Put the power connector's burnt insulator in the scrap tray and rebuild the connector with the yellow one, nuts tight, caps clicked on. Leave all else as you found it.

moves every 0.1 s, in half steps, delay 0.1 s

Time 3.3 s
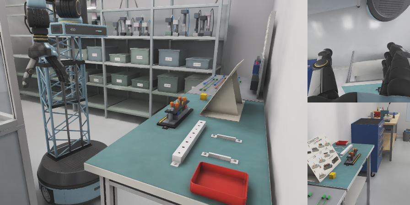C516 R373549497500600501560499580152t500408676i530590678m500590678r470590678e357372536

hold
R500494500
R500482500e500482500
R500464500e500464500
R500450500e498450501
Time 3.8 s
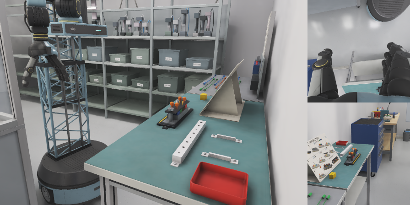C516 R373547497500600501560499580152t500408676i530590678m500590678r470590678e357370536

R500446500e497448505
R500450500e498452504
R498454501e498456501
R498458501e500458497
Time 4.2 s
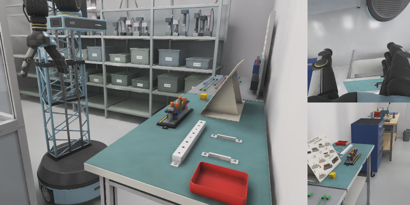C516 R373536497500600500560500580152t500408676i530590678m500590678r470590678e356360537

R500466500e502462493
R500482500e504478492
hold
hold
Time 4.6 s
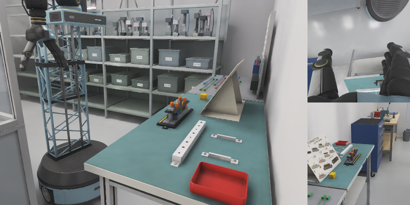C516 R373531497500600501560499580152t500408676i530590678m500590678r470590678e357353536

hold
hold
hold
B500500498
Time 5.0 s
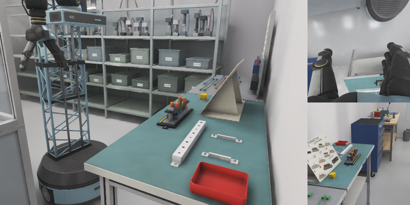C516 R373531497500600500560499580152t500408676i530590678m500590678r470590678e357353536

B500500489
B500500480
B500500478
hold
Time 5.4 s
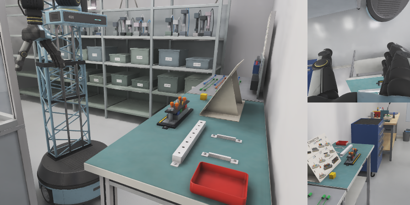C516 R368531496500600500563500578152t500408676i530590678m500590678r470590678e354353535

B500500495
B500500498
B500500496
B500500495
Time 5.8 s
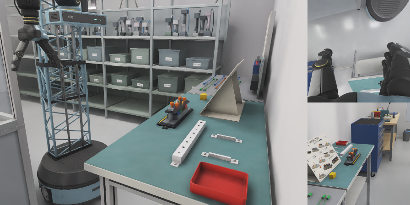C516 R366531496500600500564499576152t500408676i530590678m500590678r470590678e351353535

B500500493
B500500491
B500500489
B500500488
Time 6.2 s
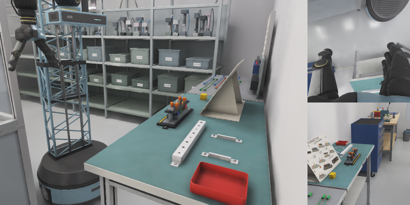C516 R362531496500600500566499575152t500408676i530590678m500590678r470590678e349353535

B500500487
B500500486
B500500485
B500500484
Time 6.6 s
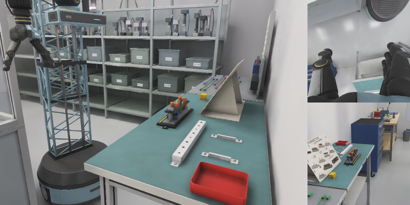C516 R357531495500600500569499573152t500408676i530590678m500590678r470590678e345353535

B500500483
B500500482
B500500482
B500500481
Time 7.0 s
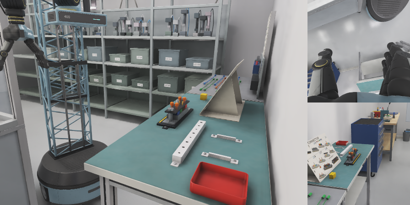C516 R350531494500600500572499569152t500408676i530590678m500590678r470590678e340353535

B500500481
B500500481
B500500481
B500500481
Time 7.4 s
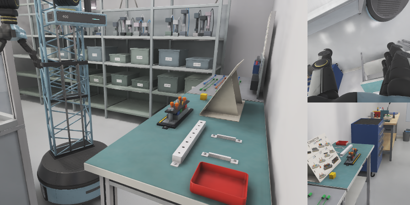C516 R342531494500600500576499565152t500408676i530590678m500590678r470590678e335353535

B500500481
B500500482
B500500482
B500500483
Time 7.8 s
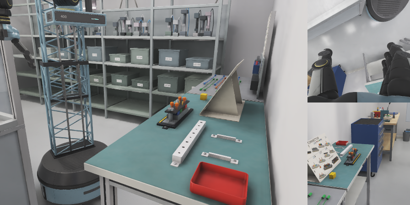C516 R334531494500600500579499561152t500408676i530590678m500590678r470590678e329353536

B500500484
B500500485
B500500486
B500500487
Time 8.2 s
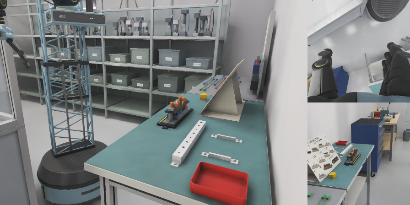C516 R327531495500600500582499558152t500408676i530590678m500590678r470590678e324353537

B500500489
B500500490
B500500492
B500500493
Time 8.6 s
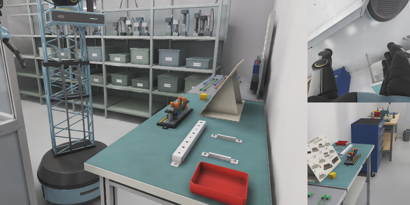C516 R323531496500600500583499555152t500408676i530590678m500590678r470590678e321353537

B500500495
B500500496
hold
hold
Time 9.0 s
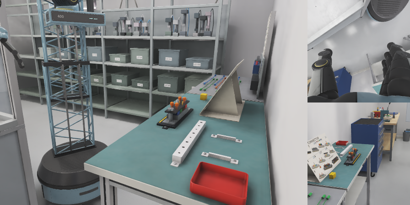C516 R321531496500600500584499554152t500408676i530590678m500590678r470590678e319353538

hold
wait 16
B500500506
B500500516
B500500529
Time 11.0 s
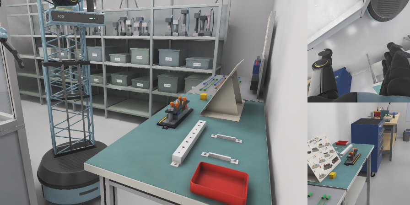C516 R321531496500600500584499554152t500408676i530590678m500590678r470590678e319353538

R504500500 B500500540
B500500551
B500500560
B500500568
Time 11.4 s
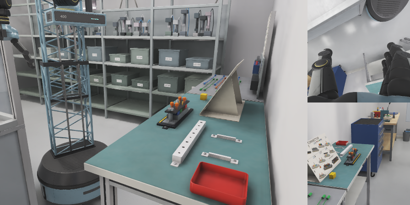C516 R337531494501600500578499563152t500408676i530590678m500590678r470590678e330353536

B500500574
R503498500 B500500578
B500500579
B500500579
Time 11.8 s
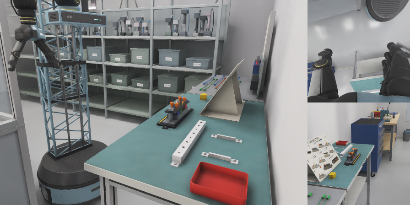C516 R367531496500600501564499577152t500408676i530590678m500590678r470590678e352353535

B500500577
B500500574
B500500567
B500500559
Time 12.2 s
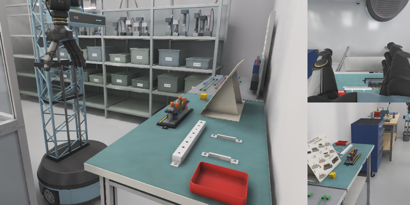C516 R398531505500600501546499589152t500408676i530590678m500590678r470590678e375353540

R498500501 B500500550
R497500499 B500500540
B500500528
R497500499 B500500515
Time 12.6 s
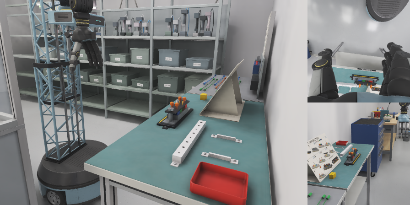C516 R418531514500600500532500595152t500408676i530590678m500590678r470590678e390353546

R497500499 B501500504
R497500499 B505500494
B510500486
B515500478
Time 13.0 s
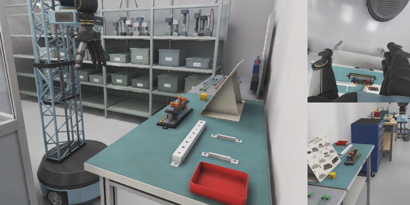C516 R421531516500600500530500595152t500408676i530590678m500590678r470590678e393353546

R499502498 B521499471
R497500499 B526499464
B531499458
R502500499 B536498452
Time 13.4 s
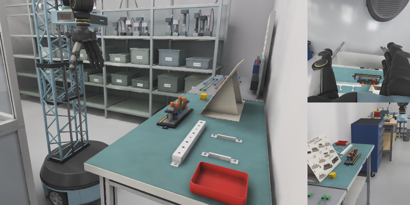C516 R418531507500600500538500593152t500408676i530590678m500590678r470590678e392353540

B541498445
B545498440
B548497435
R497500499 B552497429
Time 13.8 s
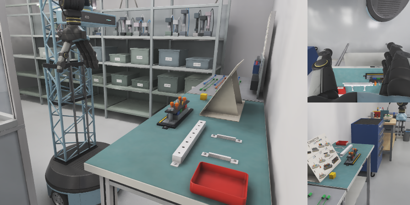C516 R412531492500600500551499586152t500408676i530590678m500590678r470590678e391353528

B555496426
B558496423
B560495419
B562495418
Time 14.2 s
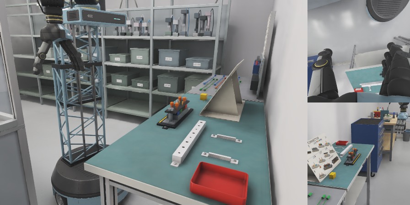C516 R399531473500600500567500574152t500408676i530590678m500590678r470590678e386353513

B563495417
B563495417
B563495415
B563495415
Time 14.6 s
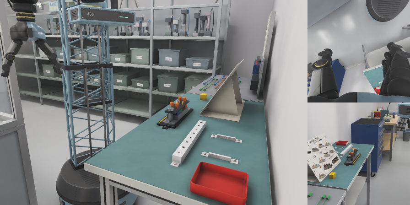C516 R381531454500600500583499556152t500408676i530590678m500590678r470590678e378353496

B563495416
B562495418
B560495420
B557495424
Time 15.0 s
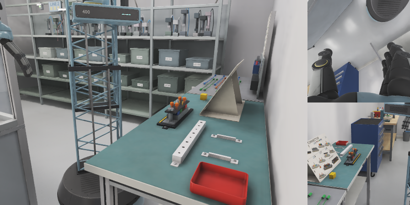C516 R358531440500600500594499535152t500408676i530590678m500590678r470590678e365353482

B554496427
B552496432
B548496436
B544497441
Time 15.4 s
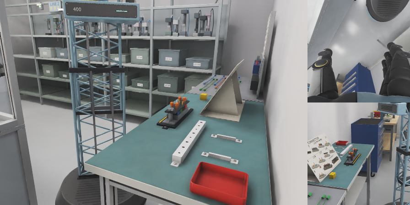C516 R336531433501600500599499514152t500408676i530590678m500590678r470590678e351353472

B540497449
R502498502 B536498454
B531498460
R502500498 B525498468
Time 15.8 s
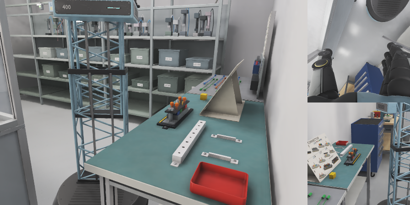C516 R318531431501600500600499498152t500408676i530590678m500590678r470590678e340353467

B520499475
B515499482
B510499488
R502500500
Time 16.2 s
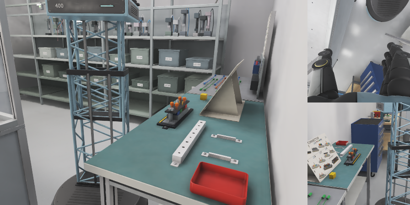C516 R310531430501600500600499491152t500408676i530590678m500590678r470590678e334353464

B500499504
B499499514
R502498500 B500499526
B500499538
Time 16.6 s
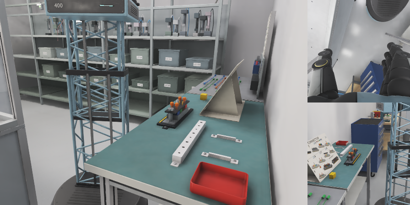C516 R311531428501600500600499492152t500408676i530590678m500590678r470590678e334353462

R504500496 B500499550
B500499560
B500499568
B500499574
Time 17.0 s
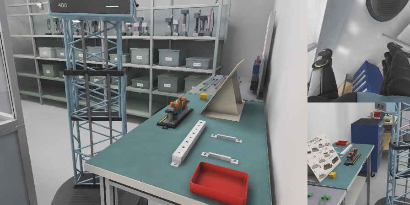C516 R326531414501600500600499505152t500408676i530590678m500590678r470590678e344353451

B500499577
R502498500 B500499579
B501499578
B501499575
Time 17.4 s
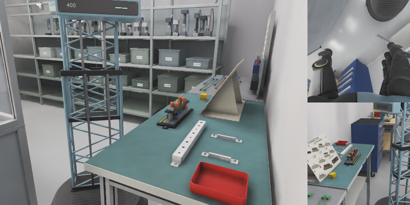C516 R353531397501600500597499526152t500408676i530590678m500590678r470590678e363353438

B501499571
B501499565
B501499555
R497500501 B501499546
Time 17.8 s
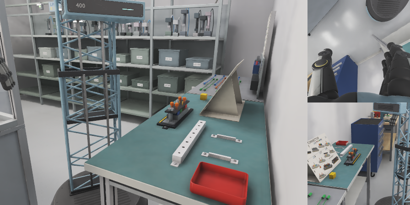C516 R381531387500600500589499545152t500408676i530590678m500590678r470590678e383353429

B501499534
B501499522
B501499510
R497500501
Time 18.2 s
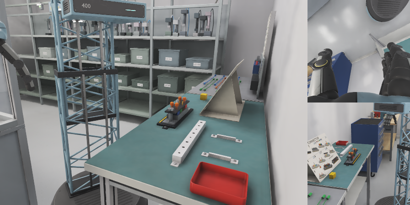C516 R395531384500600500584500554152t500408676i530590678m500590678r470590678e394353426

hold
hold
hold
Ri500502499r500502499 B500500500
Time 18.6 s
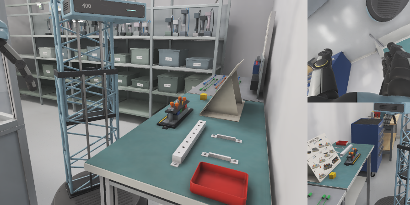C516 R396531384500600500584499554152t500408676i530590678m500590678r470590678e394353426

Ri500511495r500511495
Ri500517491r500517491
Ri500523487r500523487
Ri500521487r500521487
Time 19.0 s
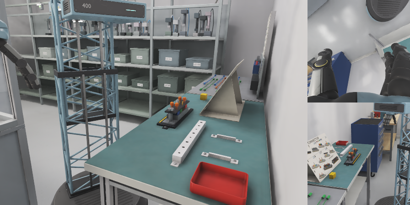C516 R396531384500600500584499554152t500408676i530603672m500590678r470603672e394353426

Ri500518487r500518487
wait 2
Ri500503497r500503497
R513500501t500504500m500497500
R536502499t500507500m500493500
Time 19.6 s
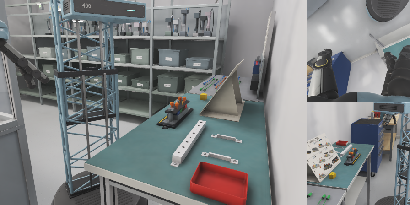C516 R396531384500600500584499554152t500407676i530622659m500590678r470622659e394353426

R567504499t500509500m500491500
R593508501t500510500i500503497m500490500
R607508505t500510499m500490499r500503497
R613508506t500508499m500490499
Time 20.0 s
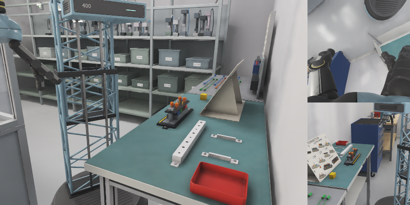C516 R407532384500600500584499554139t500417676i530622660m500580679r470622660e402353423

R613508511t500507500m500490500
R613510518t500506500m500490500
R613510522t500507500m500489500
R613508527t500508500m500489500
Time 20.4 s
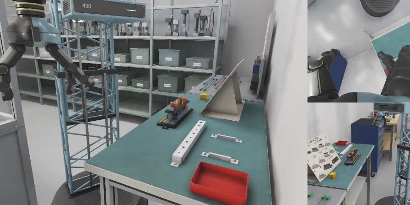C516 R430534386500600500584500554118t500426676i530621660m500567678r470621660e421354420

R609508532t500508500m500489500
R606510537t500508500m500488500
R606510542498498499500t500508500m500488500
R606510546t500509499m500488500
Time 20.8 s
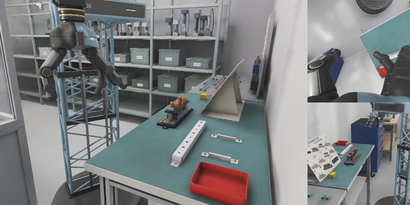C516 R452536392500600500584500554095t500435676i530621660m500553678r470621660e440354421

R602510551t500509499m500489500
R599510556t500509500m500489500
R597510560t500509500m500488500
R595510563t500510500m500488500
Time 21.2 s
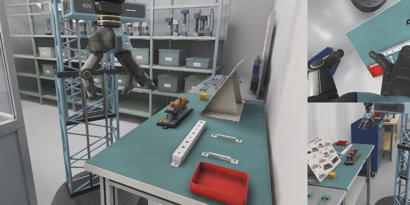C516 R473538403500600500584500554072t500444676i530621660m500539678r470621660e460355425

R592512568t500511500m500488500
R587512572t500512500m500495500
R582512576t500512500m500495500
R580510580t500512500m500496500
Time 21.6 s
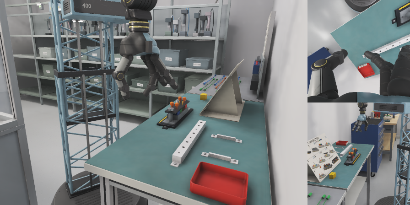C516 R491540416500600500584500554047t500456676i530621660m500526678r470621660e479356433

R578512583t500512500
R574512585t500512500
R568514591t500503499i500503497m500493498r500503497
R565512594t500512496i500500499m500479492r500500499
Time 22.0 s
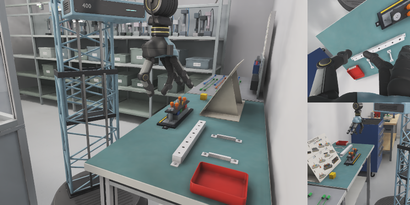C516 R507542433500600500584500555030t500470676i530621660m500523678r470621660e496358444

R558514597t500502500i500504497m500501500r500504497
R554514599t500502500m500502501
R550516601t500499502i500503497m500512504r500503497
R545516603i500504496r500504496
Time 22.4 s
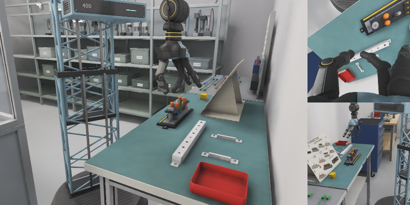C516 R519545452500600500584500554018t500475675i530621660m500516676r470621660e510360459

R538516603i500504496r500504496
R531516599i500503497r500505496
R524516583i500503497
R516514562r500504496
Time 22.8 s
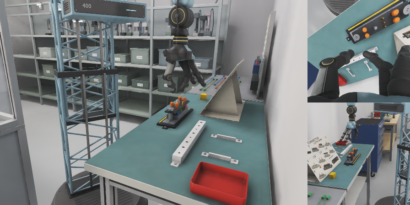C516 R527549472500600499584501555024t500475676i530620661m500522678r470621660e522363475

R509510536i500503497r500502498
R502504515i500503497r500501499
Ri500506494
hold
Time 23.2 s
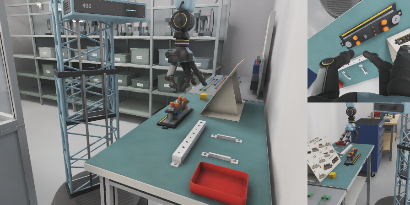C516 R529551481500600499584501554024t500475676i530618663m500522678r470625657e526365483

hold
hold
R496518502
R492538505
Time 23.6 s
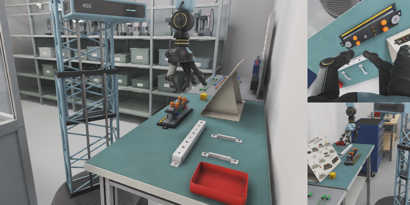C516 R529551481500600500584500555024t500475676i530619662m500522678r470625657e526365482

R491554506502500501500
R494554506
R493544503
R496530502
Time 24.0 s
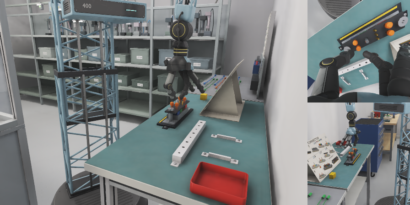C516 R528561483499600500584501555024t500475676i530619662m500522678r470625657e531374480

R496522502
R499520502
R500520500
R501518498
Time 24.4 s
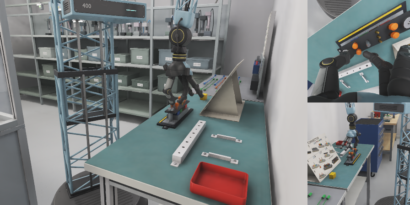C516 R527566483499600500584500555024t500475676i530619662m500522678r470625657e533380479

hold
hold
hold
hold
Rt500504500m500497500
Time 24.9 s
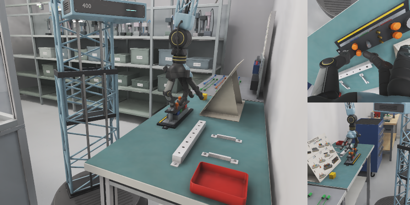C516 R527568483499600500584500555024t500475676i530619662m500522678r470625657e534382479

Rt500505500m500496500
Rt500505500m500495500
Rt500505500m500495500
Rt500502499m500497499
Rt500509497i500503497m500487495r500495504
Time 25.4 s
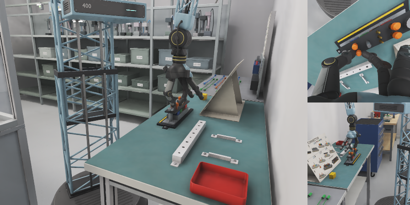C516 R527568483499600500584500555015t500480676i530619662m500518678r470625657e534382479

Rt500515493i500499500m500477489r500493506
Rt500519492i500496503m500472487r500493506
Ri500495504m500473487r500492506
Rt500518492i500496503m500473487r500492506
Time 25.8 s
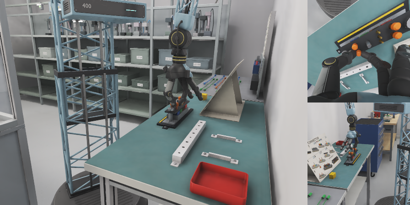C516 R527568483499600500584500555011t500482675i530614666m500516677r470619662e534383479

Rr500492506
R500494500i500498501r500492505
R500490500r500492505
R500488500i500498501r500492505
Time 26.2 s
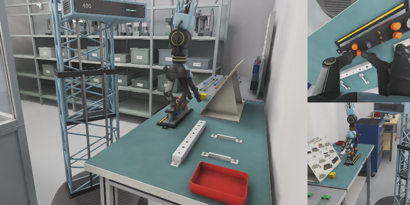C516 R527568483499600500584500555010t500482675i530609669m500516677r470610669e534382479

R499486502i500496503r500492505
R500484500i500495503r500494503
R498486499i500497502r500497501
Ri500501499r500499500
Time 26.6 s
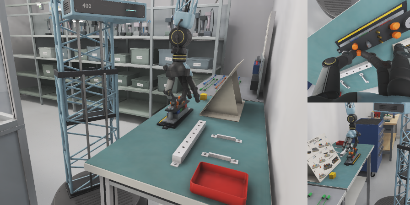C516 R527566483499600500584500555010t500482675i530606672m500516677r470600674e534381479

Ri500500499r500497501
hold
R500500500i500496502r500496501
Ri500494503
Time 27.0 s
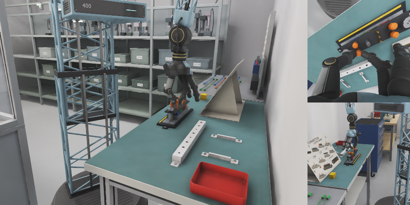C516 R527565483499600500584500555010t500482675i530603672m500516677r470596676e533380479

Ri500493503
R501498498
R511494490501498498500i500496502
R521492478501494498500
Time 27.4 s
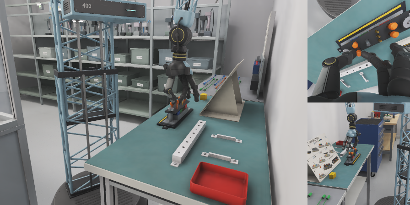C516 R527565483499600500584500555010t500482675i530596675m500516677r470594676e533379479

R537510459502488497500
R549538448504484498500
R546566451504486498500
R535580463502490497500
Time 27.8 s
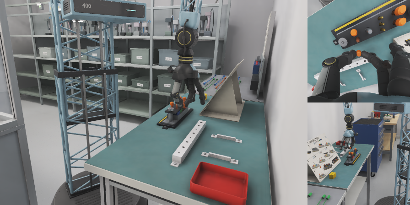C516 R535569475501600502579498562010t500482675i530595677m500516677r470594676e531382473

R516576482
R506564494
R501546498
R498532499
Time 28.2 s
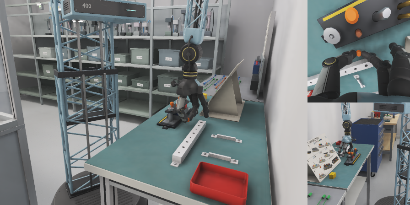C516 R539583471502600503577497564010t500482675i530595677m500516677r470594676e534397466

R498516499
hold
hold
R500500500t500513495m500478491
Rt500504498m500492497
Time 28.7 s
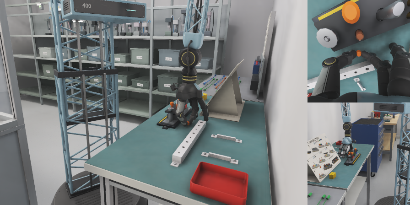C516 R539586471502600503577496564010t500483675i530595677m500516677r470594676e536401466

Rt500499500m500500499
Rm500500499
Rt500499500m500500499
Rt500499500
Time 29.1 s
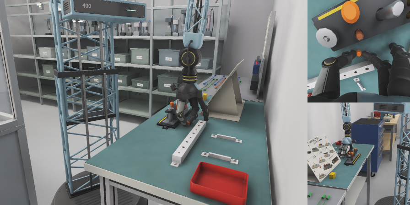C516 R539586471502600503577496564014t500482675i530595677m500518677r470594676e536401466

Rt500496500i500504498m500502500r500504498
Rt500496500m500503500
Rt500496500
Rt500496500m500501500
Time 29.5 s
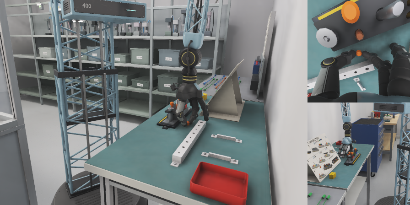C516 R539586471502600503577496564018t500479675i530597675m500520677r470597675e535401466

hold
Rt500498501
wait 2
R500480500
R497456501500498500500
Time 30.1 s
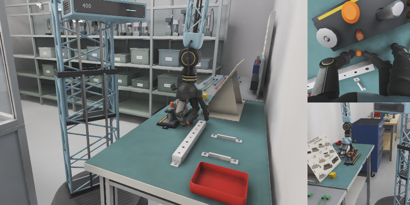C516 R539586471502600503577496564022t500476675i530598675m500521677r470598674e536401466

R496430502500494500500t500501500i500509495r500509496
R491422506500488500500t500500501i500516490m500501500r500517491
R488428512500478500500i500516490m500501501r500516491
R480442518499468502500i500515490r500515490
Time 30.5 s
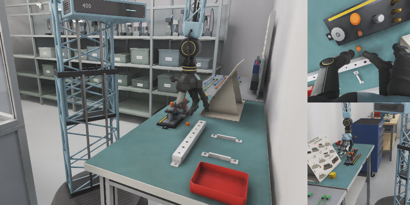C516 R538574471503600503574496567022t500476675i530606671m500521677r470606670e532389468

R477456521499462502500i500511492r500511491
R476468523499460502500i500508494r500508493
R476478523499460502500
R476482520499460502500i500503497r500503497
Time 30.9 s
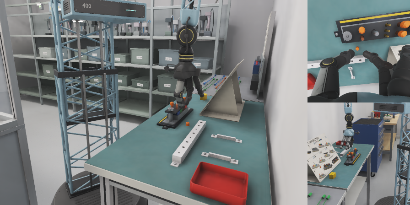C516 R534565475502600503556497583023t500476676i530622660m500522678r470620661e530379473

R475486522499462502500r500503497
R476486520497462501500r500503497
R475488522497462501500r500503497
R477488521500460500500r500507494
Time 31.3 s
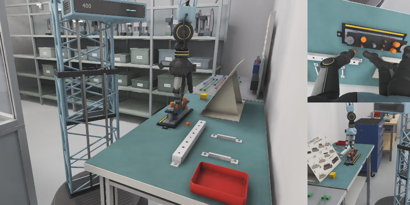C516 R529561480500600502531498595023t500476676i530624657m500522678r470618663e531376479

R475488522499460502500r500507494e504490528
R477492519499462502500r500508493e507494535
R479504520497468501500r500503497e515508540
R485516517498476499500e520520533
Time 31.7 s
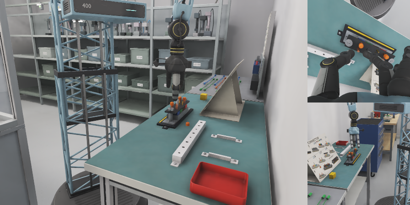C516 R524559484500600501503499600023t500476676i530625657m500522678r470624658e533374486

R490516508500486500500e515518521
Re506510509
hold
hold
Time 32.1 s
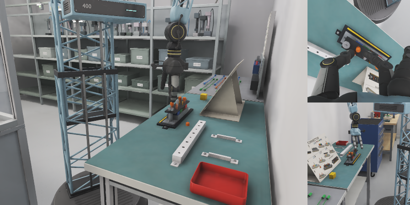C516 R522562486500600501491499600023t500476676i530625657m500522678r470625657e535377491

hold
R501508498
R501516498
R500520500
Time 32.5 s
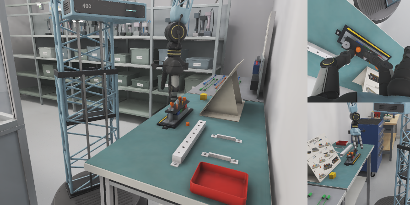C516 R522562486500600501492499600023t500476676i530625657m500522678r470625657e535377491

R500520500
R500520500
R499518497
R498512499
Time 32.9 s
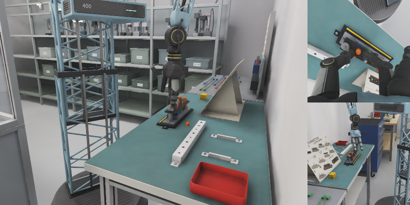C516 R522566486500600501492499600023t500476676i530625657m500522678r470625657e538382491

hold
R500500500
hold
hold
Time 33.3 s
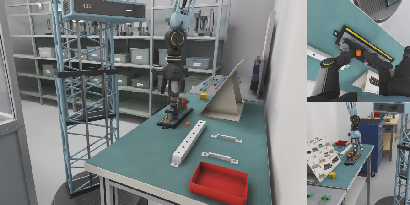C516 R522568486500600501492499600023t500476676i530625657m500522678r470625657e538384491

Rt500504500m500496500
Rt500506500m500495500
Rm500495500
Rt500503499m500497499
Rt500508497i500496504m500487495r500496504
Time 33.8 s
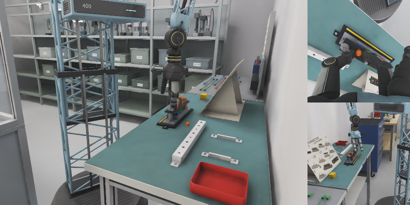C516 R522568486500600501492499600015t500480676i530625657m500518678r470625657e538384491

Rt500515494i500493506m500477490r500493506
Rt500518492i500493506m500473487r500493506
Ri500492506m500475488r500492506
R500496500t500516493i500492506m500476489r500492506
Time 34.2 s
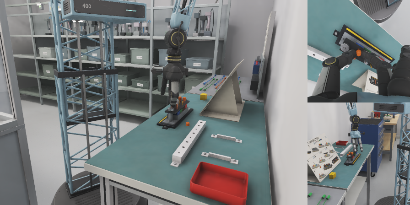C516 R522568486500600501492499600011t500482675i530619662m500516677r470619662e538384491

R500492500i500492506r500492506
R500490500i500492505r500492505
R500486500t500515494i500492505m500477490r500492505
R497486501i500492505r500492505
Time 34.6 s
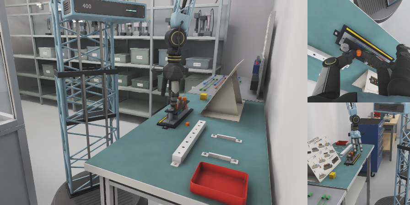C516 R522567486500600501492499600011t500482675i530610669m500516677r470610669e538383491

R498486499i500492505r500492504
R498488499t500514494m500477490r500494503
Rt500513495m500479491r500496502
Ri500499500r500495502
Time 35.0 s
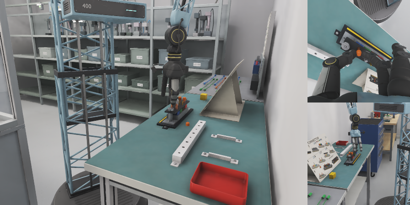C516 R522565485500600501492499600011t500482675i530600674m500516678r470600674e537381491

R500500500t500512495m500480491
Ri500499500m500481492
Ri500497501
hold
R498496499i500497501
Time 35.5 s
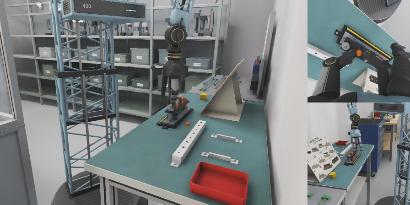C516 R522565486500600501492499600011t500482675i530597675m500516678r470595676e537380491

R492482490
R480472479
R462492455
R444522438502500501500
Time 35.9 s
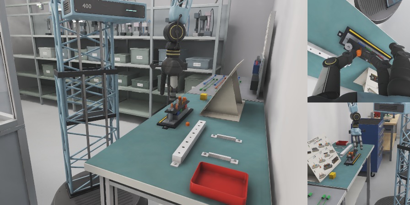C516 R519561483500600501492499600011t500482675i530595676m500516678r470595676e535377489

R436544425503500502500e491552403
R433550421504500500500
R436558428
R446566439
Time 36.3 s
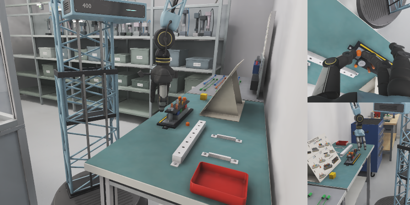C516 R507570468499600503492497600011t500482675i530595676m500516678r470595676e533385472

R466570460500500500500
R481564477
R494550491
R498532499500500500500
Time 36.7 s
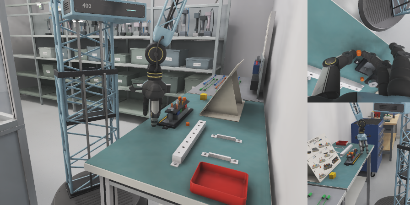C516 R501583461499600504491496600011t500482675i530595676m500516678r470595676e533401461

R499514502
R500504500
R500502500
Rm500479491
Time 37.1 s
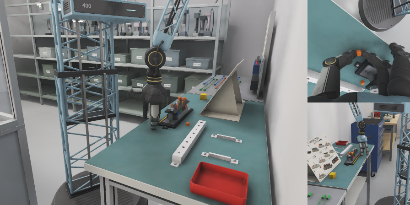C516 R500586461499600504492496600011t500483675i530595676m500516678r470595676e534405461

hold
hold
Rt500506498m500489496
Rt500500499m500499500
Rt500499500m500501500
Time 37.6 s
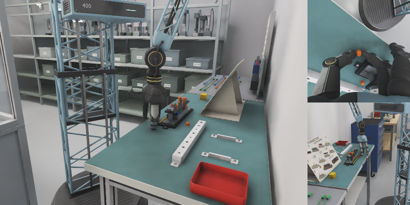C516 R500586461499600504492496600011t500483675i530595676m500517678r470595676e534406461

Rt500499500
Rt500498500m500500499
Rm500500499
Rt500494500m500503499
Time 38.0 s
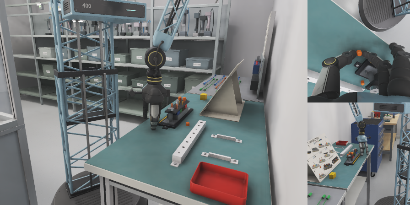C516 R500586461499600504492496600014t500482675i530595676m500519678r470595676e534406461

Rt500494501
Rt500494501
Rt500495501
hold
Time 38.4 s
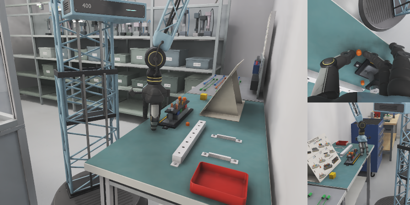C516 R500586461499600504492496600022t500477675i530595676m500522677r470595676e534406461

Rt500496501
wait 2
R500480500t500498501
R501454503
R507428511t500500501i500510495r500510495
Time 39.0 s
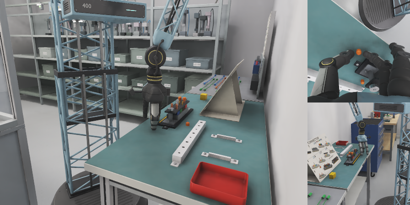C516 R501584461499600504491496600024t500475675i530595676m500522677r470595676e534404461

R517418527t500501500i500519489r500517491
R536426553i500520488m500500501r500517490
R552442576498502499500i500518488r500516489
R559458590i500511492r500514490
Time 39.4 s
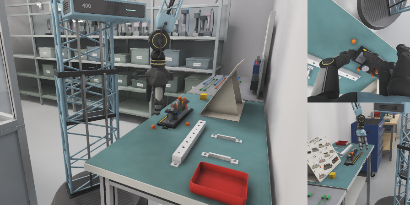C516 R505569468500600504492496600025t500475676i530613666m500523678r470611667e532388467

R564464595i500508494r500511492
R565466594499500502500r500506495
R563466593497500501500i500503497
R562468594r500501498
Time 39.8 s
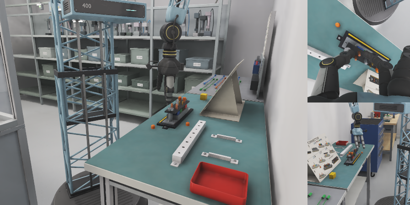C516 R518561486499600502493498600024t500475676i530624658m500522678r470623659e535378487

R562470594r500504497
R562478590500502500500
R559490583r500503497
R541518560
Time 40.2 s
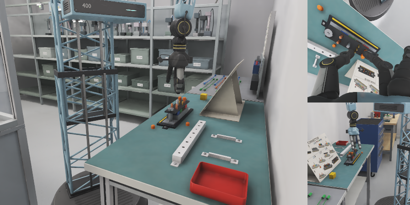C516 R530556505500600501494499600024t500475676i530624657m500522678r470624657e535371506

R522540532498500499500
R506536509
hold
hold
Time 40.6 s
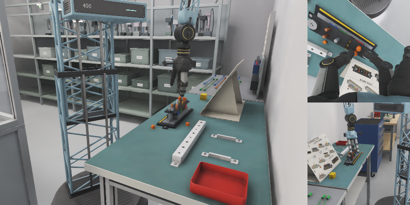C516 R535562511499600500494500600024t500475676i530625657m500522678r470625657e538376516

hold
hold
hold
R496508500
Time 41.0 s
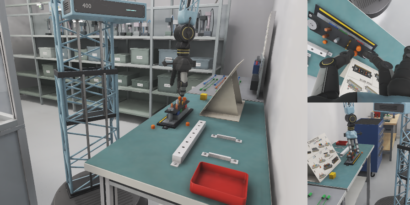C516 R535562511500600500494500600024t500475676i530625657m500522678r470625657e538376516

R494516499
R496520500
R498520499
R498520499
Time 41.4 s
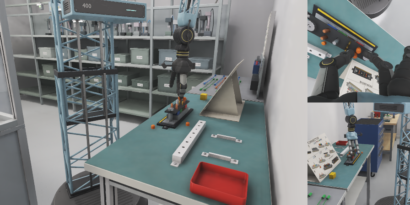C516 R534565511500600500494500600024t500475676i530625657m500522678r470625657e540379516

R500520500
R500512500
hold
R498500499
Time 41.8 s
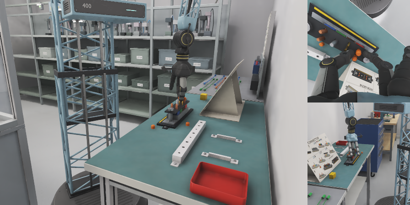C516 R534568511500600500494500600024t500475676i530625657m500522678r470625657e541383516

hold
hold
Rt500503500m500496499
Rt500505500m500494499
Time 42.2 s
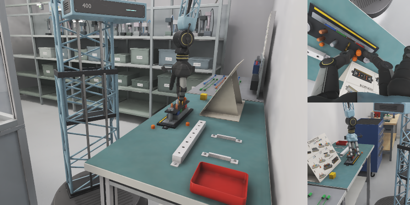C516 R534568511500600500494500600024t500475676i530625657m500522678r470625657e541383516

Rm500494500
Rt500504500m500495500
Rt500501500m500499500
Rt500507497i500497503m500489495r500497503
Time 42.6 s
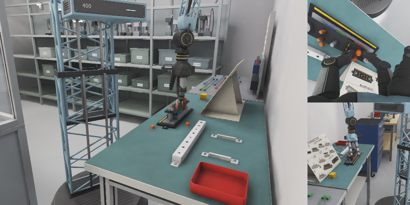C516 R534568511500600500494500600014t500479676i530625657m500517678r470625657e541383516

Rt500514494i500494505m500479490r500493506
Rt500518492i500493506m500472486r500493506
Ri500492506r500492506
Rt500518493i500492506r500492506
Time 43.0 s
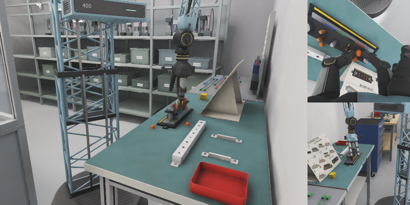C516 R534568511500600500494500600010t500481675i530619662m500515677r470618662e541383516

R500496500i500492506r500492506
R500492500i500492505r500492505
R500490500i500492505r500492505
R500486500t500518492i500492505r500492505
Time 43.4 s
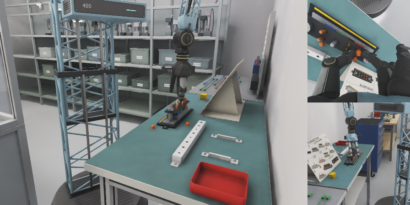C516 R534568511500600500494500600010t500481675i530609669m500515677r470608669e541383516

R498484499i500492505r500492505
R497484501i500492504
R500492500
Ri500495502
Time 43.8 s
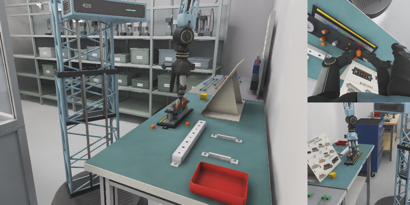C516 R534565511500600500494500600010t500482675i530599674m500515677r470600674e540380516

hold
hold
R502478504502500501500
R513462510
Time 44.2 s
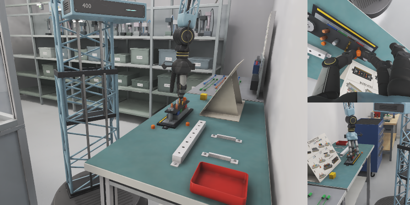C516 R534565511500600500494500600010t500482675i530596676m500515677r470599675e540380516

R536474525
R555506541502500501500
R572532551
R575542553503500499500
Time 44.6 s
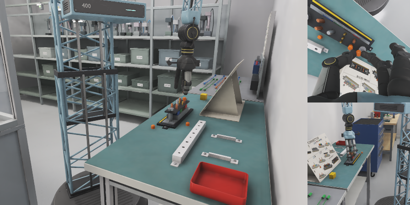C516 R542562517499600501494499600010t500482675i530596676m500515677r470599675e538376516

R574546552503500499500
R568550549
R559560541503498499500
R546566533
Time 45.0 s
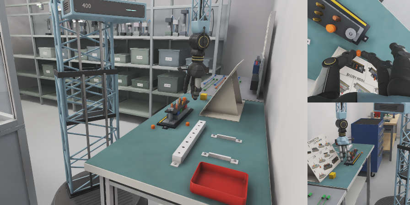C516 R557572527499600502493498600010t500482675i530596676m500515677r470599675e543386520

R526562518503500499500
R511552509
R502538501
R500526500
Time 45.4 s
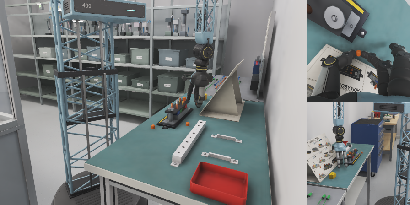C516 R561584531498600504493496600010t500482675i530596676m500515677r470599675e547399521

R500512500
R498504499
hold
hold
Rt500509497m500486495
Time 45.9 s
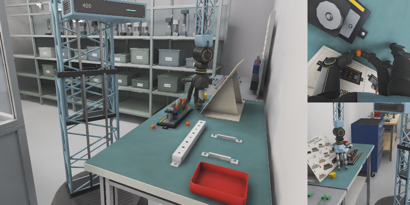C516 R562586531499600504493496600010t500482675i530596676m500515677r470599675e548402522

Rt500499500m500499500
Rm500500499
Rt500499500m500500499
Rt500499500m500500499
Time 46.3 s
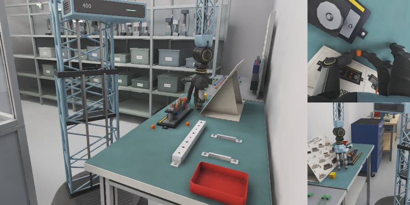C516 R562586531499600504493496600013t500481675i530596676m500517678r470599675e548402521

Rt500499500
Rt500496500m500502500
Rt500496500
Rt500496500
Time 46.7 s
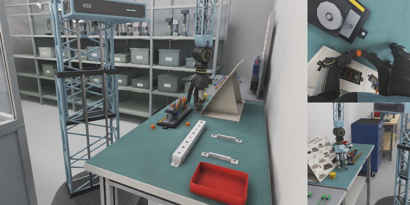C516 R562586531499600504493496600016t500480675i530596676m500519677r470599675e548402521

Rt500497500
hold
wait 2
R500480500
R498458499
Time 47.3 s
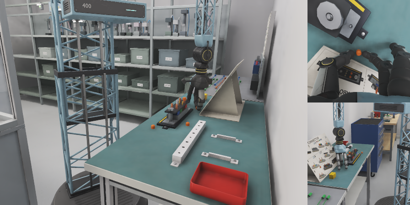C516 R562586531499600504493496600021t500476675i530596676m500520677r470599675e548402521

R492440490t500500501i500511494m500501500r500509494
R478438479i500519489m500502500r500514491
R462440463498500499500i500520488r500519487
R449444450i500517488r500516489
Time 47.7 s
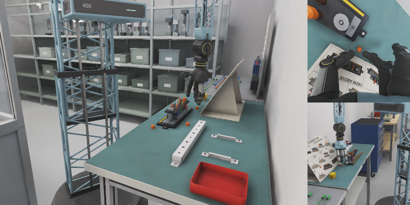C516 R560576529499600504493496600022t500476675i530605671m500521678r470606670e545392519

R440446442497500501500i500511492r500511491
R437444438i500507494r500506495
R437446438497500501500
R443454444497500501500i500501499r500502498
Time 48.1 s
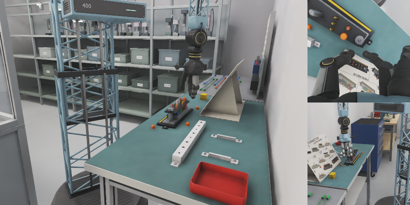C516 R549565518500600502493498600023t500476676i530624658m500522678r470622659e540380514

R455484458i500503497
R472512473497500501500i500503497
R487520487i500505496
hold
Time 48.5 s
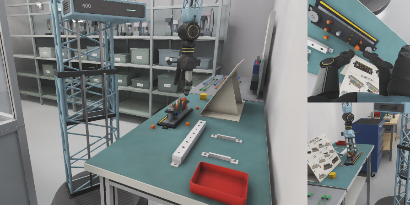C516 R540560509500600501493499600023t500476676i530620661m500522678r470624657e538375511

Ri500505496
Ri500504497
Ri500501498
hold
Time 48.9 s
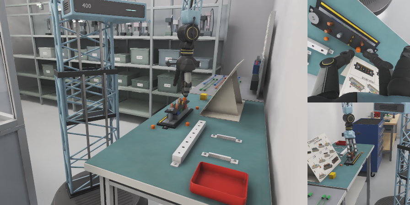C516 R539562509500600501493499600023t500476676i530624657m500522678r470624657e538376512

Ri500501499
R501504498i500505496
R502512497i500505496e505512489
R502520497i500502498
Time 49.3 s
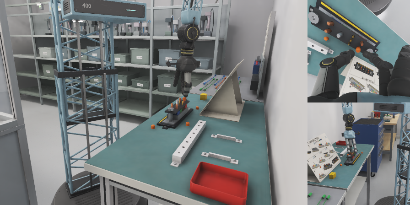C516 R539562509500600500493500600023t500476676i530622659m500522678r470624657e538376512

R501522498
R500520500i500501499
R499520502
R500516500
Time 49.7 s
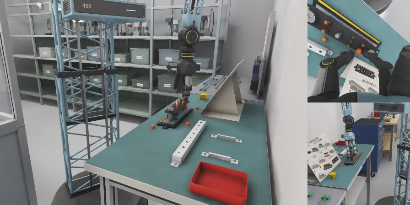C516 R540566508500600500493499600023t500476676i530622659m500522678r470624657e540380510

R498508499
hold
hold
hold
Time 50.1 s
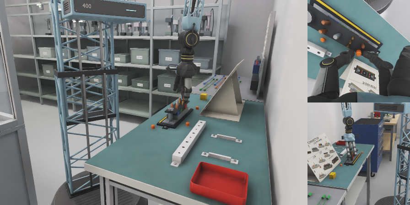C516 R539568508500600500493499600023t500476676i530623658m500522678r470624657e541382511

Rt500501500i500501499
Rt500504500m500496500
hold
Rt500504500i500502498
Rt500504500m500496500
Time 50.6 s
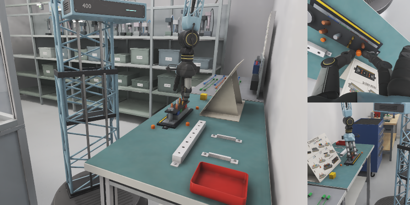C516 R539568508500600500493500600016t500479676i530622659m500518678r470624657e541382511

Rt500503499i500502498m500495499r500499501
Rt500510496i500499501m500484494r500495504
Rt500517493i500495504m500474488r500493506
Rt500518492i500492506m500473486r500492506
Rt500519492i500491507m500473487r500492506
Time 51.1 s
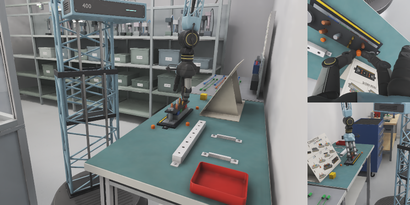C516 R539568508500600500493499600011t500481675i530620661m500516677r470620660e541382511

Ri500492506r500492506
R500496500i500492505m500473487r500492505
R500492500i500495503r500492505
R500488500i500496503r500492505
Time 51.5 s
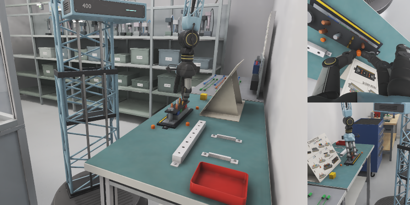C516 R540568508500600501493499600010t500482675i530609669m500516677r470611667e541382511

R500486500i500494503r500492505
R500486500i500496502r500492504
R498490499i500499500r500491504
Rt500517493i500497501
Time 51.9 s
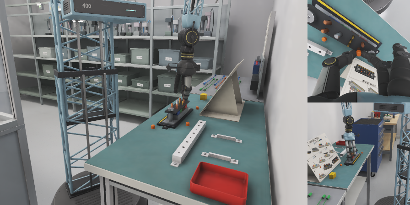C516 R540566508500600500493500600010t500482675i530602673m500516677r470601673e540380511

hold
Ri500495503
Ri500495502m500473487r500499501
hold
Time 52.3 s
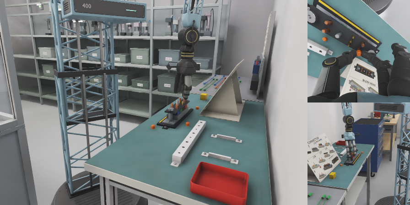C516 R540565508500600500493500600010t500482675i530600674m500516677r470595676e540380510

hold
R504478509
R509464520
R522476544502500501500
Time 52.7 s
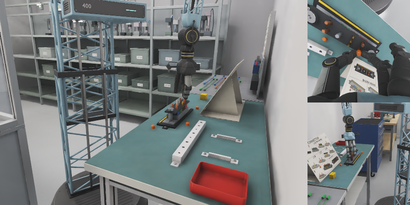C516 R540564509500600500493499600010t500482675i530595676m500516677r470594676e539378511

R532506567
R540526583503500502500
R543534590
R543538587503500499500
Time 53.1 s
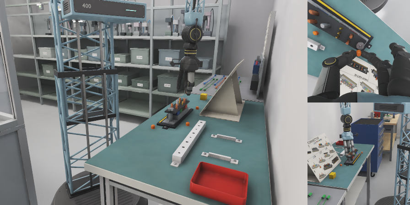C516 R545563521499600502493498600010t500482675i530595676m500516677r470594676e539378518

R539546582503500499500
R532558567
R524570550503500499500
R511568528
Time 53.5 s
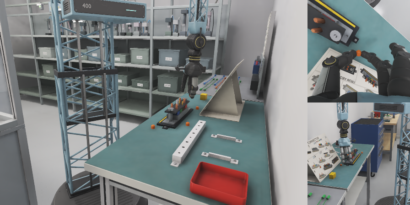C516 R553572537498600503493497600010t500482675i530595676m500516677r470594676e543388529

R504560512
R501542503
R500528500
R500512500
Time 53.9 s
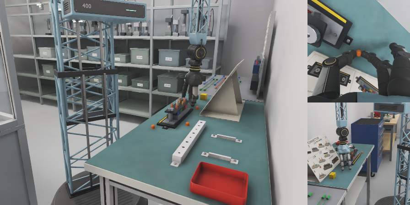C516 R555585541498600504493496600010t500482675i530595676m500516677r470594676e546400532

hold
hold
R500502500
hold
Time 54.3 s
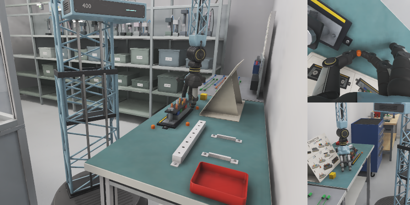C516 R555586541499600504493496600010t500482675i530595676m500516677r470594676e547401532

hold
Rt500509497m500486495
Rt500501500m500499500
Rt500499500m500501500
hold
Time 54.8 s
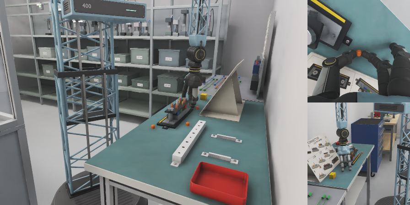C516 R555586541499600504493496600012t500482675i530595676m500518678r470594676e547401533

Rt500498500m500499499
Rt500498500m500499499
Rt500495500m500502499
Rt500495500
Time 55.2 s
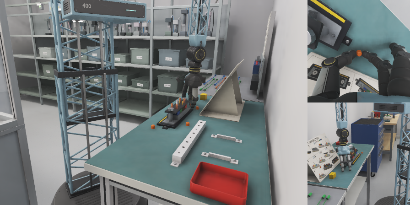C516 R555586541499600504493496600015t500481674i530595676m500519678r470594676e547401533

Rt500494501
hold
hold
Rt500496501
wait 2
R498480499t500491502i500514493m500505501r500515492
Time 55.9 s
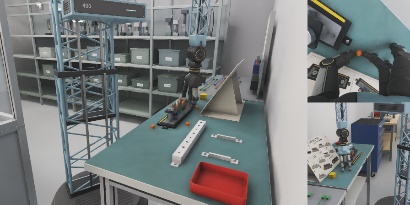C516 R555586541499600504493496600021t500477674i530595676m500521677r470594676e547401532

R498456496t500489502i500520489m500506501r500517491
R491432488500496500500t500494501i500519488r500517490
R481422474500492500500t500499500i500515489r500516489
R467426451498484499500t500502500i500511491r500513490
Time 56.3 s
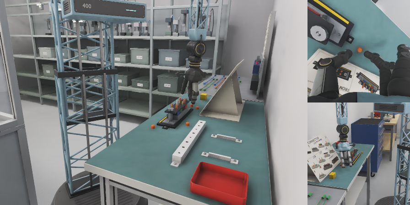C516 R554577539499600504492496600034t500469676i530615665m500526678r470612667e545394531

R455436432496480500500r500510492
R447450423496478500500i500504497
R453460427497478501500
R462486444497482501500
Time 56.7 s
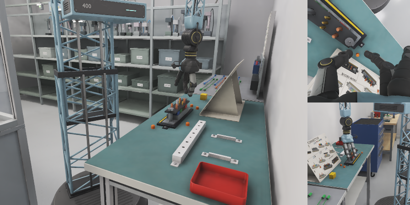C516 R545565526500600502478498597033t500470676i530625657m500526678r470624657e540380525

R476508462497488501500
R489516484
hold
hold
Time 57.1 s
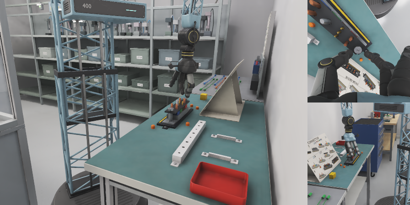C516 R541565520499600501471499596033t500471676i530625657m500526678r470625657e540379522

R498498499
hold
hold
R500512500
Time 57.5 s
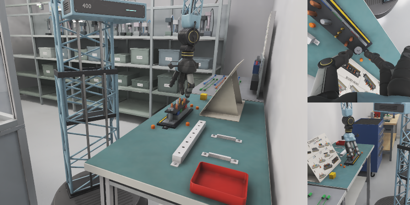C516 R541565520499600501471499596033t500471676i530624657m500526678r470625657e540379522

R500522500
R500528500
R501524498
R498516499
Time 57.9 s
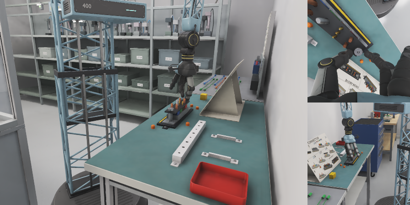C516 R541569520499600501471499596033t500471676i530624657m500526678r470625657e541383523

hold
R500500500
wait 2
Rt500504500m500497500
Rt500505500m500495500
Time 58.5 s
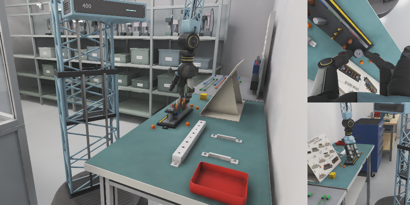C516 R541571519499600501471499596032t500471676i530624657m500526678r470625657e542385523

Rt500505500
Rt500503499m500496499
Rt500505498i500497503m500493497r500497503
Rt500507497i500492507m500489496r500493506
R500500500500478500500i500491507r500492506
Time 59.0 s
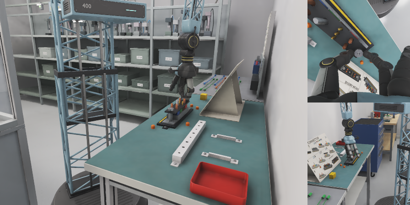C516 R541571519499600501471499596024t500475676i530624658m500522678r470624658e542385523

R498498499500440500500t500507498i500491507r500492506
R498498499500408500500i500492506m500490497r500492506
R499498502500396500500i500492505r500492505e499500525
R499498502500396500500i500492505r500492505
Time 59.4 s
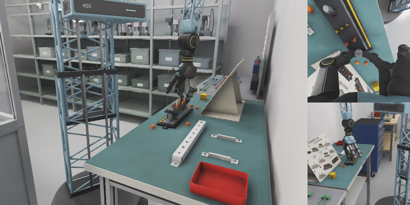C516 R541571519499600501439499580022t500476675i530613666m500521677r470614665e542385525

R500498500500396500500i500494504r500492505
R500500500500396500500t500507498i500493504r500492505
R500500500500396500500r500492505
R500498500501398498500e493510569
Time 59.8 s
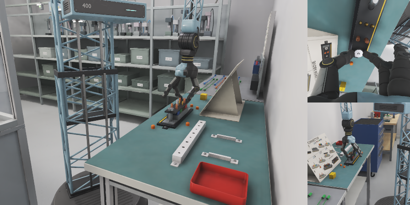C516 R541571519499600500402499518022t500476675i530605672m500521678r470604672e542386532

R500498500501398498500i500497501m500489497r500496502
R499498502500420500500i500497501
R499500502498458499500i500497501
R500500500i500496502m500489496r500498500
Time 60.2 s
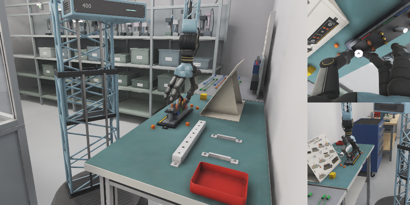C516 R541571519499600501413499451022t500476675i530599675m500522678r470598675e540388545

hold
R500500500500502500500r500498501
hold
hold
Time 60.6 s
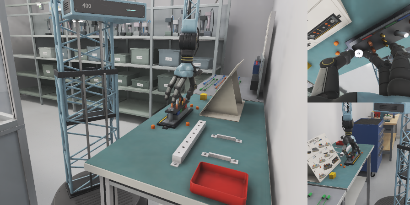C516 R541571519499600500415500447022t500476675i530595676m500522678r470596676e540389549

R500500500500502500500t500505498m500491497r500499500
R500500500500510500500t500502499m500497499r500500499
R500500500500546500500t500499500m500501500
R500500500500584500500r500501500
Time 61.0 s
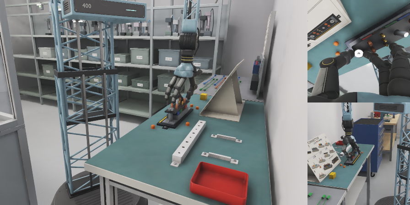C516 R541571519499600500414499449023t500476675i530595676m500522678r470594676e540389548

R499500497500608500500t500499500r500501500
R499498497500614500500t500499500m500501500
R500498500500616500500t500497500m500503500
R500500500500616500500t500497500
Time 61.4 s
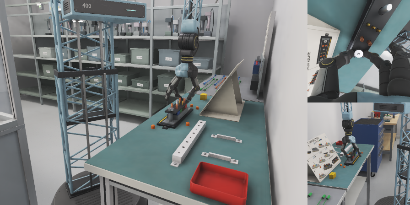C516 R541571519499600500401499514026t500474675i530595677m500524678r470596676e542386535

R498500499500614500500
R498500499502614501500i500514493r500513493
R500500500502614501500t500499500i500518490r500519489
R501500498500606500500i500516490r500520488
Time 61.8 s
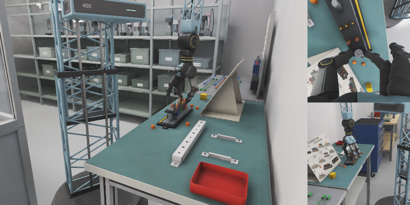C516 R541571520499600500443500582032t500472676i530598675m500526678r470598675e542385526

R500500500500568500500i500513491r500515489
R500500500500526500500i500513490r500510492
Ri500510492r500507494
hold
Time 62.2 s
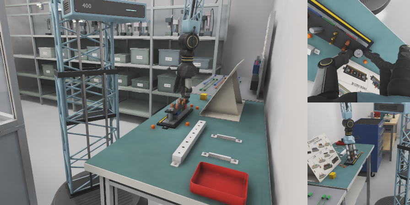C516 R541571520499600500491500600032t500471676i530619662m500527678r470620661e542385522

hold
Ri500502498
R500498500500500500500
Rt500501500m500498500r500501499
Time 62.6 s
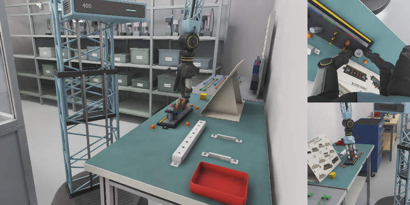C516 R541571519499600500490500599032t500471676i530623659m500527678r470624658e542385522

Rt500504500m500495500
hold
R498500499t500504500m500496500
Rt500501500m500497499r500499501
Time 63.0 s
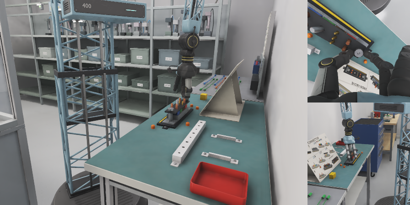C516 R541570519499600500490500599026t500474676i530622660m500523678r470625657e542385522

Rt500503499i500500499m500492497r500495504
Rt500506498i500495504m500488496r500493506
Ri500492506r500492506
R498500499500490500500t500507498i500493505m500488496r500492506
R498500499500450500500i500496503r500492506
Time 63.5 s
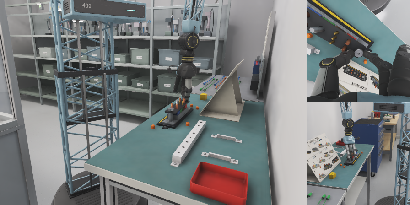C516 R541571519499600500490500599023t500475675i530614666m500522678r470618662e542385522

R498500499500410500500i500499500r500492505
R498500499500388500500i500501499r500492505
R498500499500386500500r500492505e499502525
R498500499500386500500i500503498r500492505
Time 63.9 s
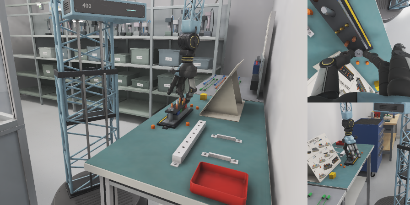C516 R541571519499600500442499581023t500476675i530605672m500522678r470608669e542385526

R498498499500386500500r500492505
R498500499500386500500r500491504
R498500499500386500500
R498500499500386500500e493514580
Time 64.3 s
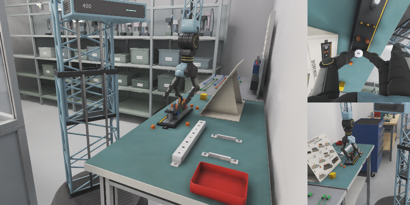C516 R541571519499600501401499514023t500476675i530604673m500522678r470599675e542386533

R498500499500396500500
R500498500500434500500
hold
hold
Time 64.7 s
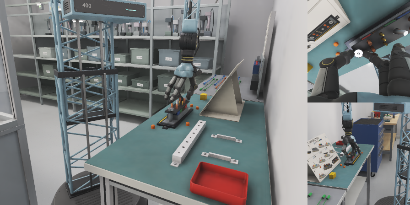C516 R541571519499600500415499448023t500475675i530605672m500521678r470595676e540388547

hold
R500500500
Rt500504499i500502499m500493498
R500500500500502500500t500501500i500501500m500498500
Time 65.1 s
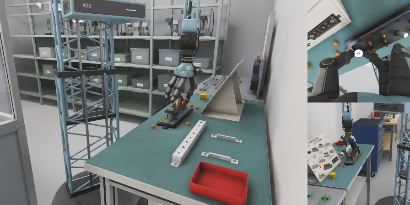C516 R541571519499600500415499447023t500475675i530605672m500521678r470595676e540389547

R500500500500516500500t500499500m500501500
R500500500500554500500
R498500499500592500500t500499500e508486430
R499500497500612500500t500498500m500501500e508486423
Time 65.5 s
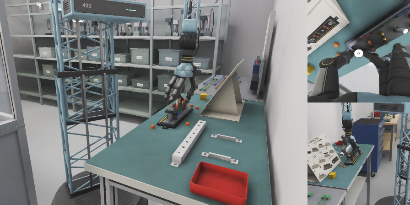C516 R541571520499600500408499461026t500474676i530604673m500523678r470595676e541388544

R500500500500614500500t500497500i500502499m500503500r500502499e506490429
R500498500500614500500t500497500
R500500500500614500500t500498500i500509494r500513494
R500500500500614500500i500513491r500516491
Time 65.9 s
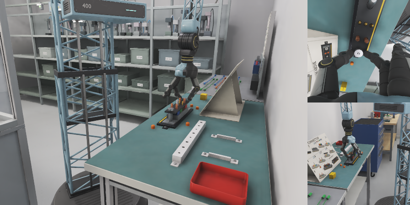C516 R541571519499600500408499538030t500472676i530605672m500525678r470596675e542386531

R500500500499614502500i500512491m500501500r500520488
R500498500500614500500i500510492r500515489
R500498500500602500500i500509492r500512491
R498500499500560500500i500505496r500507494
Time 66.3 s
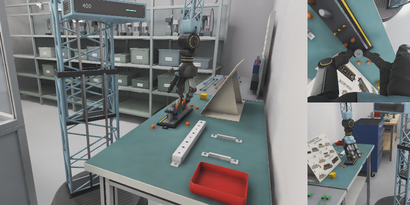C516 R541570519499600500464500593032t500471676i530617664m500527678r470617663e542385524

Ri500505496
R500500500500500500500i500505496r500502498
hold
Ri500502498
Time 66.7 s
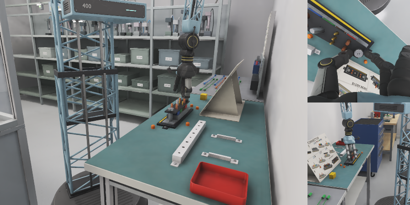C516 R541571519499600500491500600033t500471676i530623659m500527678r470624658e542385523

Rt500502500m500498500
Rt500505500m500495500
Rm500495500
Rt500501500m500499500
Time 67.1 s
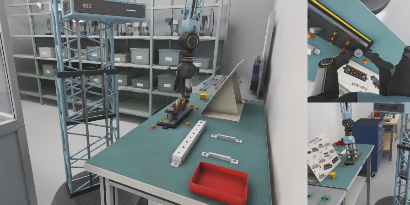C516 R541570519499600500490500600027t500473676i530624657m500524678r470624657e542385523

Rt500502499i500498502m500496498r500498502
Rt500505498i500493505m500491497r500494505
R498500499500490500500t500507497i500493506m500489496r500493506
R498500499500452500500t500507498i500492506r500492506
R498498499500410500500t500507498i500492506m500490497r500492506
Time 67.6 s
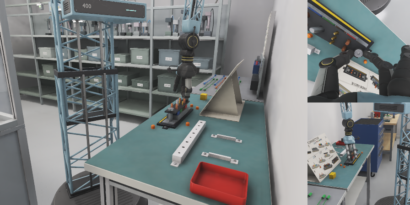C516 R541571519499600500488500599024t500475675i530619662m500522677r470620661e542385523

R498498499500388500500i500492506r500492506
R498498499500384500500i500492505r500492505e499500521
R498500499500384500500i500492505r500492505
R498500499500384500500i500492505r500492505
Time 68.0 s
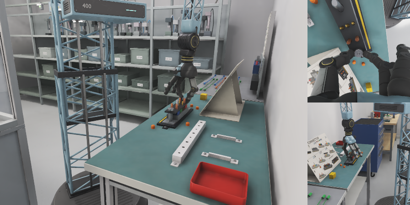C516 R541570519499600500427499569023t500475675i530610668m500522678r470610668e542385527

R498498499500384500500i500492505r500492505
R498498499500384500500i500493504r500492504
R498500499500384500500
R500500500500396500500r500495502
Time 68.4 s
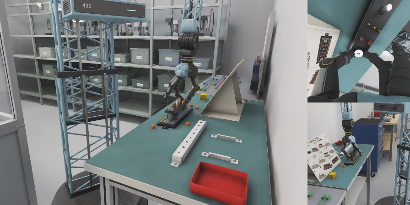C516 R541570519499600500400499493023t500475675i530601674m500522678r470600674e542386536

R500498500500436500500
R500498500500476500500
Ri500498500r500498501
hold
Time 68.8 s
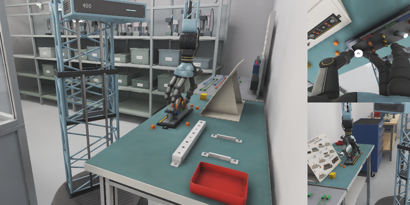C516 R541570519499600500416499446023t500475675i530599675m500522678r470596676e540388547

Ri500498501
R500500500500502500500t500503499i500501500m500495498r500501500
R500500500500504500500t500499500m500499500
R500500500500532500500m500501500
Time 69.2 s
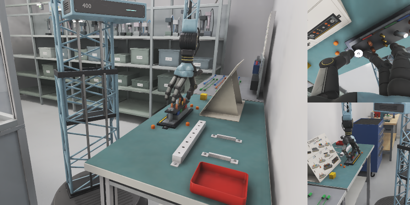C516 R541570519499600500415499447023t500475675i530597676m500522678r470595676e540388547

R500500500500572500500t500499500
R501500498498602499500t500499500m500501500
R499498497500614500500t500498500m500502500
R499498502500616500500t500498500
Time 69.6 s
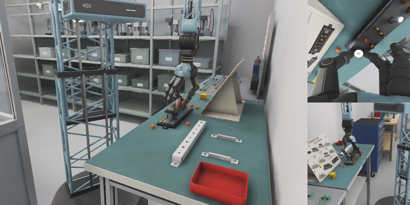C516 R541571519499600500401499486027t500474675i530597675m500524678r470596676e541387538

R500500500500616500500i500502499m500502500r500501499
R500500500500616500500i500514492m500502500r500515492
R500500500500616500500t500499500i500517490r500517490
R498500499500614500500i500516490r500518489
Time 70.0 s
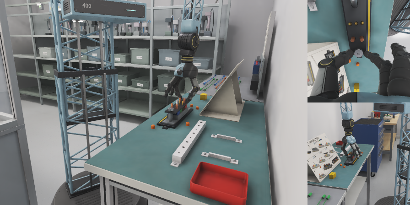C516 R541570519499600500423499563031t500472675i530601673m500526678r470600674e542385528

R500500500500614500500i500514490r500513490
R500500500500586500500i500510492r500511491
R500498500500542500500i500507494r500505496
R498500499502510501500r500507494
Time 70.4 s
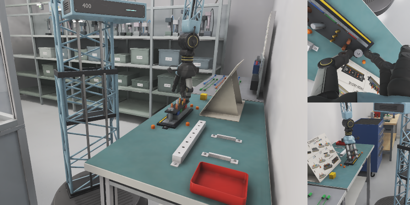C516 R541570520499600500487500599032t500471675i530621661m500526678r470618663e542385523

Ri500502498r500505496
Rr500503497
hold
Rm500499500
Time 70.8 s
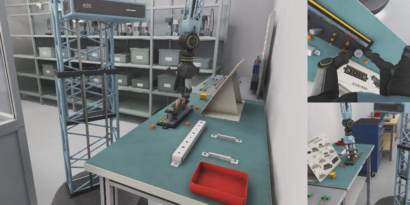C516 R541570519499600501492499600032t500471675i530624658m500527678r470623659e542385521

Rt500503500m500496500
Rt500504500m500495500
hold
R500498500t500499500m500499500
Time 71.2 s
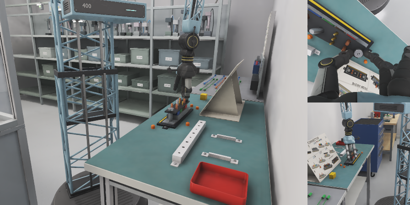C516 R541570519499600501492499600027t500473675i530624657m500524678r470621660e542385521

Rt500502499i500498501m500495498r500502498
Rt500505499i500493506m500491497r500499501
Rt500507498i500493506m500489496r500495504
R500500500500498500500i500492506r500492506
R498500499500468500500t500507498i500492506m500489496r500492506
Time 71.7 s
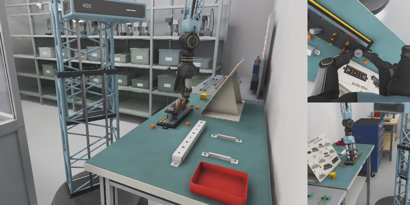C516 R541570520499600501492499600024t500474675i530619661m500521678r470619662e542385521

R498500499500424500500i500492506r500492506
R498498499500392500500i500492505r500492505
R498498499500382500500i500492505r500495503
R498500499501382498500i500492505e498502534
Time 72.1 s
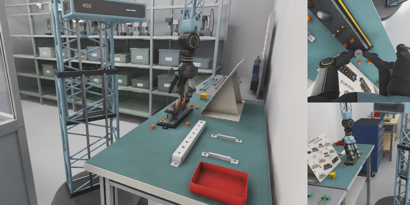C516 R541570519499600501450499587023t500475675i530610669m500521677r470609670e542385524

R498500499501384498500i500492505r500496502
R498498499500384500500i500493504r500495503
R500498500498384499500e495508565
R500500500500384500500m500489497r500496502
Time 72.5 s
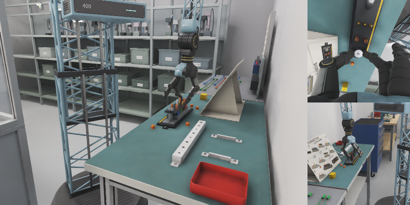C516 R541570519499600501402499521023t500475675i530600674m500521677r470603673e542386532

R500500500500386500500
R500500500500416500500
Ri500498500r500498501
R500500500500492500500
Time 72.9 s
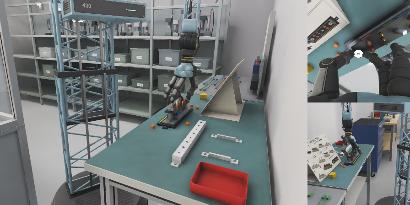C516 R541570519499600500414499449023t500475675i530598675m500521678r470599675e540388546

Ri500498501r500498501
hold
Rt500504499m500493498
R500500500501504498500t500501500i500500499m500498500r500501500
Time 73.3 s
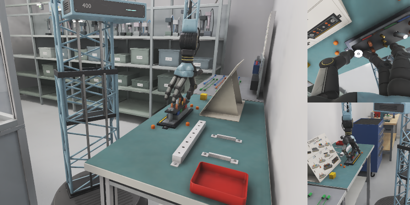C516 R541570519499600500416499445023t500475675i530596676m500521678r470598675e540388547

R500500500501518498500t500499500i500500499m500501500
R499500502500556500500
R500500500499592502500t500499500
R499500497500612500500t500499500m500500499
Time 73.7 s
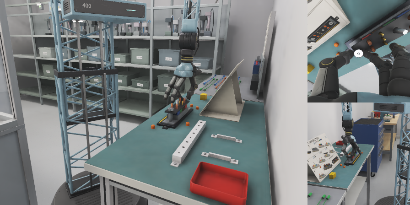C516 R541570520499600501409500460026t500474675i530596675m500523678r470599675e541388544

R499500497500618500500t500497500m500502500
R499500502500618500500m500503500
R502500501499618502500m500502500
R500500500500616500500i500514493m500502500r500511493
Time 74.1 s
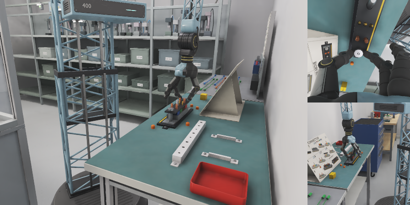C516 R541570519500600500408499539029t500472676i530596675m500524678r470599675e542385531

R500498500500616500500i500520489r500517489
R500498500500616500500m500501500
R501500498500602500500i500514490m500501500r500513490
R498500499500562500500i500510492r500511491
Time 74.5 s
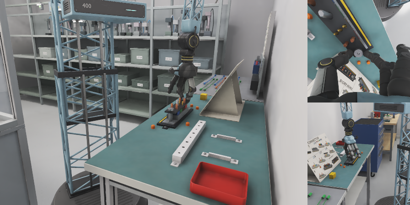C516 R541570520499600500466500594032t500471676i530613666m500526678r470613666e542385524

Ri500508493
hold
R500500500
Ri500502499m500499500r500501499
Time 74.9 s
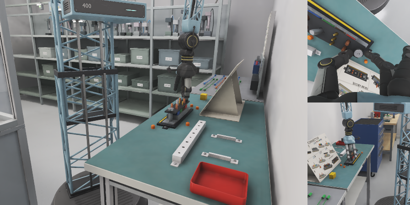C516 R541570520499600500493500600033t500471676i530623658m500527678r470623658e542385523

Rt500503500m500496500
Rt500504500m500495500
Rt500504500m500495500
Rt500501500m500499500
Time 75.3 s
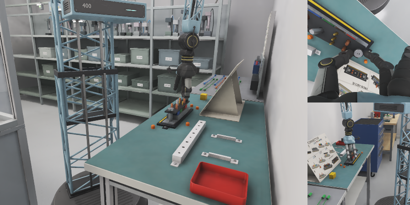C516 R541570520499600500493500600028t500473675i530625656m500524678r470624657e542385523

Rt500502499i500499501m500496498r500499501
Rt500504499i500495504m500492497r500493506
Rt500507498i500492507m500489496
Ri500493506m500490497r500492506
R498500499500468500500t500507498i500492506m500490497r500492506
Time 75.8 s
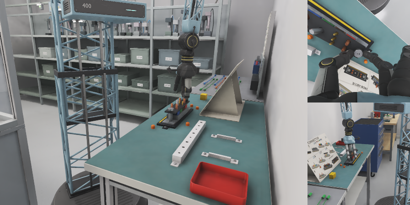C516 R541570520499600500493500600023t500475675i530621660m500521677r470620661e542385523

R498500499502422501500i500492506r500492506
R498500499502390501500i500492506r500492505
R498498499500382500500i500492505m500490497r500492505
R500498500500382500500r500492505e498502538
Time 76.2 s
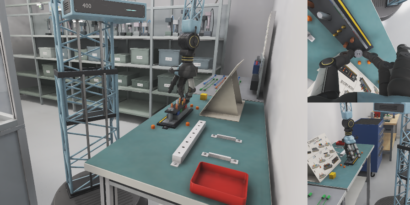C516 R541570519499600501450499587023t500475675i530612668m500521677r470610668e542385524

R500500500500382500500i500497502r500492505e498504541
R498500499501382498500i500495503r500492504e497506547
R498500499501382498500
R500500500500384500500i500498501r500496502
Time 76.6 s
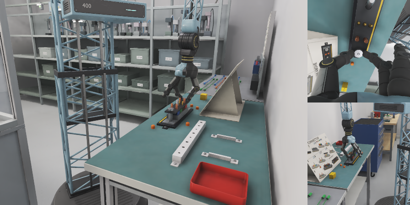C516 R541570519499600501402499521022t500475675i530606672m500521678r470600674e542386532

R500500500500384500500i500499500r500496501
R500500500500416500500
R500498500498460499500i500497501
R500500500i500496502
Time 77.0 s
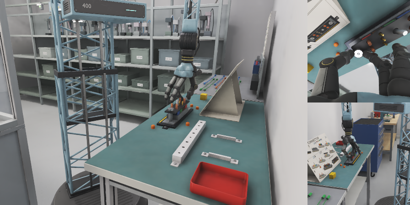C516 R541570519499600501415499448022t500475675i530602673m500521678r470594676e540388547

hold
Ri500496502
R500500500500502500500t500504499i500498501m500493498
R500500500500504500500t500501500i500501499m500498500
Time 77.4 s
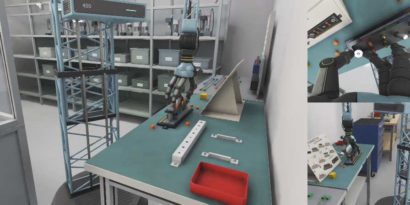C516 R541570519499600500417499444022t500475675i530598675m500521678r470594676e540389550

R500500500500518500500t500499500m500501500
R500500500500556500500i500502499
R500500500500594500500t500499500m500501500
R499500497500614500500t500499500
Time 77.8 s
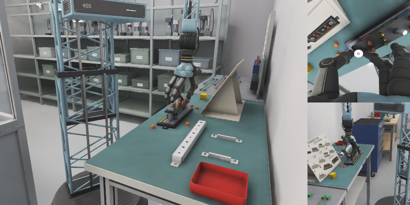C516 R541570519499600500409499459026t500474676i530598675m500523678r470594676e540388545

R498500499500618500500t500497500i500503498m500503500r500504498
R499500502500618500500
R500500500500618500500
R501498498500618500500i500512493r500514493
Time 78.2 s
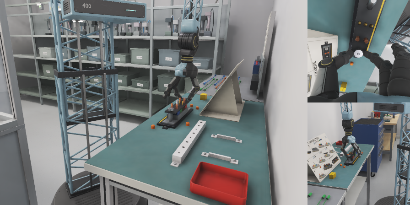C516 R541570519499600500408499538030t500472676i530601673m500525678r470596675e542386531

R501498498500618500500i500517489m500501500r500518490
R502500501500616500500i500517488r500516490
R500500500500602500500i500512491r500515490
R500500500500562500500i500508494
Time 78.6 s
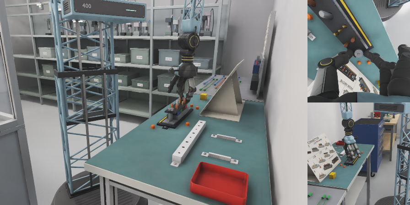C516 R541570519499600500467500594032t500471676i530616664m500527678r470613666e542385524

Rr500507494
Rr500504497
Rr500502498
R498500499
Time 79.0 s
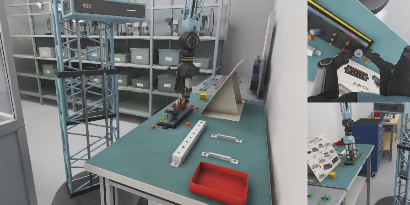C516 R541570519499600500494500600032t500471676i530624657m500527678r470623658e542385523

Rt500502500m500497500r500499500
Rt500504500i500500499m500495500
Rt500504500m500495500
Rt500504500
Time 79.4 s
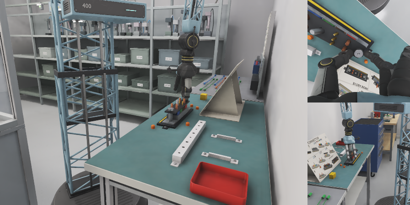C516 R541570519499600500493500600029t500472676i530624658m500524678r470620661e542385523

Rt500502499i500502498m500495498r500505496
Rt500504499i500501499m500491497r500502499
Rt500506498i500497503m500488496r500497503
Ri500494505r500492506
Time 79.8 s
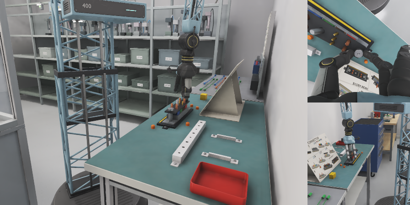C516 R541570519499600500493500600024t500475675i530619662m500522678r470621660e542385523

R500498500500484500500t500507498i500493505m500488496r500492506
R500498500500440500500i500493505r500492506
R498498499500400500500r500492505
R498500499500384500500i500495503r500492505
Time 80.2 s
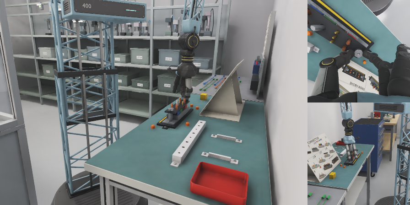C516 R541570519499600500477500597022t500475675i530611668m500521678r470612667e542385524

R498500499502382501500e500502523
R498498499502382501500i500495503r500493504e498502527
R498498499501382498500i500495503e497504540
R498500499501382498500
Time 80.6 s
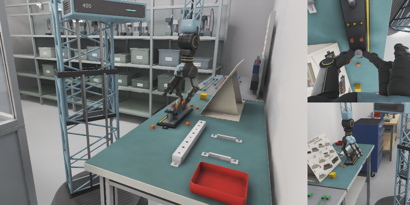C516 R541570519499600501413499549022t500475675i530606671m500521678r470604672e542385529

R500500500500382500500i500497502r500497501
R500498500500382500500
R500498500498400499500r500497501
R500498500498442499500r500496502
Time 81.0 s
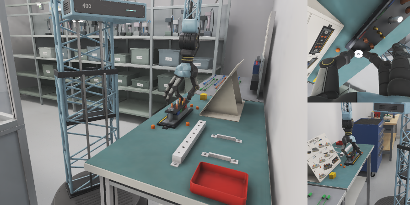C516 R541570519499600501405499467022t500475675i530602674m500521678r470599675e541387541

Ri500501499
hold
hold
Ri500498501m500489496
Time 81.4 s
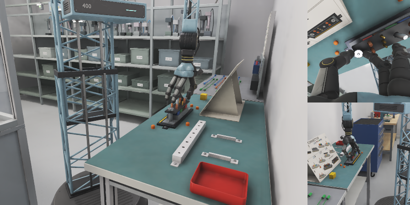C516 R541570519499600500417499444022t500475675i530602673m500521678r470595676e540389549

Rt500504499i500498501m500494498
R498500499500504500500t500501500i500499500m500499500
R498500499500524500500t500499500i500501500m500501500
R500500500500564500500
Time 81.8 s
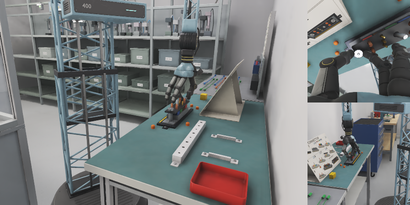C516 R541570519499600500416499445023t500475676i530601674m500522678r470595677e540389549

R500500500500598500500t500499500m500501500
R499500497500616500500t500499500
R500498500500618500500t500497500m500503500
R499498502500618500500m500502500
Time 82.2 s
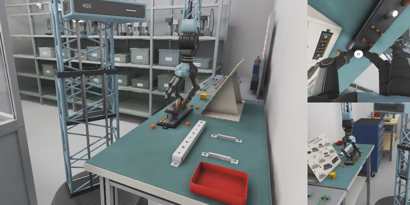C516 R541570519499600500400499501027t500474676i530603674m500523678r470595677e541386537

R499500502500618500500
R500500500500618500500i500508494m500502500r500514493
R500500500500618500500i500510494r500517491
R500500500500618500500i500516488r500516490
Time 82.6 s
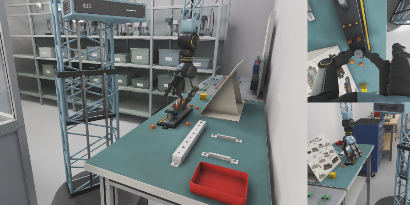C516 R541570519499600500434500575031t500471676i530604673m500525678r470598675e542385527

R500500500500596500500i500513490r500512491
R500500500500552500500i500511491r500511491
Ri500507494r500511491
hold
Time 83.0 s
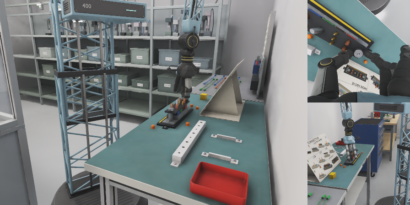C516 R541570519499600500493500600033t500471676i530620661m500527678r470617663e542385523

hold
Rt500503500i500502499m500496500r500502498
Rt500505500m500494500
hold
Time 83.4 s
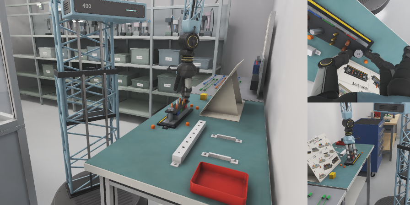C516 R541570519499600500493500600032t500471676i530624657m500526678r470624657e542385523

Rt500501500i500499501m500497499
Rt500504499i500497503m500493498r500498502
Rt500507498i500493506m500489496r500495504
R500498500500480500500i500493506m500488496r500492506
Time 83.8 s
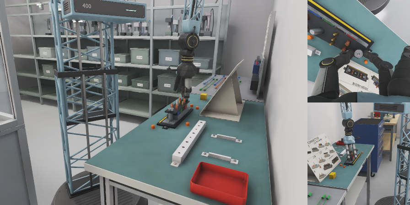C516 R541570519499600500493500600024t500475676i530624658m500522678r470623658e542385523

R500498500502436501500t500508498i500492506m500488496r500492506
R498498499502398501500i500492506r500492506
R499498497501382498500i500492506r500492505
R498498499501382498500i500492505r500492505
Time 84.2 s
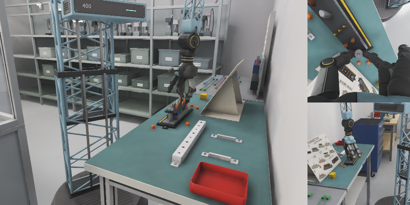C516 R541570519499600500447499585022t500476676i530614666m500521678r470614665e542385524

R500498500500382500500t500506498i500492505m500489496r500492505e499502537
R498498499500382500500t500505498i500493504m500491497
R498498499500382500500i500493504m500492497r500495503e496506561
R498498499500382500500r500495503e491512579
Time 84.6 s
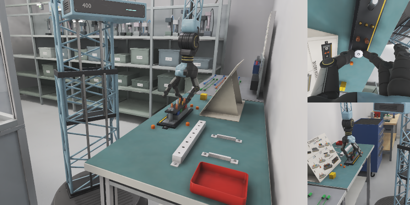C516 R541570519499600501401499517023t500476676i530605672m500521678r470605670e542386532

R500498500501382498500e487518593
R500498500501404498500t500506498i500497501m500490497r500495503
R500498500498448499500t500507497i500497501m500489496r500495503
R500498500498484499500t500508498i500497501m500488496r500495503
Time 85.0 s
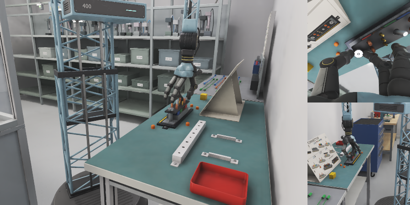C516 R541570519499600501416500446023t500475676i530599674m500521678r470600673e540389548

Ri500496501r500496502
R498498499i500497501
Rt500506498m500490497
R498498499500504500500t500502499i500501500m500496499r500501500
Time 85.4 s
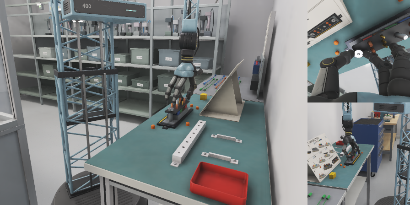C516 R541570519499600500417500444022t500476676i530595676m500521678r470596676e539389551

R498498499500510500500t500500499i500502499m500501500
R498500499500544500500t500499500
R500500500500582500500m500501500
R501500498500610500500t500499500m500501500
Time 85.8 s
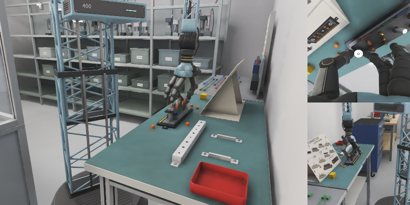C516 R541570519499600500408500462026t500474676i530596675m500523678r470597675e540389548

R501498498500618500500t500498500m500503500
R499498502500618500500t500496500m500504500
R499500502502618501500t500498500m500503500
R499500502502618501500i500509496r500509495
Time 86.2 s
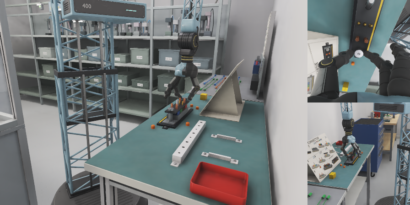C516 R541570519500600500409500541031t500472676i530597675m500526679r470597676e541385534

R501500498500618500500i500518490r500517490
R500498500499618502500i500520488r500516490
R499500502500612500500i500516489r500516489
R501500498500576500500i500511492r500513491
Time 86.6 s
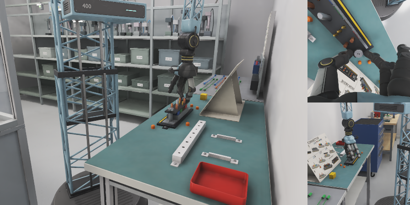C516 R541570520499600500470500596033t500471676i530615665m500527679r470612666e542385525

Ri500506494r500509493
R500498500502504501500i500503497r500504496
Rt500499500i500503497r500502498
Rr500505496
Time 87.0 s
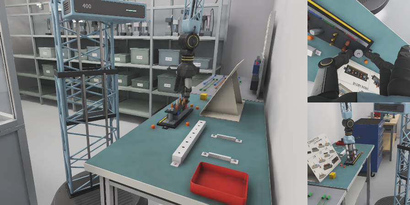C516 R541570519499600500494499600033t500471676i530620661m500527679r470620661e542385522

Rr500505496
Rt500504500m500495500
Rt500505500i500503497m500494500
Rt500505500
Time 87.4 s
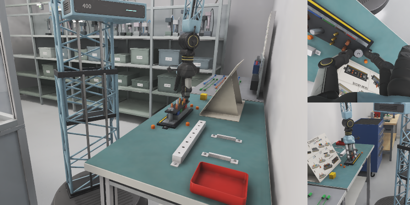C516 R541570519499600501493499600029t500472676i530622660m500525679r470624658e542385521

Rt500503499m500495498r500500499
R500500500500480500500t500505498i500501499m500491496r500498502
R500500500500436500500t500507498i500496503m500488496r500494505
R498500499500398500500t500507498i500493505r500492506
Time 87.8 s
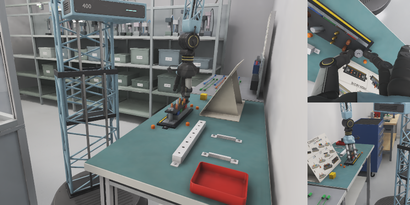C516 R541570519499600501484499599023t500475676i530619662m500522678r470620661e542385522

R498498499500382500500t500507498i500493505m500488496r500491507
R498498499501380498500i500496503r500492506e499502537
R498500499501382498500r500492505e498504541
R498500499500382500500i500501499r500496502
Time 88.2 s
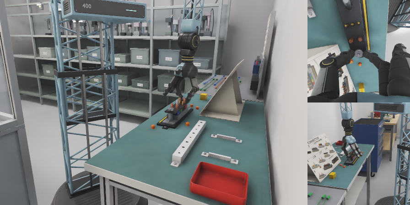C516 R541570519499600501417499555022t500476676i530607671m500521678r470611668e542385527

R498500499498382499500r500498501
R498498499500382500500r500495503e492512582
R500498500500382500500r500493504e489518590
R500500500500404500500
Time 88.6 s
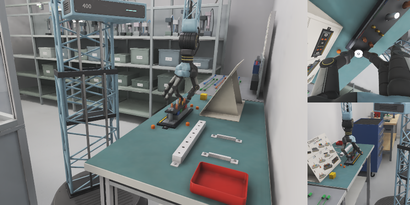C516 R541570519499600501403499475022t500476676i530604673m500521678r470605672e541387540

R500498500501448498500
Ri500504497r500497501
R500500500500500500500
Rr500497501
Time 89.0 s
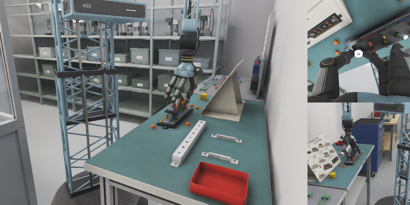C516 R541570519499600501417500444022t500476676i530603674m500521678r470599675e540389550

R500500500498500499500r500496501
hold
hold
R500498500500504500500t500506498i500506497m500491497
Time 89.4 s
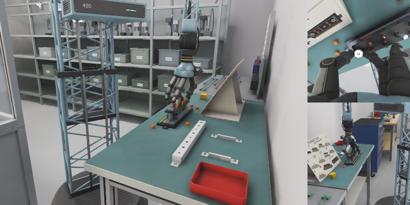C516 R541570519499600500417500444022t500476676i530601674m500521678r470595676e539390552

R500500500500512500500t500502499i500502499m500496499
R500500500500548500500t500499500i500499500m500501500r500501500
R498500499500586500500
R499500497500610500500t500499500i500498501
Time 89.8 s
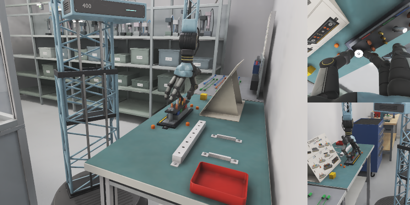C516 R541570519499600500407499464025t500475676i530602674m500523678r470595676e540389548

R500500500500618500500t500499500m500500499
R499498502500620500500t500497500i500505498m500503500r500505498
R499498502500618500500m500504500
R500500500502618501500i500502499r500504498
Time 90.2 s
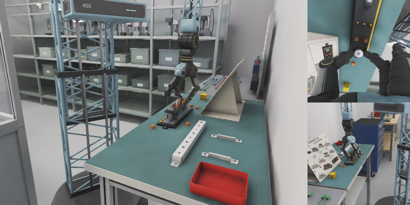C516 R541570519500600500410500544029t500473676i530605672m500525678r470598675e542386534

R500500500502618501500i500509494r500513492
R501500498500618500500i500512492r500516490
R500500500500610500500i500508494r500518488
R499500502500570500500i500511491r500513491
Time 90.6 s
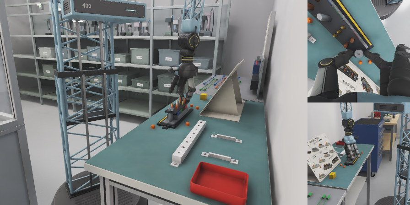C516 R541570519500600500472500596033t500471676i530613667m500527678r470612667e542385525

R498500499500528500500i500510492r500509493
Ri500508493r500505496
hold
Rr500502498
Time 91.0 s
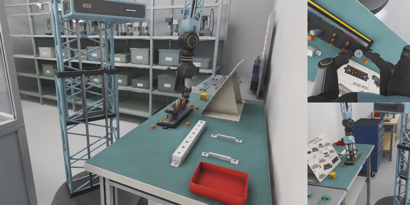C516 R541570519499600500494500600033t500471676i530623659m500527678r470623659e542385523

Rr500501499
hold
Rr500502498
Rt500502500i500501499m500498500r500502498
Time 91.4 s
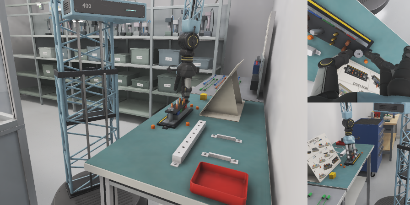C516 R541570519499600500493500600033t500471676i530624657m500527678r470623659e542385523

Rt500505500m500495500
R500498500
Rt500501500m500499500
Rt500503499i500497502m500495498r500501499
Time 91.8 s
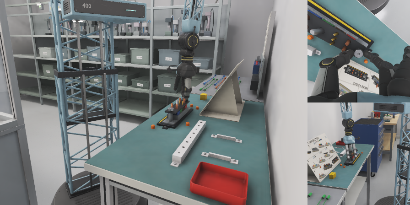C516 R541570519499600500493500600026t500474676i530625657m500523678r470622659e542385523

R500500500t500506498i500494505m500491497r500497502
R500500500500488500500t500507497i500492506m500489496r500493505
R500500500500448500500i500492506m500491497r500492506
R500498500500408500500t500508498i500492506m500490497r500495504
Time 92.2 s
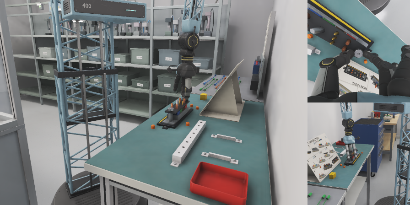C516 R541570519499600500487500599023t500475675i530618662m500521677r470613667e542385523

R500498500500386500500i500492505r500498501
R498498499500380500500i500492505e499500525
R498500499500380500500i500492505r500500499
R498500499500382500500
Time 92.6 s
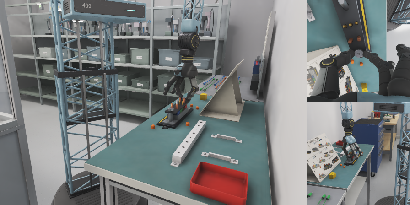C516 R541570519499600500420499560023t500476676i530608668m500522677r470605672e542385528

R498500499500382500500i500494504r500504497
R498500499500382500500i500494504r500505497
R498500499500382500500i500493504
R498498499500394500500i500493504
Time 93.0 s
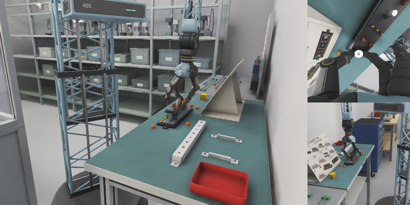C516 R541570519499600501402499481023t500476676i530601673m500522677r470604673e541386538

R500498500500434500500
hold
hold
Rt500507498i500499500
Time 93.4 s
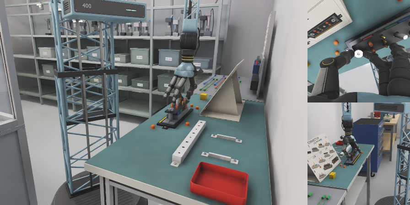C516 R541570519499600501417499444023t500476676i530596676m500522678r470608670e540389550

Rt500503499m500495499
R498500499500512500500t500499500i500501500m500500501
R498500499500548500500i500501500m500501500
R500500500498588499500t500499500
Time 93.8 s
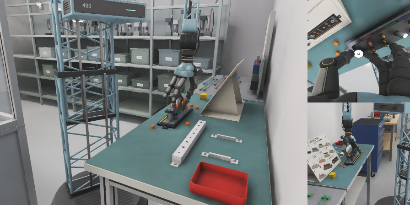C516 R541570519499600500414499449025t500475676i530596676m500523678r470608670e540389549

R501500498498612499500t500499500m500501499
R500498500500618500500t500498500m500502500
R499498502500618500500t500497500m500503500
R500498500500618500500m500502500
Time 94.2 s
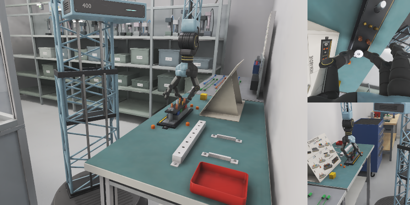C516 R541570519499600500403499524028t500473676i530596676m500524678r470608670e541386536

R499500502500618500500i500503498r500502499
R500500500500618500500i500516491r500508494
R500500500500616500500i500522487m500501500r500511492
R500500500500610500500i500518488r500508494
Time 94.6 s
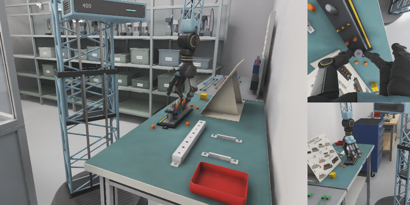C516 R541570519499600500453500588032t500471676i530605671m500526678r470610669e542385527

R500500500500572500500i500512491
Rr500505496
hold
Ri500505496r500505496
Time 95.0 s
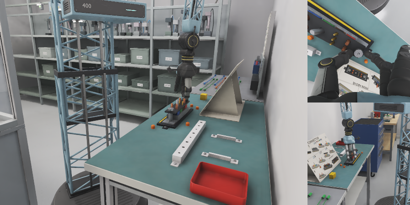C516 R541570520499600500494500600032t500471676i530619662m500527678r470617664e542385523

Ri500505496r500505495
Rt500504500i500504496m500497500r500505495
Rt500505500m500495500
Rt500505500
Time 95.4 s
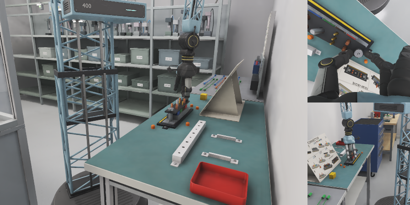C516 R541570519499600500493500600030t500473676i530622659m500525678r470619662e542385523

Rt500502500m500499500
Rt500504498i500502498m500495498r500504497
Rt500506498i500498502m500491497r500499500
R500498500500476500500t500507497i500494505m500490496r500495504
R498498499500432500500t500508498i500493506m500490497r500492506
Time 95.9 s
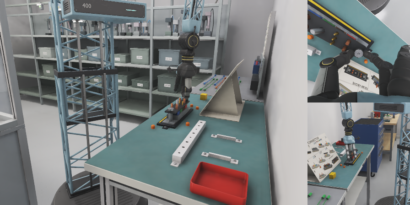C516 R541570519499600500493500600024t500475676i530619662m500522677r470620661e542385523

R497498501503396499500i500492506m500490497r500492506
R497498501502382501500i500494504r500492506
R498498499500380500500i500495503r500492505e497502531
R500498500500380500500i500496502r500493504
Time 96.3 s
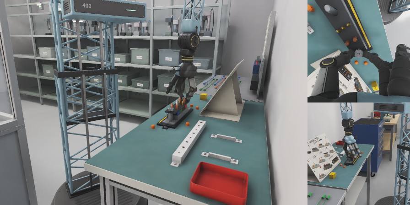C516 R541570519499600501437499577023t500476676i530611668m500522678r470611668e542385526

R498498499501382498500i500495503r500497502
R498500499501382498500i500494504r500495503
R498500499500382500500i500494504m500489496
R498498499498382499500i500496502r500498501
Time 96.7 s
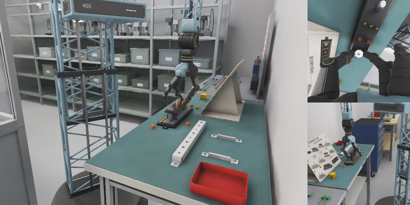C516 R541570519499600501400499504023t500476676i530605672m500522678r470605672e541386536

R498498499500408500500i500500499r500499500
R500498500500452500500i500501499r500499500
Ri500498501r500498501
Ri500495502r500496502
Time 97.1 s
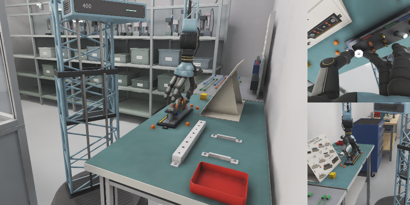C516 R541570519499600501417499444023t500476676i530602673m500522677r470601674e539389551

hold
Rt500505498i500499500m500492498r500498501
R498498499498502499500t500502499i500503499m500497499r500501499
R498498499498512499500t500499500m500501500r500503499
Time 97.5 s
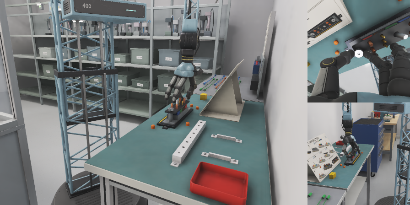C516 R541570519499600501417499444023t500476676i530597675m500522678r470598675e539389551

R500500500500548500500
R500500500500588500500t500499500m500501500
R499500497500612500500t500499500m500501500
R498498499500618500500t500497500m500503500r500499500
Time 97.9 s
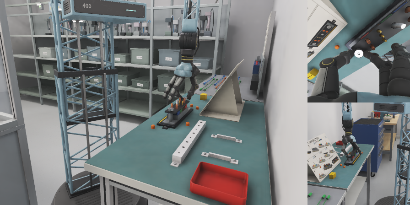C516 R541570519499600500404499472026t500475676i530600674m500524678r470601674e540387544

R499498502500618500500t500497500
R500500500500618500500t500497500i500506497m500501500r500506496
R500500500500618500500i500515491m500501500r500514491
R500500500500618500500i500518488r500516490
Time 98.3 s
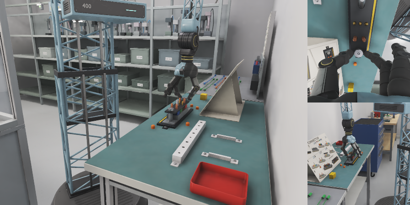C516 R541570519499600500415499553031t500472676i530601674m500526678r470601674e542385531

R500500500500618500500i500515489r500516489
R500500500500610500500i500510492r500511491
R500498500500570500500i500505496r500507494
R500498500502528501500i500504496r500504496
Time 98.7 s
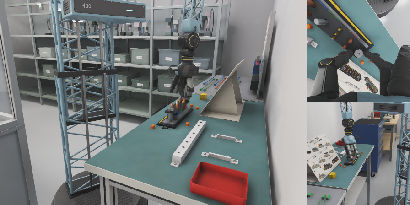C516 R541570519499600500481500598033t500471676i530620661m500527678r470620661e542385524

Ri500503497
Rr500504496
Rr500505496
Rt500504500m500497500r500504496
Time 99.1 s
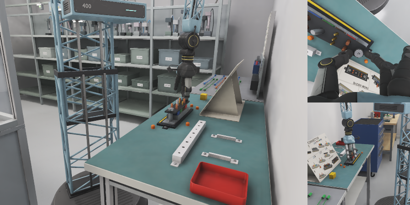C516 R541570519499600501494499600033t500471676i530624658m500527678r470621661e542384522

Rt500506500m500495500
hold
Rt500502499
Rt500504498i500496503m500494498r500497503
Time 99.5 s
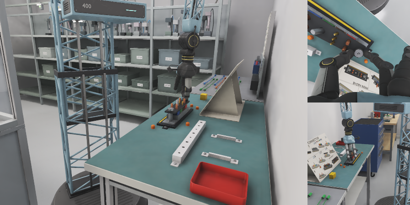C516 R541570519499600501493499600025t500475676i530624657m500523678r470624657e542384522

Rt500507497i500493506m500490496r500493506
R500500500500474500500i500492506m500489496r500493506
R498500499500430500500t500508498i500492506r500492506
R497498501501394498500i500492506r500492506
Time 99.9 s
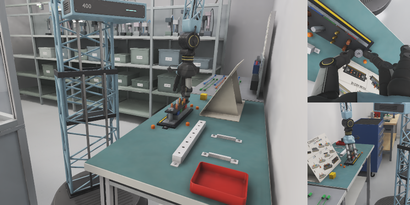C516 R541570519499600501482499598023t500476675i530617663m500522677r470618662e542384522

R497498501501382498500i500492505r500492506e499500532
R498500499500382500500i500492505r500492505
R498500499500382500500i500492505r500492505
R498500499500382500500i500492505r500492505e496506556
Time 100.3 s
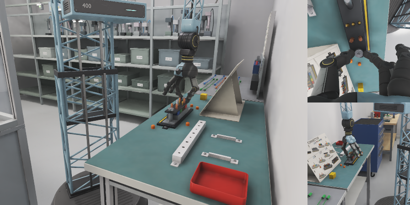C516 R541570519499600501416499554023t500476676i530607669m500522677r470608669e542385528

R498500499500382500500i500492505r500492505e494510571
R498500499499382497500i500491504r500493504e492514586
R498498499501382498500e488520600
R500498500500408500500
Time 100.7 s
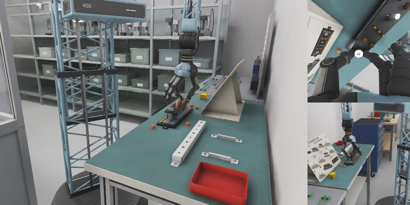C516 R541570519499600501404500473023t500476676i530597675m500522677r470599675e541387540

R500500500498452499500
hold
R499498497500500500500
hold
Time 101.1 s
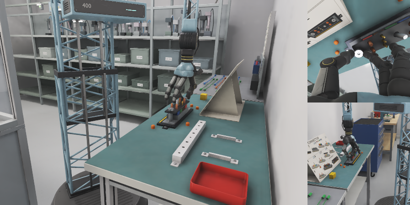C516 R541570519499600500417500444023t500476676i530595676m500522677r470598675e539390553

hold
hold
R498500499498502499500t500503499m500495499
R498500499500512500500t500500499m500499500
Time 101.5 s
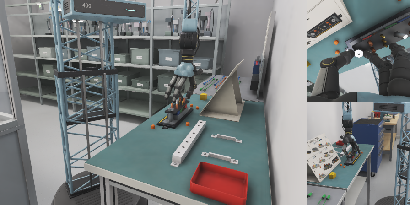C516 R541570519499600501417499444023t500476676i530595676m500522677r470598675e539389551

R500500500500548500500t500499500m500501500
R501500498500588500500
R500500500500610500500t500499500m500501500
R500498500500618500500t500498500i500502499m500501500r500502499
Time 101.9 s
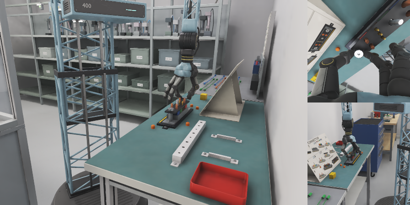C516 R541570519499600500402499482026t500474676i530595676m500524678r470598675e540387545

R499498502500618500500t500497500m500503500
R497500501500618500500
R500500500500618500500i500503499r500502499
R500500500500618500500t500499500i500515492r500513492
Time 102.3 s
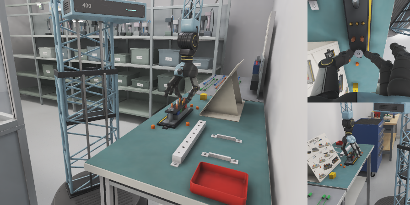C516 R541570519500600500421500561031t500472676i530597675m500526678r470600674e542385531

R500498500502618501500i500520489r500515490
R500500500502610501500i500519488r500515490
R501500498500570500500i500513490r500513490
R500500500500528500500r500510492
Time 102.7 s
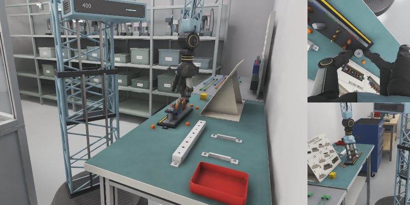C516 R541570519499600500489499599032t500471676i530618663m500527678r470616664e542384523

Ri500503497
hold
Ri500503497
Rr500501499
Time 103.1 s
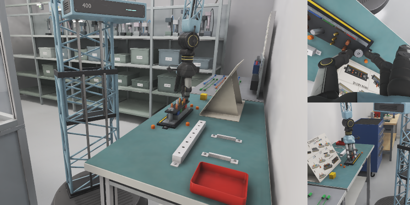C516 R541570519499600500494500600032t500471676i530616664m500527678r470623658e542384523

Ri500509492r500501499
Rt500504500m500497500
Rt500505500m500495500
Rt500505500
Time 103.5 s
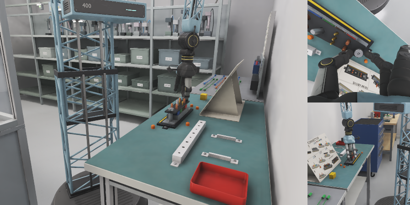C516 R541570519499600500493500600029t500473676i530620662m500526678r470624657e542384523

Rt500501500m500499500
Rt500503498i500502498m500495498r500497503
Rt500506498i500498502m500491497r500493506
R499500502500470500500t500507497i500494505m500490496r500493506
R498498499500426500500t500508498i500493505m500490497r500492506
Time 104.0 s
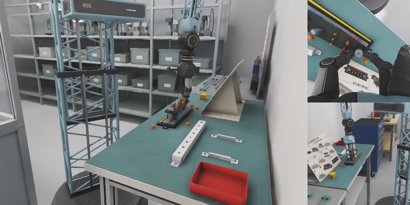C516 R541570519499600500493500600024t500475675i530619662m500522677r470622659e542384523

R498498499500392500500i500493505r500492506
R498498499500382500500i500494504r500492506e499502525
R498500499500382500500i500493505r500492505
R498500499500382500500i500493504r500492505
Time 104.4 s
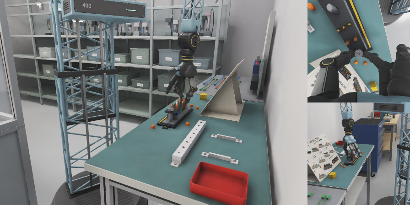C516 R541570519499600500434499576023t500476676i530611668m500522677r470612667e542385527

R498500499500382500500i500496503r500492505
R498498499500382500500i500499500m500489497r500492505
R498498499500382500500i500499501r500494503
R498500499500382500500i500501499
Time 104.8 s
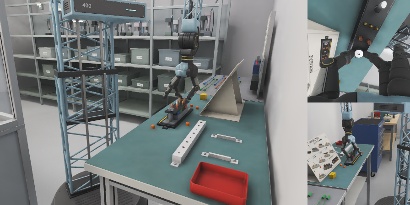C516 R541570519499600501400499502023t500476676i530607671m500522678r470603673e541386536

R498500499500412500500
R498500499500456500500r500497501
R499500497
Rr500496501
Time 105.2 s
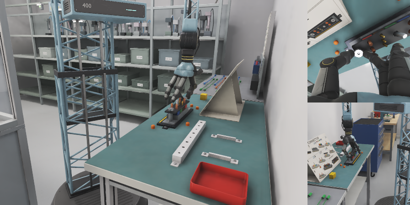C516 R541570519498600501417499444023t500476676i530603673m500522678r470598675e539389551

hold
Rt500505499i500504498m500493498r500499500
R501500498499504497500t500501499i500501499m500498499r500502500
R500500500499516497500t500499500i500499500m500501500
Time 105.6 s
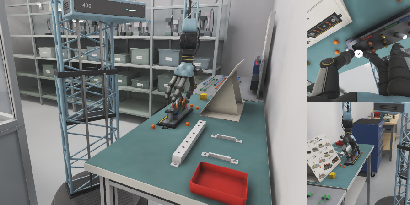C516 R541570519499600501417499444023t500476676i530603673m500522678r470594676e539389551

R500500500500552500500i500499501r500501500
R500500500500590500500t500499500i500496502m500501500
R500500496500614500500m500501500
R499498502500618500500t500496500i500503498m500503500r500504498
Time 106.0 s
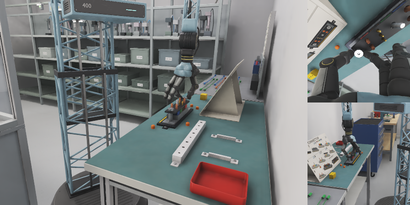C516 R541570519499600500403500474026t500474676i530603674m500524678r470596676e540387545

R501498503500618500500
R499500502502618501500i500509495r500508496
R498500499502618501500t500499500i500513492r500516491
R500500500500618500500i500513491r500516490
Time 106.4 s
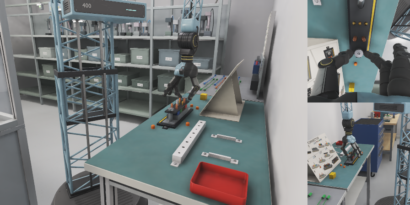C516 R541570519500600500416500554032t500471676i530606671m500526678r470600674e542385531

R500500500500618500500i500511491r500513490
R502500501500608500500i500509492r500510492
R501498498502566501500i500507494r500511490
R500498500502524501500
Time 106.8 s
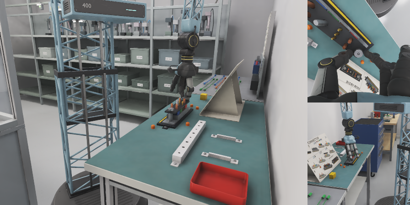C516 R541570519500600500482500598033t500471676i530620661m500526678r470615665e542384524

R498500499i500502498r500505496
Rr500503497
Rr500505496
hold
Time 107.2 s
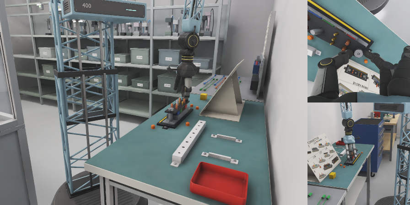C516 R541570519499600501493499600033t500471676i530624658m500526678r470622660e542384522

Rt500502500m500498500
Rt500505500m500495500
Rt500505500
Rt500501500m500498500
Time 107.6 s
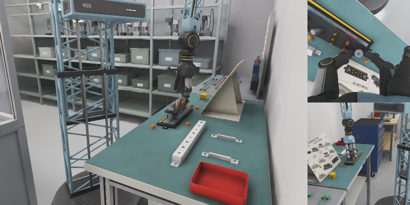C516 R541570519499600501493499600029t500472676i530624657m500525678r470625657e542384522

Rt500504499i500497502m500494498r500497502
Rt500506498i500493506m500490497r500493506
R500498500500490500500t500508497i500492506m500489496r500493506
R500498500500450500500t500508497i500492506m500488496r500492506
R498498499500408500500t500508498i500492506r500492506
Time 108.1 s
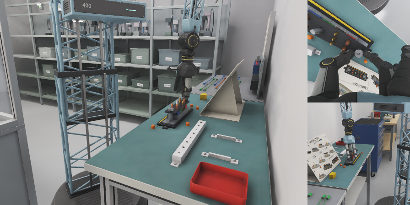C516 R541570519499600501491499600023t500475676i530619662m500522678r470619662e542384522

R498498499500384500500t500507498i500492505r500492506
R498498499500380500500i500492505r500492505
R498500499501380498500i500492505r500492505e497504543
R498500499501382498500i500493504r500492505
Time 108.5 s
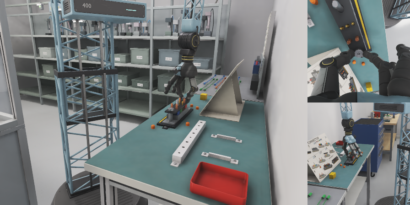C516 R541570519499600501427499568023t500476676i530609668m500522678r470610669e542385527

R498498499498382499500i500493504r500492505
R500498500498382499500i500493504r500494503e492512586
R500500500500382500500i500494503r500497501
R498500499500394500500i500494503r500498501
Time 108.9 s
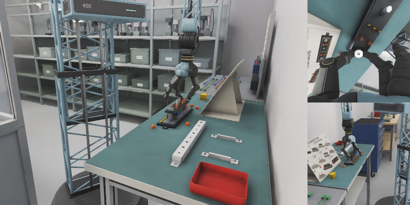C516 R541570519499600500400499491023t500476676i530601673m500522678r470600674e541386540

R498496499500434500500r500497501
R500492500
R499492497
R499494497r500498501
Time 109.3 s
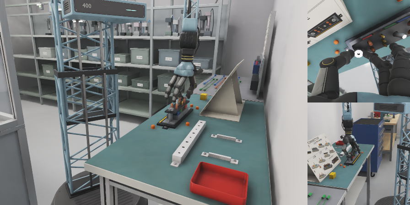C516 R541569519499600500417499444022t500476676i530595676m500521678r470596676e539389552

hold
R500498500500500500500
hold
R500498500
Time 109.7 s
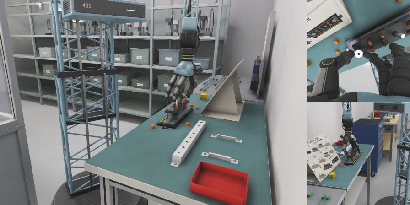C516 R541568519499600500417499444022t500476676i530595676m500521678r470595676e539388551

hold
hold
R498496499
R499482502
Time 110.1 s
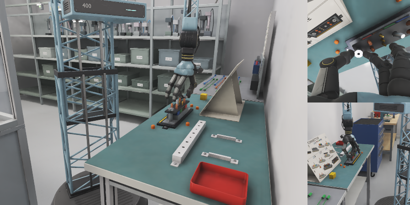C516 R541568519499600500417499444022t500476676i530595676m500521678r470594677e539387551

R499468509
R499482532
R499510556499500502500
R498534579
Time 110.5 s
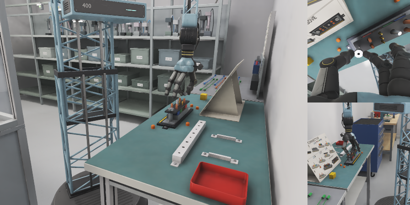C516 R541564521499600500417499444022t500476676i530595676m500521678r470594677e537383551

R501546587496500502500
R495558581
R496564568499500502500
R497562543
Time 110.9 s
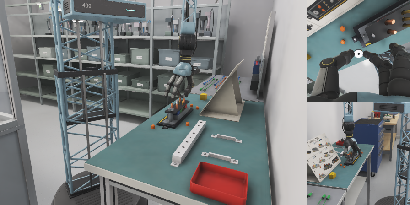C516 R540573537497600498417497444022t500476676i530595676m500521678r470594677e536390560

R501554522
R501540506
R499526502
R500512500
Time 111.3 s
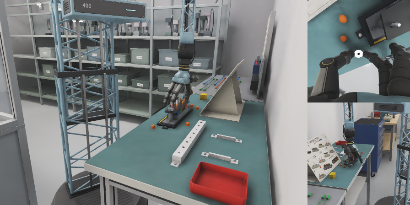C516 R540584543496600498417496444022t500476676i530595676m500521678r470594677e538401566

hold
hold
hold
R498500499t500504499m500494498
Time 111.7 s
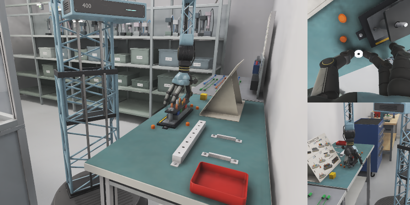C516 R540586543497600499417497444022t500476675i530595676m500521678r470594677e538403568

Rt500499500m500499500
Rm500501500
Rt500499500
Rt500499500m500501500
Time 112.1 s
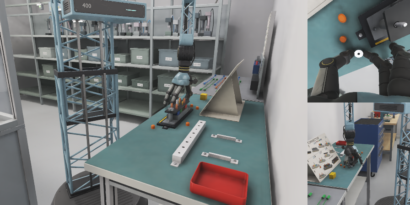C516 R540586543497600499417497444025t500475676i530595676m500523678r470594677e537403568

Rt500498500
Rt500496500m500502500
Rt500496500
Rt500496500
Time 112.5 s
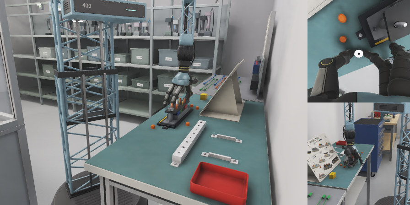C516 R540586543497600499417497444029t500473675i530595676m500525678r470594677e537403568

hold
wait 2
R500478500
R499452497500502500500
R497426486500508500500t500501500i500511494r500511494
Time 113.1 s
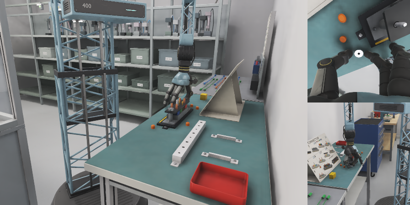C516 R540585543497600499417496444032t500470675i530595676m500526678r470594677e537402568

R490420475500518500500i500517491m500501500r500518490
R486430461500530500500i500517490r500523486
R483450452499538502500i500515490r500518488
R481470446499540502500i500513491r500512491
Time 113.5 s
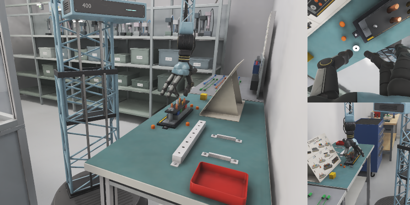C516 R539570539497600499411497454032t500471675i530610668m500526678r470611668e536386559

R482482445500540500500i500510493r500506494
R481488446500540500500i500506495r500504497
R481490446500542500500r500503497
R484492446500542500500
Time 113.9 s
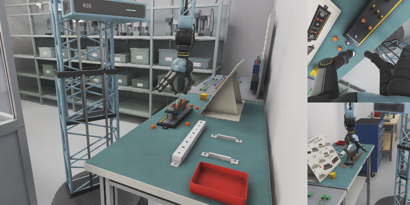C516 R535565529497600499402497481033t500471675i530623659m500527678r470621660e537382550

R484492446498540499500r500502498
R483490447498540499500i500501499
R481490446498540499500
R482490445500542500500
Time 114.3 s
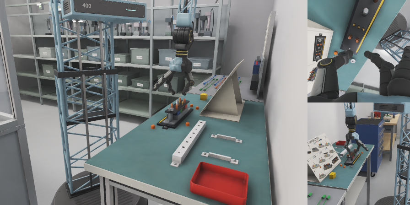C516 R532564518497600499401497510033t500471675i530624657m500527678r470625657e538380541

R482492445500540500500
R484490446501540498500
R481490446500540500500
R481490446500542500500
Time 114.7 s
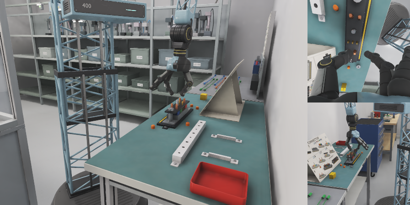C516 R529562507498600500408498538033t500471675i530625657m500527678r470625657e539379529

R481492446498542499500
R483492447498540499500
R483490447500540500500
R482490445500540500500
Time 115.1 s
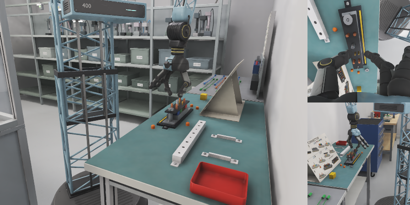C516 R525560496498600500422499563033t500471675i530625657m500527678r470625657e539377517

R482490445501540498500
R482492449499540497500
R483494447498542499500
R482502445500540500500
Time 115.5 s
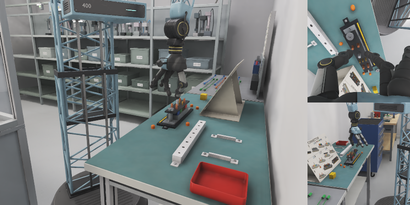C516 R522558485499600500444499583033t500471675i530625657m500527678r470625657e536375502

R483514447500538500500
R485532460500530500500
R493544477500520500500
R499534490
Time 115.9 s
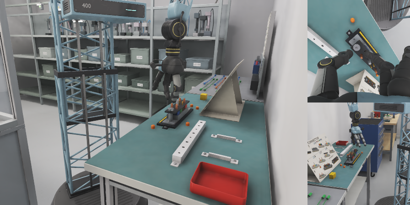C516 R519561475499600500467500594033t500471675i530625657m500527678r470625657e535377489

hold
hold
hold
hold
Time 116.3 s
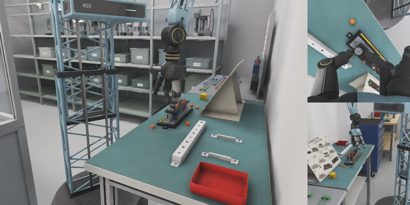C516 R519565474499600500470499596033t500471675i530625657m500527678r470625657e537382488

hold
R503510499
R506520501
R506528501
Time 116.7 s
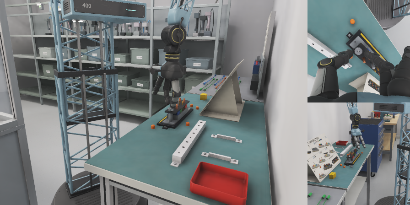C516 R519566474499600500470500596033t500471675i530625657m500527678r470625657e537382488

R504526500
R498516499
R498506499
hold
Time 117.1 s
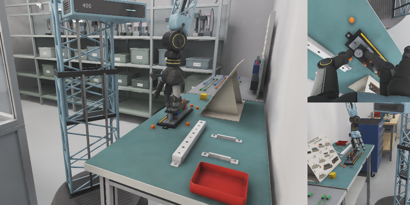C516 R520571474499600500470499596033t500471675i530625657m500527678r470625657e539388488

hold
Rt500502501m500496500
Rt500504501m500495500
Rt500504500m500495500
Rt500501499m500498499
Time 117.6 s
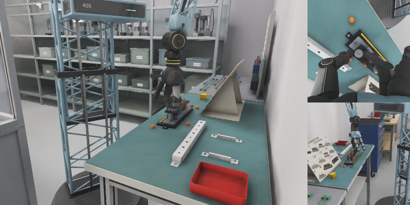C516 R520571474499600500470500596027t500473676i530625657m500523678r470625657e540388489

Rt500503499i500497502m500494498r500497502
Rt500505498i500493506m500490496r500493506
Rt500507498i500493506m500488496r500493506
Ri500492506r500492506
R500498500500478500500i500492506r500492506e499500502
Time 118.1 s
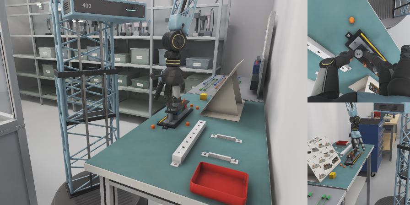C516 R520571474499600500470500595023t500475675i530618662m500521678r470618662e540388489

R500498500500440500500i500492506r500492506
R500500500500410500500i500492505r500492505
R500500500500398500500i500492505m500488496r500492505
R500500500500396500500i500492505r500492505
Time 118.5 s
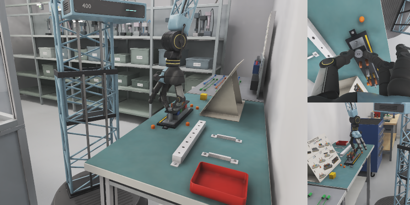C516 R520571474499600500432499574022t500476675i530608669m500521678r470608669e541389494

R500498500500396500500i500492505r500492505
R500498500500396500500i500492504r500492504
R499500502500396500500
R500500500500396500500
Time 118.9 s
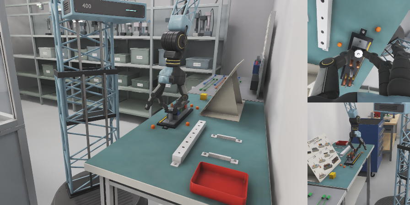C516 R519571474499600501400499509022t500476675i530599675m500521678r470599675e546395513

R500500500498396499500i500497501r500497501
R500500500499418497500
R500498500501458498500
R500500500500490500500
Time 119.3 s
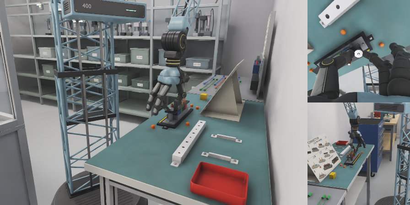C516 R519571474499600501415500448022t500476675i530595676m500521678r470595676e548405532

hold
hold
R500500500500502500500t500505499m500492498
R500500500500510500500t500501499m500497499
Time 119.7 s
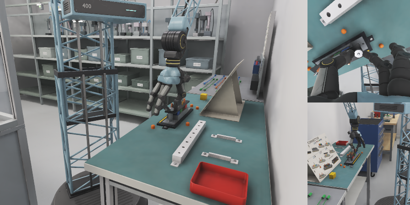C516 R519571474499600500415500447022t500476675i530595676m500521678r470595676e548406533

R500500500500546500500t500499500m500500499
R499500502500584500500m500501500
R499500497500608500500t500499500
R498500499500614500500t500498500m500500499
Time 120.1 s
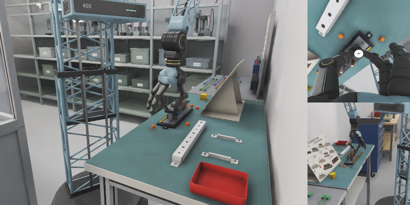C516 R520571474500600501401500483026t500474675i530595676m500523678r470595676e547402526

R498498499500616500500t500497500m500502500
R500498500500616500500t500497500m500502500
R499500497502614501500i500502499m500502500r500502499
R498500499502614501500t500499500i500515492m500502500r500515492
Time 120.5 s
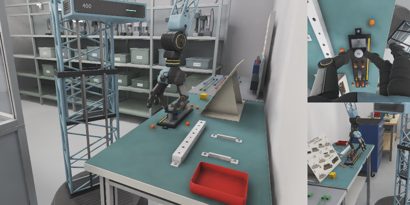C516 R520571474500600500420500561030t500471675i530595676m500525678r470595676e544392506

R501500498500614500500i500517491r500517491
R500500500500608500500i500516490r500516490
R500500500502570501500i500514490r500514490
Ri500512491m500501501r500512491
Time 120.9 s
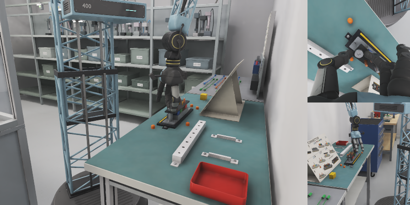C516 R520571474500600500485500599032t500471675i530612666m500526678r470612666e539388488

hold
R501500503500498500500
hold
R500500500
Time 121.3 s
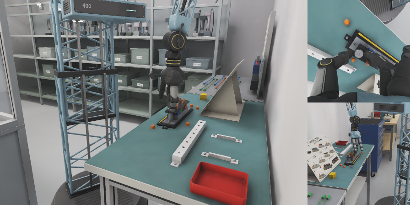C516 R520571474499600501490499599032t500471675i530622659m500526678r470622659e538387484

Rt500501501i500502498m500498500r500502498
Rt500504501m500495500
hold
Rt500502500m500499500
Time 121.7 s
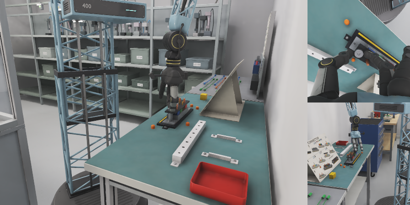C516 R520571474499600501489499599028t500473676i530624657m500524678r470624657e538387485

Rt500502499i500499501m500495498r500499501
Rt500505498i500495505m500491497r500494505
R498500499500490500500t500506498i500493506m500488496r500493506
R498498499500452500500t500506498i500492506r500492506
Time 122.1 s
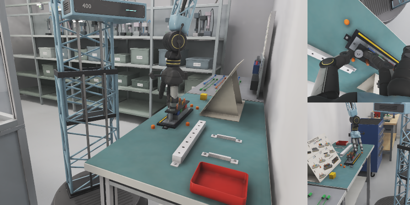C516 R520571474499600501489499599024t500475676i530622659m500522678r470621660e538387485

R498498499500410500500t500507498i500492506m500488496r500492506e519510556
R500498500500388500500i500492506r500492506
R500500500500384500500i500492505r500492505
R498500499501386498500i500492505r500492505
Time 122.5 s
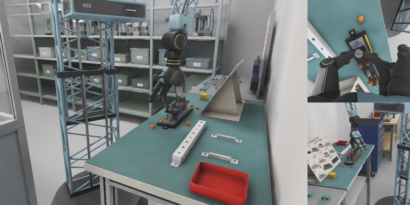C516 R520571474499600501434499575023t500476675i530612667m500522678r470612667e541389494

R498498499499386497500i500492505r500492505
R498498499498386499500i500492505r500492505e521544619
R500498500498386499500i500492505r500492504
R500500500498388499500i500495503r500493504
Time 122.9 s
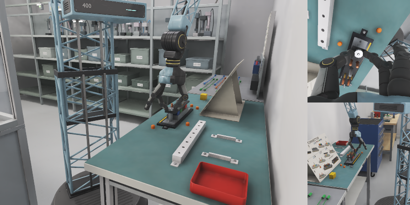C516 R520571474499600501400499504023t500476676i530602673m500522678r470602673e546397516

R500498500498396499500
R499498502498434499500r500496502
R500500500500474500500
hold
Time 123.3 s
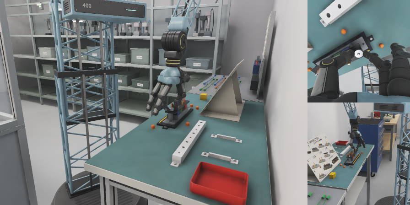C516 R520571474499600500415500447023t500476676i530599675m500522678r470596676e548406534

R498498499
hold
Rt500503499m500494498
R498500499500504500500t500499500m500499500
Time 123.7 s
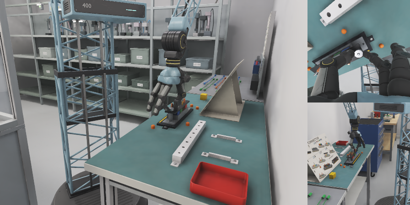C516 R520571474499600501415500447023t500476676i530599675m500522678r470594677e548406534

R498498499500528500500m500501500
R500498500500566500500
R500500500500598500500t500499500m500501500
R500500500500612500500m500501500
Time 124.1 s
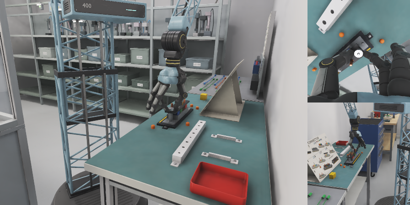C516 R520571474500600500403500474026t500474676i530599675m500523678r470594677e548403529

R500498500500616500500t500497500m500503500
R500498500500616500500
R500500500500616500500i500511494r500513493
R500500500502614501500i500515491r500518490
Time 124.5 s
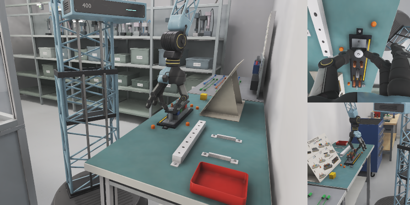C516 R520571474500600500415500553031t500471676i530599675m500526678r470595676e545393509

R500498500502614501500i500513491m500501500r500522486
R501498498502614501500i500509494r500516489
R500500500500590500500i500510492r500511491
R500500500500546500500i500510492r500507494
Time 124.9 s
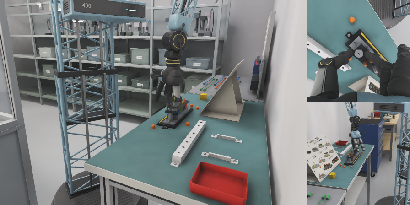C516 R520571474499600500479500598033t500471676i530615665m500527678r470618662e540388490

R499500502500512500500i500508493
Rr500503498
R500500500
hold
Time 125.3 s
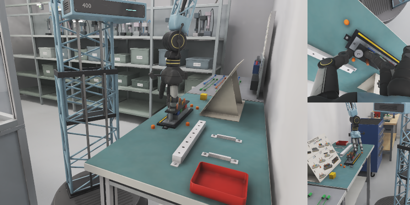C516 R520571474499600500491500600032t500471676i530624658m500527678r470625657e539387486

hold
Rt500504500m500496500
Rt500505500m500495500
Rt500505500
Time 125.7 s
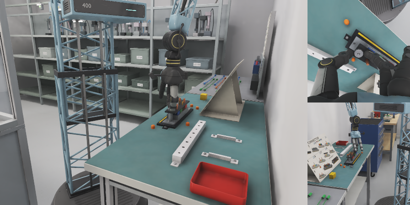C516 R520571474499600500490500600029t500472676i530624657m500525678r470624657e539387486

Rt500502499m500497499
Rt500504499i500496503m500493498r500498502
Rt500506498i500493506m500489496r500493506
R498498499500472500500i500492506r500491508
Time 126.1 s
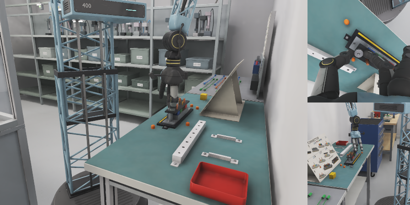C516 R520571474499600500490500600025t500475676i530622659m500523678r470623658e539387486

R498498499500428500500t500508497i500492506m500488496r500491507e511506535
R498500499500396500500t500507498i500492506r500491507
R500500500500386500500i500492505r500494504
R500498500500384500500i500492505r500497502
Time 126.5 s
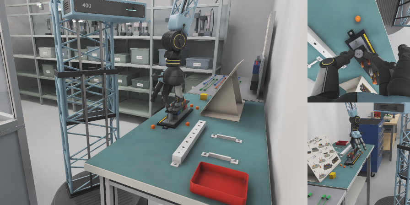C516 R520571474500600501442499582023t500476675i530612666m500522678r470610669e541389492

R498498499500384500500i500492505
R498500499500384500500i500492505r500497502
R498500499500384500500i500492505
R500498500498388499500i500491504
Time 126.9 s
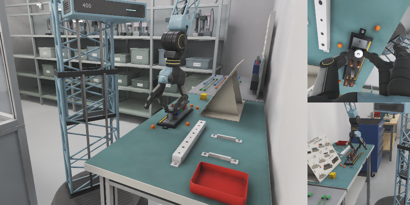C516 R520571474499600501401499513023t500475676i530603672m500522678r470607671e546395513

R500500500498392499500
R500500500498414499500
R498500499500452500500
hold
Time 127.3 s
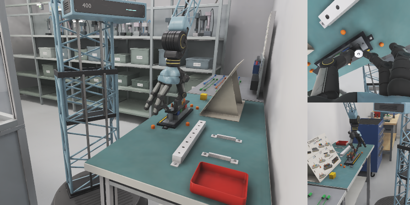C516 R520571474499600500415499448023t500475676i530595676m500522678r470606671e548406533

hold
hold
R500500500500504500500t500504499m500494498
R500500500500512500500t500501500m500499500
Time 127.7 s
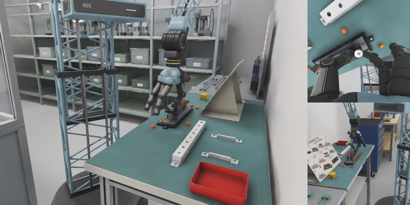C516 R519571474499600501416500446023t500475676i530595676m500522678r470606671e548407535

R498498499500544500500t500499500m500501500
R498500499500580500500
R500500500500606500500t500499500m500501500
R500500500500614500500t500499500m500501500
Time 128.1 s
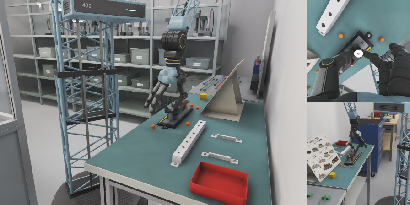C516 R519571474499600501402499482026t500474676i530595676m500523678r470606671e547402528

R500498500500616500500t500497500i500502499m500503500r500501499
R500498500500616500500
R500498500500616500500t500498500i500510495r500506496
R500498500502616501500i500518490r500512492
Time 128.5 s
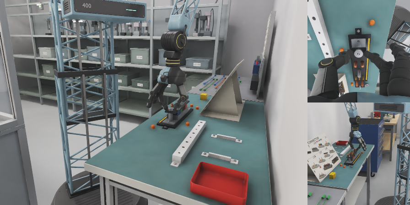C516 R520571474500600500420500559031t500471676i530596675m500526678r470607671e545393507

R500500500502616501500i500517490m500501500r500512491
R501500498502612501500i500514491r500510492
R499500502500574500500i500511492r500508493
R499498502500530500500i500509493
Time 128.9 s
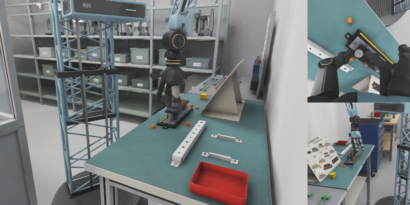C516 R520571474500600500486500599032t500471676i530616664m500527678r470620661e540388489

Ri500506495
hold
hold
R500500500500500500500t500504500i500502499m500497500r500501499
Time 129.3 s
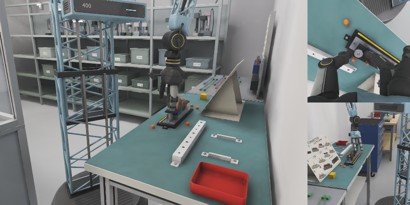C516 R520570474500600500491500600032t500471676i530623658m500527678r470624658e539387487

Rt500506500m500495500
hold
Rt500502499i500499501m500498499
Rt500504498i500497503m500495498r500496503
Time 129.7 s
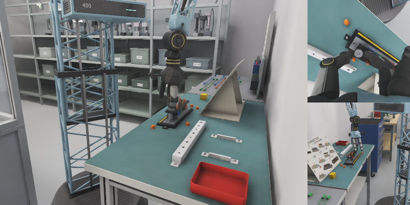C516 R520570474500600500491500600025t500475676i530625657m500523678r470625657e539387487

Rt500506497i500493506m500490496r500493506
R500500500500480500500t500507498i500493506r500492506
R500500500500436500500t500508498i500492506m500490497r500492506
R500498500500400500500t500507498i500492506r500492506e517512560
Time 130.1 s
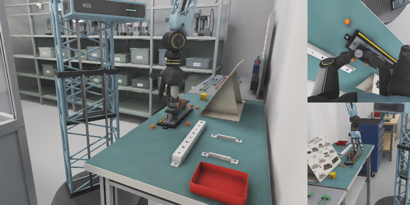C516 R520570474499600500482500598023t500475675i530618662m500522677r470617663e539387487

R500498500500384500500i500492506r500492505
R500500500500382500500i500492505r500492505
R499500502500382500500t500507498i500492505m500489497r500492505
R499500502500384500500i500493504r500492505
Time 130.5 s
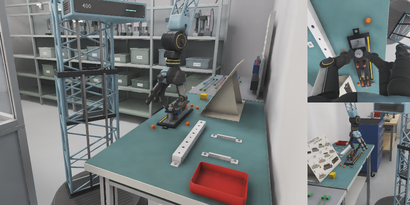C516 R520570474499600501417499555023t500476676i530608670m500522677r470608669e543391502

R498500499500386500500i500493504r500492504
R498500499498390499500i500494503m500490497r500492504
R500500500498392499500i500495503r500493504
R500500500498404499500i500496502
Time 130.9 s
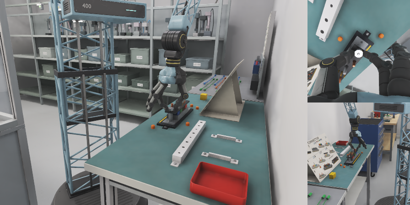C516 R519570474499600501402499479023t500475676i530600674m500522678r470598674e547400524

R500500500500440500500
hold
hold
Ri500498500
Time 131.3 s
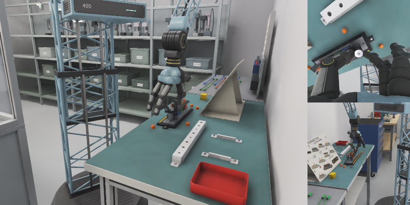C516 R520570474499600501416499445023t500476676i530597676m500522678r470595676e547407536

R500500500500500500500
Rt500503499i500500501m500495498
R498500499500504500500t500499500i500502500m500499500
R500500500500530500500m500501500
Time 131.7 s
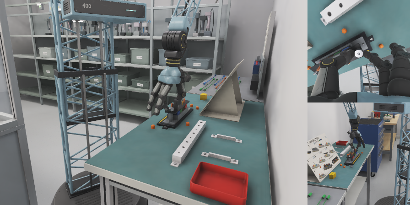C516 R520570474499600501416499446024t500476676i530597676m500523678r470595677e547407536

R500500500500570500500t500499500
R500500500500598500500t500499500m500501500
R498500499500610500500t500498500m500501500
R500498500500612500500t500497500m500503500
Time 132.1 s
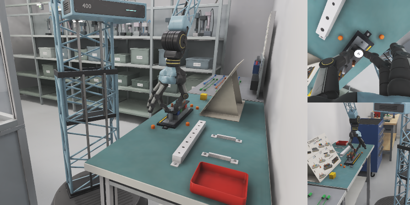C516 R520571474499600501400499493027t500474676i530597676m500524678r470595677e547401526

R500498500500616500500t500497500m500502500
R500498500500616500500i500505497r500505497
R498500499500618500500i500514492m500501500r500517491
R500500500502616501500i500516490r500522486
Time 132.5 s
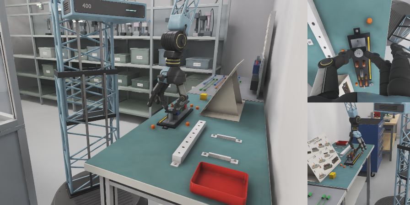C516 R520570474500600500426500568032t500471676i530600674m500526678r470597675e544392506

R500498500502618501500i500515490r500518488
R501498498502596501500i500513490r500513490
R500500500500552500500i500511491r500509493
hold
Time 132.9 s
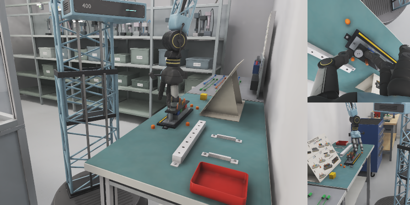C516 R520570474499600500491499600033t500471676i530618662m500527678r470620661e539387488

R501500503500500500500
hold
Ri500501499r500501499
Rm500502500
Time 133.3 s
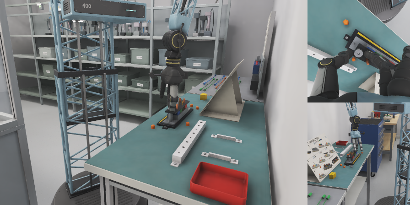C516 R520570474500600500493500600032t500471676i530623658m500526678r470623658e539387487

hold
Rt500503500m500497500
Rt500505500m500496500
Ri500501500
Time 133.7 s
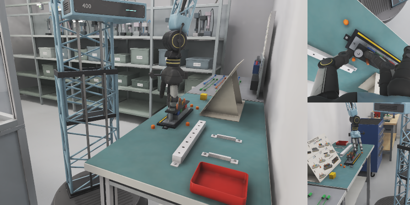C516 R520570475500600500492500600030t500472676i530624657m500525678r470624657e539387487

Rt500501500m500499500
Rt500503499i500497503m500495499r500497502
Ri500493506r500493506
R498500499500476500500i500493506m500496499r500492506
R498500499500432500500t500504499i500492506m500496499r500493505e513508536
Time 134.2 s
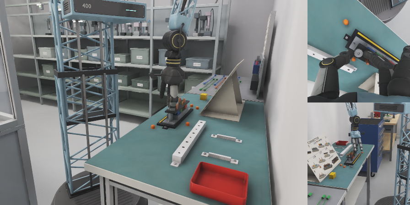C516 R520570475499600500492500600024t500474676i530622659m500522678r470621660e539387487

R498500499500396500500i500493505m500495499r500492506
R500500500500382500500t500505499i500492505m500494498r500494504
R499500502500380500500i500492505m500492498r500493505
R499500502500382500500t500505498i500492505m500491497r500492505
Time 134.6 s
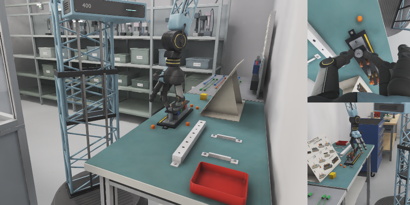C516 R520570474499600501436499577023t500475676i530613666m500522678r470612667e542390498

R500500500500384500500t500506498i500492505m500490497r500492505
R500500500498386499500t500507498i500492505r500492505
R500500500499388497500i500492504r500492504
R500500500499390497500t500507498i500493503m500489496r500493504
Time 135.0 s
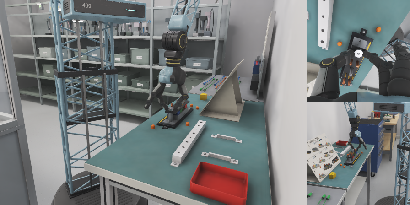C516 R520570474499600501400499505022t500476675i530603672m500521678r470603672e547398520

R500500500500404500500i500495502r500494502
R500500500500444500500
R500500500498480499500
Ri500498501
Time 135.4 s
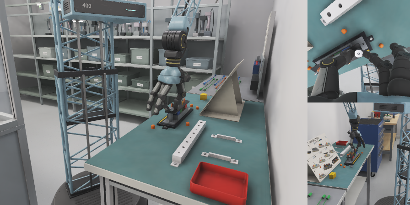C516 R519570474499600501416500445022t500476675i530596675m500521678r470595676e548408537

Rt500505498m500491497r500500501
R500500500500502500500t500503499i500501500m500495498r500501500
Rt500501500i500501500m500497500
R498500499500506500500t500499500m500499500r500499500
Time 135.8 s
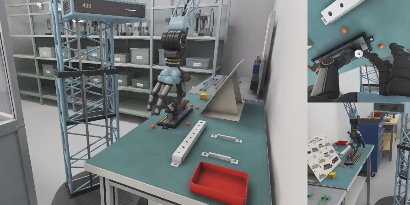C516 R520570474499600500417500444023t500476675i530595676m500522678r470595676e547408538

R498500499500534500500m500500499
R500500500500574500500t500499500m500500499
R500500500500602500500t500499500m500501500
R500498500500610500500t500498500i500503498m500502500r500504498
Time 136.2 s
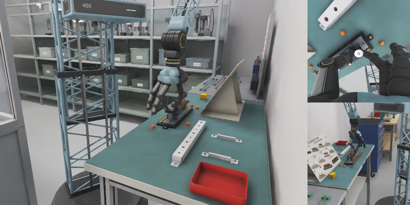C516 R520570474500600500406500466026t500474676i530596676m500523678r470594676e548405532

R499498502502614501500t500497500m500503500
R500498500502616501500m500502500
R499500497500618500500i500511494r500512494
R501500498500618500500i500518490m500501500r500515492
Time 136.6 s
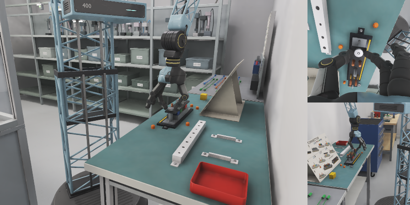C516 R520570475500600500410499544031t500472676i530599674m500526678r470597674e545394511

R499500502502618501500i500519488r500516490
R500498500502618501500i500514490r500514490
R498498499502592501500i500506495r500512491
R500498500500548500500i500505496
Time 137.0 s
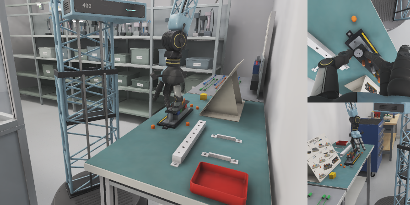C516 R520570474500600500472500596032t500471676i530618663m500527678r470615664e540388491

Ri500504496r500505496
hold
Ri500504497m500501501
Rt500502500m500500501r500501499
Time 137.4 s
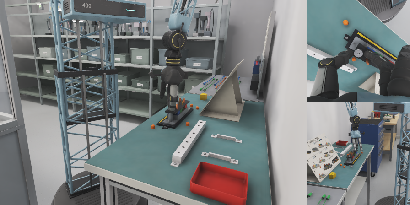C516 R520570475500600500493500600032t500471676i530621660m500526678r470623658e539387487

Rt500505500i500503497m500496500
Rm500495500
Rt500501499m500497499
Rt500503499i500497503m500494498r500497503
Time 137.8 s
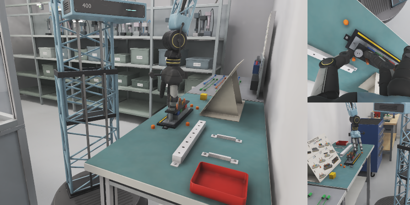C516 R520570474500600500493500600026t500474676i530624657m500524678r470624657e539387487

Rt500505498i500493506m500493497r500493506
R500500500500494500500m500493498r500493506
R500500500500454500500i500492506r500492506
R500500500500410500500i500492506r500492506e517512553
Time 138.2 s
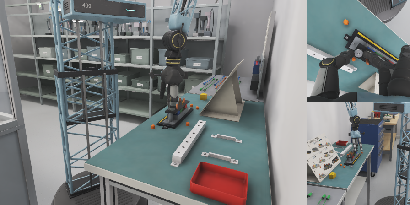C516 R520570474500600500491500600023t500475675i530619662m500522677r470619662e539387488

R499500502500386500500t500505499i500492506m500492498r500492506
R498500499500382500500i500492505m500491498r500492505
R498500499500382500500t500506498i500492505m500490497r500492505
R500500500500382500500i500492505r500492505
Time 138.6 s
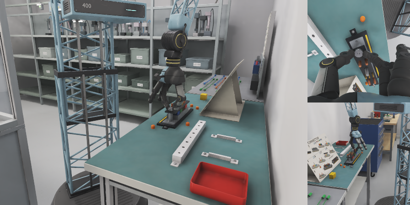C516 R520570474499600501429499570023t500476675i530610669m500522677r470610669e543390501

R500500500498384499500t500507498i500492504m500490497r500492505
R498500499498386499500r500493503
R498500499498388499500
R500502500500392500500i500495502r500497501
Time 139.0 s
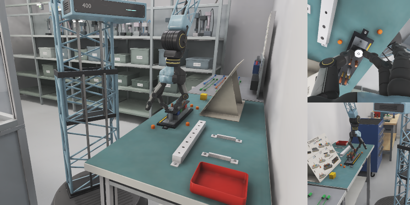C516 R520570474499600501400499496022t500476675i530600674m500521678r470600674e547400524

R500502500500422500500r500497501
R500500500500464500500
hold
hold
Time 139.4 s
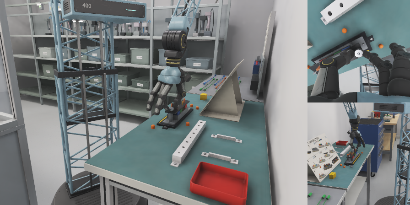C516 R519570474499600501417499444022t500476675i530595676m500522678r470596676e547408538

hold
R500500500500512500500t500503500m500496499
R500502500500546500500t500499500m500500501
R500502500500584500500m500501500
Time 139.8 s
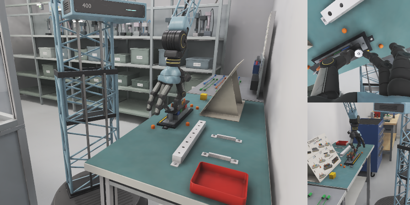C516 R520570474499600500416499446023t500476675i530595676m500522678r470595676e547408537

R498500499500606500500t500499500
R498498499500612500500t500499500m500500499
R500498500500614500500t500498499m500501499
R500500500500618500500t500497500m500503500
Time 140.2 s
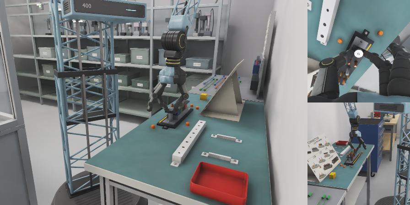C516 R520570474500600501400499510026t500474676i530595676m500523678r470595676e547398521

R500500500500618500500m500502500
R500498500500618500500t500499500i500507497m500502500r500507497
R500498500502618501500t500499500i500518490r500516492
R500498500502616501500i500520488r500517491
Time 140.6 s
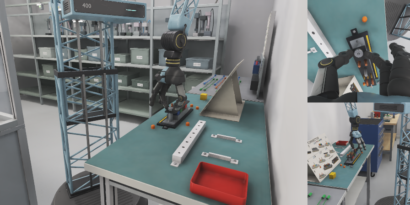C516 R520570474500600500440500580030t500472675i530596676m500526678r470596675e543390501

R498500499502580501500i500518488r500516489
R500500500500536500500i500513490r500513490
Ri500509493r500511491
hold
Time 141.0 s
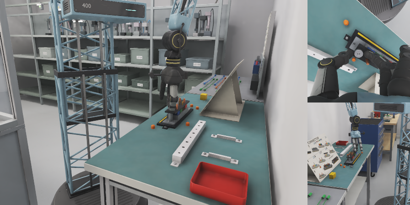C516 R520570474499600500494500600032t500471675i530619662m500526678r470617663e539387488

Rm500501501
Rt500502501i500501499m500499501r500502498
Rt500504500m500496500
Rm500495500
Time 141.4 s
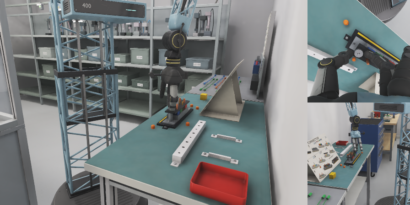C516 R520570474500600500493500600031t500472676i530624658m500526678r470623658e539387488

Rt500501499m500497499
Rt500504499i500497503m500494498r500497503
Ri500493506r500494505
R500500500500482500500m500496499r500492506
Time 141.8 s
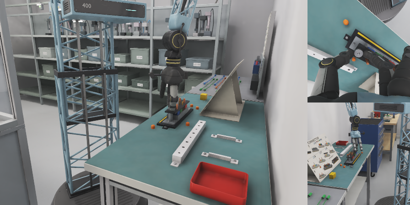C516 R520570475500600500493500600025t500474675i530624657m500522678r470624657e539387488

R498500499500440500500i500493506r500492506
R498498499500402500500i500493505m500495499r500493505
R499498502500384500500t500504499i500493505m500493498r500494504e523522585
R499500502500380500500m500492498r500493505
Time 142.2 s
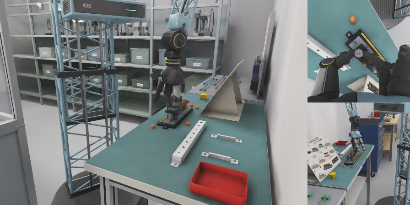C516 R520570474500600500458499591024t500475675i530616665m500522678r470615664e541389495

R498500499500380500500t500505498i500492505m500491497r500493505
R498500499500382500500t500506498i500492505m500490496r500492505
R500500500498386499500t500507498i500492505m500489496r500492505
R498500499498388499500i500493504r500492505
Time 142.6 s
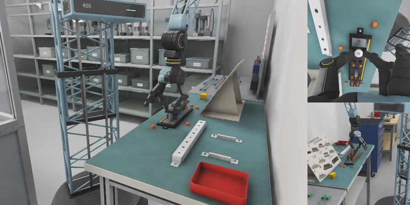C516 R520570474499600501404499529023t500475675i530607671m500522678r470606670e546396515

R500500500498392499500r500491504
R501500498500400500500
R501500498500434500500i500497501r500496502
R501500498500472500500
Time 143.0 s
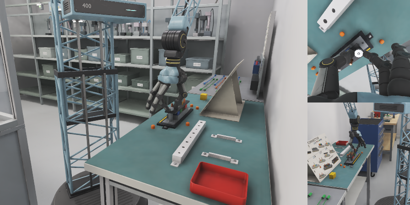C516 R520570474499600501411499455023t500476675i530600674m500522678r470596676e547407536

hold
Ri500497501
hold
Rt500503499i500499500m500494498
R500500500498504499500t500501500i500502499m500499500
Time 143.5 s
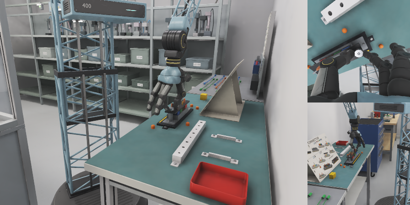C516 R520570474499600501417500444023t500476675i530596676m500522678r470595676e547408538

R500500500498524499500t500499500m500501500
R498500499500562500500t500499500
R498500499500594500500t500498500
R498500499500610500500t500498500m500501500
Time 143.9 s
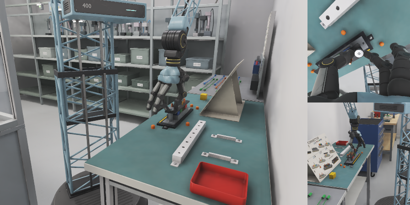C516 R520570474499600500408499461026t500475675i530597675m500524678r470595676e547406534

R499498502500614500500t500497500m500502500
R500498500500616500500
R500498500502616501500i500510495m500502500r500511494
R500500500502618501500i500516491r500517491
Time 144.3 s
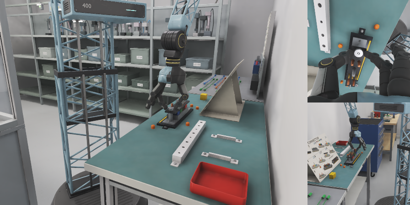C516 R520570474500600500407500538030t500472676i530597675m500525678r470595676e546395515

R500500500500618500500i500516490r500517490
R500500500500618500500i500516489m500501500r500516489
R500498500502604501500i500512491r500512491
R500498500502562501500t500499500i500508493r500510492
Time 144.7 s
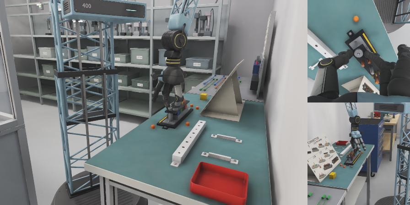C516 R520570475500600500466500594032t500471676i530616664m500526678r470614666e541388495

Ri500503497r500506495
R501500503500502500500i500504496
Ri500505496
hold
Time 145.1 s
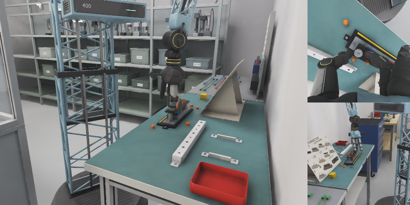C516 R520570475499600500493500600032t500471676i530620661m500526678r470624658e539387488

hold
Ri500501499
Rt500501500m500500501
Rt500504500m500496500
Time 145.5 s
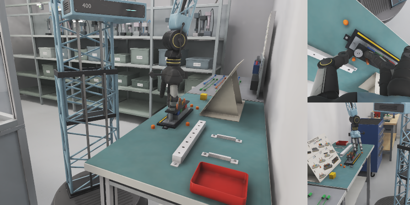C516 R520570475499600500493500600032t500471676i530625657m500526678r470624657e539387488

hold
Rt500504500m500496500
Rt500501500m500499500
Rt500503499i500498502m500495498r500499501
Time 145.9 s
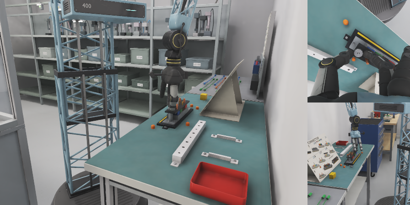C516 R520570475499600500493500600026t500474676i530624657m500523678r470624657e539387488

R500500500500494500500t500504498i500493506m500493497r500494505
R498500499500458500500t500503499m500495498r500491508
R498500499500414500500i500492506m500496499
R498500499500386500500t500503500i500494505m500495499r500494505
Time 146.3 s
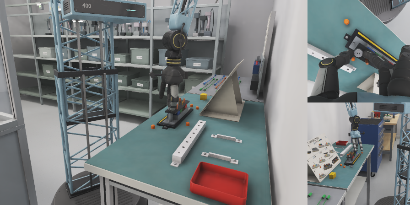C516 R520570475499600500483499599024t500474675i530619662m500522677r470619662e540387490

R500500500500380500500t500504499i500493505m500494498r500496503
R498500499500382500500i500493505m500492498r500497502
R498500499500382500500t500505499i500495503m500491498r500496502
R498500499498384499500t500506498i500494504m500490497r500495503
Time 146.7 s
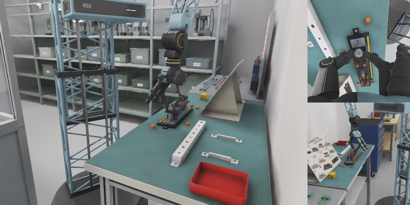C516 R520570474499600501417499555024t500475675i530611668m500522677r470613667e545393509

R500500500499386497500t500507498i500494504m500489496r500492505
R500500500501390498500i500494504r500492505
R501502498500394500500t500506498i500497502r500492504
R501500498498418499500r500495503
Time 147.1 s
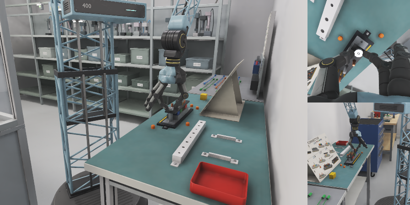C516 R519570474499600501402500478023t500475675i530604672m500521678r470605672e547404531

R501500498498458499500r500495502
Rr500495502
hold
Ri500501499r500497501
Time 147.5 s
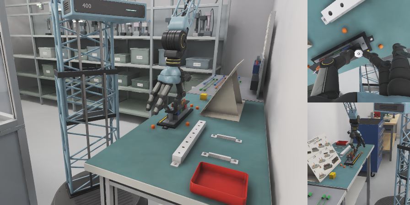C516 R519570474499600500417500444023t500476675i530603673m500521677r470598675e547410540

Rt500504499m500492498
R500500500500504500500t500501499i500501500m500497499r500501500
R500500500500512500500t500499500i500500501m500501500
R500500500500546500500
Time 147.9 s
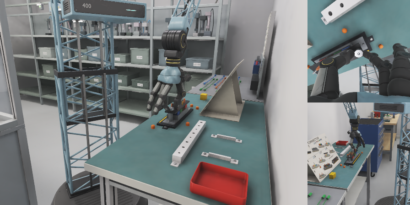C516 R519570474499600500417500444023t500475675i530604672m500522678r470595676e547410540

R500500500500580500500t500499500
R500500500500602500500t500498500i500501499m500501500
R500500500500606500500t500497500m500501500
R500498500500610500500i500502499m500502499
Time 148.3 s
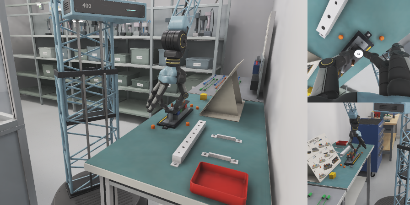C516 R520570474499600500401499488027t500474675i530602674m500524678r470597676e547402529

R500498500500614500500t500499500m500501500
R498500499502618501500i500503498
R498500499502620501500i500510494m500501500r500514492
R500498500500618500500t500499500i500516488m500501500r500517490
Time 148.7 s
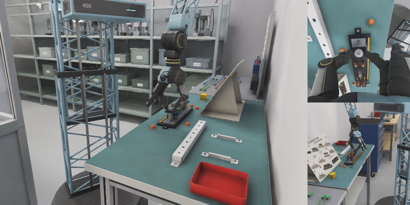C516 R520570474500600500422500563030t500472675i530603674m500525678r470597676e545393508

R500498500500618500500i500516489r500516490
R499500502502590501500m500501500r500515489
R499500497502544501500r500512491
Ri500505496
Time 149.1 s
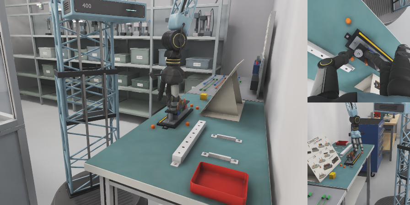C516 R520570475500600500489500599032t500471675i530615665m500526678r470616664e540387490

Ri500505496
R501500503i500505496
R500500500t500499501i500506495m500501501r500501499
R500500500500500500500t500503501m500497501
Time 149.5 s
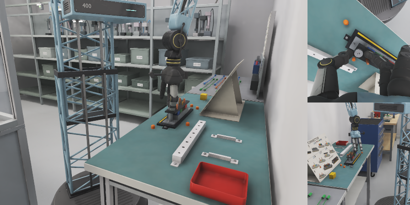C516 R520570474499600500493499600032t500471675i530620661m500526678r470624658e539387489

Rt500504500m500496500
Rt500505500m500495500
Rt500502499m500496499r500501499
Rt500505499i500498502m500493498r500499501
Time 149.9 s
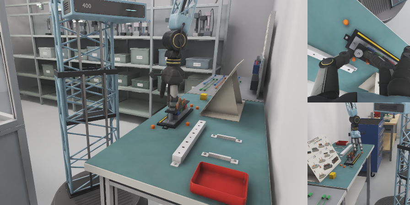C516 R520570474499600501493499600026t500474676i530624657m500523678r470623658e539387489

Rt500505498i500492506m500492497r500494505
R500500500500472500500t500506498i500492507m500492497r500491507
R498500499500426500500i500492506m500492497r500491507
R497498501500392500500i500492506r500492506
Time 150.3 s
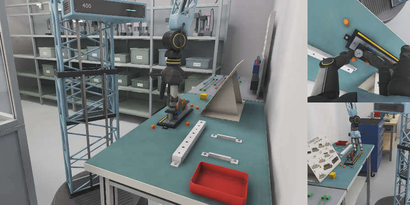C516 R520570474499600501487499599024t500475675i530618662m500522678r470618663e540387490

R499498502500382500500t500506499i500492506m500490497r500492505e525528600
R498500499500380500500t500507498i500492505m500489496r500492505
R498500499500380500500i500493505r500493504
R498498499498384499500r500493504
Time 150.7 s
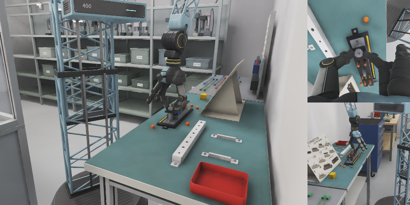C516 R520570474499600501420499561023t500475676i530609669m500522678r470607670e544392508

R500498500499390497500i500496502r500494503
R500500500499392497500i500501499r500494503
R499500497500394500500
R500500500500406500500i500498501r500496502
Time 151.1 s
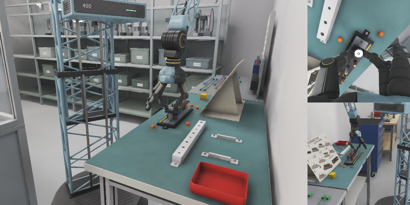C516 R519570474500600501401500485023t500476676i530604673m500522677r470600674e547403530

R500500500498442499500
hold
Ri500497501m500488497r500498501
hold
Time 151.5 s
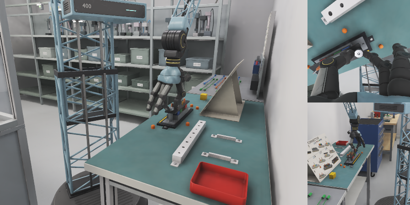C516 R519570474500600500417500444023t500476675i530603673m500522677r470597676e547410541

Ri500498501m500489497
Rt500503499i500500501m500495498
R501500498500504500500t500499500i500501500m500500499r500501500
R500500500500530500500m500501500
R500500500500566500500t500499500
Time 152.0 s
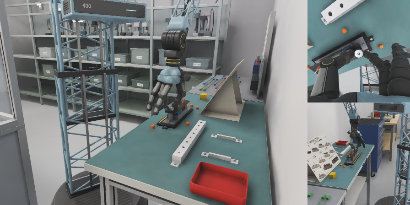C516 R520570474500600500416500445024t500475675i530601674m500523678r470596676e547410541

R500498500500594500500t500499500m500501500
R498498499502606501500t500498500
R500498500502608501500t500497500m500502499
R500500500500612500500i500502499r500501499
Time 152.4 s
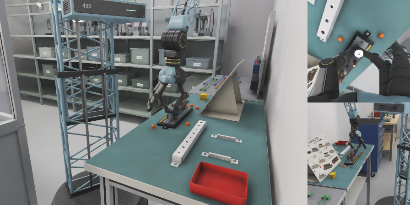C516 R520570474500600500400500499027t500474676i530601674m500524678r470597676e547401527

R500500500500616500500i500509494m500502500r500510494
R499498502500618500500i500513492r500519488
R501498498502618501500i500513491r500520487
R500500500502618501500i500512491r500516489
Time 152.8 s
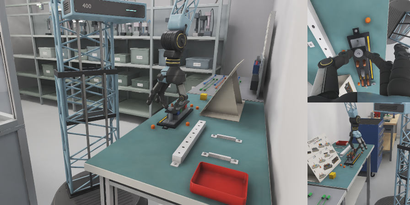C516 R520570474500600500430500572031t500471676i530609669m500526677r470606671e544392506

R501498498502606501500i500509492r500510492
R499498502502564501500i500510491r500506495
R500498500i500509492
R499500502500500500500i500508493r500505496
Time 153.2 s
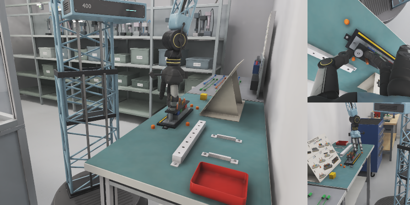C516 R520570474499600500493500600032t500471676i530618663m500526678r470621661e539387489

Ri500505496m500501500
Ri500504496m500501501r500502498
Ri500501499r500501499
Rt500504500m500497500
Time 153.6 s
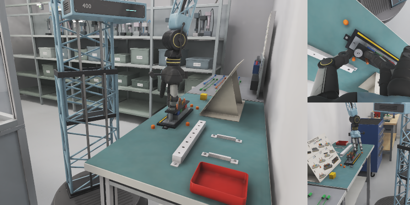C516 R520570475499600500493500600031t500471676i530624658m500526678r470624657e539387489

Rm500495500
Rt500504500m500495500
Rt500501499i500499501m500498499r500499500
R500500500t500503499i500496503m500495498r500496503
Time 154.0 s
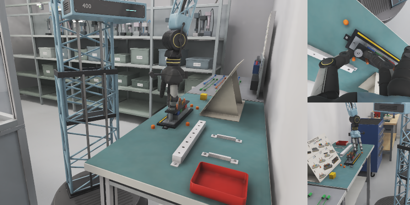C516 R520570475499600500493500600026t500474676i530625657m500523678r470625657e539387489

Rt500505498i500493506m500492497r500493506
R500500500500468500500i500493506r500492506
R498500499500422500500t500507498i500492506m500491497r500492506
R500500500500390500500i500492506r500492506
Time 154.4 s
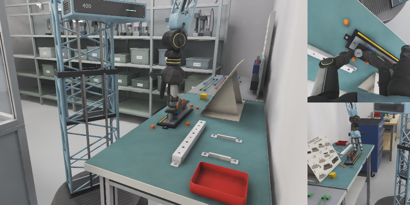C516 R520570474499600500486499599023t500475675i530619662m500521677r470618662e540387491

R500500500500380500500i500492506m500490497r500492505
R500500500500380500500i500492505r500492505
R498500499500382500500i500492505r500492505
R498500499498386499500r500492505
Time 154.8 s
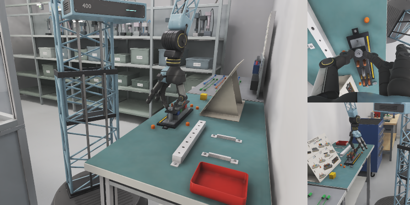C516 R520570474499600501419499559023t500476675i530609669m500522677r470608669e545393510

R500500500499388497500i500494504r500492505
R500500500499392497500i500495503r500492504
R501502498500396500500
R501500498500410500500i500499500r500496502
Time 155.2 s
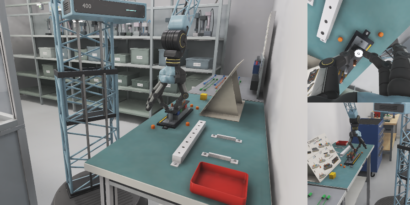C516 R520570474500600501401500483023t500476675i530602674m500522677r470599675e547404531

R501500498498446499500
R501500498498480499500i500499500
Ri500497501r500499500
hold
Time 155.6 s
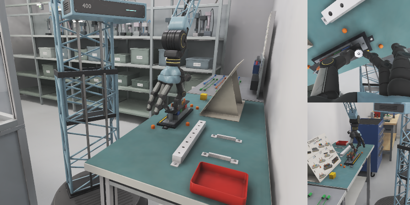C516 R519570474499600500417500444023t500476675i530600674m500522678r470595676e547410542

Ri500497501m500490497
R500500500500504500500t500502500i500500501m500496499
R500500500500506500500t500499500i500502499m500500501
R500502500500534500500m500501500
R500502500500572500500t500499500
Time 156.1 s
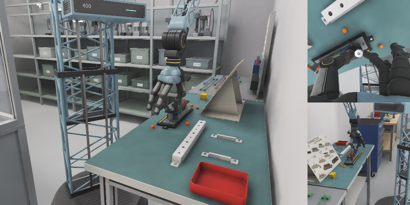C516 R520570474499600500417499445024t500475675i530598675m500523678r470594676e547410541

R498500499500598500500t500499500m500501499
R498498499500606500500t500498500m500501499
R500498500500610500500t500498500
R500498500500614500500m500501500
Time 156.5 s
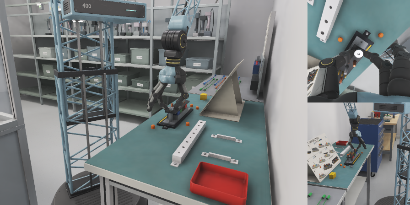C516 R520570474499600500400499501027t500474675i530599674m500524678r470594676e547401527

R500500500500616500500t500499500i500510495m500502500r500511495
R500500500500618500500t500499500i500515491r500516491
R500498500502618501500t500499500i500516490r500517490
R500498500502618501500i500514490m500501501r500516489
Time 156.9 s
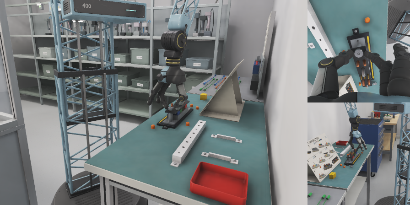C516 R520570474500600500432500573030t500472675i530607670m500526677r470603672e544392507

R501498498502600501500i500511491r500515489
R499500502500558500500t500499500i500508494
Rr500506495
hold
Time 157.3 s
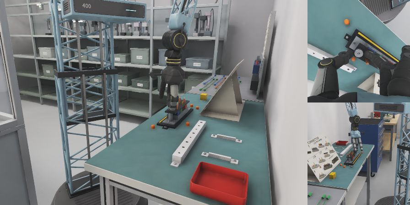C516 R520570474499600500493500600032t500472675i530622659m500527678r470622659e540387491

Rm500501500
Ri500501499m500499500r500501499
Rt500504501m500495500
hold
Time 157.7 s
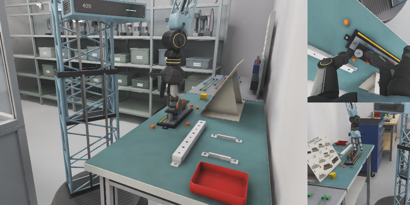C516 R520570474500600500493500600032t500471675i530624658m500526678r470624657e540387491

Rt500504500
Rt500502499m500497499
Rt500504498i500497503m500493497r500496503
Rt500506498i500493506m500489496r500493506
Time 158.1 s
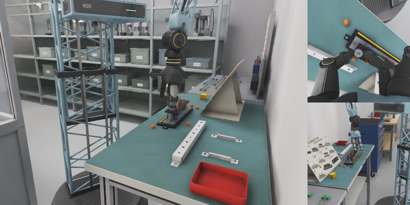C516 R520570474500600500493500600025t500474676i530624657m500522678r470624657e540387491

Rt500507498i500493506m500489496r500492506
R500498500500498500500t500507498i500492506r500492506
R498498499500464500500i500492506m500489497r500492506
R498500499500418500500t500507498i500492506r500492505
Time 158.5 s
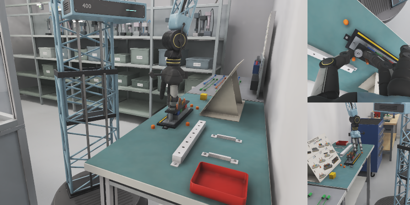C516 R520570475499600500492500600023t500475676i530617663m500521677r470616663e540387491

R498500499500388500500i500492505r500492505
R500500500500380500500i500492505m500488496r500492505
R498500499500382500500i500492505r500493504
R500500500500382500500i500492505r500493504
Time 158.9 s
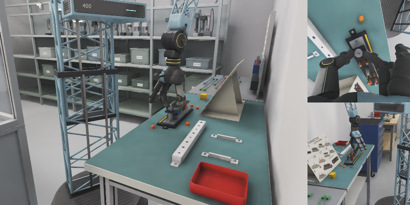C516 R520570474499600501432499573023t500475676i530607670m500521678r470607670e544392506

R500500500498386499500i500493503r500493504
R500500500498388499500i500496502r500494503
R501500498498392499500i500497501r500494503
R501500498500396500500i500496502
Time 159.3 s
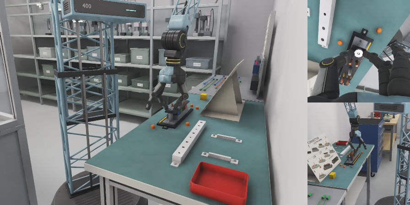C516 R519570474499600501400499500023t500475676i530598675m500521678r470598674e547402529

R501500498501412498500
R500500500501450498500
hold
R501500498498500499500
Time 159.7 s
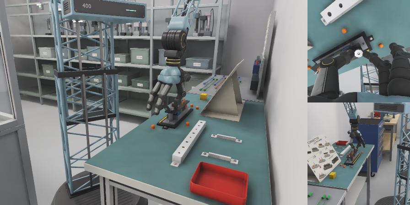C516 R519570474499600501417500444023t500475675i530595676m500521678r470595676e547411542

hold
hold
R500500500500504500500t500505499m500490497
R500500500500512500500t500502500m500496499
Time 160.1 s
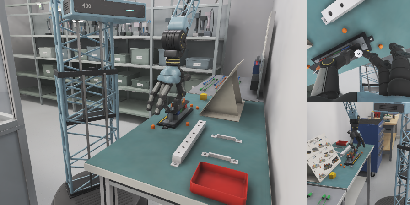C516 R519570474499600500417500444023t500475675i530595677m500521678r470595676e547411543

R500500500500544500500t500499500m500501500
R500500500500580500500
R500500500500602500500t500499500
R500500500500608500500t500499500m500500499
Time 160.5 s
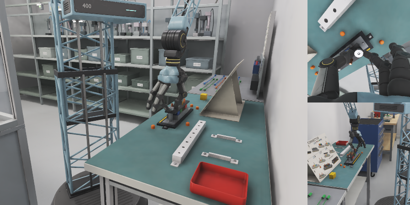C516 R520570474500600500405500469026t500475676i530595677m500523678r470595676e547407536

R500498500500612500500t500497500m500502500
R500498500502616501500m500503500
R500498500502618501500
R500500500500618500500i500510495m500502500r500510495
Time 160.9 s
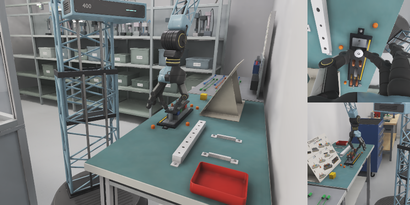C516 R520570474500600500411500545029t500472676i530595677m500525678r470595676e546396516

R500500500500618500500i500517491r500519489
R500500500502618501500i500518489r500520488
R501498498502590501500i500515490r500518488
R498498499502544501500i500512491r500512491
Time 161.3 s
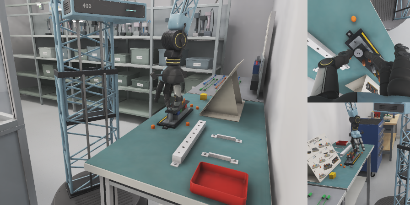C516 R520570475500600500474500597032t500471676i530609669m500527678r470611667e541388496

Ri500510492r500508494
hold
hold
Rt500502500i500502498m500498500r500501499
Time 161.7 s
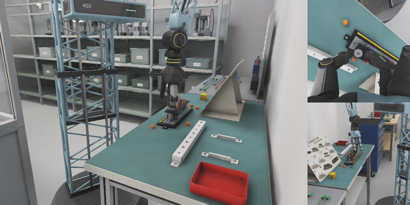C516 R520570475499600500493499600032t500471676i530622659m500526678r470624658e540387490

Rt500505500m500495500
hold
R500500500t500502499m500498499r500501499
Rt500504499i500497503m500495498r500499501
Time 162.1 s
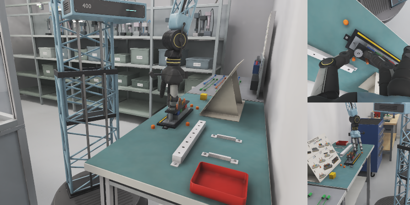C516 R520570474499600501493499600026t500474676i530624657m500523678r470623658e539387490

Rt500506498i500493506m500490497r500495504
R500500500500490500500t500507498m500490497r500491507
R500500500500450500500t500508498i500492506m500490497r500491507
R500500500500408500500i500492506r500492506
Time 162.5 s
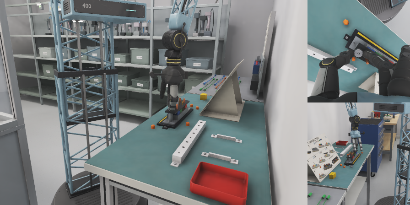C516 R520570474499600501491499600023t500475676i530619662m500521677r470618663e540387490

R499500502500384500500i500492506r500492505
R499500502500380500500i500492505m500489497r500492505
R498500499499380497500i500492505r500493505
R498500499499382497500i500492505r500492504
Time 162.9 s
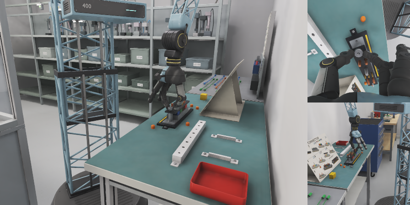C516 R520570474499600501427498569023t500475676i530610669m500521677r470608670e544392507

R500500500498386499500i500492504r500496502
R500502500498390499500r500500499
R498502499500394500500r500497501
R500500500500396500500i500496502m500489496r500495502
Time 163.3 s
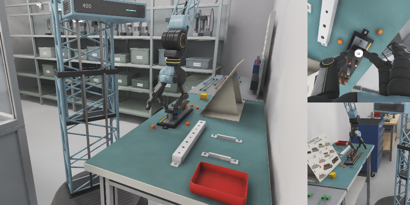C516 R520570474499600501400499495023t500476676i530600674m500522678r470602673e547403530

R501500498498422499500i500496502r500494503
R501502498499462497500
hold
hold
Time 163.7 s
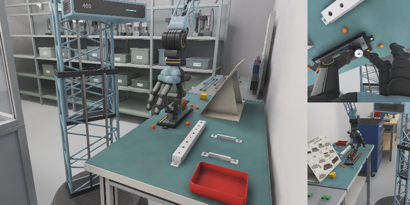C516 R519570474499600500417500444023t500476676i530596676m500522678r470597676e547411543

R500500500
Rt500504499m500492498r500499500
R500500500500502500500t500501500m500498500r500499500
R500500500500514500500t500499500m500501500r500501500
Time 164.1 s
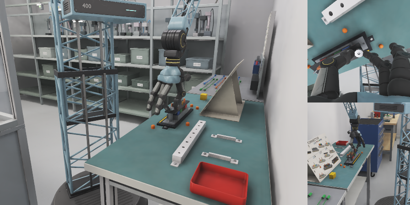C516 R519570474500600501417500444023t500476676i530595676m500522678r470595676e547411543

R500502500500548500500r500501500
R500502500500582500500t500499500
R498500499500602500500t500498500m500500499e500448420
R500498500500608500500t500496500m500502500
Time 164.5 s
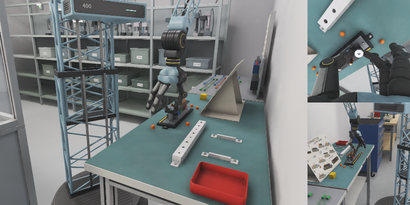C516 R520570474500600500404500471026t500475676i530595676m500524678r470596676e547407536

R499498502502610501500m500503500
R500498500502610501500i500507497m500502500r500507497
R499498497502614501500i500517491r500516491
R500500500499616502500i500522486m500501500r500516490
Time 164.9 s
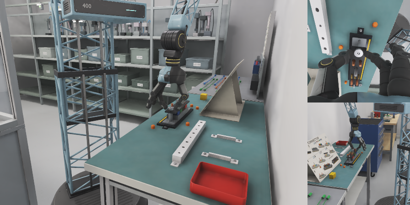C516 R520570474500600500411500546032t500471676i530597676m500526678r470598675e546396517

R502500501500618500500i500519487r500514491
R500500500502618501500i500512491r500513490
R500498500502590501500i500507494r500511491
R498498499502544501500i500504497r500505495
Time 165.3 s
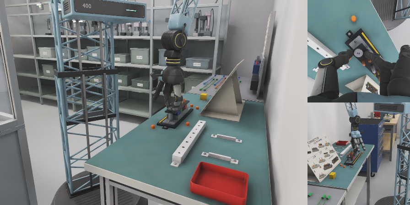C516 R520570475500600500474500597033t500471676i530621661m500527678r470618663e542389496

Ri500503497r500505496
Ri500503497r500503497
hold
Rt500502500m500499501r500505496
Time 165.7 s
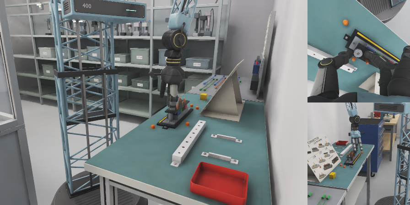C516 R520570475499600500493500600032t500471676i530624658m500526678r470620661e540387491

Rt500505500m500496501
Rt500505500
Rt500502499m500498499
R500500500t500503499i500497503m500495498r500501499
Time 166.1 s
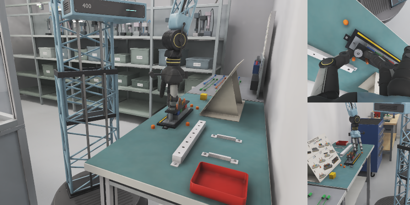C516 R520570475499600501493499600027t500474676i530625657m500524679r470622659e540387491

Rt500506498i500493506m500491497r500496503
R500500500500490500500t500507498i500493506m500490497r500492506
R500500500500450500500t500509498i500492506m500490497r500492507
R500500500500408500500i500492506r500495504
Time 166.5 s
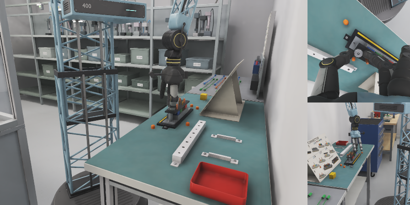C516 R520570475499600501491499600023t500474676i530619662m500521677r470616665e540387491

R499500502500384500500i500492506m500490497r500497502
R499500502500380500500i500492505
R500500500500382500500i500492505
R498500499499386497500i500492505r500497502
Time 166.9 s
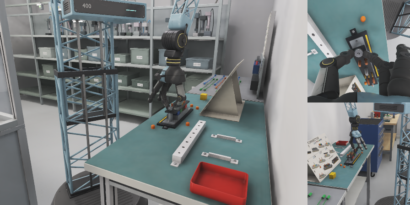C516 R520570474499600501427499569023t500475676i530610669m500521678r470609669e544392508

R498500499499390497500i500492505
R498502499498392499500
R500502500498394499500
R500500500500394500500
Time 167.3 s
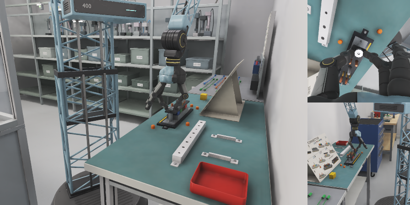C516 R520570474499600501400499497023t500476676i530601674m500522678r470607671e547403530

R500500500500418500500e497550573
R499498497500458500500
R498494499
R500492500
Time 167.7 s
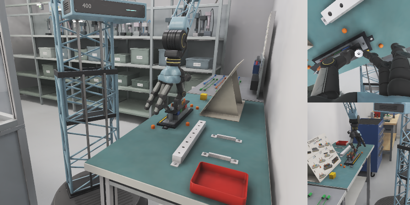C516 R520570474499600501417499444023t500476676i530599675m500522678r470607671e547412544

R500494500
hold
hold
hold
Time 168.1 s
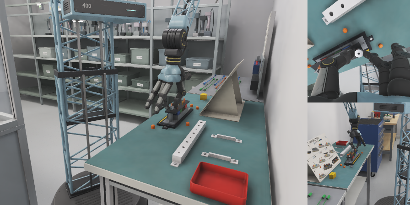C516 R520569474499600501417500444023t500476676i530599675m500522678r470607671e547411544

R498480496
R495464490
R488476467
R481504444497500501500
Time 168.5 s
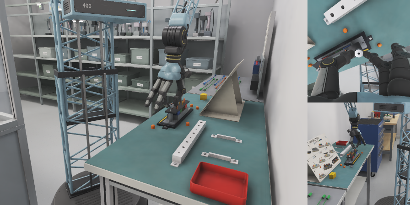C516 R519565473499600501417500444023t500476676i530599675m500522678r470607671e546408543

R473528422498500503500
R472540415498500503500
R471556421498500503500
R477568439
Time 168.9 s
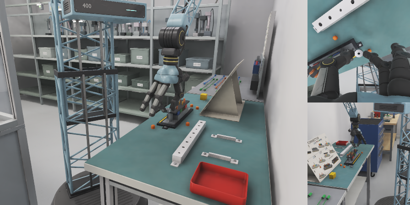C516 R515569460497600500417498444023t500476676i530599675m500522678r470607671e549415532

R487570464497500501500
R494560482
R498544496
R498528499
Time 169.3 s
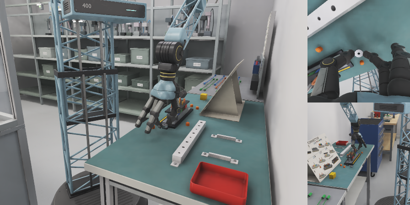C516 R512582451496600499417496444023t500476676i530599675m500522678r470607671e551429523

R500514500
hold
hold
Rt500503499m500494498
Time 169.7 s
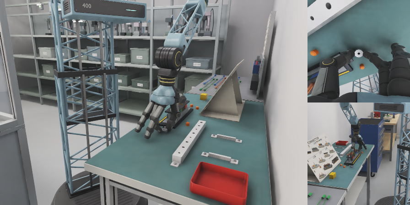C516 R511586451497600498417496444023t500476676i530599675m500522678r470607671e551433523

Rt500501500m500499500
Rt500499500m500501500
hold
Rt500498500m500500499
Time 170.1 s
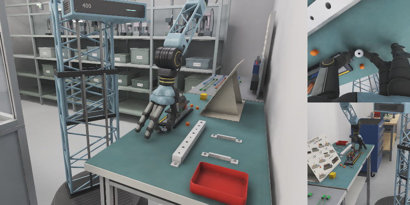C516 R511586451497600498417496444025t500476676i530599675m500524678r470607671e551433523

Rt500498500m500500499
Rt500495500m500503500
Rt500495500m500503500
Rt500495500m500502500
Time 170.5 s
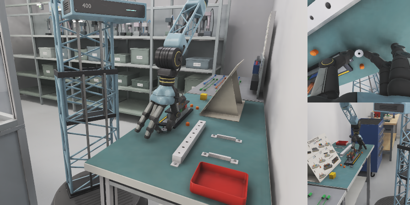C516 R511586451497600498417496444029t500473676i530599675m500526678r470607671e551433523

Rt500496500
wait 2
Rt500499501
hold
Rt500500501
R500498500t500497500i500507496m500503500r500505497
R500480500t500492500i500514491m500506500r500510493e499490509
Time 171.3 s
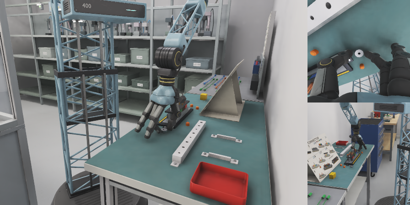C516 R511586451497600498417496444034t500470676i530600675m500527678r470607671e551433523

R502458501t500490500i500514491m500509500r500508494
R504436512500506500500t500491500i500514490m500510500
R509428524500516500500i500513490r500506495
R516438538500526500500i500510492r500509492
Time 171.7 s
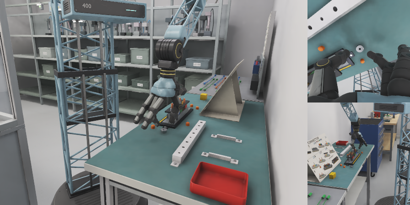C516 R512577452497600498415496447053t500460676i530616664m500537678r470615665e551427525

R521456550500534500500i500506495r500508493
R523474559500538500500
R526482561502538501500i500501499
R525486558502538501500
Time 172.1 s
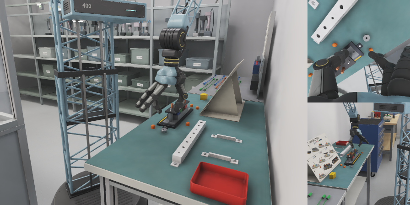C516 R516568462497600498405497468057t500459676i530624657m500539678r470624658e549411530

R525486558501538498500r500501499
R524486560501538498500e487452518
R524486560500538500500i500502498e485452517
R525486558502538501500e485452512
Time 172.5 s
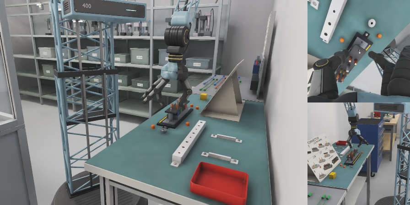C516 R521566474497600500400497495057t500459676i530623658m500539678r470624657e546400534

R524486557502536501500e484454507
R524484557501536498500e483452504
R524488560501538498500e485456502
R524496560500538500500e488466500
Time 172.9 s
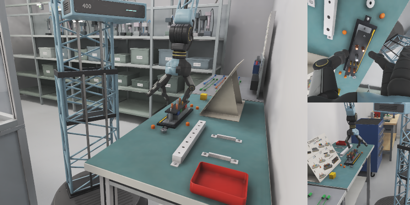C516 R526563486497600500402497521057t500459676i530623659m500539678r470625657e543391536

R525508555502536501500e494482499
R517528541502526501500e504512500
R509540524500516500500
R504532509
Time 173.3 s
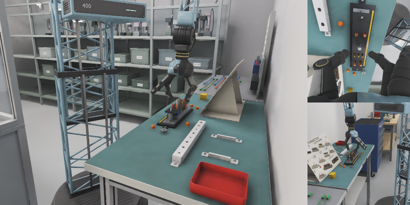C516 R530566496497600501409497542057t500459676i530623659m500539678r470625657e542387536

hold
hold
hold
hold
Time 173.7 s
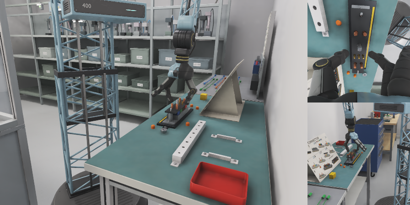C516 R531569497497600501410497544057t500459676i530623659m500539678r470625657e543391537

R499512502
R496522502502500501500
R496530502
R498526499
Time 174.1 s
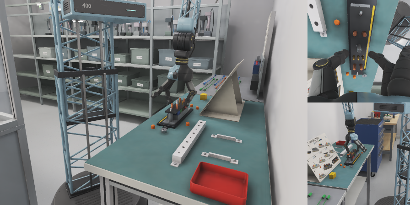C516 R530572497497600501410496544057t500459676i530623659m500539678r470625657e544394538

R498516499
hold
R500500500
hold
hold
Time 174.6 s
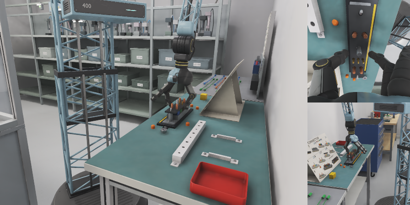C516 R530574497497600502410496544057t500459676i530623659m500539678r470625657e545398538

Rt500504500i500502498m500497500
Rt500505500m500495500
R500500500t500505500
Rt500505500m500495500
Rt500502500m500498500
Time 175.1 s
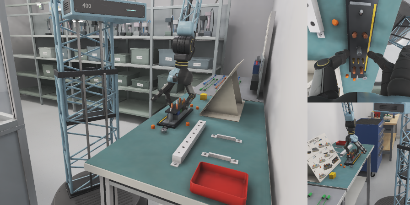C516 R530574497497600502410496544050t500462676i530622659m500535678r470625657e545398538

Rt500507498i500500499m500490498r500496503
Rt500512497i500497503m500481495r500493506
Rt500516496i500494505m500477493r500492506
Ri500493505r500492506
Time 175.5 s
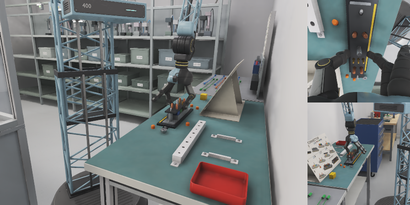C516 R530575497497600502410496544045t500465676i530619662m500533678r470620661e545398538

Rt500516496i500492506m500477493r500492506
R500494500t500515496i500493505m500478494r500492505
R500488500t500514496i500493505m500479494r500492505
R500482500i500495503m500480495r500492505
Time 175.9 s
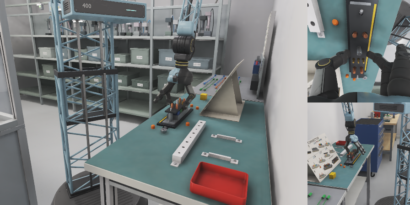C516 R531574497497600502410496544044t500465676i530610669m500533678r470610668e545397538

R498480499t500513497m500481495r500493504
R498480499r500493504
R498480499t500512497i500497501m500481495r500493504
R500478500i500496502r500494503
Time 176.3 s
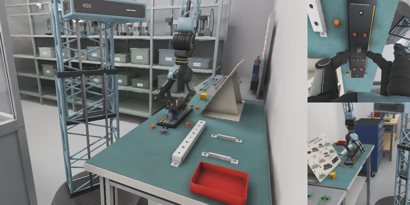C516 R530570497497600502410496544044t500465676i530606671m500533678r470601673e544393537

R498476499i500495502m500482495r500494503
R498474499i500495503
R498472499i500495502
R499478502i500495502
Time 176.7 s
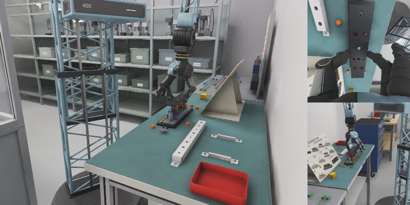C516 R530565497497600502410497544044t500465676i530600674m500533678r470595676e542388536

hold
R500498500
hold
hold
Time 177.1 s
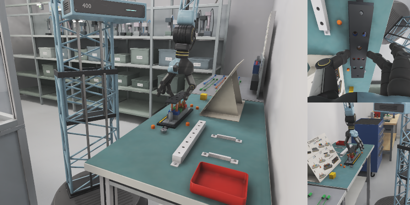C516 R530563497497600502410496544044t500465676i530595676m500533678r470595676e541385535

hold
R501474491
R504452479
R508462444e490464452
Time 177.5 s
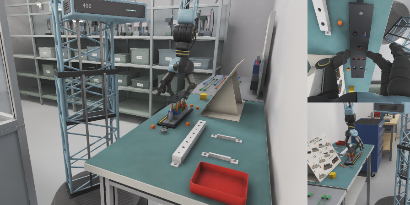C516 R531560496497600501410496544044t500465676i530595676m500533678r470595676e541384534

R513492414
R521518393
R524528388
R519532389e520550430
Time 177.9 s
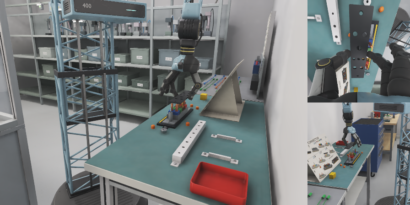C516 R534559479497600502410496544044t500465676i530595676m500533678r470595676e541381521

R519532392e517552438
R522532391e514554438
R524536393
R520542399
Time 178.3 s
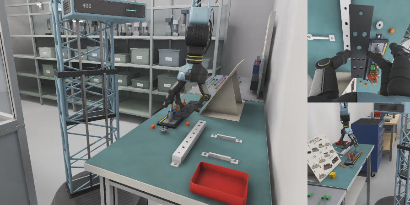C516 R538566457496600502410496544044t500465676i530595676m500533678r470595676e544391508

R516552416
R511558444
R506556471
R502544492
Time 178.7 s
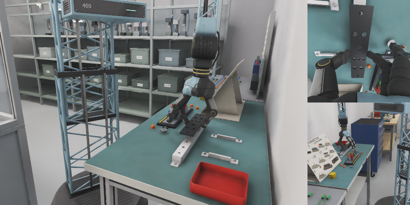C516 R541577442496600503410495543044t500465676i530595676m500533678r470595676e546404497

R500528500
R501514503
hold
hold
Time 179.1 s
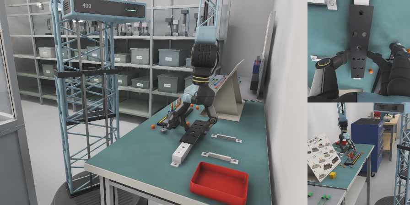C516 R541583442497600502410496544044t500465676i530595676m500533678r470595676e547410494

hold
Rt500506499m500490498
Rt500499500m500499500
Rm500501500
hold
Rt500499500m500501500
hold
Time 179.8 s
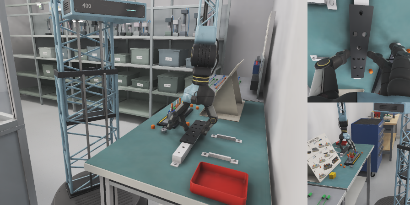C516 R541583442497600502410496544048t500464676i530595676m500535678r470595676e547410494

Rt500495500i500502499m500505500r500502499
Rt500495500i500515492r500515492
Ri500520489r500517491
Rt500498500i500519488m500501500r500516490
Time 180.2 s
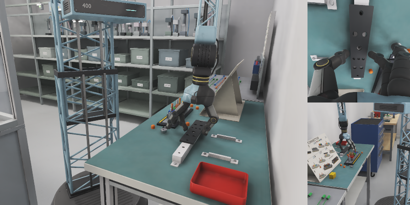C516 R541583442497600502410496544056t500460676i530604672m500539678r470603672e547410494

Ri500515489r500515490
Ri500510492r500512491
Ri500507494r500509493
hold
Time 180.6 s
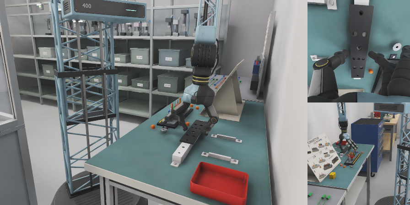C516 R541583442497600502410496544058t500459676i530622659m500540678r470621660e547410494

Rr500505496
R498496499
R498478499r500502498
R499454502
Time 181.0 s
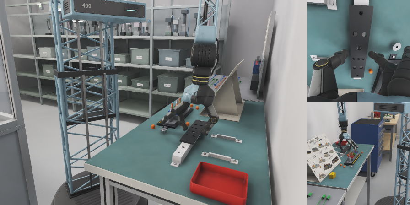C516 R541582442497600502410496544058t500459676i530624657m500540678r470624657e547410494

R498432518
R494426541
R490438574e491432560
R485456597e491442567
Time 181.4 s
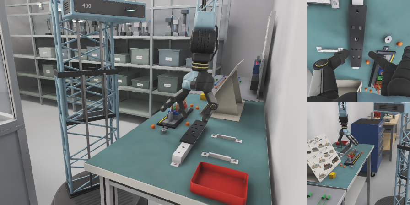C516 R541569447497600502410497544058t500459676i530624657m500539678r470624657e545399498

R483470612e491448572
R484476617e489454568
R484478617e488458570
R483478616e486460573
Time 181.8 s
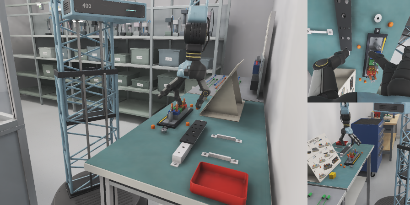C516 R538563469497600501410497544058t500459676i530624657m500540678r470624657e543388512

R483480616e484466575
R484488614e486476576
R487516602e498508576
R489546583
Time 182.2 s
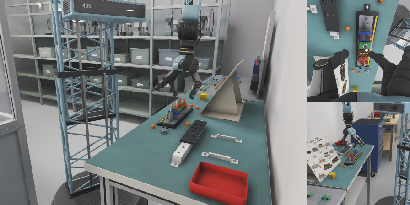C516 R534559492497600501410497544058t500459676i530624657m500540678r470624657e540381527

R492566551
R497564524501500498500
R498542508
R499516502
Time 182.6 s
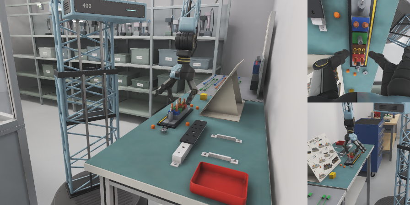C516 R533572502497600501410497544058t500459676i530624657m500539678r470624657e543391539

hold
hold
R498510496
R495522497
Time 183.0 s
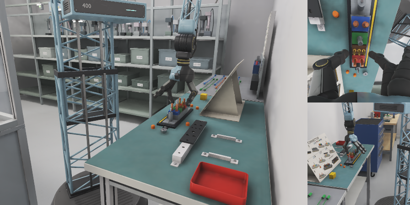C516 R533572502497600502410497544058t500459676i530624657m500540678r470624657e544394540

R495530497
R498528499
R500518500
hold
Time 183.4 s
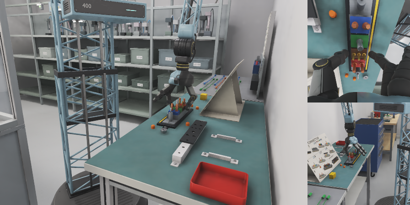C516 R533578501497600502410497544058t500459676i530624657m500539678r470624657e545400541

R498500499
hold
hold
hold
Rt500503500m500496500
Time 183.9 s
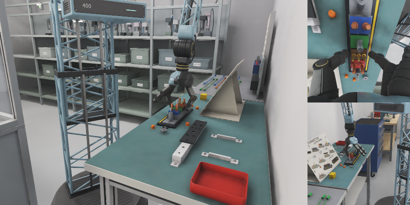C516 R532578501497600502410497544058t500459676i530624657m500540678r470624657e545401541

Rt500505500m500495500
Rm500495500
Rt500505500m500495500
Rt500505500m500495500
Rt500505500m500495500
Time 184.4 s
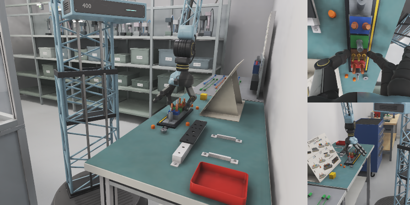C516 R532578501497600502410497544048t500463676i530624657m500534678r470624657e545401541

Rt500502500i500499501m500496499
Rt500504499i500495504m500492498r500495504
Ri500493506r500494505
Rt500506499i500492506m500492498r500492506
R500494500i500493505m500491498r500492506
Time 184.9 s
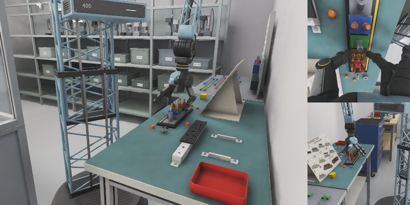C516 R532578501497600502410497544043t500465676i530620660m500531678r470621660e545401541

R500484500t500507498i500492505m500490497r500492506
R500474500t500508498i500494504m500489497r500493505
R498470499t500509498i500495504m500487497r500493505
R500468500i500495503m500486497r500493504
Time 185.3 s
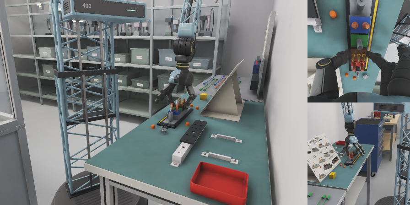C516 R532576501497600502410497544041t500466676i530611667m500531678r470612667e545398541

R498470499t500510497i500493504m500485496r500494504
R499464497i500492505m500484495r500494503
R498454496t500511497i500494504m500483495r500494503
R501440484t500512497i500493504m500482495r500495503
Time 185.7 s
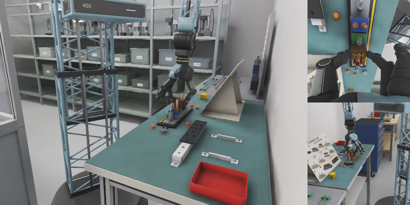C516 R532569501498600501410497544041t500467676i530604671m500531678r470604672e543391539

R501426463i500494503r500495503e474420447
R505432435e477428427
R507454408501502503500e487458417
R507482389i500498501
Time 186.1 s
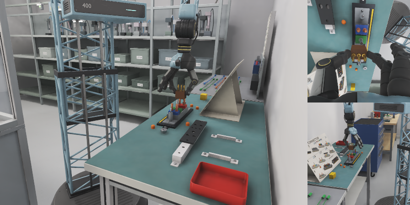C516 R533556495498600501410498544040t500467676i530597675m500530678r470598675e538377530

R510498384
R510504384500502500500
R510506384
R510506384498502499500e509532440
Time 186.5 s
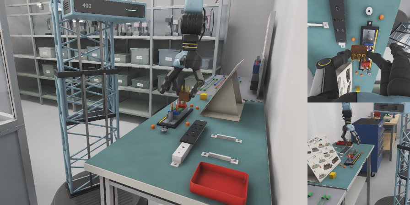C516 R535554472497600502411496545040t500467676i530596676m500531678r470597676e539377514

R510508384498502499500e510536445
R510506384
R507506385
R508506383498502499500
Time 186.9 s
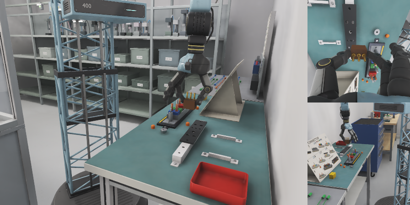C516 R537556449497600502411496546040t500467676i530596676m500531678r470597676e541384502

R510506384
R510506384
R511506387500502500500
R508506383
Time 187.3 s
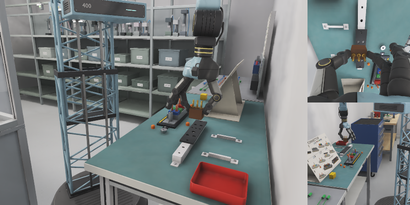C516 R539557425497600502412496546040t500467676i530596676m500531678r470597676e541392490

R510506384
R510506384498502499500
R509506386
R509506386
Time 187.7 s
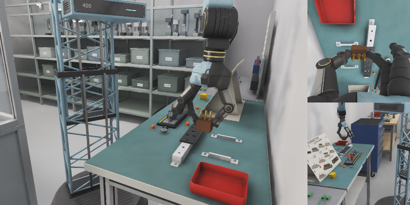C516 R541559402496600502412496548040t500467676i530596676m500531678r470597676e540402477

R510506384499502497500
R509516390
R508532399
R507550424
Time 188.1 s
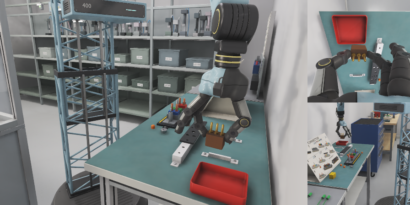C516 R543561379496600503413496549040t500467676i530596676m500531678r470597676e537414463

R506558456
R502548485497502498500
R501524498
hold
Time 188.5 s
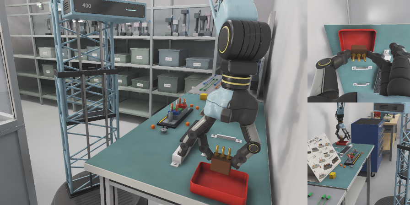C516 R544571368497600503413496549040t500467676i530596676m500531678r470597676e533427454

hold
hold
R503514507500502500500
R505528510501504498500
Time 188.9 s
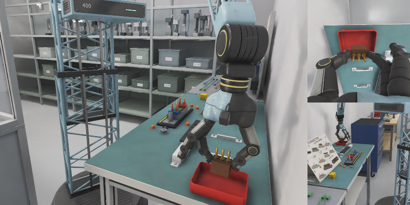C516 R544572368497600502413497550040t500467676i530596676m500531678r470597676e533427454

R504540509501504498500
R501538503
R499532502
R500522500
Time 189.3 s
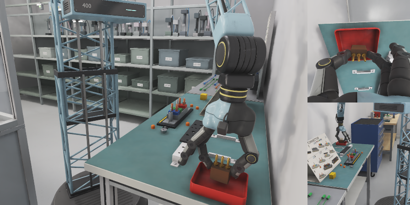C516 R545579370498600502414497552040t500467676i530596676m500531678r470597676e533432454

R500512500
hold
hold
hold
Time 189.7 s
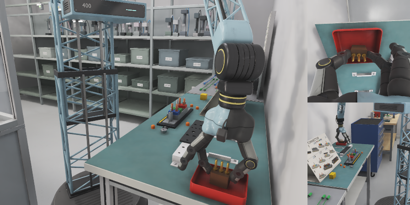C516 R545582370498600502414497551041t500467676i530594676m500531678r470596676e533434453

Rt500509498i500499500m500486496r500499500
Rt500503499m500495499
Rt500499500i500501500m500501500r500501500
Ri500501500r500501500
Rt500499500
Rt500499500m500501500
Rt500497500m500503500
Rt500492500i500509495m500507500r500509495
Ri500517490r500515491
Rt500496500i500520487r500520487
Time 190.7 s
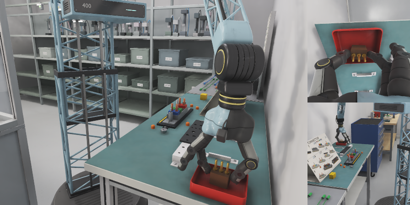C516 R545582370498600502414497551050t500463676i530597675m500536678r470599675e533434453

Ri500516489r500515489
Ri500512491r500512490
Ri500508494r500508494
Ri500506496r500506496
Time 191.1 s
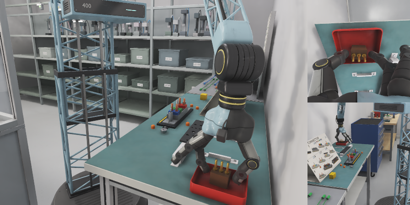C516 R545582370498600502414497551058t500459676i530619662m500540678r470619662e533434453

hold
Ri500501499
hold
Ri500502498r500502498
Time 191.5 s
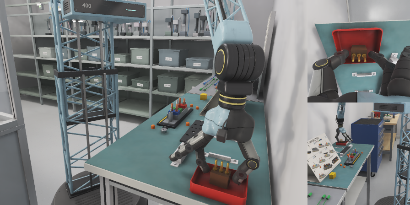C516 R545582370498600502414497551058t500459676i530624658m500540678r470623658e533434453

R500490500r500502498
R499470502
R499460502500506500500
R497468501502518501500
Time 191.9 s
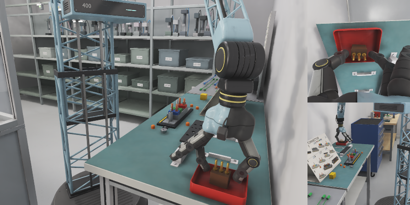C516 R545580370498600502414497551058t500459676i530623659m500540678r470623659e533432454

R498482499502530501500
R496490500502536501500
R496492502502538501500
R496492502502538501500r500503497
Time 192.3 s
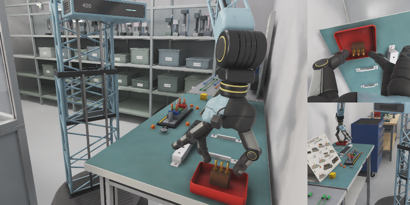C516 R545575370498600503425497566058t500459676i530623659m500540678r470623659e534429455

R497494501502538501500
R497494501502538501500
R497494501502538501500
R496492502500538500500
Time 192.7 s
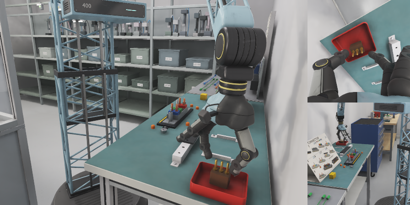C516 R544573370498600504445495584058t500459676i530623659m500540678r470622659e534430456

R496492502500538500500
R497492501500538500500
R496492500502538501500
R496494500503538499500
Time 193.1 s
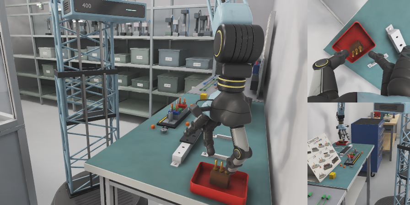C516 R544572371499600505470495595058t500459676i530623659m500540678r470622659e535429457

R496494502503538499500
R496494502502538501500
R496492502502538501500
R497492501502538501500
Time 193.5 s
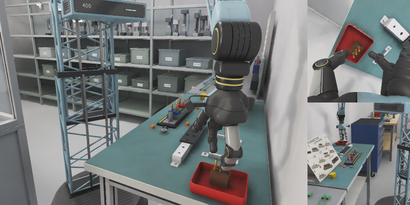C516 R543571371501600506497494600058t500459676i530623659m500540678r470622659e535429457

R497492501500538500500
R497492501500538500500
R496492502502538501500
R496494502502538501500
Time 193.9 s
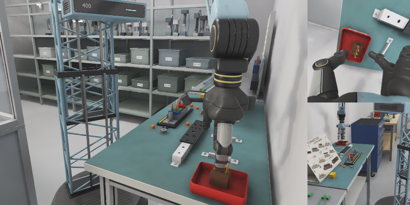C516 R542569371502600506524493597058t500459676i530623659m500540678r470622659e536429458

R496496502502536501500
R497498501501532498500
R499500502501522498500
R498502499500510500500
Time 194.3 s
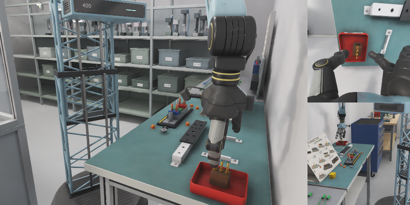C516 R542568372503600507547493588058t500459676i530623659m500540678r470622659e536428459

R500500500
hold
hold
hold
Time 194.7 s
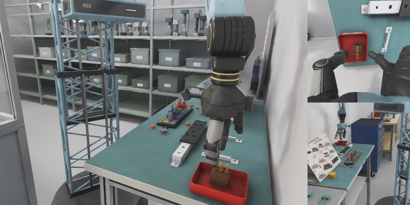C516 R542568372503600506551493585058t500459676i530623659m500540678r470622659e536428459

R500512500t500501500i500502498m500498500r500502498
R500522500t500505500m500495500
R498528499t500508500m500491500
R499526497500502500500t500511500m500489500
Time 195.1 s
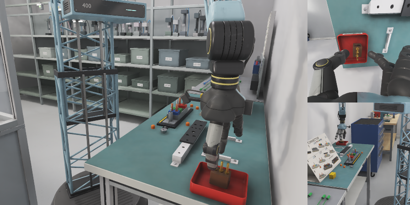C516 R542571372503600507551493586053t500461676i530622659m500537678r470622660e536430459

R500526500t500511500m500489500
R500524500t500511500m500489500
R500514500t500511500m500489500
Rt500501500m500497499
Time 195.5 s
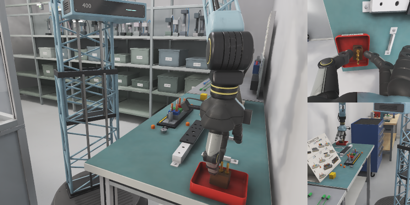C516 R542576371503600507552493585027t500473676i530622659m500523678r470621660e535434457

Rt500503499i500499500m500495498r500500499
Rt500502500i500503497m500498500r500503497
Rt500504501m500497501r500504496
hold
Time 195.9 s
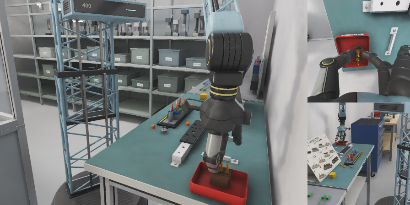C516 R542576371503600507552493585018t500477675i530620662m500518677r470619662e535435457

Rt500499500m500499500
Rt500504499i500502498m500494498r500504497
Rt500503500i500504497m500498500r500505495
Rt500505500m500496500
Rt500504500m500497501
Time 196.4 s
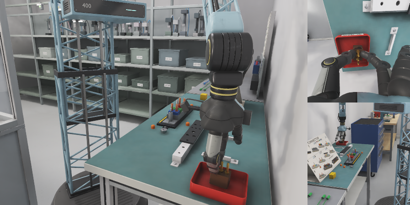C516 R542576371503600507552493585011t500480676i530621660m500514677r470622660e535434457

Rt500505500m500496500
Rt500505500m500495500
Rt500505500m500495500
Rt500501499i500499501m500496498r500500501
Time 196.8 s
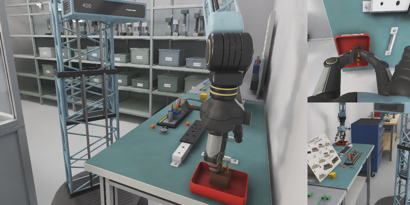C516 R542576371503600507552493585004t500485676i530625657m500512678r470624657e535434457

Rt500504498i500495504m500492496r500497503
Rt500507496i500493506m500488494r500493506
Ri500493506m500489495r500493506
Rt500508497i500492506m500489495r500492506
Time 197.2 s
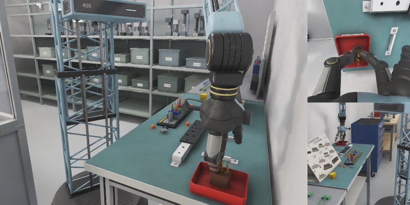C516 R542576371503600507552493585001t500486676i530620661m500510678r470620661e535435457

R500498500i500492506r500492506
R500488500i500492506r500492506
R500476500i500492505r500492505
R500468500i500492505r500492505
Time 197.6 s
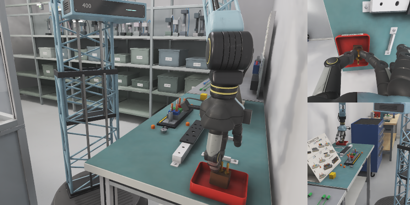C516 R542575371503600507552493585001t500486675i530611668m500510678r470611668e535434457

R499466502i500494504r500492505
R500458507502498501500i500493504r500492505
R504448521503496499500i500496502r500493504
R510452553500488500500
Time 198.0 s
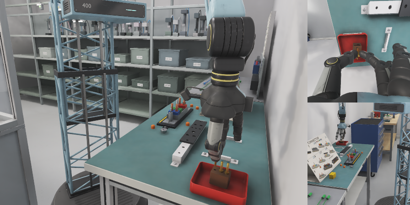C516 R542567372503600507551492586001t500486675i530602674m500510678r470601674e536429459

R513466586500482500500i500498501
R520484609500478500500
R520494616502476501500i500497501r500498501
R519500618502474501500
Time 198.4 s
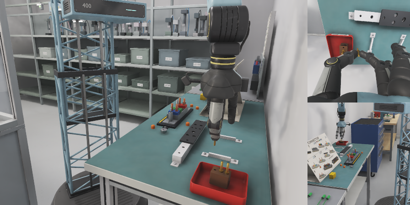C516 R545561390504600507540492591001t500486675i530599675m500510678r470598675e541417471

R520500616502474501500
R520500616500476500500i500497501
R520500616502476501500
R520500616502476501500
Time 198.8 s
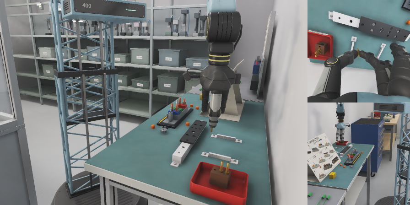C516 R549561413502600507523492597001t500486675i530596676m500510678r470597676e545410487

R520500616502476501500e511476589
R519498618500474500500
R519500618500474500500
R521498614500476500500
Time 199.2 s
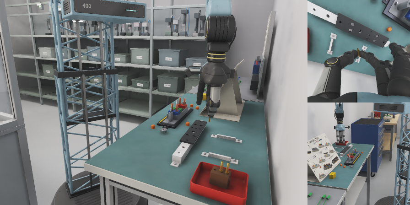C516 R553561436501600508506492600001t500486675i530595676m500510678r470597676e547404504

R519500615502476501500
R519500615502476501500
R520500616502476501500
R520498616500476500500
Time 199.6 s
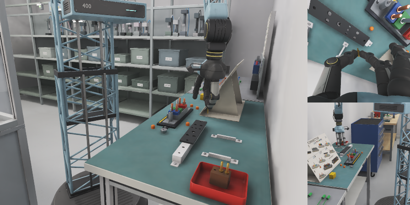C516 R557561460499600508489492599001t500486675i530595676m500510678r470597676e547399520

R519498615500474500500
R519498618502474501500e485486585
R519500615502476501500e484490584
R520500616500476500500e480490582
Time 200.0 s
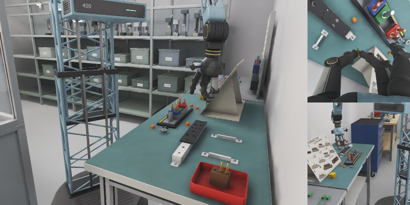C516 R561561483498600508472492596001t500486675i530595676m500510678r470597676e544395537

R520500616500476500500e477488580
R520498616500476500500e474490580
R519500618501476498500e472492579
R520500616501474498500e472494577
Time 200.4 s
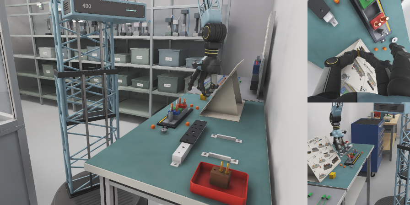C516 R565561506497600507456492589001t500486675i530595676m500510678r470597676e540393553

R519500615500474500500e469498577
R519498615500476500500
R519498618500476500500
R520498616501476498500
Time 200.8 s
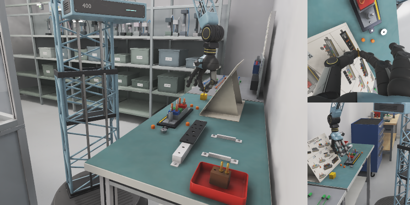C516 R569561530496600506441492580001t500486675i530595676m500510678r470597676e534392569

R519500615500476500500
R519500615500476500500
R519500618500474500500
R519498618501474498500
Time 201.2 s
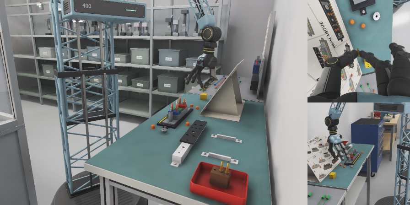C516 R573561553495600505428492569001t500486675i530595676m500510678r470597676e526393583

R520498616501476498500
R519498615501476498500
R518504612500476500500e474516538
R516522599502478501500e492526521
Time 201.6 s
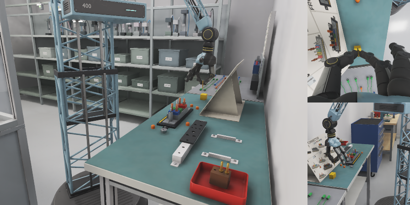C516 R577560576494600504417493555001t500486675i530595676m500510678r470597676e518396595

R515538579503484499500e510534504
R508548545501490498500e519528488
R503542518e522524483
R501524503
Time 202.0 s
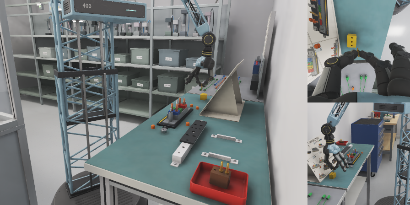C516 R579568590494600504412493546001t500486675i530595676m500510678r470597676e518402598

hold
hold
hold
hold
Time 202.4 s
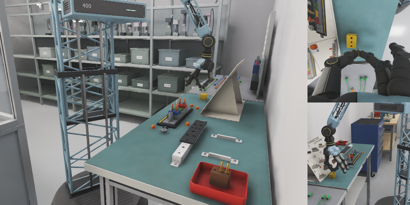C516 R579570590494600504412493547001t500486675i530595676m500510678r470597676e520404597

hold
R498498499
R492494498499502502500
R488492497499506502500
R488498497499506502500
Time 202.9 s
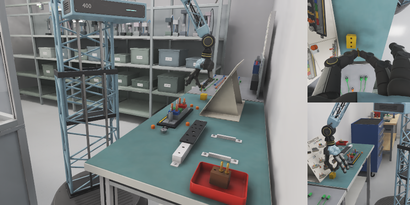C516 R578570590493600504412492547001t500486675i530595676m500510678r470597676e520404597

R492506498
hold
hold
hold
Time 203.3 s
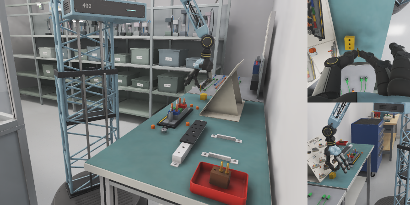C516 R577570590493600504413492549001t500486675i530595676m500510678r470597676e519404597

hold
hold
R509500496
R518500490
R523500486
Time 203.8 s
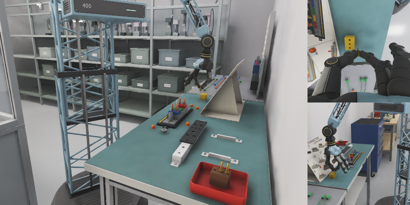C516 R578570590493600504413492549001t500486675i530595676m500510678r470597676e519404597

R523500486
R520498491
R514500492
R509504494
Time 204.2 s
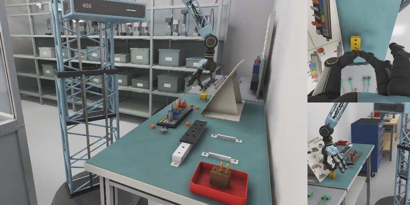C516 R582570587493600504413492549001t500486675i530595676m500510678r470597676e521406595

R505506496
R501506498
R498506499
R498508499
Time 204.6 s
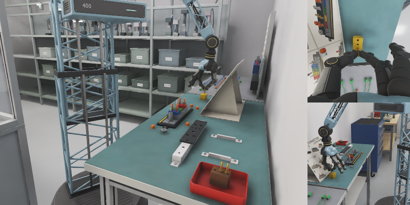C516 R584571586493600504413492549001t500486675i530595676m500510678r470597676e522407595

R500508500
hold
hold
hold
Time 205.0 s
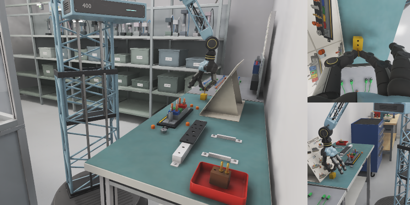C516 R583573586493600504413492549001t500486675i530595676m500510678r470597676e523409595

R498500499
hold
hold
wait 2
R498508499
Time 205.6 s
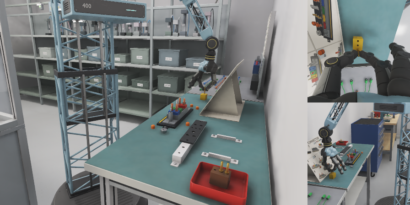C516 R583573586493600504413492549001t500486675i530595676m500510678r470597676e523409595

R498516499
R498522499
R500520500
hold
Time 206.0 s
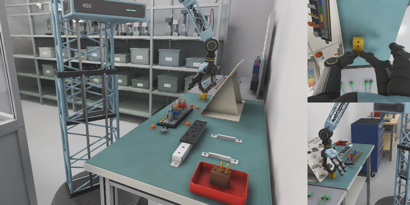C516 R583576586493600504413492549001t500486675i530595676m500510678r470597676e523411595

hold
hold
hold
Rt500505498m500492497
Rt500502499m500497499
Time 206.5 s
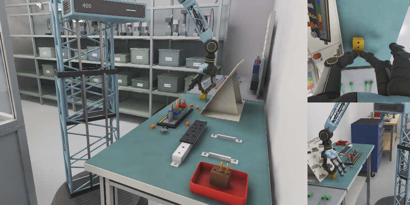C516 R583577586493600504413492549001t500486675i530595676m500510678r470597676e524412595

Rt500499500m500501500
hold
Rt500499500m500501500
Rt500499500
Rt500497500m500503500
Rt500496500
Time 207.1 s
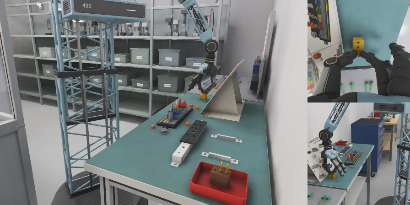C516 R583577586493600504413492549005t500484676i530595676m500512678r470597676e524412595

hold
Rt500497500
R500500500t500499500i500514492m500502500r500513492
Rt500501500i500520489r500517490
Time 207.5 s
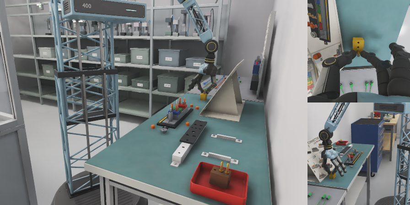C516 R583577586493600504413492549011t500481676i530595676m500515678r470597676e523412595

Rt500501500i500520488r500516490
Ri500517488r500516489
Rr500512491
Ri500507494
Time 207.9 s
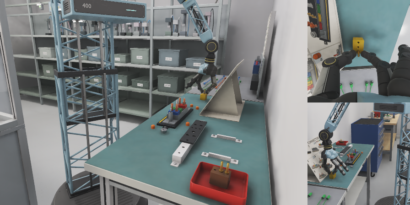C516 R583577586493600504413492549012t500481676i530617663m500516678r470616664e524412595

Ri500504497r500504497
hold
hold
R500498500
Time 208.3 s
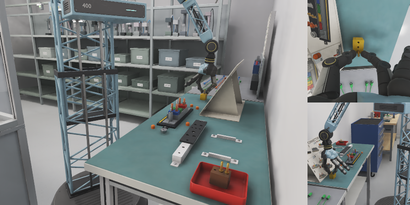C516 R583577586493600504413492549012t500481676i530625657m500516678r470623658e524412595

hold
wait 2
R498478499
R498456499
R500434500
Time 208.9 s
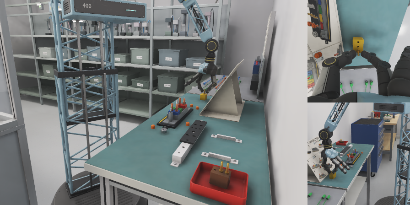C516 R583575586493600504413492549012t500481676i530625657m500516678r470624657e523411595

R498426496
R497414482499504502500
R491408461499508502500
R485424432499514502500
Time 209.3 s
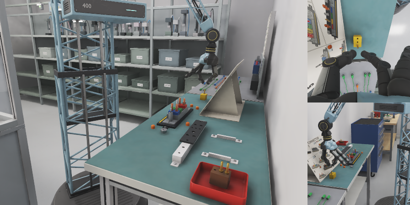C516 R583559584493600504414492551012t500481676i530625657m500516678r470624657e520399595

R482448407500520500500
R480478391499522502500
R480492387499524502500
R477502385499524502500
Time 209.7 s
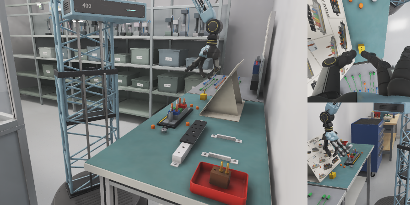C516 R580550566494600505422492562012t500481676i530625657m500516678r470624657e520386588

R479502386500524500500
R477502385500524500500e534486429
R477502385499522502500e533486427
R479502386499524502500e531490430
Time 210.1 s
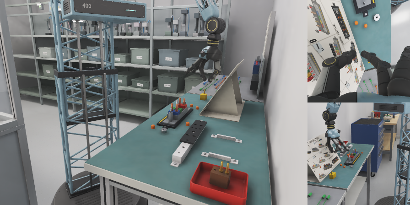C516 R575550543495600506433492574012t500481676i530625657m500516678r470624657e527383575

R479502386499524502500
R477502385500524500500
R477502385498522499500
R477502385498524499500
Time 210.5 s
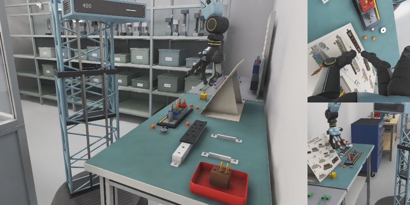C516 R571551520495600507446492584012t500481676i530625657m500516678r470624657e533381560

R478502388499524502500
R477502388500524500500
R479502386500522500500
R477502385500522500500
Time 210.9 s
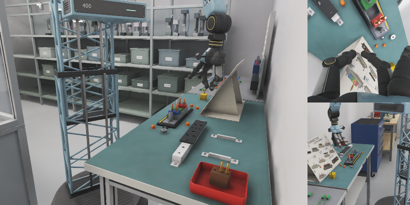C516 R567551497496600507461492592012t500481676i530625657m500516678r470624657e538382545

R479502386500524500500
R477502388500524500500
R477502388500524500500
R476502387497524501500
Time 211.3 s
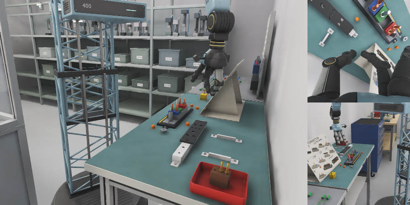C516 R562552475497600508477492597012t500481676i530625657m500516678r470624657e541384528

R477502385497524501500
R479502386500524500500
R479502386500524500500
R477502385498522499500
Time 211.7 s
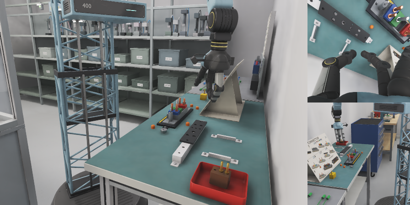C516 R558552452498600508494492599012t500481676i530625657m500516678r470624657e543388514

R478502388498522499500
R477500388498524499500
R476502387500524500500
R479502386500524500500
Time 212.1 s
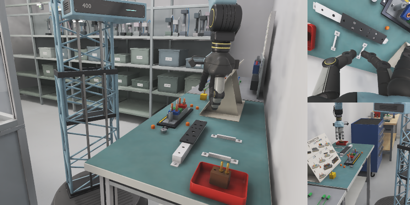C516 R554553429499600507510493599012t500481676i530625657m500516678r470624657e544393498

R479502386498522499500
R479502386498524499500
R477502388498524499500
R477502388498524499500
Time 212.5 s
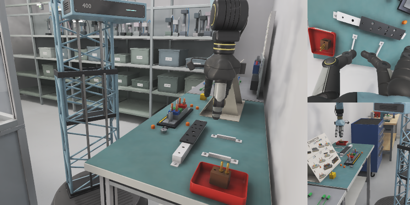C516 R549553406500600507526493596012t500481676i530625657m500516678r470624657e542400483

R477502388498522499500
R477504388498522499500
R476510389498522499500
R481528401498520499500
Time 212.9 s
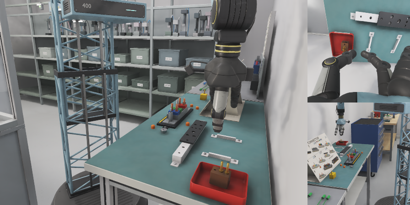C516 R545554383501600507541493591012t500481676i530625657m500516678r470624657e538408468

R485552421498518499500
R491564450
R496562476498504499500
R499538494
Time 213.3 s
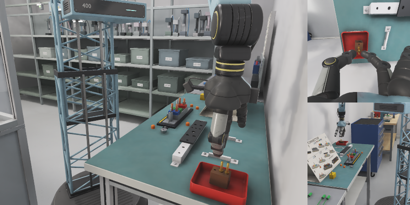C516 R542564369502600507550493586012t500481676i530625657m500516678r470624657e534421456

R500516500
hold
hold
hold
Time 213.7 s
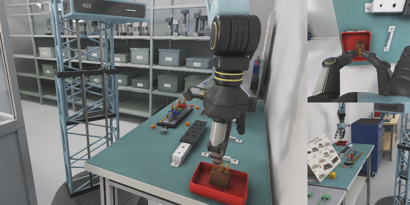C516 R542568369502600506550494586012t500481676i530625657m500516678r470624657e533425454

R508502502501500498500
R516506505501498498500
R516514505501496498500
R511520505
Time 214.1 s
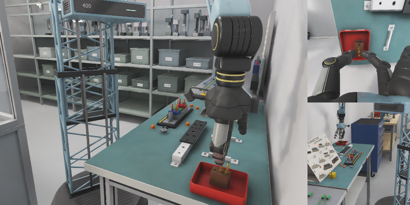C516 R544569369503600506550493587012t500481676i530625657m500516678r470624657e533426454

R504522500
R501524498
R498526499
R499524502
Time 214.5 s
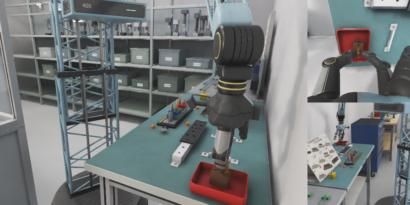C516 R545573369503600507549493587012t500481676i530625657m500516678r470624657e533429453

R500514500
hold
R500500500
hold
hold
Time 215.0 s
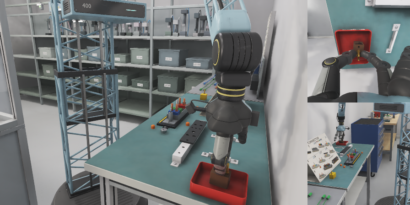C516 R545576369503600507549493587012t500481676i530625657m500516678r470624657e533432453

hold
Rt500501500m500498500
Rt500504500m500495500
hold
Rt500504500m500495500
Rt500504500m500495500
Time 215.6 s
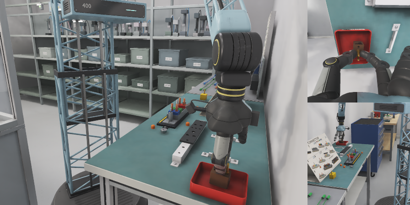C516 R545576369503600507549493587006t500484676i530625657m500513678r470624657e533432453

Rt500501500m500499499
Rt500502499i500499501m500495498r500498501
Rt500505497i500495504m500490495r500493506
Rt500507497i500491507m500488495r500493506
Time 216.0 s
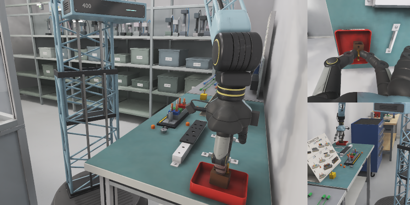C516 R545576369503600507549493587003t500485676i530624658m500511678r470623658e533432453

Ri500492506r500492506
R500498500i500492506r500492506
R500488500i500492505r500492506
R500476500i500492505r500492505
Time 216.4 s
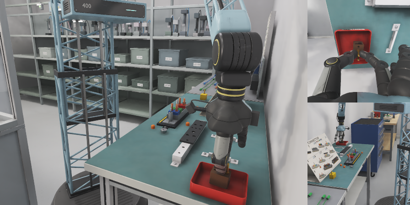C516 R545576370503600507549493587001t500486675i530614666m500510678r470613666e533432453

R500470500i500492505r500492505
R499468502i500492505r500492505
R498456503i500492505r500492505
R501438510502498501500i500491504r500493504
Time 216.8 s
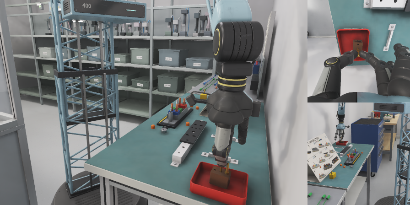C516 R545570370503600507549493587001t500486675i530604672m500510678r470604672e533428454

R506424532502492501500
R514422558502488501500i500495502
R519438584500482500500
R522462602500478500500
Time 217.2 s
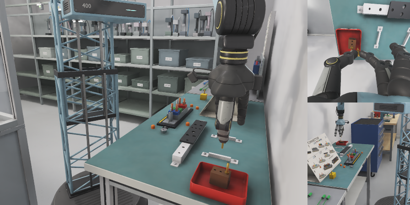C516 R547555377503600507544492590001t500486675i530596675m500510678r470598675e536415461

R524482613502476501500
R526490614502476501500
R526492614502476501500
R526492614502476501500
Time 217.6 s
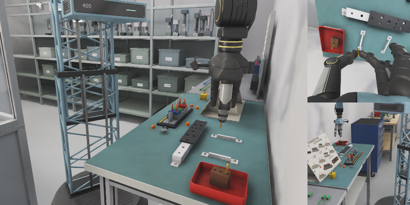C516 R552551400502600507528492596001t500486675i530595676m500510678r470598675e540403476

R526492614502476501500
R526492614502476501500
R524492613502476501500
R524490613500476500500
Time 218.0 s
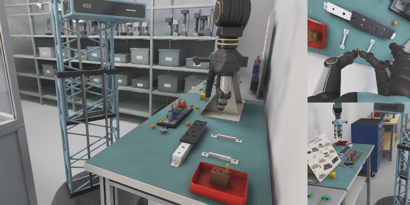C516 R557550423501600508512492599001t500486675i530595676m500510678r470598675e543395492

R524490613500476500500
R526492614502476501500
R526492614502476501500
R525492612500476500500
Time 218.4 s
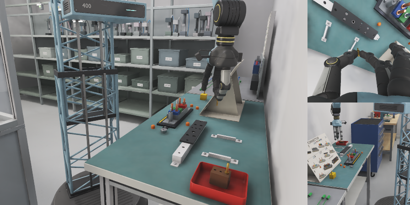C516 R562548446500600508495492600001t500486675i530595676m500510678r470598675e543389508

R523492615500476500500
R523492615502476501500
R524490613502476501500
R525492612500476500500
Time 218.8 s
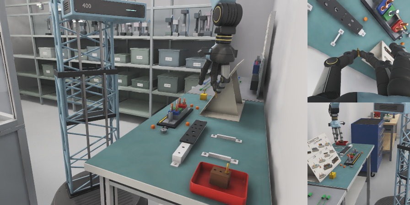C516 R567546468498600508478492597001t500486675i530595676m500510678r470598675e542383524

R526490614500476500500
R523490615502476501500
R524490613502476501500
R525492612500476500500
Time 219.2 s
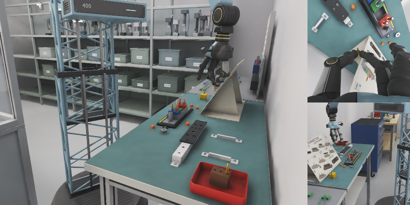C516 R572544491497600508462492592001t500486675i530595676m500510678r470598675e538380539

R526492614500476500500
R525492616500476500500
R524490613501476498500
R525490612501476498500
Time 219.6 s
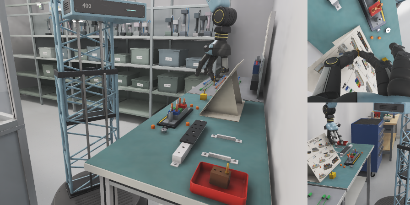C516 R577543514496600507447492584001t500486675i530595676m500510678r470598675e534378555

R525490612501476498500
R524492613500476500500
R523492615500476500500
R524492613500476500500
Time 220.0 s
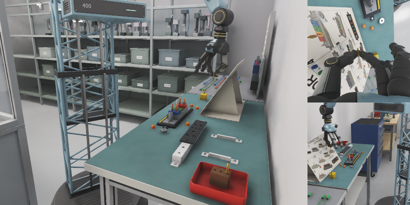C516 R582541537495600506433492574001t500486675i530595676m500510678r470598675e528378568

R524490613501476498500
R524490613501476498500
R524496613501476498500
R525508609500476500500
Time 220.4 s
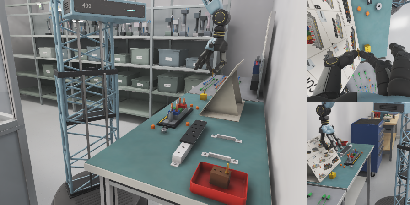C516 R587539560495600505422493562001t500486675i530595676m500510678r470598675e522380581

R520534594500478500500
R517558576501484498500
R509580546501490498500
R504590524
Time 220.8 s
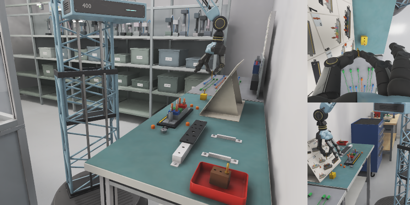C516 R591547578494600504414493550001t500486675i530595676m500510678r470598675e520389590

R501592506
R500586500
R499570497
R499550497
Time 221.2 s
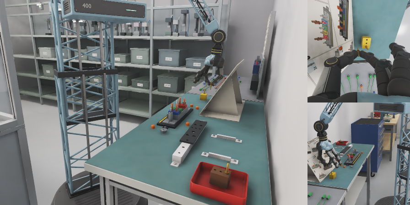C516 R591565580494600504413492549001t500486675i530595676m500510678r470598675e524403591

R500524500
hold
hold
hold
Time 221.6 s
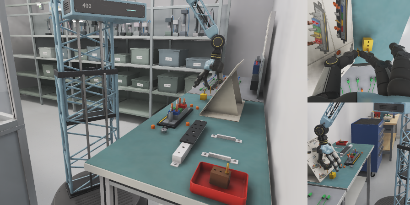C516 R591570580494600504413493550001t500486675i530595676m500510678r470598675e526409590

hold
R492494498499498502500
R483490497499496502500
R482496498499496502500
R488506500
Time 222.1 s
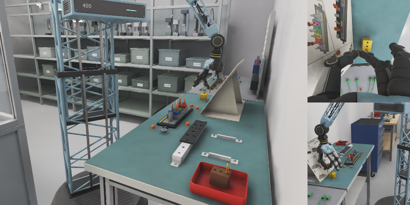C516 R590569580494600504413492548001t500486675i530595676m500510678r470598675e525407591

R496508500
hold
hold
hold
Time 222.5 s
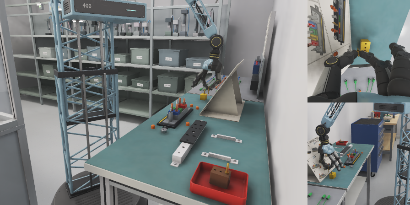C516 R588570580493600504412492548001t500486675i530595676m500510678r470598675e525407591

hold
R491500504
R480500509
R473500514
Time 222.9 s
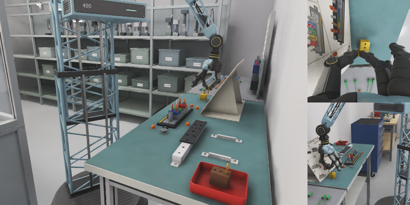C516 R587570580493600504412492548001t500486675i530595676m500510678r470598675e525407591

R474500512
R479500511
R483500508e496492502
R490502505e500498500
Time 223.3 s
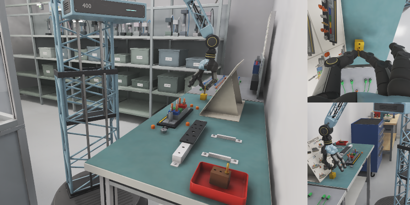C516 R582570582493600504412492548001t500486675i530595676m500510678r470598675e523405593

R496504502e503506499
R500508500e503508499
R499508502e503508499
R498508499e503508499
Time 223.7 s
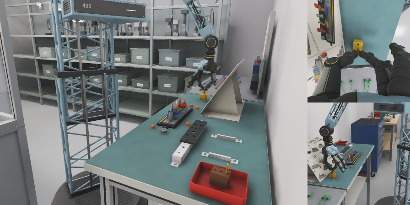C516 R582572583493600504412492548001t500486675i530595676m500510678r470598675e523406593

R498508499e503508499
Re503506499
hold
hold
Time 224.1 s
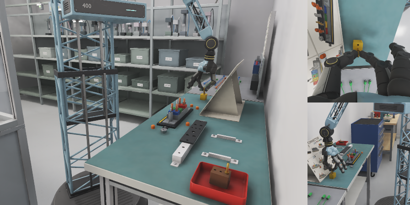C516 R582573583493600504412492548001t500486675i530595676m500510678r470598675e523407593

hold
R500508500
R500516500t500507497m500490496r500499500
R498522499
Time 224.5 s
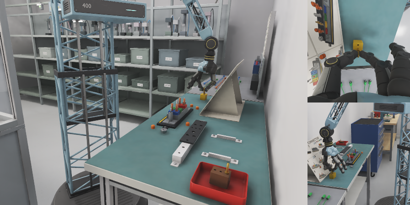C516 R582574583493600504412492548001t500486675i530595676m500510678r470598675e523407593

R498520499
R500512500r500497501
hold
hold
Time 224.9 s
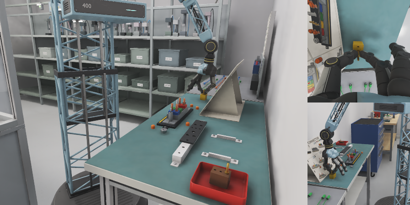C516 R582577583493600504412492548001t500486675i530595676m500510678r470596676e524411593

hold
Rt500504499m500495498
Rt500499500m500499500r500501500
Rm500501500
Rt500499500
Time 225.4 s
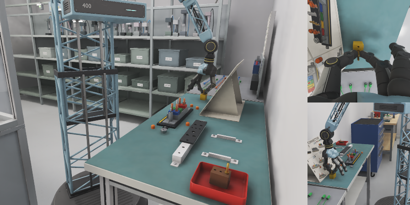C516 R582577583493600504412492548002t500486675i530595676m500511678r470595676e524411593

Rt500499500m500501500
Rt500499500m500501500r500499500
Rt500497500m500503500
hold
hold
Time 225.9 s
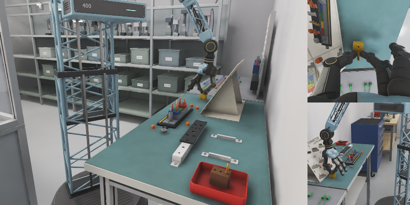C516 R582577583493600504412492548007t500483675i530595676m500513678r470594676e524411593

Rt500499500i500507497m500502500r500508496
Ri500516491r500518490
Ri500517490r500520488
Ri500516490m500501500r500519488
Ri500512491r500512491
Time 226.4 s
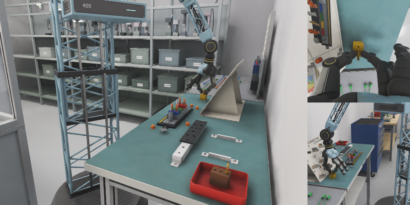C516 R582577583493600504412492548011t500482675i530608669m500516678r470610668e524411593

Ri500510492r500509493
R498496499i500508494
R498478499i500505497r500503497
R500456500i500502498
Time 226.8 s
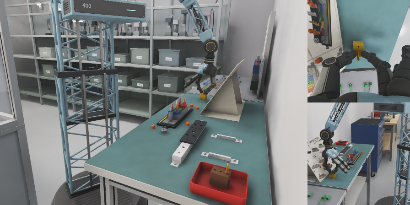C516 R581577583493600504412492548011t500482675i530622659m500516678r470624658e524410593

R500436500
R497428498i500501499r500501499
R499412494
R496402483499504502500
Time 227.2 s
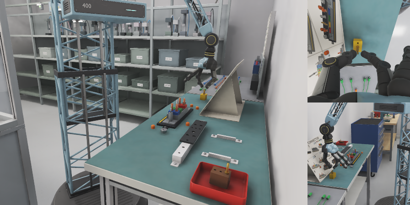C516 R582566583494600504412492548011t500482675i530624657m500516678r470624657e522401594

R492406455499510502500e482420480
R486424428499514502500
R485456402499520502500
R483482391499524502500
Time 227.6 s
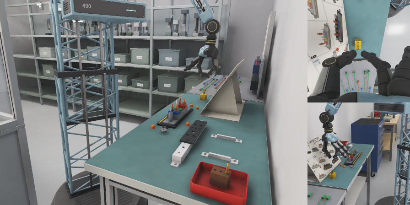C516 R580548575494600504415493552012t500482675i530625657m500516678r470625657e518385590

R480502387499524502500
R481506385500524500500
R480508384500524500500
R479508386499524502500
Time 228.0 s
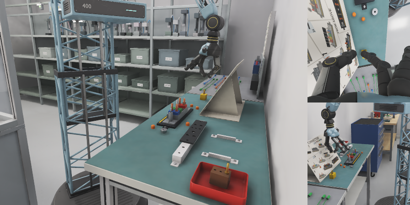C516 R577546553494600505425492566012t500482675i530625657m500516678r470625657e523381579

R480508387499524502500
R480508387500524500500
R480506384500524500500
R480506384500524500500
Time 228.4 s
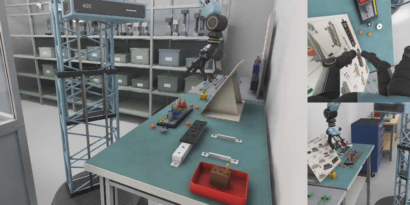C516 R573548531495600506437492577012t500482675i530625657m500516678r470625657e530380565

R481506385500524500500
R481508385499524502500
R480508384499524502500
R479508386498524499500
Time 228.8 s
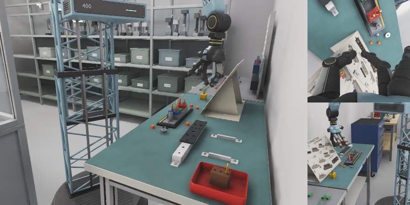C516 R569550507495600507451492587012t500482675i530625657m500516678r470625657e536381549

R479506386498524499500
R479506386500524500500
R481506385500524500500
R481508385500524500500
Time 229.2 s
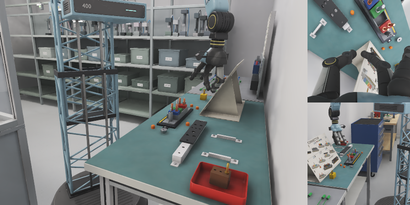C516 R565551484497600507467492594012t500482675i530625657m500516678r470625657e540383534

R480508387498524499500
R480506387498524499500
R480506387500524500500
R480506384500524500500
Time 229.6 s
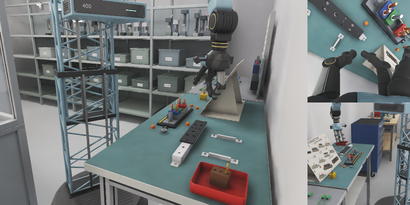C516 R561553462498600507483493598012t500482675i530625657m500516678r470625657e543387518

R480508384500524500500
R480506387498524499500
R479508389497524501500
R480506387498524499500
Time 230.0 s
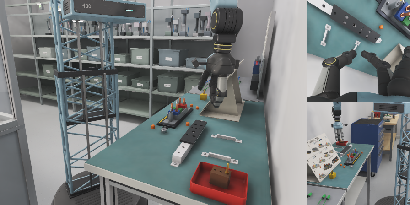C516 R558554438499600508500492600012t500482675i530625657m500516678r470625657e544393503

R480508387500524500500
R480506384498524499500
R480508387498524499500
R482506388498524499500
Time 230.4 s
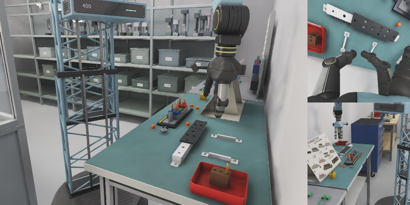C516 R554556416500600507517493598012t500482675i530625657m500516678r470625657e543401488

R480508387500524500500
R481506385498524499500
R479506386498524499500
R481508390498524499500
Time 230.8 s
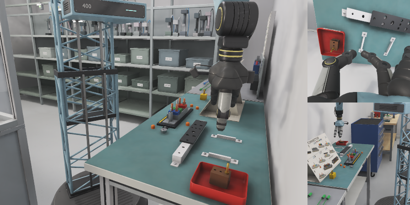C516 R550557393500600507534493594012t500482675i530625657m500516678r470625657e540410473

R482520392498522499500
R483532405498520499500
R489546434498514499500
R495550466
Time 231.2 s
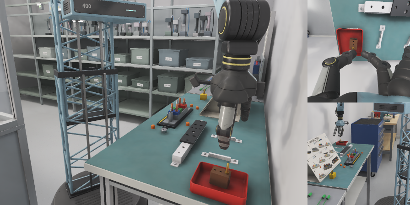C516 R546561371501600507548493587012t500482675i530625657m500516678r470625657e535421458

R500536493499502497500
R500514500
hold
hold
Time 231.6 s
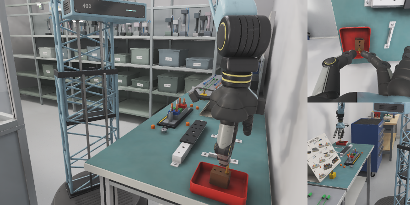C516 R546568367502600507551493586012t500482675i530625657m500516678r470625657e533428453

hold
R511504502
R517510503501498498500
R515522502
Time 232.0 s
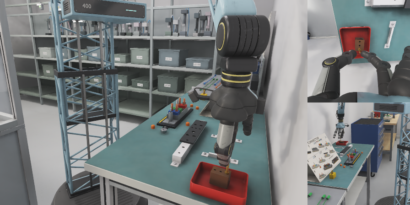C516 R546568367503600507551493586012t500482675i530625657m500516678r470625657e533428453

R504530500
R500534500
R500528500
R500518500
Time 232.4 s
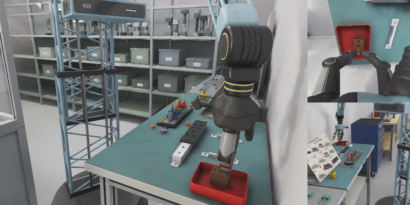C516 R548574367503600507550492586012t500482675i530625657m500516678r470625657e532432452

hold
R500500500
hold
hold
Rt500502500m500496500
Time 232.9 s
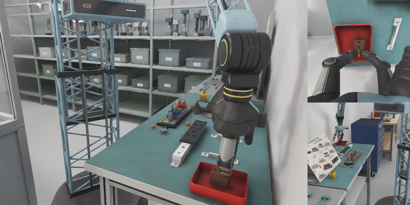C516 R548576367503600507550492586012t500482675i530625657m500516678r470625657e532434452

Rt500504500m500495500
Rm500495500
Rt500504501m500495500
Rt500504501m500495500
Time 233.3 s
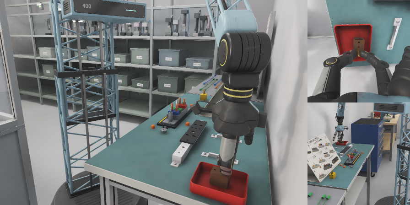C516 R548576367503600507550492586004t500485676i530625657m500512678r470625657e532434452

Rt500501499m500497498
Rt500503498i500496504m500492496r500496504
Rt500506496i500493506m500488494r500493506
Ri500493506r500493506
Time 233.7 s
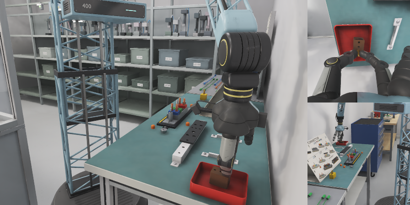C516 R548576367503600507550492586002t500485676i530623658m500511678r470623658e532434452

Rt500507497i500492506r500492506
R500494500i500492506r500492506
R500484500i500492506r500492506
R500474500i500492505r500492505
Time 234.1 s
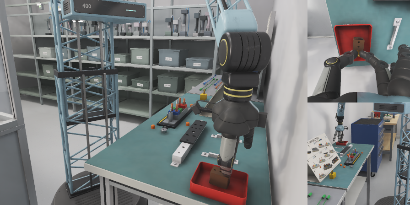C516 R548575367503600507550492586001t500486675i530613666m500510678r470613666e532434452

R499470502i500492505r500492505
R499462502i500493504r500492505
R501446506500498500500i500492504r500492505
R503430518500496500500
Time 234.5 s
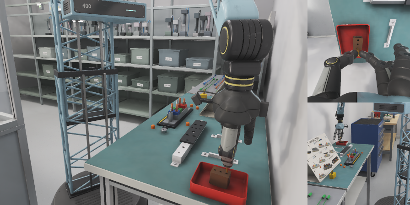C516 R548569368504600507550492586001t500486675i530604672m500510678r470604672e533429453

R507420542500490500500i500494503
R514428569500484500500i500494503
R519450591501480503500
R521472607501478503500
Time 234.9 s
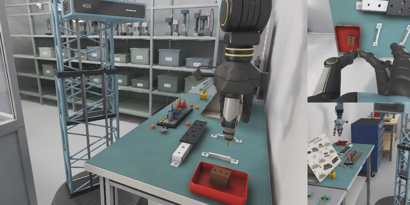C516 R550554378504600507543492590001t500486675i530596676m500510678r470599675e536415461

R522486612502476501500
R523490615502476501500e518450574
R523492615502474501500
R523492615502474501500
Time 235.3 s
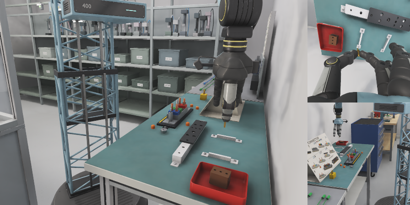C516 R554551400502600507527492596001t500486675i530595677m500510678r470599675e541404477

R521494614502476501500
R523492612500476500500
R523492612500476500500
R524490613502474501500
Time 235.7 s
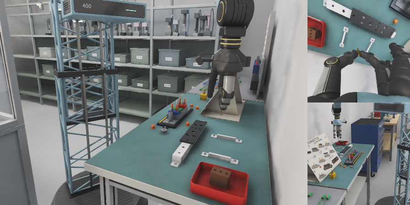C516 R559549423501600507510493599001t500486675i530595677m500510678r470599675e543395492

R521492614502474501500
R523492612502476501500
R521492614502476501500
R523490612500476500500
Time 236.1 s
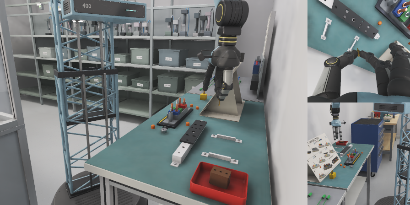C516 R563548446500600508493492599001t500486675i530595677m500510678r470599675e543389508

R521492614500476500500
R523492612500476500500
R523492612502474501500
R523492612502474501500
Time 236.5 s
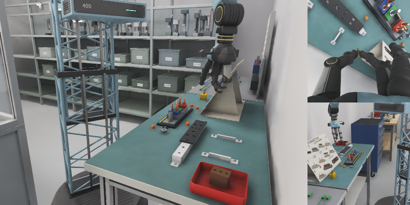C516 R568546468498600507476493597001t500486675i530595677m500510678r470599675e541383523

R523490612502476501500
R521490614500476500500
R521492614500476500500
R521492614500476500500
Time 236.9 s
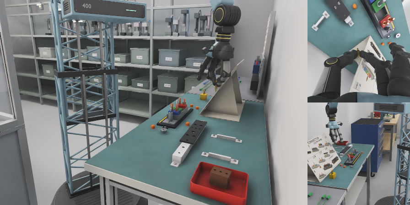C516 R572544491497600507459492591001t500486675i530595677m500510678r470599675e538380539

R523490612500476500500
R523490612500474500500
R521490614500474500500
R521492614503476499500
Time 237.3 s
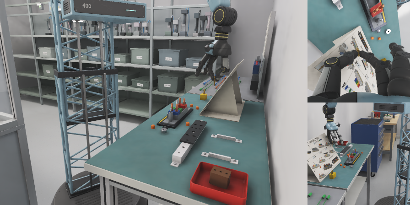C516 R577543514496600506444492582001t500486675i530595677m500510678r470599675e533378554

R521492614501476498500
R521492611500476500500
R521490614500474500500
R521492614500476500500
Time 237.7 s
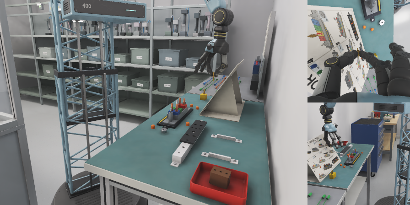C516 R581541537495600506431492572001t500486675i530595677m500510678r470599675e528378568

R523492612501476498500
R523496612501476498500
R523500612503476499500
R519520603500478500500
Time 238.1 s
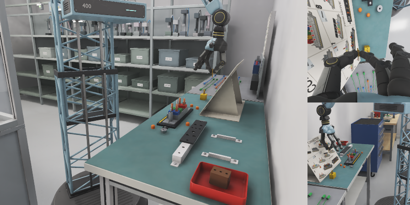C516 R586540560494600505419493559001t500486675i530595677m500510678r470599675e522380580

R516546585500480500500
R510572560500486500500
R506586532501492498500
R504592509
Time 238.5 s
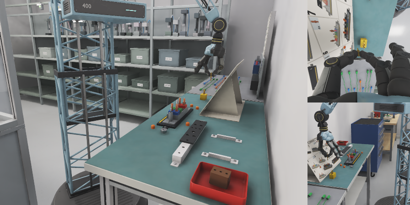C516 R589550576493600504413492548001t500486675i530595677m500510678r470599675e521389589

R502590501
R501578498
R499558497
R499536497
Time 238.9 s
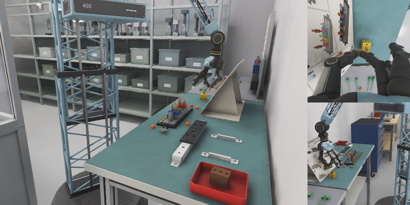C516 R589567577493600504412492548001t500486675i530595677m500510678r470599675e525404589

hold
hold
hold
hold
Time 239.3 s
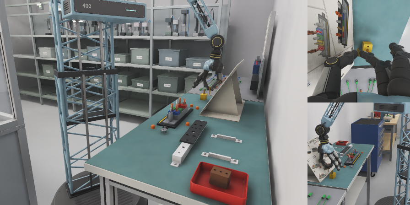C516 R589570576494600504412493548001t500486675i530595677m500510678r470599675e527407589

hold
R491494499499502502500
R483490497499504502500
R482494498
R489504498
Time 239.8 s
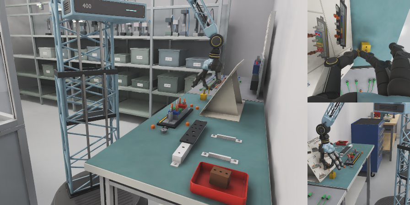C516 R587569576493600504413492549001t500486675i530595677m500510678r470599675e526406589

hold
R498504499
hold
hold
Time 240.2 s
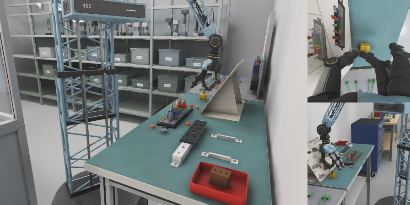C516 R586570576493600504413492549001t500486675i530595677m500510678r470599675e526406589

hold
R491498506
R481498512
R474498515
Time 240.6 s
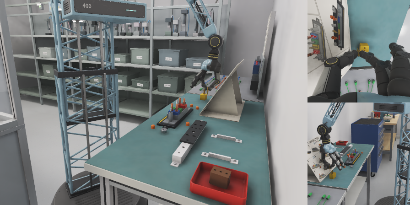C516 R585570577493600504413492549001t500486675i530595677m500510678r470599675e526406589

R476500513
R478500512
R482502510
R489504507
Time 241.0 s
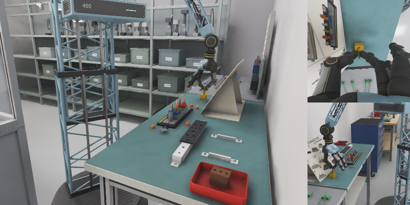C516 R580570579493600504413492549001t500486675i530595677m500510678r470599675e524404591

R494506501
R498508499
R499508497
R498508499
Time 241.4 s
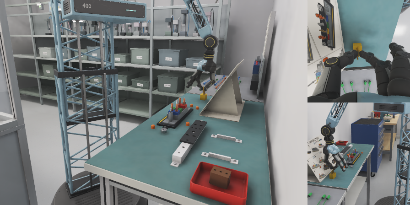C516 R579571580493600504413492549001t500486675i530595677m500510678r470599675e523404592

R500506500
R500504500
hold
hold
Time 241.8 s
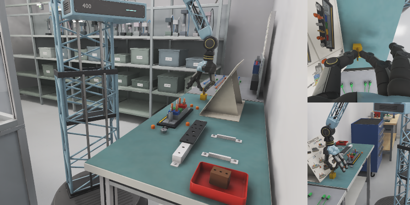C516 R579573580493600504413492549001t500486675i530595677m500510678r470599675e524405592

hold
R500508500
R500516500
R500522500
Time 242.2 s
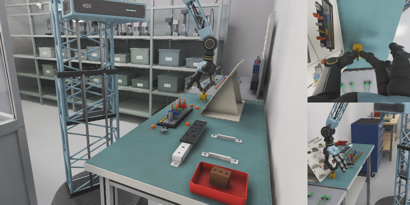C516 R579574580493600504413492549001t500486675i530595677m500510678r470599675e524406592

R500518500
R498512499
R498504499
hold
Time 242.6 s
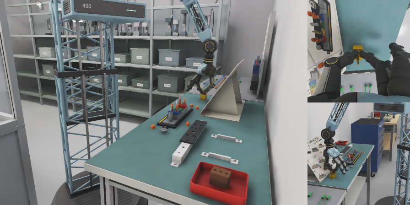C516 R580577580493600504413492549001t500486675i530595677m500510678r470599675e525409592

hold
Rt500504498m500495498
Rt500501500m500499500
Rt500499500m500501500
Rt500499500
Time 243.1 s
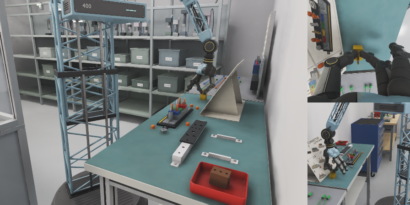C516 R579577580493600504413492549002t500486675i530595677m500511678r470599675e525409592

Rt500499500m500501500
Rt500498500
Rt500497500m500503500
Rm500502500
Ri500509496m500503500r500507496
Ri500517491r500514491
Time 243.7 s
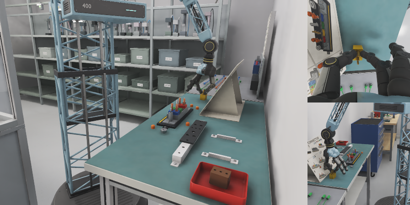C516 R579577580493600504413492549008t500482675i530595677m500514678r470599675e525409592

Ri500521487m500502500r500519487
Ri500518487
Ri500512491r500512491
Ri500509493r500507494
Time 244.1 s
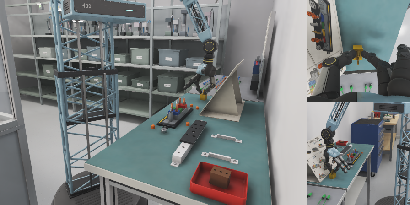C516 R579577580493600504413492549011t500482675i530615665m500516678r470616664e525409592

Rr500505496
R500496500t500498501m500502500
R500478500t500494501i500501499m500506500r500504496
R498460499500502500500t500491500m500509500r500502498e493468500
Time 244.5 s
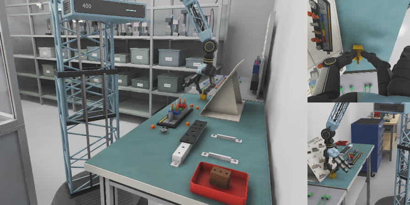C516 R579577580493600504413492549012t500481675i530624658m500517678r470623659e525409592

R498458499500510500500t500489500m500511500e490464501
R500470500499518502500t500488500m500511500r500503497e490478505
R502486501499528502500t500488500i500502498m500511500
R501498503497536501500t500489500m500511500
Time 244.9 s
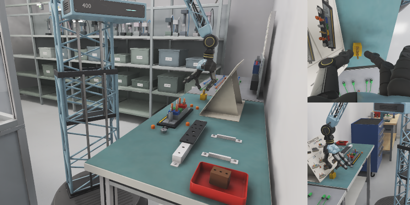C516 R579570580493600504417492555034t500471676i530623658m500528678r470622659e523403592

R499504502498540499500t500492500
R501506503498540499500m500504500
R502506501498540499500
R501506503500540500500
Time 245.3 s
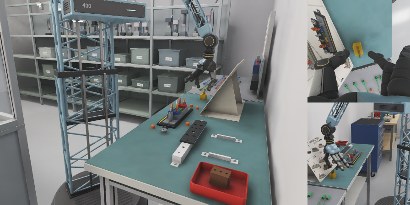C516 R580570580495600504434493575055t500460676i530623659m500538678r470623659e521404595

R501504503500540500500
R501504503498540499500
R501504503497538501500
R501506503498538499500
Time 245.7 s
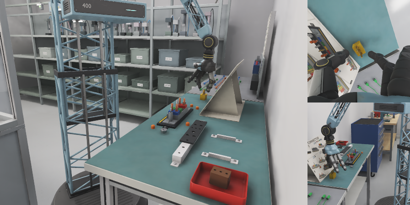C516 R580571581496600505458494590055t500460676i530623659m500538678r470623659e520407598

R502506501498540499500e499504502
R502506501500540500500e509498489
R501502503500540500500e504494493
R501504503498538499500
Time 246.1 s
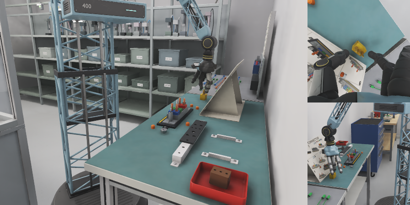C516 R581572581497600504484495599056t500460676i530623659m500538678r470623659e519408598

R500506504498538499500e497506505
R501506503498540499500e507500493
R503504502500540500500
R502504501500540500500
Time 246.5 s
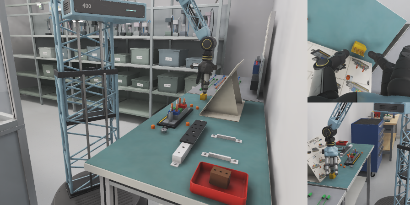C516 R581573582499600504512496599056t500460676i530623659m500538678r470623659e519408599

R501504503498538499500e496508507
R500504504498538499500e503496495
R501506503500536500500
R502508501500530500500
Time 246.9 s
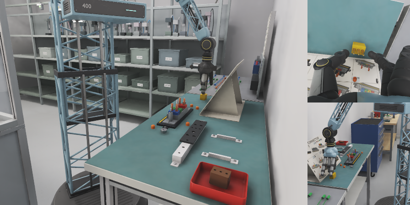C516 R581575583500600503539497592056t500460676i530623659m500538678r470623659e519409599

R499506502499518502500
hold
R501500498
hold
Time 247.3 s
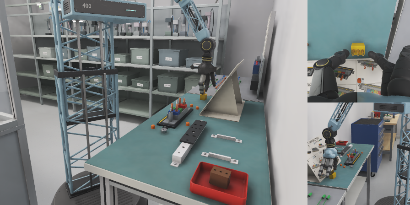C516 R582576583500600502552498585056t500460676i530623659m500538678r470623659e519410600

hold
hold
hold
R497508498501498498500
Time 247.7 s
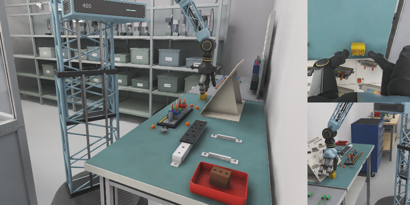C516 R582576583500600502552498585056t500460676i530623659m500538678r470623659e519411600

R497516498501494498500
R497522498
R500522500
R500524500
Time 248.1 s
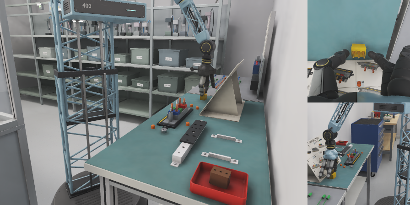C516 R581579583500600503550497587056t500460676i530623659m500538678r470623659e520412599

R500520500e509516494
R500512500e505508496
Re501500498
R498500499
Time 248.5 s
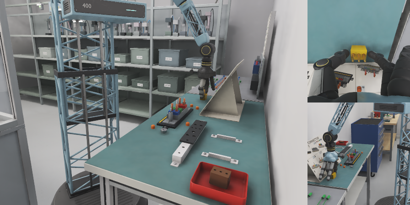C516 R581583583500600503550497587056t500460676i530623659m500538678r470623659e521415598

hold
hold
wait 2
Rt500504500i500502498m500496500r500502498
Rt500505500m500495500
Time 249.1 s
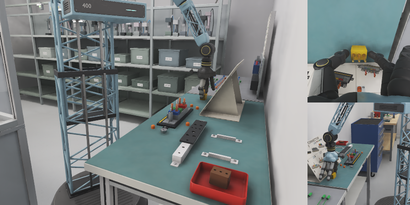C516 R581583583500600503550497587056t500460676i530623659m500538678r470623659e521415598

Rt500505500m500495500
Rt500505500m500495500
Rt500502500m500498500
Rt500505499i500501499m500492498r500501499
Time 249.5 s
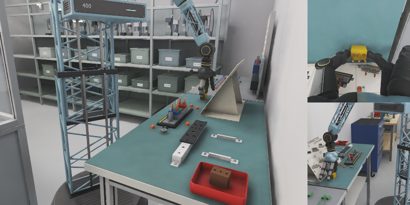C516 R581583583500600503550497587045t500465676i530622659m500533678r470622660e521415598

Rt500509497i500497502m500486496r500498502
Rt500512497i500493505m500482495r500494505
Ri500492506r500492506
Rt500512497i500495504m500483495r500492506
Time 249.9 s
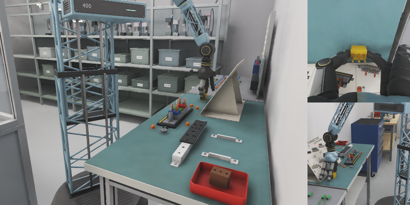C516 R581583583500600503550497587041t500466676i530613667m500530678r470618663e521415598

R498486499i500498501r500493505
R498462496500498500500r500493505
R490444482498490499500
R476438459497478501500i500502498r500497502
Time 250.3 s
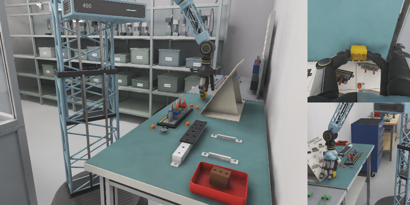C516 R581578582501600503549497587041t500467676i530605672m500530678r470609670e520413598

R464452440496468502500r500500499e509432466
R457468432496462502500e519442453
R457482429496460502500r500499501
R456486431496460502500r500493504
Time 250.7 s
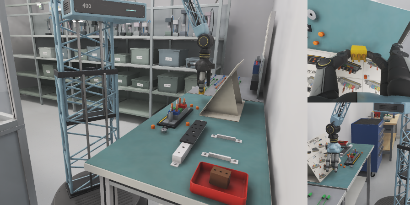C516 R574570571500600501528499596041t500467676i530602674m500530678r470607670e522400592

R456484431495460504500r500494504
R455486428495460504500r500501499
R456486431496460502500
R457486429496462502500
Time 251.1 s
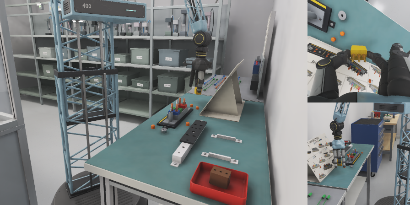C516 R565567557498600498499502600041t500467676i530602674m500530678r470600675e526391582

R457484429496462502500
R456486431496460502500e525466417
R456486431496460502500e525468410
R457486429498462503500e522468408
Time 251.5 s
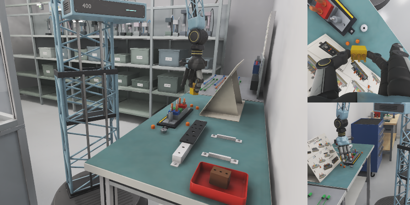C516 R557564543499600495471504596041t500467676i530602674m500530678r470602674e532384565

R456486431498462503500e519472408
R456486431496460502500e514476408
R456486431496460502500e512478409
R454486430495462504500e507480413
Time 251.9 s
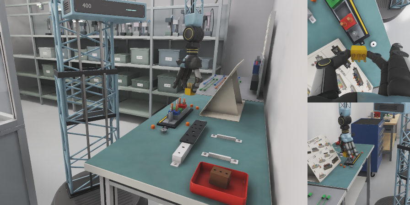C516 R548561529499600493446505584041t500467676i530602674m500530678r470602674e536378546

R454484430496462502500e504482418
R454486430496462502500e502484421
R453486424496456502500
R448488416496454502500e497488395
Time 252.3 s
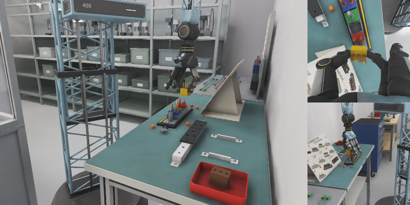C516 R540559516499599490427506568041t500467676i530602674m500530678r470602674e537374530

R456504431499462502500e502506398
R464532447499470502500e513536407
R478550468499480502500e520554425
R489552484e519556446
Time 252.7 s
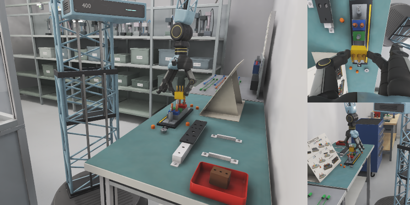C516 R532562503501599489412506546041t500467676i530602674m500530678r470603674e538375509

R497534493e513538471
R500516500e506518490
Re501504498
hold
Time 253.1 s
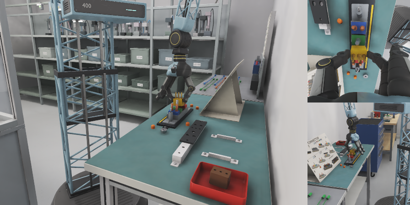C516 R531568501501599489411506545041t500467676i530602674m500530678r470603674e541384502

hold
hold
R500498500500498500500
hold
hold
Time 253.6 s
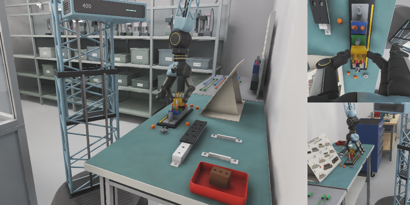C516 R531568501501599489411506545041t500467676i530602674m500530678r470603674e541384502

R503500502
R507502504
R507508504497500501500
R503512502
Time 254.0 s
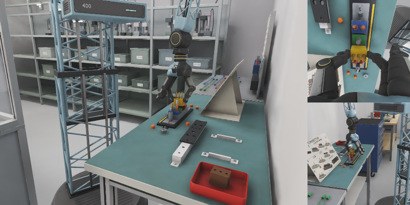C516 R532568502501599489411506544041t500467676i530602674m500530678r470603674e541384503

R500514500
R499516497
R499514497
R500510500
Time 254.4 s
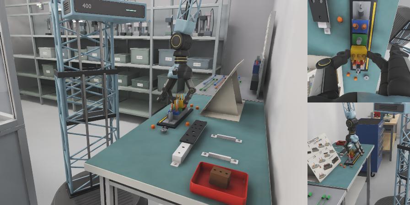C516 R532571502501599487411506544041t500467676i530602674m500530678r470603674e542387505

R499504502
R498504503
R498502503
R499500506
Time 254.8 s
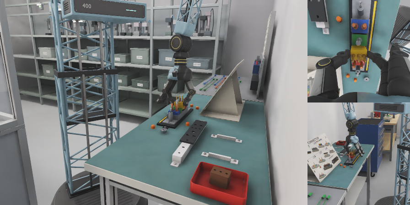C516 R532573502501599487411506544041t500467676i530602674m500530678r470603674e543389504

R499498506
R499500506
R499502502504500500500
R498504499510500504500
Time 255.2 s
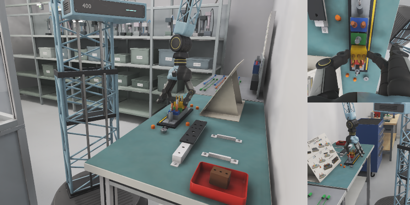C516 R532573503501599487411506544041t500467676i530602674m500530678r470603674e543389505

R499504494511500505500
R499504494511500505500e492504441
R499506494511500502500
R499506494511500502500
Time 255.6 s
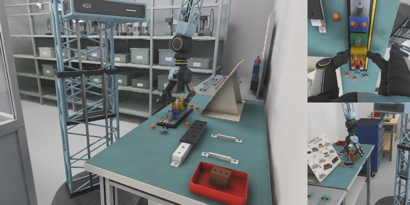C516 R532574502499600493410502544040t500467676i530602674m500530678r470603674e542389497

R499506494510500504500
R499504497510500504500
hold
hold
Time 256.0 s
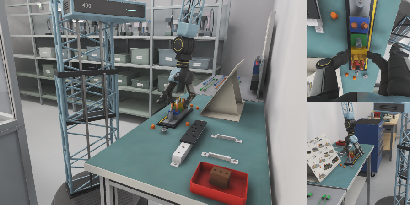C516 R532575502497600500410497544040t500467676i530602674m500530678r470603674e541390489

R500500500
hold
hold
R499506497
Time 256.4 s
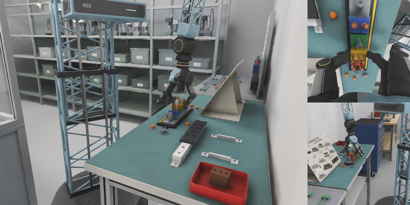C516 R532575502496600501410496544041t500467676i530602674m500530678r470603674e540391487

R499512497
R499516497e501518484
R501514498e501518484
R499510497e500512488
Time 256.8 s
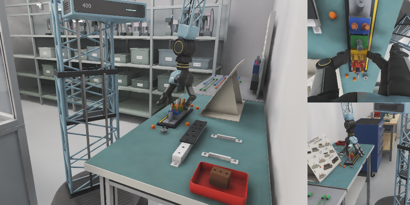C516 R533577501496600501410496544041t500467676i530602674m500530678r470603674e541393486

Re500504496
hold
hold
Rt500509498i500505497m500487497r500504498
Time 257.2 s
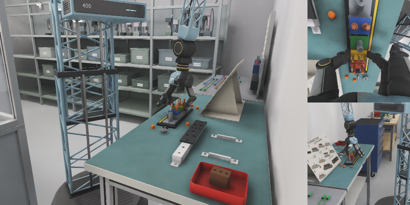C516 R533578501496600501410496544041t500467676i530602674m500530677r470603674e541394485

Rt500503499i500502499m500495499r500502499
Rt500499500i500501500m500501500r500499500
Rr500498501
Rt500499500
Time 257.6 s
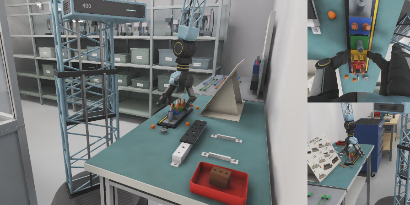C516 R533578501496600501410496544043t500466676i530603674m500532678r470603674e541394485

Rt500499500i500498501m500501500r500497502
Rt500497500i500503499m500503500r500502499
Rt500493500i500510494m500507500r500510493
Rt500492500i500516489m500508500r500511493
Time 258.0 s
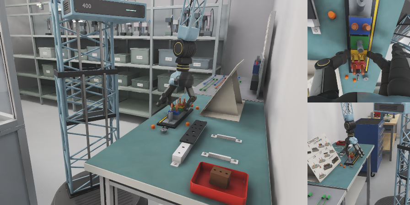C516 R533578501496600501410496544048t500464676i530604673m500534678r470603674e541394485

Ri500511492m500505500r500515489
Rt500498500i500506495m500501500r500511491
Ri500506495r500509493
Ri500509493r500507494
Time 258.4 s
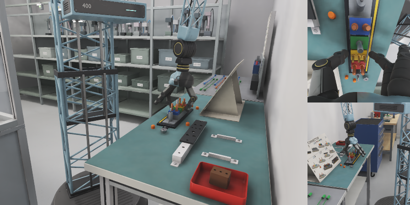C516 R532579501496600501410496544059t500457675i530616665m500540677r470618662e541394485

Rr500505496
hold
Rr500503497
R500488500i500502498r500501498
R499466502r500501499
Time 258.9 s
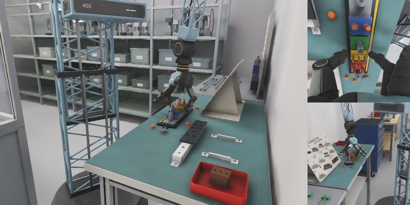C516 R533579501496600501410496544059t500458675i530623658m500539678r470624658e541394485

R500440496r500503497
R499420486r500503497
R503420460r500504496
R508436430
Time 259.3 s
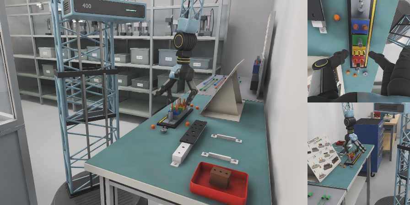C516 R533568500497600501410497544059t500458675i530623659m500539678r470622660e537383487

R513466402
R515496387
R515514385500498500500
R516520383
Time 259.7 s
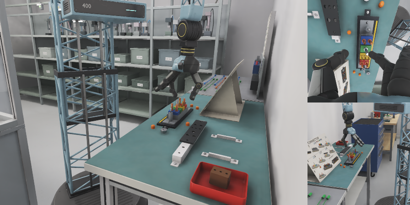C516 R535560483497600501410496544059t500458675i530623659m500539678r470622660e532375482

R516520383
R515520385
R514526389e498536457
R513536395e502546459
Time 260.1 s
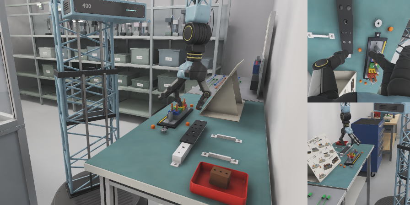C516 R538564459497600501410496543059t500458675i530623659m500539678r470622660e530380471

R513546418e504554460
R507556450e503560460
R501546479e504546474
R500526496e501524484
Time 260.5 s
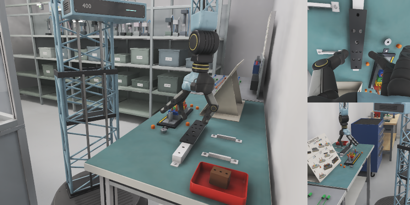C516 R541573442496600502410496544059t500458675i530623659m500539678r470622660e531390463

Re499504494
hold
hold
hold
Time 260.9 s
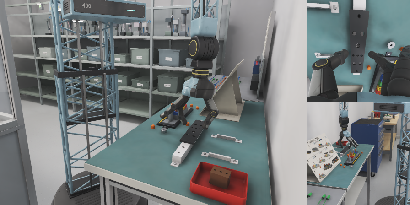C516 R541576442497600501410497544059t500458675i530623659m500539678r470622660e531393462

R503510502
R505522503
R503530502
R502528501
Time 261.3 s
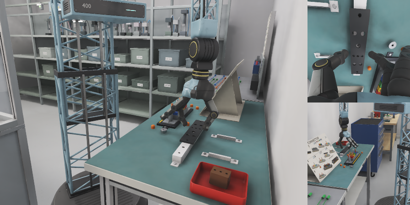C516 R541578442497600501410497544059t500458675i530623659m500539678r470622660e532395462

R500518500501500498500
R500508500
hold
hold
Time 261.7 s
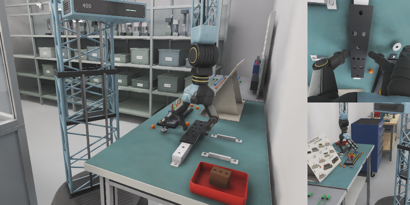C516 R542582442497600502410497544059t500458675i530623659m500539678r470622660e532399459

hold
Rt500503500i500502498m500497500r500503497
Rt500505500m500496500
hold
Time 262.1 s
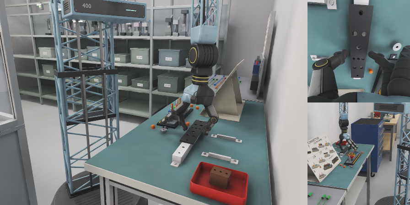C516 R542582442497600502410497544058t500458675i530623659m500539678r470622660e531399459

Rt500505500m500496500
Rt500504500m500496500
Rt500500501m500500501
Rt500505499i500501499m500492498r500502498
Rt500511497i500497502m500483495r500499501
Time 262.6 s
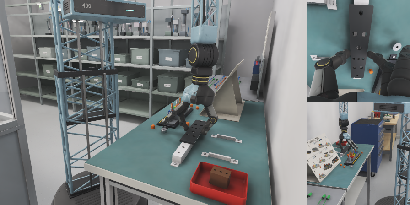C516 R542582442497600502410497544049t500463676i530622659m500535678r470621661e531399459

Rt500515496i500494505m500477493r500495504
Rt500515496i500492506m500479494r500493505
Rt500516496i500494504m500478494r500492506
Ri500496503r500492505
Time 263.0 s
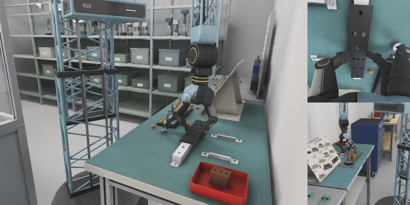C516 R542582442497600502410497544044t500465675i530612668m500532677r470614666e531399459

R499488502i500499500r500492505
R499470502i500501499r500493504
R497448512r500493504
R492430533i500495503r500493504
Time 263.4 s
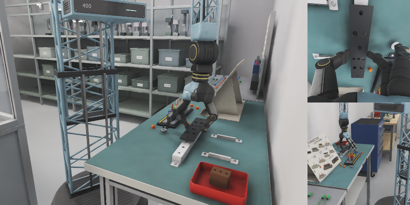C516 R542579442498600501410497544044t500465675i530608670m500533677r470605671e531397460

R489428559
R484442584
R481458599
R482466606
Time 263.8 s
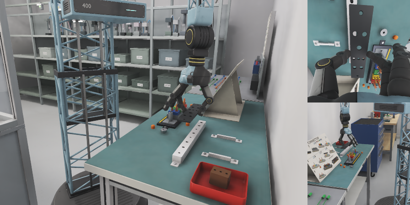C516 R539566455498600501410498544044t500465675i530603673m500533677r470599675e529383467

R481466608
R480468610
R481468608
R480468605
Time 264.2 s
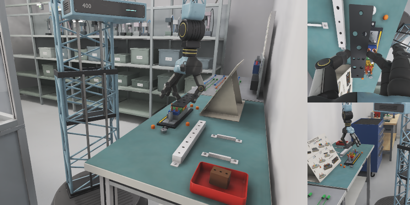C516 R535559477498600501410498544044t500465675i530603673m500533677r470599675e529375476

R483482600502500501500
R484510587
R489534559
R493542526
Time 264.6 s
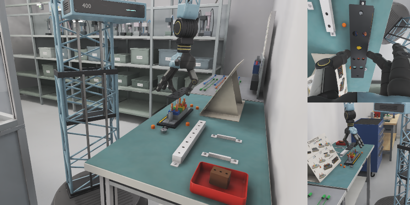C516 R532558496497600501410497544044t500465675i530603673m500533677r470599675e531372484

R499530506
R498514499
R500502500e502504501
R500500500
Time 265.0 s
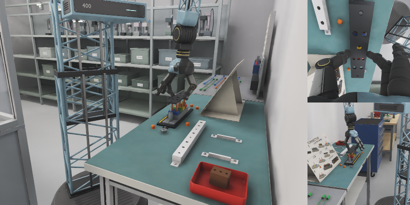C516 R531563498497600502410497544044t500465675i530603673m500533677r470599675e533379481

hold
hold
hold
R498502499
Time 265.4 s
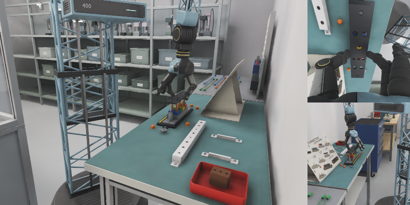C516 R531563498497600502410497544044t500465675i530603673m500533677r470599675e533379482

R497504498
R495510497
R497514498
R498516499
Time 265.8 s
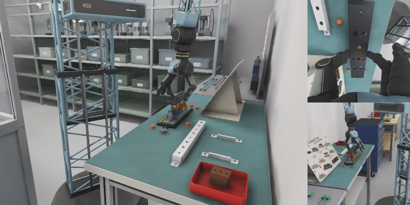C516 R531565497497600502410497544044t500465675i530603673m500533677r470599675e534380480

R500516500
R500516500
R498516499
R500512500
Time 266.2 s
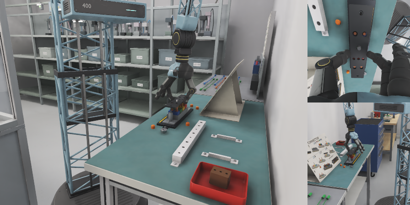C516 R531568497497600502410497544044t500465675i530603673m500533677r470599675e535384478

R500510500
hold
hold
hold
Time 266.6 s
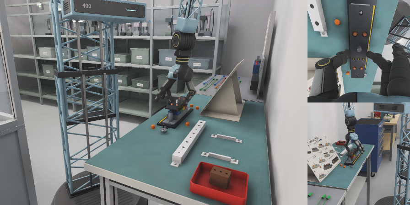C516 R531570497497600502410497544044t500465675i530603673m500533677r470599675e535386477

R498506499
R500512500
R500516500
R500514500
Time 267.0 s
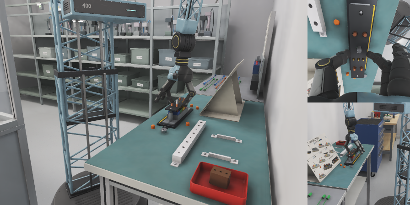C516 R531572497497600502410497544044t500465675i530603673m500533677r470599675e535387476

R498514499
R498512499
R500508500
hold
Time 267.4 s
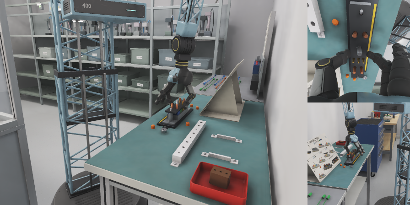C516 R531574497497600502410497544044t500465675i530603673m500533677r470599675e536391475

R500500500
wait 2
Rt500507498m500488497
Rt500499500m500499500
Rm500501500
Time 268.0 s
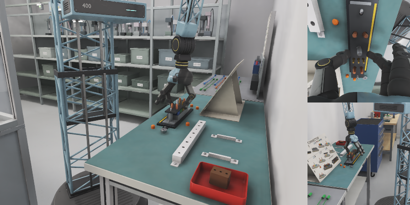C516 R531574497497600502410497544046t500465675i530603673m500533677r470599675e536391475

hold
Rt500499500m500501500
hold
Rt500495500m500504500
Rt500495500m500504500
Rt500496500i500503498m500503500r500503498
Ri500512492r500514491
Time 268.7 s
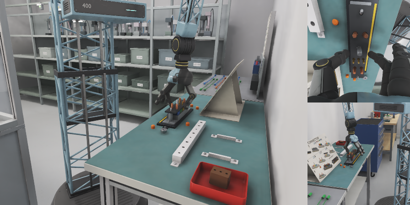C516 R531575497497600502410497544055t500460675i530603673m500538678r470599675e536391475

Ri500516489r500519488
Ri500514490r500516489
Ri500511491r500512491
Ri500507494
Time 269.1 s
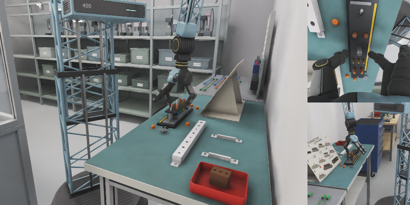C516 R531575497497600502410497544057t500459675i530618662m500539678r470618663e536391475

Rr500508493
R500496500r500504496
R500480500i500501499r500502498
R498460499499498502500i500501499
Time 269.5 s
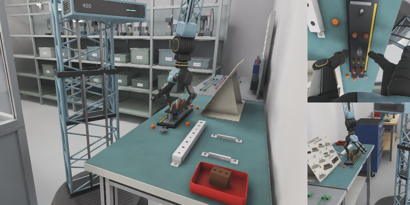C516 R531574497497600502410497544057t500459675i530624658m500539678r470623659e536391475

R493442489499492502500r500504496
R488438478500484500500r500504496
R481458458500474500500
R475486445500466500500
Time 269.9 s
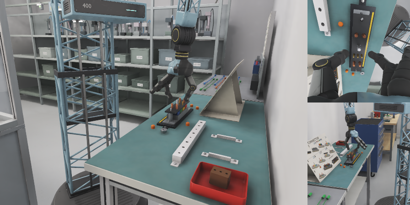C516 R529563494497600501407497537057t500459675i530625657m500539678r470622659e533380479

R474506439499462502500r500504496
R475510438499462502500
R474512439500462500500r500503497e479512443
R470512437500462500500e473514429
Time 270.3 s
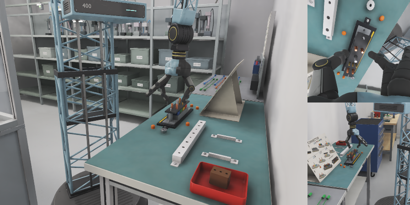C516 R525564482497600500401496511057t500459675i530625657m500539678r470622659e530378473

R470512437500462500500e470514430
R472512438500462500500r500503497e472512438
R473512441500462500500e470512442
R474512439499462502500e469512443
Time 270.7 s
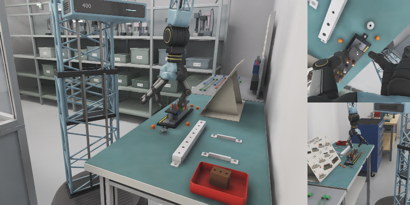C516 R519566470497600500401497484057t500459675i530625657m500539678r470621660e524381459

R473512437499462502500r500503497e466512444
R472516438500464500500e466516444
R473530441500464500500e468532438
R476546448500466500500r500503497e471548436
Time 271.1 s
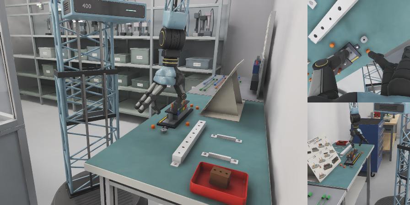C516 R514569457497600499409496459057t500459675i530625657m500539678r470620661e518384448

R484556462500476500500e479558443
R492554479500488500500r500503497e489556460
R497534493r500503497e495538478
Rr500506494e498516492
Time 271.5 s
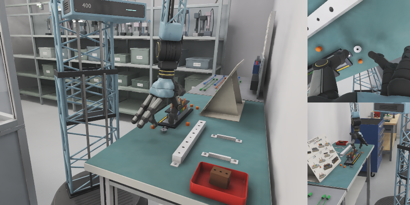C516 R511580451496600499416496445057t500459675i530625657m500539678r470618663e514394437

R500500500
R500500500500500500500
hold
hold
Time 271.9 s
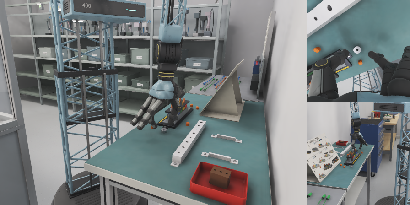C516 R511581451496600499416496445057t500459675i530625657m500539678r470619662e514396436

hold
R503508499t500503500m500497500
R506520501t500504500m500496500
R506526501m500496500
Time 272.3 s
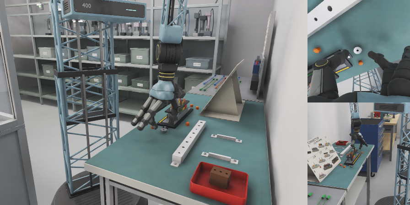C516 R511581451497600499416496445055t500460675i530625657m500538678r470619662e514396436

R502526501t500504500m500496500
Rt500504500m500496500
R498506499t500504500m500496500
R500500500t500504500
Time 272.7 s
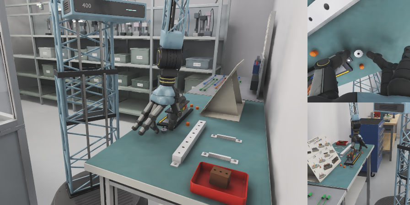C516 R512586451496600499416496445045t500464675i530625657m500533678r470619662e515401436

Rt500502500i500498501m500497500r500505496
Rt500500501i500500499m500500501r500506495
Rt500500501i500501500m500499500
Rt500503499i500498502m500496499r500501499
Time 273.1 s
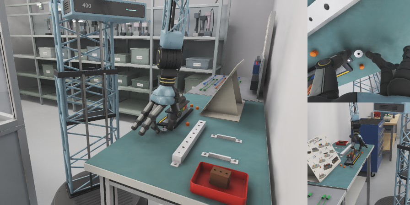C516 R512586451496600499416496445041t500466676i530623657m500531678r470622659e515401435

Rt500507499m500490498r500497503
Rt500511497i500493506m500484496r500494505
R499500502t500513496i500492506m500482494r500492507
Rt500512497i500492506m500484495r500491507
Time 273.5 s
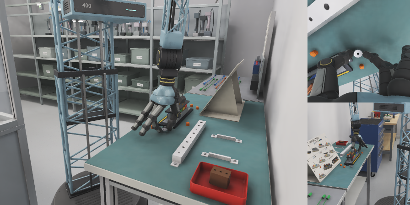C516 R512586451496600499416496445024t500473674i530620661m500520676r470618663e515401435

Rt500512497i500492506r500493505
Ri500492505r500494504
Ri500492505m500485495r500495503
Ri500492505r500495503
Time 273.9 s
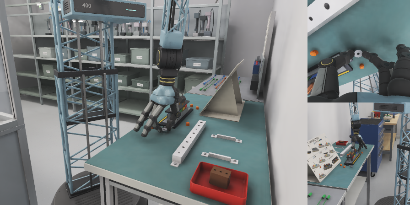C516 R512586451496600499416496445021t500476674i530609668m500520676r470609669e515401435

Ri500492505m500484494r500495503
Ri500492504r500495503
R500490500i500492504r500495502
R502472504
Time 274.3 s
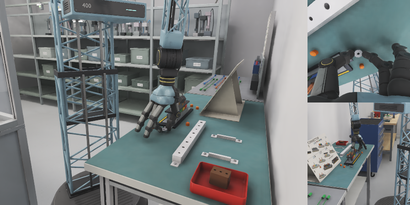C516 R512586451496600499416496445021t500476674i530600674m500520676r470604673e515401435

R507456516499500497500t500509498i500496502m500486495r500497501
R512450531t500509498m500486495r500495502
R516446547501500498500t500509498r500494503
R522440560503500499500m500484494
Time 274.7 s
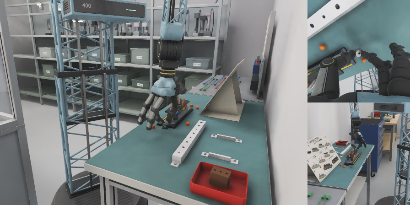C516 R513577455498600498416497446014t500480674i530595676m500517676r470598675e514394438

R525438570503500499500t500507498m500486495
R524438571502500497500t500505499m500489496
R520452564t500502500m500493497
R516472550t500501500m500495498
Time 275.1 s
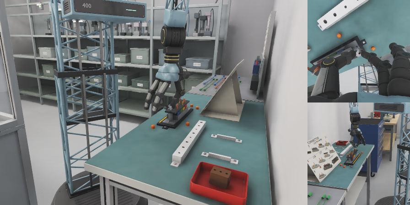C516 R518565469500600499416499446014t500480674i530595676m500517677r470595677e517382447

R512496533t500500501i500503499m500497499r500503498
R507514519i500507497m500499499r500507496
R501520506503500499500t500499500i500510495m500501500r500511494
Ri500511493r500512494
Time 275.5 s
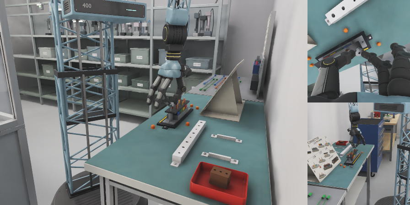C516 R520564475499600500416499446016t500478676i530599674m500517677r470599674e519380452

Ri500511493r500512494
R500500500i500510494m500501500r500510494
Ri500508495r500507495
Rt500499501i500513490m500503501r500510492
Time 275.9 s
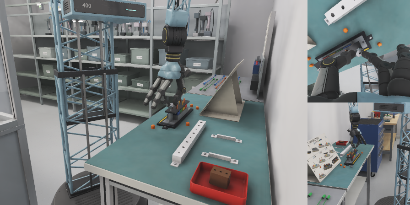C516 R520565475500600501416500446018t500478675i530613666m500519677r470613667e519382450

Rr500511491
hold
hold
Rt500496500m500504500
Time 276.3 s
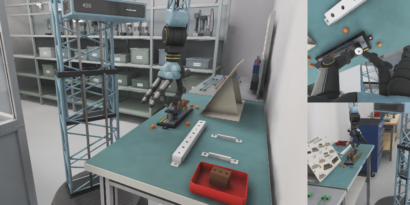C516 R520565475500600501416500446021t500477676i530624658m500521678r470624658e519382450

Rt500493500m500507500
Rt500492500m500508500
hold
hold
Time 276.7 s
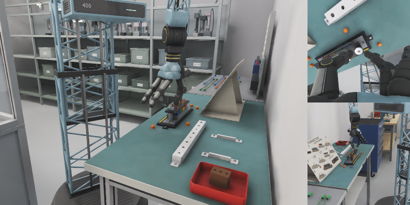C516 R520565475500600501416500446034t500471676i530624657m500528678r470625657e519382450

Rm500501500
R497500501502500497500
R496502500505502491500
R491504495509504485500
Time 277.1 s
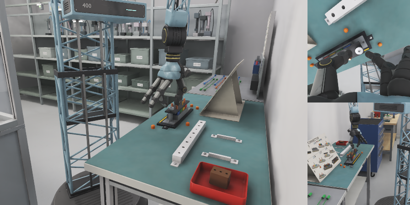C516 R520565475501600502416502446038t500469676i530624657m500530678r470625657e518383449

R491504495512506481500e409536385
R492504498510506480500e402542388
R494504499510504480500e398548395
R494504499513504480500
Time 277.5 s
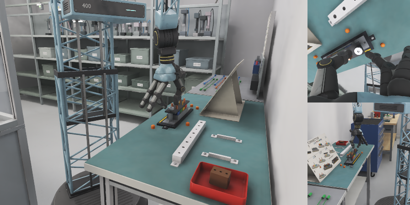C516 R519566474513599507415515449038t500468676i530624657m500530678r470625657e503389429

R491504495513506480500
R490506496513506480500
R494506499513506480500e366568413
R494506499513506480500e354580420
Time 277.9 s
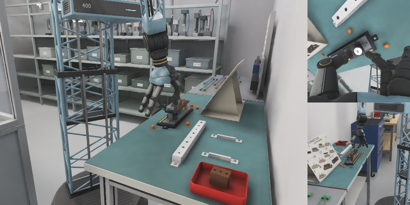C516 R518567474526595515417530454038t500468676i530624657m500530678r470625657e482399411

R492504498512506481500e354580432
R494502499508504486500e389562455
hold
hold
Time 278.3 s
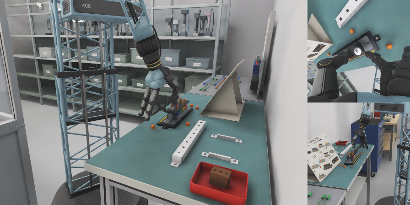C516 R518567474536591520419541459038t500468676i530624657m500530678r470625657e457412399

hold
hold
R502502501494496510500e547480515
R505504503487494520500e601460538
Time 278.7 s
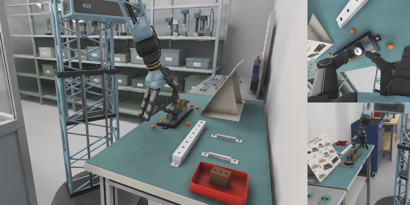C516 R518567474536591520419541459038t500468676i530624657m500530678r470625657e455414398

R513502506483492527500e633440556
R511504505482492529500e642440571
R511500502482492529500e644440583
R511502502482492529500e638446592
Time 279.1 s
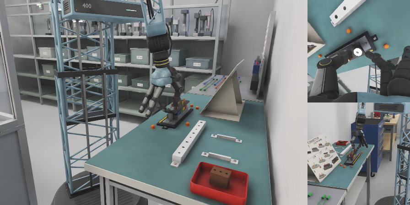C516 R519568474519598511416522451038t500468676i530624657m500530678r470625657e476405407

R511502505483492527500e626454596
R510502504485494524500
R505500503491496515500
hold
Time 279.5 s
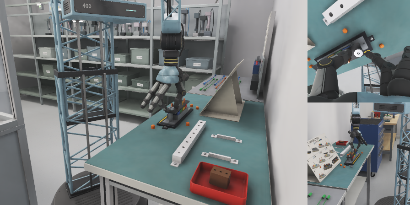C516 R520569475502600501416503446038t500468676i530624657m500530678r470625657e500396424

hold
hold
hold
Rt500499500
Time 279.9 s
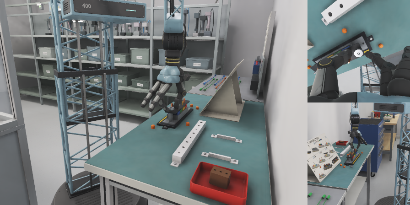C516 R520569475501600501416501445038t500469676i530624657m500530678r470625657e504394428

hold
Rt500502500m500498500
R500500500t500505500m500495500
hold
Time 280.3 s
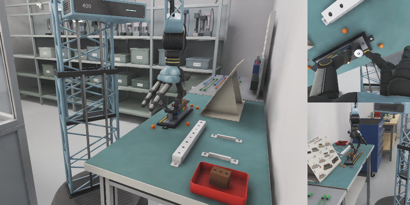C516 R520569475500600500416501445036t500469676i530624657m500529678r470625657e504394428

Rt500505500m500495500
Rt500505500m500495500
Rt500502499i500499501m500496499r500499500
Rt500505498i500495505m500492497r500497503
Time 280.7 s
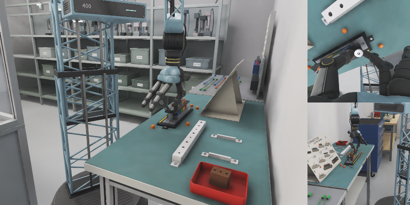C516 R520569475500600500416501445025t500475676i530624657m500523678r470625657e504394428

Rt500507498i500493506m500488496r500493506
R500500500500510500500t500507498i500492506m500489497r500492506
R500500500500548500500i500492506m500490497r500492506
R500500500500588500500i500492506r500492506
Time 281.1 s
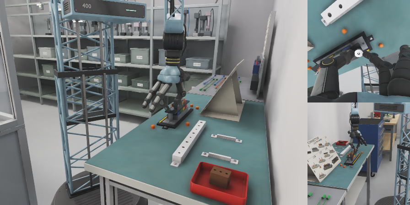C516 R520569475500600500414500450022t500476675i530616664m500522678r470616664e504395428

R498500499500608500500i500492505r500492505e431554432
R498500499500608500500i500492505r500492505
R499502502500606500500t500507498i500492505r500492505e428560437
R499502502500604500500i500492505r500492505
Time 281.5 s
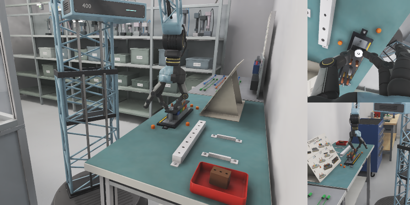C516 R520569475500600500402500520022t500476675i530607670m500521678r470607670e493403416

R497502501501604498500i500492504r500492505e430564450
R497502501501602498500e431562455
R499502502500602500500e434564459
R499502502500600500500i500496501
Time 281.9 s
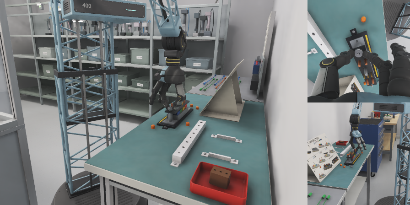C516 R520569475500600501441500580022t500476675i530598675m500521678r470599675e479415406

R499502502500596500500e441568473
R499502502500568500500
hold
hold
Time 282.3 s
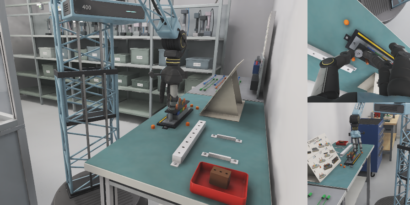C516 R520569475500600501493499600022t500476675i530594676m500521678r470598675e468427400

hold
hold
R497502501500496500500t500504499m500494498
R499502502500488500500t500501500m500499500
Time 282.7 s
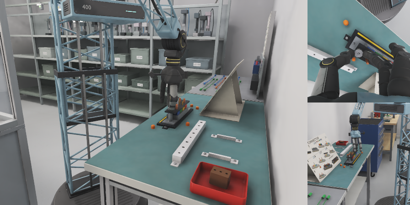C516 R521569475500600501493499600022t500476675i530594676m500521677r470598675e467428400

R499502502500458500500t500499500m500501500
R499500502500424500500e542454519
R502500501500404500500t500499500m500501500
R502498501500400500500t500499500m500501500e557442533
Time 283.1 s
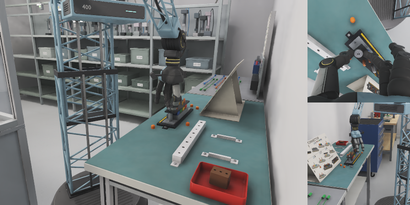C516 R520569475500600500459500591026t500474676i530594676m500523678r470598675e472423402

R500498500500400500500t500498500i500502499m500503500r500502499
R500498500500400500500e559442541
R501498498502398501500e562442548
R503498499502394501500i500509496r500508496
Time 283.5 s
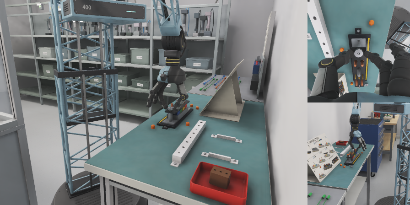C516 R520569475501600500409500543030t500472676i530595675m500525678r470600675e484411410

R503498499500392500500t500499500i500518490m500501500r500514491e566442557
R503498499500390500500i500517490r500517488
R500498500500390500500i500515490e569448571
R501498498500420500500i500511492r500510492
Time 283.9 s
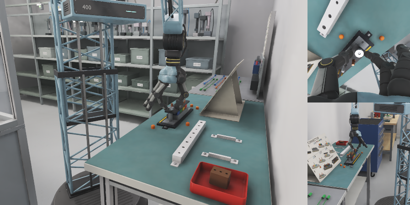C516 R521569475500600501405501468032t500471676i530612666m500526678r470612668e497399421

R499498502499462502500i500508494
Ri500506495r500505496
R498500499
Rr500505496
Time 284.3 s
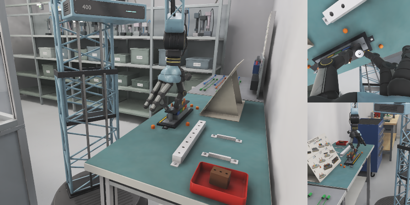C516 R521569475500600500417500444032t500471676i530622659m500527678r470616664e505394429

Rr500505496
Rt500501500i500501499r500507493
Rt500504500i500501499m500496500
Rt500505500m500495500
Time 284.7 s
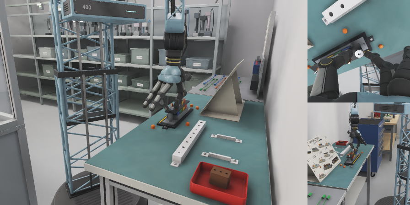C516 R521569475500600500417500444032t500472676i530624657m500527678r470621661e505394429

hold
Rt500501499i500500501m500497499r500505496
Rt500503499i500497503m500493498r500502498
R500500500500502500500t500505498i500493506m500489496r500497502
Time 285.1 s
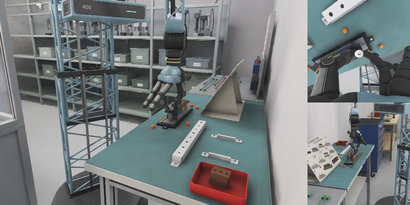C516 R520569475500600500417500444025t500475676i530625657m500524678r470620661e505394429

R500500500500532500500i500493506r500493505e474516470
R499500502501574498500t500507498i500492506m500488496r500494505
R499500502501604498500i500492506r500497502
R499500502500610500500i500492506r500499501e430556434
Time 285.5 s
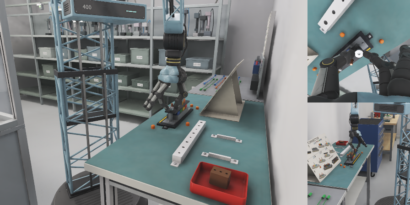C516 R520569474500600500403500474022t500477675i530616664m500522677r470610669e500397423

R501500503500608500500i500492505
R501500503500606500500i500492505r500497502e431560444
R499500502501604498500i500492505r500498501
R499502502501602498500i500492505e436560456
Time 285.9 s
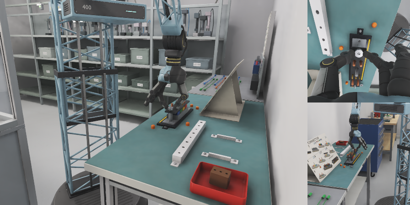C516 R520569475499600500412499548022t500477675i530606671m500522678r470608670e486409411

R501502503500598500500i500493504r500498501e442564464
R501502503500598500500m500490497r500496502
R501502503500598500500e442562469
R502500501500584500500i500498500r500496502
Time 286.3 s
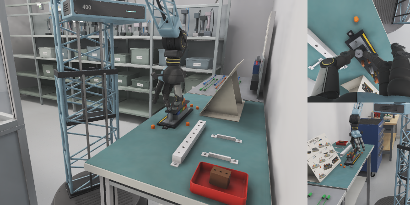C516 R520569474500600501464499593022t500477675i530599675m500522677r470604672e474421403

R502502501500550500500r500496502
Ri500498501r500496502
Ri500498501r500496502
hold
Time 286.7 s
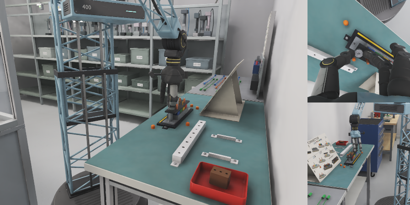C516 R521569474500600501494499600022t500477675i530596676m500522678r470599674e468427400

Rt500505498m500491497r500498501
R502500501500496500500t500502499i500501500m500496499r500499500
R500500500500492500500t500499500m500501500r500501499
R500502500500464500500r500502499e518486509
R499502502500428500500m500501500
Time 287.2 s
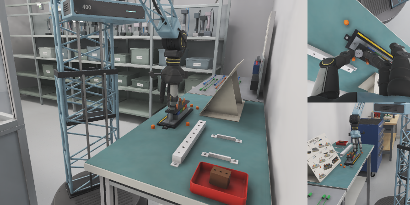C516 R521569474500600501490499600024t500476675i530596676m500523678r470598675e468427401

R499500502500406500500t500499500m500501500e551444524
R502498501500400500500t500498500m500502500
R499500502500400500500t500497500m500503500e556440532
R500500500500400500500m500502500
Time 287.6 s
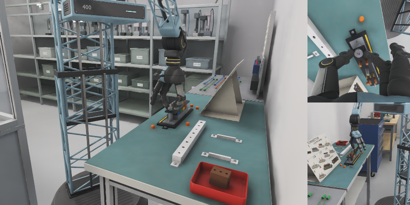C516 R520569475500600500432500573028t500474675i530596676m500525678r470600674e477418405

R498500499500398500500i500505497r500504498e558446543
R501498498500396500500i500507496r500506497
R498498499502394501500i500515491r500514491e563446555
R500498500502392501500i500516490r500515490
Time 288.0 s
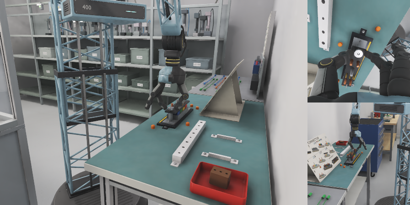C516 R520569475501600500401501510031t500472676i530602673m500526678r470604672e489406414

R500500500500390500500i500516489m500501500r500515489
R500498500500412500500t500499500i500513490r500511491e558460562
R500498500499452502500i500509493r500507494
Rr500504496
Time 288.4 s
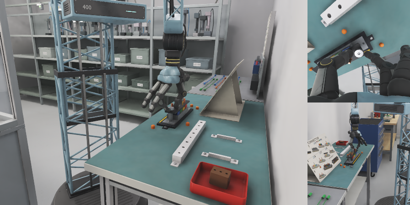C516 R520569475500600501416501446032t500471676i530620660m500527678r470621660e502396426

hold
Ri500501499
Rr500501499
Rt500503500m500496500
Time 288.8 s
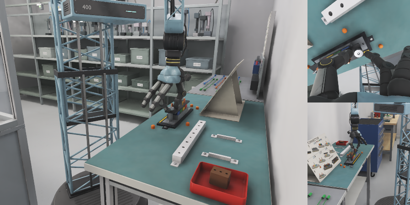C516 R520569475500600500417500444033t500471676i530624658m500527678r470624657e504395428

Rt500504500m500495500r500501500
Rt500504500m500495500
Rt500501500m500499500
Rt500502500i500499501m500495499r500498502
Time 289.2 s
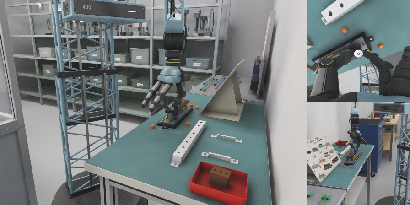C516 R520569475500600500417500444026t500474676i530625657m500523678r470626656e504395428

Rt500505499i500494505m500491497r500495504
Rt500507498i500493506m500488496r500491508
Ri500492506
R500500500500528500500t500507498i500492506r500492506
R500500500500570500500i500492506m500489496r500492506e449536445
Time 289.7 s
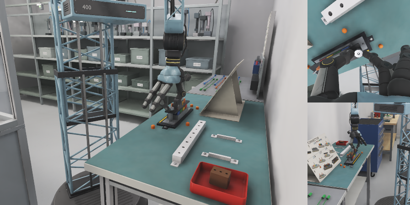C516 R520569475500600500417500444023t500475675i530618663m500521678r470618663e504395428

R500500500500602500500i500492505r500492506
R498500499501610498500i500492505r500492505
R499500502500608500500i500492505r500496503e428558437
R499500502500606500500i500492505
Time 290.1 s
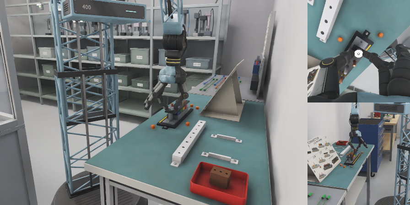C516 R520569475500600501400500501022t500476675i530608669m500521678r470608670e493403417

R500500500500604500500i500492505r500498501e435562453
R500500500498602499500i500494503r500500499
R500500500498600499500e439564462
R500500500500598500500
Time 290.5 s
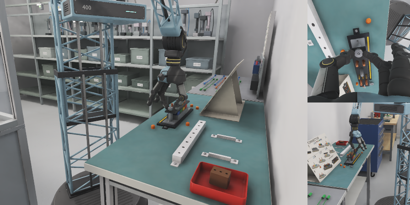C516 R520569475500600501427499568022t500476675i530599675m500521678r470603674e480415407

R500500500501598498500i500498501e439564470
R500500500500588500500
R500500500500554500500
hold
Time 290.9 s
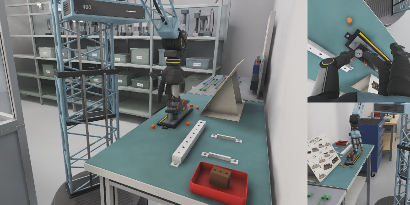C516 R521569475500600501485499599022t500476675i530596676m500521678r470602674e468427401

hold
R500500500500496500500i500499500m500490497r500506497
R500500500500488500500t500503499m500495499r500503499e503500502
R500500500500458500500t500499500i500501500m500501500r500499500
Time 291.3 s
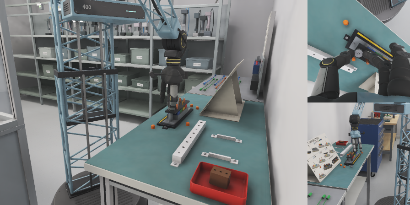C516 R521569475500600501493499600022t500476675i530595676m500521678r470603674e467428400

R499500502500424500500i500501500e541456518
R499500502500404500500t500499500
R500500500500402500500t500499500m500501500e553440528
R500498500500400500500t500498500i500505497m500502500r500509495
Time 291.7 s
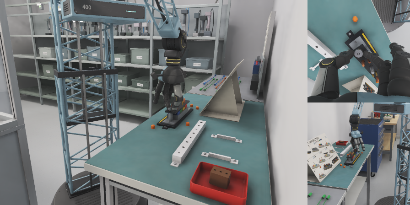C516 R520569475500600500451500587026t500474676i530596676m500523678r470597677e474421404

R499500502500398500500t500497500m500503500e559444538
R499498502500398500500r500509495
R498500499502396501500t500499500i500508495r500510494e561444549
R499498497500394500500i500515491m500501500r500512491
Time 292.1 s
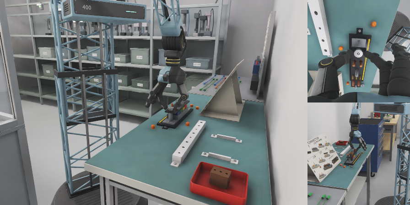C516 R520570475500600500406500534031t500472676i530600674m500526678r470604673e486409411

R501500498500390500500i500518488r500509494e567444560
R500500500500390500500t500499500i500515489r500513490
R500500500500420500500i500510492r500510492
R500498500499462502500i500506495r500508493
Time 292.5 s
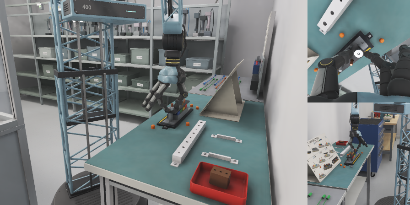C516 R520570475501600500409501459032t500471676i530618662m500526678r470617664e500398423

hold
hold
Rr500503497
hold
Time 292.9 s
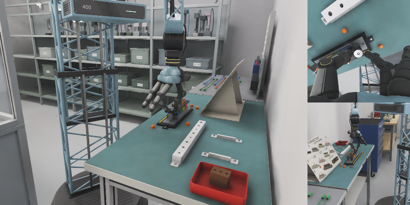C516 R520570475500600500417500444033t500471676i530624658m500527678r470622660e504395427

hold
Rt500503500i500501499m500497500r500503497
Rt500505500m500495500
hold
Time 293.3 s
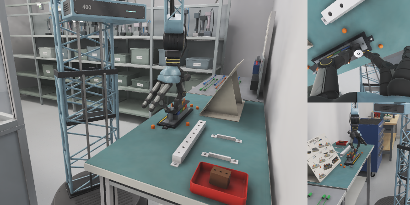C516 R520570475500600500417500444030t500472676i530624657m500525678r470621660e504395428

Rt500501500m500499500
Rt500503499i500498502m500495498r500502498
Rt500506498i500493506m500490497r500498501
R500500500500516500500t500507497i500493506m500489496r500494505e482510480
R499500502500556500500t500507498i500492506r500493505
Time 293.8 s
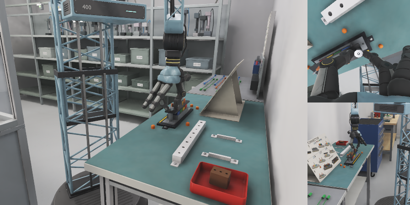C516 R520570475500600500417500445024t500475675i530621660m500522678r470617663e504395428

R500500500501594498500t500507498i500492506m500489496r500495504
R500500500501610498500i500492506r500495503
R500500500500610500500i500492505m500489497r500494504e428560437
R499500502500606500500i500492505
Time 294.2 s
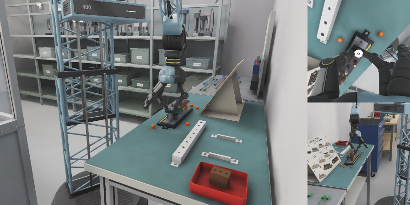C516 R520569475500600500400500505023t500475675i530611667m500522677r470610669e493403417

R500500500500604500500i500492505r500494503e431560448
R500500500501602498500i500492505
R500500500500600500500i500492504r500496502e439564462
R500500500498598499500r500494503
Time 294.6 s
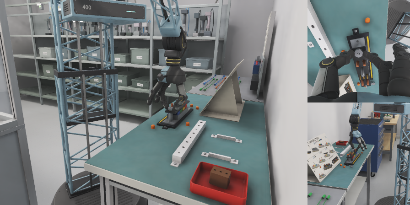C516 R520569475500600501429499570023t500475675i530602673m500522678r470603673e480415407

R500500500498598499500e442560469
R500500500500594500500i500496501
R500500500500564500500i500497501r500496501e463542484
R500500500500528500500
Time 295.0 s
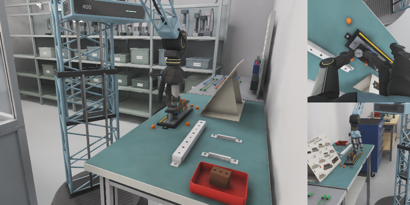C516 R521569475500600501488499599023t500475675i530595676m500522678r470598675e469427401

hold
hold
hold
R500500500500498500500t500504499m500494498
R500500500500490500500t500501500m500499500
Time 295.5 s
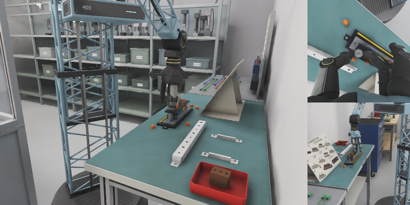C516 R521569475500600501493499600023t500475675i530595676m500522678r470595676e466429400

R500500500500458500500t500499500m500501500
R499500502500424500500e544456520
R499500502500404500500t500499500m500501500
R500500500500400500500t500498500m500501500e555442529
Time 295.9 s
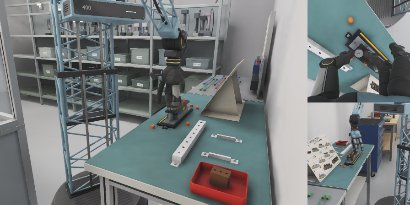C516 R521569475500600500467500594026t500474676i530595676m500523678r470595676e471424402

R500498500500400500500t500497500i500502499m500503500r500502499
R499498502500400500500e559444538
R500498500500398500500t500499500i500514493m500503500r500514493
R498500499502398501500i500520489r500516491e559444546
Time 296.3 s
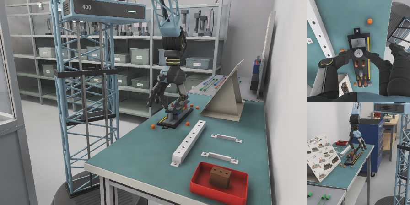C516 R520569475500600500414500550031t500472676i530596675m500525678r470596675e483412409

R501500498502396501500r500520488
R500500500500394500500i500515489r500516489e565448559
R500498500500390500500t500499500i500511491r500511492
R498498499500416500500r500506494e553460556
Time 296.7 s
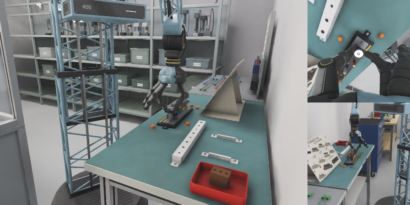C516 R520570475500600501402500479033t500471676i530616664m500527678r470618663e496401419

R500498500500458500500i500504496r500504497
R498500499i500502498
hold
hold
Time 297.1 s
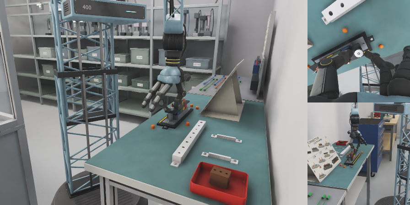C516 R520570475500600501417501444033t500471676i530623657m500527678r470625657e502396426

hold
hold
Rt500502500i500501500m500497500
Rt500505500m500494500
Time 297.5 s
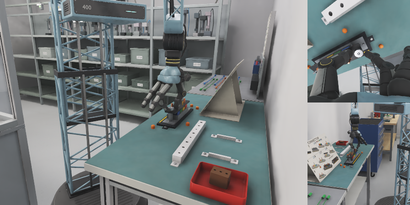C516 R520570475500600501417501444033t500471676i530624657m500527678r470625657e502396426

hold
Rt500505500
Rt500501499i500498501m500496498r500499501
Rt500504499i500496504m500491497r500496504
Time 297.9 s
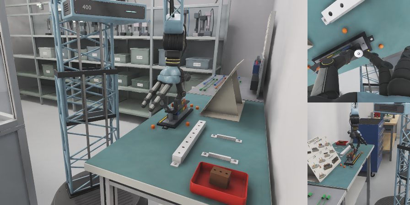C516 R520570475500600501417501444025t500474676i530625657m500523679r470625657e502396426

Rt500506498i500492507m500488496r500493506
Rt500506498i500492507m500489496r500491507
R500500500500512500500t500507498i500491507m500488496r500490507e490506489
R500500500500552500500i500492505r500494505
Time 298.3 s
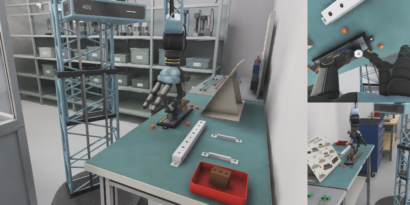C516 R520570475500600501417501444023t500475676i530617664m500522678r470616664e502396426

R500500500500592500500i500494504r500498501e441544440
R499500502500610500500i500494504r500501500e428556430
R500500500500610500500i500492505r500499501
R502500501500606500500i500494503r500497502e433558445
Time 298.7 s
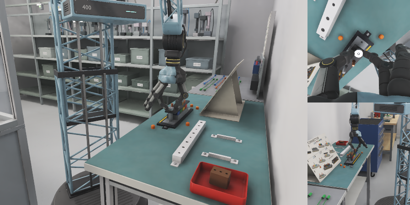C516 R520570475500600500400500494023t500475675i530608670m500522678r470609670e493403417

R502500501500604500500r500499501
R500500500500602500500i500497501e436560456
R502500501500600500500i500495502
R502500501500600500500e438562464
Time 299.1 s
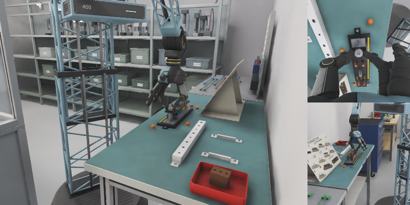C516 R520569475500600501422499562023t500475676i530602673m500522678r470608671e480415407

R500498500498598499500i500495502
R500500500498596499500e443566474
R500500500498568499500
hold
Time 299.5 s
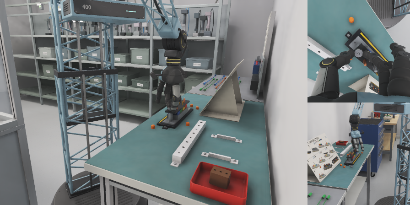C516 R521569475500600500480500598023t500476675i530596675m500522678r470606671e469427401

hold
hold
Rt500506498m500490497
R499500502500490500500t500502499m500496499r500501500
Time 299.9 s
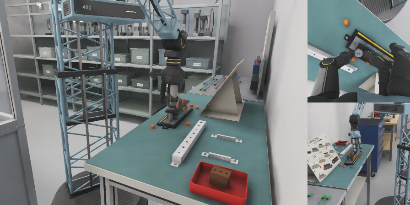C516 R521569475500600500493500600023t500475676i530595676m500522678r470606671e466430400

R499500502502458501500t500499500m500501500
R499500502502424501500e541454518
R500498500500404500500r500500501
R500498500500400500500t500499500m500501500r500500501e553442528
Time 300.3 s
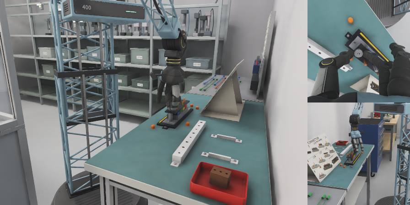C516 R521569475500600500467499594025t500474676i530595676m500523678r470606671e471425402

R500498500500400500500t500498500m500503500r500499501
R500500500502400501500t500497500m500503500e559444538
R498500499500398500500
R498500499500398500500t500499500i500514493m500502500r500509494e561446547
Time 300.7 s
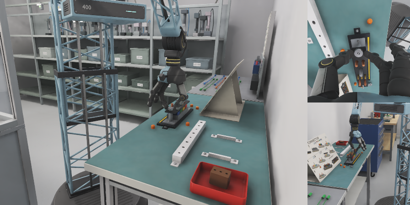C516 R520569475500600500414500550030t500472676i530595676m500525678r470606672e482413408

R498498499500396500500i500520489r500513490
R500498500502394501500i500519488r500512491e565444559
R500498500502390501500i500515489r500509493
R500500500500416500500i500511492r500507494
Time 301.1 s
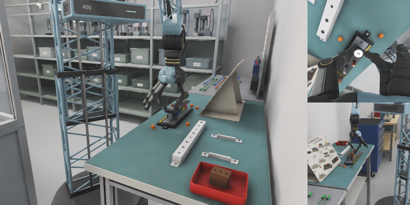C516 R520570475500600500402500479032t500471676i530613666m500527678r470617664e495401419

R501500498500458500500
R500500500i500503497r500503497
hold
Ri500503497r500504496
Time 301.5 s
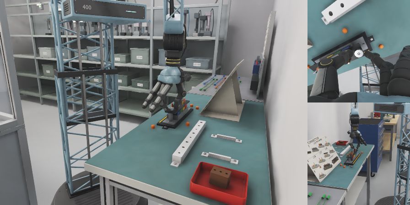C516 R520570475500600501417501444032t500471676i530622659m500527678r470622660e502396426

hold
hold
Rt500502500i500504497m500497500r500503497
Rt500505500m500494500
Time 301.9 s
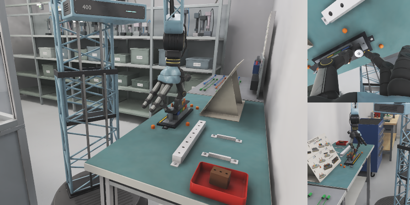C516 R520570475500600501417501444032t500471676i530622660m500527678r470622660e502396426

hold
Rt500501500i500501499m500497499
Rt500503499i500497503m500494498r500502498
Rt500505498i500493506m500490496r500498502
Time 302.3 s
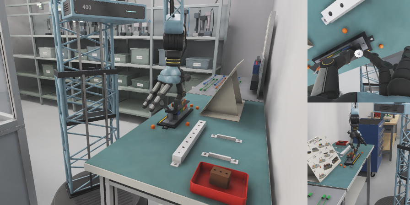C516 R520570475500600501417501444025t500475676i530624657m500523679r470621661e502396426

R500500500500512500500t500506498i500493506m500489496r500494505
R500500500500552500500t500507498i500492506m500488496r500493506e463526461
R499500502500590500500i500492506r500492506
R499500502500608500500i500492506r500494504e429556433
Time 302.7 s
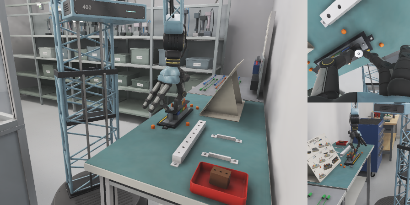C516 R520570475500600501410500456023t500476675i530617663m500522678r470615665e500398423

R500500500500606500500i500492505r500495503
R500500500500604500500i500492505r500496503e434560448
R500498500500602500500i500493504r500494503e435560453
R499500502500602500500i500493504
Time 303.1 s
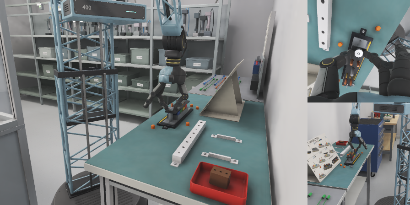C516 R521570475500600501404500529023t500476675i530607670m500522678r470608670e486409411

R499500502500600500500i500494503r500499500e439562462
R502498501498600499500
R500500500498600499500i500496502r500508495e440562468
R500500500500598500500e441564473
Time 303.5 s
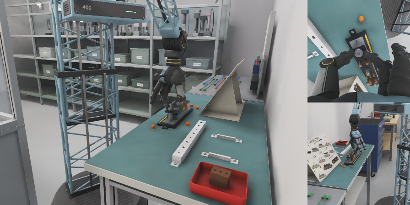C516 R521569475500600501447499585023t500476675i530600674m500522678r470600675e474421403

R500500500500570500500i500496501
R500500500500534500500
hold
hold
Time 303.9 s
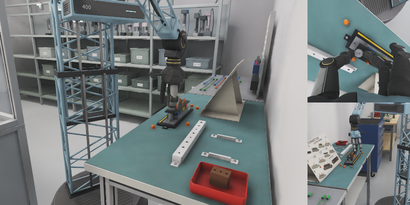C516 R521569475500600500493500600023t500476675i530595676m500522678r470603673e466430400

R499498502500496500500i500500501m500490497r500505497
R499500502500488500500t500503499i500500501m500496499r500502499
R499500502500458500500t500499500i500499500m500501500r500499500e519478507
R499500502500424500500i500499500r500498501
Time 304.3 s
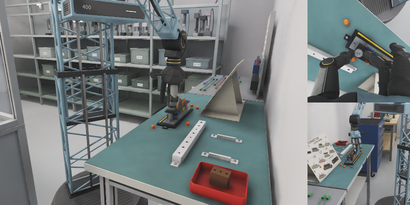C516 R521569475500600500491500600023t500475675i530596676m500522678r470605672e466430400

R500498500500404500500t500499500m500501500e553442525
R502498501500400500500t500499500m500501500
R500500500502400501500t500498500i500504498m500503500r500503498e556440532
R498498499502400501500t500497500m500503500
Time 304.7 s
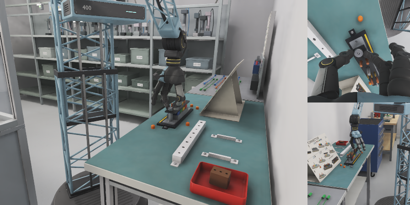C516 R521570475500600500436500577027t500474676i530594676m500523678r470603673e476419404

R498500499500398500500t500498500i500505497r500504498e559444541
R500500500500398500500i500514493r500510493
R500500500500398500500i500516491m500501500r500513490e561446549
R501498498500396500500i500516490
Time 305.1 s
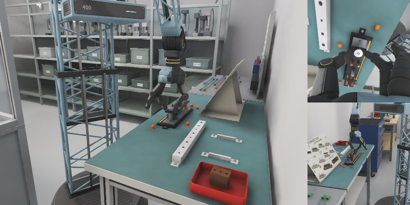C516 R520570475500600500401500516032t500471676i530602673m500526678r470609670e488408413

R500498500500394500500i500514489r500510492e566448561
R500498500500414500500i500511492r500507494
R500498500502456501500i500507494r500505496
hold
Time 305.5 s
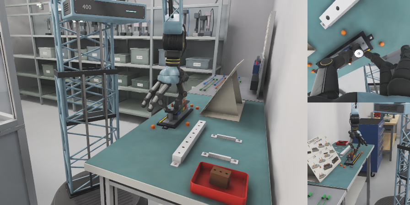C516 R520570475501600500414501449032t500471676i530621660m500527678r470622659e500398424

R498500499499500502500
Ri500501499
hold
hold
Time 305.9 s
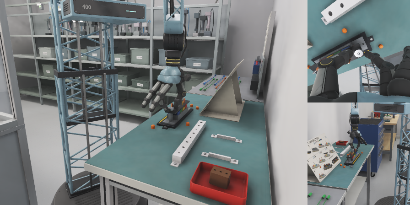C516 R520570475500600500417500444032t500471676i530624657m500527678r470624657e502396426

Rm500499500r500501499
Rt500503500m500496500
Rt500505500m500495500
Rm500495500
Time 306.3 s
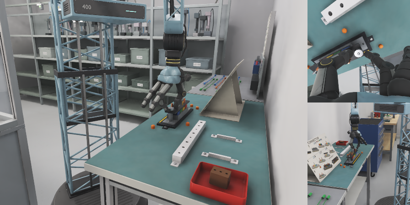C516 R520570475500600500417500444031t500472676i530624657m500526678r470625657e502396426

Rt500501500m500497499r500499501
Rt500503499i500497503m500493498r500495504
Rt500506498i500493505m500489496r500493506
R500500500501528498500i500492506r500493506e475516475
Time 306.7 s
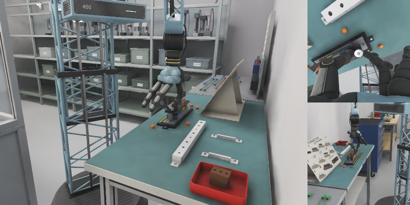C516 R520570475500600500417500444025t500475676i530623658m500523678r470622659e502396426

R500500500501570498500t500508498i500492506m500488496r500492506e449538450
R499500502500600500500t500507498i500492505r500492506e430552431
R500500500500608500500i500492505r500492506
R502500501500606500500i500492505r500492505
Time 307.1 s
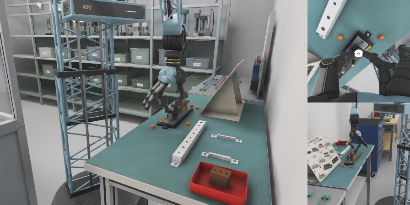C516 R520570475500600500400500491023t500475676i530612666m500521678r470613666e494402418

R500500500500604500500i500494504r500492505e434558450
R500500500500602500500i500494504r500492505
R500500500500602500500i500494504r500492504e435564457
R500500500498600499500i500494504
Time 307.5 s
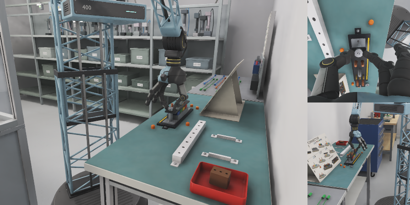C516 R521569475499600501420499560023t500475676i530604671m500522678r470604672e481414408

R500500500498598499500i500493504r500496502e440564468
R500500500500598500500i500493503r500495502
R500500500501590498500e444560477
R500500500501556498500
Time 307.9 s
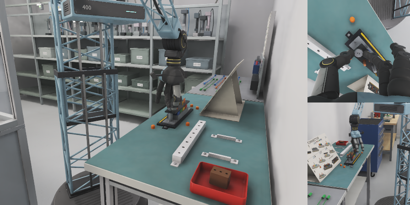C516 R521569475499600501477499597023t500476676i530596675m500522678r470596676e469426401

R499500502500522500500
hold
hold
Rm500490497
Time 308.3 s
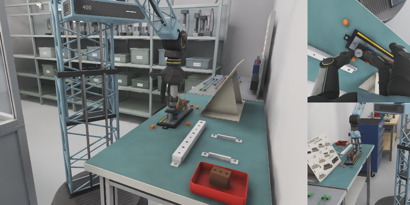C516 R521569475500600501494499600023t500475676i530594676m500521678r470595676e465431399

R500500500500496500500t500503499m500495499
R500500500500488500500t500499500m500499500
R499500502500458500500m500501500e523478509
R499500502500426500500t500499500
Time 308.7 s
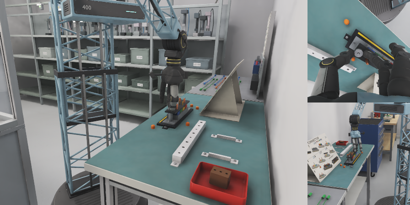C516 R521569475500600501488499599025t500474676i530594676m500522678r470595676e466430400

R500500500500406500500t500499500m500501500e550442521
R500500500500402500500t500499500i500502499m500502500r500502499
R500500500500402500500t500497500m500504500e557442533
R500498500500400500500t500497500
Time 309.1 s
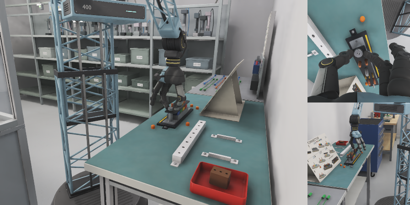C516 R520570475500600500430500572028t500473676i530595675m500524678r470595676e475420404

R500498500502398501500t500498500i500510495r500510495e558442540
R500498500502396501500i500515492r500516491
R498500499500398500500i500521488r500516490
R498500499500396500500i500517488r500515490e562446552
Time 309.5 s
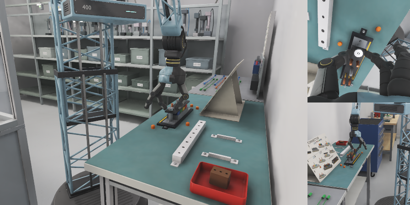C516 R520570475500600500400500508033t500471676i530607670m500527678r470607670e487408412

R500498500500394500500i500512491r500512492
R501498498500416500500i500505495r500509494
R500498500500456500500i500503497r500506495
Ri500503497
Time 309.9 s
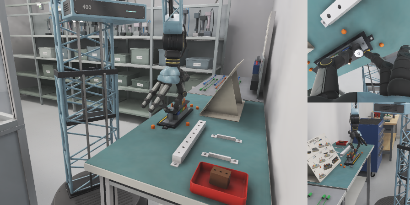C516 R520570475501600500416501446033t500471676i530619662m500527678r470622659e500398423

Ri500503497
Ri500503497r500503497
Ri500504497
Ri500505496
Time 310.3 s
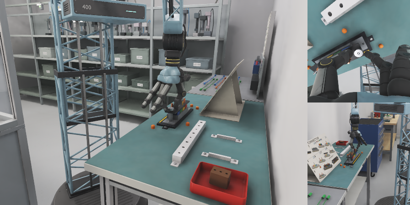C516 R520570475500600500416501445033t500471676i530616665m500527678r470622659e501397424

R500500500
Rt500502500i500506494m500497500r500503497
Rt500505500m500494500
Ri500504496
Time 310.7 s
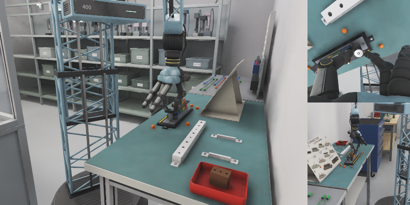C516 R520570475500600500416501445031t500471676i530621661m500526678r470622660e501397424

Rt500501500m500498500r500503497
Rt500502499i500504497m500495498r500502498
Rt500505498i500499500m500490496r500498502
R500500500500510500500t500507498i500495504m500489496r500494505
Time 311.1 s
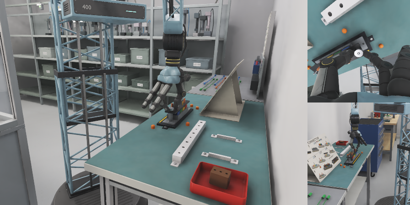C516 R520570475500600500416500445025t500474676i530621660m500523678r470621661e501397424

R500500500500548500500i500492506r500492506e469526470
R500500500500586500500t500507498i500492506m500489496r500492506
R500500500500606500500i500492506m500488496r500494504e431558437
R500500500500608500500i500492505r500494504
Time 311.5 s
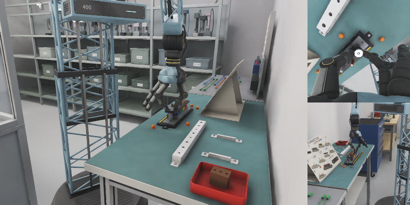C516 R520570475500600500402500482023t500476675i530613667m500522678r470612667e495401419

R500500500500606500500i500492505r500494504e430562445
R500500500500604500500i500494504r500494504
R500500500500604500500i500493504e436564459
R500500500500602500500
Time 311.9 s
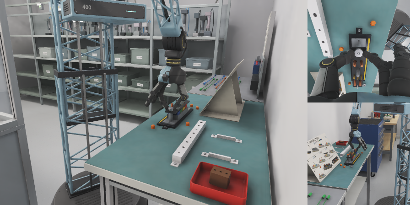C516 R521570475499600500416499554023t500476675i530604672m500522678r470605672e482413408

R500500500500602500500i500498501e438564467
R500500500498600499500i500498501
R500500500498596499500e443568474
R500500500498566499500
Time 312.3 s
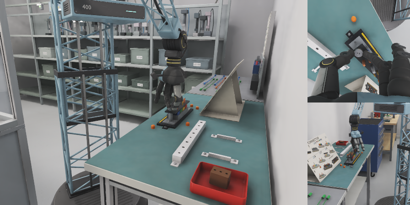C516 R521570475500600500471500596023t500476675i530600674m500522678r470604673e470426401

R499500502501530498500
hold
R500500500500500500500
hold
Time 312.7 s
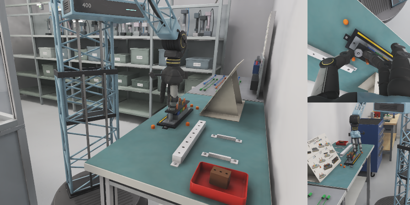C516 R521570475500600501492499600023t500475675i530599675m500521678r470604673e464432399

R500500500500498500500t500504499m500494498
R500500500500496500500t500501500m500499500
R500500500500482500500t500499500m500501500
R499500502500446500500e532468513
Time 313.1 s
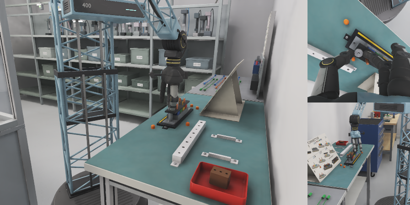C516 R521570475500600500490500600024t500475676i530599675m500522678r470604673e465431399

R499500502500414500500t500499500
R500500500500400500500t500499500m500501500e557438526
R500498500500398500500t500497500m500502500
R498500499502398501500m500502500e559440534
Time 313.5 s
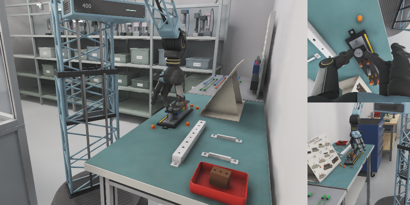C516 R521570475500600500437500578027t500473676i530599675m500523678r470604673e474422403

R498500499502398501500t500498500
R500500500500398500500i500512493m500502500r500510493e563442543
R500498500500396500500i500519488m500502500r500511492e566444550
R500498500500394500500i500519487r500511492
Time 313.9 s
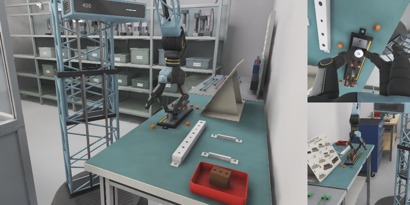C516 R520570475500600500401500517031t500471676i530605672m500525678r470608670e486410411

R500498500500392500500i500513489r500512490e570442562
R500498500500402500500i500505495r500510492
R500498500499442502500i500505496r500508494e540472538
R500500500499480502500i500503497
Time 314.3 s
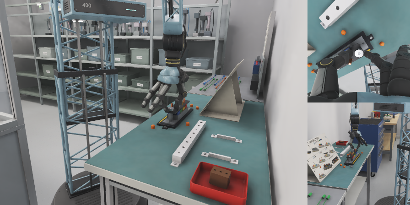C516 R521570475501600500414501448032t500471676i530617664m500527678r470622659e499399422

R498500499
Ri500505496
R500500500500500500500i500504497
hold
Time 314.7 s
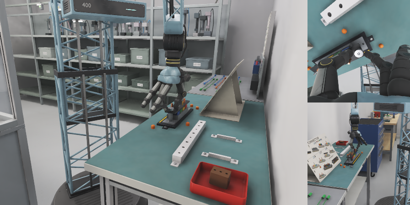C516 R520570475500600500416500446032t500471676i530618663m500527678r470624657e501398424

Rt500501500i500506495m500499500
Rt500504500m500496500
Rt500505500m500495500
Rt500505500
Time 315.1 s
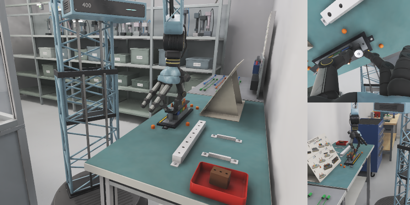C516 R520570475500600500416500446028t500473676i530623659m500525678r470624657e501398424

Rt500502499i500501499m500496499r500499501
Rt500504498i500498502m500492497r500496503
R500498500500504500500t500506498i500493506m500489496r500492506
R500498500500536500500t500506498i500491507r500493506
R499498502500576500500t500507498i500491507m500489497r500492506
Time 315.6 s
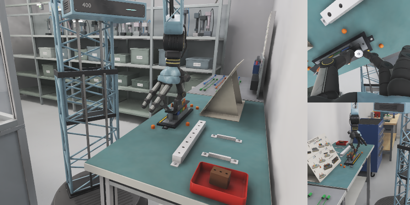C516 R520570475500600500415500447024t500475675i530620661m500522678r470620661e501398424

R499500502500602500500i500493505r500492506e431554437
R499500502501608498500i500493505r500492506
R500500500501606498500i500494504m500489496r500492505e425562442
R502500501500602500500i500495503r500493505
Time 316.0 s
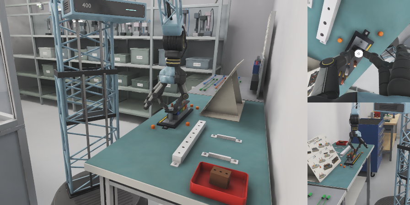C516 R520570475500600500400500506022t500476675i530610669m500522678r470611668e489407413

R502500501500602500500t500507498r500496502e438562460
R502500501500600500500i500497501r500497502e435562460
R500500500500600500500i500497502r500501499e433566464
R500500500500600500500i500496502
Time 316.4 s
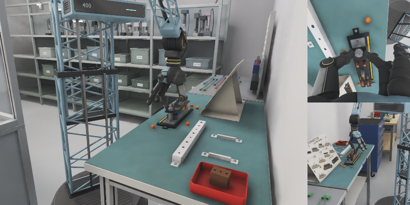C516 R521570475500600501429499570022t500476675i530605672m500522678r470602674e477419404

R501500503498602499500i500495502e440568475
R502500501498578499500i500498501
R500500500500538500500i500497501
R500500500500508500500i500496502
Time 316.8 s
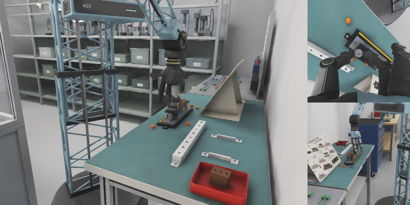C516 R521570475500600500487500599022t500476675i530600674m500521677r470602674e465431399

hold
hold
R499500502500498500500t500505499m500493498r500504498
R500500500500490500500t500501500i500501500m500498500r500501499
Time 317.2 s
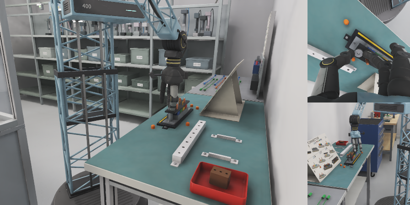C516 R521570475500600500491500600022t500476675i530596676m500521677r470602674e465432399

R500500500500456500500t500499500i500501499m500501500r500499500e522474506
R499500502500422500500r500499501
R499500502500404500500t500499500m500501500r500496502e555438522
R499502502500400500500t500499500
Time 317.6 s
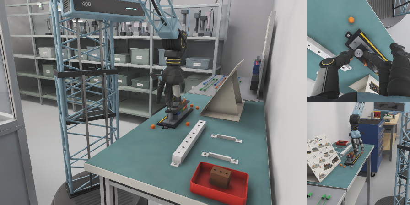C516 R521569475500600500464500593026t500474676i530597676m500523678r470602673e469426401

R500498500502400501500t500497500i500506497m500503500r500503498e557440533
R500496500502398501500r500507496
R500500500500398500500e559442538
R501498498500398500500i500512493r500511493
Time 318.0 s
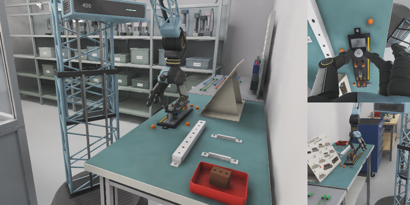C516 R520570475500600501412500548030t500472676i530601673m500525678r470603673e482414407

R498500499500396500500i500517489m500501500r500514490e565446551
R500498500500394500500i500517488r500514489
R499500502500396500500i500512491r500510492e565448559
R500498500502430501500i500507494r500508493
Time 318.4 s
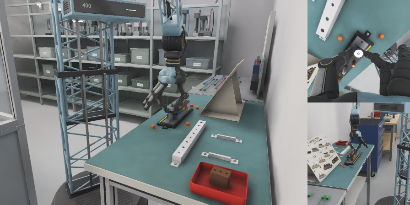C516 R520570475501600500403501476032t500471676i530617663m500526678r470617664e495403418

R498500499501470503500i500504497r500505496
Rr500504496
Ri500501499
hold
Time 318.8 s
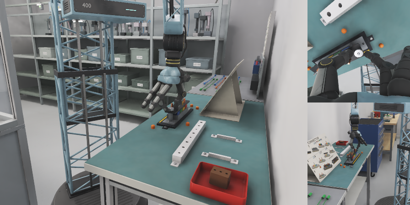C516 R520570475500600501415500447032t500471676i530624657m500527678r470622659e501398424

hold
hold
Rt500503500m500497500
Rt500505500m500495500
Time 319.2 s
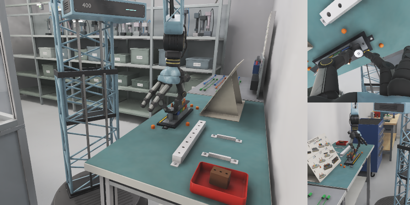C516 R520570475500600501415500447032t500471676i530624657m500527678r470624657e501398424

Rt500505500
Rt500502499m500497499
Rt500504499i500496504m500493498r500496504
Rt500507497i500493506m500489496r500493506
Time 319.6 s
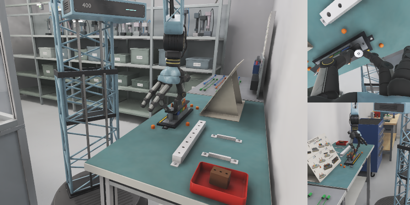C516 R520570475500600501415500447025t500475676i530624657m500523678r470624657e501398424

R500498500500522500500i500493506r500493506e479514480
R500498500500564500500t500508498i500492506m500489497r500492506
R500498500501596498500t500507498i500492506r500492506
R500500500499606497500i500492506r500492506e427560436
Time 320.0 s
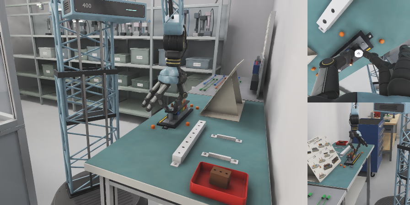C516 R520570475499600501404500473023t500476675i530615665m500522678r470616664e497401420

R500500500498606499500i500492505m500489496r500492505
R500500500500606500500i500492505r500492505e430566450
R500500500500604500500i500494504r500492505
R500500500500602500500i500493504r500492504e434562459
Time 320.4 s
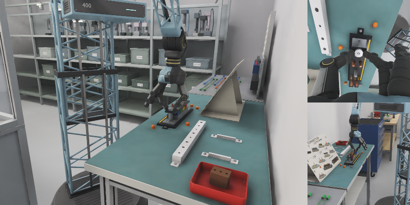C516 R521570475500600501411499545022t500476675i530606671m500522678r470606671e484412409

R500500500500600500500i500496502e437564466
R500500500500600500500e436568470
R500500500498600499500i500498501r500496502
R499500502498582499500
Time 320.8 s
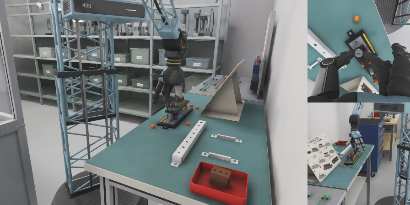C516 R521570475500600501462499592022t500476675i530601674m500522678r470599674e471425402

R502498501500546500500i500497501r500496502e470530488
hold
hold
R499500502i500497501
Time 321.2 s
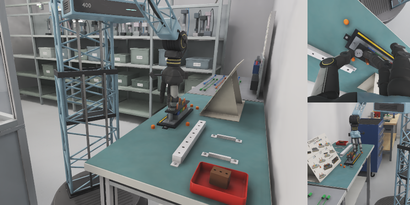C516 R521570475500600501491499600022t500476675i530598675m500521678r470595676e464433399

Rt500505498m500491497
R500498500500498500500t500502499i500499500m500497499
R500498500500492500500t500499500i500502499m500501500
R500500500500462500500
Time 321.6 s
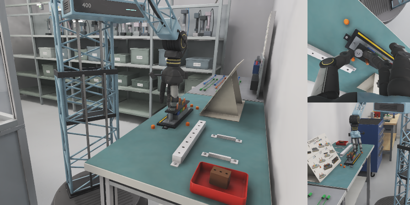C516 R521570475500600501489499599024t500475675i530595676m500522678r470595677e464432399

R499500502500426500500t500499500m500501500e543450514
R500500500500404500500t500499500m500501500
R499500502500400500500t500497500m500503500e555438525
R500498500500400500500
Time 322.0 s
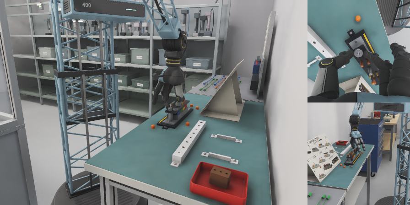C516 R521570475500600500442500581027t500474676i530597675m500524678r470595677e472424402

R498498499500398500500i500508496r500509496e558442536
R500498500500396500500i500517490r500517491
R500500500502396501500i500520488m500501500r500517490e562444545
R500498500502396501500i500517488r500514490
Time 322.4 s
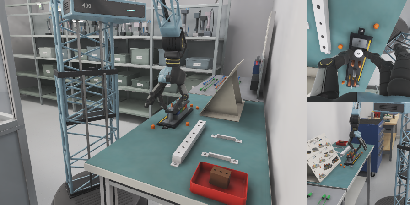C516 R521570475500600500403500522031t500471676i530609669m500526678r470606671e484412409

R498500499500394500500i500511492r500513491
R500498500500396500500i500505495r500512491e567446560
R500498500500428500500
Ri500505496
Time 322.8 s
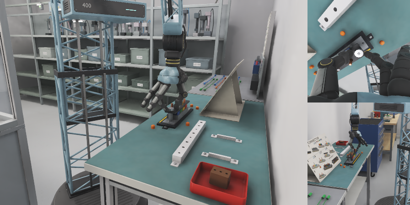C516 R520570475500600500412501452032t500471676i530620661m500527678r470622659e497401420

Rr500501499
hold
Ri500504496
hold
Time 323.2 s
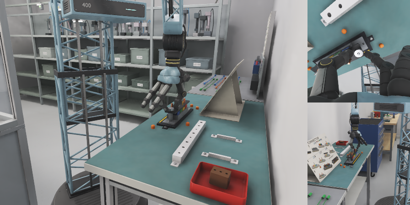C516 R520570475500600501415501447032t500471676i530622659m500527678r470624658e500399422

Ri500503497
Ri500504496
hold
Rt500503500i500503497m500497500
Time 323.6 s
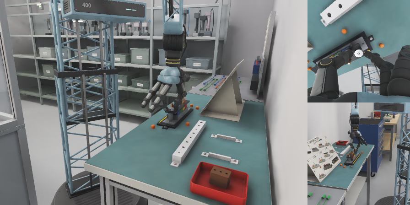C516 R520570475500600501415501448032t500471676i530621660m500527678r470624657e500399422

Rt500504500m500495500
Rt500504500
Rt500501500m500498500
Rt500502499i500503498m500495498r500498502
Rt500505498i500499501m500490496r500493506
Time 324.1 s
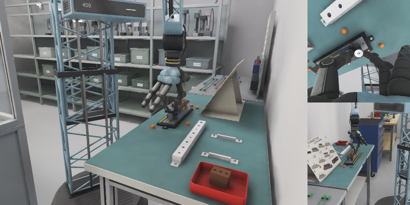C516 R520570475500600501415501448026t500474676i530620661m500523678r470624657e500399422

R500500500500522500500t500506498i500494505m500489496
R500500500500564500500t500507498i500492506r500492506
R500500500500596500500i500491507m500489497r500492506e437548442
R500500500500606500500i500493505r500492506
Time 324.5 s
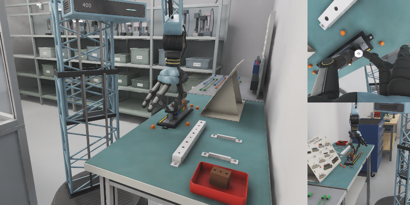C516 R520570475500600500407500464023t500476675i530616664m500522677r470617663e497401419

R500500500500604500500i500493505r500492505e430560445
R502500501500604500500i500496503r500492505
R502500501500604500500i500497502r500493504e433566456
R500500500500604500500i500499500r500493504
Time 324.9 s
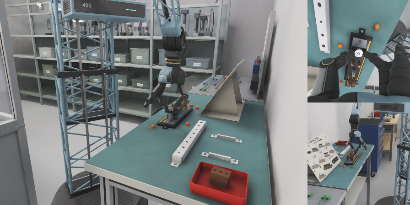C516 R521570475500600501407499536023t500476675i530608670m500522678r470607670e483413408

R500500500500602500500e433564464
R502500501498600499500r500495502
R502500501498600499500
R500500500498582499500r500496502e449556480
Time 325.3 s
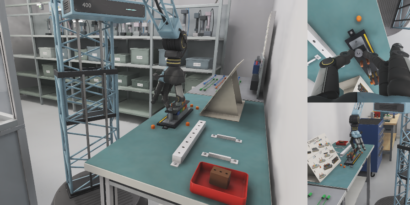C516 R521570475499600501454499589023t500476675i530602674m500522678r470600674e470425401

R500500500500544500500r500496502
hold
R500500500500500500500
hold
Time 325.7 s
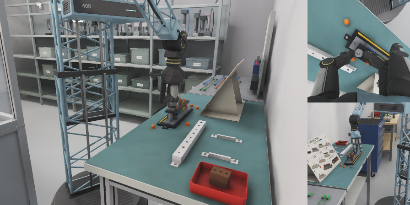C516 R521570475500600501490499599023t500476675i530601674m500522678r470595676e464433399

Rt500505499i500506497m500492497
R500500500500498500500t500502500i500502499m500497499
R502500501500492500500t500499500i500499500m500501500
R500500500500462500500
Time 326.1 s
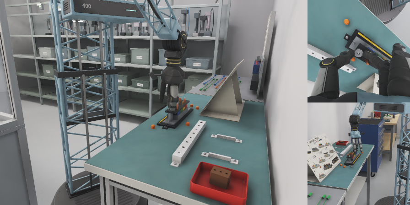C516 R521570475500600500489499599023t500475675i530605673m500522678r470595676e464433399

R499500502501426498500t500499500i500498501m500501500e538454514
R499500502500404500500t500499500m500501500
R499500502500400500500t500497500i500505498m500503500r500506497e557438526
R500498500500400500500t500497500e558440531
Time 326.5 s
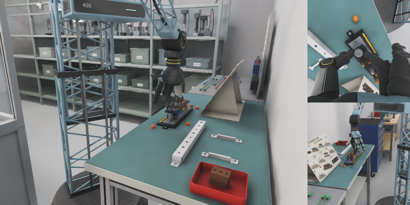C516 R521570475500600500449500586027t500474676i530602674m500524678r470595676e471425402

R498498499500398500500i500502499
R498498499500396500500t500499500i500509494r500514492e564438541
R500498500502396501500i500512492m500501500r500516490e561438542
R500500500502396501500i500509493r500516489
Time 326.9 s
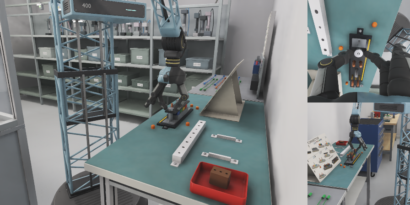C516 R520570475501600500405500531032t500471676i530607671m500526678r470603672e484412409

R500500500500394500500i500511491r500513490e569442556
R500500500500396500500i500510492r500510493
R500498500500430500500r500506495e546464544
R500498500499470502500i500504497
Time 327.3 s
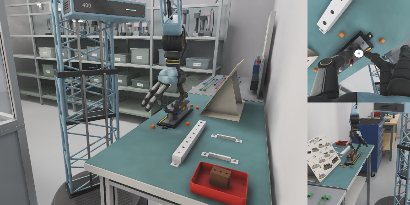C516 R520570475501600501409501459032t500471676i530621660m500527678r470622659e497401420

Rr500501499
Rr500503497
R500500500
Ri500502498r500504496
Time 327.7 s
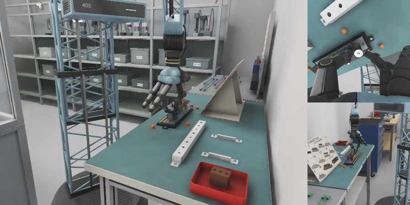C516 R520570475500600500415500447032t500471676i530623659m500527678r470622660e500399423

Rt500501500m500498500r500504497
Rt500504500m500495500
Rm500495500
Rt500504500m500496500
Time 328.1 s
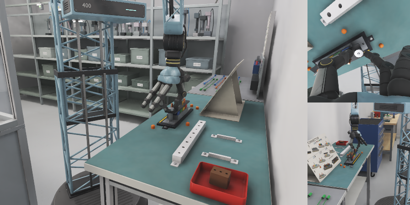C516 R520570475500600500415500447030t500472676i530622659m500525678r470623658e500399423

Rt500501500i500502498m500497499r500499500
Rt500503499i500499500m500492497r500495504
Rt500506498i500495504m500488496r500493506
Ri500493506m500489496r500492506
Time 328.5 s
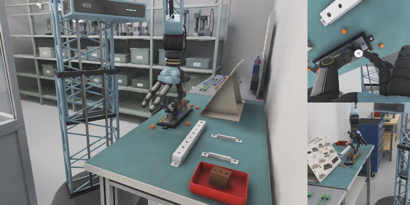C516 R520570475500600500415500447024t500475676i530619662m500522678r470622659e500399423

R500498500501508498500t500507498i500494505m500488496r500492506
R500498500501542498500i500495503r500492506e464522466
R500500500500582500500i500495503r500492505
R500500500500604500500r500492505e430556438
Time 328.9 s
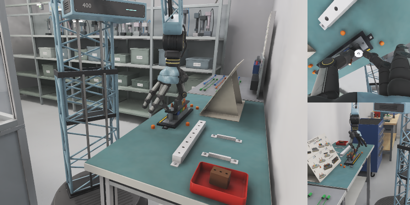C516 R520570475500600501407500464023t500476675i530609670m500522678r470612667e497400420

R502500501500606500500i500502499r500492505
R500500500500604500500r500492505e429562447
R500500500500604500500i500504497r500492504
R500500500500604500500r500492504e430566457
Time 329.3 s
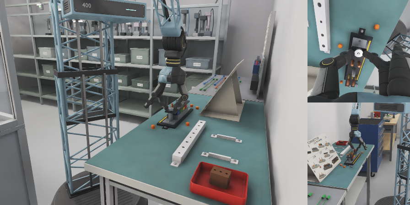C516 R520570475500600501407499536023t500475675i530606671m500522678r470602673e484412409

R500500500500602500500
R500500500498600499500e436566467
R500500500498600499500
R500500500500596500500e444564480
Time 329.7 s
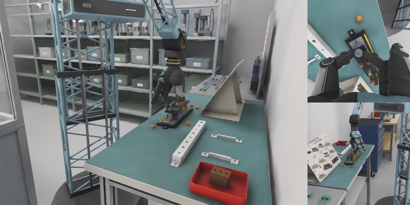C516 R521570475500600500454500589023t500475675i530602674m500522678r470596676e471424402

R500500500500564500500
R500500500500528500500
hold
hold
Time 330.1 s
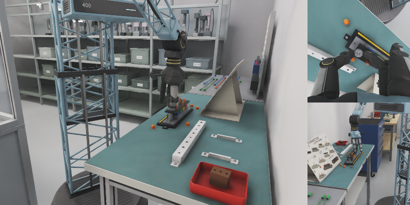C516 R521570475500600501491499600023t500475675i530602674m500522678r470596676e464433399

R500498500500496500500t500505498m500491497r500499500
R500498500500488500500t500502499i500502499m500497499
R500500500500458500500t500499500i500501500m500501500r500501500e524472507
R499500502500424500500r500501500e541452513
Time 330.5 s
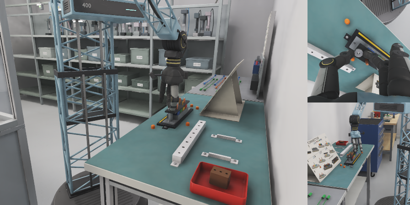C516 R521570475500600501485499599024t500475675i530602674m500522678r470594676e464432399

R499500502500404500500t500499500e553442521
R500500500500400500500t500499500i500499500m500501500
R500500500500400500500t500497500i500504498m500504500r500505497e560440532
R500496500500398500500t500497500i500503498
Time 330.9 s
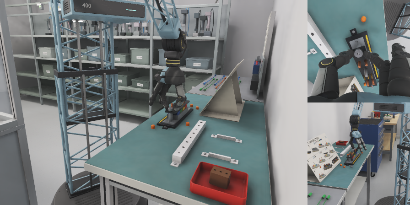C516 R521570475500600500427500569027t500473675i530601674m500524678r470596676e474422403

R499498502502396501500t500498500i500507496r500507496e562442540
R500498500502394501500i500512492r500514492
R500500500500394500500i500512491r500518489e566442550
R500500500500394500500i500508494r500517488e567444555
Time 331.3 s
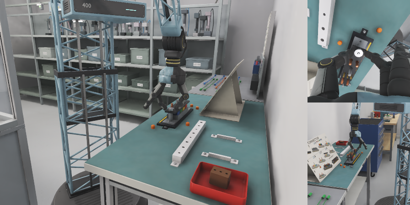C516 R520570475500600500400500502032t500471676i530612668m500527678r470608669e487409411

R500498500500400500500i500505496r500512491
R501498498500434500500i500506496r500507494
Ri500505496r500504497
Ri500506495
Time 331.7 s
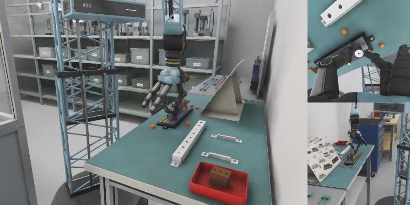C516 R521570475501600500415501447032t500471676i530617664m500527678r470623658e499399421

Ri500507494
hold
R499500502
hold
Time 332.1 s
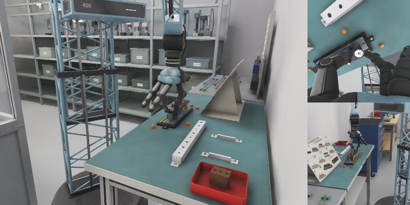C516 R521570475500600500415501448032t500471676i530624658m500527678r470624657e499399422

hold
hold
Rt500501500m500498500
Rt500504500m500495500
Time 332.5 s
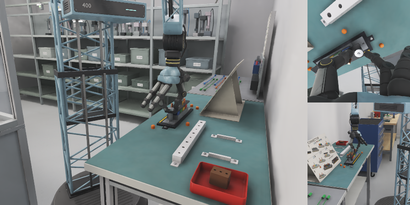C516 R520570475500600500415501448032t500471676i530625657m500527678r470624657e499399422

hold
Rt500504500m500496500
Rt500501500m500497499
Rt500504499i500498502m500492497r500498502
Rt500507497i500493506m500486495r500494505
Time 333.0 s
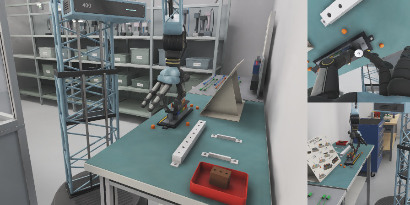C516 R520570475500600500415501448025t500475676i530625657m500523678r470624657e499399422

Rt500509497i500491508m500485495r500491508
R500500500500506500500t500509497i500491507m500484495r500492507
R500500500500542500500i500491506r500492506e472520473
R500500500500582500500i500493505r500492505e446544450
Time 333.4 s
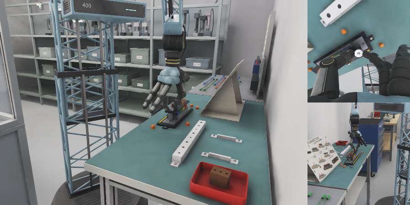C516 R520570475500600500413500451022t500476675i530613667m500521678r470616665e499400421

R500500500500604500500e430556438
R500500500500606500500r500499500
R500500500500604500500e432564451
R500500500500604500500
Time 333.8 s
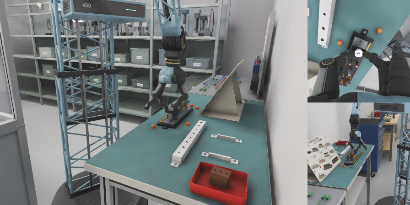C516 R520570475500600500402500519022t500476675i530606672m500521678r470603673e487409411

R500500500501604498500e431568460
R500500500500602500500
R502500501500600500500e437564468
R502500501500600500500e439570474
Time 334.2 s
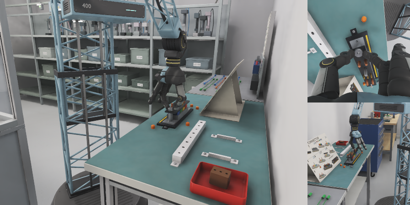C516 R521570475500600501439499579021t500476675i530606672m500521678r470602674e474422403

R500500500498596499500t500510497i500502499r500506496
R500502500498564499500
R500502500500528500500
Rt500508497m500487495
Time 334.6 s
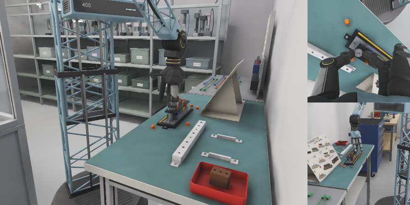C516 R521569475500600500489500599020t500477675i530607671m500520678r470603674e464433399

R500502500t500508498
Rm500488496
Rt500504499m500493498r500503498
R500502500500498500500t500501500m500499500r500501500
R500502500500480500500t500500499m500501500e508494502
R500502500500444500500t500499500
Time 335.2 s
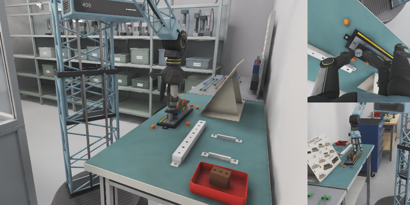C516 R521569475500600501490499600022t500476675i530608671m500521678r470602674e463433399

R500502500500412500500m500501500r500501500e551448520
R500500500500398500500t500499500
R497500501500404500500t500496500i500502499m500504500r500502499e554438524
R498498499500438500500t500496500
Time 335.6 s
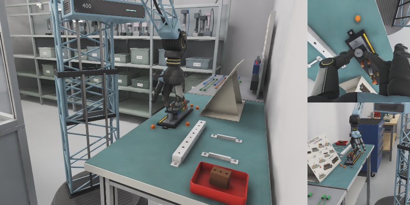C516 R521570475500600500443500582025t500475675i530608670m500523678r470604673e472424402

R500500500500474500500t500497500i500502498r500504498
Rt500499500i500506495r500509494
Ri500511492r500512492
Ri500511492r500508494
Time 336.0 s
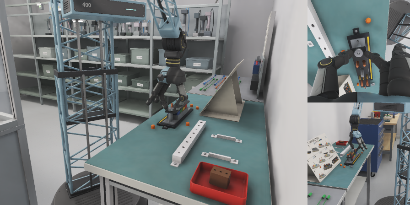C516 R521570475500600500422500563032t500471675i530607671m500527678r470607671e477419404

Rt500502501i500515488m500496500r500513489
Rt500504501m500495500
Rt500504500m500495500
Rt500501499m500498499
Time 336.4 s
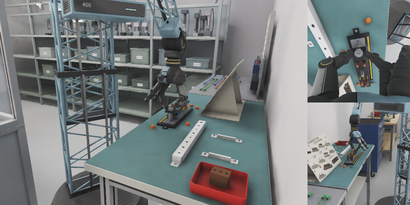C516 R521570475500600500422500563028t500473676i530622659m500524678r470618663e477419404

Rt500504498i500499500m500492497r500504497
Rt500508497i500495504m500487495r500499500
Rt500510497i500493506m500484494r500495504
Ri500492506m500485495r500492506
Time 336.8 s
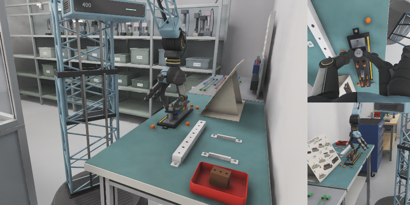C516 R521570475500600500422500563023t500475675i530622659m500522677r470621661e477419404

R500498500500514500500i500492506r500492506
R500500500500536500500i500492506m500485495r500492506e475524487
R500500500500554500500i500492505r500492505
R500500500500562500500i500492505r500492505e460540480
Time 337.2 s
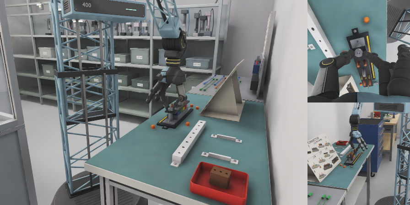C516 R521570475500600500430500571021t500476675i530613667m500521677r470612667e475421403

R500500500500550500500i500492505
R500502500500528500500i500492505r500494503
hold
Ri500497502r500495502
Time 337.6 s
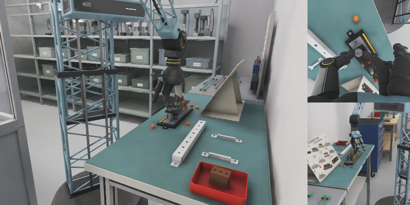C516 R521569475500600500457500590021t500476675i530603673m500521677r470603672e469427401

Ri500499500r500495502
Rt500506498m500489496r500497501
Rt500502499m500496499r500501500
Rt500499500i500501500m500501500r500503499
Rr500503499
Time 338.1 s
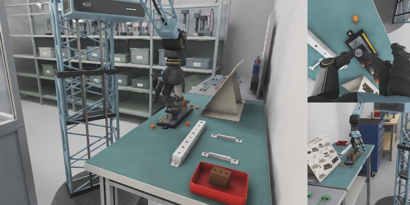C516 R521569475500600500457500590022t500476675i530599675m500521678r470598675e469427401

Rt500499500
Rt500499500m500501500
Rt500497500m500502500
Rt500497500m500502500
Rt500497500
Rt500499500i500509494m500502500r500509495
Ri500513492m500502500r500515490
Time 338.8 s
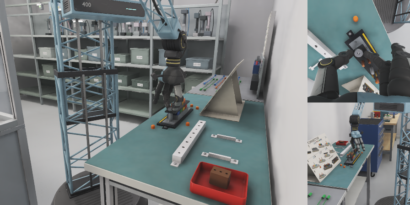C516 R521570475500600500457500590030t500472675i530600675m500525678r470601674e469427401

Rt500499500i500514491r500515490
Rt500499501i500513490r500514490
Ri500509493r500510492
Ri500509492r500507494
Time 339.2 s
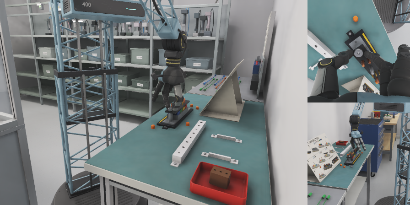C516 R521570475500600500457500590032t500471675i530616664m500526678r470620661e469427401

hold
R500488500i500504497m500501500r500505496
R500466500
R502446508500494500500r500503497e497452501
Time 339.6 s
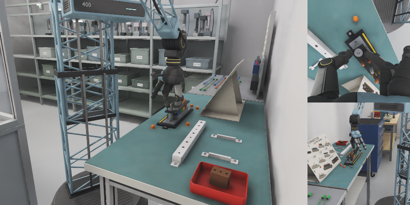C516 R521568475500600500457500590033t500471676i530624657m500527678r470623659e469427401

R505436522500484500500e509448508
R512448538502474501500
R517470548501466503500
R520494555501460503500
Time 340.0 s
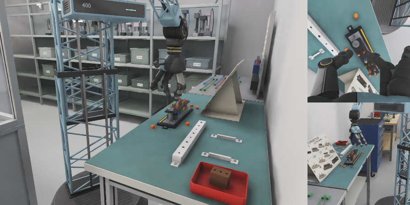C516 R522557480500600501446499584033t500471676i530625657m500527678r470625657e471417402

R520506559500458500500e567506529
R518510558500460500500e566510531
R517510557502460501500e565510535
R518508558502460501500e566504538
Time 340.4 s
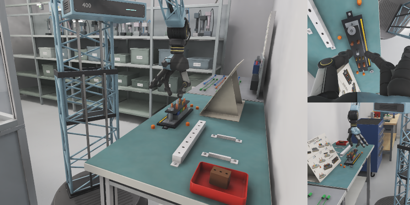C516 R526558491499600500424499565033t500471676i530625657m500527678r470625657e485417409

R520508559502458501500e563508539
R518508558500458500500e564508541
R518510558500460500500e563508543
R518508558500460500500e562506548
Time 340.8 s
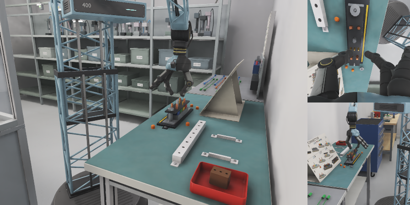C516 R530560503498600500409498541033t500471676i530625657m500527678r470625657e498418417

R518508558502460501500e560506551
R519510556502458501500e557504549
R519510556500458500500e556506551
R518508558500460500500e555506555
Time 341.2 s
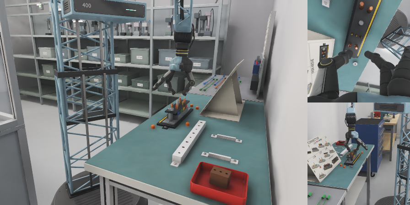C516 R533562515498600500401498513033t500471676i530625657m500527678r470625657e510419427

R517508560500460500500e554502557
R518508558502460501500e550504556
R517508557502458501500e547504557
R517510557500460500500e546508559
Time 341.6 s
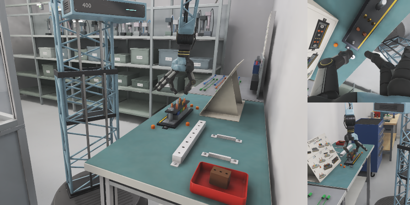C516 R537564527497600500401497484033t500471676i530625657m500527678r470625657e521420438

R518516558500460500500e545514560
R518528558500460500500e543522559
R519546554502460501500e541538560
R513560543502468501500e535546554
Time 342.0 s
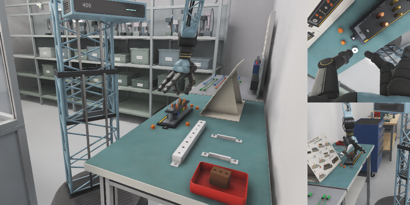C516 R540568538497600499410497457033t500471676i530625657m500527678r470625657e531422450

R508566529500480500500e525552539
R503552514e512544522
R500526504
hold
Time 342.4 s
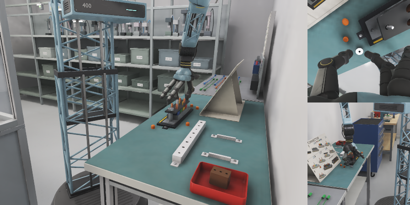C516 R542580543497600498416496446033t500471676i530625657m500527678r470625657e536432459

hold
hold
R494504501
R489508503
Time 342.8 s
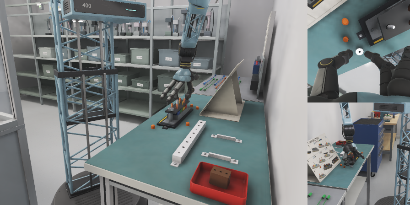C516 R542580543497600498416497446033t500471676i530625657m500527678r470625657e536433459

R488514504
R494518501
R498522499
R501520498500498500500
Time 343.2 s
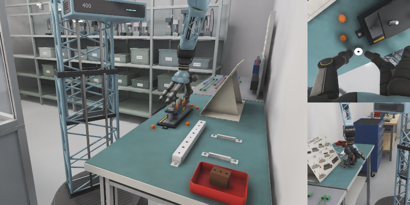C516 R540583544497600498416497446033t500471676i530625657m500527678r470625657e536435460

R500512500
hold
Rt500499500
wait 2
R499500502t500504500m500497500
Rt500505500m500495500
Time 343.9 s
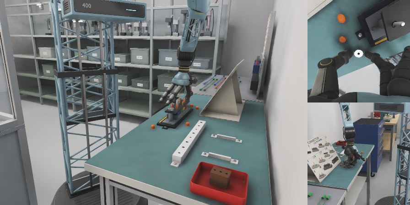C516 R540585544497600498416497445034t500471676i530625657m500527678r470625657e537436461

R497500501t500505500
Rt500501500m500499500
Rt500504499i500498501m500494498r500498502
R500496500t500509497i500494505m500486495r500493506
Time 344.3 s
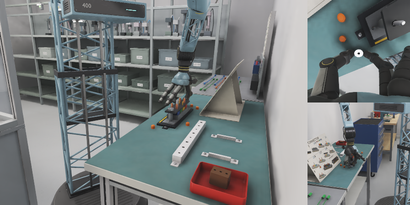C516 R540585544497600498416497445026t500474676i530625657m500523678r470625657e537437461

R500474496t500514495i500493506m500480492r500493506e495484490
R500448488i500492506m500482493r500492506e490458478
R501426463i500492506r500492506
R502420440501500498500i500492506m500482494r500492506e465418443
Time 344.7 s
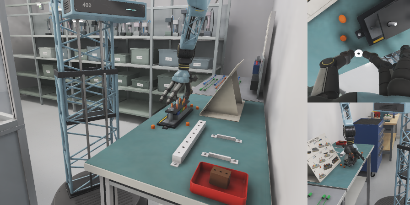C516 R540580543497600498416497445022t500476675i530617663m500521677r470618663e536433459

R503422419i500492505r500492505e448416424
R499434410503502499500i500492505r500492505
R499452417501502498500i500492505r500492505
R500472434501500498500i500492505r500492505
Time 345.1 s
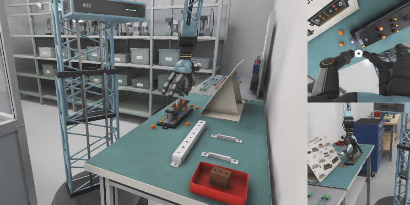C516 R541565529499600500416498446021t500476675i530607670m500521677r470608670e527417446

R501500461i500492504r500492504
R500518481
R499518497500500500500
Ri500497501r500496501
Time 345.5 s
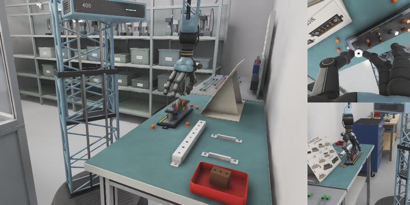C516 R541564519499600500416500445021t500476675i530598675m500521677r470598675e522412440

hold
hold
hold
R500500500
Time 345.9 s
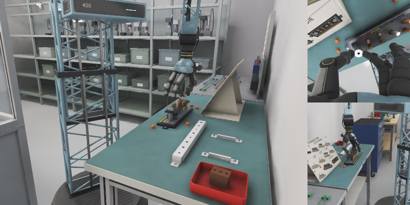C516 R541565520500600500416500445021t500476675i530595676m500521677r470594676e522413440

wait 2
R502502501
R503504499e497510493
R503506499e499512497
R503508499
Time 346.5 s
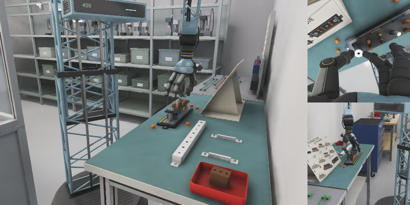C516 R541565520499600500416500445021t500476675i530595676m500521677r470594676e522414440

R502508501
R500508500
R500504500
hold
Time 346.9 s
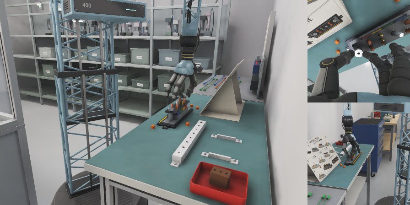C516 R542567520499600500416500445021t500476675i530595676m500521677r470594676e522415440

hold
hold
R498500499
R498504499
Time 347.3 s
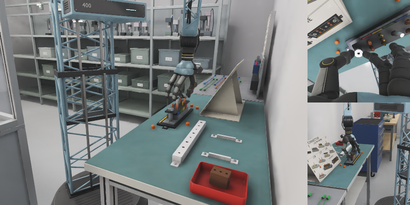C516 R542567520500600500416500445021t500476675i530595676m500521677r470594676e522415440

R500508500
R500510500
R500510500
hold
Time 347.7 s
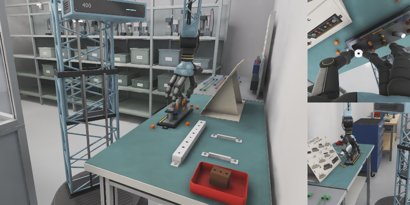C516 R542569520499600500416500445021t500476675i530595676m500521677r470594676e523417440

hold
hold
hold
R498500499500536500500t500511497m500485495e486520480
R498500499500574500500t500510497m500487495
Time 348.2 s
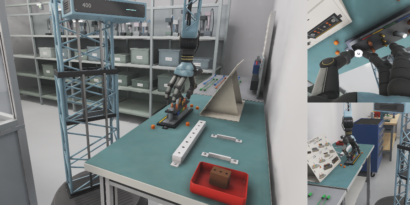C516 R542569520499600500416500445021t500476675i530595676m500521677r470594676e523417440

R498500499500594500500t500509497m500488496e470552461
R498502499498596499500t500509497m500489496
R500502500498596499500e472554466
R497500501500596500500t500508498m500490497
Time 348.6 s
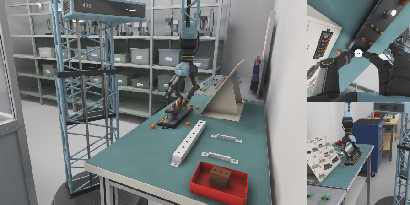C516 R542569520499600500400499500022t500476676i530595676m500521677r470594676e518426434

R498500499500594500500e466558467
R497500501500594500500
R497502501498594499500t500508497m500491497e469556474
R497502501498596499500e468558476
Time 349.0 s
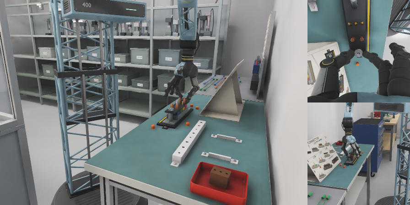C516 R542569520499600500421499561022t500475676i530595676m500521677r470594676e512436427

R497502501500596500500
R497500501500594500500e464558478
R497500501500574500500
R497500501500540500500
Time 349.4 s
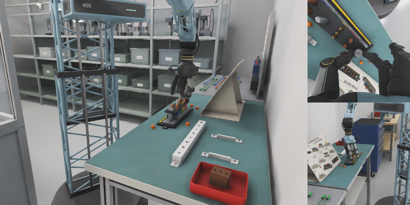C516 R542569520499600500476499597022t500476676i530595676m500521677r470594676e505447423

hold
hold
R497502501500496500500t500506498m500493498
R497502501500488500500t500502499m500498499
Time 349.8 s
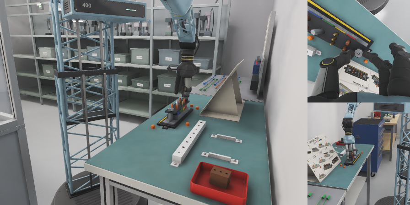C516 R542569520499600501494499600022t500476675i530595676m500521677r470594676e503450422

R497500501500458500500t500499500m500501500e517476510
R497500501500426500500e525458513
R499500502500408500500t500499500
R502500501500404500500t500499500m500501500e535444524
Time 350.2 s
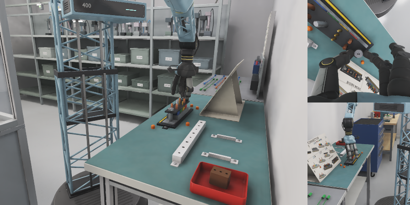C516 R542569520500600500468500595026t500474676i530595676m500523678r470594676e506446423

R502498501500404500500t500497500i500504498m500503500r500504498
R500498500500406500500e531448526
R500498500500406500500e530450528
R500498500502406501500i500512494r500511494e527452528
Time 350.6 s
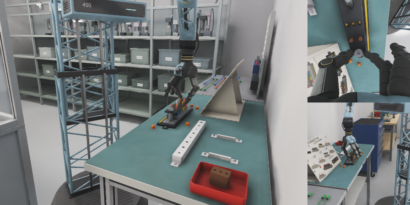C516 R542569520500600500416500554030t500472676i530597675m500525678r470597675e513434429

R503496499502404501500i500518489m500501500r500518490e528448531
R501500498502404501500i500519488
R501500498500406500500i500515489r500515490e527454536
R503496499500406500500i500509493r500510492e526454537
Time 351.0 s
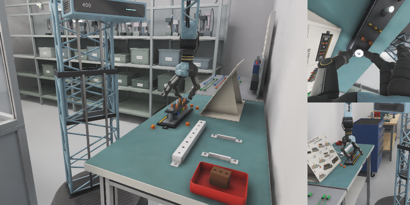C516 R542569520500600500401500490032t500471676i530614665m500526678r470613666e519424435

R500498500500428500500i500505496r500508493
R500498500500464500500i500503497m500501500r500505496
hold
hold
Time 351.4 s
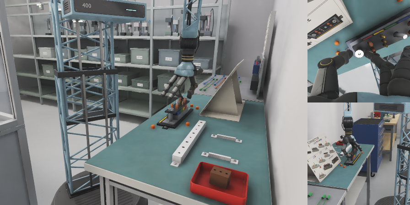C516 R542569520500600500417500444032t500471676i530624657m500526678r470623658e523417440

hold
Rt500504500m500497500
Rt500505500m500496500
Rm500496500
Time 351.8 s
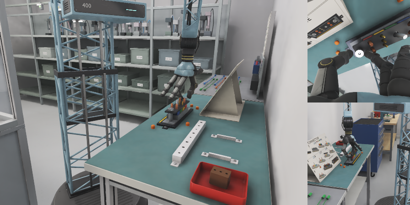C516 R542569520500600500417500444030t500472676i530620661m500526678r470625657e523417440

Rt500501500m500499500
Rt500502499i500504497m500496499r500498502
Rt500504498i500500499m500491497r500494505
Rt500506498i500495504m500489496r500493506
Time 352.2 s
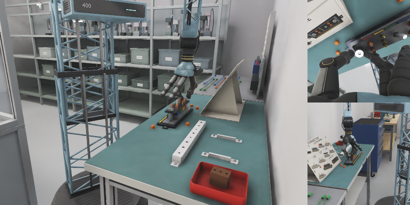C516 R542569520500600500417500444026t500476675i530621660m500524678r470624658e523417440

Ri500492506r500492506
Rt500505499i500492506m500489497r500492506
Ri500492506r500492506
R500500500500524500500i500492505r500492505e491514485
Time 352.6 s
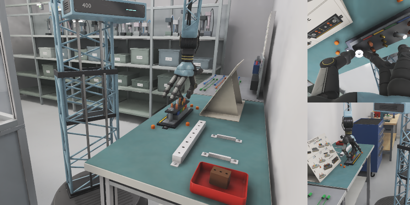C516 R542569520500600500417500445022t500478675i530613666m500523677r470614666e523417440

R500500500500560500500i500492505r500492505
R500502500500586500500i500493504r500492505e476546466
R499502502500594500500i500493504r500492505
R499502502500596500500i500494503r500493504e471550463
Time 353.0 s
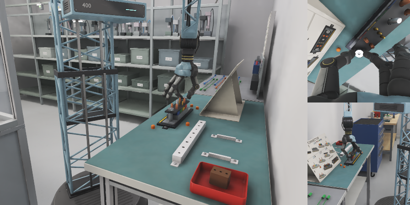C516 R542569520500600500401500484022t500478675i530604672m500523678r470604672e520422436

R499500502500596500500i500495502e470554465
R499502502500594500500i500496502
R501502503500594500500i500496502r500498501e470556472
R501502503498596499500
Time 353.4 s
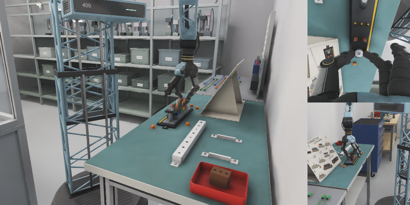C516 R542569519499600500413499548022t500477675i530598675m500522677r470599675e514432429

R499502502498596499500e468562476
R500502500500594500500
R500502500500594500500e464560475
R500502500500586500500
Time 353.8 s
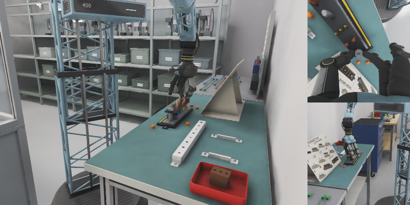C516 R542569520499600500462499592022t500477675i530595676m500522677r470598675e508443424

R500502500498554499500
R500502500500522500500
hold
hold
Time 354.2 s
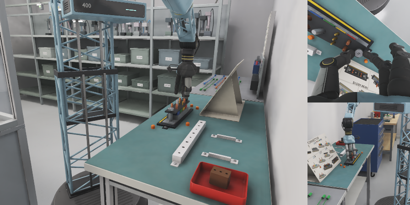C516 R542569520499600500494500600022t500477675i530595676m500522677r470598675e504449422

R500502500500496500500t500504499m500494498r500499500e498504499
R500502500500488500500t500501500m500498500r500499500e502498501
R499502502500458500500t500499500m500501500r500501500e514482508
R499502502500426500500r500501500
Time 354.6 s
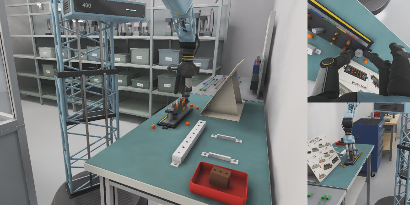C516 R542569520499600500489500599023t500476675i530595676m500523678r470597676e504449422

R499502502500408500500t500499500m500501500e534446521
R500500500500404500500t500499500m500501500
R500500500502404501500t500498500m500502500e530448523
R500498500502404501500
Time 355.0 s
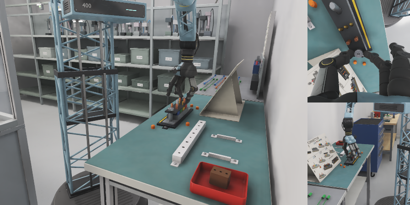C516 R542569520500600500432500573027t500474676i530595676m500524678r470598675e510440426

R500500500502406501500e528452524
R498500499500406500500
R498500499500406500500t500499500i500510495r500509495e525456527
R500498500500404500500i500517491m500501500r500515491
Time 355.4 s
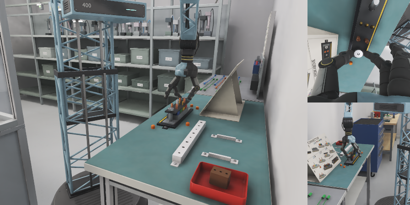C516 R542569520500600500401500516030t500473676i530596676m500526678r470598675e516429432

R499500502502404501500t500499500i500517490r500518488e525456532
R500498500502406501500t500499500i500513491r500513491
R498500499500430500500t500499500m500501500r500511491
R498498499500464500500i500508494r500508493e509484515
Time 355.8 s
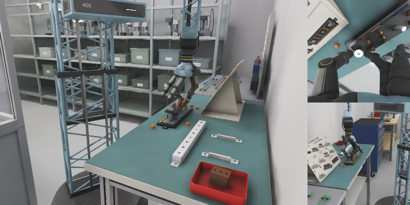C516 R542569520500600500412500452031t500472676i530612667m500526678r470617663e522419439

Rt500499500r500506495
hold
Ri500505496
Rt500501500i500506494
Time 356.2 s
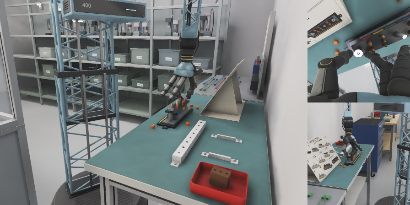C516 R541569520500600500417500444033t500471676i530619662m500527678r470625657e523417440

Rt500504500m500496500
Rt500505500
Rt500505500m500496500
Rt500501500i500501500
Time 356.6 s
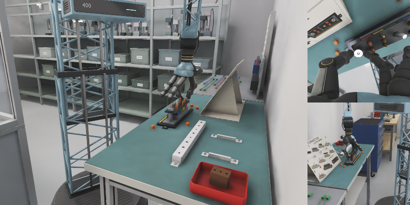C516 R541569520500600500417500444027t500474676i530624657m500524678r470624657e523417440

R500500500t500503498i500498502m500495498r500498502
R500500500500502500500t500506498i500493506m500491497r500494505
R500500500500526500500i500493506m500490497r500491508
R500500500500562500500t500507498i500492506m500490497r500492507e482532475
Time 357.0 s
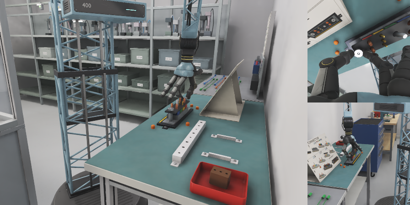C516 R541569520500600500416500446023t500475675i530621660m500522677r470621661e523417440

R500500500500588500500i500492506r500492506
R500500500500596500500t500507498i500492506m500490497r500492505e470548461
R500500500498596499500i500492505r500495504e471548463
R500500500498596499500i500492505e470554465
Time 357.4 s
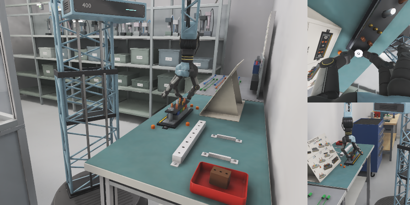C516 R542569520499600501400499502023t500476675i530611667m500522677r470607671e519424435

R500500500500594500500i500492505r500502499
R500500500500594500500i500492505e468552468
R500500500500594500500i500492504
R498500499498596499500e466556472
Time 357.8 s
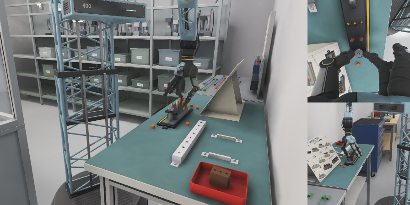C516 R542569520499600500423499564023t500476675i530602673m500522677r470608671e513435428

R500500500498596499500e465558474
R500500500498594499500i500497501
R500500500500584500500e470552484
R500500500500550500500
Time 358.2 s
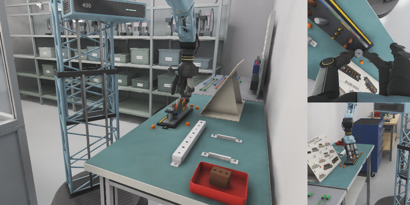C516 R542569520500600500479500598023t500476675i530596676m500522678r470607671e506446423

hold
hold
Rt500506498
R500500500500490500500t500503499m500496499r500501500
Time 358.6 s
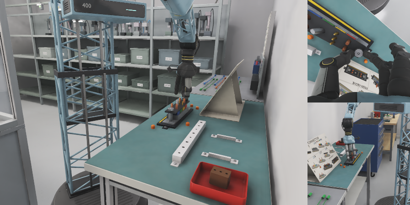C516 R542569520499600500493500600023t500476675i530595676m500522678r470607671e503450422

R500500500500460500500t500499500m500501500e515474507
R500500500500426500500e527454514
R500500500500408500500t500499500m500501500r500500501e532442517
R497500501500406500500t500499500m500501500r500500501e533446523
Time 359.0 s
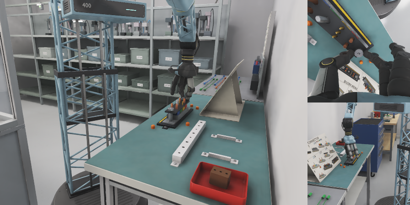C516 R542569520500600500460500592026t500475675i530595676m500523678r470607671e506446424

R498498499500406500500t500498500m500502500r500499501e530448523
R498498499500404500500t500497500
R500498500502404501500t500498500e530448528
R499500502502406501500i500511494m500501500r500507495
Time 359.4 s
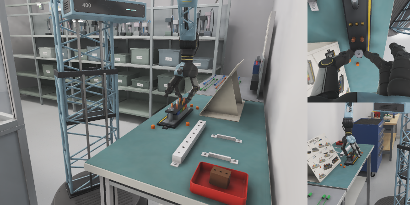C516 R542569520500600500412500547030t500472676i530595676m500525678r470607671e513434428

R498500499502406501500t500499500i500517491m500501500r500509493e525452527
R500498500500406500500i500517490m500501500r500509493
R500498500500406500500i500515490m500501500r500511492e527454536
R500498500500406500500i500513490r500510492
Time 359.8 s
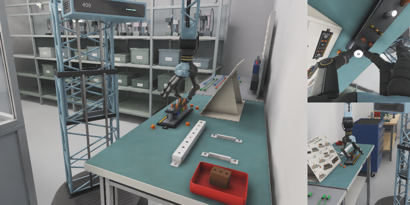C516 R542569520500600500402500482032t500471676i530612667m500526678r470615665e519424435

R498500499500428500500e518468525
R498498499500464500500i500506495
Ri500504497r500502498
hold
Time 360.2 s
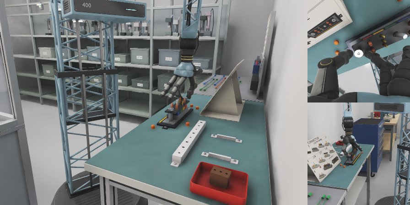C516 R542569520500600500417500444032t500471676i530623658m500527678r470624658e523417440

hold
R500500500t500502500m500498500
Rt500504500m500495500
Rt500504500
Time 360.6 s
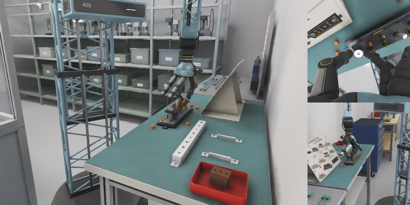C516 R542569520500600500417500445031t500472676i530625657m500526678r470625657e523417440

Rt500500501m500499500
Rt500502499i500498501m500495498r500498502
Rt500505498i500495505m500491497r500493506
R500500500500508500500t500507497i500493506m500489496r500493506
R500500500500540500500t500506498i500492506r500492506e489520484
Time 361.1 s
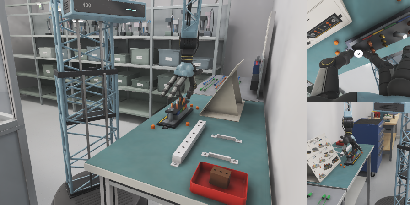C516 R542569520500600500417500445024t500475675i530622659m500522677r470621660e523417440

R500500500500574500500t500506498i500492506m500489496r500492506
R500500500500592500500i500492506m500489497r500492506e472546462
R500500500500596500500i500492505r500492505
R500500500500596500500i500492505r500492505e470552465
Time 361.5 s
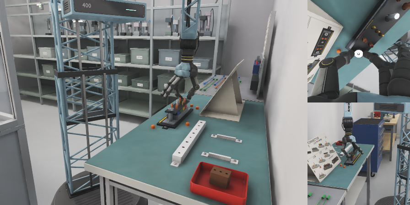C516 R542569520500600500400500492023t500475675i530612667m500522677r470612667e520423436

R500500500500594500500i500492505r500492505e470550468
R500500500500594500500i500492505r500492505e468554468
R502500501498594499500i500492505r500492504e470554472
R502500501498596499500
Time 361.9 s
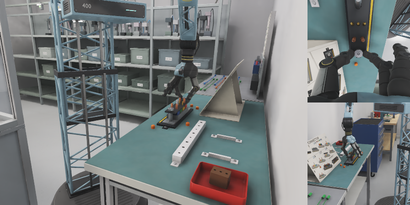C516 R542569520499600501417499556023t500475675i530602673m500522678r470602673e513433429

R500502500498596499500e468558476
R500500500500594500500i500499500r500496501
R500500500500594500500e464560478
R500500500500572500500
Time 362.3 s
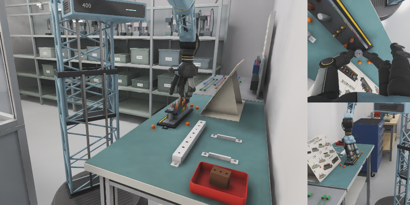C516 R542569520499600500470499595023t500475675i530598675m500522678r470595676e507444424

R500500500498536499500i500498501
hold
hold
Ri500498500
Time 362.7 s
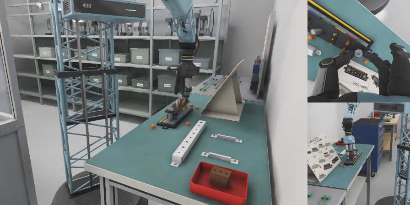C516 R542569520499600500494500600023t500475675i530596676m500521678r470594676e504450422

R500500500501498498500t500503499i500499500m500495498
R500500500500490500500t500499500i500501500m500499500
R500500500500460500500m500501500e511478505
R500500500500428500500t500499500i500501500
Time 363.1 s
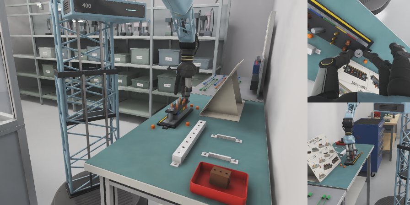C516 R542569520500600500488500599025t500474675i530596676m500522678r470594676e504449422

R500500500502408501500t500499500m500501500e529448518
R498500499502404501500t500498500i500504498m500502500r500504498
R498500499502406501500t500497500m500503500e530446523
R498498499500406500500i500503498e531446526
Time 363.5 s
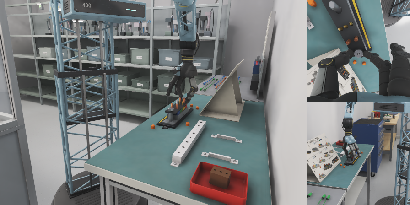C516 R542570520500600500432500573028t500473675i530598675m500524678r470596675e510440426

R500498500500406500500i500513492m500502500r500514493e529452525
R500498500500404500500i500516490r500519490e529452529
R500500500500404500500t500500501i500516489m500501500r500516490
R500498500500404500500i500513490r500514490e528452534
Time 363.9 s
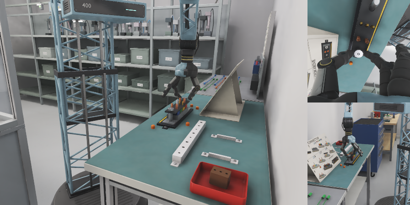C516 R542570520500600500401500515032t500471675i530612667m500526678r470613667e516430431

R498500499502406501500i500510492r500509492
R498500499502406501500r500507494e524456534
R500498500500428500500r500503497
Ri500501499
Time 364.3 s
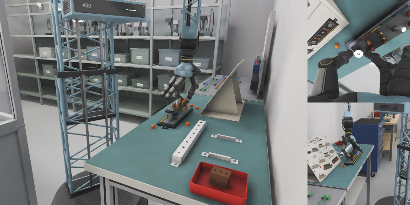C516 R542570520500600501413500451033t500471676i530624658m500527678r470620661e522419438

R500500500500492500500i500501499
Rr500505496
hold
Rt500501500m500499500r500503497
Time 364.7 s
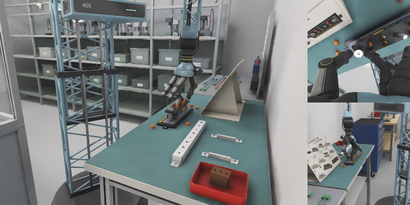C516 R542570520500600500417500444032t500471676i530624657m500526678r470623658e523417441

Rt500504500m500496500
Rt500505500m500495500
Rt500502499m500498499
Rt500505499i500497503m500494498r500496503
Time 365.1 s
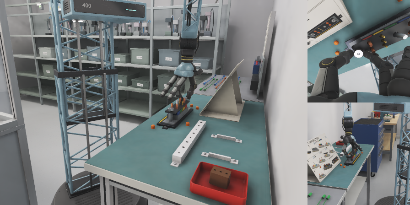C516 R542570520500600500417500444026t500474676i530625657m500523678r470625657e523417440

Rt500507498i500493506m500490497r500493506
Rr500493506
R499498502500524500500t500507498i500492506m500490497r500492506
R499498502500560500500i500492506m500490497r500492506e482532475
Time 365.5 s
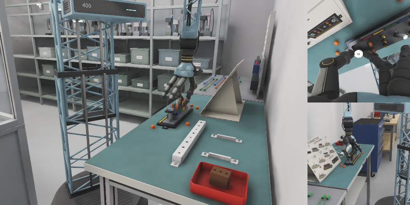C516 R542570520500600500416500445024t500475676i530618662m500522678r470618662e523417440

R500498500500586500500i500492506m500489497r500492506
R500498500500594500500t500507498i500492505r500492505e470548461
R499500502500596500500i500492505r500492505
R500500500500596500500i500492505m500489496r500492505e470552465
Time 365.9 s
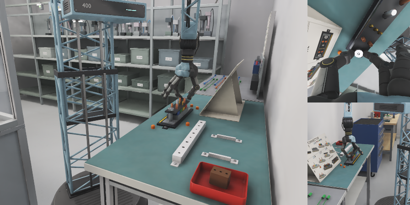C516 R542570520500600500400500501023t500475676i530608669m500522678r470608669e519424435

R500500500500594500500i500492505r500492505e469550467
R500500500498594499500r500492504e468556468
R500500500498594499500
R500500500498596499500e467554473
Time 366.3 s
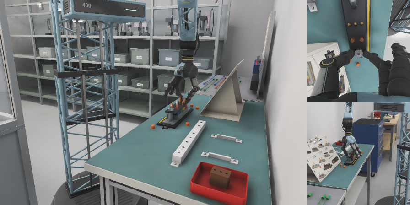C516 R542569520500600500422499563023t500475676i530600674m500522678r470599675e513435428

R500500500500596500500r500497501
R500500500500594500500e464562478
R500500500500586500500
R500500500498554499500
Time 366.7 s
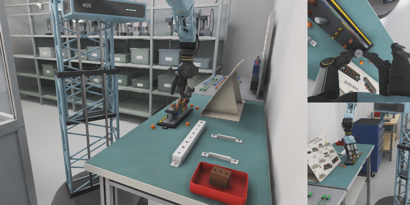C516 R542570520499600500477499597023t500475676i530600675m500522678r470595676e506446423

hold
R500500500500502500500
hold
hold
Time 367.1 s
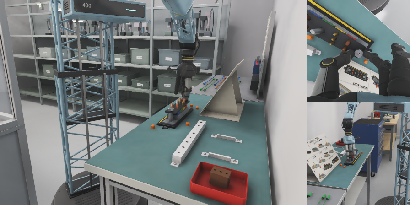C516 R542570520499600500494500600023t500476676i530600675m500522678r470595676e504450422

R500500500500498500500t500503499m500495499
R500500500500496500500t500499500m500499500
R500498500500474500500m500501500e507490504
R500500500500440500500t500499500
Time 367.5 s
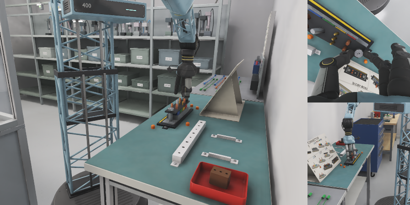C516 R542570520499600501491499600025t500474676i530600675m500523678r470595676e504450422

R500500500500414500500t500499500m500501500e531452519
R500498500500406500500t500498500m500502500
R497498501500404500500t500497500m500503500e531444522
R500498500500404500500
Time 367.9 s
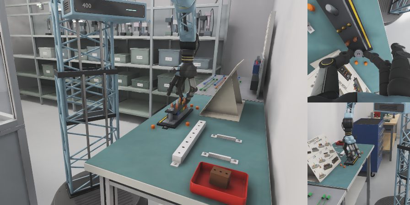C516 R542570520500600500437500578028t500473676i530600675m500524678r470595676e509441425

R499500502502404501500i500511493r500513493e528452524
R500500500502406501500i500518488r500517491
R498500499502406501500i500519487r500517490e525454527
R498498499500406500500i500514489r500515490
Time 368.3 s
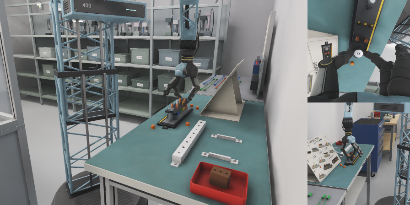C516 R542570520500600500402499522032t500471676i530612667m500527678r470608669e515431431

R500500500500406500500i500509493r500513490e528450534
R500498500500404500500r500510492e527452536
R498500499500416500500i500503498r500506495
R498500499500450500500
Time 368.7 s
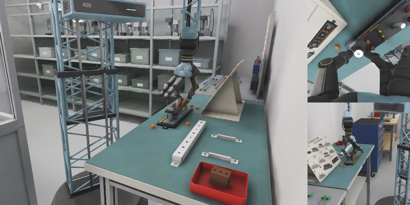C516 R542570520500600500410500457032t500471676i530624658m500527678r470622659e521420438

R500498500
Ri500501498
hold
Ri500503497m500501500
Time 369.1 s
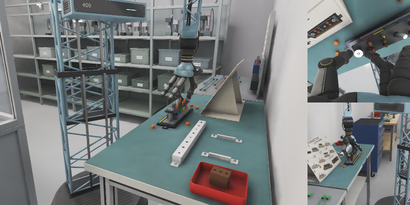C516 R542570520500600500417500444032t500471676i530622660m500526678r470625657e523417441

Ri500503497
Rt500503500i500504496m500498500
Rt500505500m500495500
Rt500505500
Rt500501500m500498500
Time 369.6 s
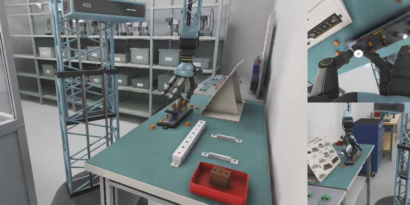C516 R542570520500600500417500445029t500473676i530620661m500525678r470625657e523417441

Rt500503498i500503497m500495498r500497502
Rt500506498i500499500m500491497r500493506
R500500500500512500500t500507497i500496503m500490496r500493506e493510489
R500500500500548500500t500508498i500495504m500490497r500492506
R500500500500580500500i500496503r500492506e476542466
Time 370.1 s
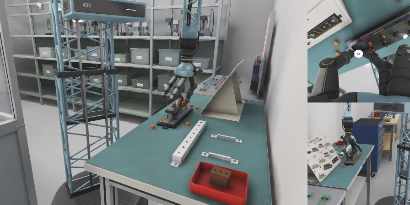C516 R542570520500600500415500447024t500475675i530614666m500522677r470619662e523418440

R500500500500594500500i500497502m500490497r500492506
R500500500500594500500r500492505e471548463
R500500500500594500500i500498501r500492505e470552465
R500500500500596500500i500497502r500492505
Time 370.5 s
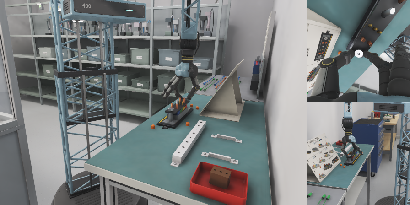C516 R542570520499600500400499504023t500476676i530609669m500522678r470610669e518426434

R498500499498596499500i500496502r500492505e469552469
R500500500498594499500e468554471
R500500500500594500500e466556472
R500500500500594500500i500496502r500498501e469556478
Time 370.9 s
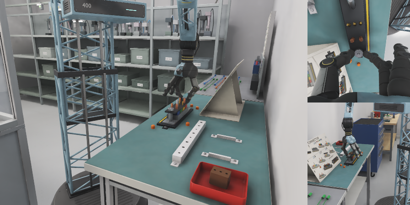C516 R542570520500600500424500565023t500476676i530605672m500522678r470600674e511437427

R500500500498596499500i500495503e467556477
R500500500498594499500
R500500500500564500500i500496502r500499500e475542487
R500500500500528500500
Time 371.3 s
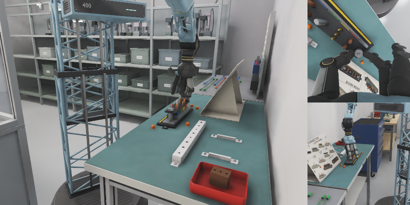C516 R542570520499600500481500598023t500476676i530600674m500522678r470599675e505448423

hold
Ri500499500r500497501
hold
Rt500504499m500493498r500499500
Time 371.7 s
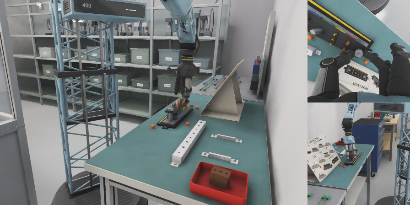C516 R542570520499600500493500600023t500476676i530597675m500522678r470596676e503451422

R500500500500498500500t500501500m500499500r500502499
R500500500500482500500t500499500i500501500m500501500
R500500500500450500500
R499500502500420500500t500499500m500501500e528452515
R500498500500408500500t500499500m500501500
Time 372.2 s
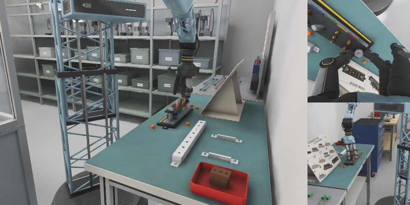C516 R542570520499600500478500598026t500475676i530598675m500524678r470597675e505447423

R498500499502404501500t500497500m500502500e530446521
R500498500502404501500
R499500502500406500500i500506497r500507497e531448526
R498498499500406500500i500515491m500501500r500517490e528452524
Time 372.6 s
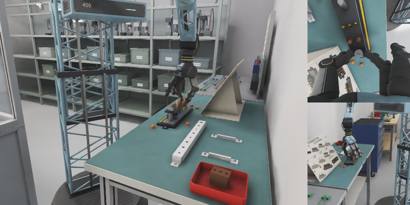C516 R542570520499600500423499563030t500472676i530598675m500525678r470597675e512436428

R498500499502406501500t500499500i500515490m500501500r500518489
R499498497502404501500i500514491m500501500r500516489e526452530
R500498500500404500500i500513490r500512491
R499500502500406500500i500510492r500508493e527456536
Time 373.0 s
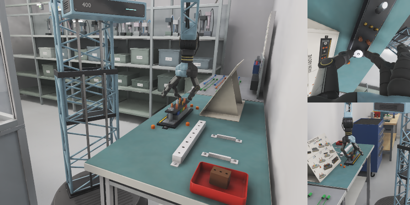C516 R542570520500600500400500502032t500471676i530614666m500526678r470616664e518426434

R500498500500410500500i500507494
R500498500502440501500r500503498
R498498499500474500500
R498500499
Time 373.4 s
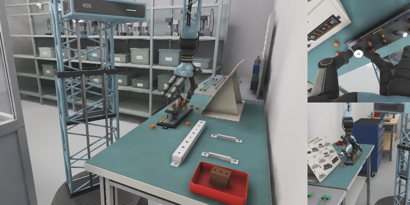C516 R542570520500600500416500446032t500471676i530624658m500527678r470624658e523417441

hold
Rm500501500
hold
hold
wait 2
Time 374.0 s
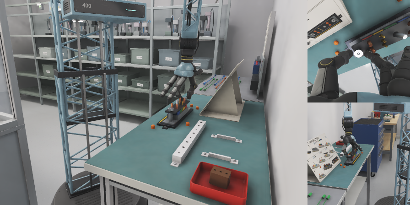C516 R542570520500600500417500445033t500471676i530624657m500527678r470625657e523417441

hold
Rm500501501
Rt500502500m500500501
Rt500505500m500496500
Rt500505500m500494500
Rt500502500m500496499
Rt500504498i500496504m500493497r500495504
Rt500507497i500493506m500489496r500493506
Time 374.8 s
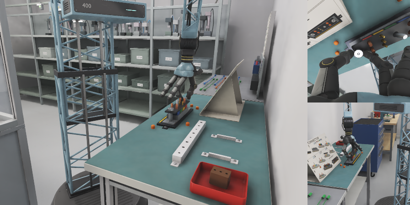C516 R542570520500600500417500445026t500474676i530624657m500523678r470625657e523417441

R500500500500504500500i500493506r500493506
R500500500500534500500t500508498i500492506r500492506e488518481
R500498500500568500500t500507498i500492506m500490497r500492506e478536468
R500498500500590500500i500492506r500492506
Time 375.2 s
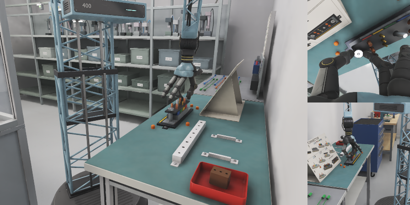C516 R542570520500600500413500451023t500475675i530617664m500522677r470617664e523418440

R500500500500594500500i500492505r500492505e471552463
R499500502500596500500i500493505m500489497r500492505
R500500500500596500500i500495503r500492505
R500500500500594500500t500507498i500496502r500492505e469552469
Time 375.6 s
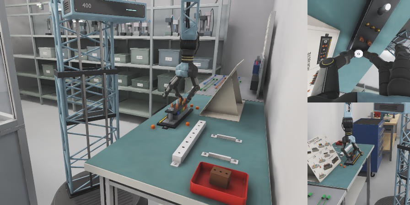C516 R542570520499600500401499514023t500475675i530607671m500522678r470607670e517428432

R500500500498594499500i500499500r500494503e464560466
R500500500498596499500i500498501m500489496r500497501
R500500500498596499500i500496502r500499500e468556476
R502500501500594500500r500497501
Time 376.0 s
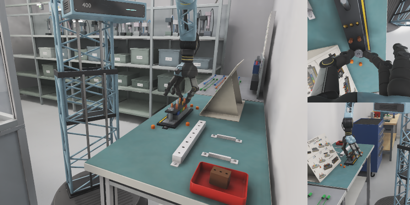C516 R542570520499600500431499573023t500475675i530604672m500522678r470599675e511438427

R501500498501594498500e462558477
R501500498499578497500i500497501r500496501
R500500500498544499500
Ri500497501
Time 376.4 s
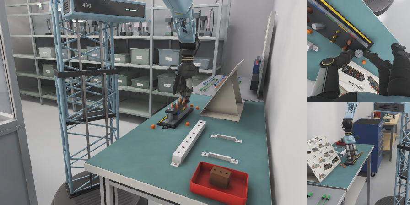C516 R542570520500600501488499599023t500476675i530599675m500522678r470595676e504449422

Ri500497501
hold
Rt500505498m500491497
R500500500500498500500t500502499i500501500m500497499
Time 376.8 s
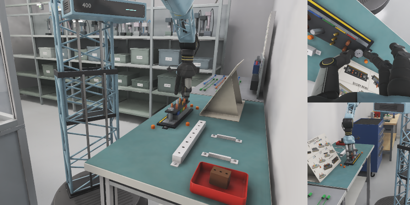C516 R542570520500600500493500600023t500476675i530595676m500522678r470594676e504450422

R500500500500492500500t500499500m500501500e500500500
R500500500500462500500e510482504
R500500500500428500500t500499500
R500500500500408500500t500499500m500501500e534444521
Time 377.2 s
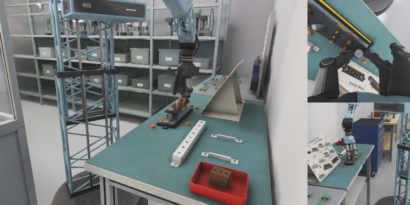C516 R542570520500600500477500597026t500474676i530597676m500524678r470594676e504449423

R500500500502404501500t500497500i500504498m500503500r500504498e533442523
R498498499502404501500e529448522
R498498499500404500500
R497498501500406500500i500513492r500514493e530450528
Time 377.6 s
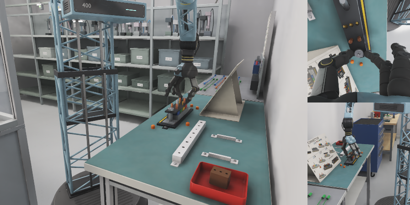C516 R542570520500600500421500561031t500472676i530600674m500526678r470597674e511437427

R497500501500406500500t500499500i500516490r500518490e529452529
R498500499502406501500i500516489r500516490e525452527
R500498500502406501500i500513490r500513491e528450534
R500498500500406500500i500510492r500510492e527454536
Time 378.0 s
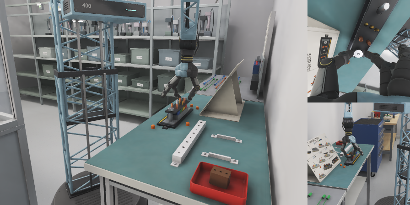C516 R541570520500600501400500499032t500471676i530616664m500527678r470614665e517427433

R500500500500406500500r500508494e528456538
R498500499500428500500
R498500499500464500500r500502498
R500498500i500501499
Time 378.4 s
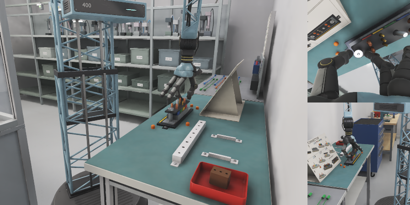C516 R541570520500600500416500446032t500471676i530624658m500527678r470625657e523418440

Rr500501499
Rm500501500r500505496
Rr500505496
Rm500499500r500502498
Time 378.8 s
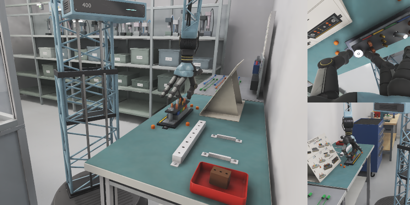C516 R542570520500600500416500445032t500471676i530624657m500527678r470624658e523417441

Rt500504500m500496500
Rm500495500
Rt500504500
Rt500501500
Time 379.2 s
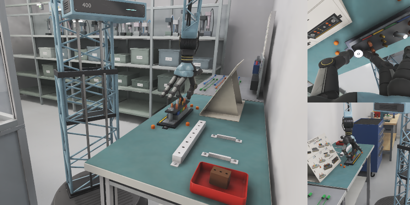C516 R542570520500600500416500445026t500474676i530624657m500523678r470623659e523417441

Rt500503499i500497503m500494498r500500499
Rt500506498i500493505m500490496r500496503
Rt500507498i500493506m500489496r500493506
R500500500500502500500t500508498i500492506m500489497r500493505
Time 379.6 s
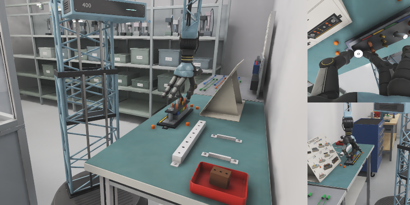C516 R542570520500600500416500445024t500475675i530620661m500522677r470617664e523417441

R500500500500526500500t500507498i500492506r500495504e491516488
R500500500500562500500i500492505r500496503e480534471
R500500500500586500500i500492505m500489496r500494504
R500500500500594500500i500492505r500497502e473548464
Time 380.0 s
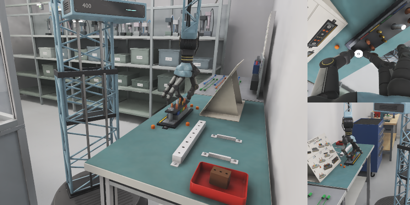C516 R542570520500600500405500470023t500475675i530611667m500522678r470611668e521420438

R499500502500596500500i500492505e469552462
R500500500500596500500i500492504r500498501
R500500500500594500500i500492504e471550471
R500500500498594499500i500493504e470554472
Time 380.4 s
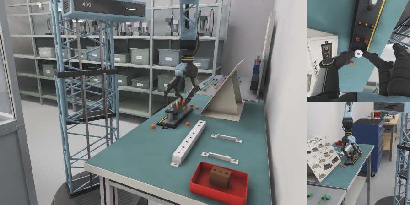C516 R542570520499600501407499536023t500475675i530601673m500521678r470606671e516430431

R500500500498594499500i500495503r500497501e467556470
R500500500500594500500
R500500500500594500500i500498501r500496502e467556477
R501500498500594500500r500494503e466556479
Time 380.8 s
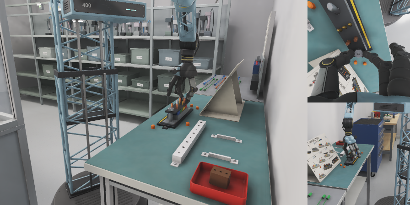C516 R542570520499600501448499586023t500475675i530595676m500521677r470603673e509441425

R501500498500582500500e468554483
R501500498498550499500
Rr500497501
R500500500
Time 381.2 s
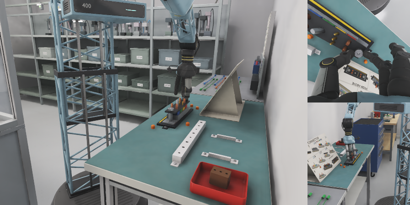C516 R542570520500600500493500600023t500476675i530595676m500522678r470597675e503450422

hold
Rm500490497r500499500
R500500500500498500500t500502499m500495499
R500500500500494500500t500499500m500500501r500501500
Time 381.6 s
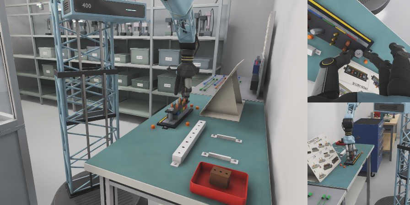C516 R542570520500600500493500600023t500476675i530595676m500522678r470595676e504450422

R500500500500468500500m500501500r500501500e510482504
R500500500500434500500t500499500
R500500500502412501500t500499500m500501499e528446515
R500498500502406501500t500498500m500501499e531444522
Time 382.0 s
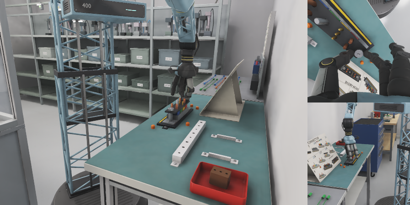C516 R542570520500600500463500593026t500474675i530595676m500524678r470596676e506446423

R498500499500406500500t500498500m500502500e530446521
R498500499500406500500e533448527
R499500502500406500500i500502499r500502499
R500498500502406501500t500499500i500515492m500501500r500515492e529450529
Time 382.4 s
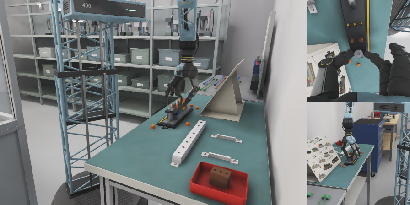C516 R542570520500600500414500551030t500472676i530595676m500525678r470596676e513435428

R500496500502406501500t500499500i500517491m500501500r500519489
R498498499502406501500i500516490m500501500r500521486e524456529
R500500500500406500500t500499500i500515489m500501500r500514489
R500500500500408500500i500513490r500510492e526458535
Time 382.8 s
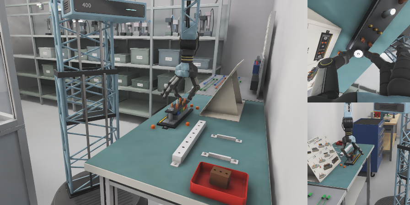C516 R542570520500600500401500486031t500472676i530612667m500526678r470616664e519425434

R500498500500424500500r500506495
R498500499500458500500i500505496
hold
R498500499
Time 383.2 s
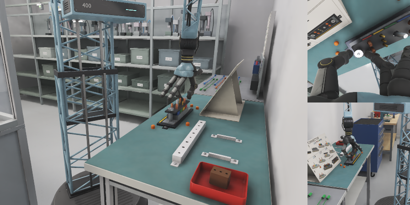C516 R542570520500600500416500446032t500471676i530624657m500527678r470624658e523417440

hold
hold
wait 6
Rt500503500m500497500
Rt500504500m500496500
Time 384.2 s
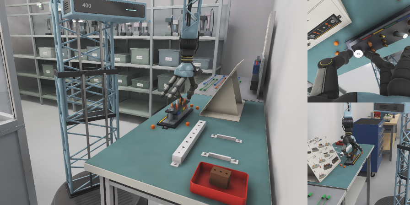C516 R542570520500600500416500446032t500471676i530625657m500527678r470624657e523418440

Rt500504500m500496500
Rt500501500m500499500
Rt500503499i500498501m500496499r500498502
Rt500505498i500495505m500491497r500493506
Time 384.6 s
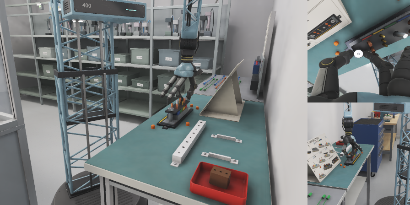C516 R542570520500600500416500446026t500474676i530625657m500523678r470624657e523418440

Rt500507498i500493506m500489497
Ri500492506m500491497r500492506
R500498500500520500500t500507498i500492506m500490497r500492506
R500500500500554500500t500507498i500492506r500492506e484526476
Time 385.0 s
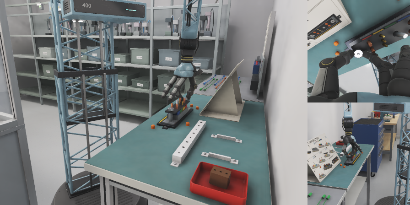C516 R542570520500600500416500446023t500475675i530618663m500521677r470617663e523418440

R500500500500582500500i500492505r500492505e474544463
R500500500500592500500i500492505r500492505
R500500500500594500500i500492505r500492505e472550466
R500500500500594500500i500492505r500492505e470552465
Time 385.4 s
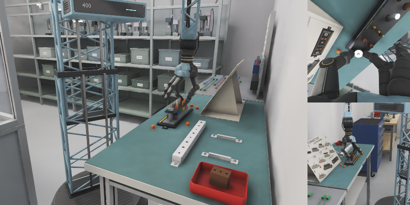C516 R542570520500600500400500492022t500475675i530607670m500521677r470607670e519424435

R500500500500596500500e467554466
R500500500498596499500e469552469
R500500500498596499500e471552475
R500500500498596499500e468558476
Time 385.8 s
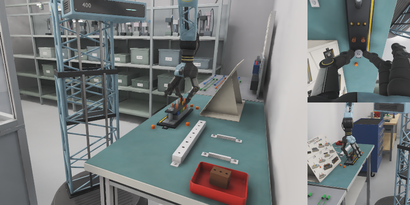C516 R542570520499600501417499556022t500476675i530600675m500521677r470600675e513435428

R500500500500598500500
R500500500500598500500e466558479
R500500500500582500500
R500500500498548499500e482534491
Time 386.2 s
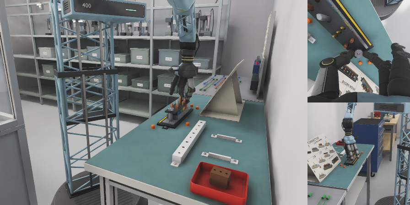C516 R542570520499600501471499596022t500476675i530600675m500521678r470599675e506446423

hold
hold
hold
R500500500500496500500t500504499m500494498
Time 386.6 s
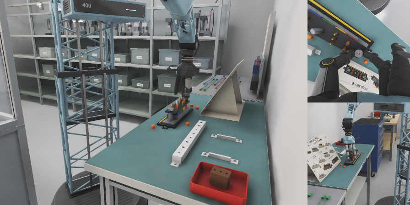C516 R542570520500600500492500600022t500476675i530600675m500521678r470599675e504451422

R500500500500488500500t500501500m500499500
R500500500500458500500t500499500m500501500
R500500500500426500500e527454514
R500500500502408501500t500499500m500501500
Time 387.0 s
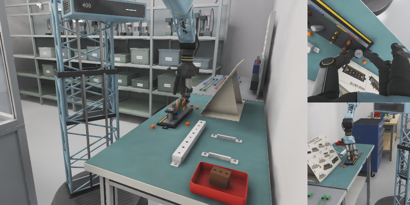C516 R542570520500600500480500598024t500475675i530600675m500523678r470599675e505448423

R497500501502404501500t500499500e531444522
R500498500500404500500t500498500m500502500e532446524
R500498500500404500500
R500498500500404500500e530448528
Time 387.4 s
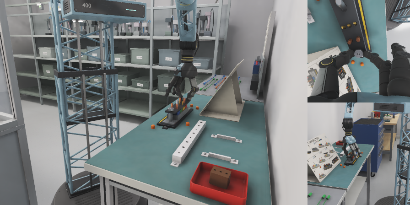C516 R542570520500600500424500565027t500473676i530600675m500524678r470599675e512437427

R498498499502404501500i500510494m500502500r500511494
R496500500502404501500t500499500i500515491r500518488e526454530
R501498498500404500500i500515490r500517488e527454533
R500500500500404500500t500499500i500512491r500508494
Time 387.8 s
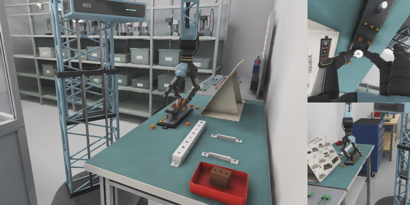C516 R542570520500600500400500503031t500472676i530608670m500526678r470610669e518426434

R500500500500412500500r500507494e526456535
R500498500500444500500r500506495
Ri500506495r500505496
Ri500505496r500506495
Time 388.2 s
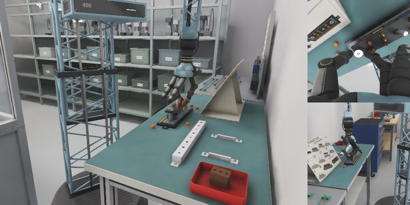C516 R542570520500600500415500448032t500471676i530615665m500527678r470615665e523418440

Ri500505496r500505496
Ri500508493r500507494
Rt500503500m500497500
Rt500505500m500495500
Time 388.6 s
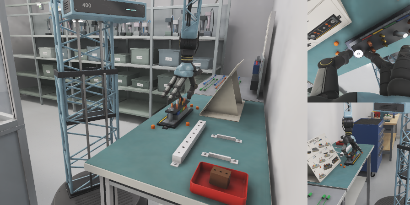C516 R542570520500600500415500447032t500471676i530620661m500527678r470620661e523418440

Rr500502498
Rt500501500m500498500
Rt500503499i500500499m500494498r500499501
Rt500506498i500496503m500490497r500495504
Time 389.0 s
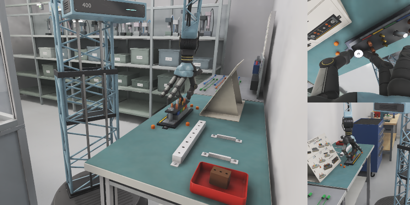C516 R542570520500600500415500447025t500474676i530622659m500523678r470623659e523418440

R500500500500522500500t500507497i500493506m500489496r500492507
R500500500500560500500t500508498i500493505m500489497r500492507e482532475
R500500500500588500500i500495504r500492506
R500500500500596500500i500496503r500493505e469554460
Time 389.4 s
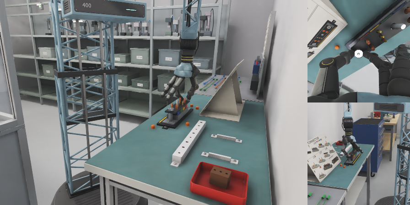C516 R542570520500600500404500471023t500476675i530612667m500522678r470615665e521420438

R499500502500596500500i500494504r500495503
R499500502500596500500i500497502m500489496
R500500500500596500500e469552470
R500500500500596500500i500498501e464558466
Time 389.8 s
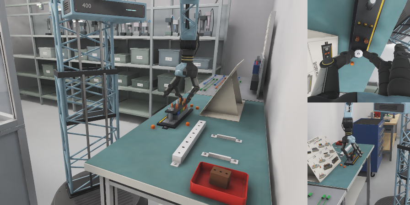C516 R542570520499600500407499538022t500476676i530608671m500521678r470603673e516430431

R500502500498596499500e465562469
R500502500498596499500
R500500500498596499500i500497502r500505497e467556477
R500500500500594500500
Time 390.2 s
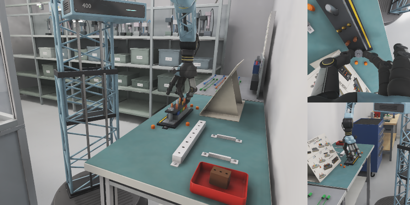C516 R542570520499600500451500587022t500476676i530605672m500521678r470602674e509441425

R500500500500572500500e473546486
R500500500500536500500i500500499
hold
Ri500499500
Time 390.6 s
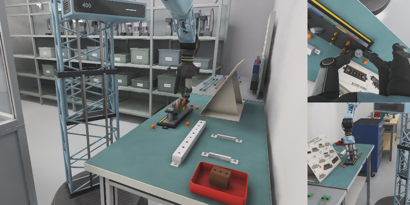C516 R542570520499600500491499600022t500476676i530603673m500521678r470607671e504450422

Ri500495502
Rt500505498i500496502m500492497
R500500500500498500500t500501499i500501500m500498499
R500500500500488500500t500499500i500504498m500501500
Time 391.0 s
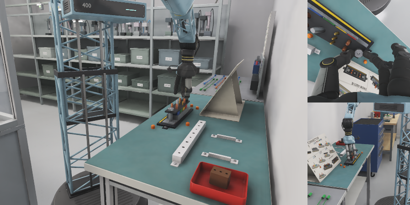C516 R542570520499600500490500599023t500476676i530599674m500522678r470607671e504450422

R500500500500456500500e516472508
R500500500500424500500t500499500i500501499m500501500e527454514
R500500500500408500500t500499500m500501500
R497500501500404500500t500496500m500503500e533444523
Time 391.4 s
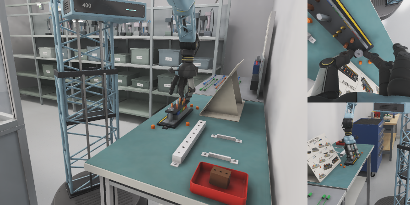C516 R542570520499600500455500590026t500474676i530603672m500524678r470607671e507445424

R500500500500404500500
R500500500502404501500t500498500i500506497r500505497e529448525
R501498498502404501500t500499500i500513492r500507495e528450524
R498498499502404501500i500516489m500501500r500507495
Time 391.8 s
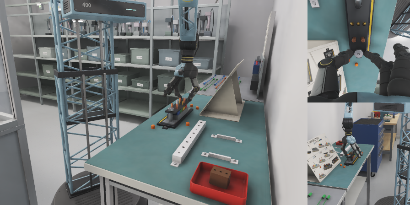C516 R542570520500600500409500542032t500471676i530607671m500526678r470609670e514433429

R498500499500404500500i500513490r500509493e530450532
R500498500500404500500i500509492r500508493
R499498502500404500500i500506495r500508494e525454532
R500498500500416500500r500507494
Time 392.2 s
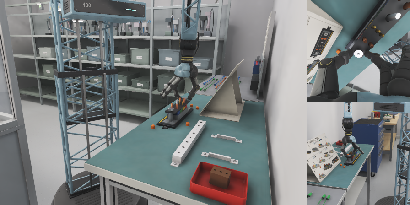C516 R542570520500600500403500475033t500471676i530622659m500527678r470618662e520423436

R498500499500450500500
hold
Rr500501499
hold
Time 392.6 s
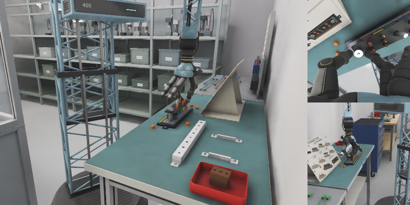C516 R542570520500600500415500447033t500471676i530625657m500527678r470624658e523418440

Rm500499500
Rt500504500m500496500
Rt500505500m500495500
Rm500495500
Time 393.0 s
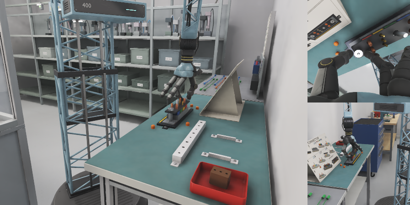C516 R542570520500600500415500447029t500473676i530625657m500525678r470624657e523418440

Rt500501499m500497499
Rt500504499i500497502m500494498r500496504
Rt500507498i500493506m500490496r500493506
R500500500500526500500t500507498i500493506r500493506e491514485
R500500500500564500500t500508498i500492506m500489497r500492506
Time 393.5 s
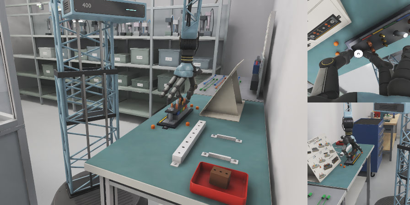C516 R542570520500600500415500448024t500475676i530621660m500522678r470621660e523418440

R500498500500588500500t500507498i500492506r500492506e474544465
R500500500500596500500i500492506r500492506e471552463
R500500500500596500500i500492505r500492505
R500500500500596500500i500492505m500489496r500492505e469554467
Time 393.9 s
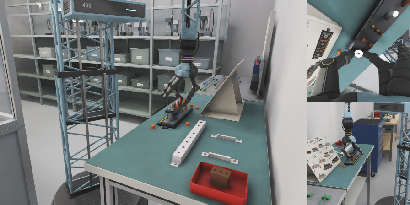C516 R542570520500600500400500498023t500475676i530612667m500522678r470612667e518426434

R500500500500596500500i500493504r500494504
R500500500500596500500i500492504r500493504e467556470
R500498500498596499500r500496502e469552474
R500500500498596499500i500494503r500498501e466558475
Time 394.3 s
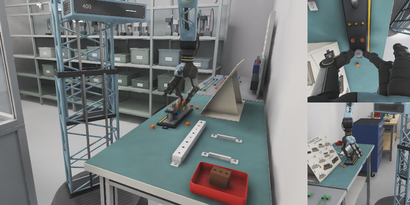C516 R542570520499600501421499561023t500475676i530603673m500521678r470604673e512436428

R500500500498596499500i500495502r500498501
R500500500500594500500e466556479
R500500500500568500500
R500500500500532500500
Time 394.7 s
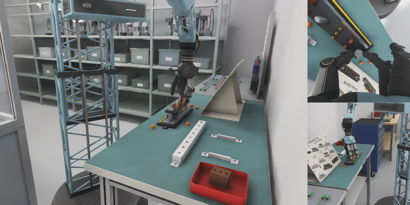C516 R542570520499600500476500597023t500475676i530596676m500521678r470600674e506447423

hold
hold
hold
R500498500501498498500t500505499m500493498r500499500
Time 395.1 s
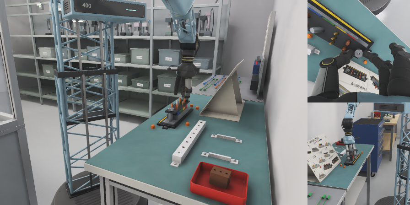C516 R542570520499600500490500600023t500475676i530595676m500521678r470599675e504450422

R500498500500490500500t500501500m500498500r500499500
R500500500500460500500t500499500m500501500r500501500e513476506
R500500500500426500500r500501500e526460516
R498500499500408500500t500499500m500501500
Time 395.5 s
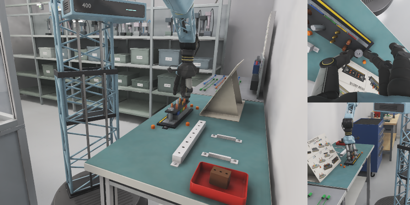C516 R542570520499600500479499598025t500475676i530595676m500522678r470599675e505448423

R497500501500404500500t500499500e535442524
R500498500500404500500t500497500m500503500e530448523
R500498500502404501500
R499498497500404500500m500502500e530448528
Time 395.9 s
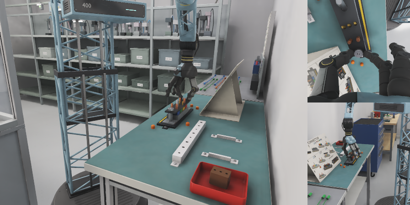C516 R542570520500600500424500564028t500473676i530595676m500524678r470599675e512437428

R500500500500404500500i500514493m500501500r500512492
R497500501500404500500i500520489m500501500r500514491e528454531
R500498500502406501500i500520488r500515490
R498498499502406501500i500515489r500515489e526452535
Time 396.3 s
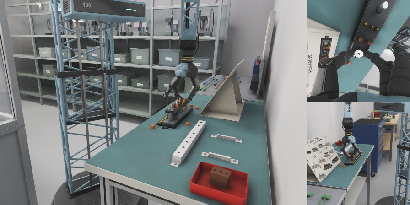C516 R542570520500600500400500502032t500471676i530607670m500526678r470608670e518426434

R501498498500414500500i500510492r500511491e524458534
R499500502500446500500i500507494r500508494
R499500502500478500500
Ri500503498
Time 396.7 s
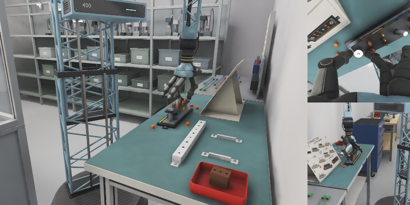C516 R542570520500600500414500449033t500471676i530622659m500527678r470622659e523418440

hold
hold
hold
hold
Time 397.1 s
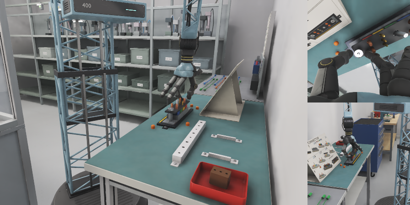C516 R542570520500600500415500447033t500471676i530625657m500527678r470624657e523418440

Rt500503500m500497500
Rt500505500m500495500
Rt500505500m500495500
Rt500503499i500499501m500496499r500499501
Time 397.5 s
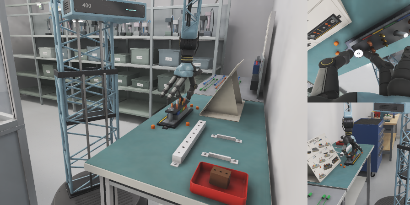C516 R542570520500600500415500447027t500474676i530625657m500524678r470624657e523418440

Rt500505498i500496504m500492497r500496504
Rt500508497i500493506m500488495r500493506
R498500499500512500500i500491507m500489496r500492507
R500500500500546500500i500490507m500489497r500491507e486522480
R500498500500578500500i500493505r500493505
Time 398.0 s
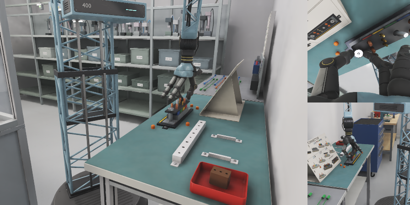C516 R542570520500600500414500449023t500475675i530616664m500522677r470617664e523418440

R500498500500594500500r500494504e470550461
R500500500500596500500i500501499m500489496r500495503
R500500500500596500500r500494503e470552465
R500500500500594500500i500503498r500494504e471550471
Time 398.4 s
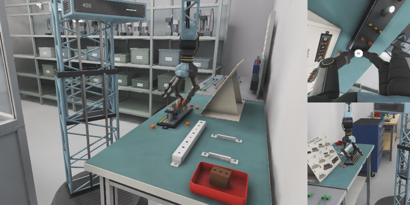C516 R542570520500600500400500507023t500475675i530605672m500522678r470609669e518427433

R500500500500596500500r500493504e468552468
R498500499498596499500e467556470
R500500500498596499500r500498501
R500500500500596500500i500503498r500498501e467556477
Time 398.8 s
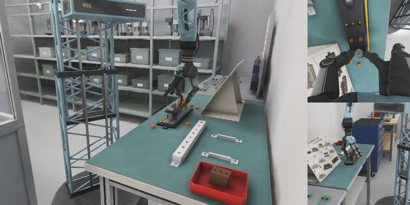C516 R542570520500600500426499567023t500475675i530605672m500522678r470601674e511438427

R501500498500596500500e464556475
R501500498500584500500
R500500500498550499500
hold
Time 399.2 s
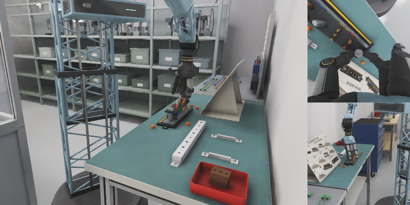C516 R542570520499600501482499598023t500476675i530605672m500522678r470600675e505448423

R498498499500502500500
R498498499e495504497
Re495506497
hold
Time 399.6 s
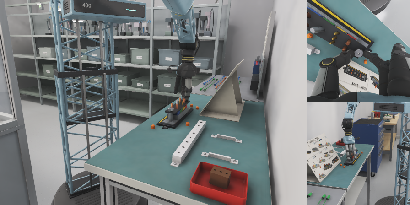C516 R542570520500600500490500600023t500476675i530605672m500522678r470600675e504450422

Rt500506498m500490497r500499500
R500500500500498500500t500503499i500501499m500495499
R500500500500494500500t500499500i500501500m500501500r500501500
R500500500500470500500i500501500r500501500
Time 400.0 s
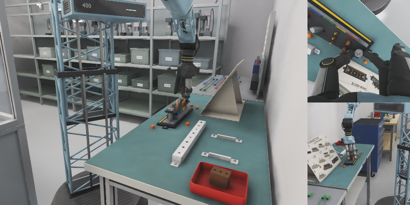C516 R542570520499600500489500599024t500475675i530604673m500522678r470598675e504450422

R497500501500436500500t500499500e521462511
R499498502500412500500t500499500m500501500
R497498501500404500500t500498500i500501499m500502500r500501499e531448522
R500498500500404500500t500497500i500502499m500503500
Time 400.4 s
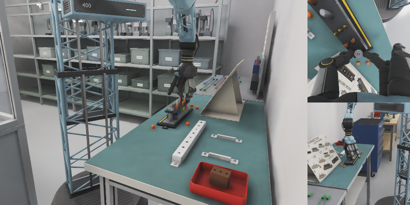C516 R542570520500600500446500584027t500474675i530604673m500524678r470600675e508443425

R498500499502404501500t500498500e529448525
R500498500502404501500i500507495r500507496e530448528
R500500500502406501500i500507495r500515491
R500500500500406500500i500514490r500516489e531448533
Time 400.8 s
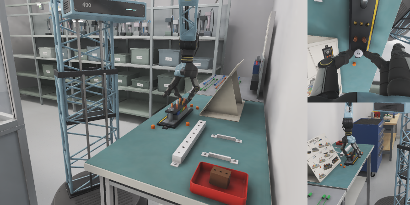C516 R542570520500600500405500532032t500472676i530605672m500526678r470604672e514432430

R500498500500404500500i500513491r500513490e528448531
R498498499500404500500t500499500i500510493r500510492
R499498497500406500500i500510492r500508494e526454537
R500498500500434500500i500506495r500505496
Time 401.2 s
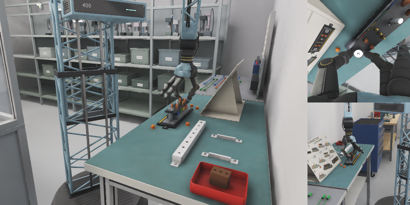C516 R542570520500600500406500466032t500471676i530617663m500526678r470622660e521422437

hold
Ri500504496
hold
Ri500503497m500501500
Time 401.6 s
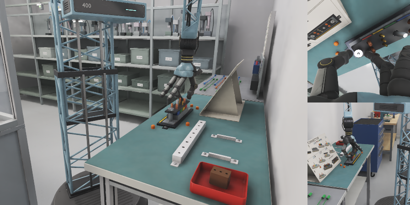C516 R542570520500600500415500447032t500471676i530622660m500526678r470624657e523418440

Rt500502500m500498500
Rt500504500i500504496m500495500
Rt500504500
Rt500504500m500496500
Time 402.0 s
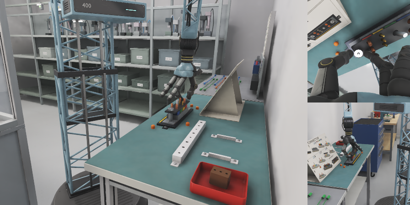C516 R542570520500600500415500448028t500473676i530621660m500524678r470624657e523418440

Rt500502500i500504497m500497499
Rt500505498i500501499m500491497r500497502
Rt500509497i500496503m500485495r500493506
Rt500510497i500492506m500485495r500493506
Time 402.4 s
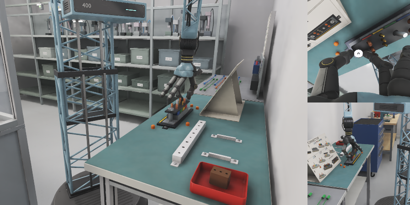C516 R542570520500600500415500448024t500475675i530622660m500522678r470622659e523418440

R500500500500512500500t500510497i500492506m500485495r500492506
R500500500500548500500i500492506r500492506e486524480
R500500500500580500500i500492505r500492506e476542466
R500500500500594500500i500492505r500492505e470552461
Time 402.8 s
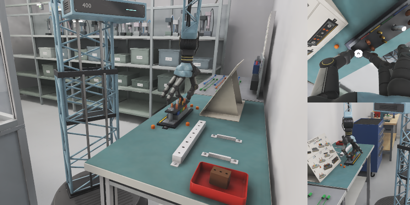C516 R542570520500600500406500467022t500476675i530612667m500521678r470613667e522419439

R500500500500596500500i500492505m500485494r500493504
R500500500500596500500i500492505r500496502e470552465
R500500500500596500500i500492504r500494503
R500500500500596500500r500493503e466556467
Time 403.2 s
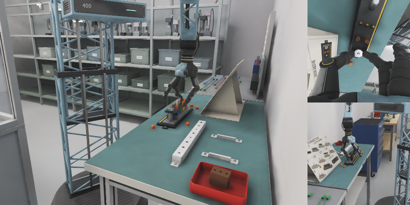C516 R542570520499600500406499533022t500476675i530602673m500521677r470605671e516429431

R500500500498596499500
R500500500498596499500i500496502m500485495r500494503e468558476
R500500500498594499500
R500500500500596500500e464562478
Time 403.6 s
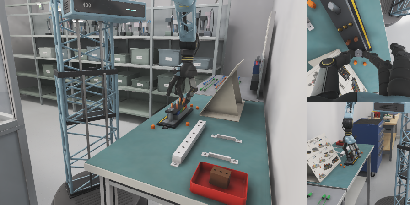C516 R542570520499600500447500585022t500476675i530596676m500521678r470597675e510440426

R500500500500582500500
R501502498500548500500
hold
hold
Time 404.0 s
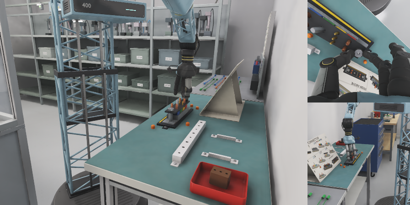C516 R542570520499600500490500600021t500476675i530595677m500521678r470595676e504449423

Rt500507498m500487496r500499500
R500502500501492498500t500503499m500495498
R500502500500462500500t500499500m500499500r500501500e511480505
R500500500500428500500m500501500r500501500e526460516
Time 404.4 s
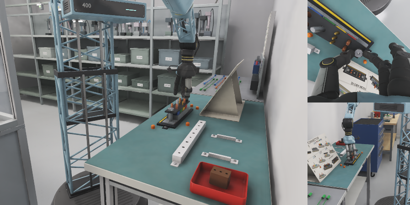C516 R542570520500600500486500599022t500476675i530594677m500521678r470594676e504449422

R500500500500406500500t500499500e532446520
R497502501500402500500t500499500m500500499e535442524
R498500499500420500500t500498500m500501500e525456517
R500498500500456500500t500497500m500503500
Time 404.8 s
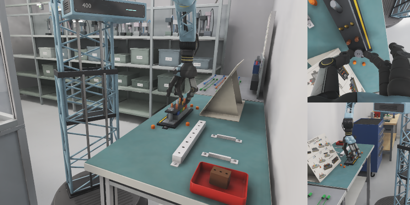C516 R542570520500600500431500572026t500474675i530594677m500523678r470596676e510440426

Rt500497500
Rt500498500i500504498r500503498
Ri500517491m500502500r500516491
Rt500501500i500530480m500499500r500529481
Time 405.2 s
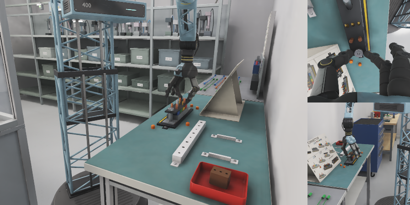C516 R542570520500600500423500563031t500471675i530597676m500526678r470597675e512437427

Rt500504500m500495500
Ri500514489m500495500
Rt500504500
Rt500501500m500497499r500501499
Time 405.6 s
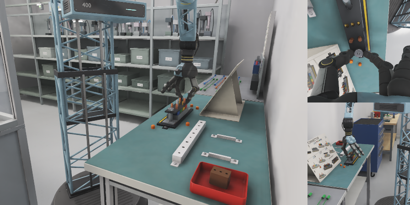C516 R542570520500600500423500564025t500474676i530625657m500523678r470624657e512437427

Rt500504499i500496504m500491497r500498502
Rt500508497i500493506m500485494r500493506
Rt500509497i500493506m500485494r500492507
R500500500500502500500t500510497i500492506m500484495r500492507
R500500500500524500500i500492506r500492506
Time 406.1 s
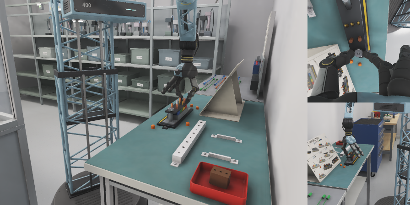C516 R542570520500600500423500564023t500475675i530618663m500521677r470618663e512437427

R500500500500548500500i500492506r500492506e483524485
R500500500500564500500i500492505r500493505
R500500500500566500500i500492505e475542483
R500500500500544500500
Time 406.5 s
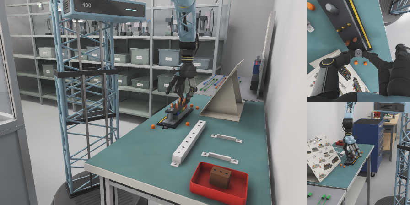C516 R542570520500600500448500585021t500476675i530608670m500521678r470609670e509441426

R500500500500520500500i500493504
hold
hold
Rt500506498m500489496
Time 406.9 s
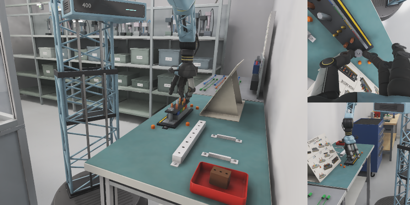C516 R542570520500600500461500592021t500476675i530601674m500521678r470608670e507445424

Rt500502500i500501500m500496499
Rt500499500i500502499m500501500
hold
R500502500t500499500
Rt500499500m500501500
Rt500497500m500502500
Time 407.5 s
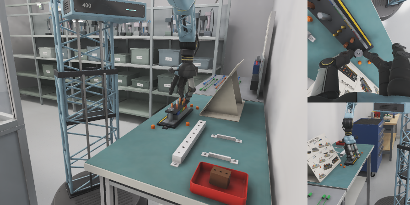C516 R542570520500600500461500592025t500474675i530602673m500523678r470608670e507444424

Rt500496500m500503500
hold
Rt500499500i500510494m500503500r500508495
Ri500514491r500508494
Ri500513491m500501500
Ri500510492r500505496
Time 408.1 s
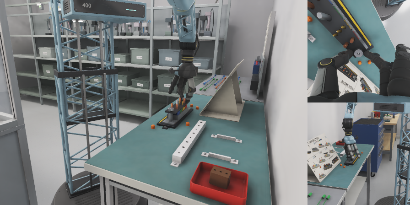C516 R542570520500600500461500592033t500471676i530612667m500527678r470613667e507445424

Ri500509492r500506496
Ri500508493r500513489
Rr500510492
R500490500
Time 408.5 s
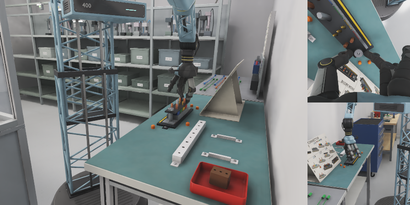C516 R542570520500600500461500592033t500471676i530623658m500527678r470621661e507445424

R500468500r500502498
R505458508500504500500
R517470527502512501500r500502498e511498509
R531496549503520502500r500503497e527528528
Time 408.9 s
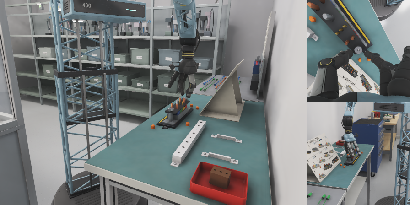C516 R542564521500600500462500593033t500471676i530624657m500527678r470622659e508441424

R545526568503530502500e540556546
R553544577504534500500e544572558
R552554576503534499500r500504496e542574561
R541556560503526499500e531564552
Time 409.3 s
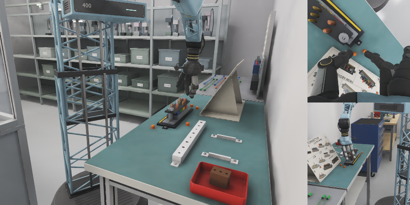C516 R552569534498600503482497598033t500471676i530624657m500527678r470622660e514450432

R524556538503516499500e517552537
R510546518501508498500e505540519
R503526507e499522506
Re499506502
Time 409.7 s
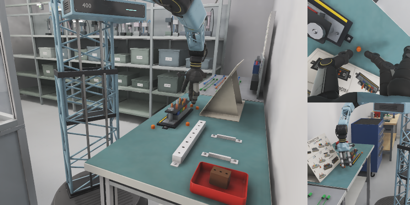C516 R556580541498600504493496600033t500471676i530624657m500527678r470622659e519461440

R500500500501500498500
hold
hold
R498510499t500502500m500497500r500503497
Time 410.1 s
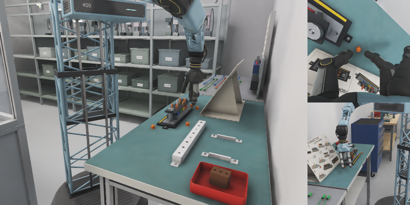C516 R556580542499600504493496600033t500471676i530624657m500527678r470622659e519462441

R498522499t500501500i500500501m500496499r500502498
R497528501t500502500i500495504m500495499r500499500
R498524499i500499500m500499500r500503497
R498514499m500497500r500504497
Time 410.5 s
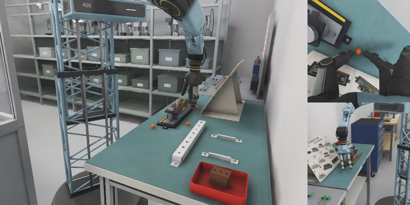C516 R556584542499600504493496600027t500473675i530621661m500523678r470619662e519464441

R500506500t500502499i500502498m500497499r500503498
Rt500499500i500506494m500501500r500505496
Rt500501501i500505496
Rt500501501
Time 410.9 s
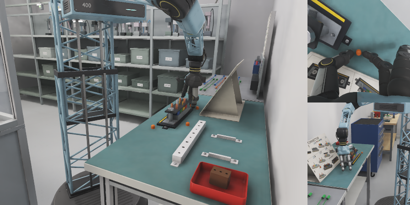C516 R556586542499600504493496600025t500473675i530618663m500522677r470623659e519464442

Ri500505496
Ri500504496
Rt500503500m500497500
Rt500505500m500496500
Rt500505500i500503497m500496500
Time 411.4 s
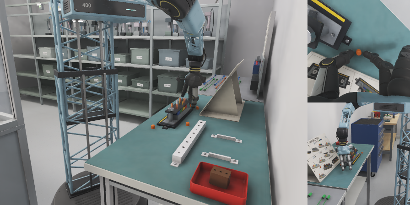C516 R556585542499600504493496600026t500474676i530622660m500523678r470624657e519464442

Rt500505500m500496500
Rt500505500m500496500
Rt500501500m500499500
Rt500505498i500502498m500492497r500498502
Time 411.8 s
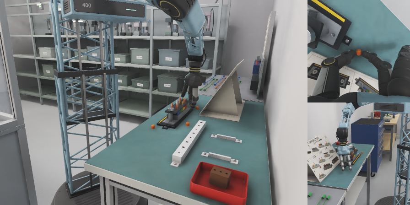C516 R556585542499600504493496600015t500480676i530621661m500518678r470625657e519464442

Rt500510496i500498501m500485494r500494505
Rt500513495i500495504m500481492r500493506
Ri500494505r500492506
Ri500495503r500492506
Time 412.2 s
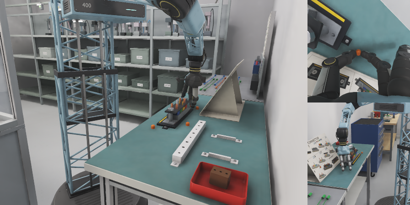C516 R556586542499600504493496600011t500482675i530615665m500515677r470620661e519464442

Ri500496502r500492506
R498488499i500497502r500492505e495498492
R498466496i500492505r500492505e496486488
R494444487t500512495i500492505r500492505e491468476
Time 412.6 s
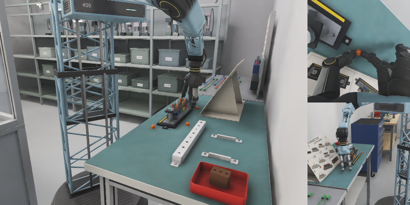C516 R556585542499600504493496600010t500482675i530609669m500515677r470610668e519464442

R486428470i500495503r500492505e482450461
R475428452i500497501r500493504e469444448
R467436435e454446437
R460448424i500497501e445448433
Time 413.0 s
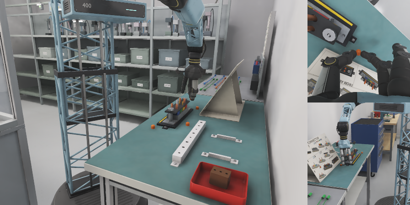C516 R554572536500600504493496600010t500482675i530602673m500515677r470601674e515456434

R459454418i500496502e435450430
R459456418i500495502r500499500e434450436
R459458421e432450439
R465472431i500497501r500498500e442456453
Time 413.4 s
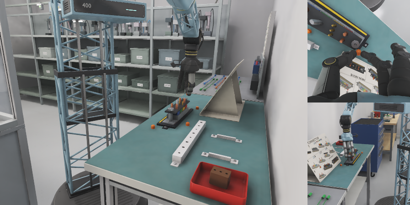C516 R545562521500600504493496600010t500482675i530598675m500515677r470598675e503446420

R472498446r500497501e454482467
R481520465
R492528483
R499522494
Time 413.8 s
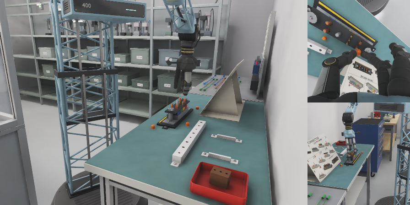C516 R540560509500600504493496600010t500482675i530595676m500515677r470596676e492441413

hold
hold
hold
hold
hold
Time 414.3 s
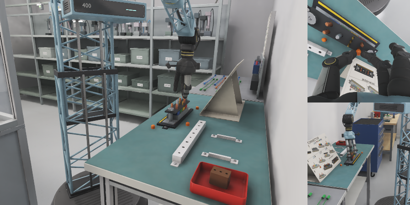C516 R539563509499600504493496600010t500482675i530595676m500515677r470595676e493442413

R502502501
R503504499
R503506499
R502506501
R502508501
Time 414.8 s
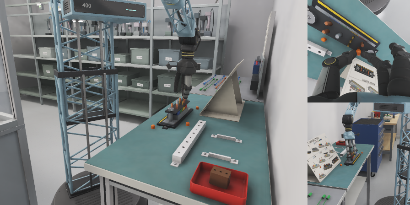C516 R540564508499600504493496600010t500482675i530595676m500515677r470595676e493443413

R500508500
R500508500
R500506500
R500504500
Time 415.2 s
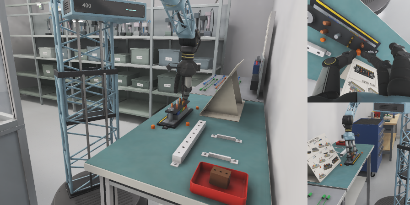C516 R540566509499600504493496600010t500482675i530595676m500515677r470595676e493444414

hold
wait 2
R500502500t500506498m500491497
R500506500t500499500m500499500
R500508500m500501500e497514501
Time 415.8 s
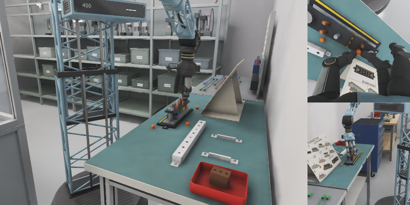C516 R540566509499600504493496600010t500482675i530595676m500515677r470595676e493444414

R498508499e497512501
Rt500499500m500501500
R500502500
Rt500499500
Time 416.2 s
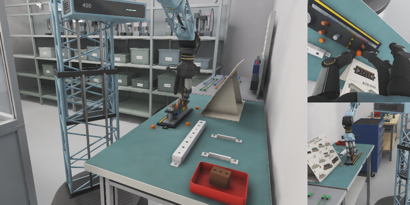C516 R540567508499600504493496600014t500480675i530595676m500518677r470595676e493446414

Rm500500499
hold
Rt500501501i500530481m500500501r500530481
Rt500504500m500498501
hold
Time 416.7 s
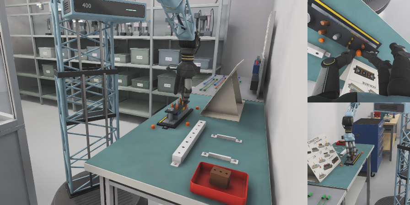C516 R540567509499600504493496600016t500479675i530602673m500518677r470602673e493446414

Rt500501500m500499500
Rt500507497i500500499m500488495r500499501
Rt500514494i500495504m500476489r500495504
Rt500520491i500493506m500470485r500492506
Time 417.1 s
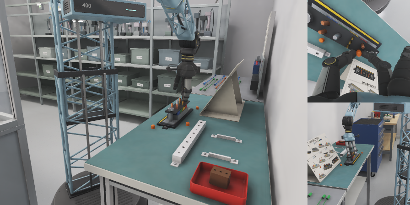C516 R540567509499600504493496600013t500481676i530624658m500517678r470624658e493446414

R500506500i500492506r500492506
R500512500i500492506r500492506
R500514500i500492506r500492505
R498514499i500492505r500492505
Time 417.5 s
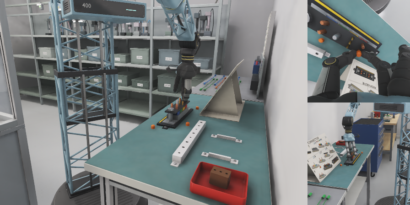C516 R540568509499600504493496600010t500483675i530614665m500516677r470615665e493446414

R497514501i500492505r500492505
Ri500492505r500492505
Ri500492505r500492505
Ri500493504r500492504
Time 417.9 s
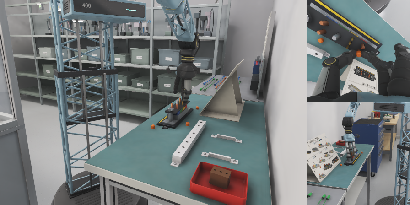C516 R540569509500600504493496600010t500483675i530605671m500516676r470605671e493446414

hold
R500506500t500516493m500475489r500496502
R500498500t500514495i500498500m500478491r500497501
R499492502t500512495m500480492
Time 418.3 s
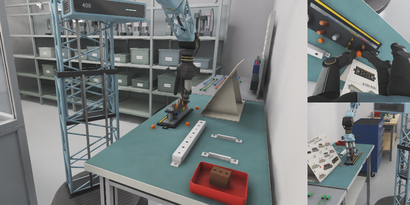C516 R540568508500600504493496600010t500483675i530599675m500516677r470597675e493446414

R499488502t500509497i500497501m500486495r500497501e497498498
R500488500i500497501r500499500
R500490500
R500492500
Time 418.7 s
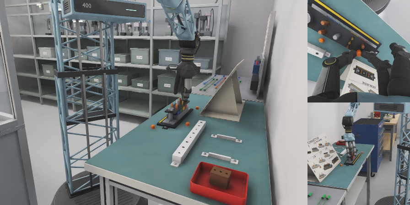C516 R540567509499600504493496600011t500482676i530595676m500516678r470594676e493446414

hold
hold
R500492500t500509497m500487495
R500490500t500504499m500494498
R500490500t500500499m500501500
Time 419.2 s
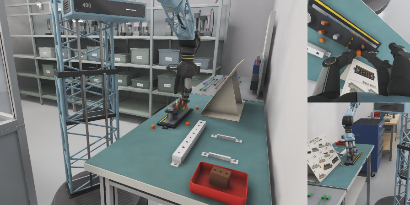C516 R540567509499600504493496600012t500481676i530594676m500516678r470594676e493445414

R500490500t500500499
Rt500499500m500502500
Rt500497500i500506497m500503500r500506498
Rt500494500i500516492m500505500r500518491
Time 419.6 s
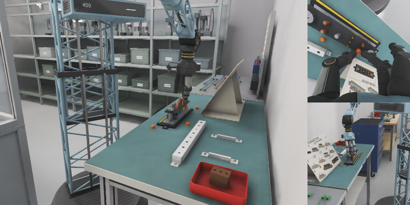C516 R540565509500600504493496600012t500481675i530594676m500517678r470594676e493444413

Rt500495500i500517491m500505500r500520489
Ri500519488r500518488
R500488500i500515489r500514489
R500470500i500512491r500510492
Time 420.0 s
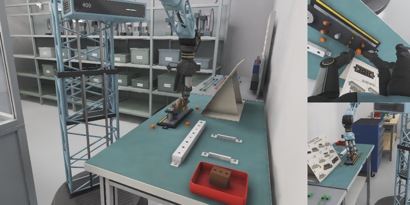C516 R540565509499600504493496600022t500476675i530612667m500522678r470614666e493444413

R507460507i500507494e504476500
R520468521r500503497e519490512
R537494539r500502499e540510527
R555526552i500501499e561532547
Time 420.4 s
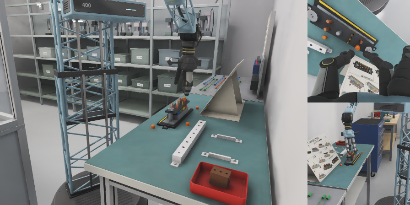C516 R542559510500600504493496600023t500476675i530623658m500522678r470623658e494440414

R563548562e569548559
R565556566e570554566
R561558561e560552563
R555556555e552548560
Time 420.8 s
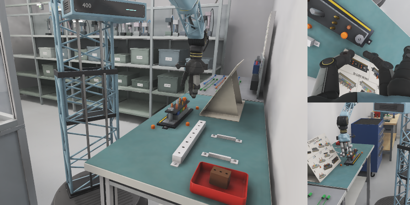C516 R553566522499600504493496600024t500476675i530624657m500522678r470625657e507448425

R542554542e536546548
R526550526e521540534
R510540511i500501500
hold
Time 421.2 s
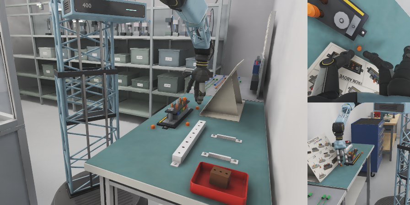C516 R562577531498600504493496600024t500476675i530624657m500522678r470625657e516457435

R500504500
hold
R500500500
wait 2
R497510501
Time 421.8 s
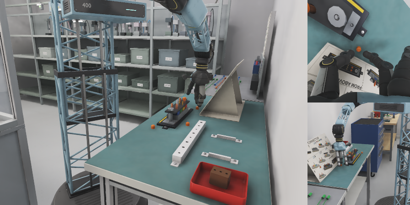C516 R563580531499600504493496600024t500476675i530625657m500522678r470625657e516459436

R497520501
R497528501
R498526499e499520506
R497516501
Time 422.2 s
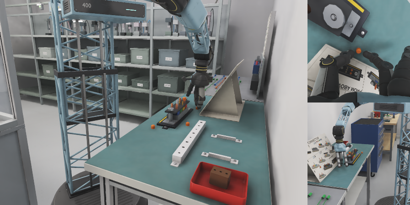C516 R562583531499600504493496600024t500476675i530625657m500522678r470625657e516461437

hold
hold
Rt500500501m500499500
R500502500t500504500m500496500
hold
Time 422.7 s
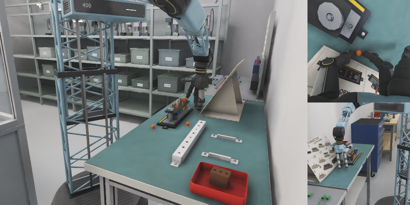C516 R562585531499600504493496600023t500476675i530625657m500522678r470625657e516462437

R499502502t500505500m500496500
Rt500504500m500496500
Rt500501500m500498500
Rt500505498i500497503m500491497r500497503
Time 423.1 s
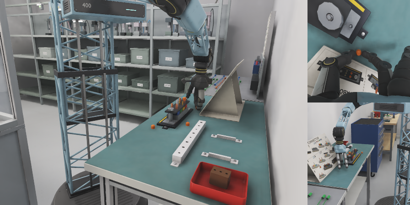C516 R562585531499600504493496600014t500480676i530625657m500518678r470625657e516462437

Rt500510496i500493506m500484493r500493506
Rt500512495i500493506m500481492r500493506
Ri500492506m500483493r500492506
Rt500512496i500492506r500492506
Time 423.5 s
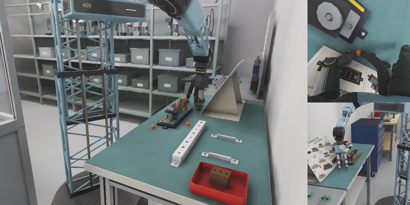C516 R562586531499600504493496600010t500481675i530619662m500515677r470618662e516462437

Ri500492506r500492506
R500496500i500492505r500492505
R498474499i500492505m500483493r500492505
R493448493i500493504r500493504e494468482
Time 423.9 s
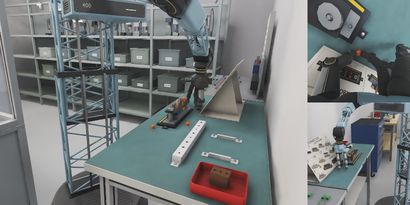C516 R562585531499600504493496600010t500482675i530608670m500515677r470608670e516462437

R475426480i500492504r500493504e480454464
R454420465e464446447
R435426453i500494503r500495502e448444435
R423438446i500494503r500496502e439448435
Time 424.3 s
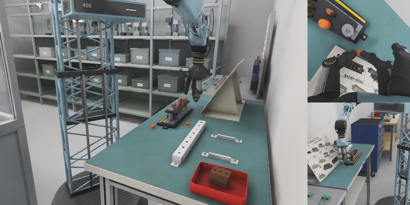C516 R556571527500600504493496600010t500482675i530600674m500515677r470601674e512454430

R416446442e432450435
R418452443r500496502e430452438
R429470452e439466451
R444494461e453484466
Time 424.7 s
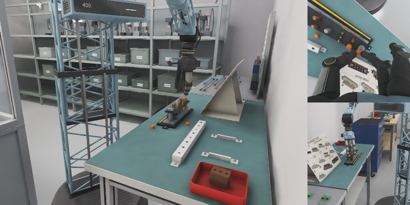C516 R540560515500600504493496600010t500482675i530595676m500515677r470596676e499444417

R467518477
R487526490
R498520499
hold
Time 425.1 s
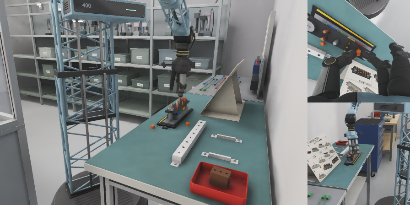C516 R534563511500600504493496600010t500482675i530595676m500515677r470595677e492443413

hold
hold
hold
R500502500
R503506499
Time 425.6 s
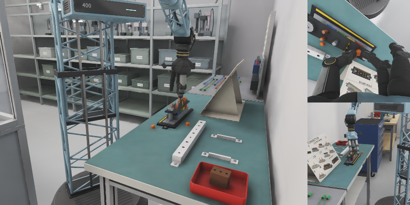C516 R534563511499600504493496600010t500482675i530595676m500515677r470595677e492443413

R503508499
R501508498
R500508500
R500508500
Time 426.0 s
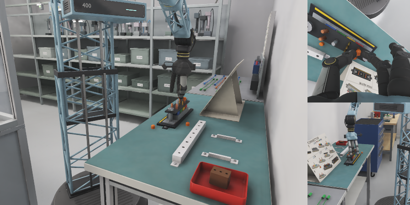C516 R535565511499600504493496600010t500482675i530595676m500515677r470595677e493444413

R500506500
hold
hold
hold
R499502502t500506498m500491497
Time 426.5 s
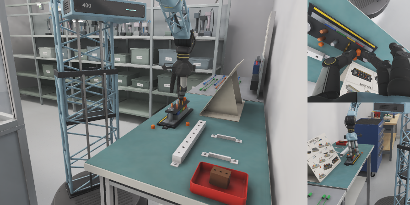C516 R535566511499600504493496600010t500482675i530595676m500515677r470595677e493445414

R500506500t500499500m500499500
R498508499m500501500
R498508499
Rt500499500e494514499
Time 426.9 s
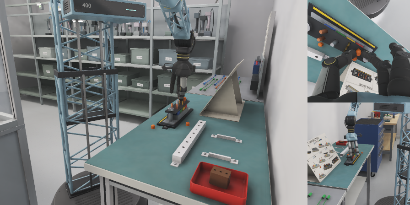C516 R535566511499600504493496600013t500480675i530595676m500517678r470595677e493445414

Rt500499500m500500499
R500500500t500498500m500501500
Rm500501500
Rm500501500
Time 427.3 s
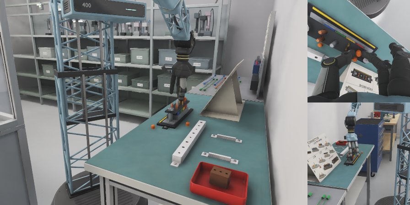C516 R535567511499600504493496600016t500479675i530595676m500518677r470595677e492447413

Rt500501501i500530480m500500501r500530480
Rt500504501m500497501
Rt500504500
Rt500502499i500508494m500498499
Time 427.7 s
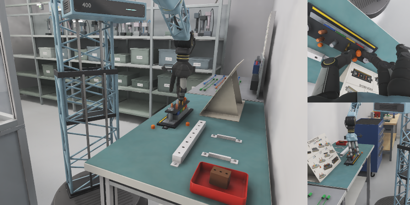C516 R535567511499600504493496600016t500479676i530616663m500518678r470617664e492447413

Rt500508496i500498502m500486494r500498502
Rt500515493i500493506m500476488r500493506
R500502500t500519491i500493506m500471485
R500506500t500519492i500492506m500471486r500492506
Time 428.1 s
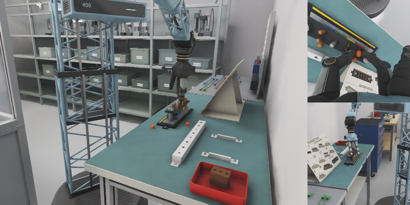C516 R535567511499600504493496600011t500482675i530621660m500516677r470621660e492447413

R500512500i500492506m500471486r500492506
R500512500i500492506r500492506
R498514499i500492505r500492505
Ri500492505r500492505
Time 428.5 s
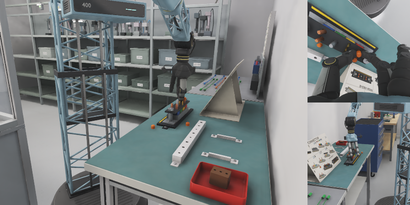C516 R535568511500600504493496600010t500482675i530612667m500515677r470612667e493447414

Ri500493504r500492505
R500510500i500493504r500492504
hold
Ri500495502
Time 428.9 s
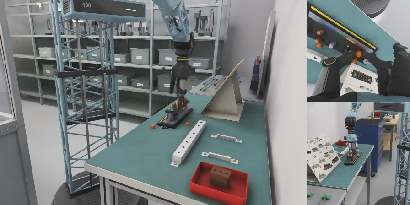C516 R535569511500600504493496600010t500482675i530603673m500515677r470602673e493447414

R500504500t500515494m500475489r500496502
R500496500t500513495i500497501m500478491r500496502
R500492500t500512496i500496501m500480492
R500488500t500511496m500482493
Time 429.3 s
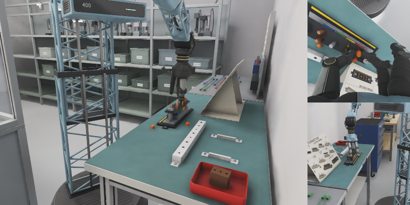C516 R535568511499600504493496600010t500482675i530597675m500516677r470596676e493447414

R500488500i500498501m500483493
R500488500t500511496
Rm500484493
Rt500511496m500485494
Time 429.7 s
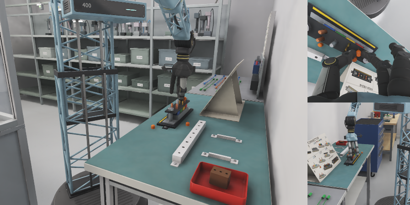C516 R535567511499600504493496600011t500481676i530595676m500515678r470595676e493446414

hold
hold
R500492500t500507497m500490496
R500488500t500502499m500497499
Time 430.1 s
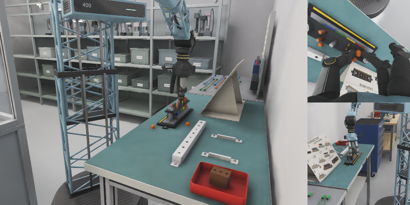C516 R535567511499600504493496600011t500481676i530594676m500515678r470595676e493445414

Rt500499500m500501500
hold
Rt500498500m500502500
Rt500496500i500511494m500505500r500511494
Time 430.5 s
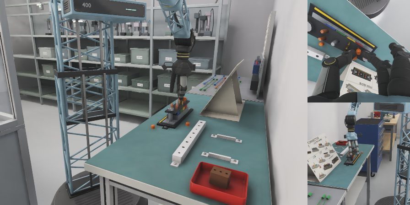C516 R535565511500600504493496600012t500480676i530594676m500516678r470595676e493444413

Rt500495500i500517491m500506500r500517491
Ri500517490r500520488
R500484500i500516490r500516489e497496498
R498462499i500513490r500512490e494478494
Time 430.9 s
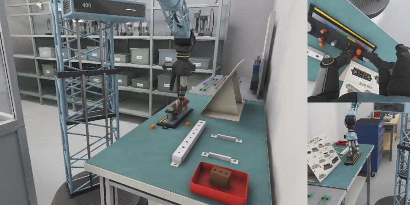C516 R535565511499600504493496600022t500476676i530611667m500521678r470613666e493444413

R490444487i500510492r500509493e480458483
R478442468i500506495e459448470
R460466443i500504497r500503498e434458459
R447502423e415476455
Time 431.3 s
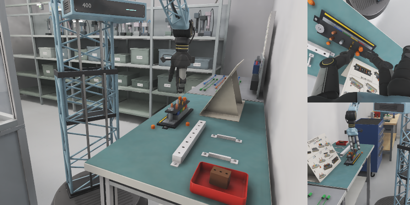C516 R532555507500600504493496600024t500475676i530624658m500522678r470624657e489437410

R438530410e407488457
R436536409e405486460
R436538409r500501499e401488463
R436534409500498500500e402482465
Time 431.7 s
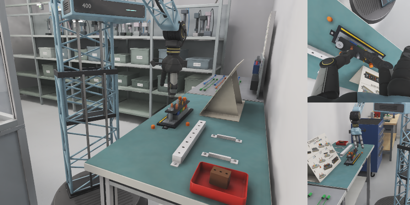C516 R520560490500600504493496600024t500475676i530625657m500522678r470623658e470433401

R436536409e403484471
R436534409r500502498e408480478
R440542414e414490483
R445554422499500502500e428506487
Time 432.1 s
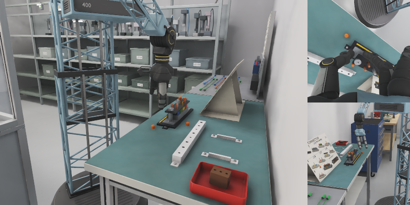C516 R507567471500600504492496600024t500475676i530625657m500522678r470623659e451430396

R459560444
R479560469r500503497
R493542489
hold
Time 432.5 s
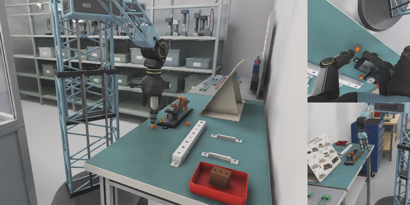C516 R500579461499600504492496600024t500475676i530625657m500522678r470623659e440433394

hold
hold
R500500500
hold
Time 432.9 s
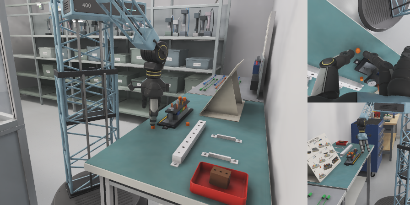C516 R500580461499600504492496600024t500475676i530625657m500522678r470622659e441435394

hold
R504510500e496516500
R507520500e503524502
R507528500
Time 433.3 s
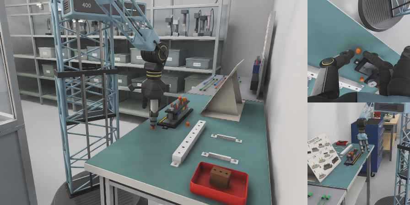C516 R501581461499600504492496600024t500475676i530625657m500522678r470622659e440436394

R503526499
R500516500
hold
hold
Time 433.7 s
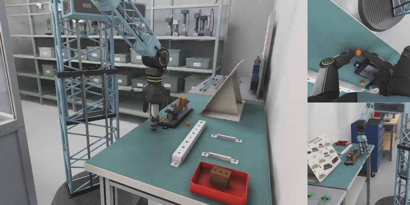C516 R501585461499600504492496600023t500475676i530625657m500522678r470622659e442440394

hold
Rt500503500m500497500r500502498
Rt500504500m500496500
Rm500496500
Rt500504500m500496500r500503497
Rt500500501m500499500
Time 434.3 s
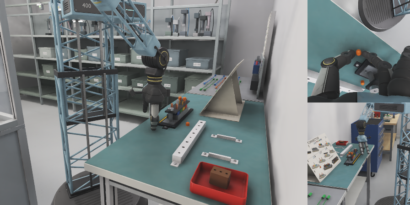C516 R501585461499600504492496600016t500479675i530625657m500518678r470621660e442440394

Rt500503499i500499501m500494498r500502498
Rt500508497i500495504m500487495r500499501
Rt500513495i500492507m500481492r500495504
Ri500492506r500493506
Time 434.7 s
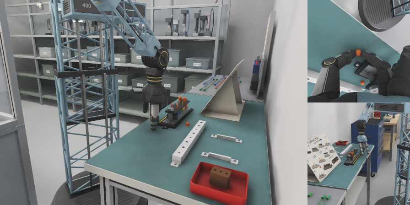C516 R501585461499600504492496600011t500480675i530621660m500515677r470619662e442440394

Rt500513495i500492506m500483493r500492506
R501488503i500492506r500493505
R504464505i500492505r500495503
R516442517i500492505e506464499
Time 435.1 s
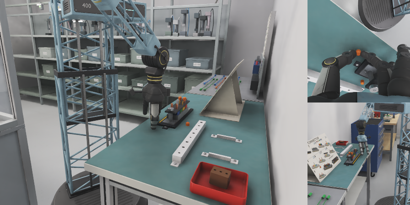C516 R501584461499600504492496600010t500482675i530612667m500515677r470608670e442439394

R530430535i500493504r500501499
R546432552i500492504
R557436563e568478511
R563440569i500494503e573488514
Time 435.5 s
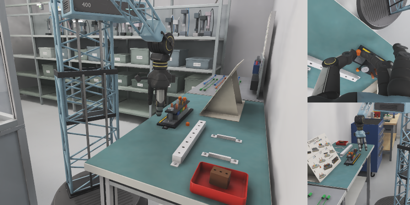C516 R508570468499600504492496600010t500482675i530602673m500515677r470603674e447432395

R562442571i500494503
R556454562
R547478553e562508517
R534502537
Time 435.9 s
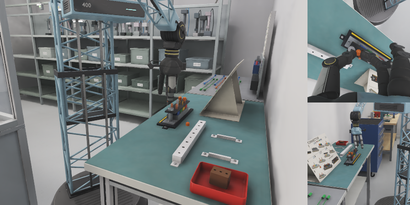C516 R520560482499600504492496600010t500482675i530596676m500515677r470603674e462429398

R516520517501500498500
R504522505
hold
hold
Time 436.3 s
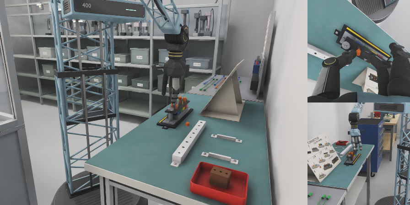C516 R523563485499600504492496600010t500482675i530595676m500515677r470603674e468433400

hold
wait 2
R497502501
R497504501
R497506501
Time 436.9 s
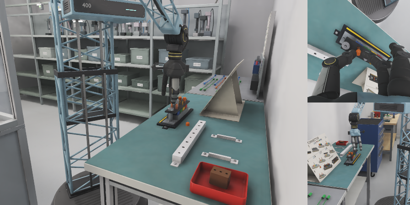C516 R523563486500600504492496600010t500482675i530595676m500515677r470603674e468434400

R497506501
R499506502
R500506500
R500508500
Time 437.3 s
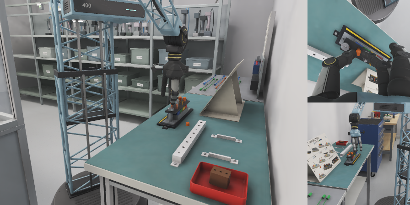C516 R523565486500600504492496600010t500482675i530595676m500515677r470603674e468434400

R500508500
hold
hold
hold
R500502500t500506498m500491497r500503498
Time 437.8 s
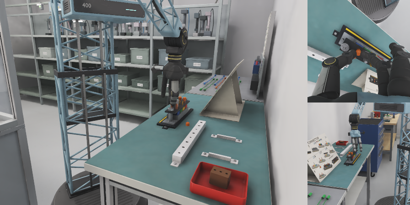C516 R523566486500600504492496600010t500482675i530595676m500515677r470603674e468435401

R500506500t500501500m500499500r500501500
R500508500t500499500m500501500
R498508499t500499500
Rt500499500
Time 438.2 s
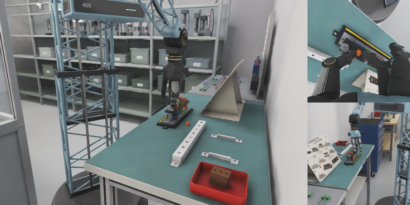C516 R523567486500600504492496600014t500480675i530595676m500517678r470603674e468436401

R500502500t500499500i500502499m500500499
Rt500498500i500505497m500502500r500503498
Rt500498500m500502500
Rr500502499
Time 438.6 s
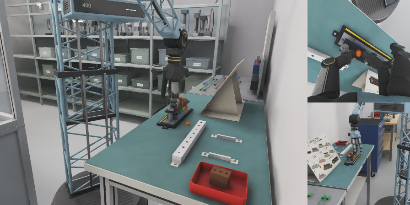C516 R523567486500600504492496600016t500479676i530598675m500518677r470604672e468436401

Rt500501501i500526483m500500501r500520485
Rt500504501m500497501
Rt500505500i500519486
Rt500501500m500499500
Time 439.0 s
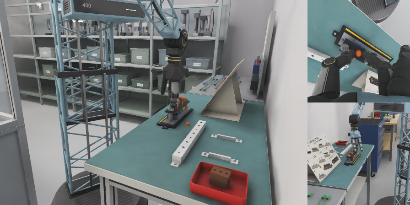C516 R523567486500600504492496600015t500480676i530622660m500518678r470621660e468436401

Rt500508497i500499500m500487495r500501499
Rt500515493i500497503m500476488r500496503
R500502500t500519491i500494505m500471486r500492507
R500506500i500493505m500473487r500491507
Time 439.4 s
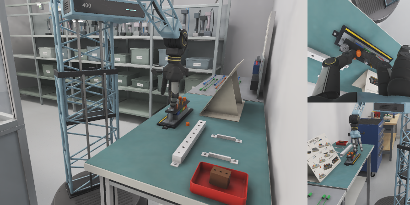C516 R523567486500600504492496600011t500482676i530618663m500515677r470619662e468436401

R500512500t500519491i500492506m500472486r500493505e499516502
R500514500i500494504m500471486r500495504
R498514499t500518492i500493504r500494504
hold
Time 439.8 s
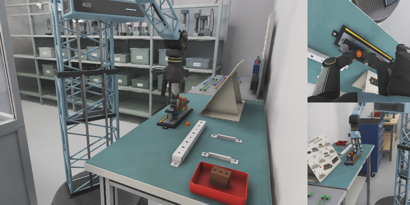C516 R523568486500600504492496600010t500483675i530610669m500516677r470610669e468438401

Ri500494504
Ri500493504r500497501
hold
R500510500i500498501r500497502
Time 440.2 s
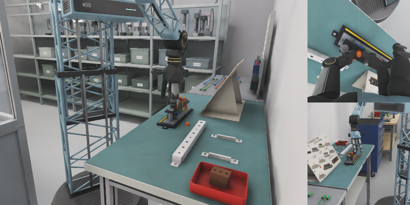C516 R523569485500600504492496600010t500483675i530602674m500516677r470605672e468438401

R500504500t500515494i500498501m500475489r500494503
R500496500t500513495i500498501m500478490
R500492500t500512496m500480492r500497501
R500488500t500511496m500482492r500497501
R500488500t500511496i500499500m500483493r500497501
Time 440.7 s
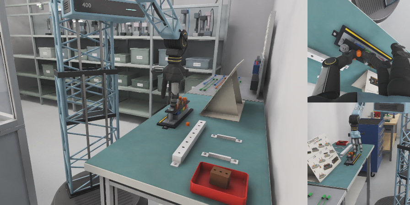C516 R523568486500600504492496600011t500482675i530599675m500516677r470599675e468437401

R500488500m500484493r500496502
Rt500511496i500499500
Rt500510496i500497501
Rm500485494
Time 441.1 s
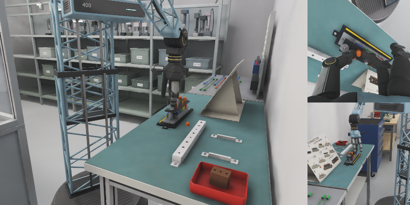C516 R523567486500600504492496600011t500482676i530597675m500516678r470595676e468436401

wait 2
R500492500t500507498m500489496
R500488500t500502499m500497499
Rt500499500m500500499
Rm500501500
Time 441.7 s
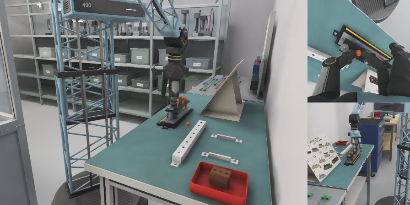C516 R523566485500600504492496600012t500481676i530595676m500517678r470595677e468435401

Rt500498500
Rt500495500i500514493m500506501r500514493
Rt500495500i500520489m500506500r500519490
Ri500523486r500517490
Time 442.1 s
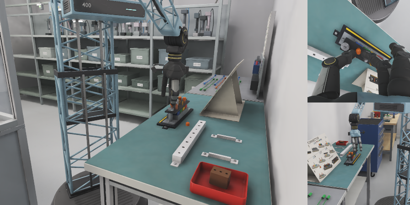C516 R523565485500600504492496600015t500480676i530598675m500518678r470598675e468434401

R499488502t500497500r500512492e495494497
R499470502i500510492r500509493
R502460497500506500500i500506495r500507494
R509466489500518500500i500504496r500505496e486484496
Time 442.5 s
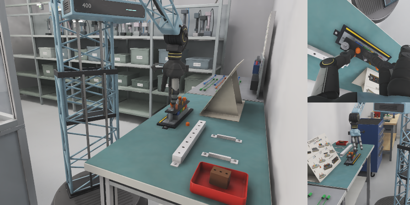C516 R523563486500600504492496600024t500476676i530620661m500522678r470617664e468433400

R517486484500530500500r500505496e481504493
R520504482499536502500i500502498e487520494
R522516483500536500500i500503497r500505496e491532499
R522518483500536500500i500503497e489532498
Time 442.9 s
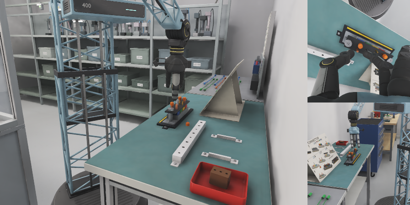C516 R525559483500600504510496599024t500475676i530621660m500523678r470622660e465432399

R519518481500538500500i500505496e486528496
R518520483500538500500r500502498e486532496
R520520482500538500500i500504496e487536499
R522518483498536499500i500501499e491530499
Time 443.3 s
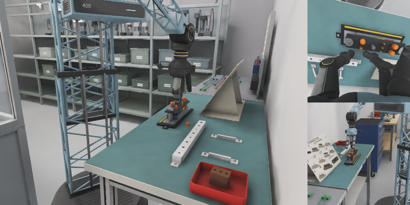C516 R530563479501600504535496593024t500475676i530624658m500523678r470623659e462439399

R520518482498536499500e491528499
R520518482500536500500e490532501
R520520482500538500500e488532500
R520522482498538499500e492534502
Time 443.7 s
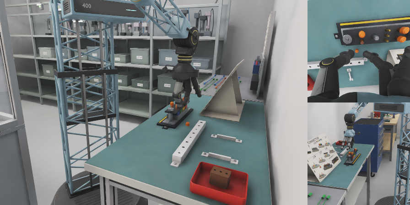C516 R534566476501600504558496581024t500475676i530625656m500523678r470623659e461445399

R520530482498536499500e491542504
R520536482500536500500
R517546484500532500500
R512550488498522499500
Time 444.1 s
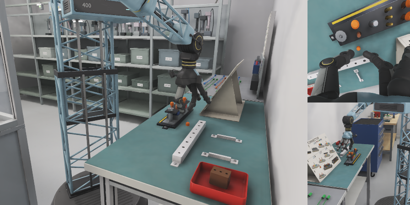C516 R538572472502600503577497563024t500475676i530625657m500523678r470623659e459453400

R508542495498512499500e500536507
R503522499e496520502
hold
R498498499
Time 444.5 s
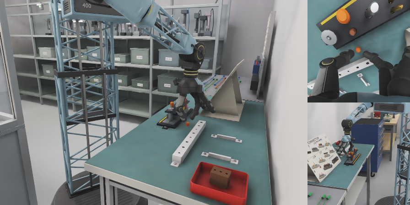C516 R540580471502600503584497554024t500475676i530625657m500523678r470623659e459460401

hold
hold
R500502500501492498500
R500506500501484498500
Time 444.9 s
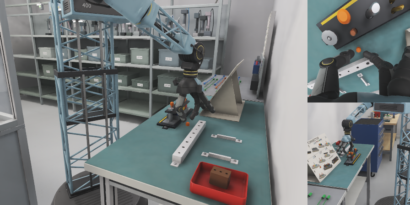C516 R540580471502600502584497554024t500475676i530625657m500523678r470623659e459460401

R500514500500486500500
R500518500500492500500
R500522500e500516504
R498522499e498516503
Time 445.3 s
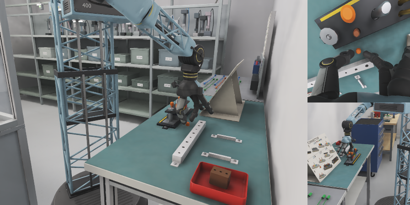C516 R540583471503600503579496561024t500475676i530625657m500523678r470623659e461459401

Re498514503
hold
R502500501
hold
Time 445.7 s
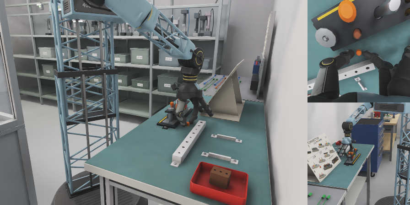C516 R540585471503600503579496561024t500475675i530625657m500523678r470623659e460461402

hold
Rt500502500m500497500r500502498
R499500502t500504500m500496500
Rm500496500
Rt500504500m500496500
Rt500504500m500496500
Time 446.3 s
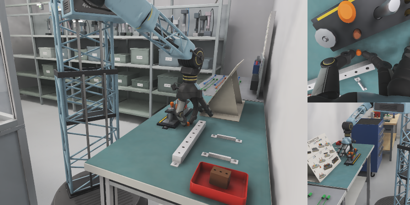C516 R540585471503600503579496561017t500478675i530625657m500519678r470622660e460462402

R500496500t500501500i500499501m500497499
R499476502t500506498i500495504m500490496r500500499
R495452504500502500500t500510496i500493506m500483493r500496503
R485428512500504500500t500512495i500493506m500482492r500493505e488460488
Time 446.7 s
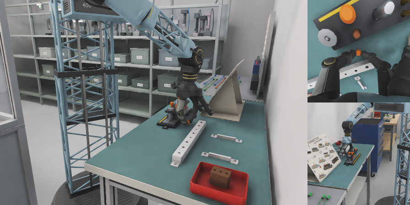C516 R540582471503600503579496561012t500480675i530622659m500515677r470620661e460460402

R475418525500506500500t500513495i500492506m500483493r500494505e484462488
R464418539500508500500i500492506r500496503e484462488
R455428547499508502500i500492506r500498501e487470490
R457446544501508503500i500492505r500498501e490482494
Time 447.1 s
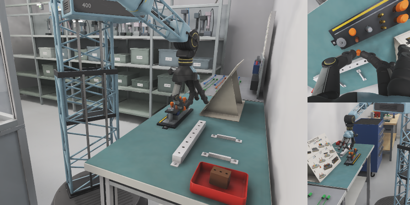C516 R534567477504600503582495558010t500481675i530613666m500514676r470610669e457452399

R464468536502508501500i500492505r500498501e492494498
R479496522i500493504r500495503e499506502
R493514512i500493504r500495503e502514504
R499516502e504514505
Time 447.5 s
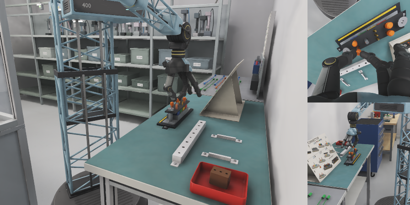C516 R528562483504600503584495554007t500482675i530604672m500513676r470606671e455450398

Ri500495502m500485494r500496502
hold
Rt500512495i500497501r500497501
Ri500496501r500497501
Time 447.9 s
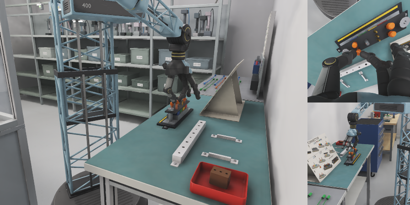C516 R528563483503600503584496554007t500482675i530597675m500513676r470601674e455452399

Rr500497501
R500500500i500498501r500496502
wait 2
R500502500
R501506498
R501508498
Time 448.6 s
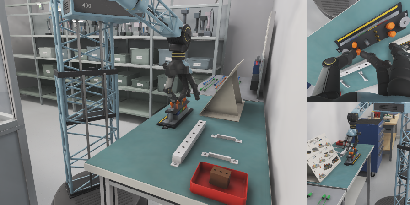C516 R528563483503600503584496554007t500483675i530594676m500513676r470596676e455452399

R500510500
R500514500
R500516500
hold
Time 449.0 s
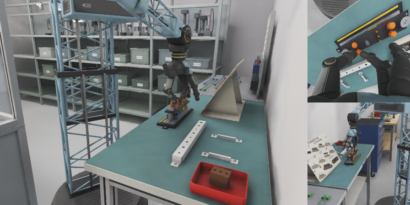C516 R528564483503600503584496554007t500484674i530594676m500514677r470596676e456452399

Rt500509497m500481492r500499500
hold
hold
R500508500
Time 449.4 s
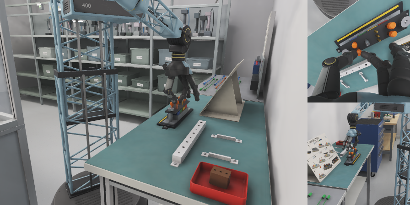C516 R528564483503600503584496554008t500485673i530594676m500515677r470595676e456452399

R500504500
R500500500
R500496500
R500496500
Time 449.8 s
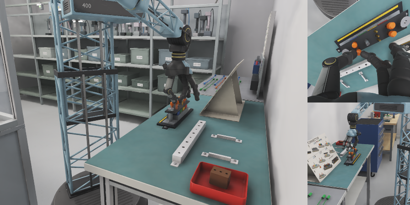C516 R528564483503600503584496554007t500484674i530594676m500514677r470595676e456452399

Rt500511496m500483493
hold
hold
Rm500485494
hold
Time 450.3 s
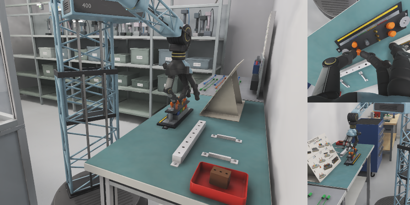C516 R528563483503600503584496554007t500483675i530594676m500513677r470595676e456451398

hold
R498502499t500510496m500486495
R497504498m500487495
R498508499t500509496e496512502
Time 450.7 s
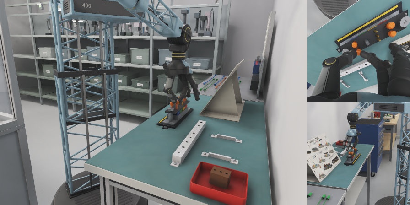C516 R528563482503600503584496554007t500483675i530594676m500514677r470595676e456451398

R498510499t500509497m500489496
R500510500t500502500m500497499
R500512500t500499501i500503499m500501501r500503499
R500512500i500505498r500504498
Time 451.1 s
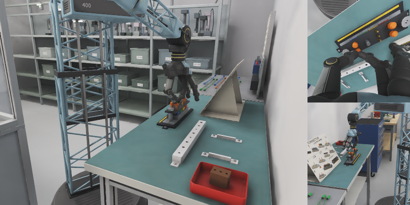C516 R528564482503600503584496554000t500488673i530594676m500508675r470595676e455453399

Rt500498501i500506497m500501501r500506497
Rt500497502i500508496m500502501r500508496
Rt500496502i500510495m500502501r500510495
Ri500510494m500502502r500510494
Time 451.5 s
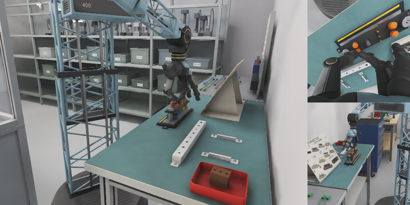C516 R528565482503600503584496554000t500488673i530603673m500510676r470603672e455453399

R499506502t500495503i500509494m500502501r500509494
R499502502i500508494r500508494
R502496501i500507495m500502501r500507495
R502494501t500494503i500512490m500504501r500512491
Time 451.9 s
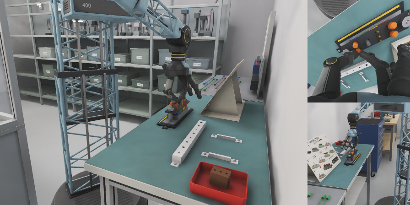C516 R528564482503600503584496554002t500487673i530614666m500512677r470614665e455453399

R500494500i500510492
hold
hold
Rt500499500
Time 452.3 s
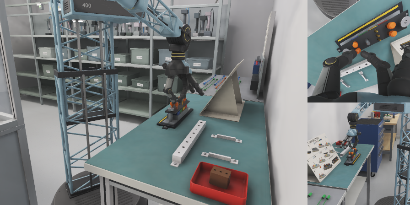C516 R528563482503600503584496554010t500482676i530624657m500515678r470624657e455452398

Rt500501500
Rt500501500
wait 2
Rt500496500m500503500
Rt500493500m500507500
Rt500492500m500507500
hold
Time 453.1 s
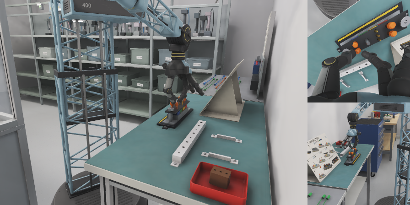C516 R528563482503600503584496554018t500479676i530625657m500520678r470625657e455452398

Rm500503500
hold
R499502502
R499506502
R500510500
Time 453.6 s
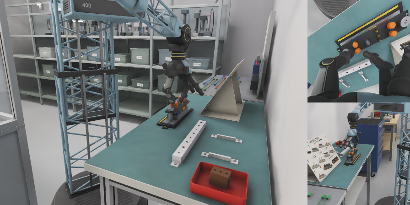C516 R528563482503600503584496554026t500474676i530625657m500524678r470625657e455452398

R500512500
R498512499
R497512501
R498508499e499508502
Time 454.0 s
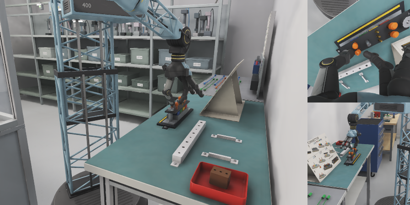C516 R528566482503600503584496554026t500474676i530625657m500524678r470625657e455453399

R500504500e499508502
Re499506502
hold
hold
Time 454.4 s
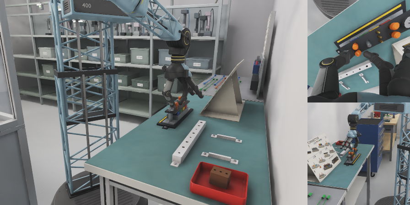C516 R528567482503600503584496554026t500475676i530625657m500524678r470625657e455454399

hold
R500502500t500499500
R502504501
R503502502
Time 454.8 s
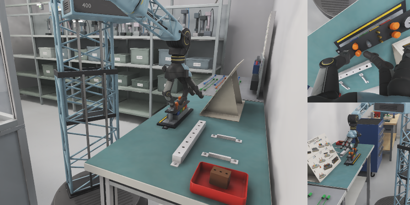C516 R528567482503600503584496554026t500475676i530625657m500524678r470625657e455454399

R503500502
R503498502
R503496502
R503496502
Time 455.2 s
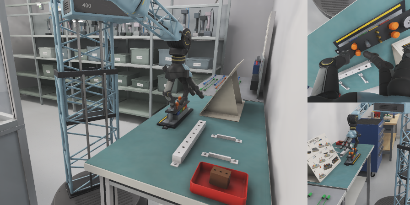C516 R528567483503600503584496554026t500474676i530625657m500524678r470625657e456454399

R503496502
hold
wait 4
R498502499t500503500m500497500
R497504498t500503499i500499501m500495498
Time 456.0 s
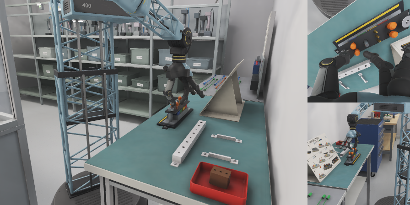C516 R529566483503600503584496554026t500474676i530625657m500524678r470625657e457454399

R495504497t500501500i500500501m500499500
R495504497t500501500m500498500
Rt500506499i500496503m500491498r500498502
R498502499499500502500t500500501i500499500m500499500r500500499
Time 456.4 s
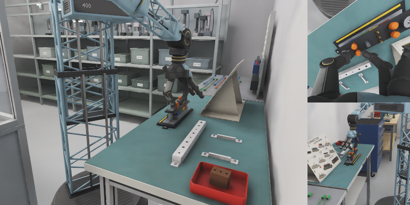C516 R528567483503600503584496554022t500476675i530625657m500521678r470625657e456454399

Rt500500501i500503497m500502501
Rt500498501i500505496m500505502r500502498
Rm500503501r500503497
Rt500504500i500503497m500497500r500504496
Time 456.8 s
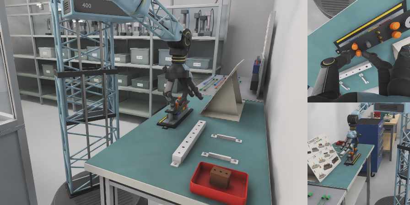C516 R528567483503600503584497554020t500477676i530621660m500520678r470621661e456454399

Rt500506500i500502498m500495500
Rm500495500
Rt500502499i500501499m500497499
Rt500508496i500496503m500486494r500502498
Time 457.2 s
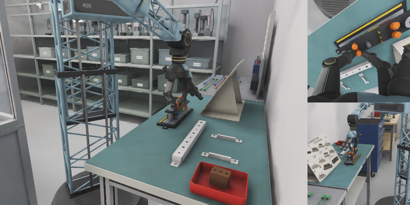C516 R528567482503600503584497554014t500481676i530624657m500518679r470620661e456454399

Rt500515493i500493506m500475488r500499501
R500504500t500519491i500493506m500471485r500495504
R500508500i500492506m500471486r500494505
R499512502t500519492i500492506m500471486r500493505
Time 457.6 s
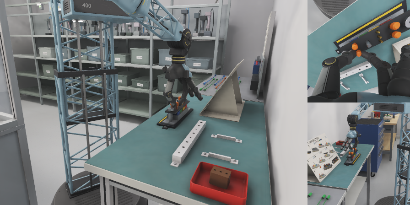C516 R528567482503600503584497554010t500482675i530619662m500516677r470617664e456454399

R499514502i500492506r500494504e496516502
Ri500492505r500496503e496516502
R500512500i500492505
Ri500492505
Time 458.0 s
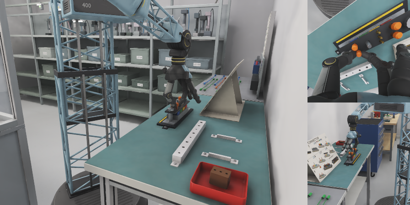C516 R528568483503600503584496554010t500483675i530609669m500516677r470606671e456456399

R500510500500500500500i500492505r500501499
hold
R500508500t500517493i500497501m500473488
R500502500t500515494m500476490
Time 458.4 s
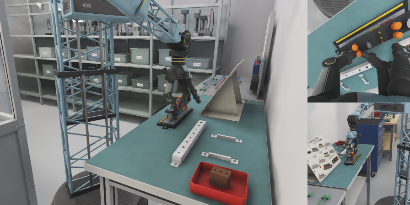C516 R528568482503600502584496554010t500483675i530600675m500516677r470605672e456456399

R500494500t500510497i500497501m500484494r500502499
R500490500t500509497i500496502m500486495r500503498
R499488502i500496502r500504497
R499488502m500485494
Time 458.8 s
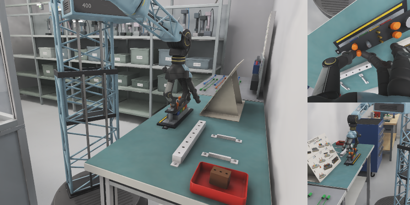C516 R528568482503600502584496554011t500482675i530597676m500516677r470604673e456455399

hold
R500492500
hold
hold
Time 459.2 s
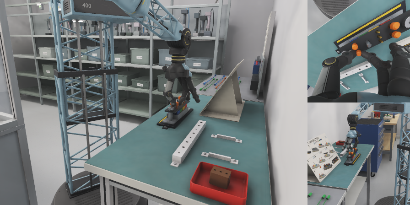C516 R528567483503600503584496554011t500482676i530595677m500516678r470602674e456454399

hold
R500492500t500505498m500492497r500503498
Rt500501500m500499500r500501500
R500490500t500499500m500501500
hold
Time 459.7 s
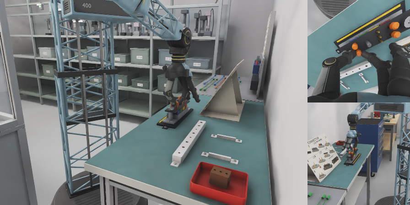C516 R528566483503600502584496554012t500481676i530595677m500516678r470601675e456453399

R500496500t500498500m500502500
Rt500495500i500514493m500505500r500510493
Rt500495500i500520488m500505500r500512492
Ri500520487r500512491
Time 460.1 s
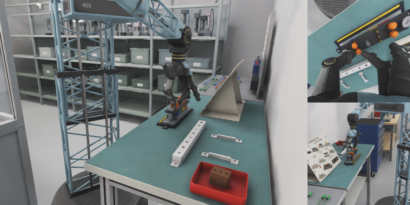C516 R528565483503600502584496554016t500479676i530598675m500519678r470604673e456453399

Ri500516488r500513490
R499490502i500511491r500511491
R499470502i500507494r500509493e496482495
R492450498i500504497e488470493
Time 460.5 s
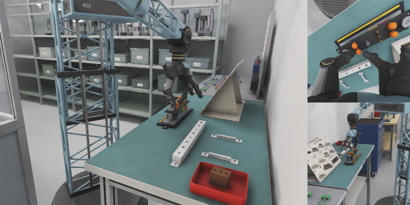C516 R528564483503600503584496554023t500476676i530620661m500522678r470620661e456452399

R482440491r500502498e477458488
R461444483499500502500i500501499e460454485
R440452475e439456484
R420460470e419452483
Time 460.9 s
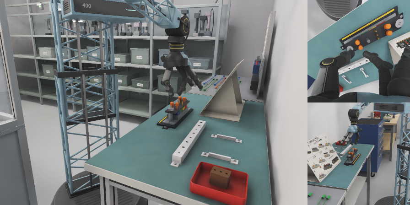C516 R524553481503600502584496554023t500476676i530624657m500522678r470624657e452445397

R410462466498500503500e410446482
R409462465e407448490
R415466467500500504500e405450494
R430486473500500504500e425468496
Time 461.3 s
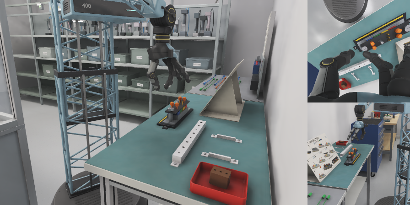C516 R508545475502600501584498554023t500476676i530624657m500522678r470624657e434435393

R453512481
R477526491
R493518496
hold
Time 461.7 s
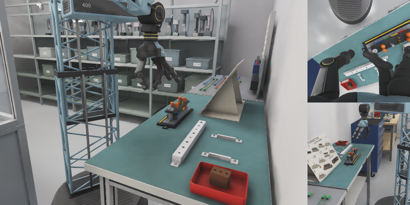C516 R497546470501600501584499554023t500476676i530624657m500522678r470624657e422432393

hold
hold
R500500500
hold
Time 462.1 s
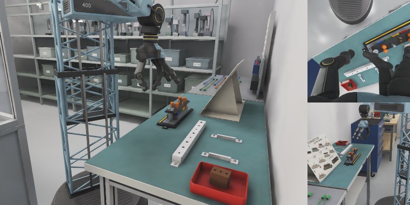C516 R497546470500600501584499554023t500476676i530624657m500522678r470624657e422432393

hold
hold
hold
hold
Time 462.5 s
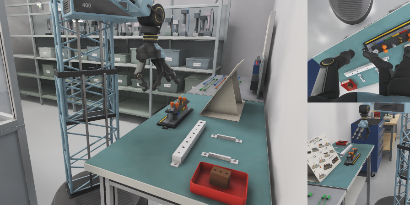C516 R497546470500600501584499554023t500476676i530624657m500522678r470624657e422432393

hold
hold
hold
hold
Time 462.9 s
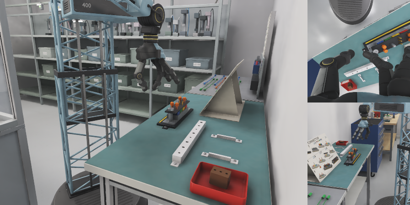C516 R497546470500600501584499554023t500476676i530624657m500522678r470624657e422432393

done
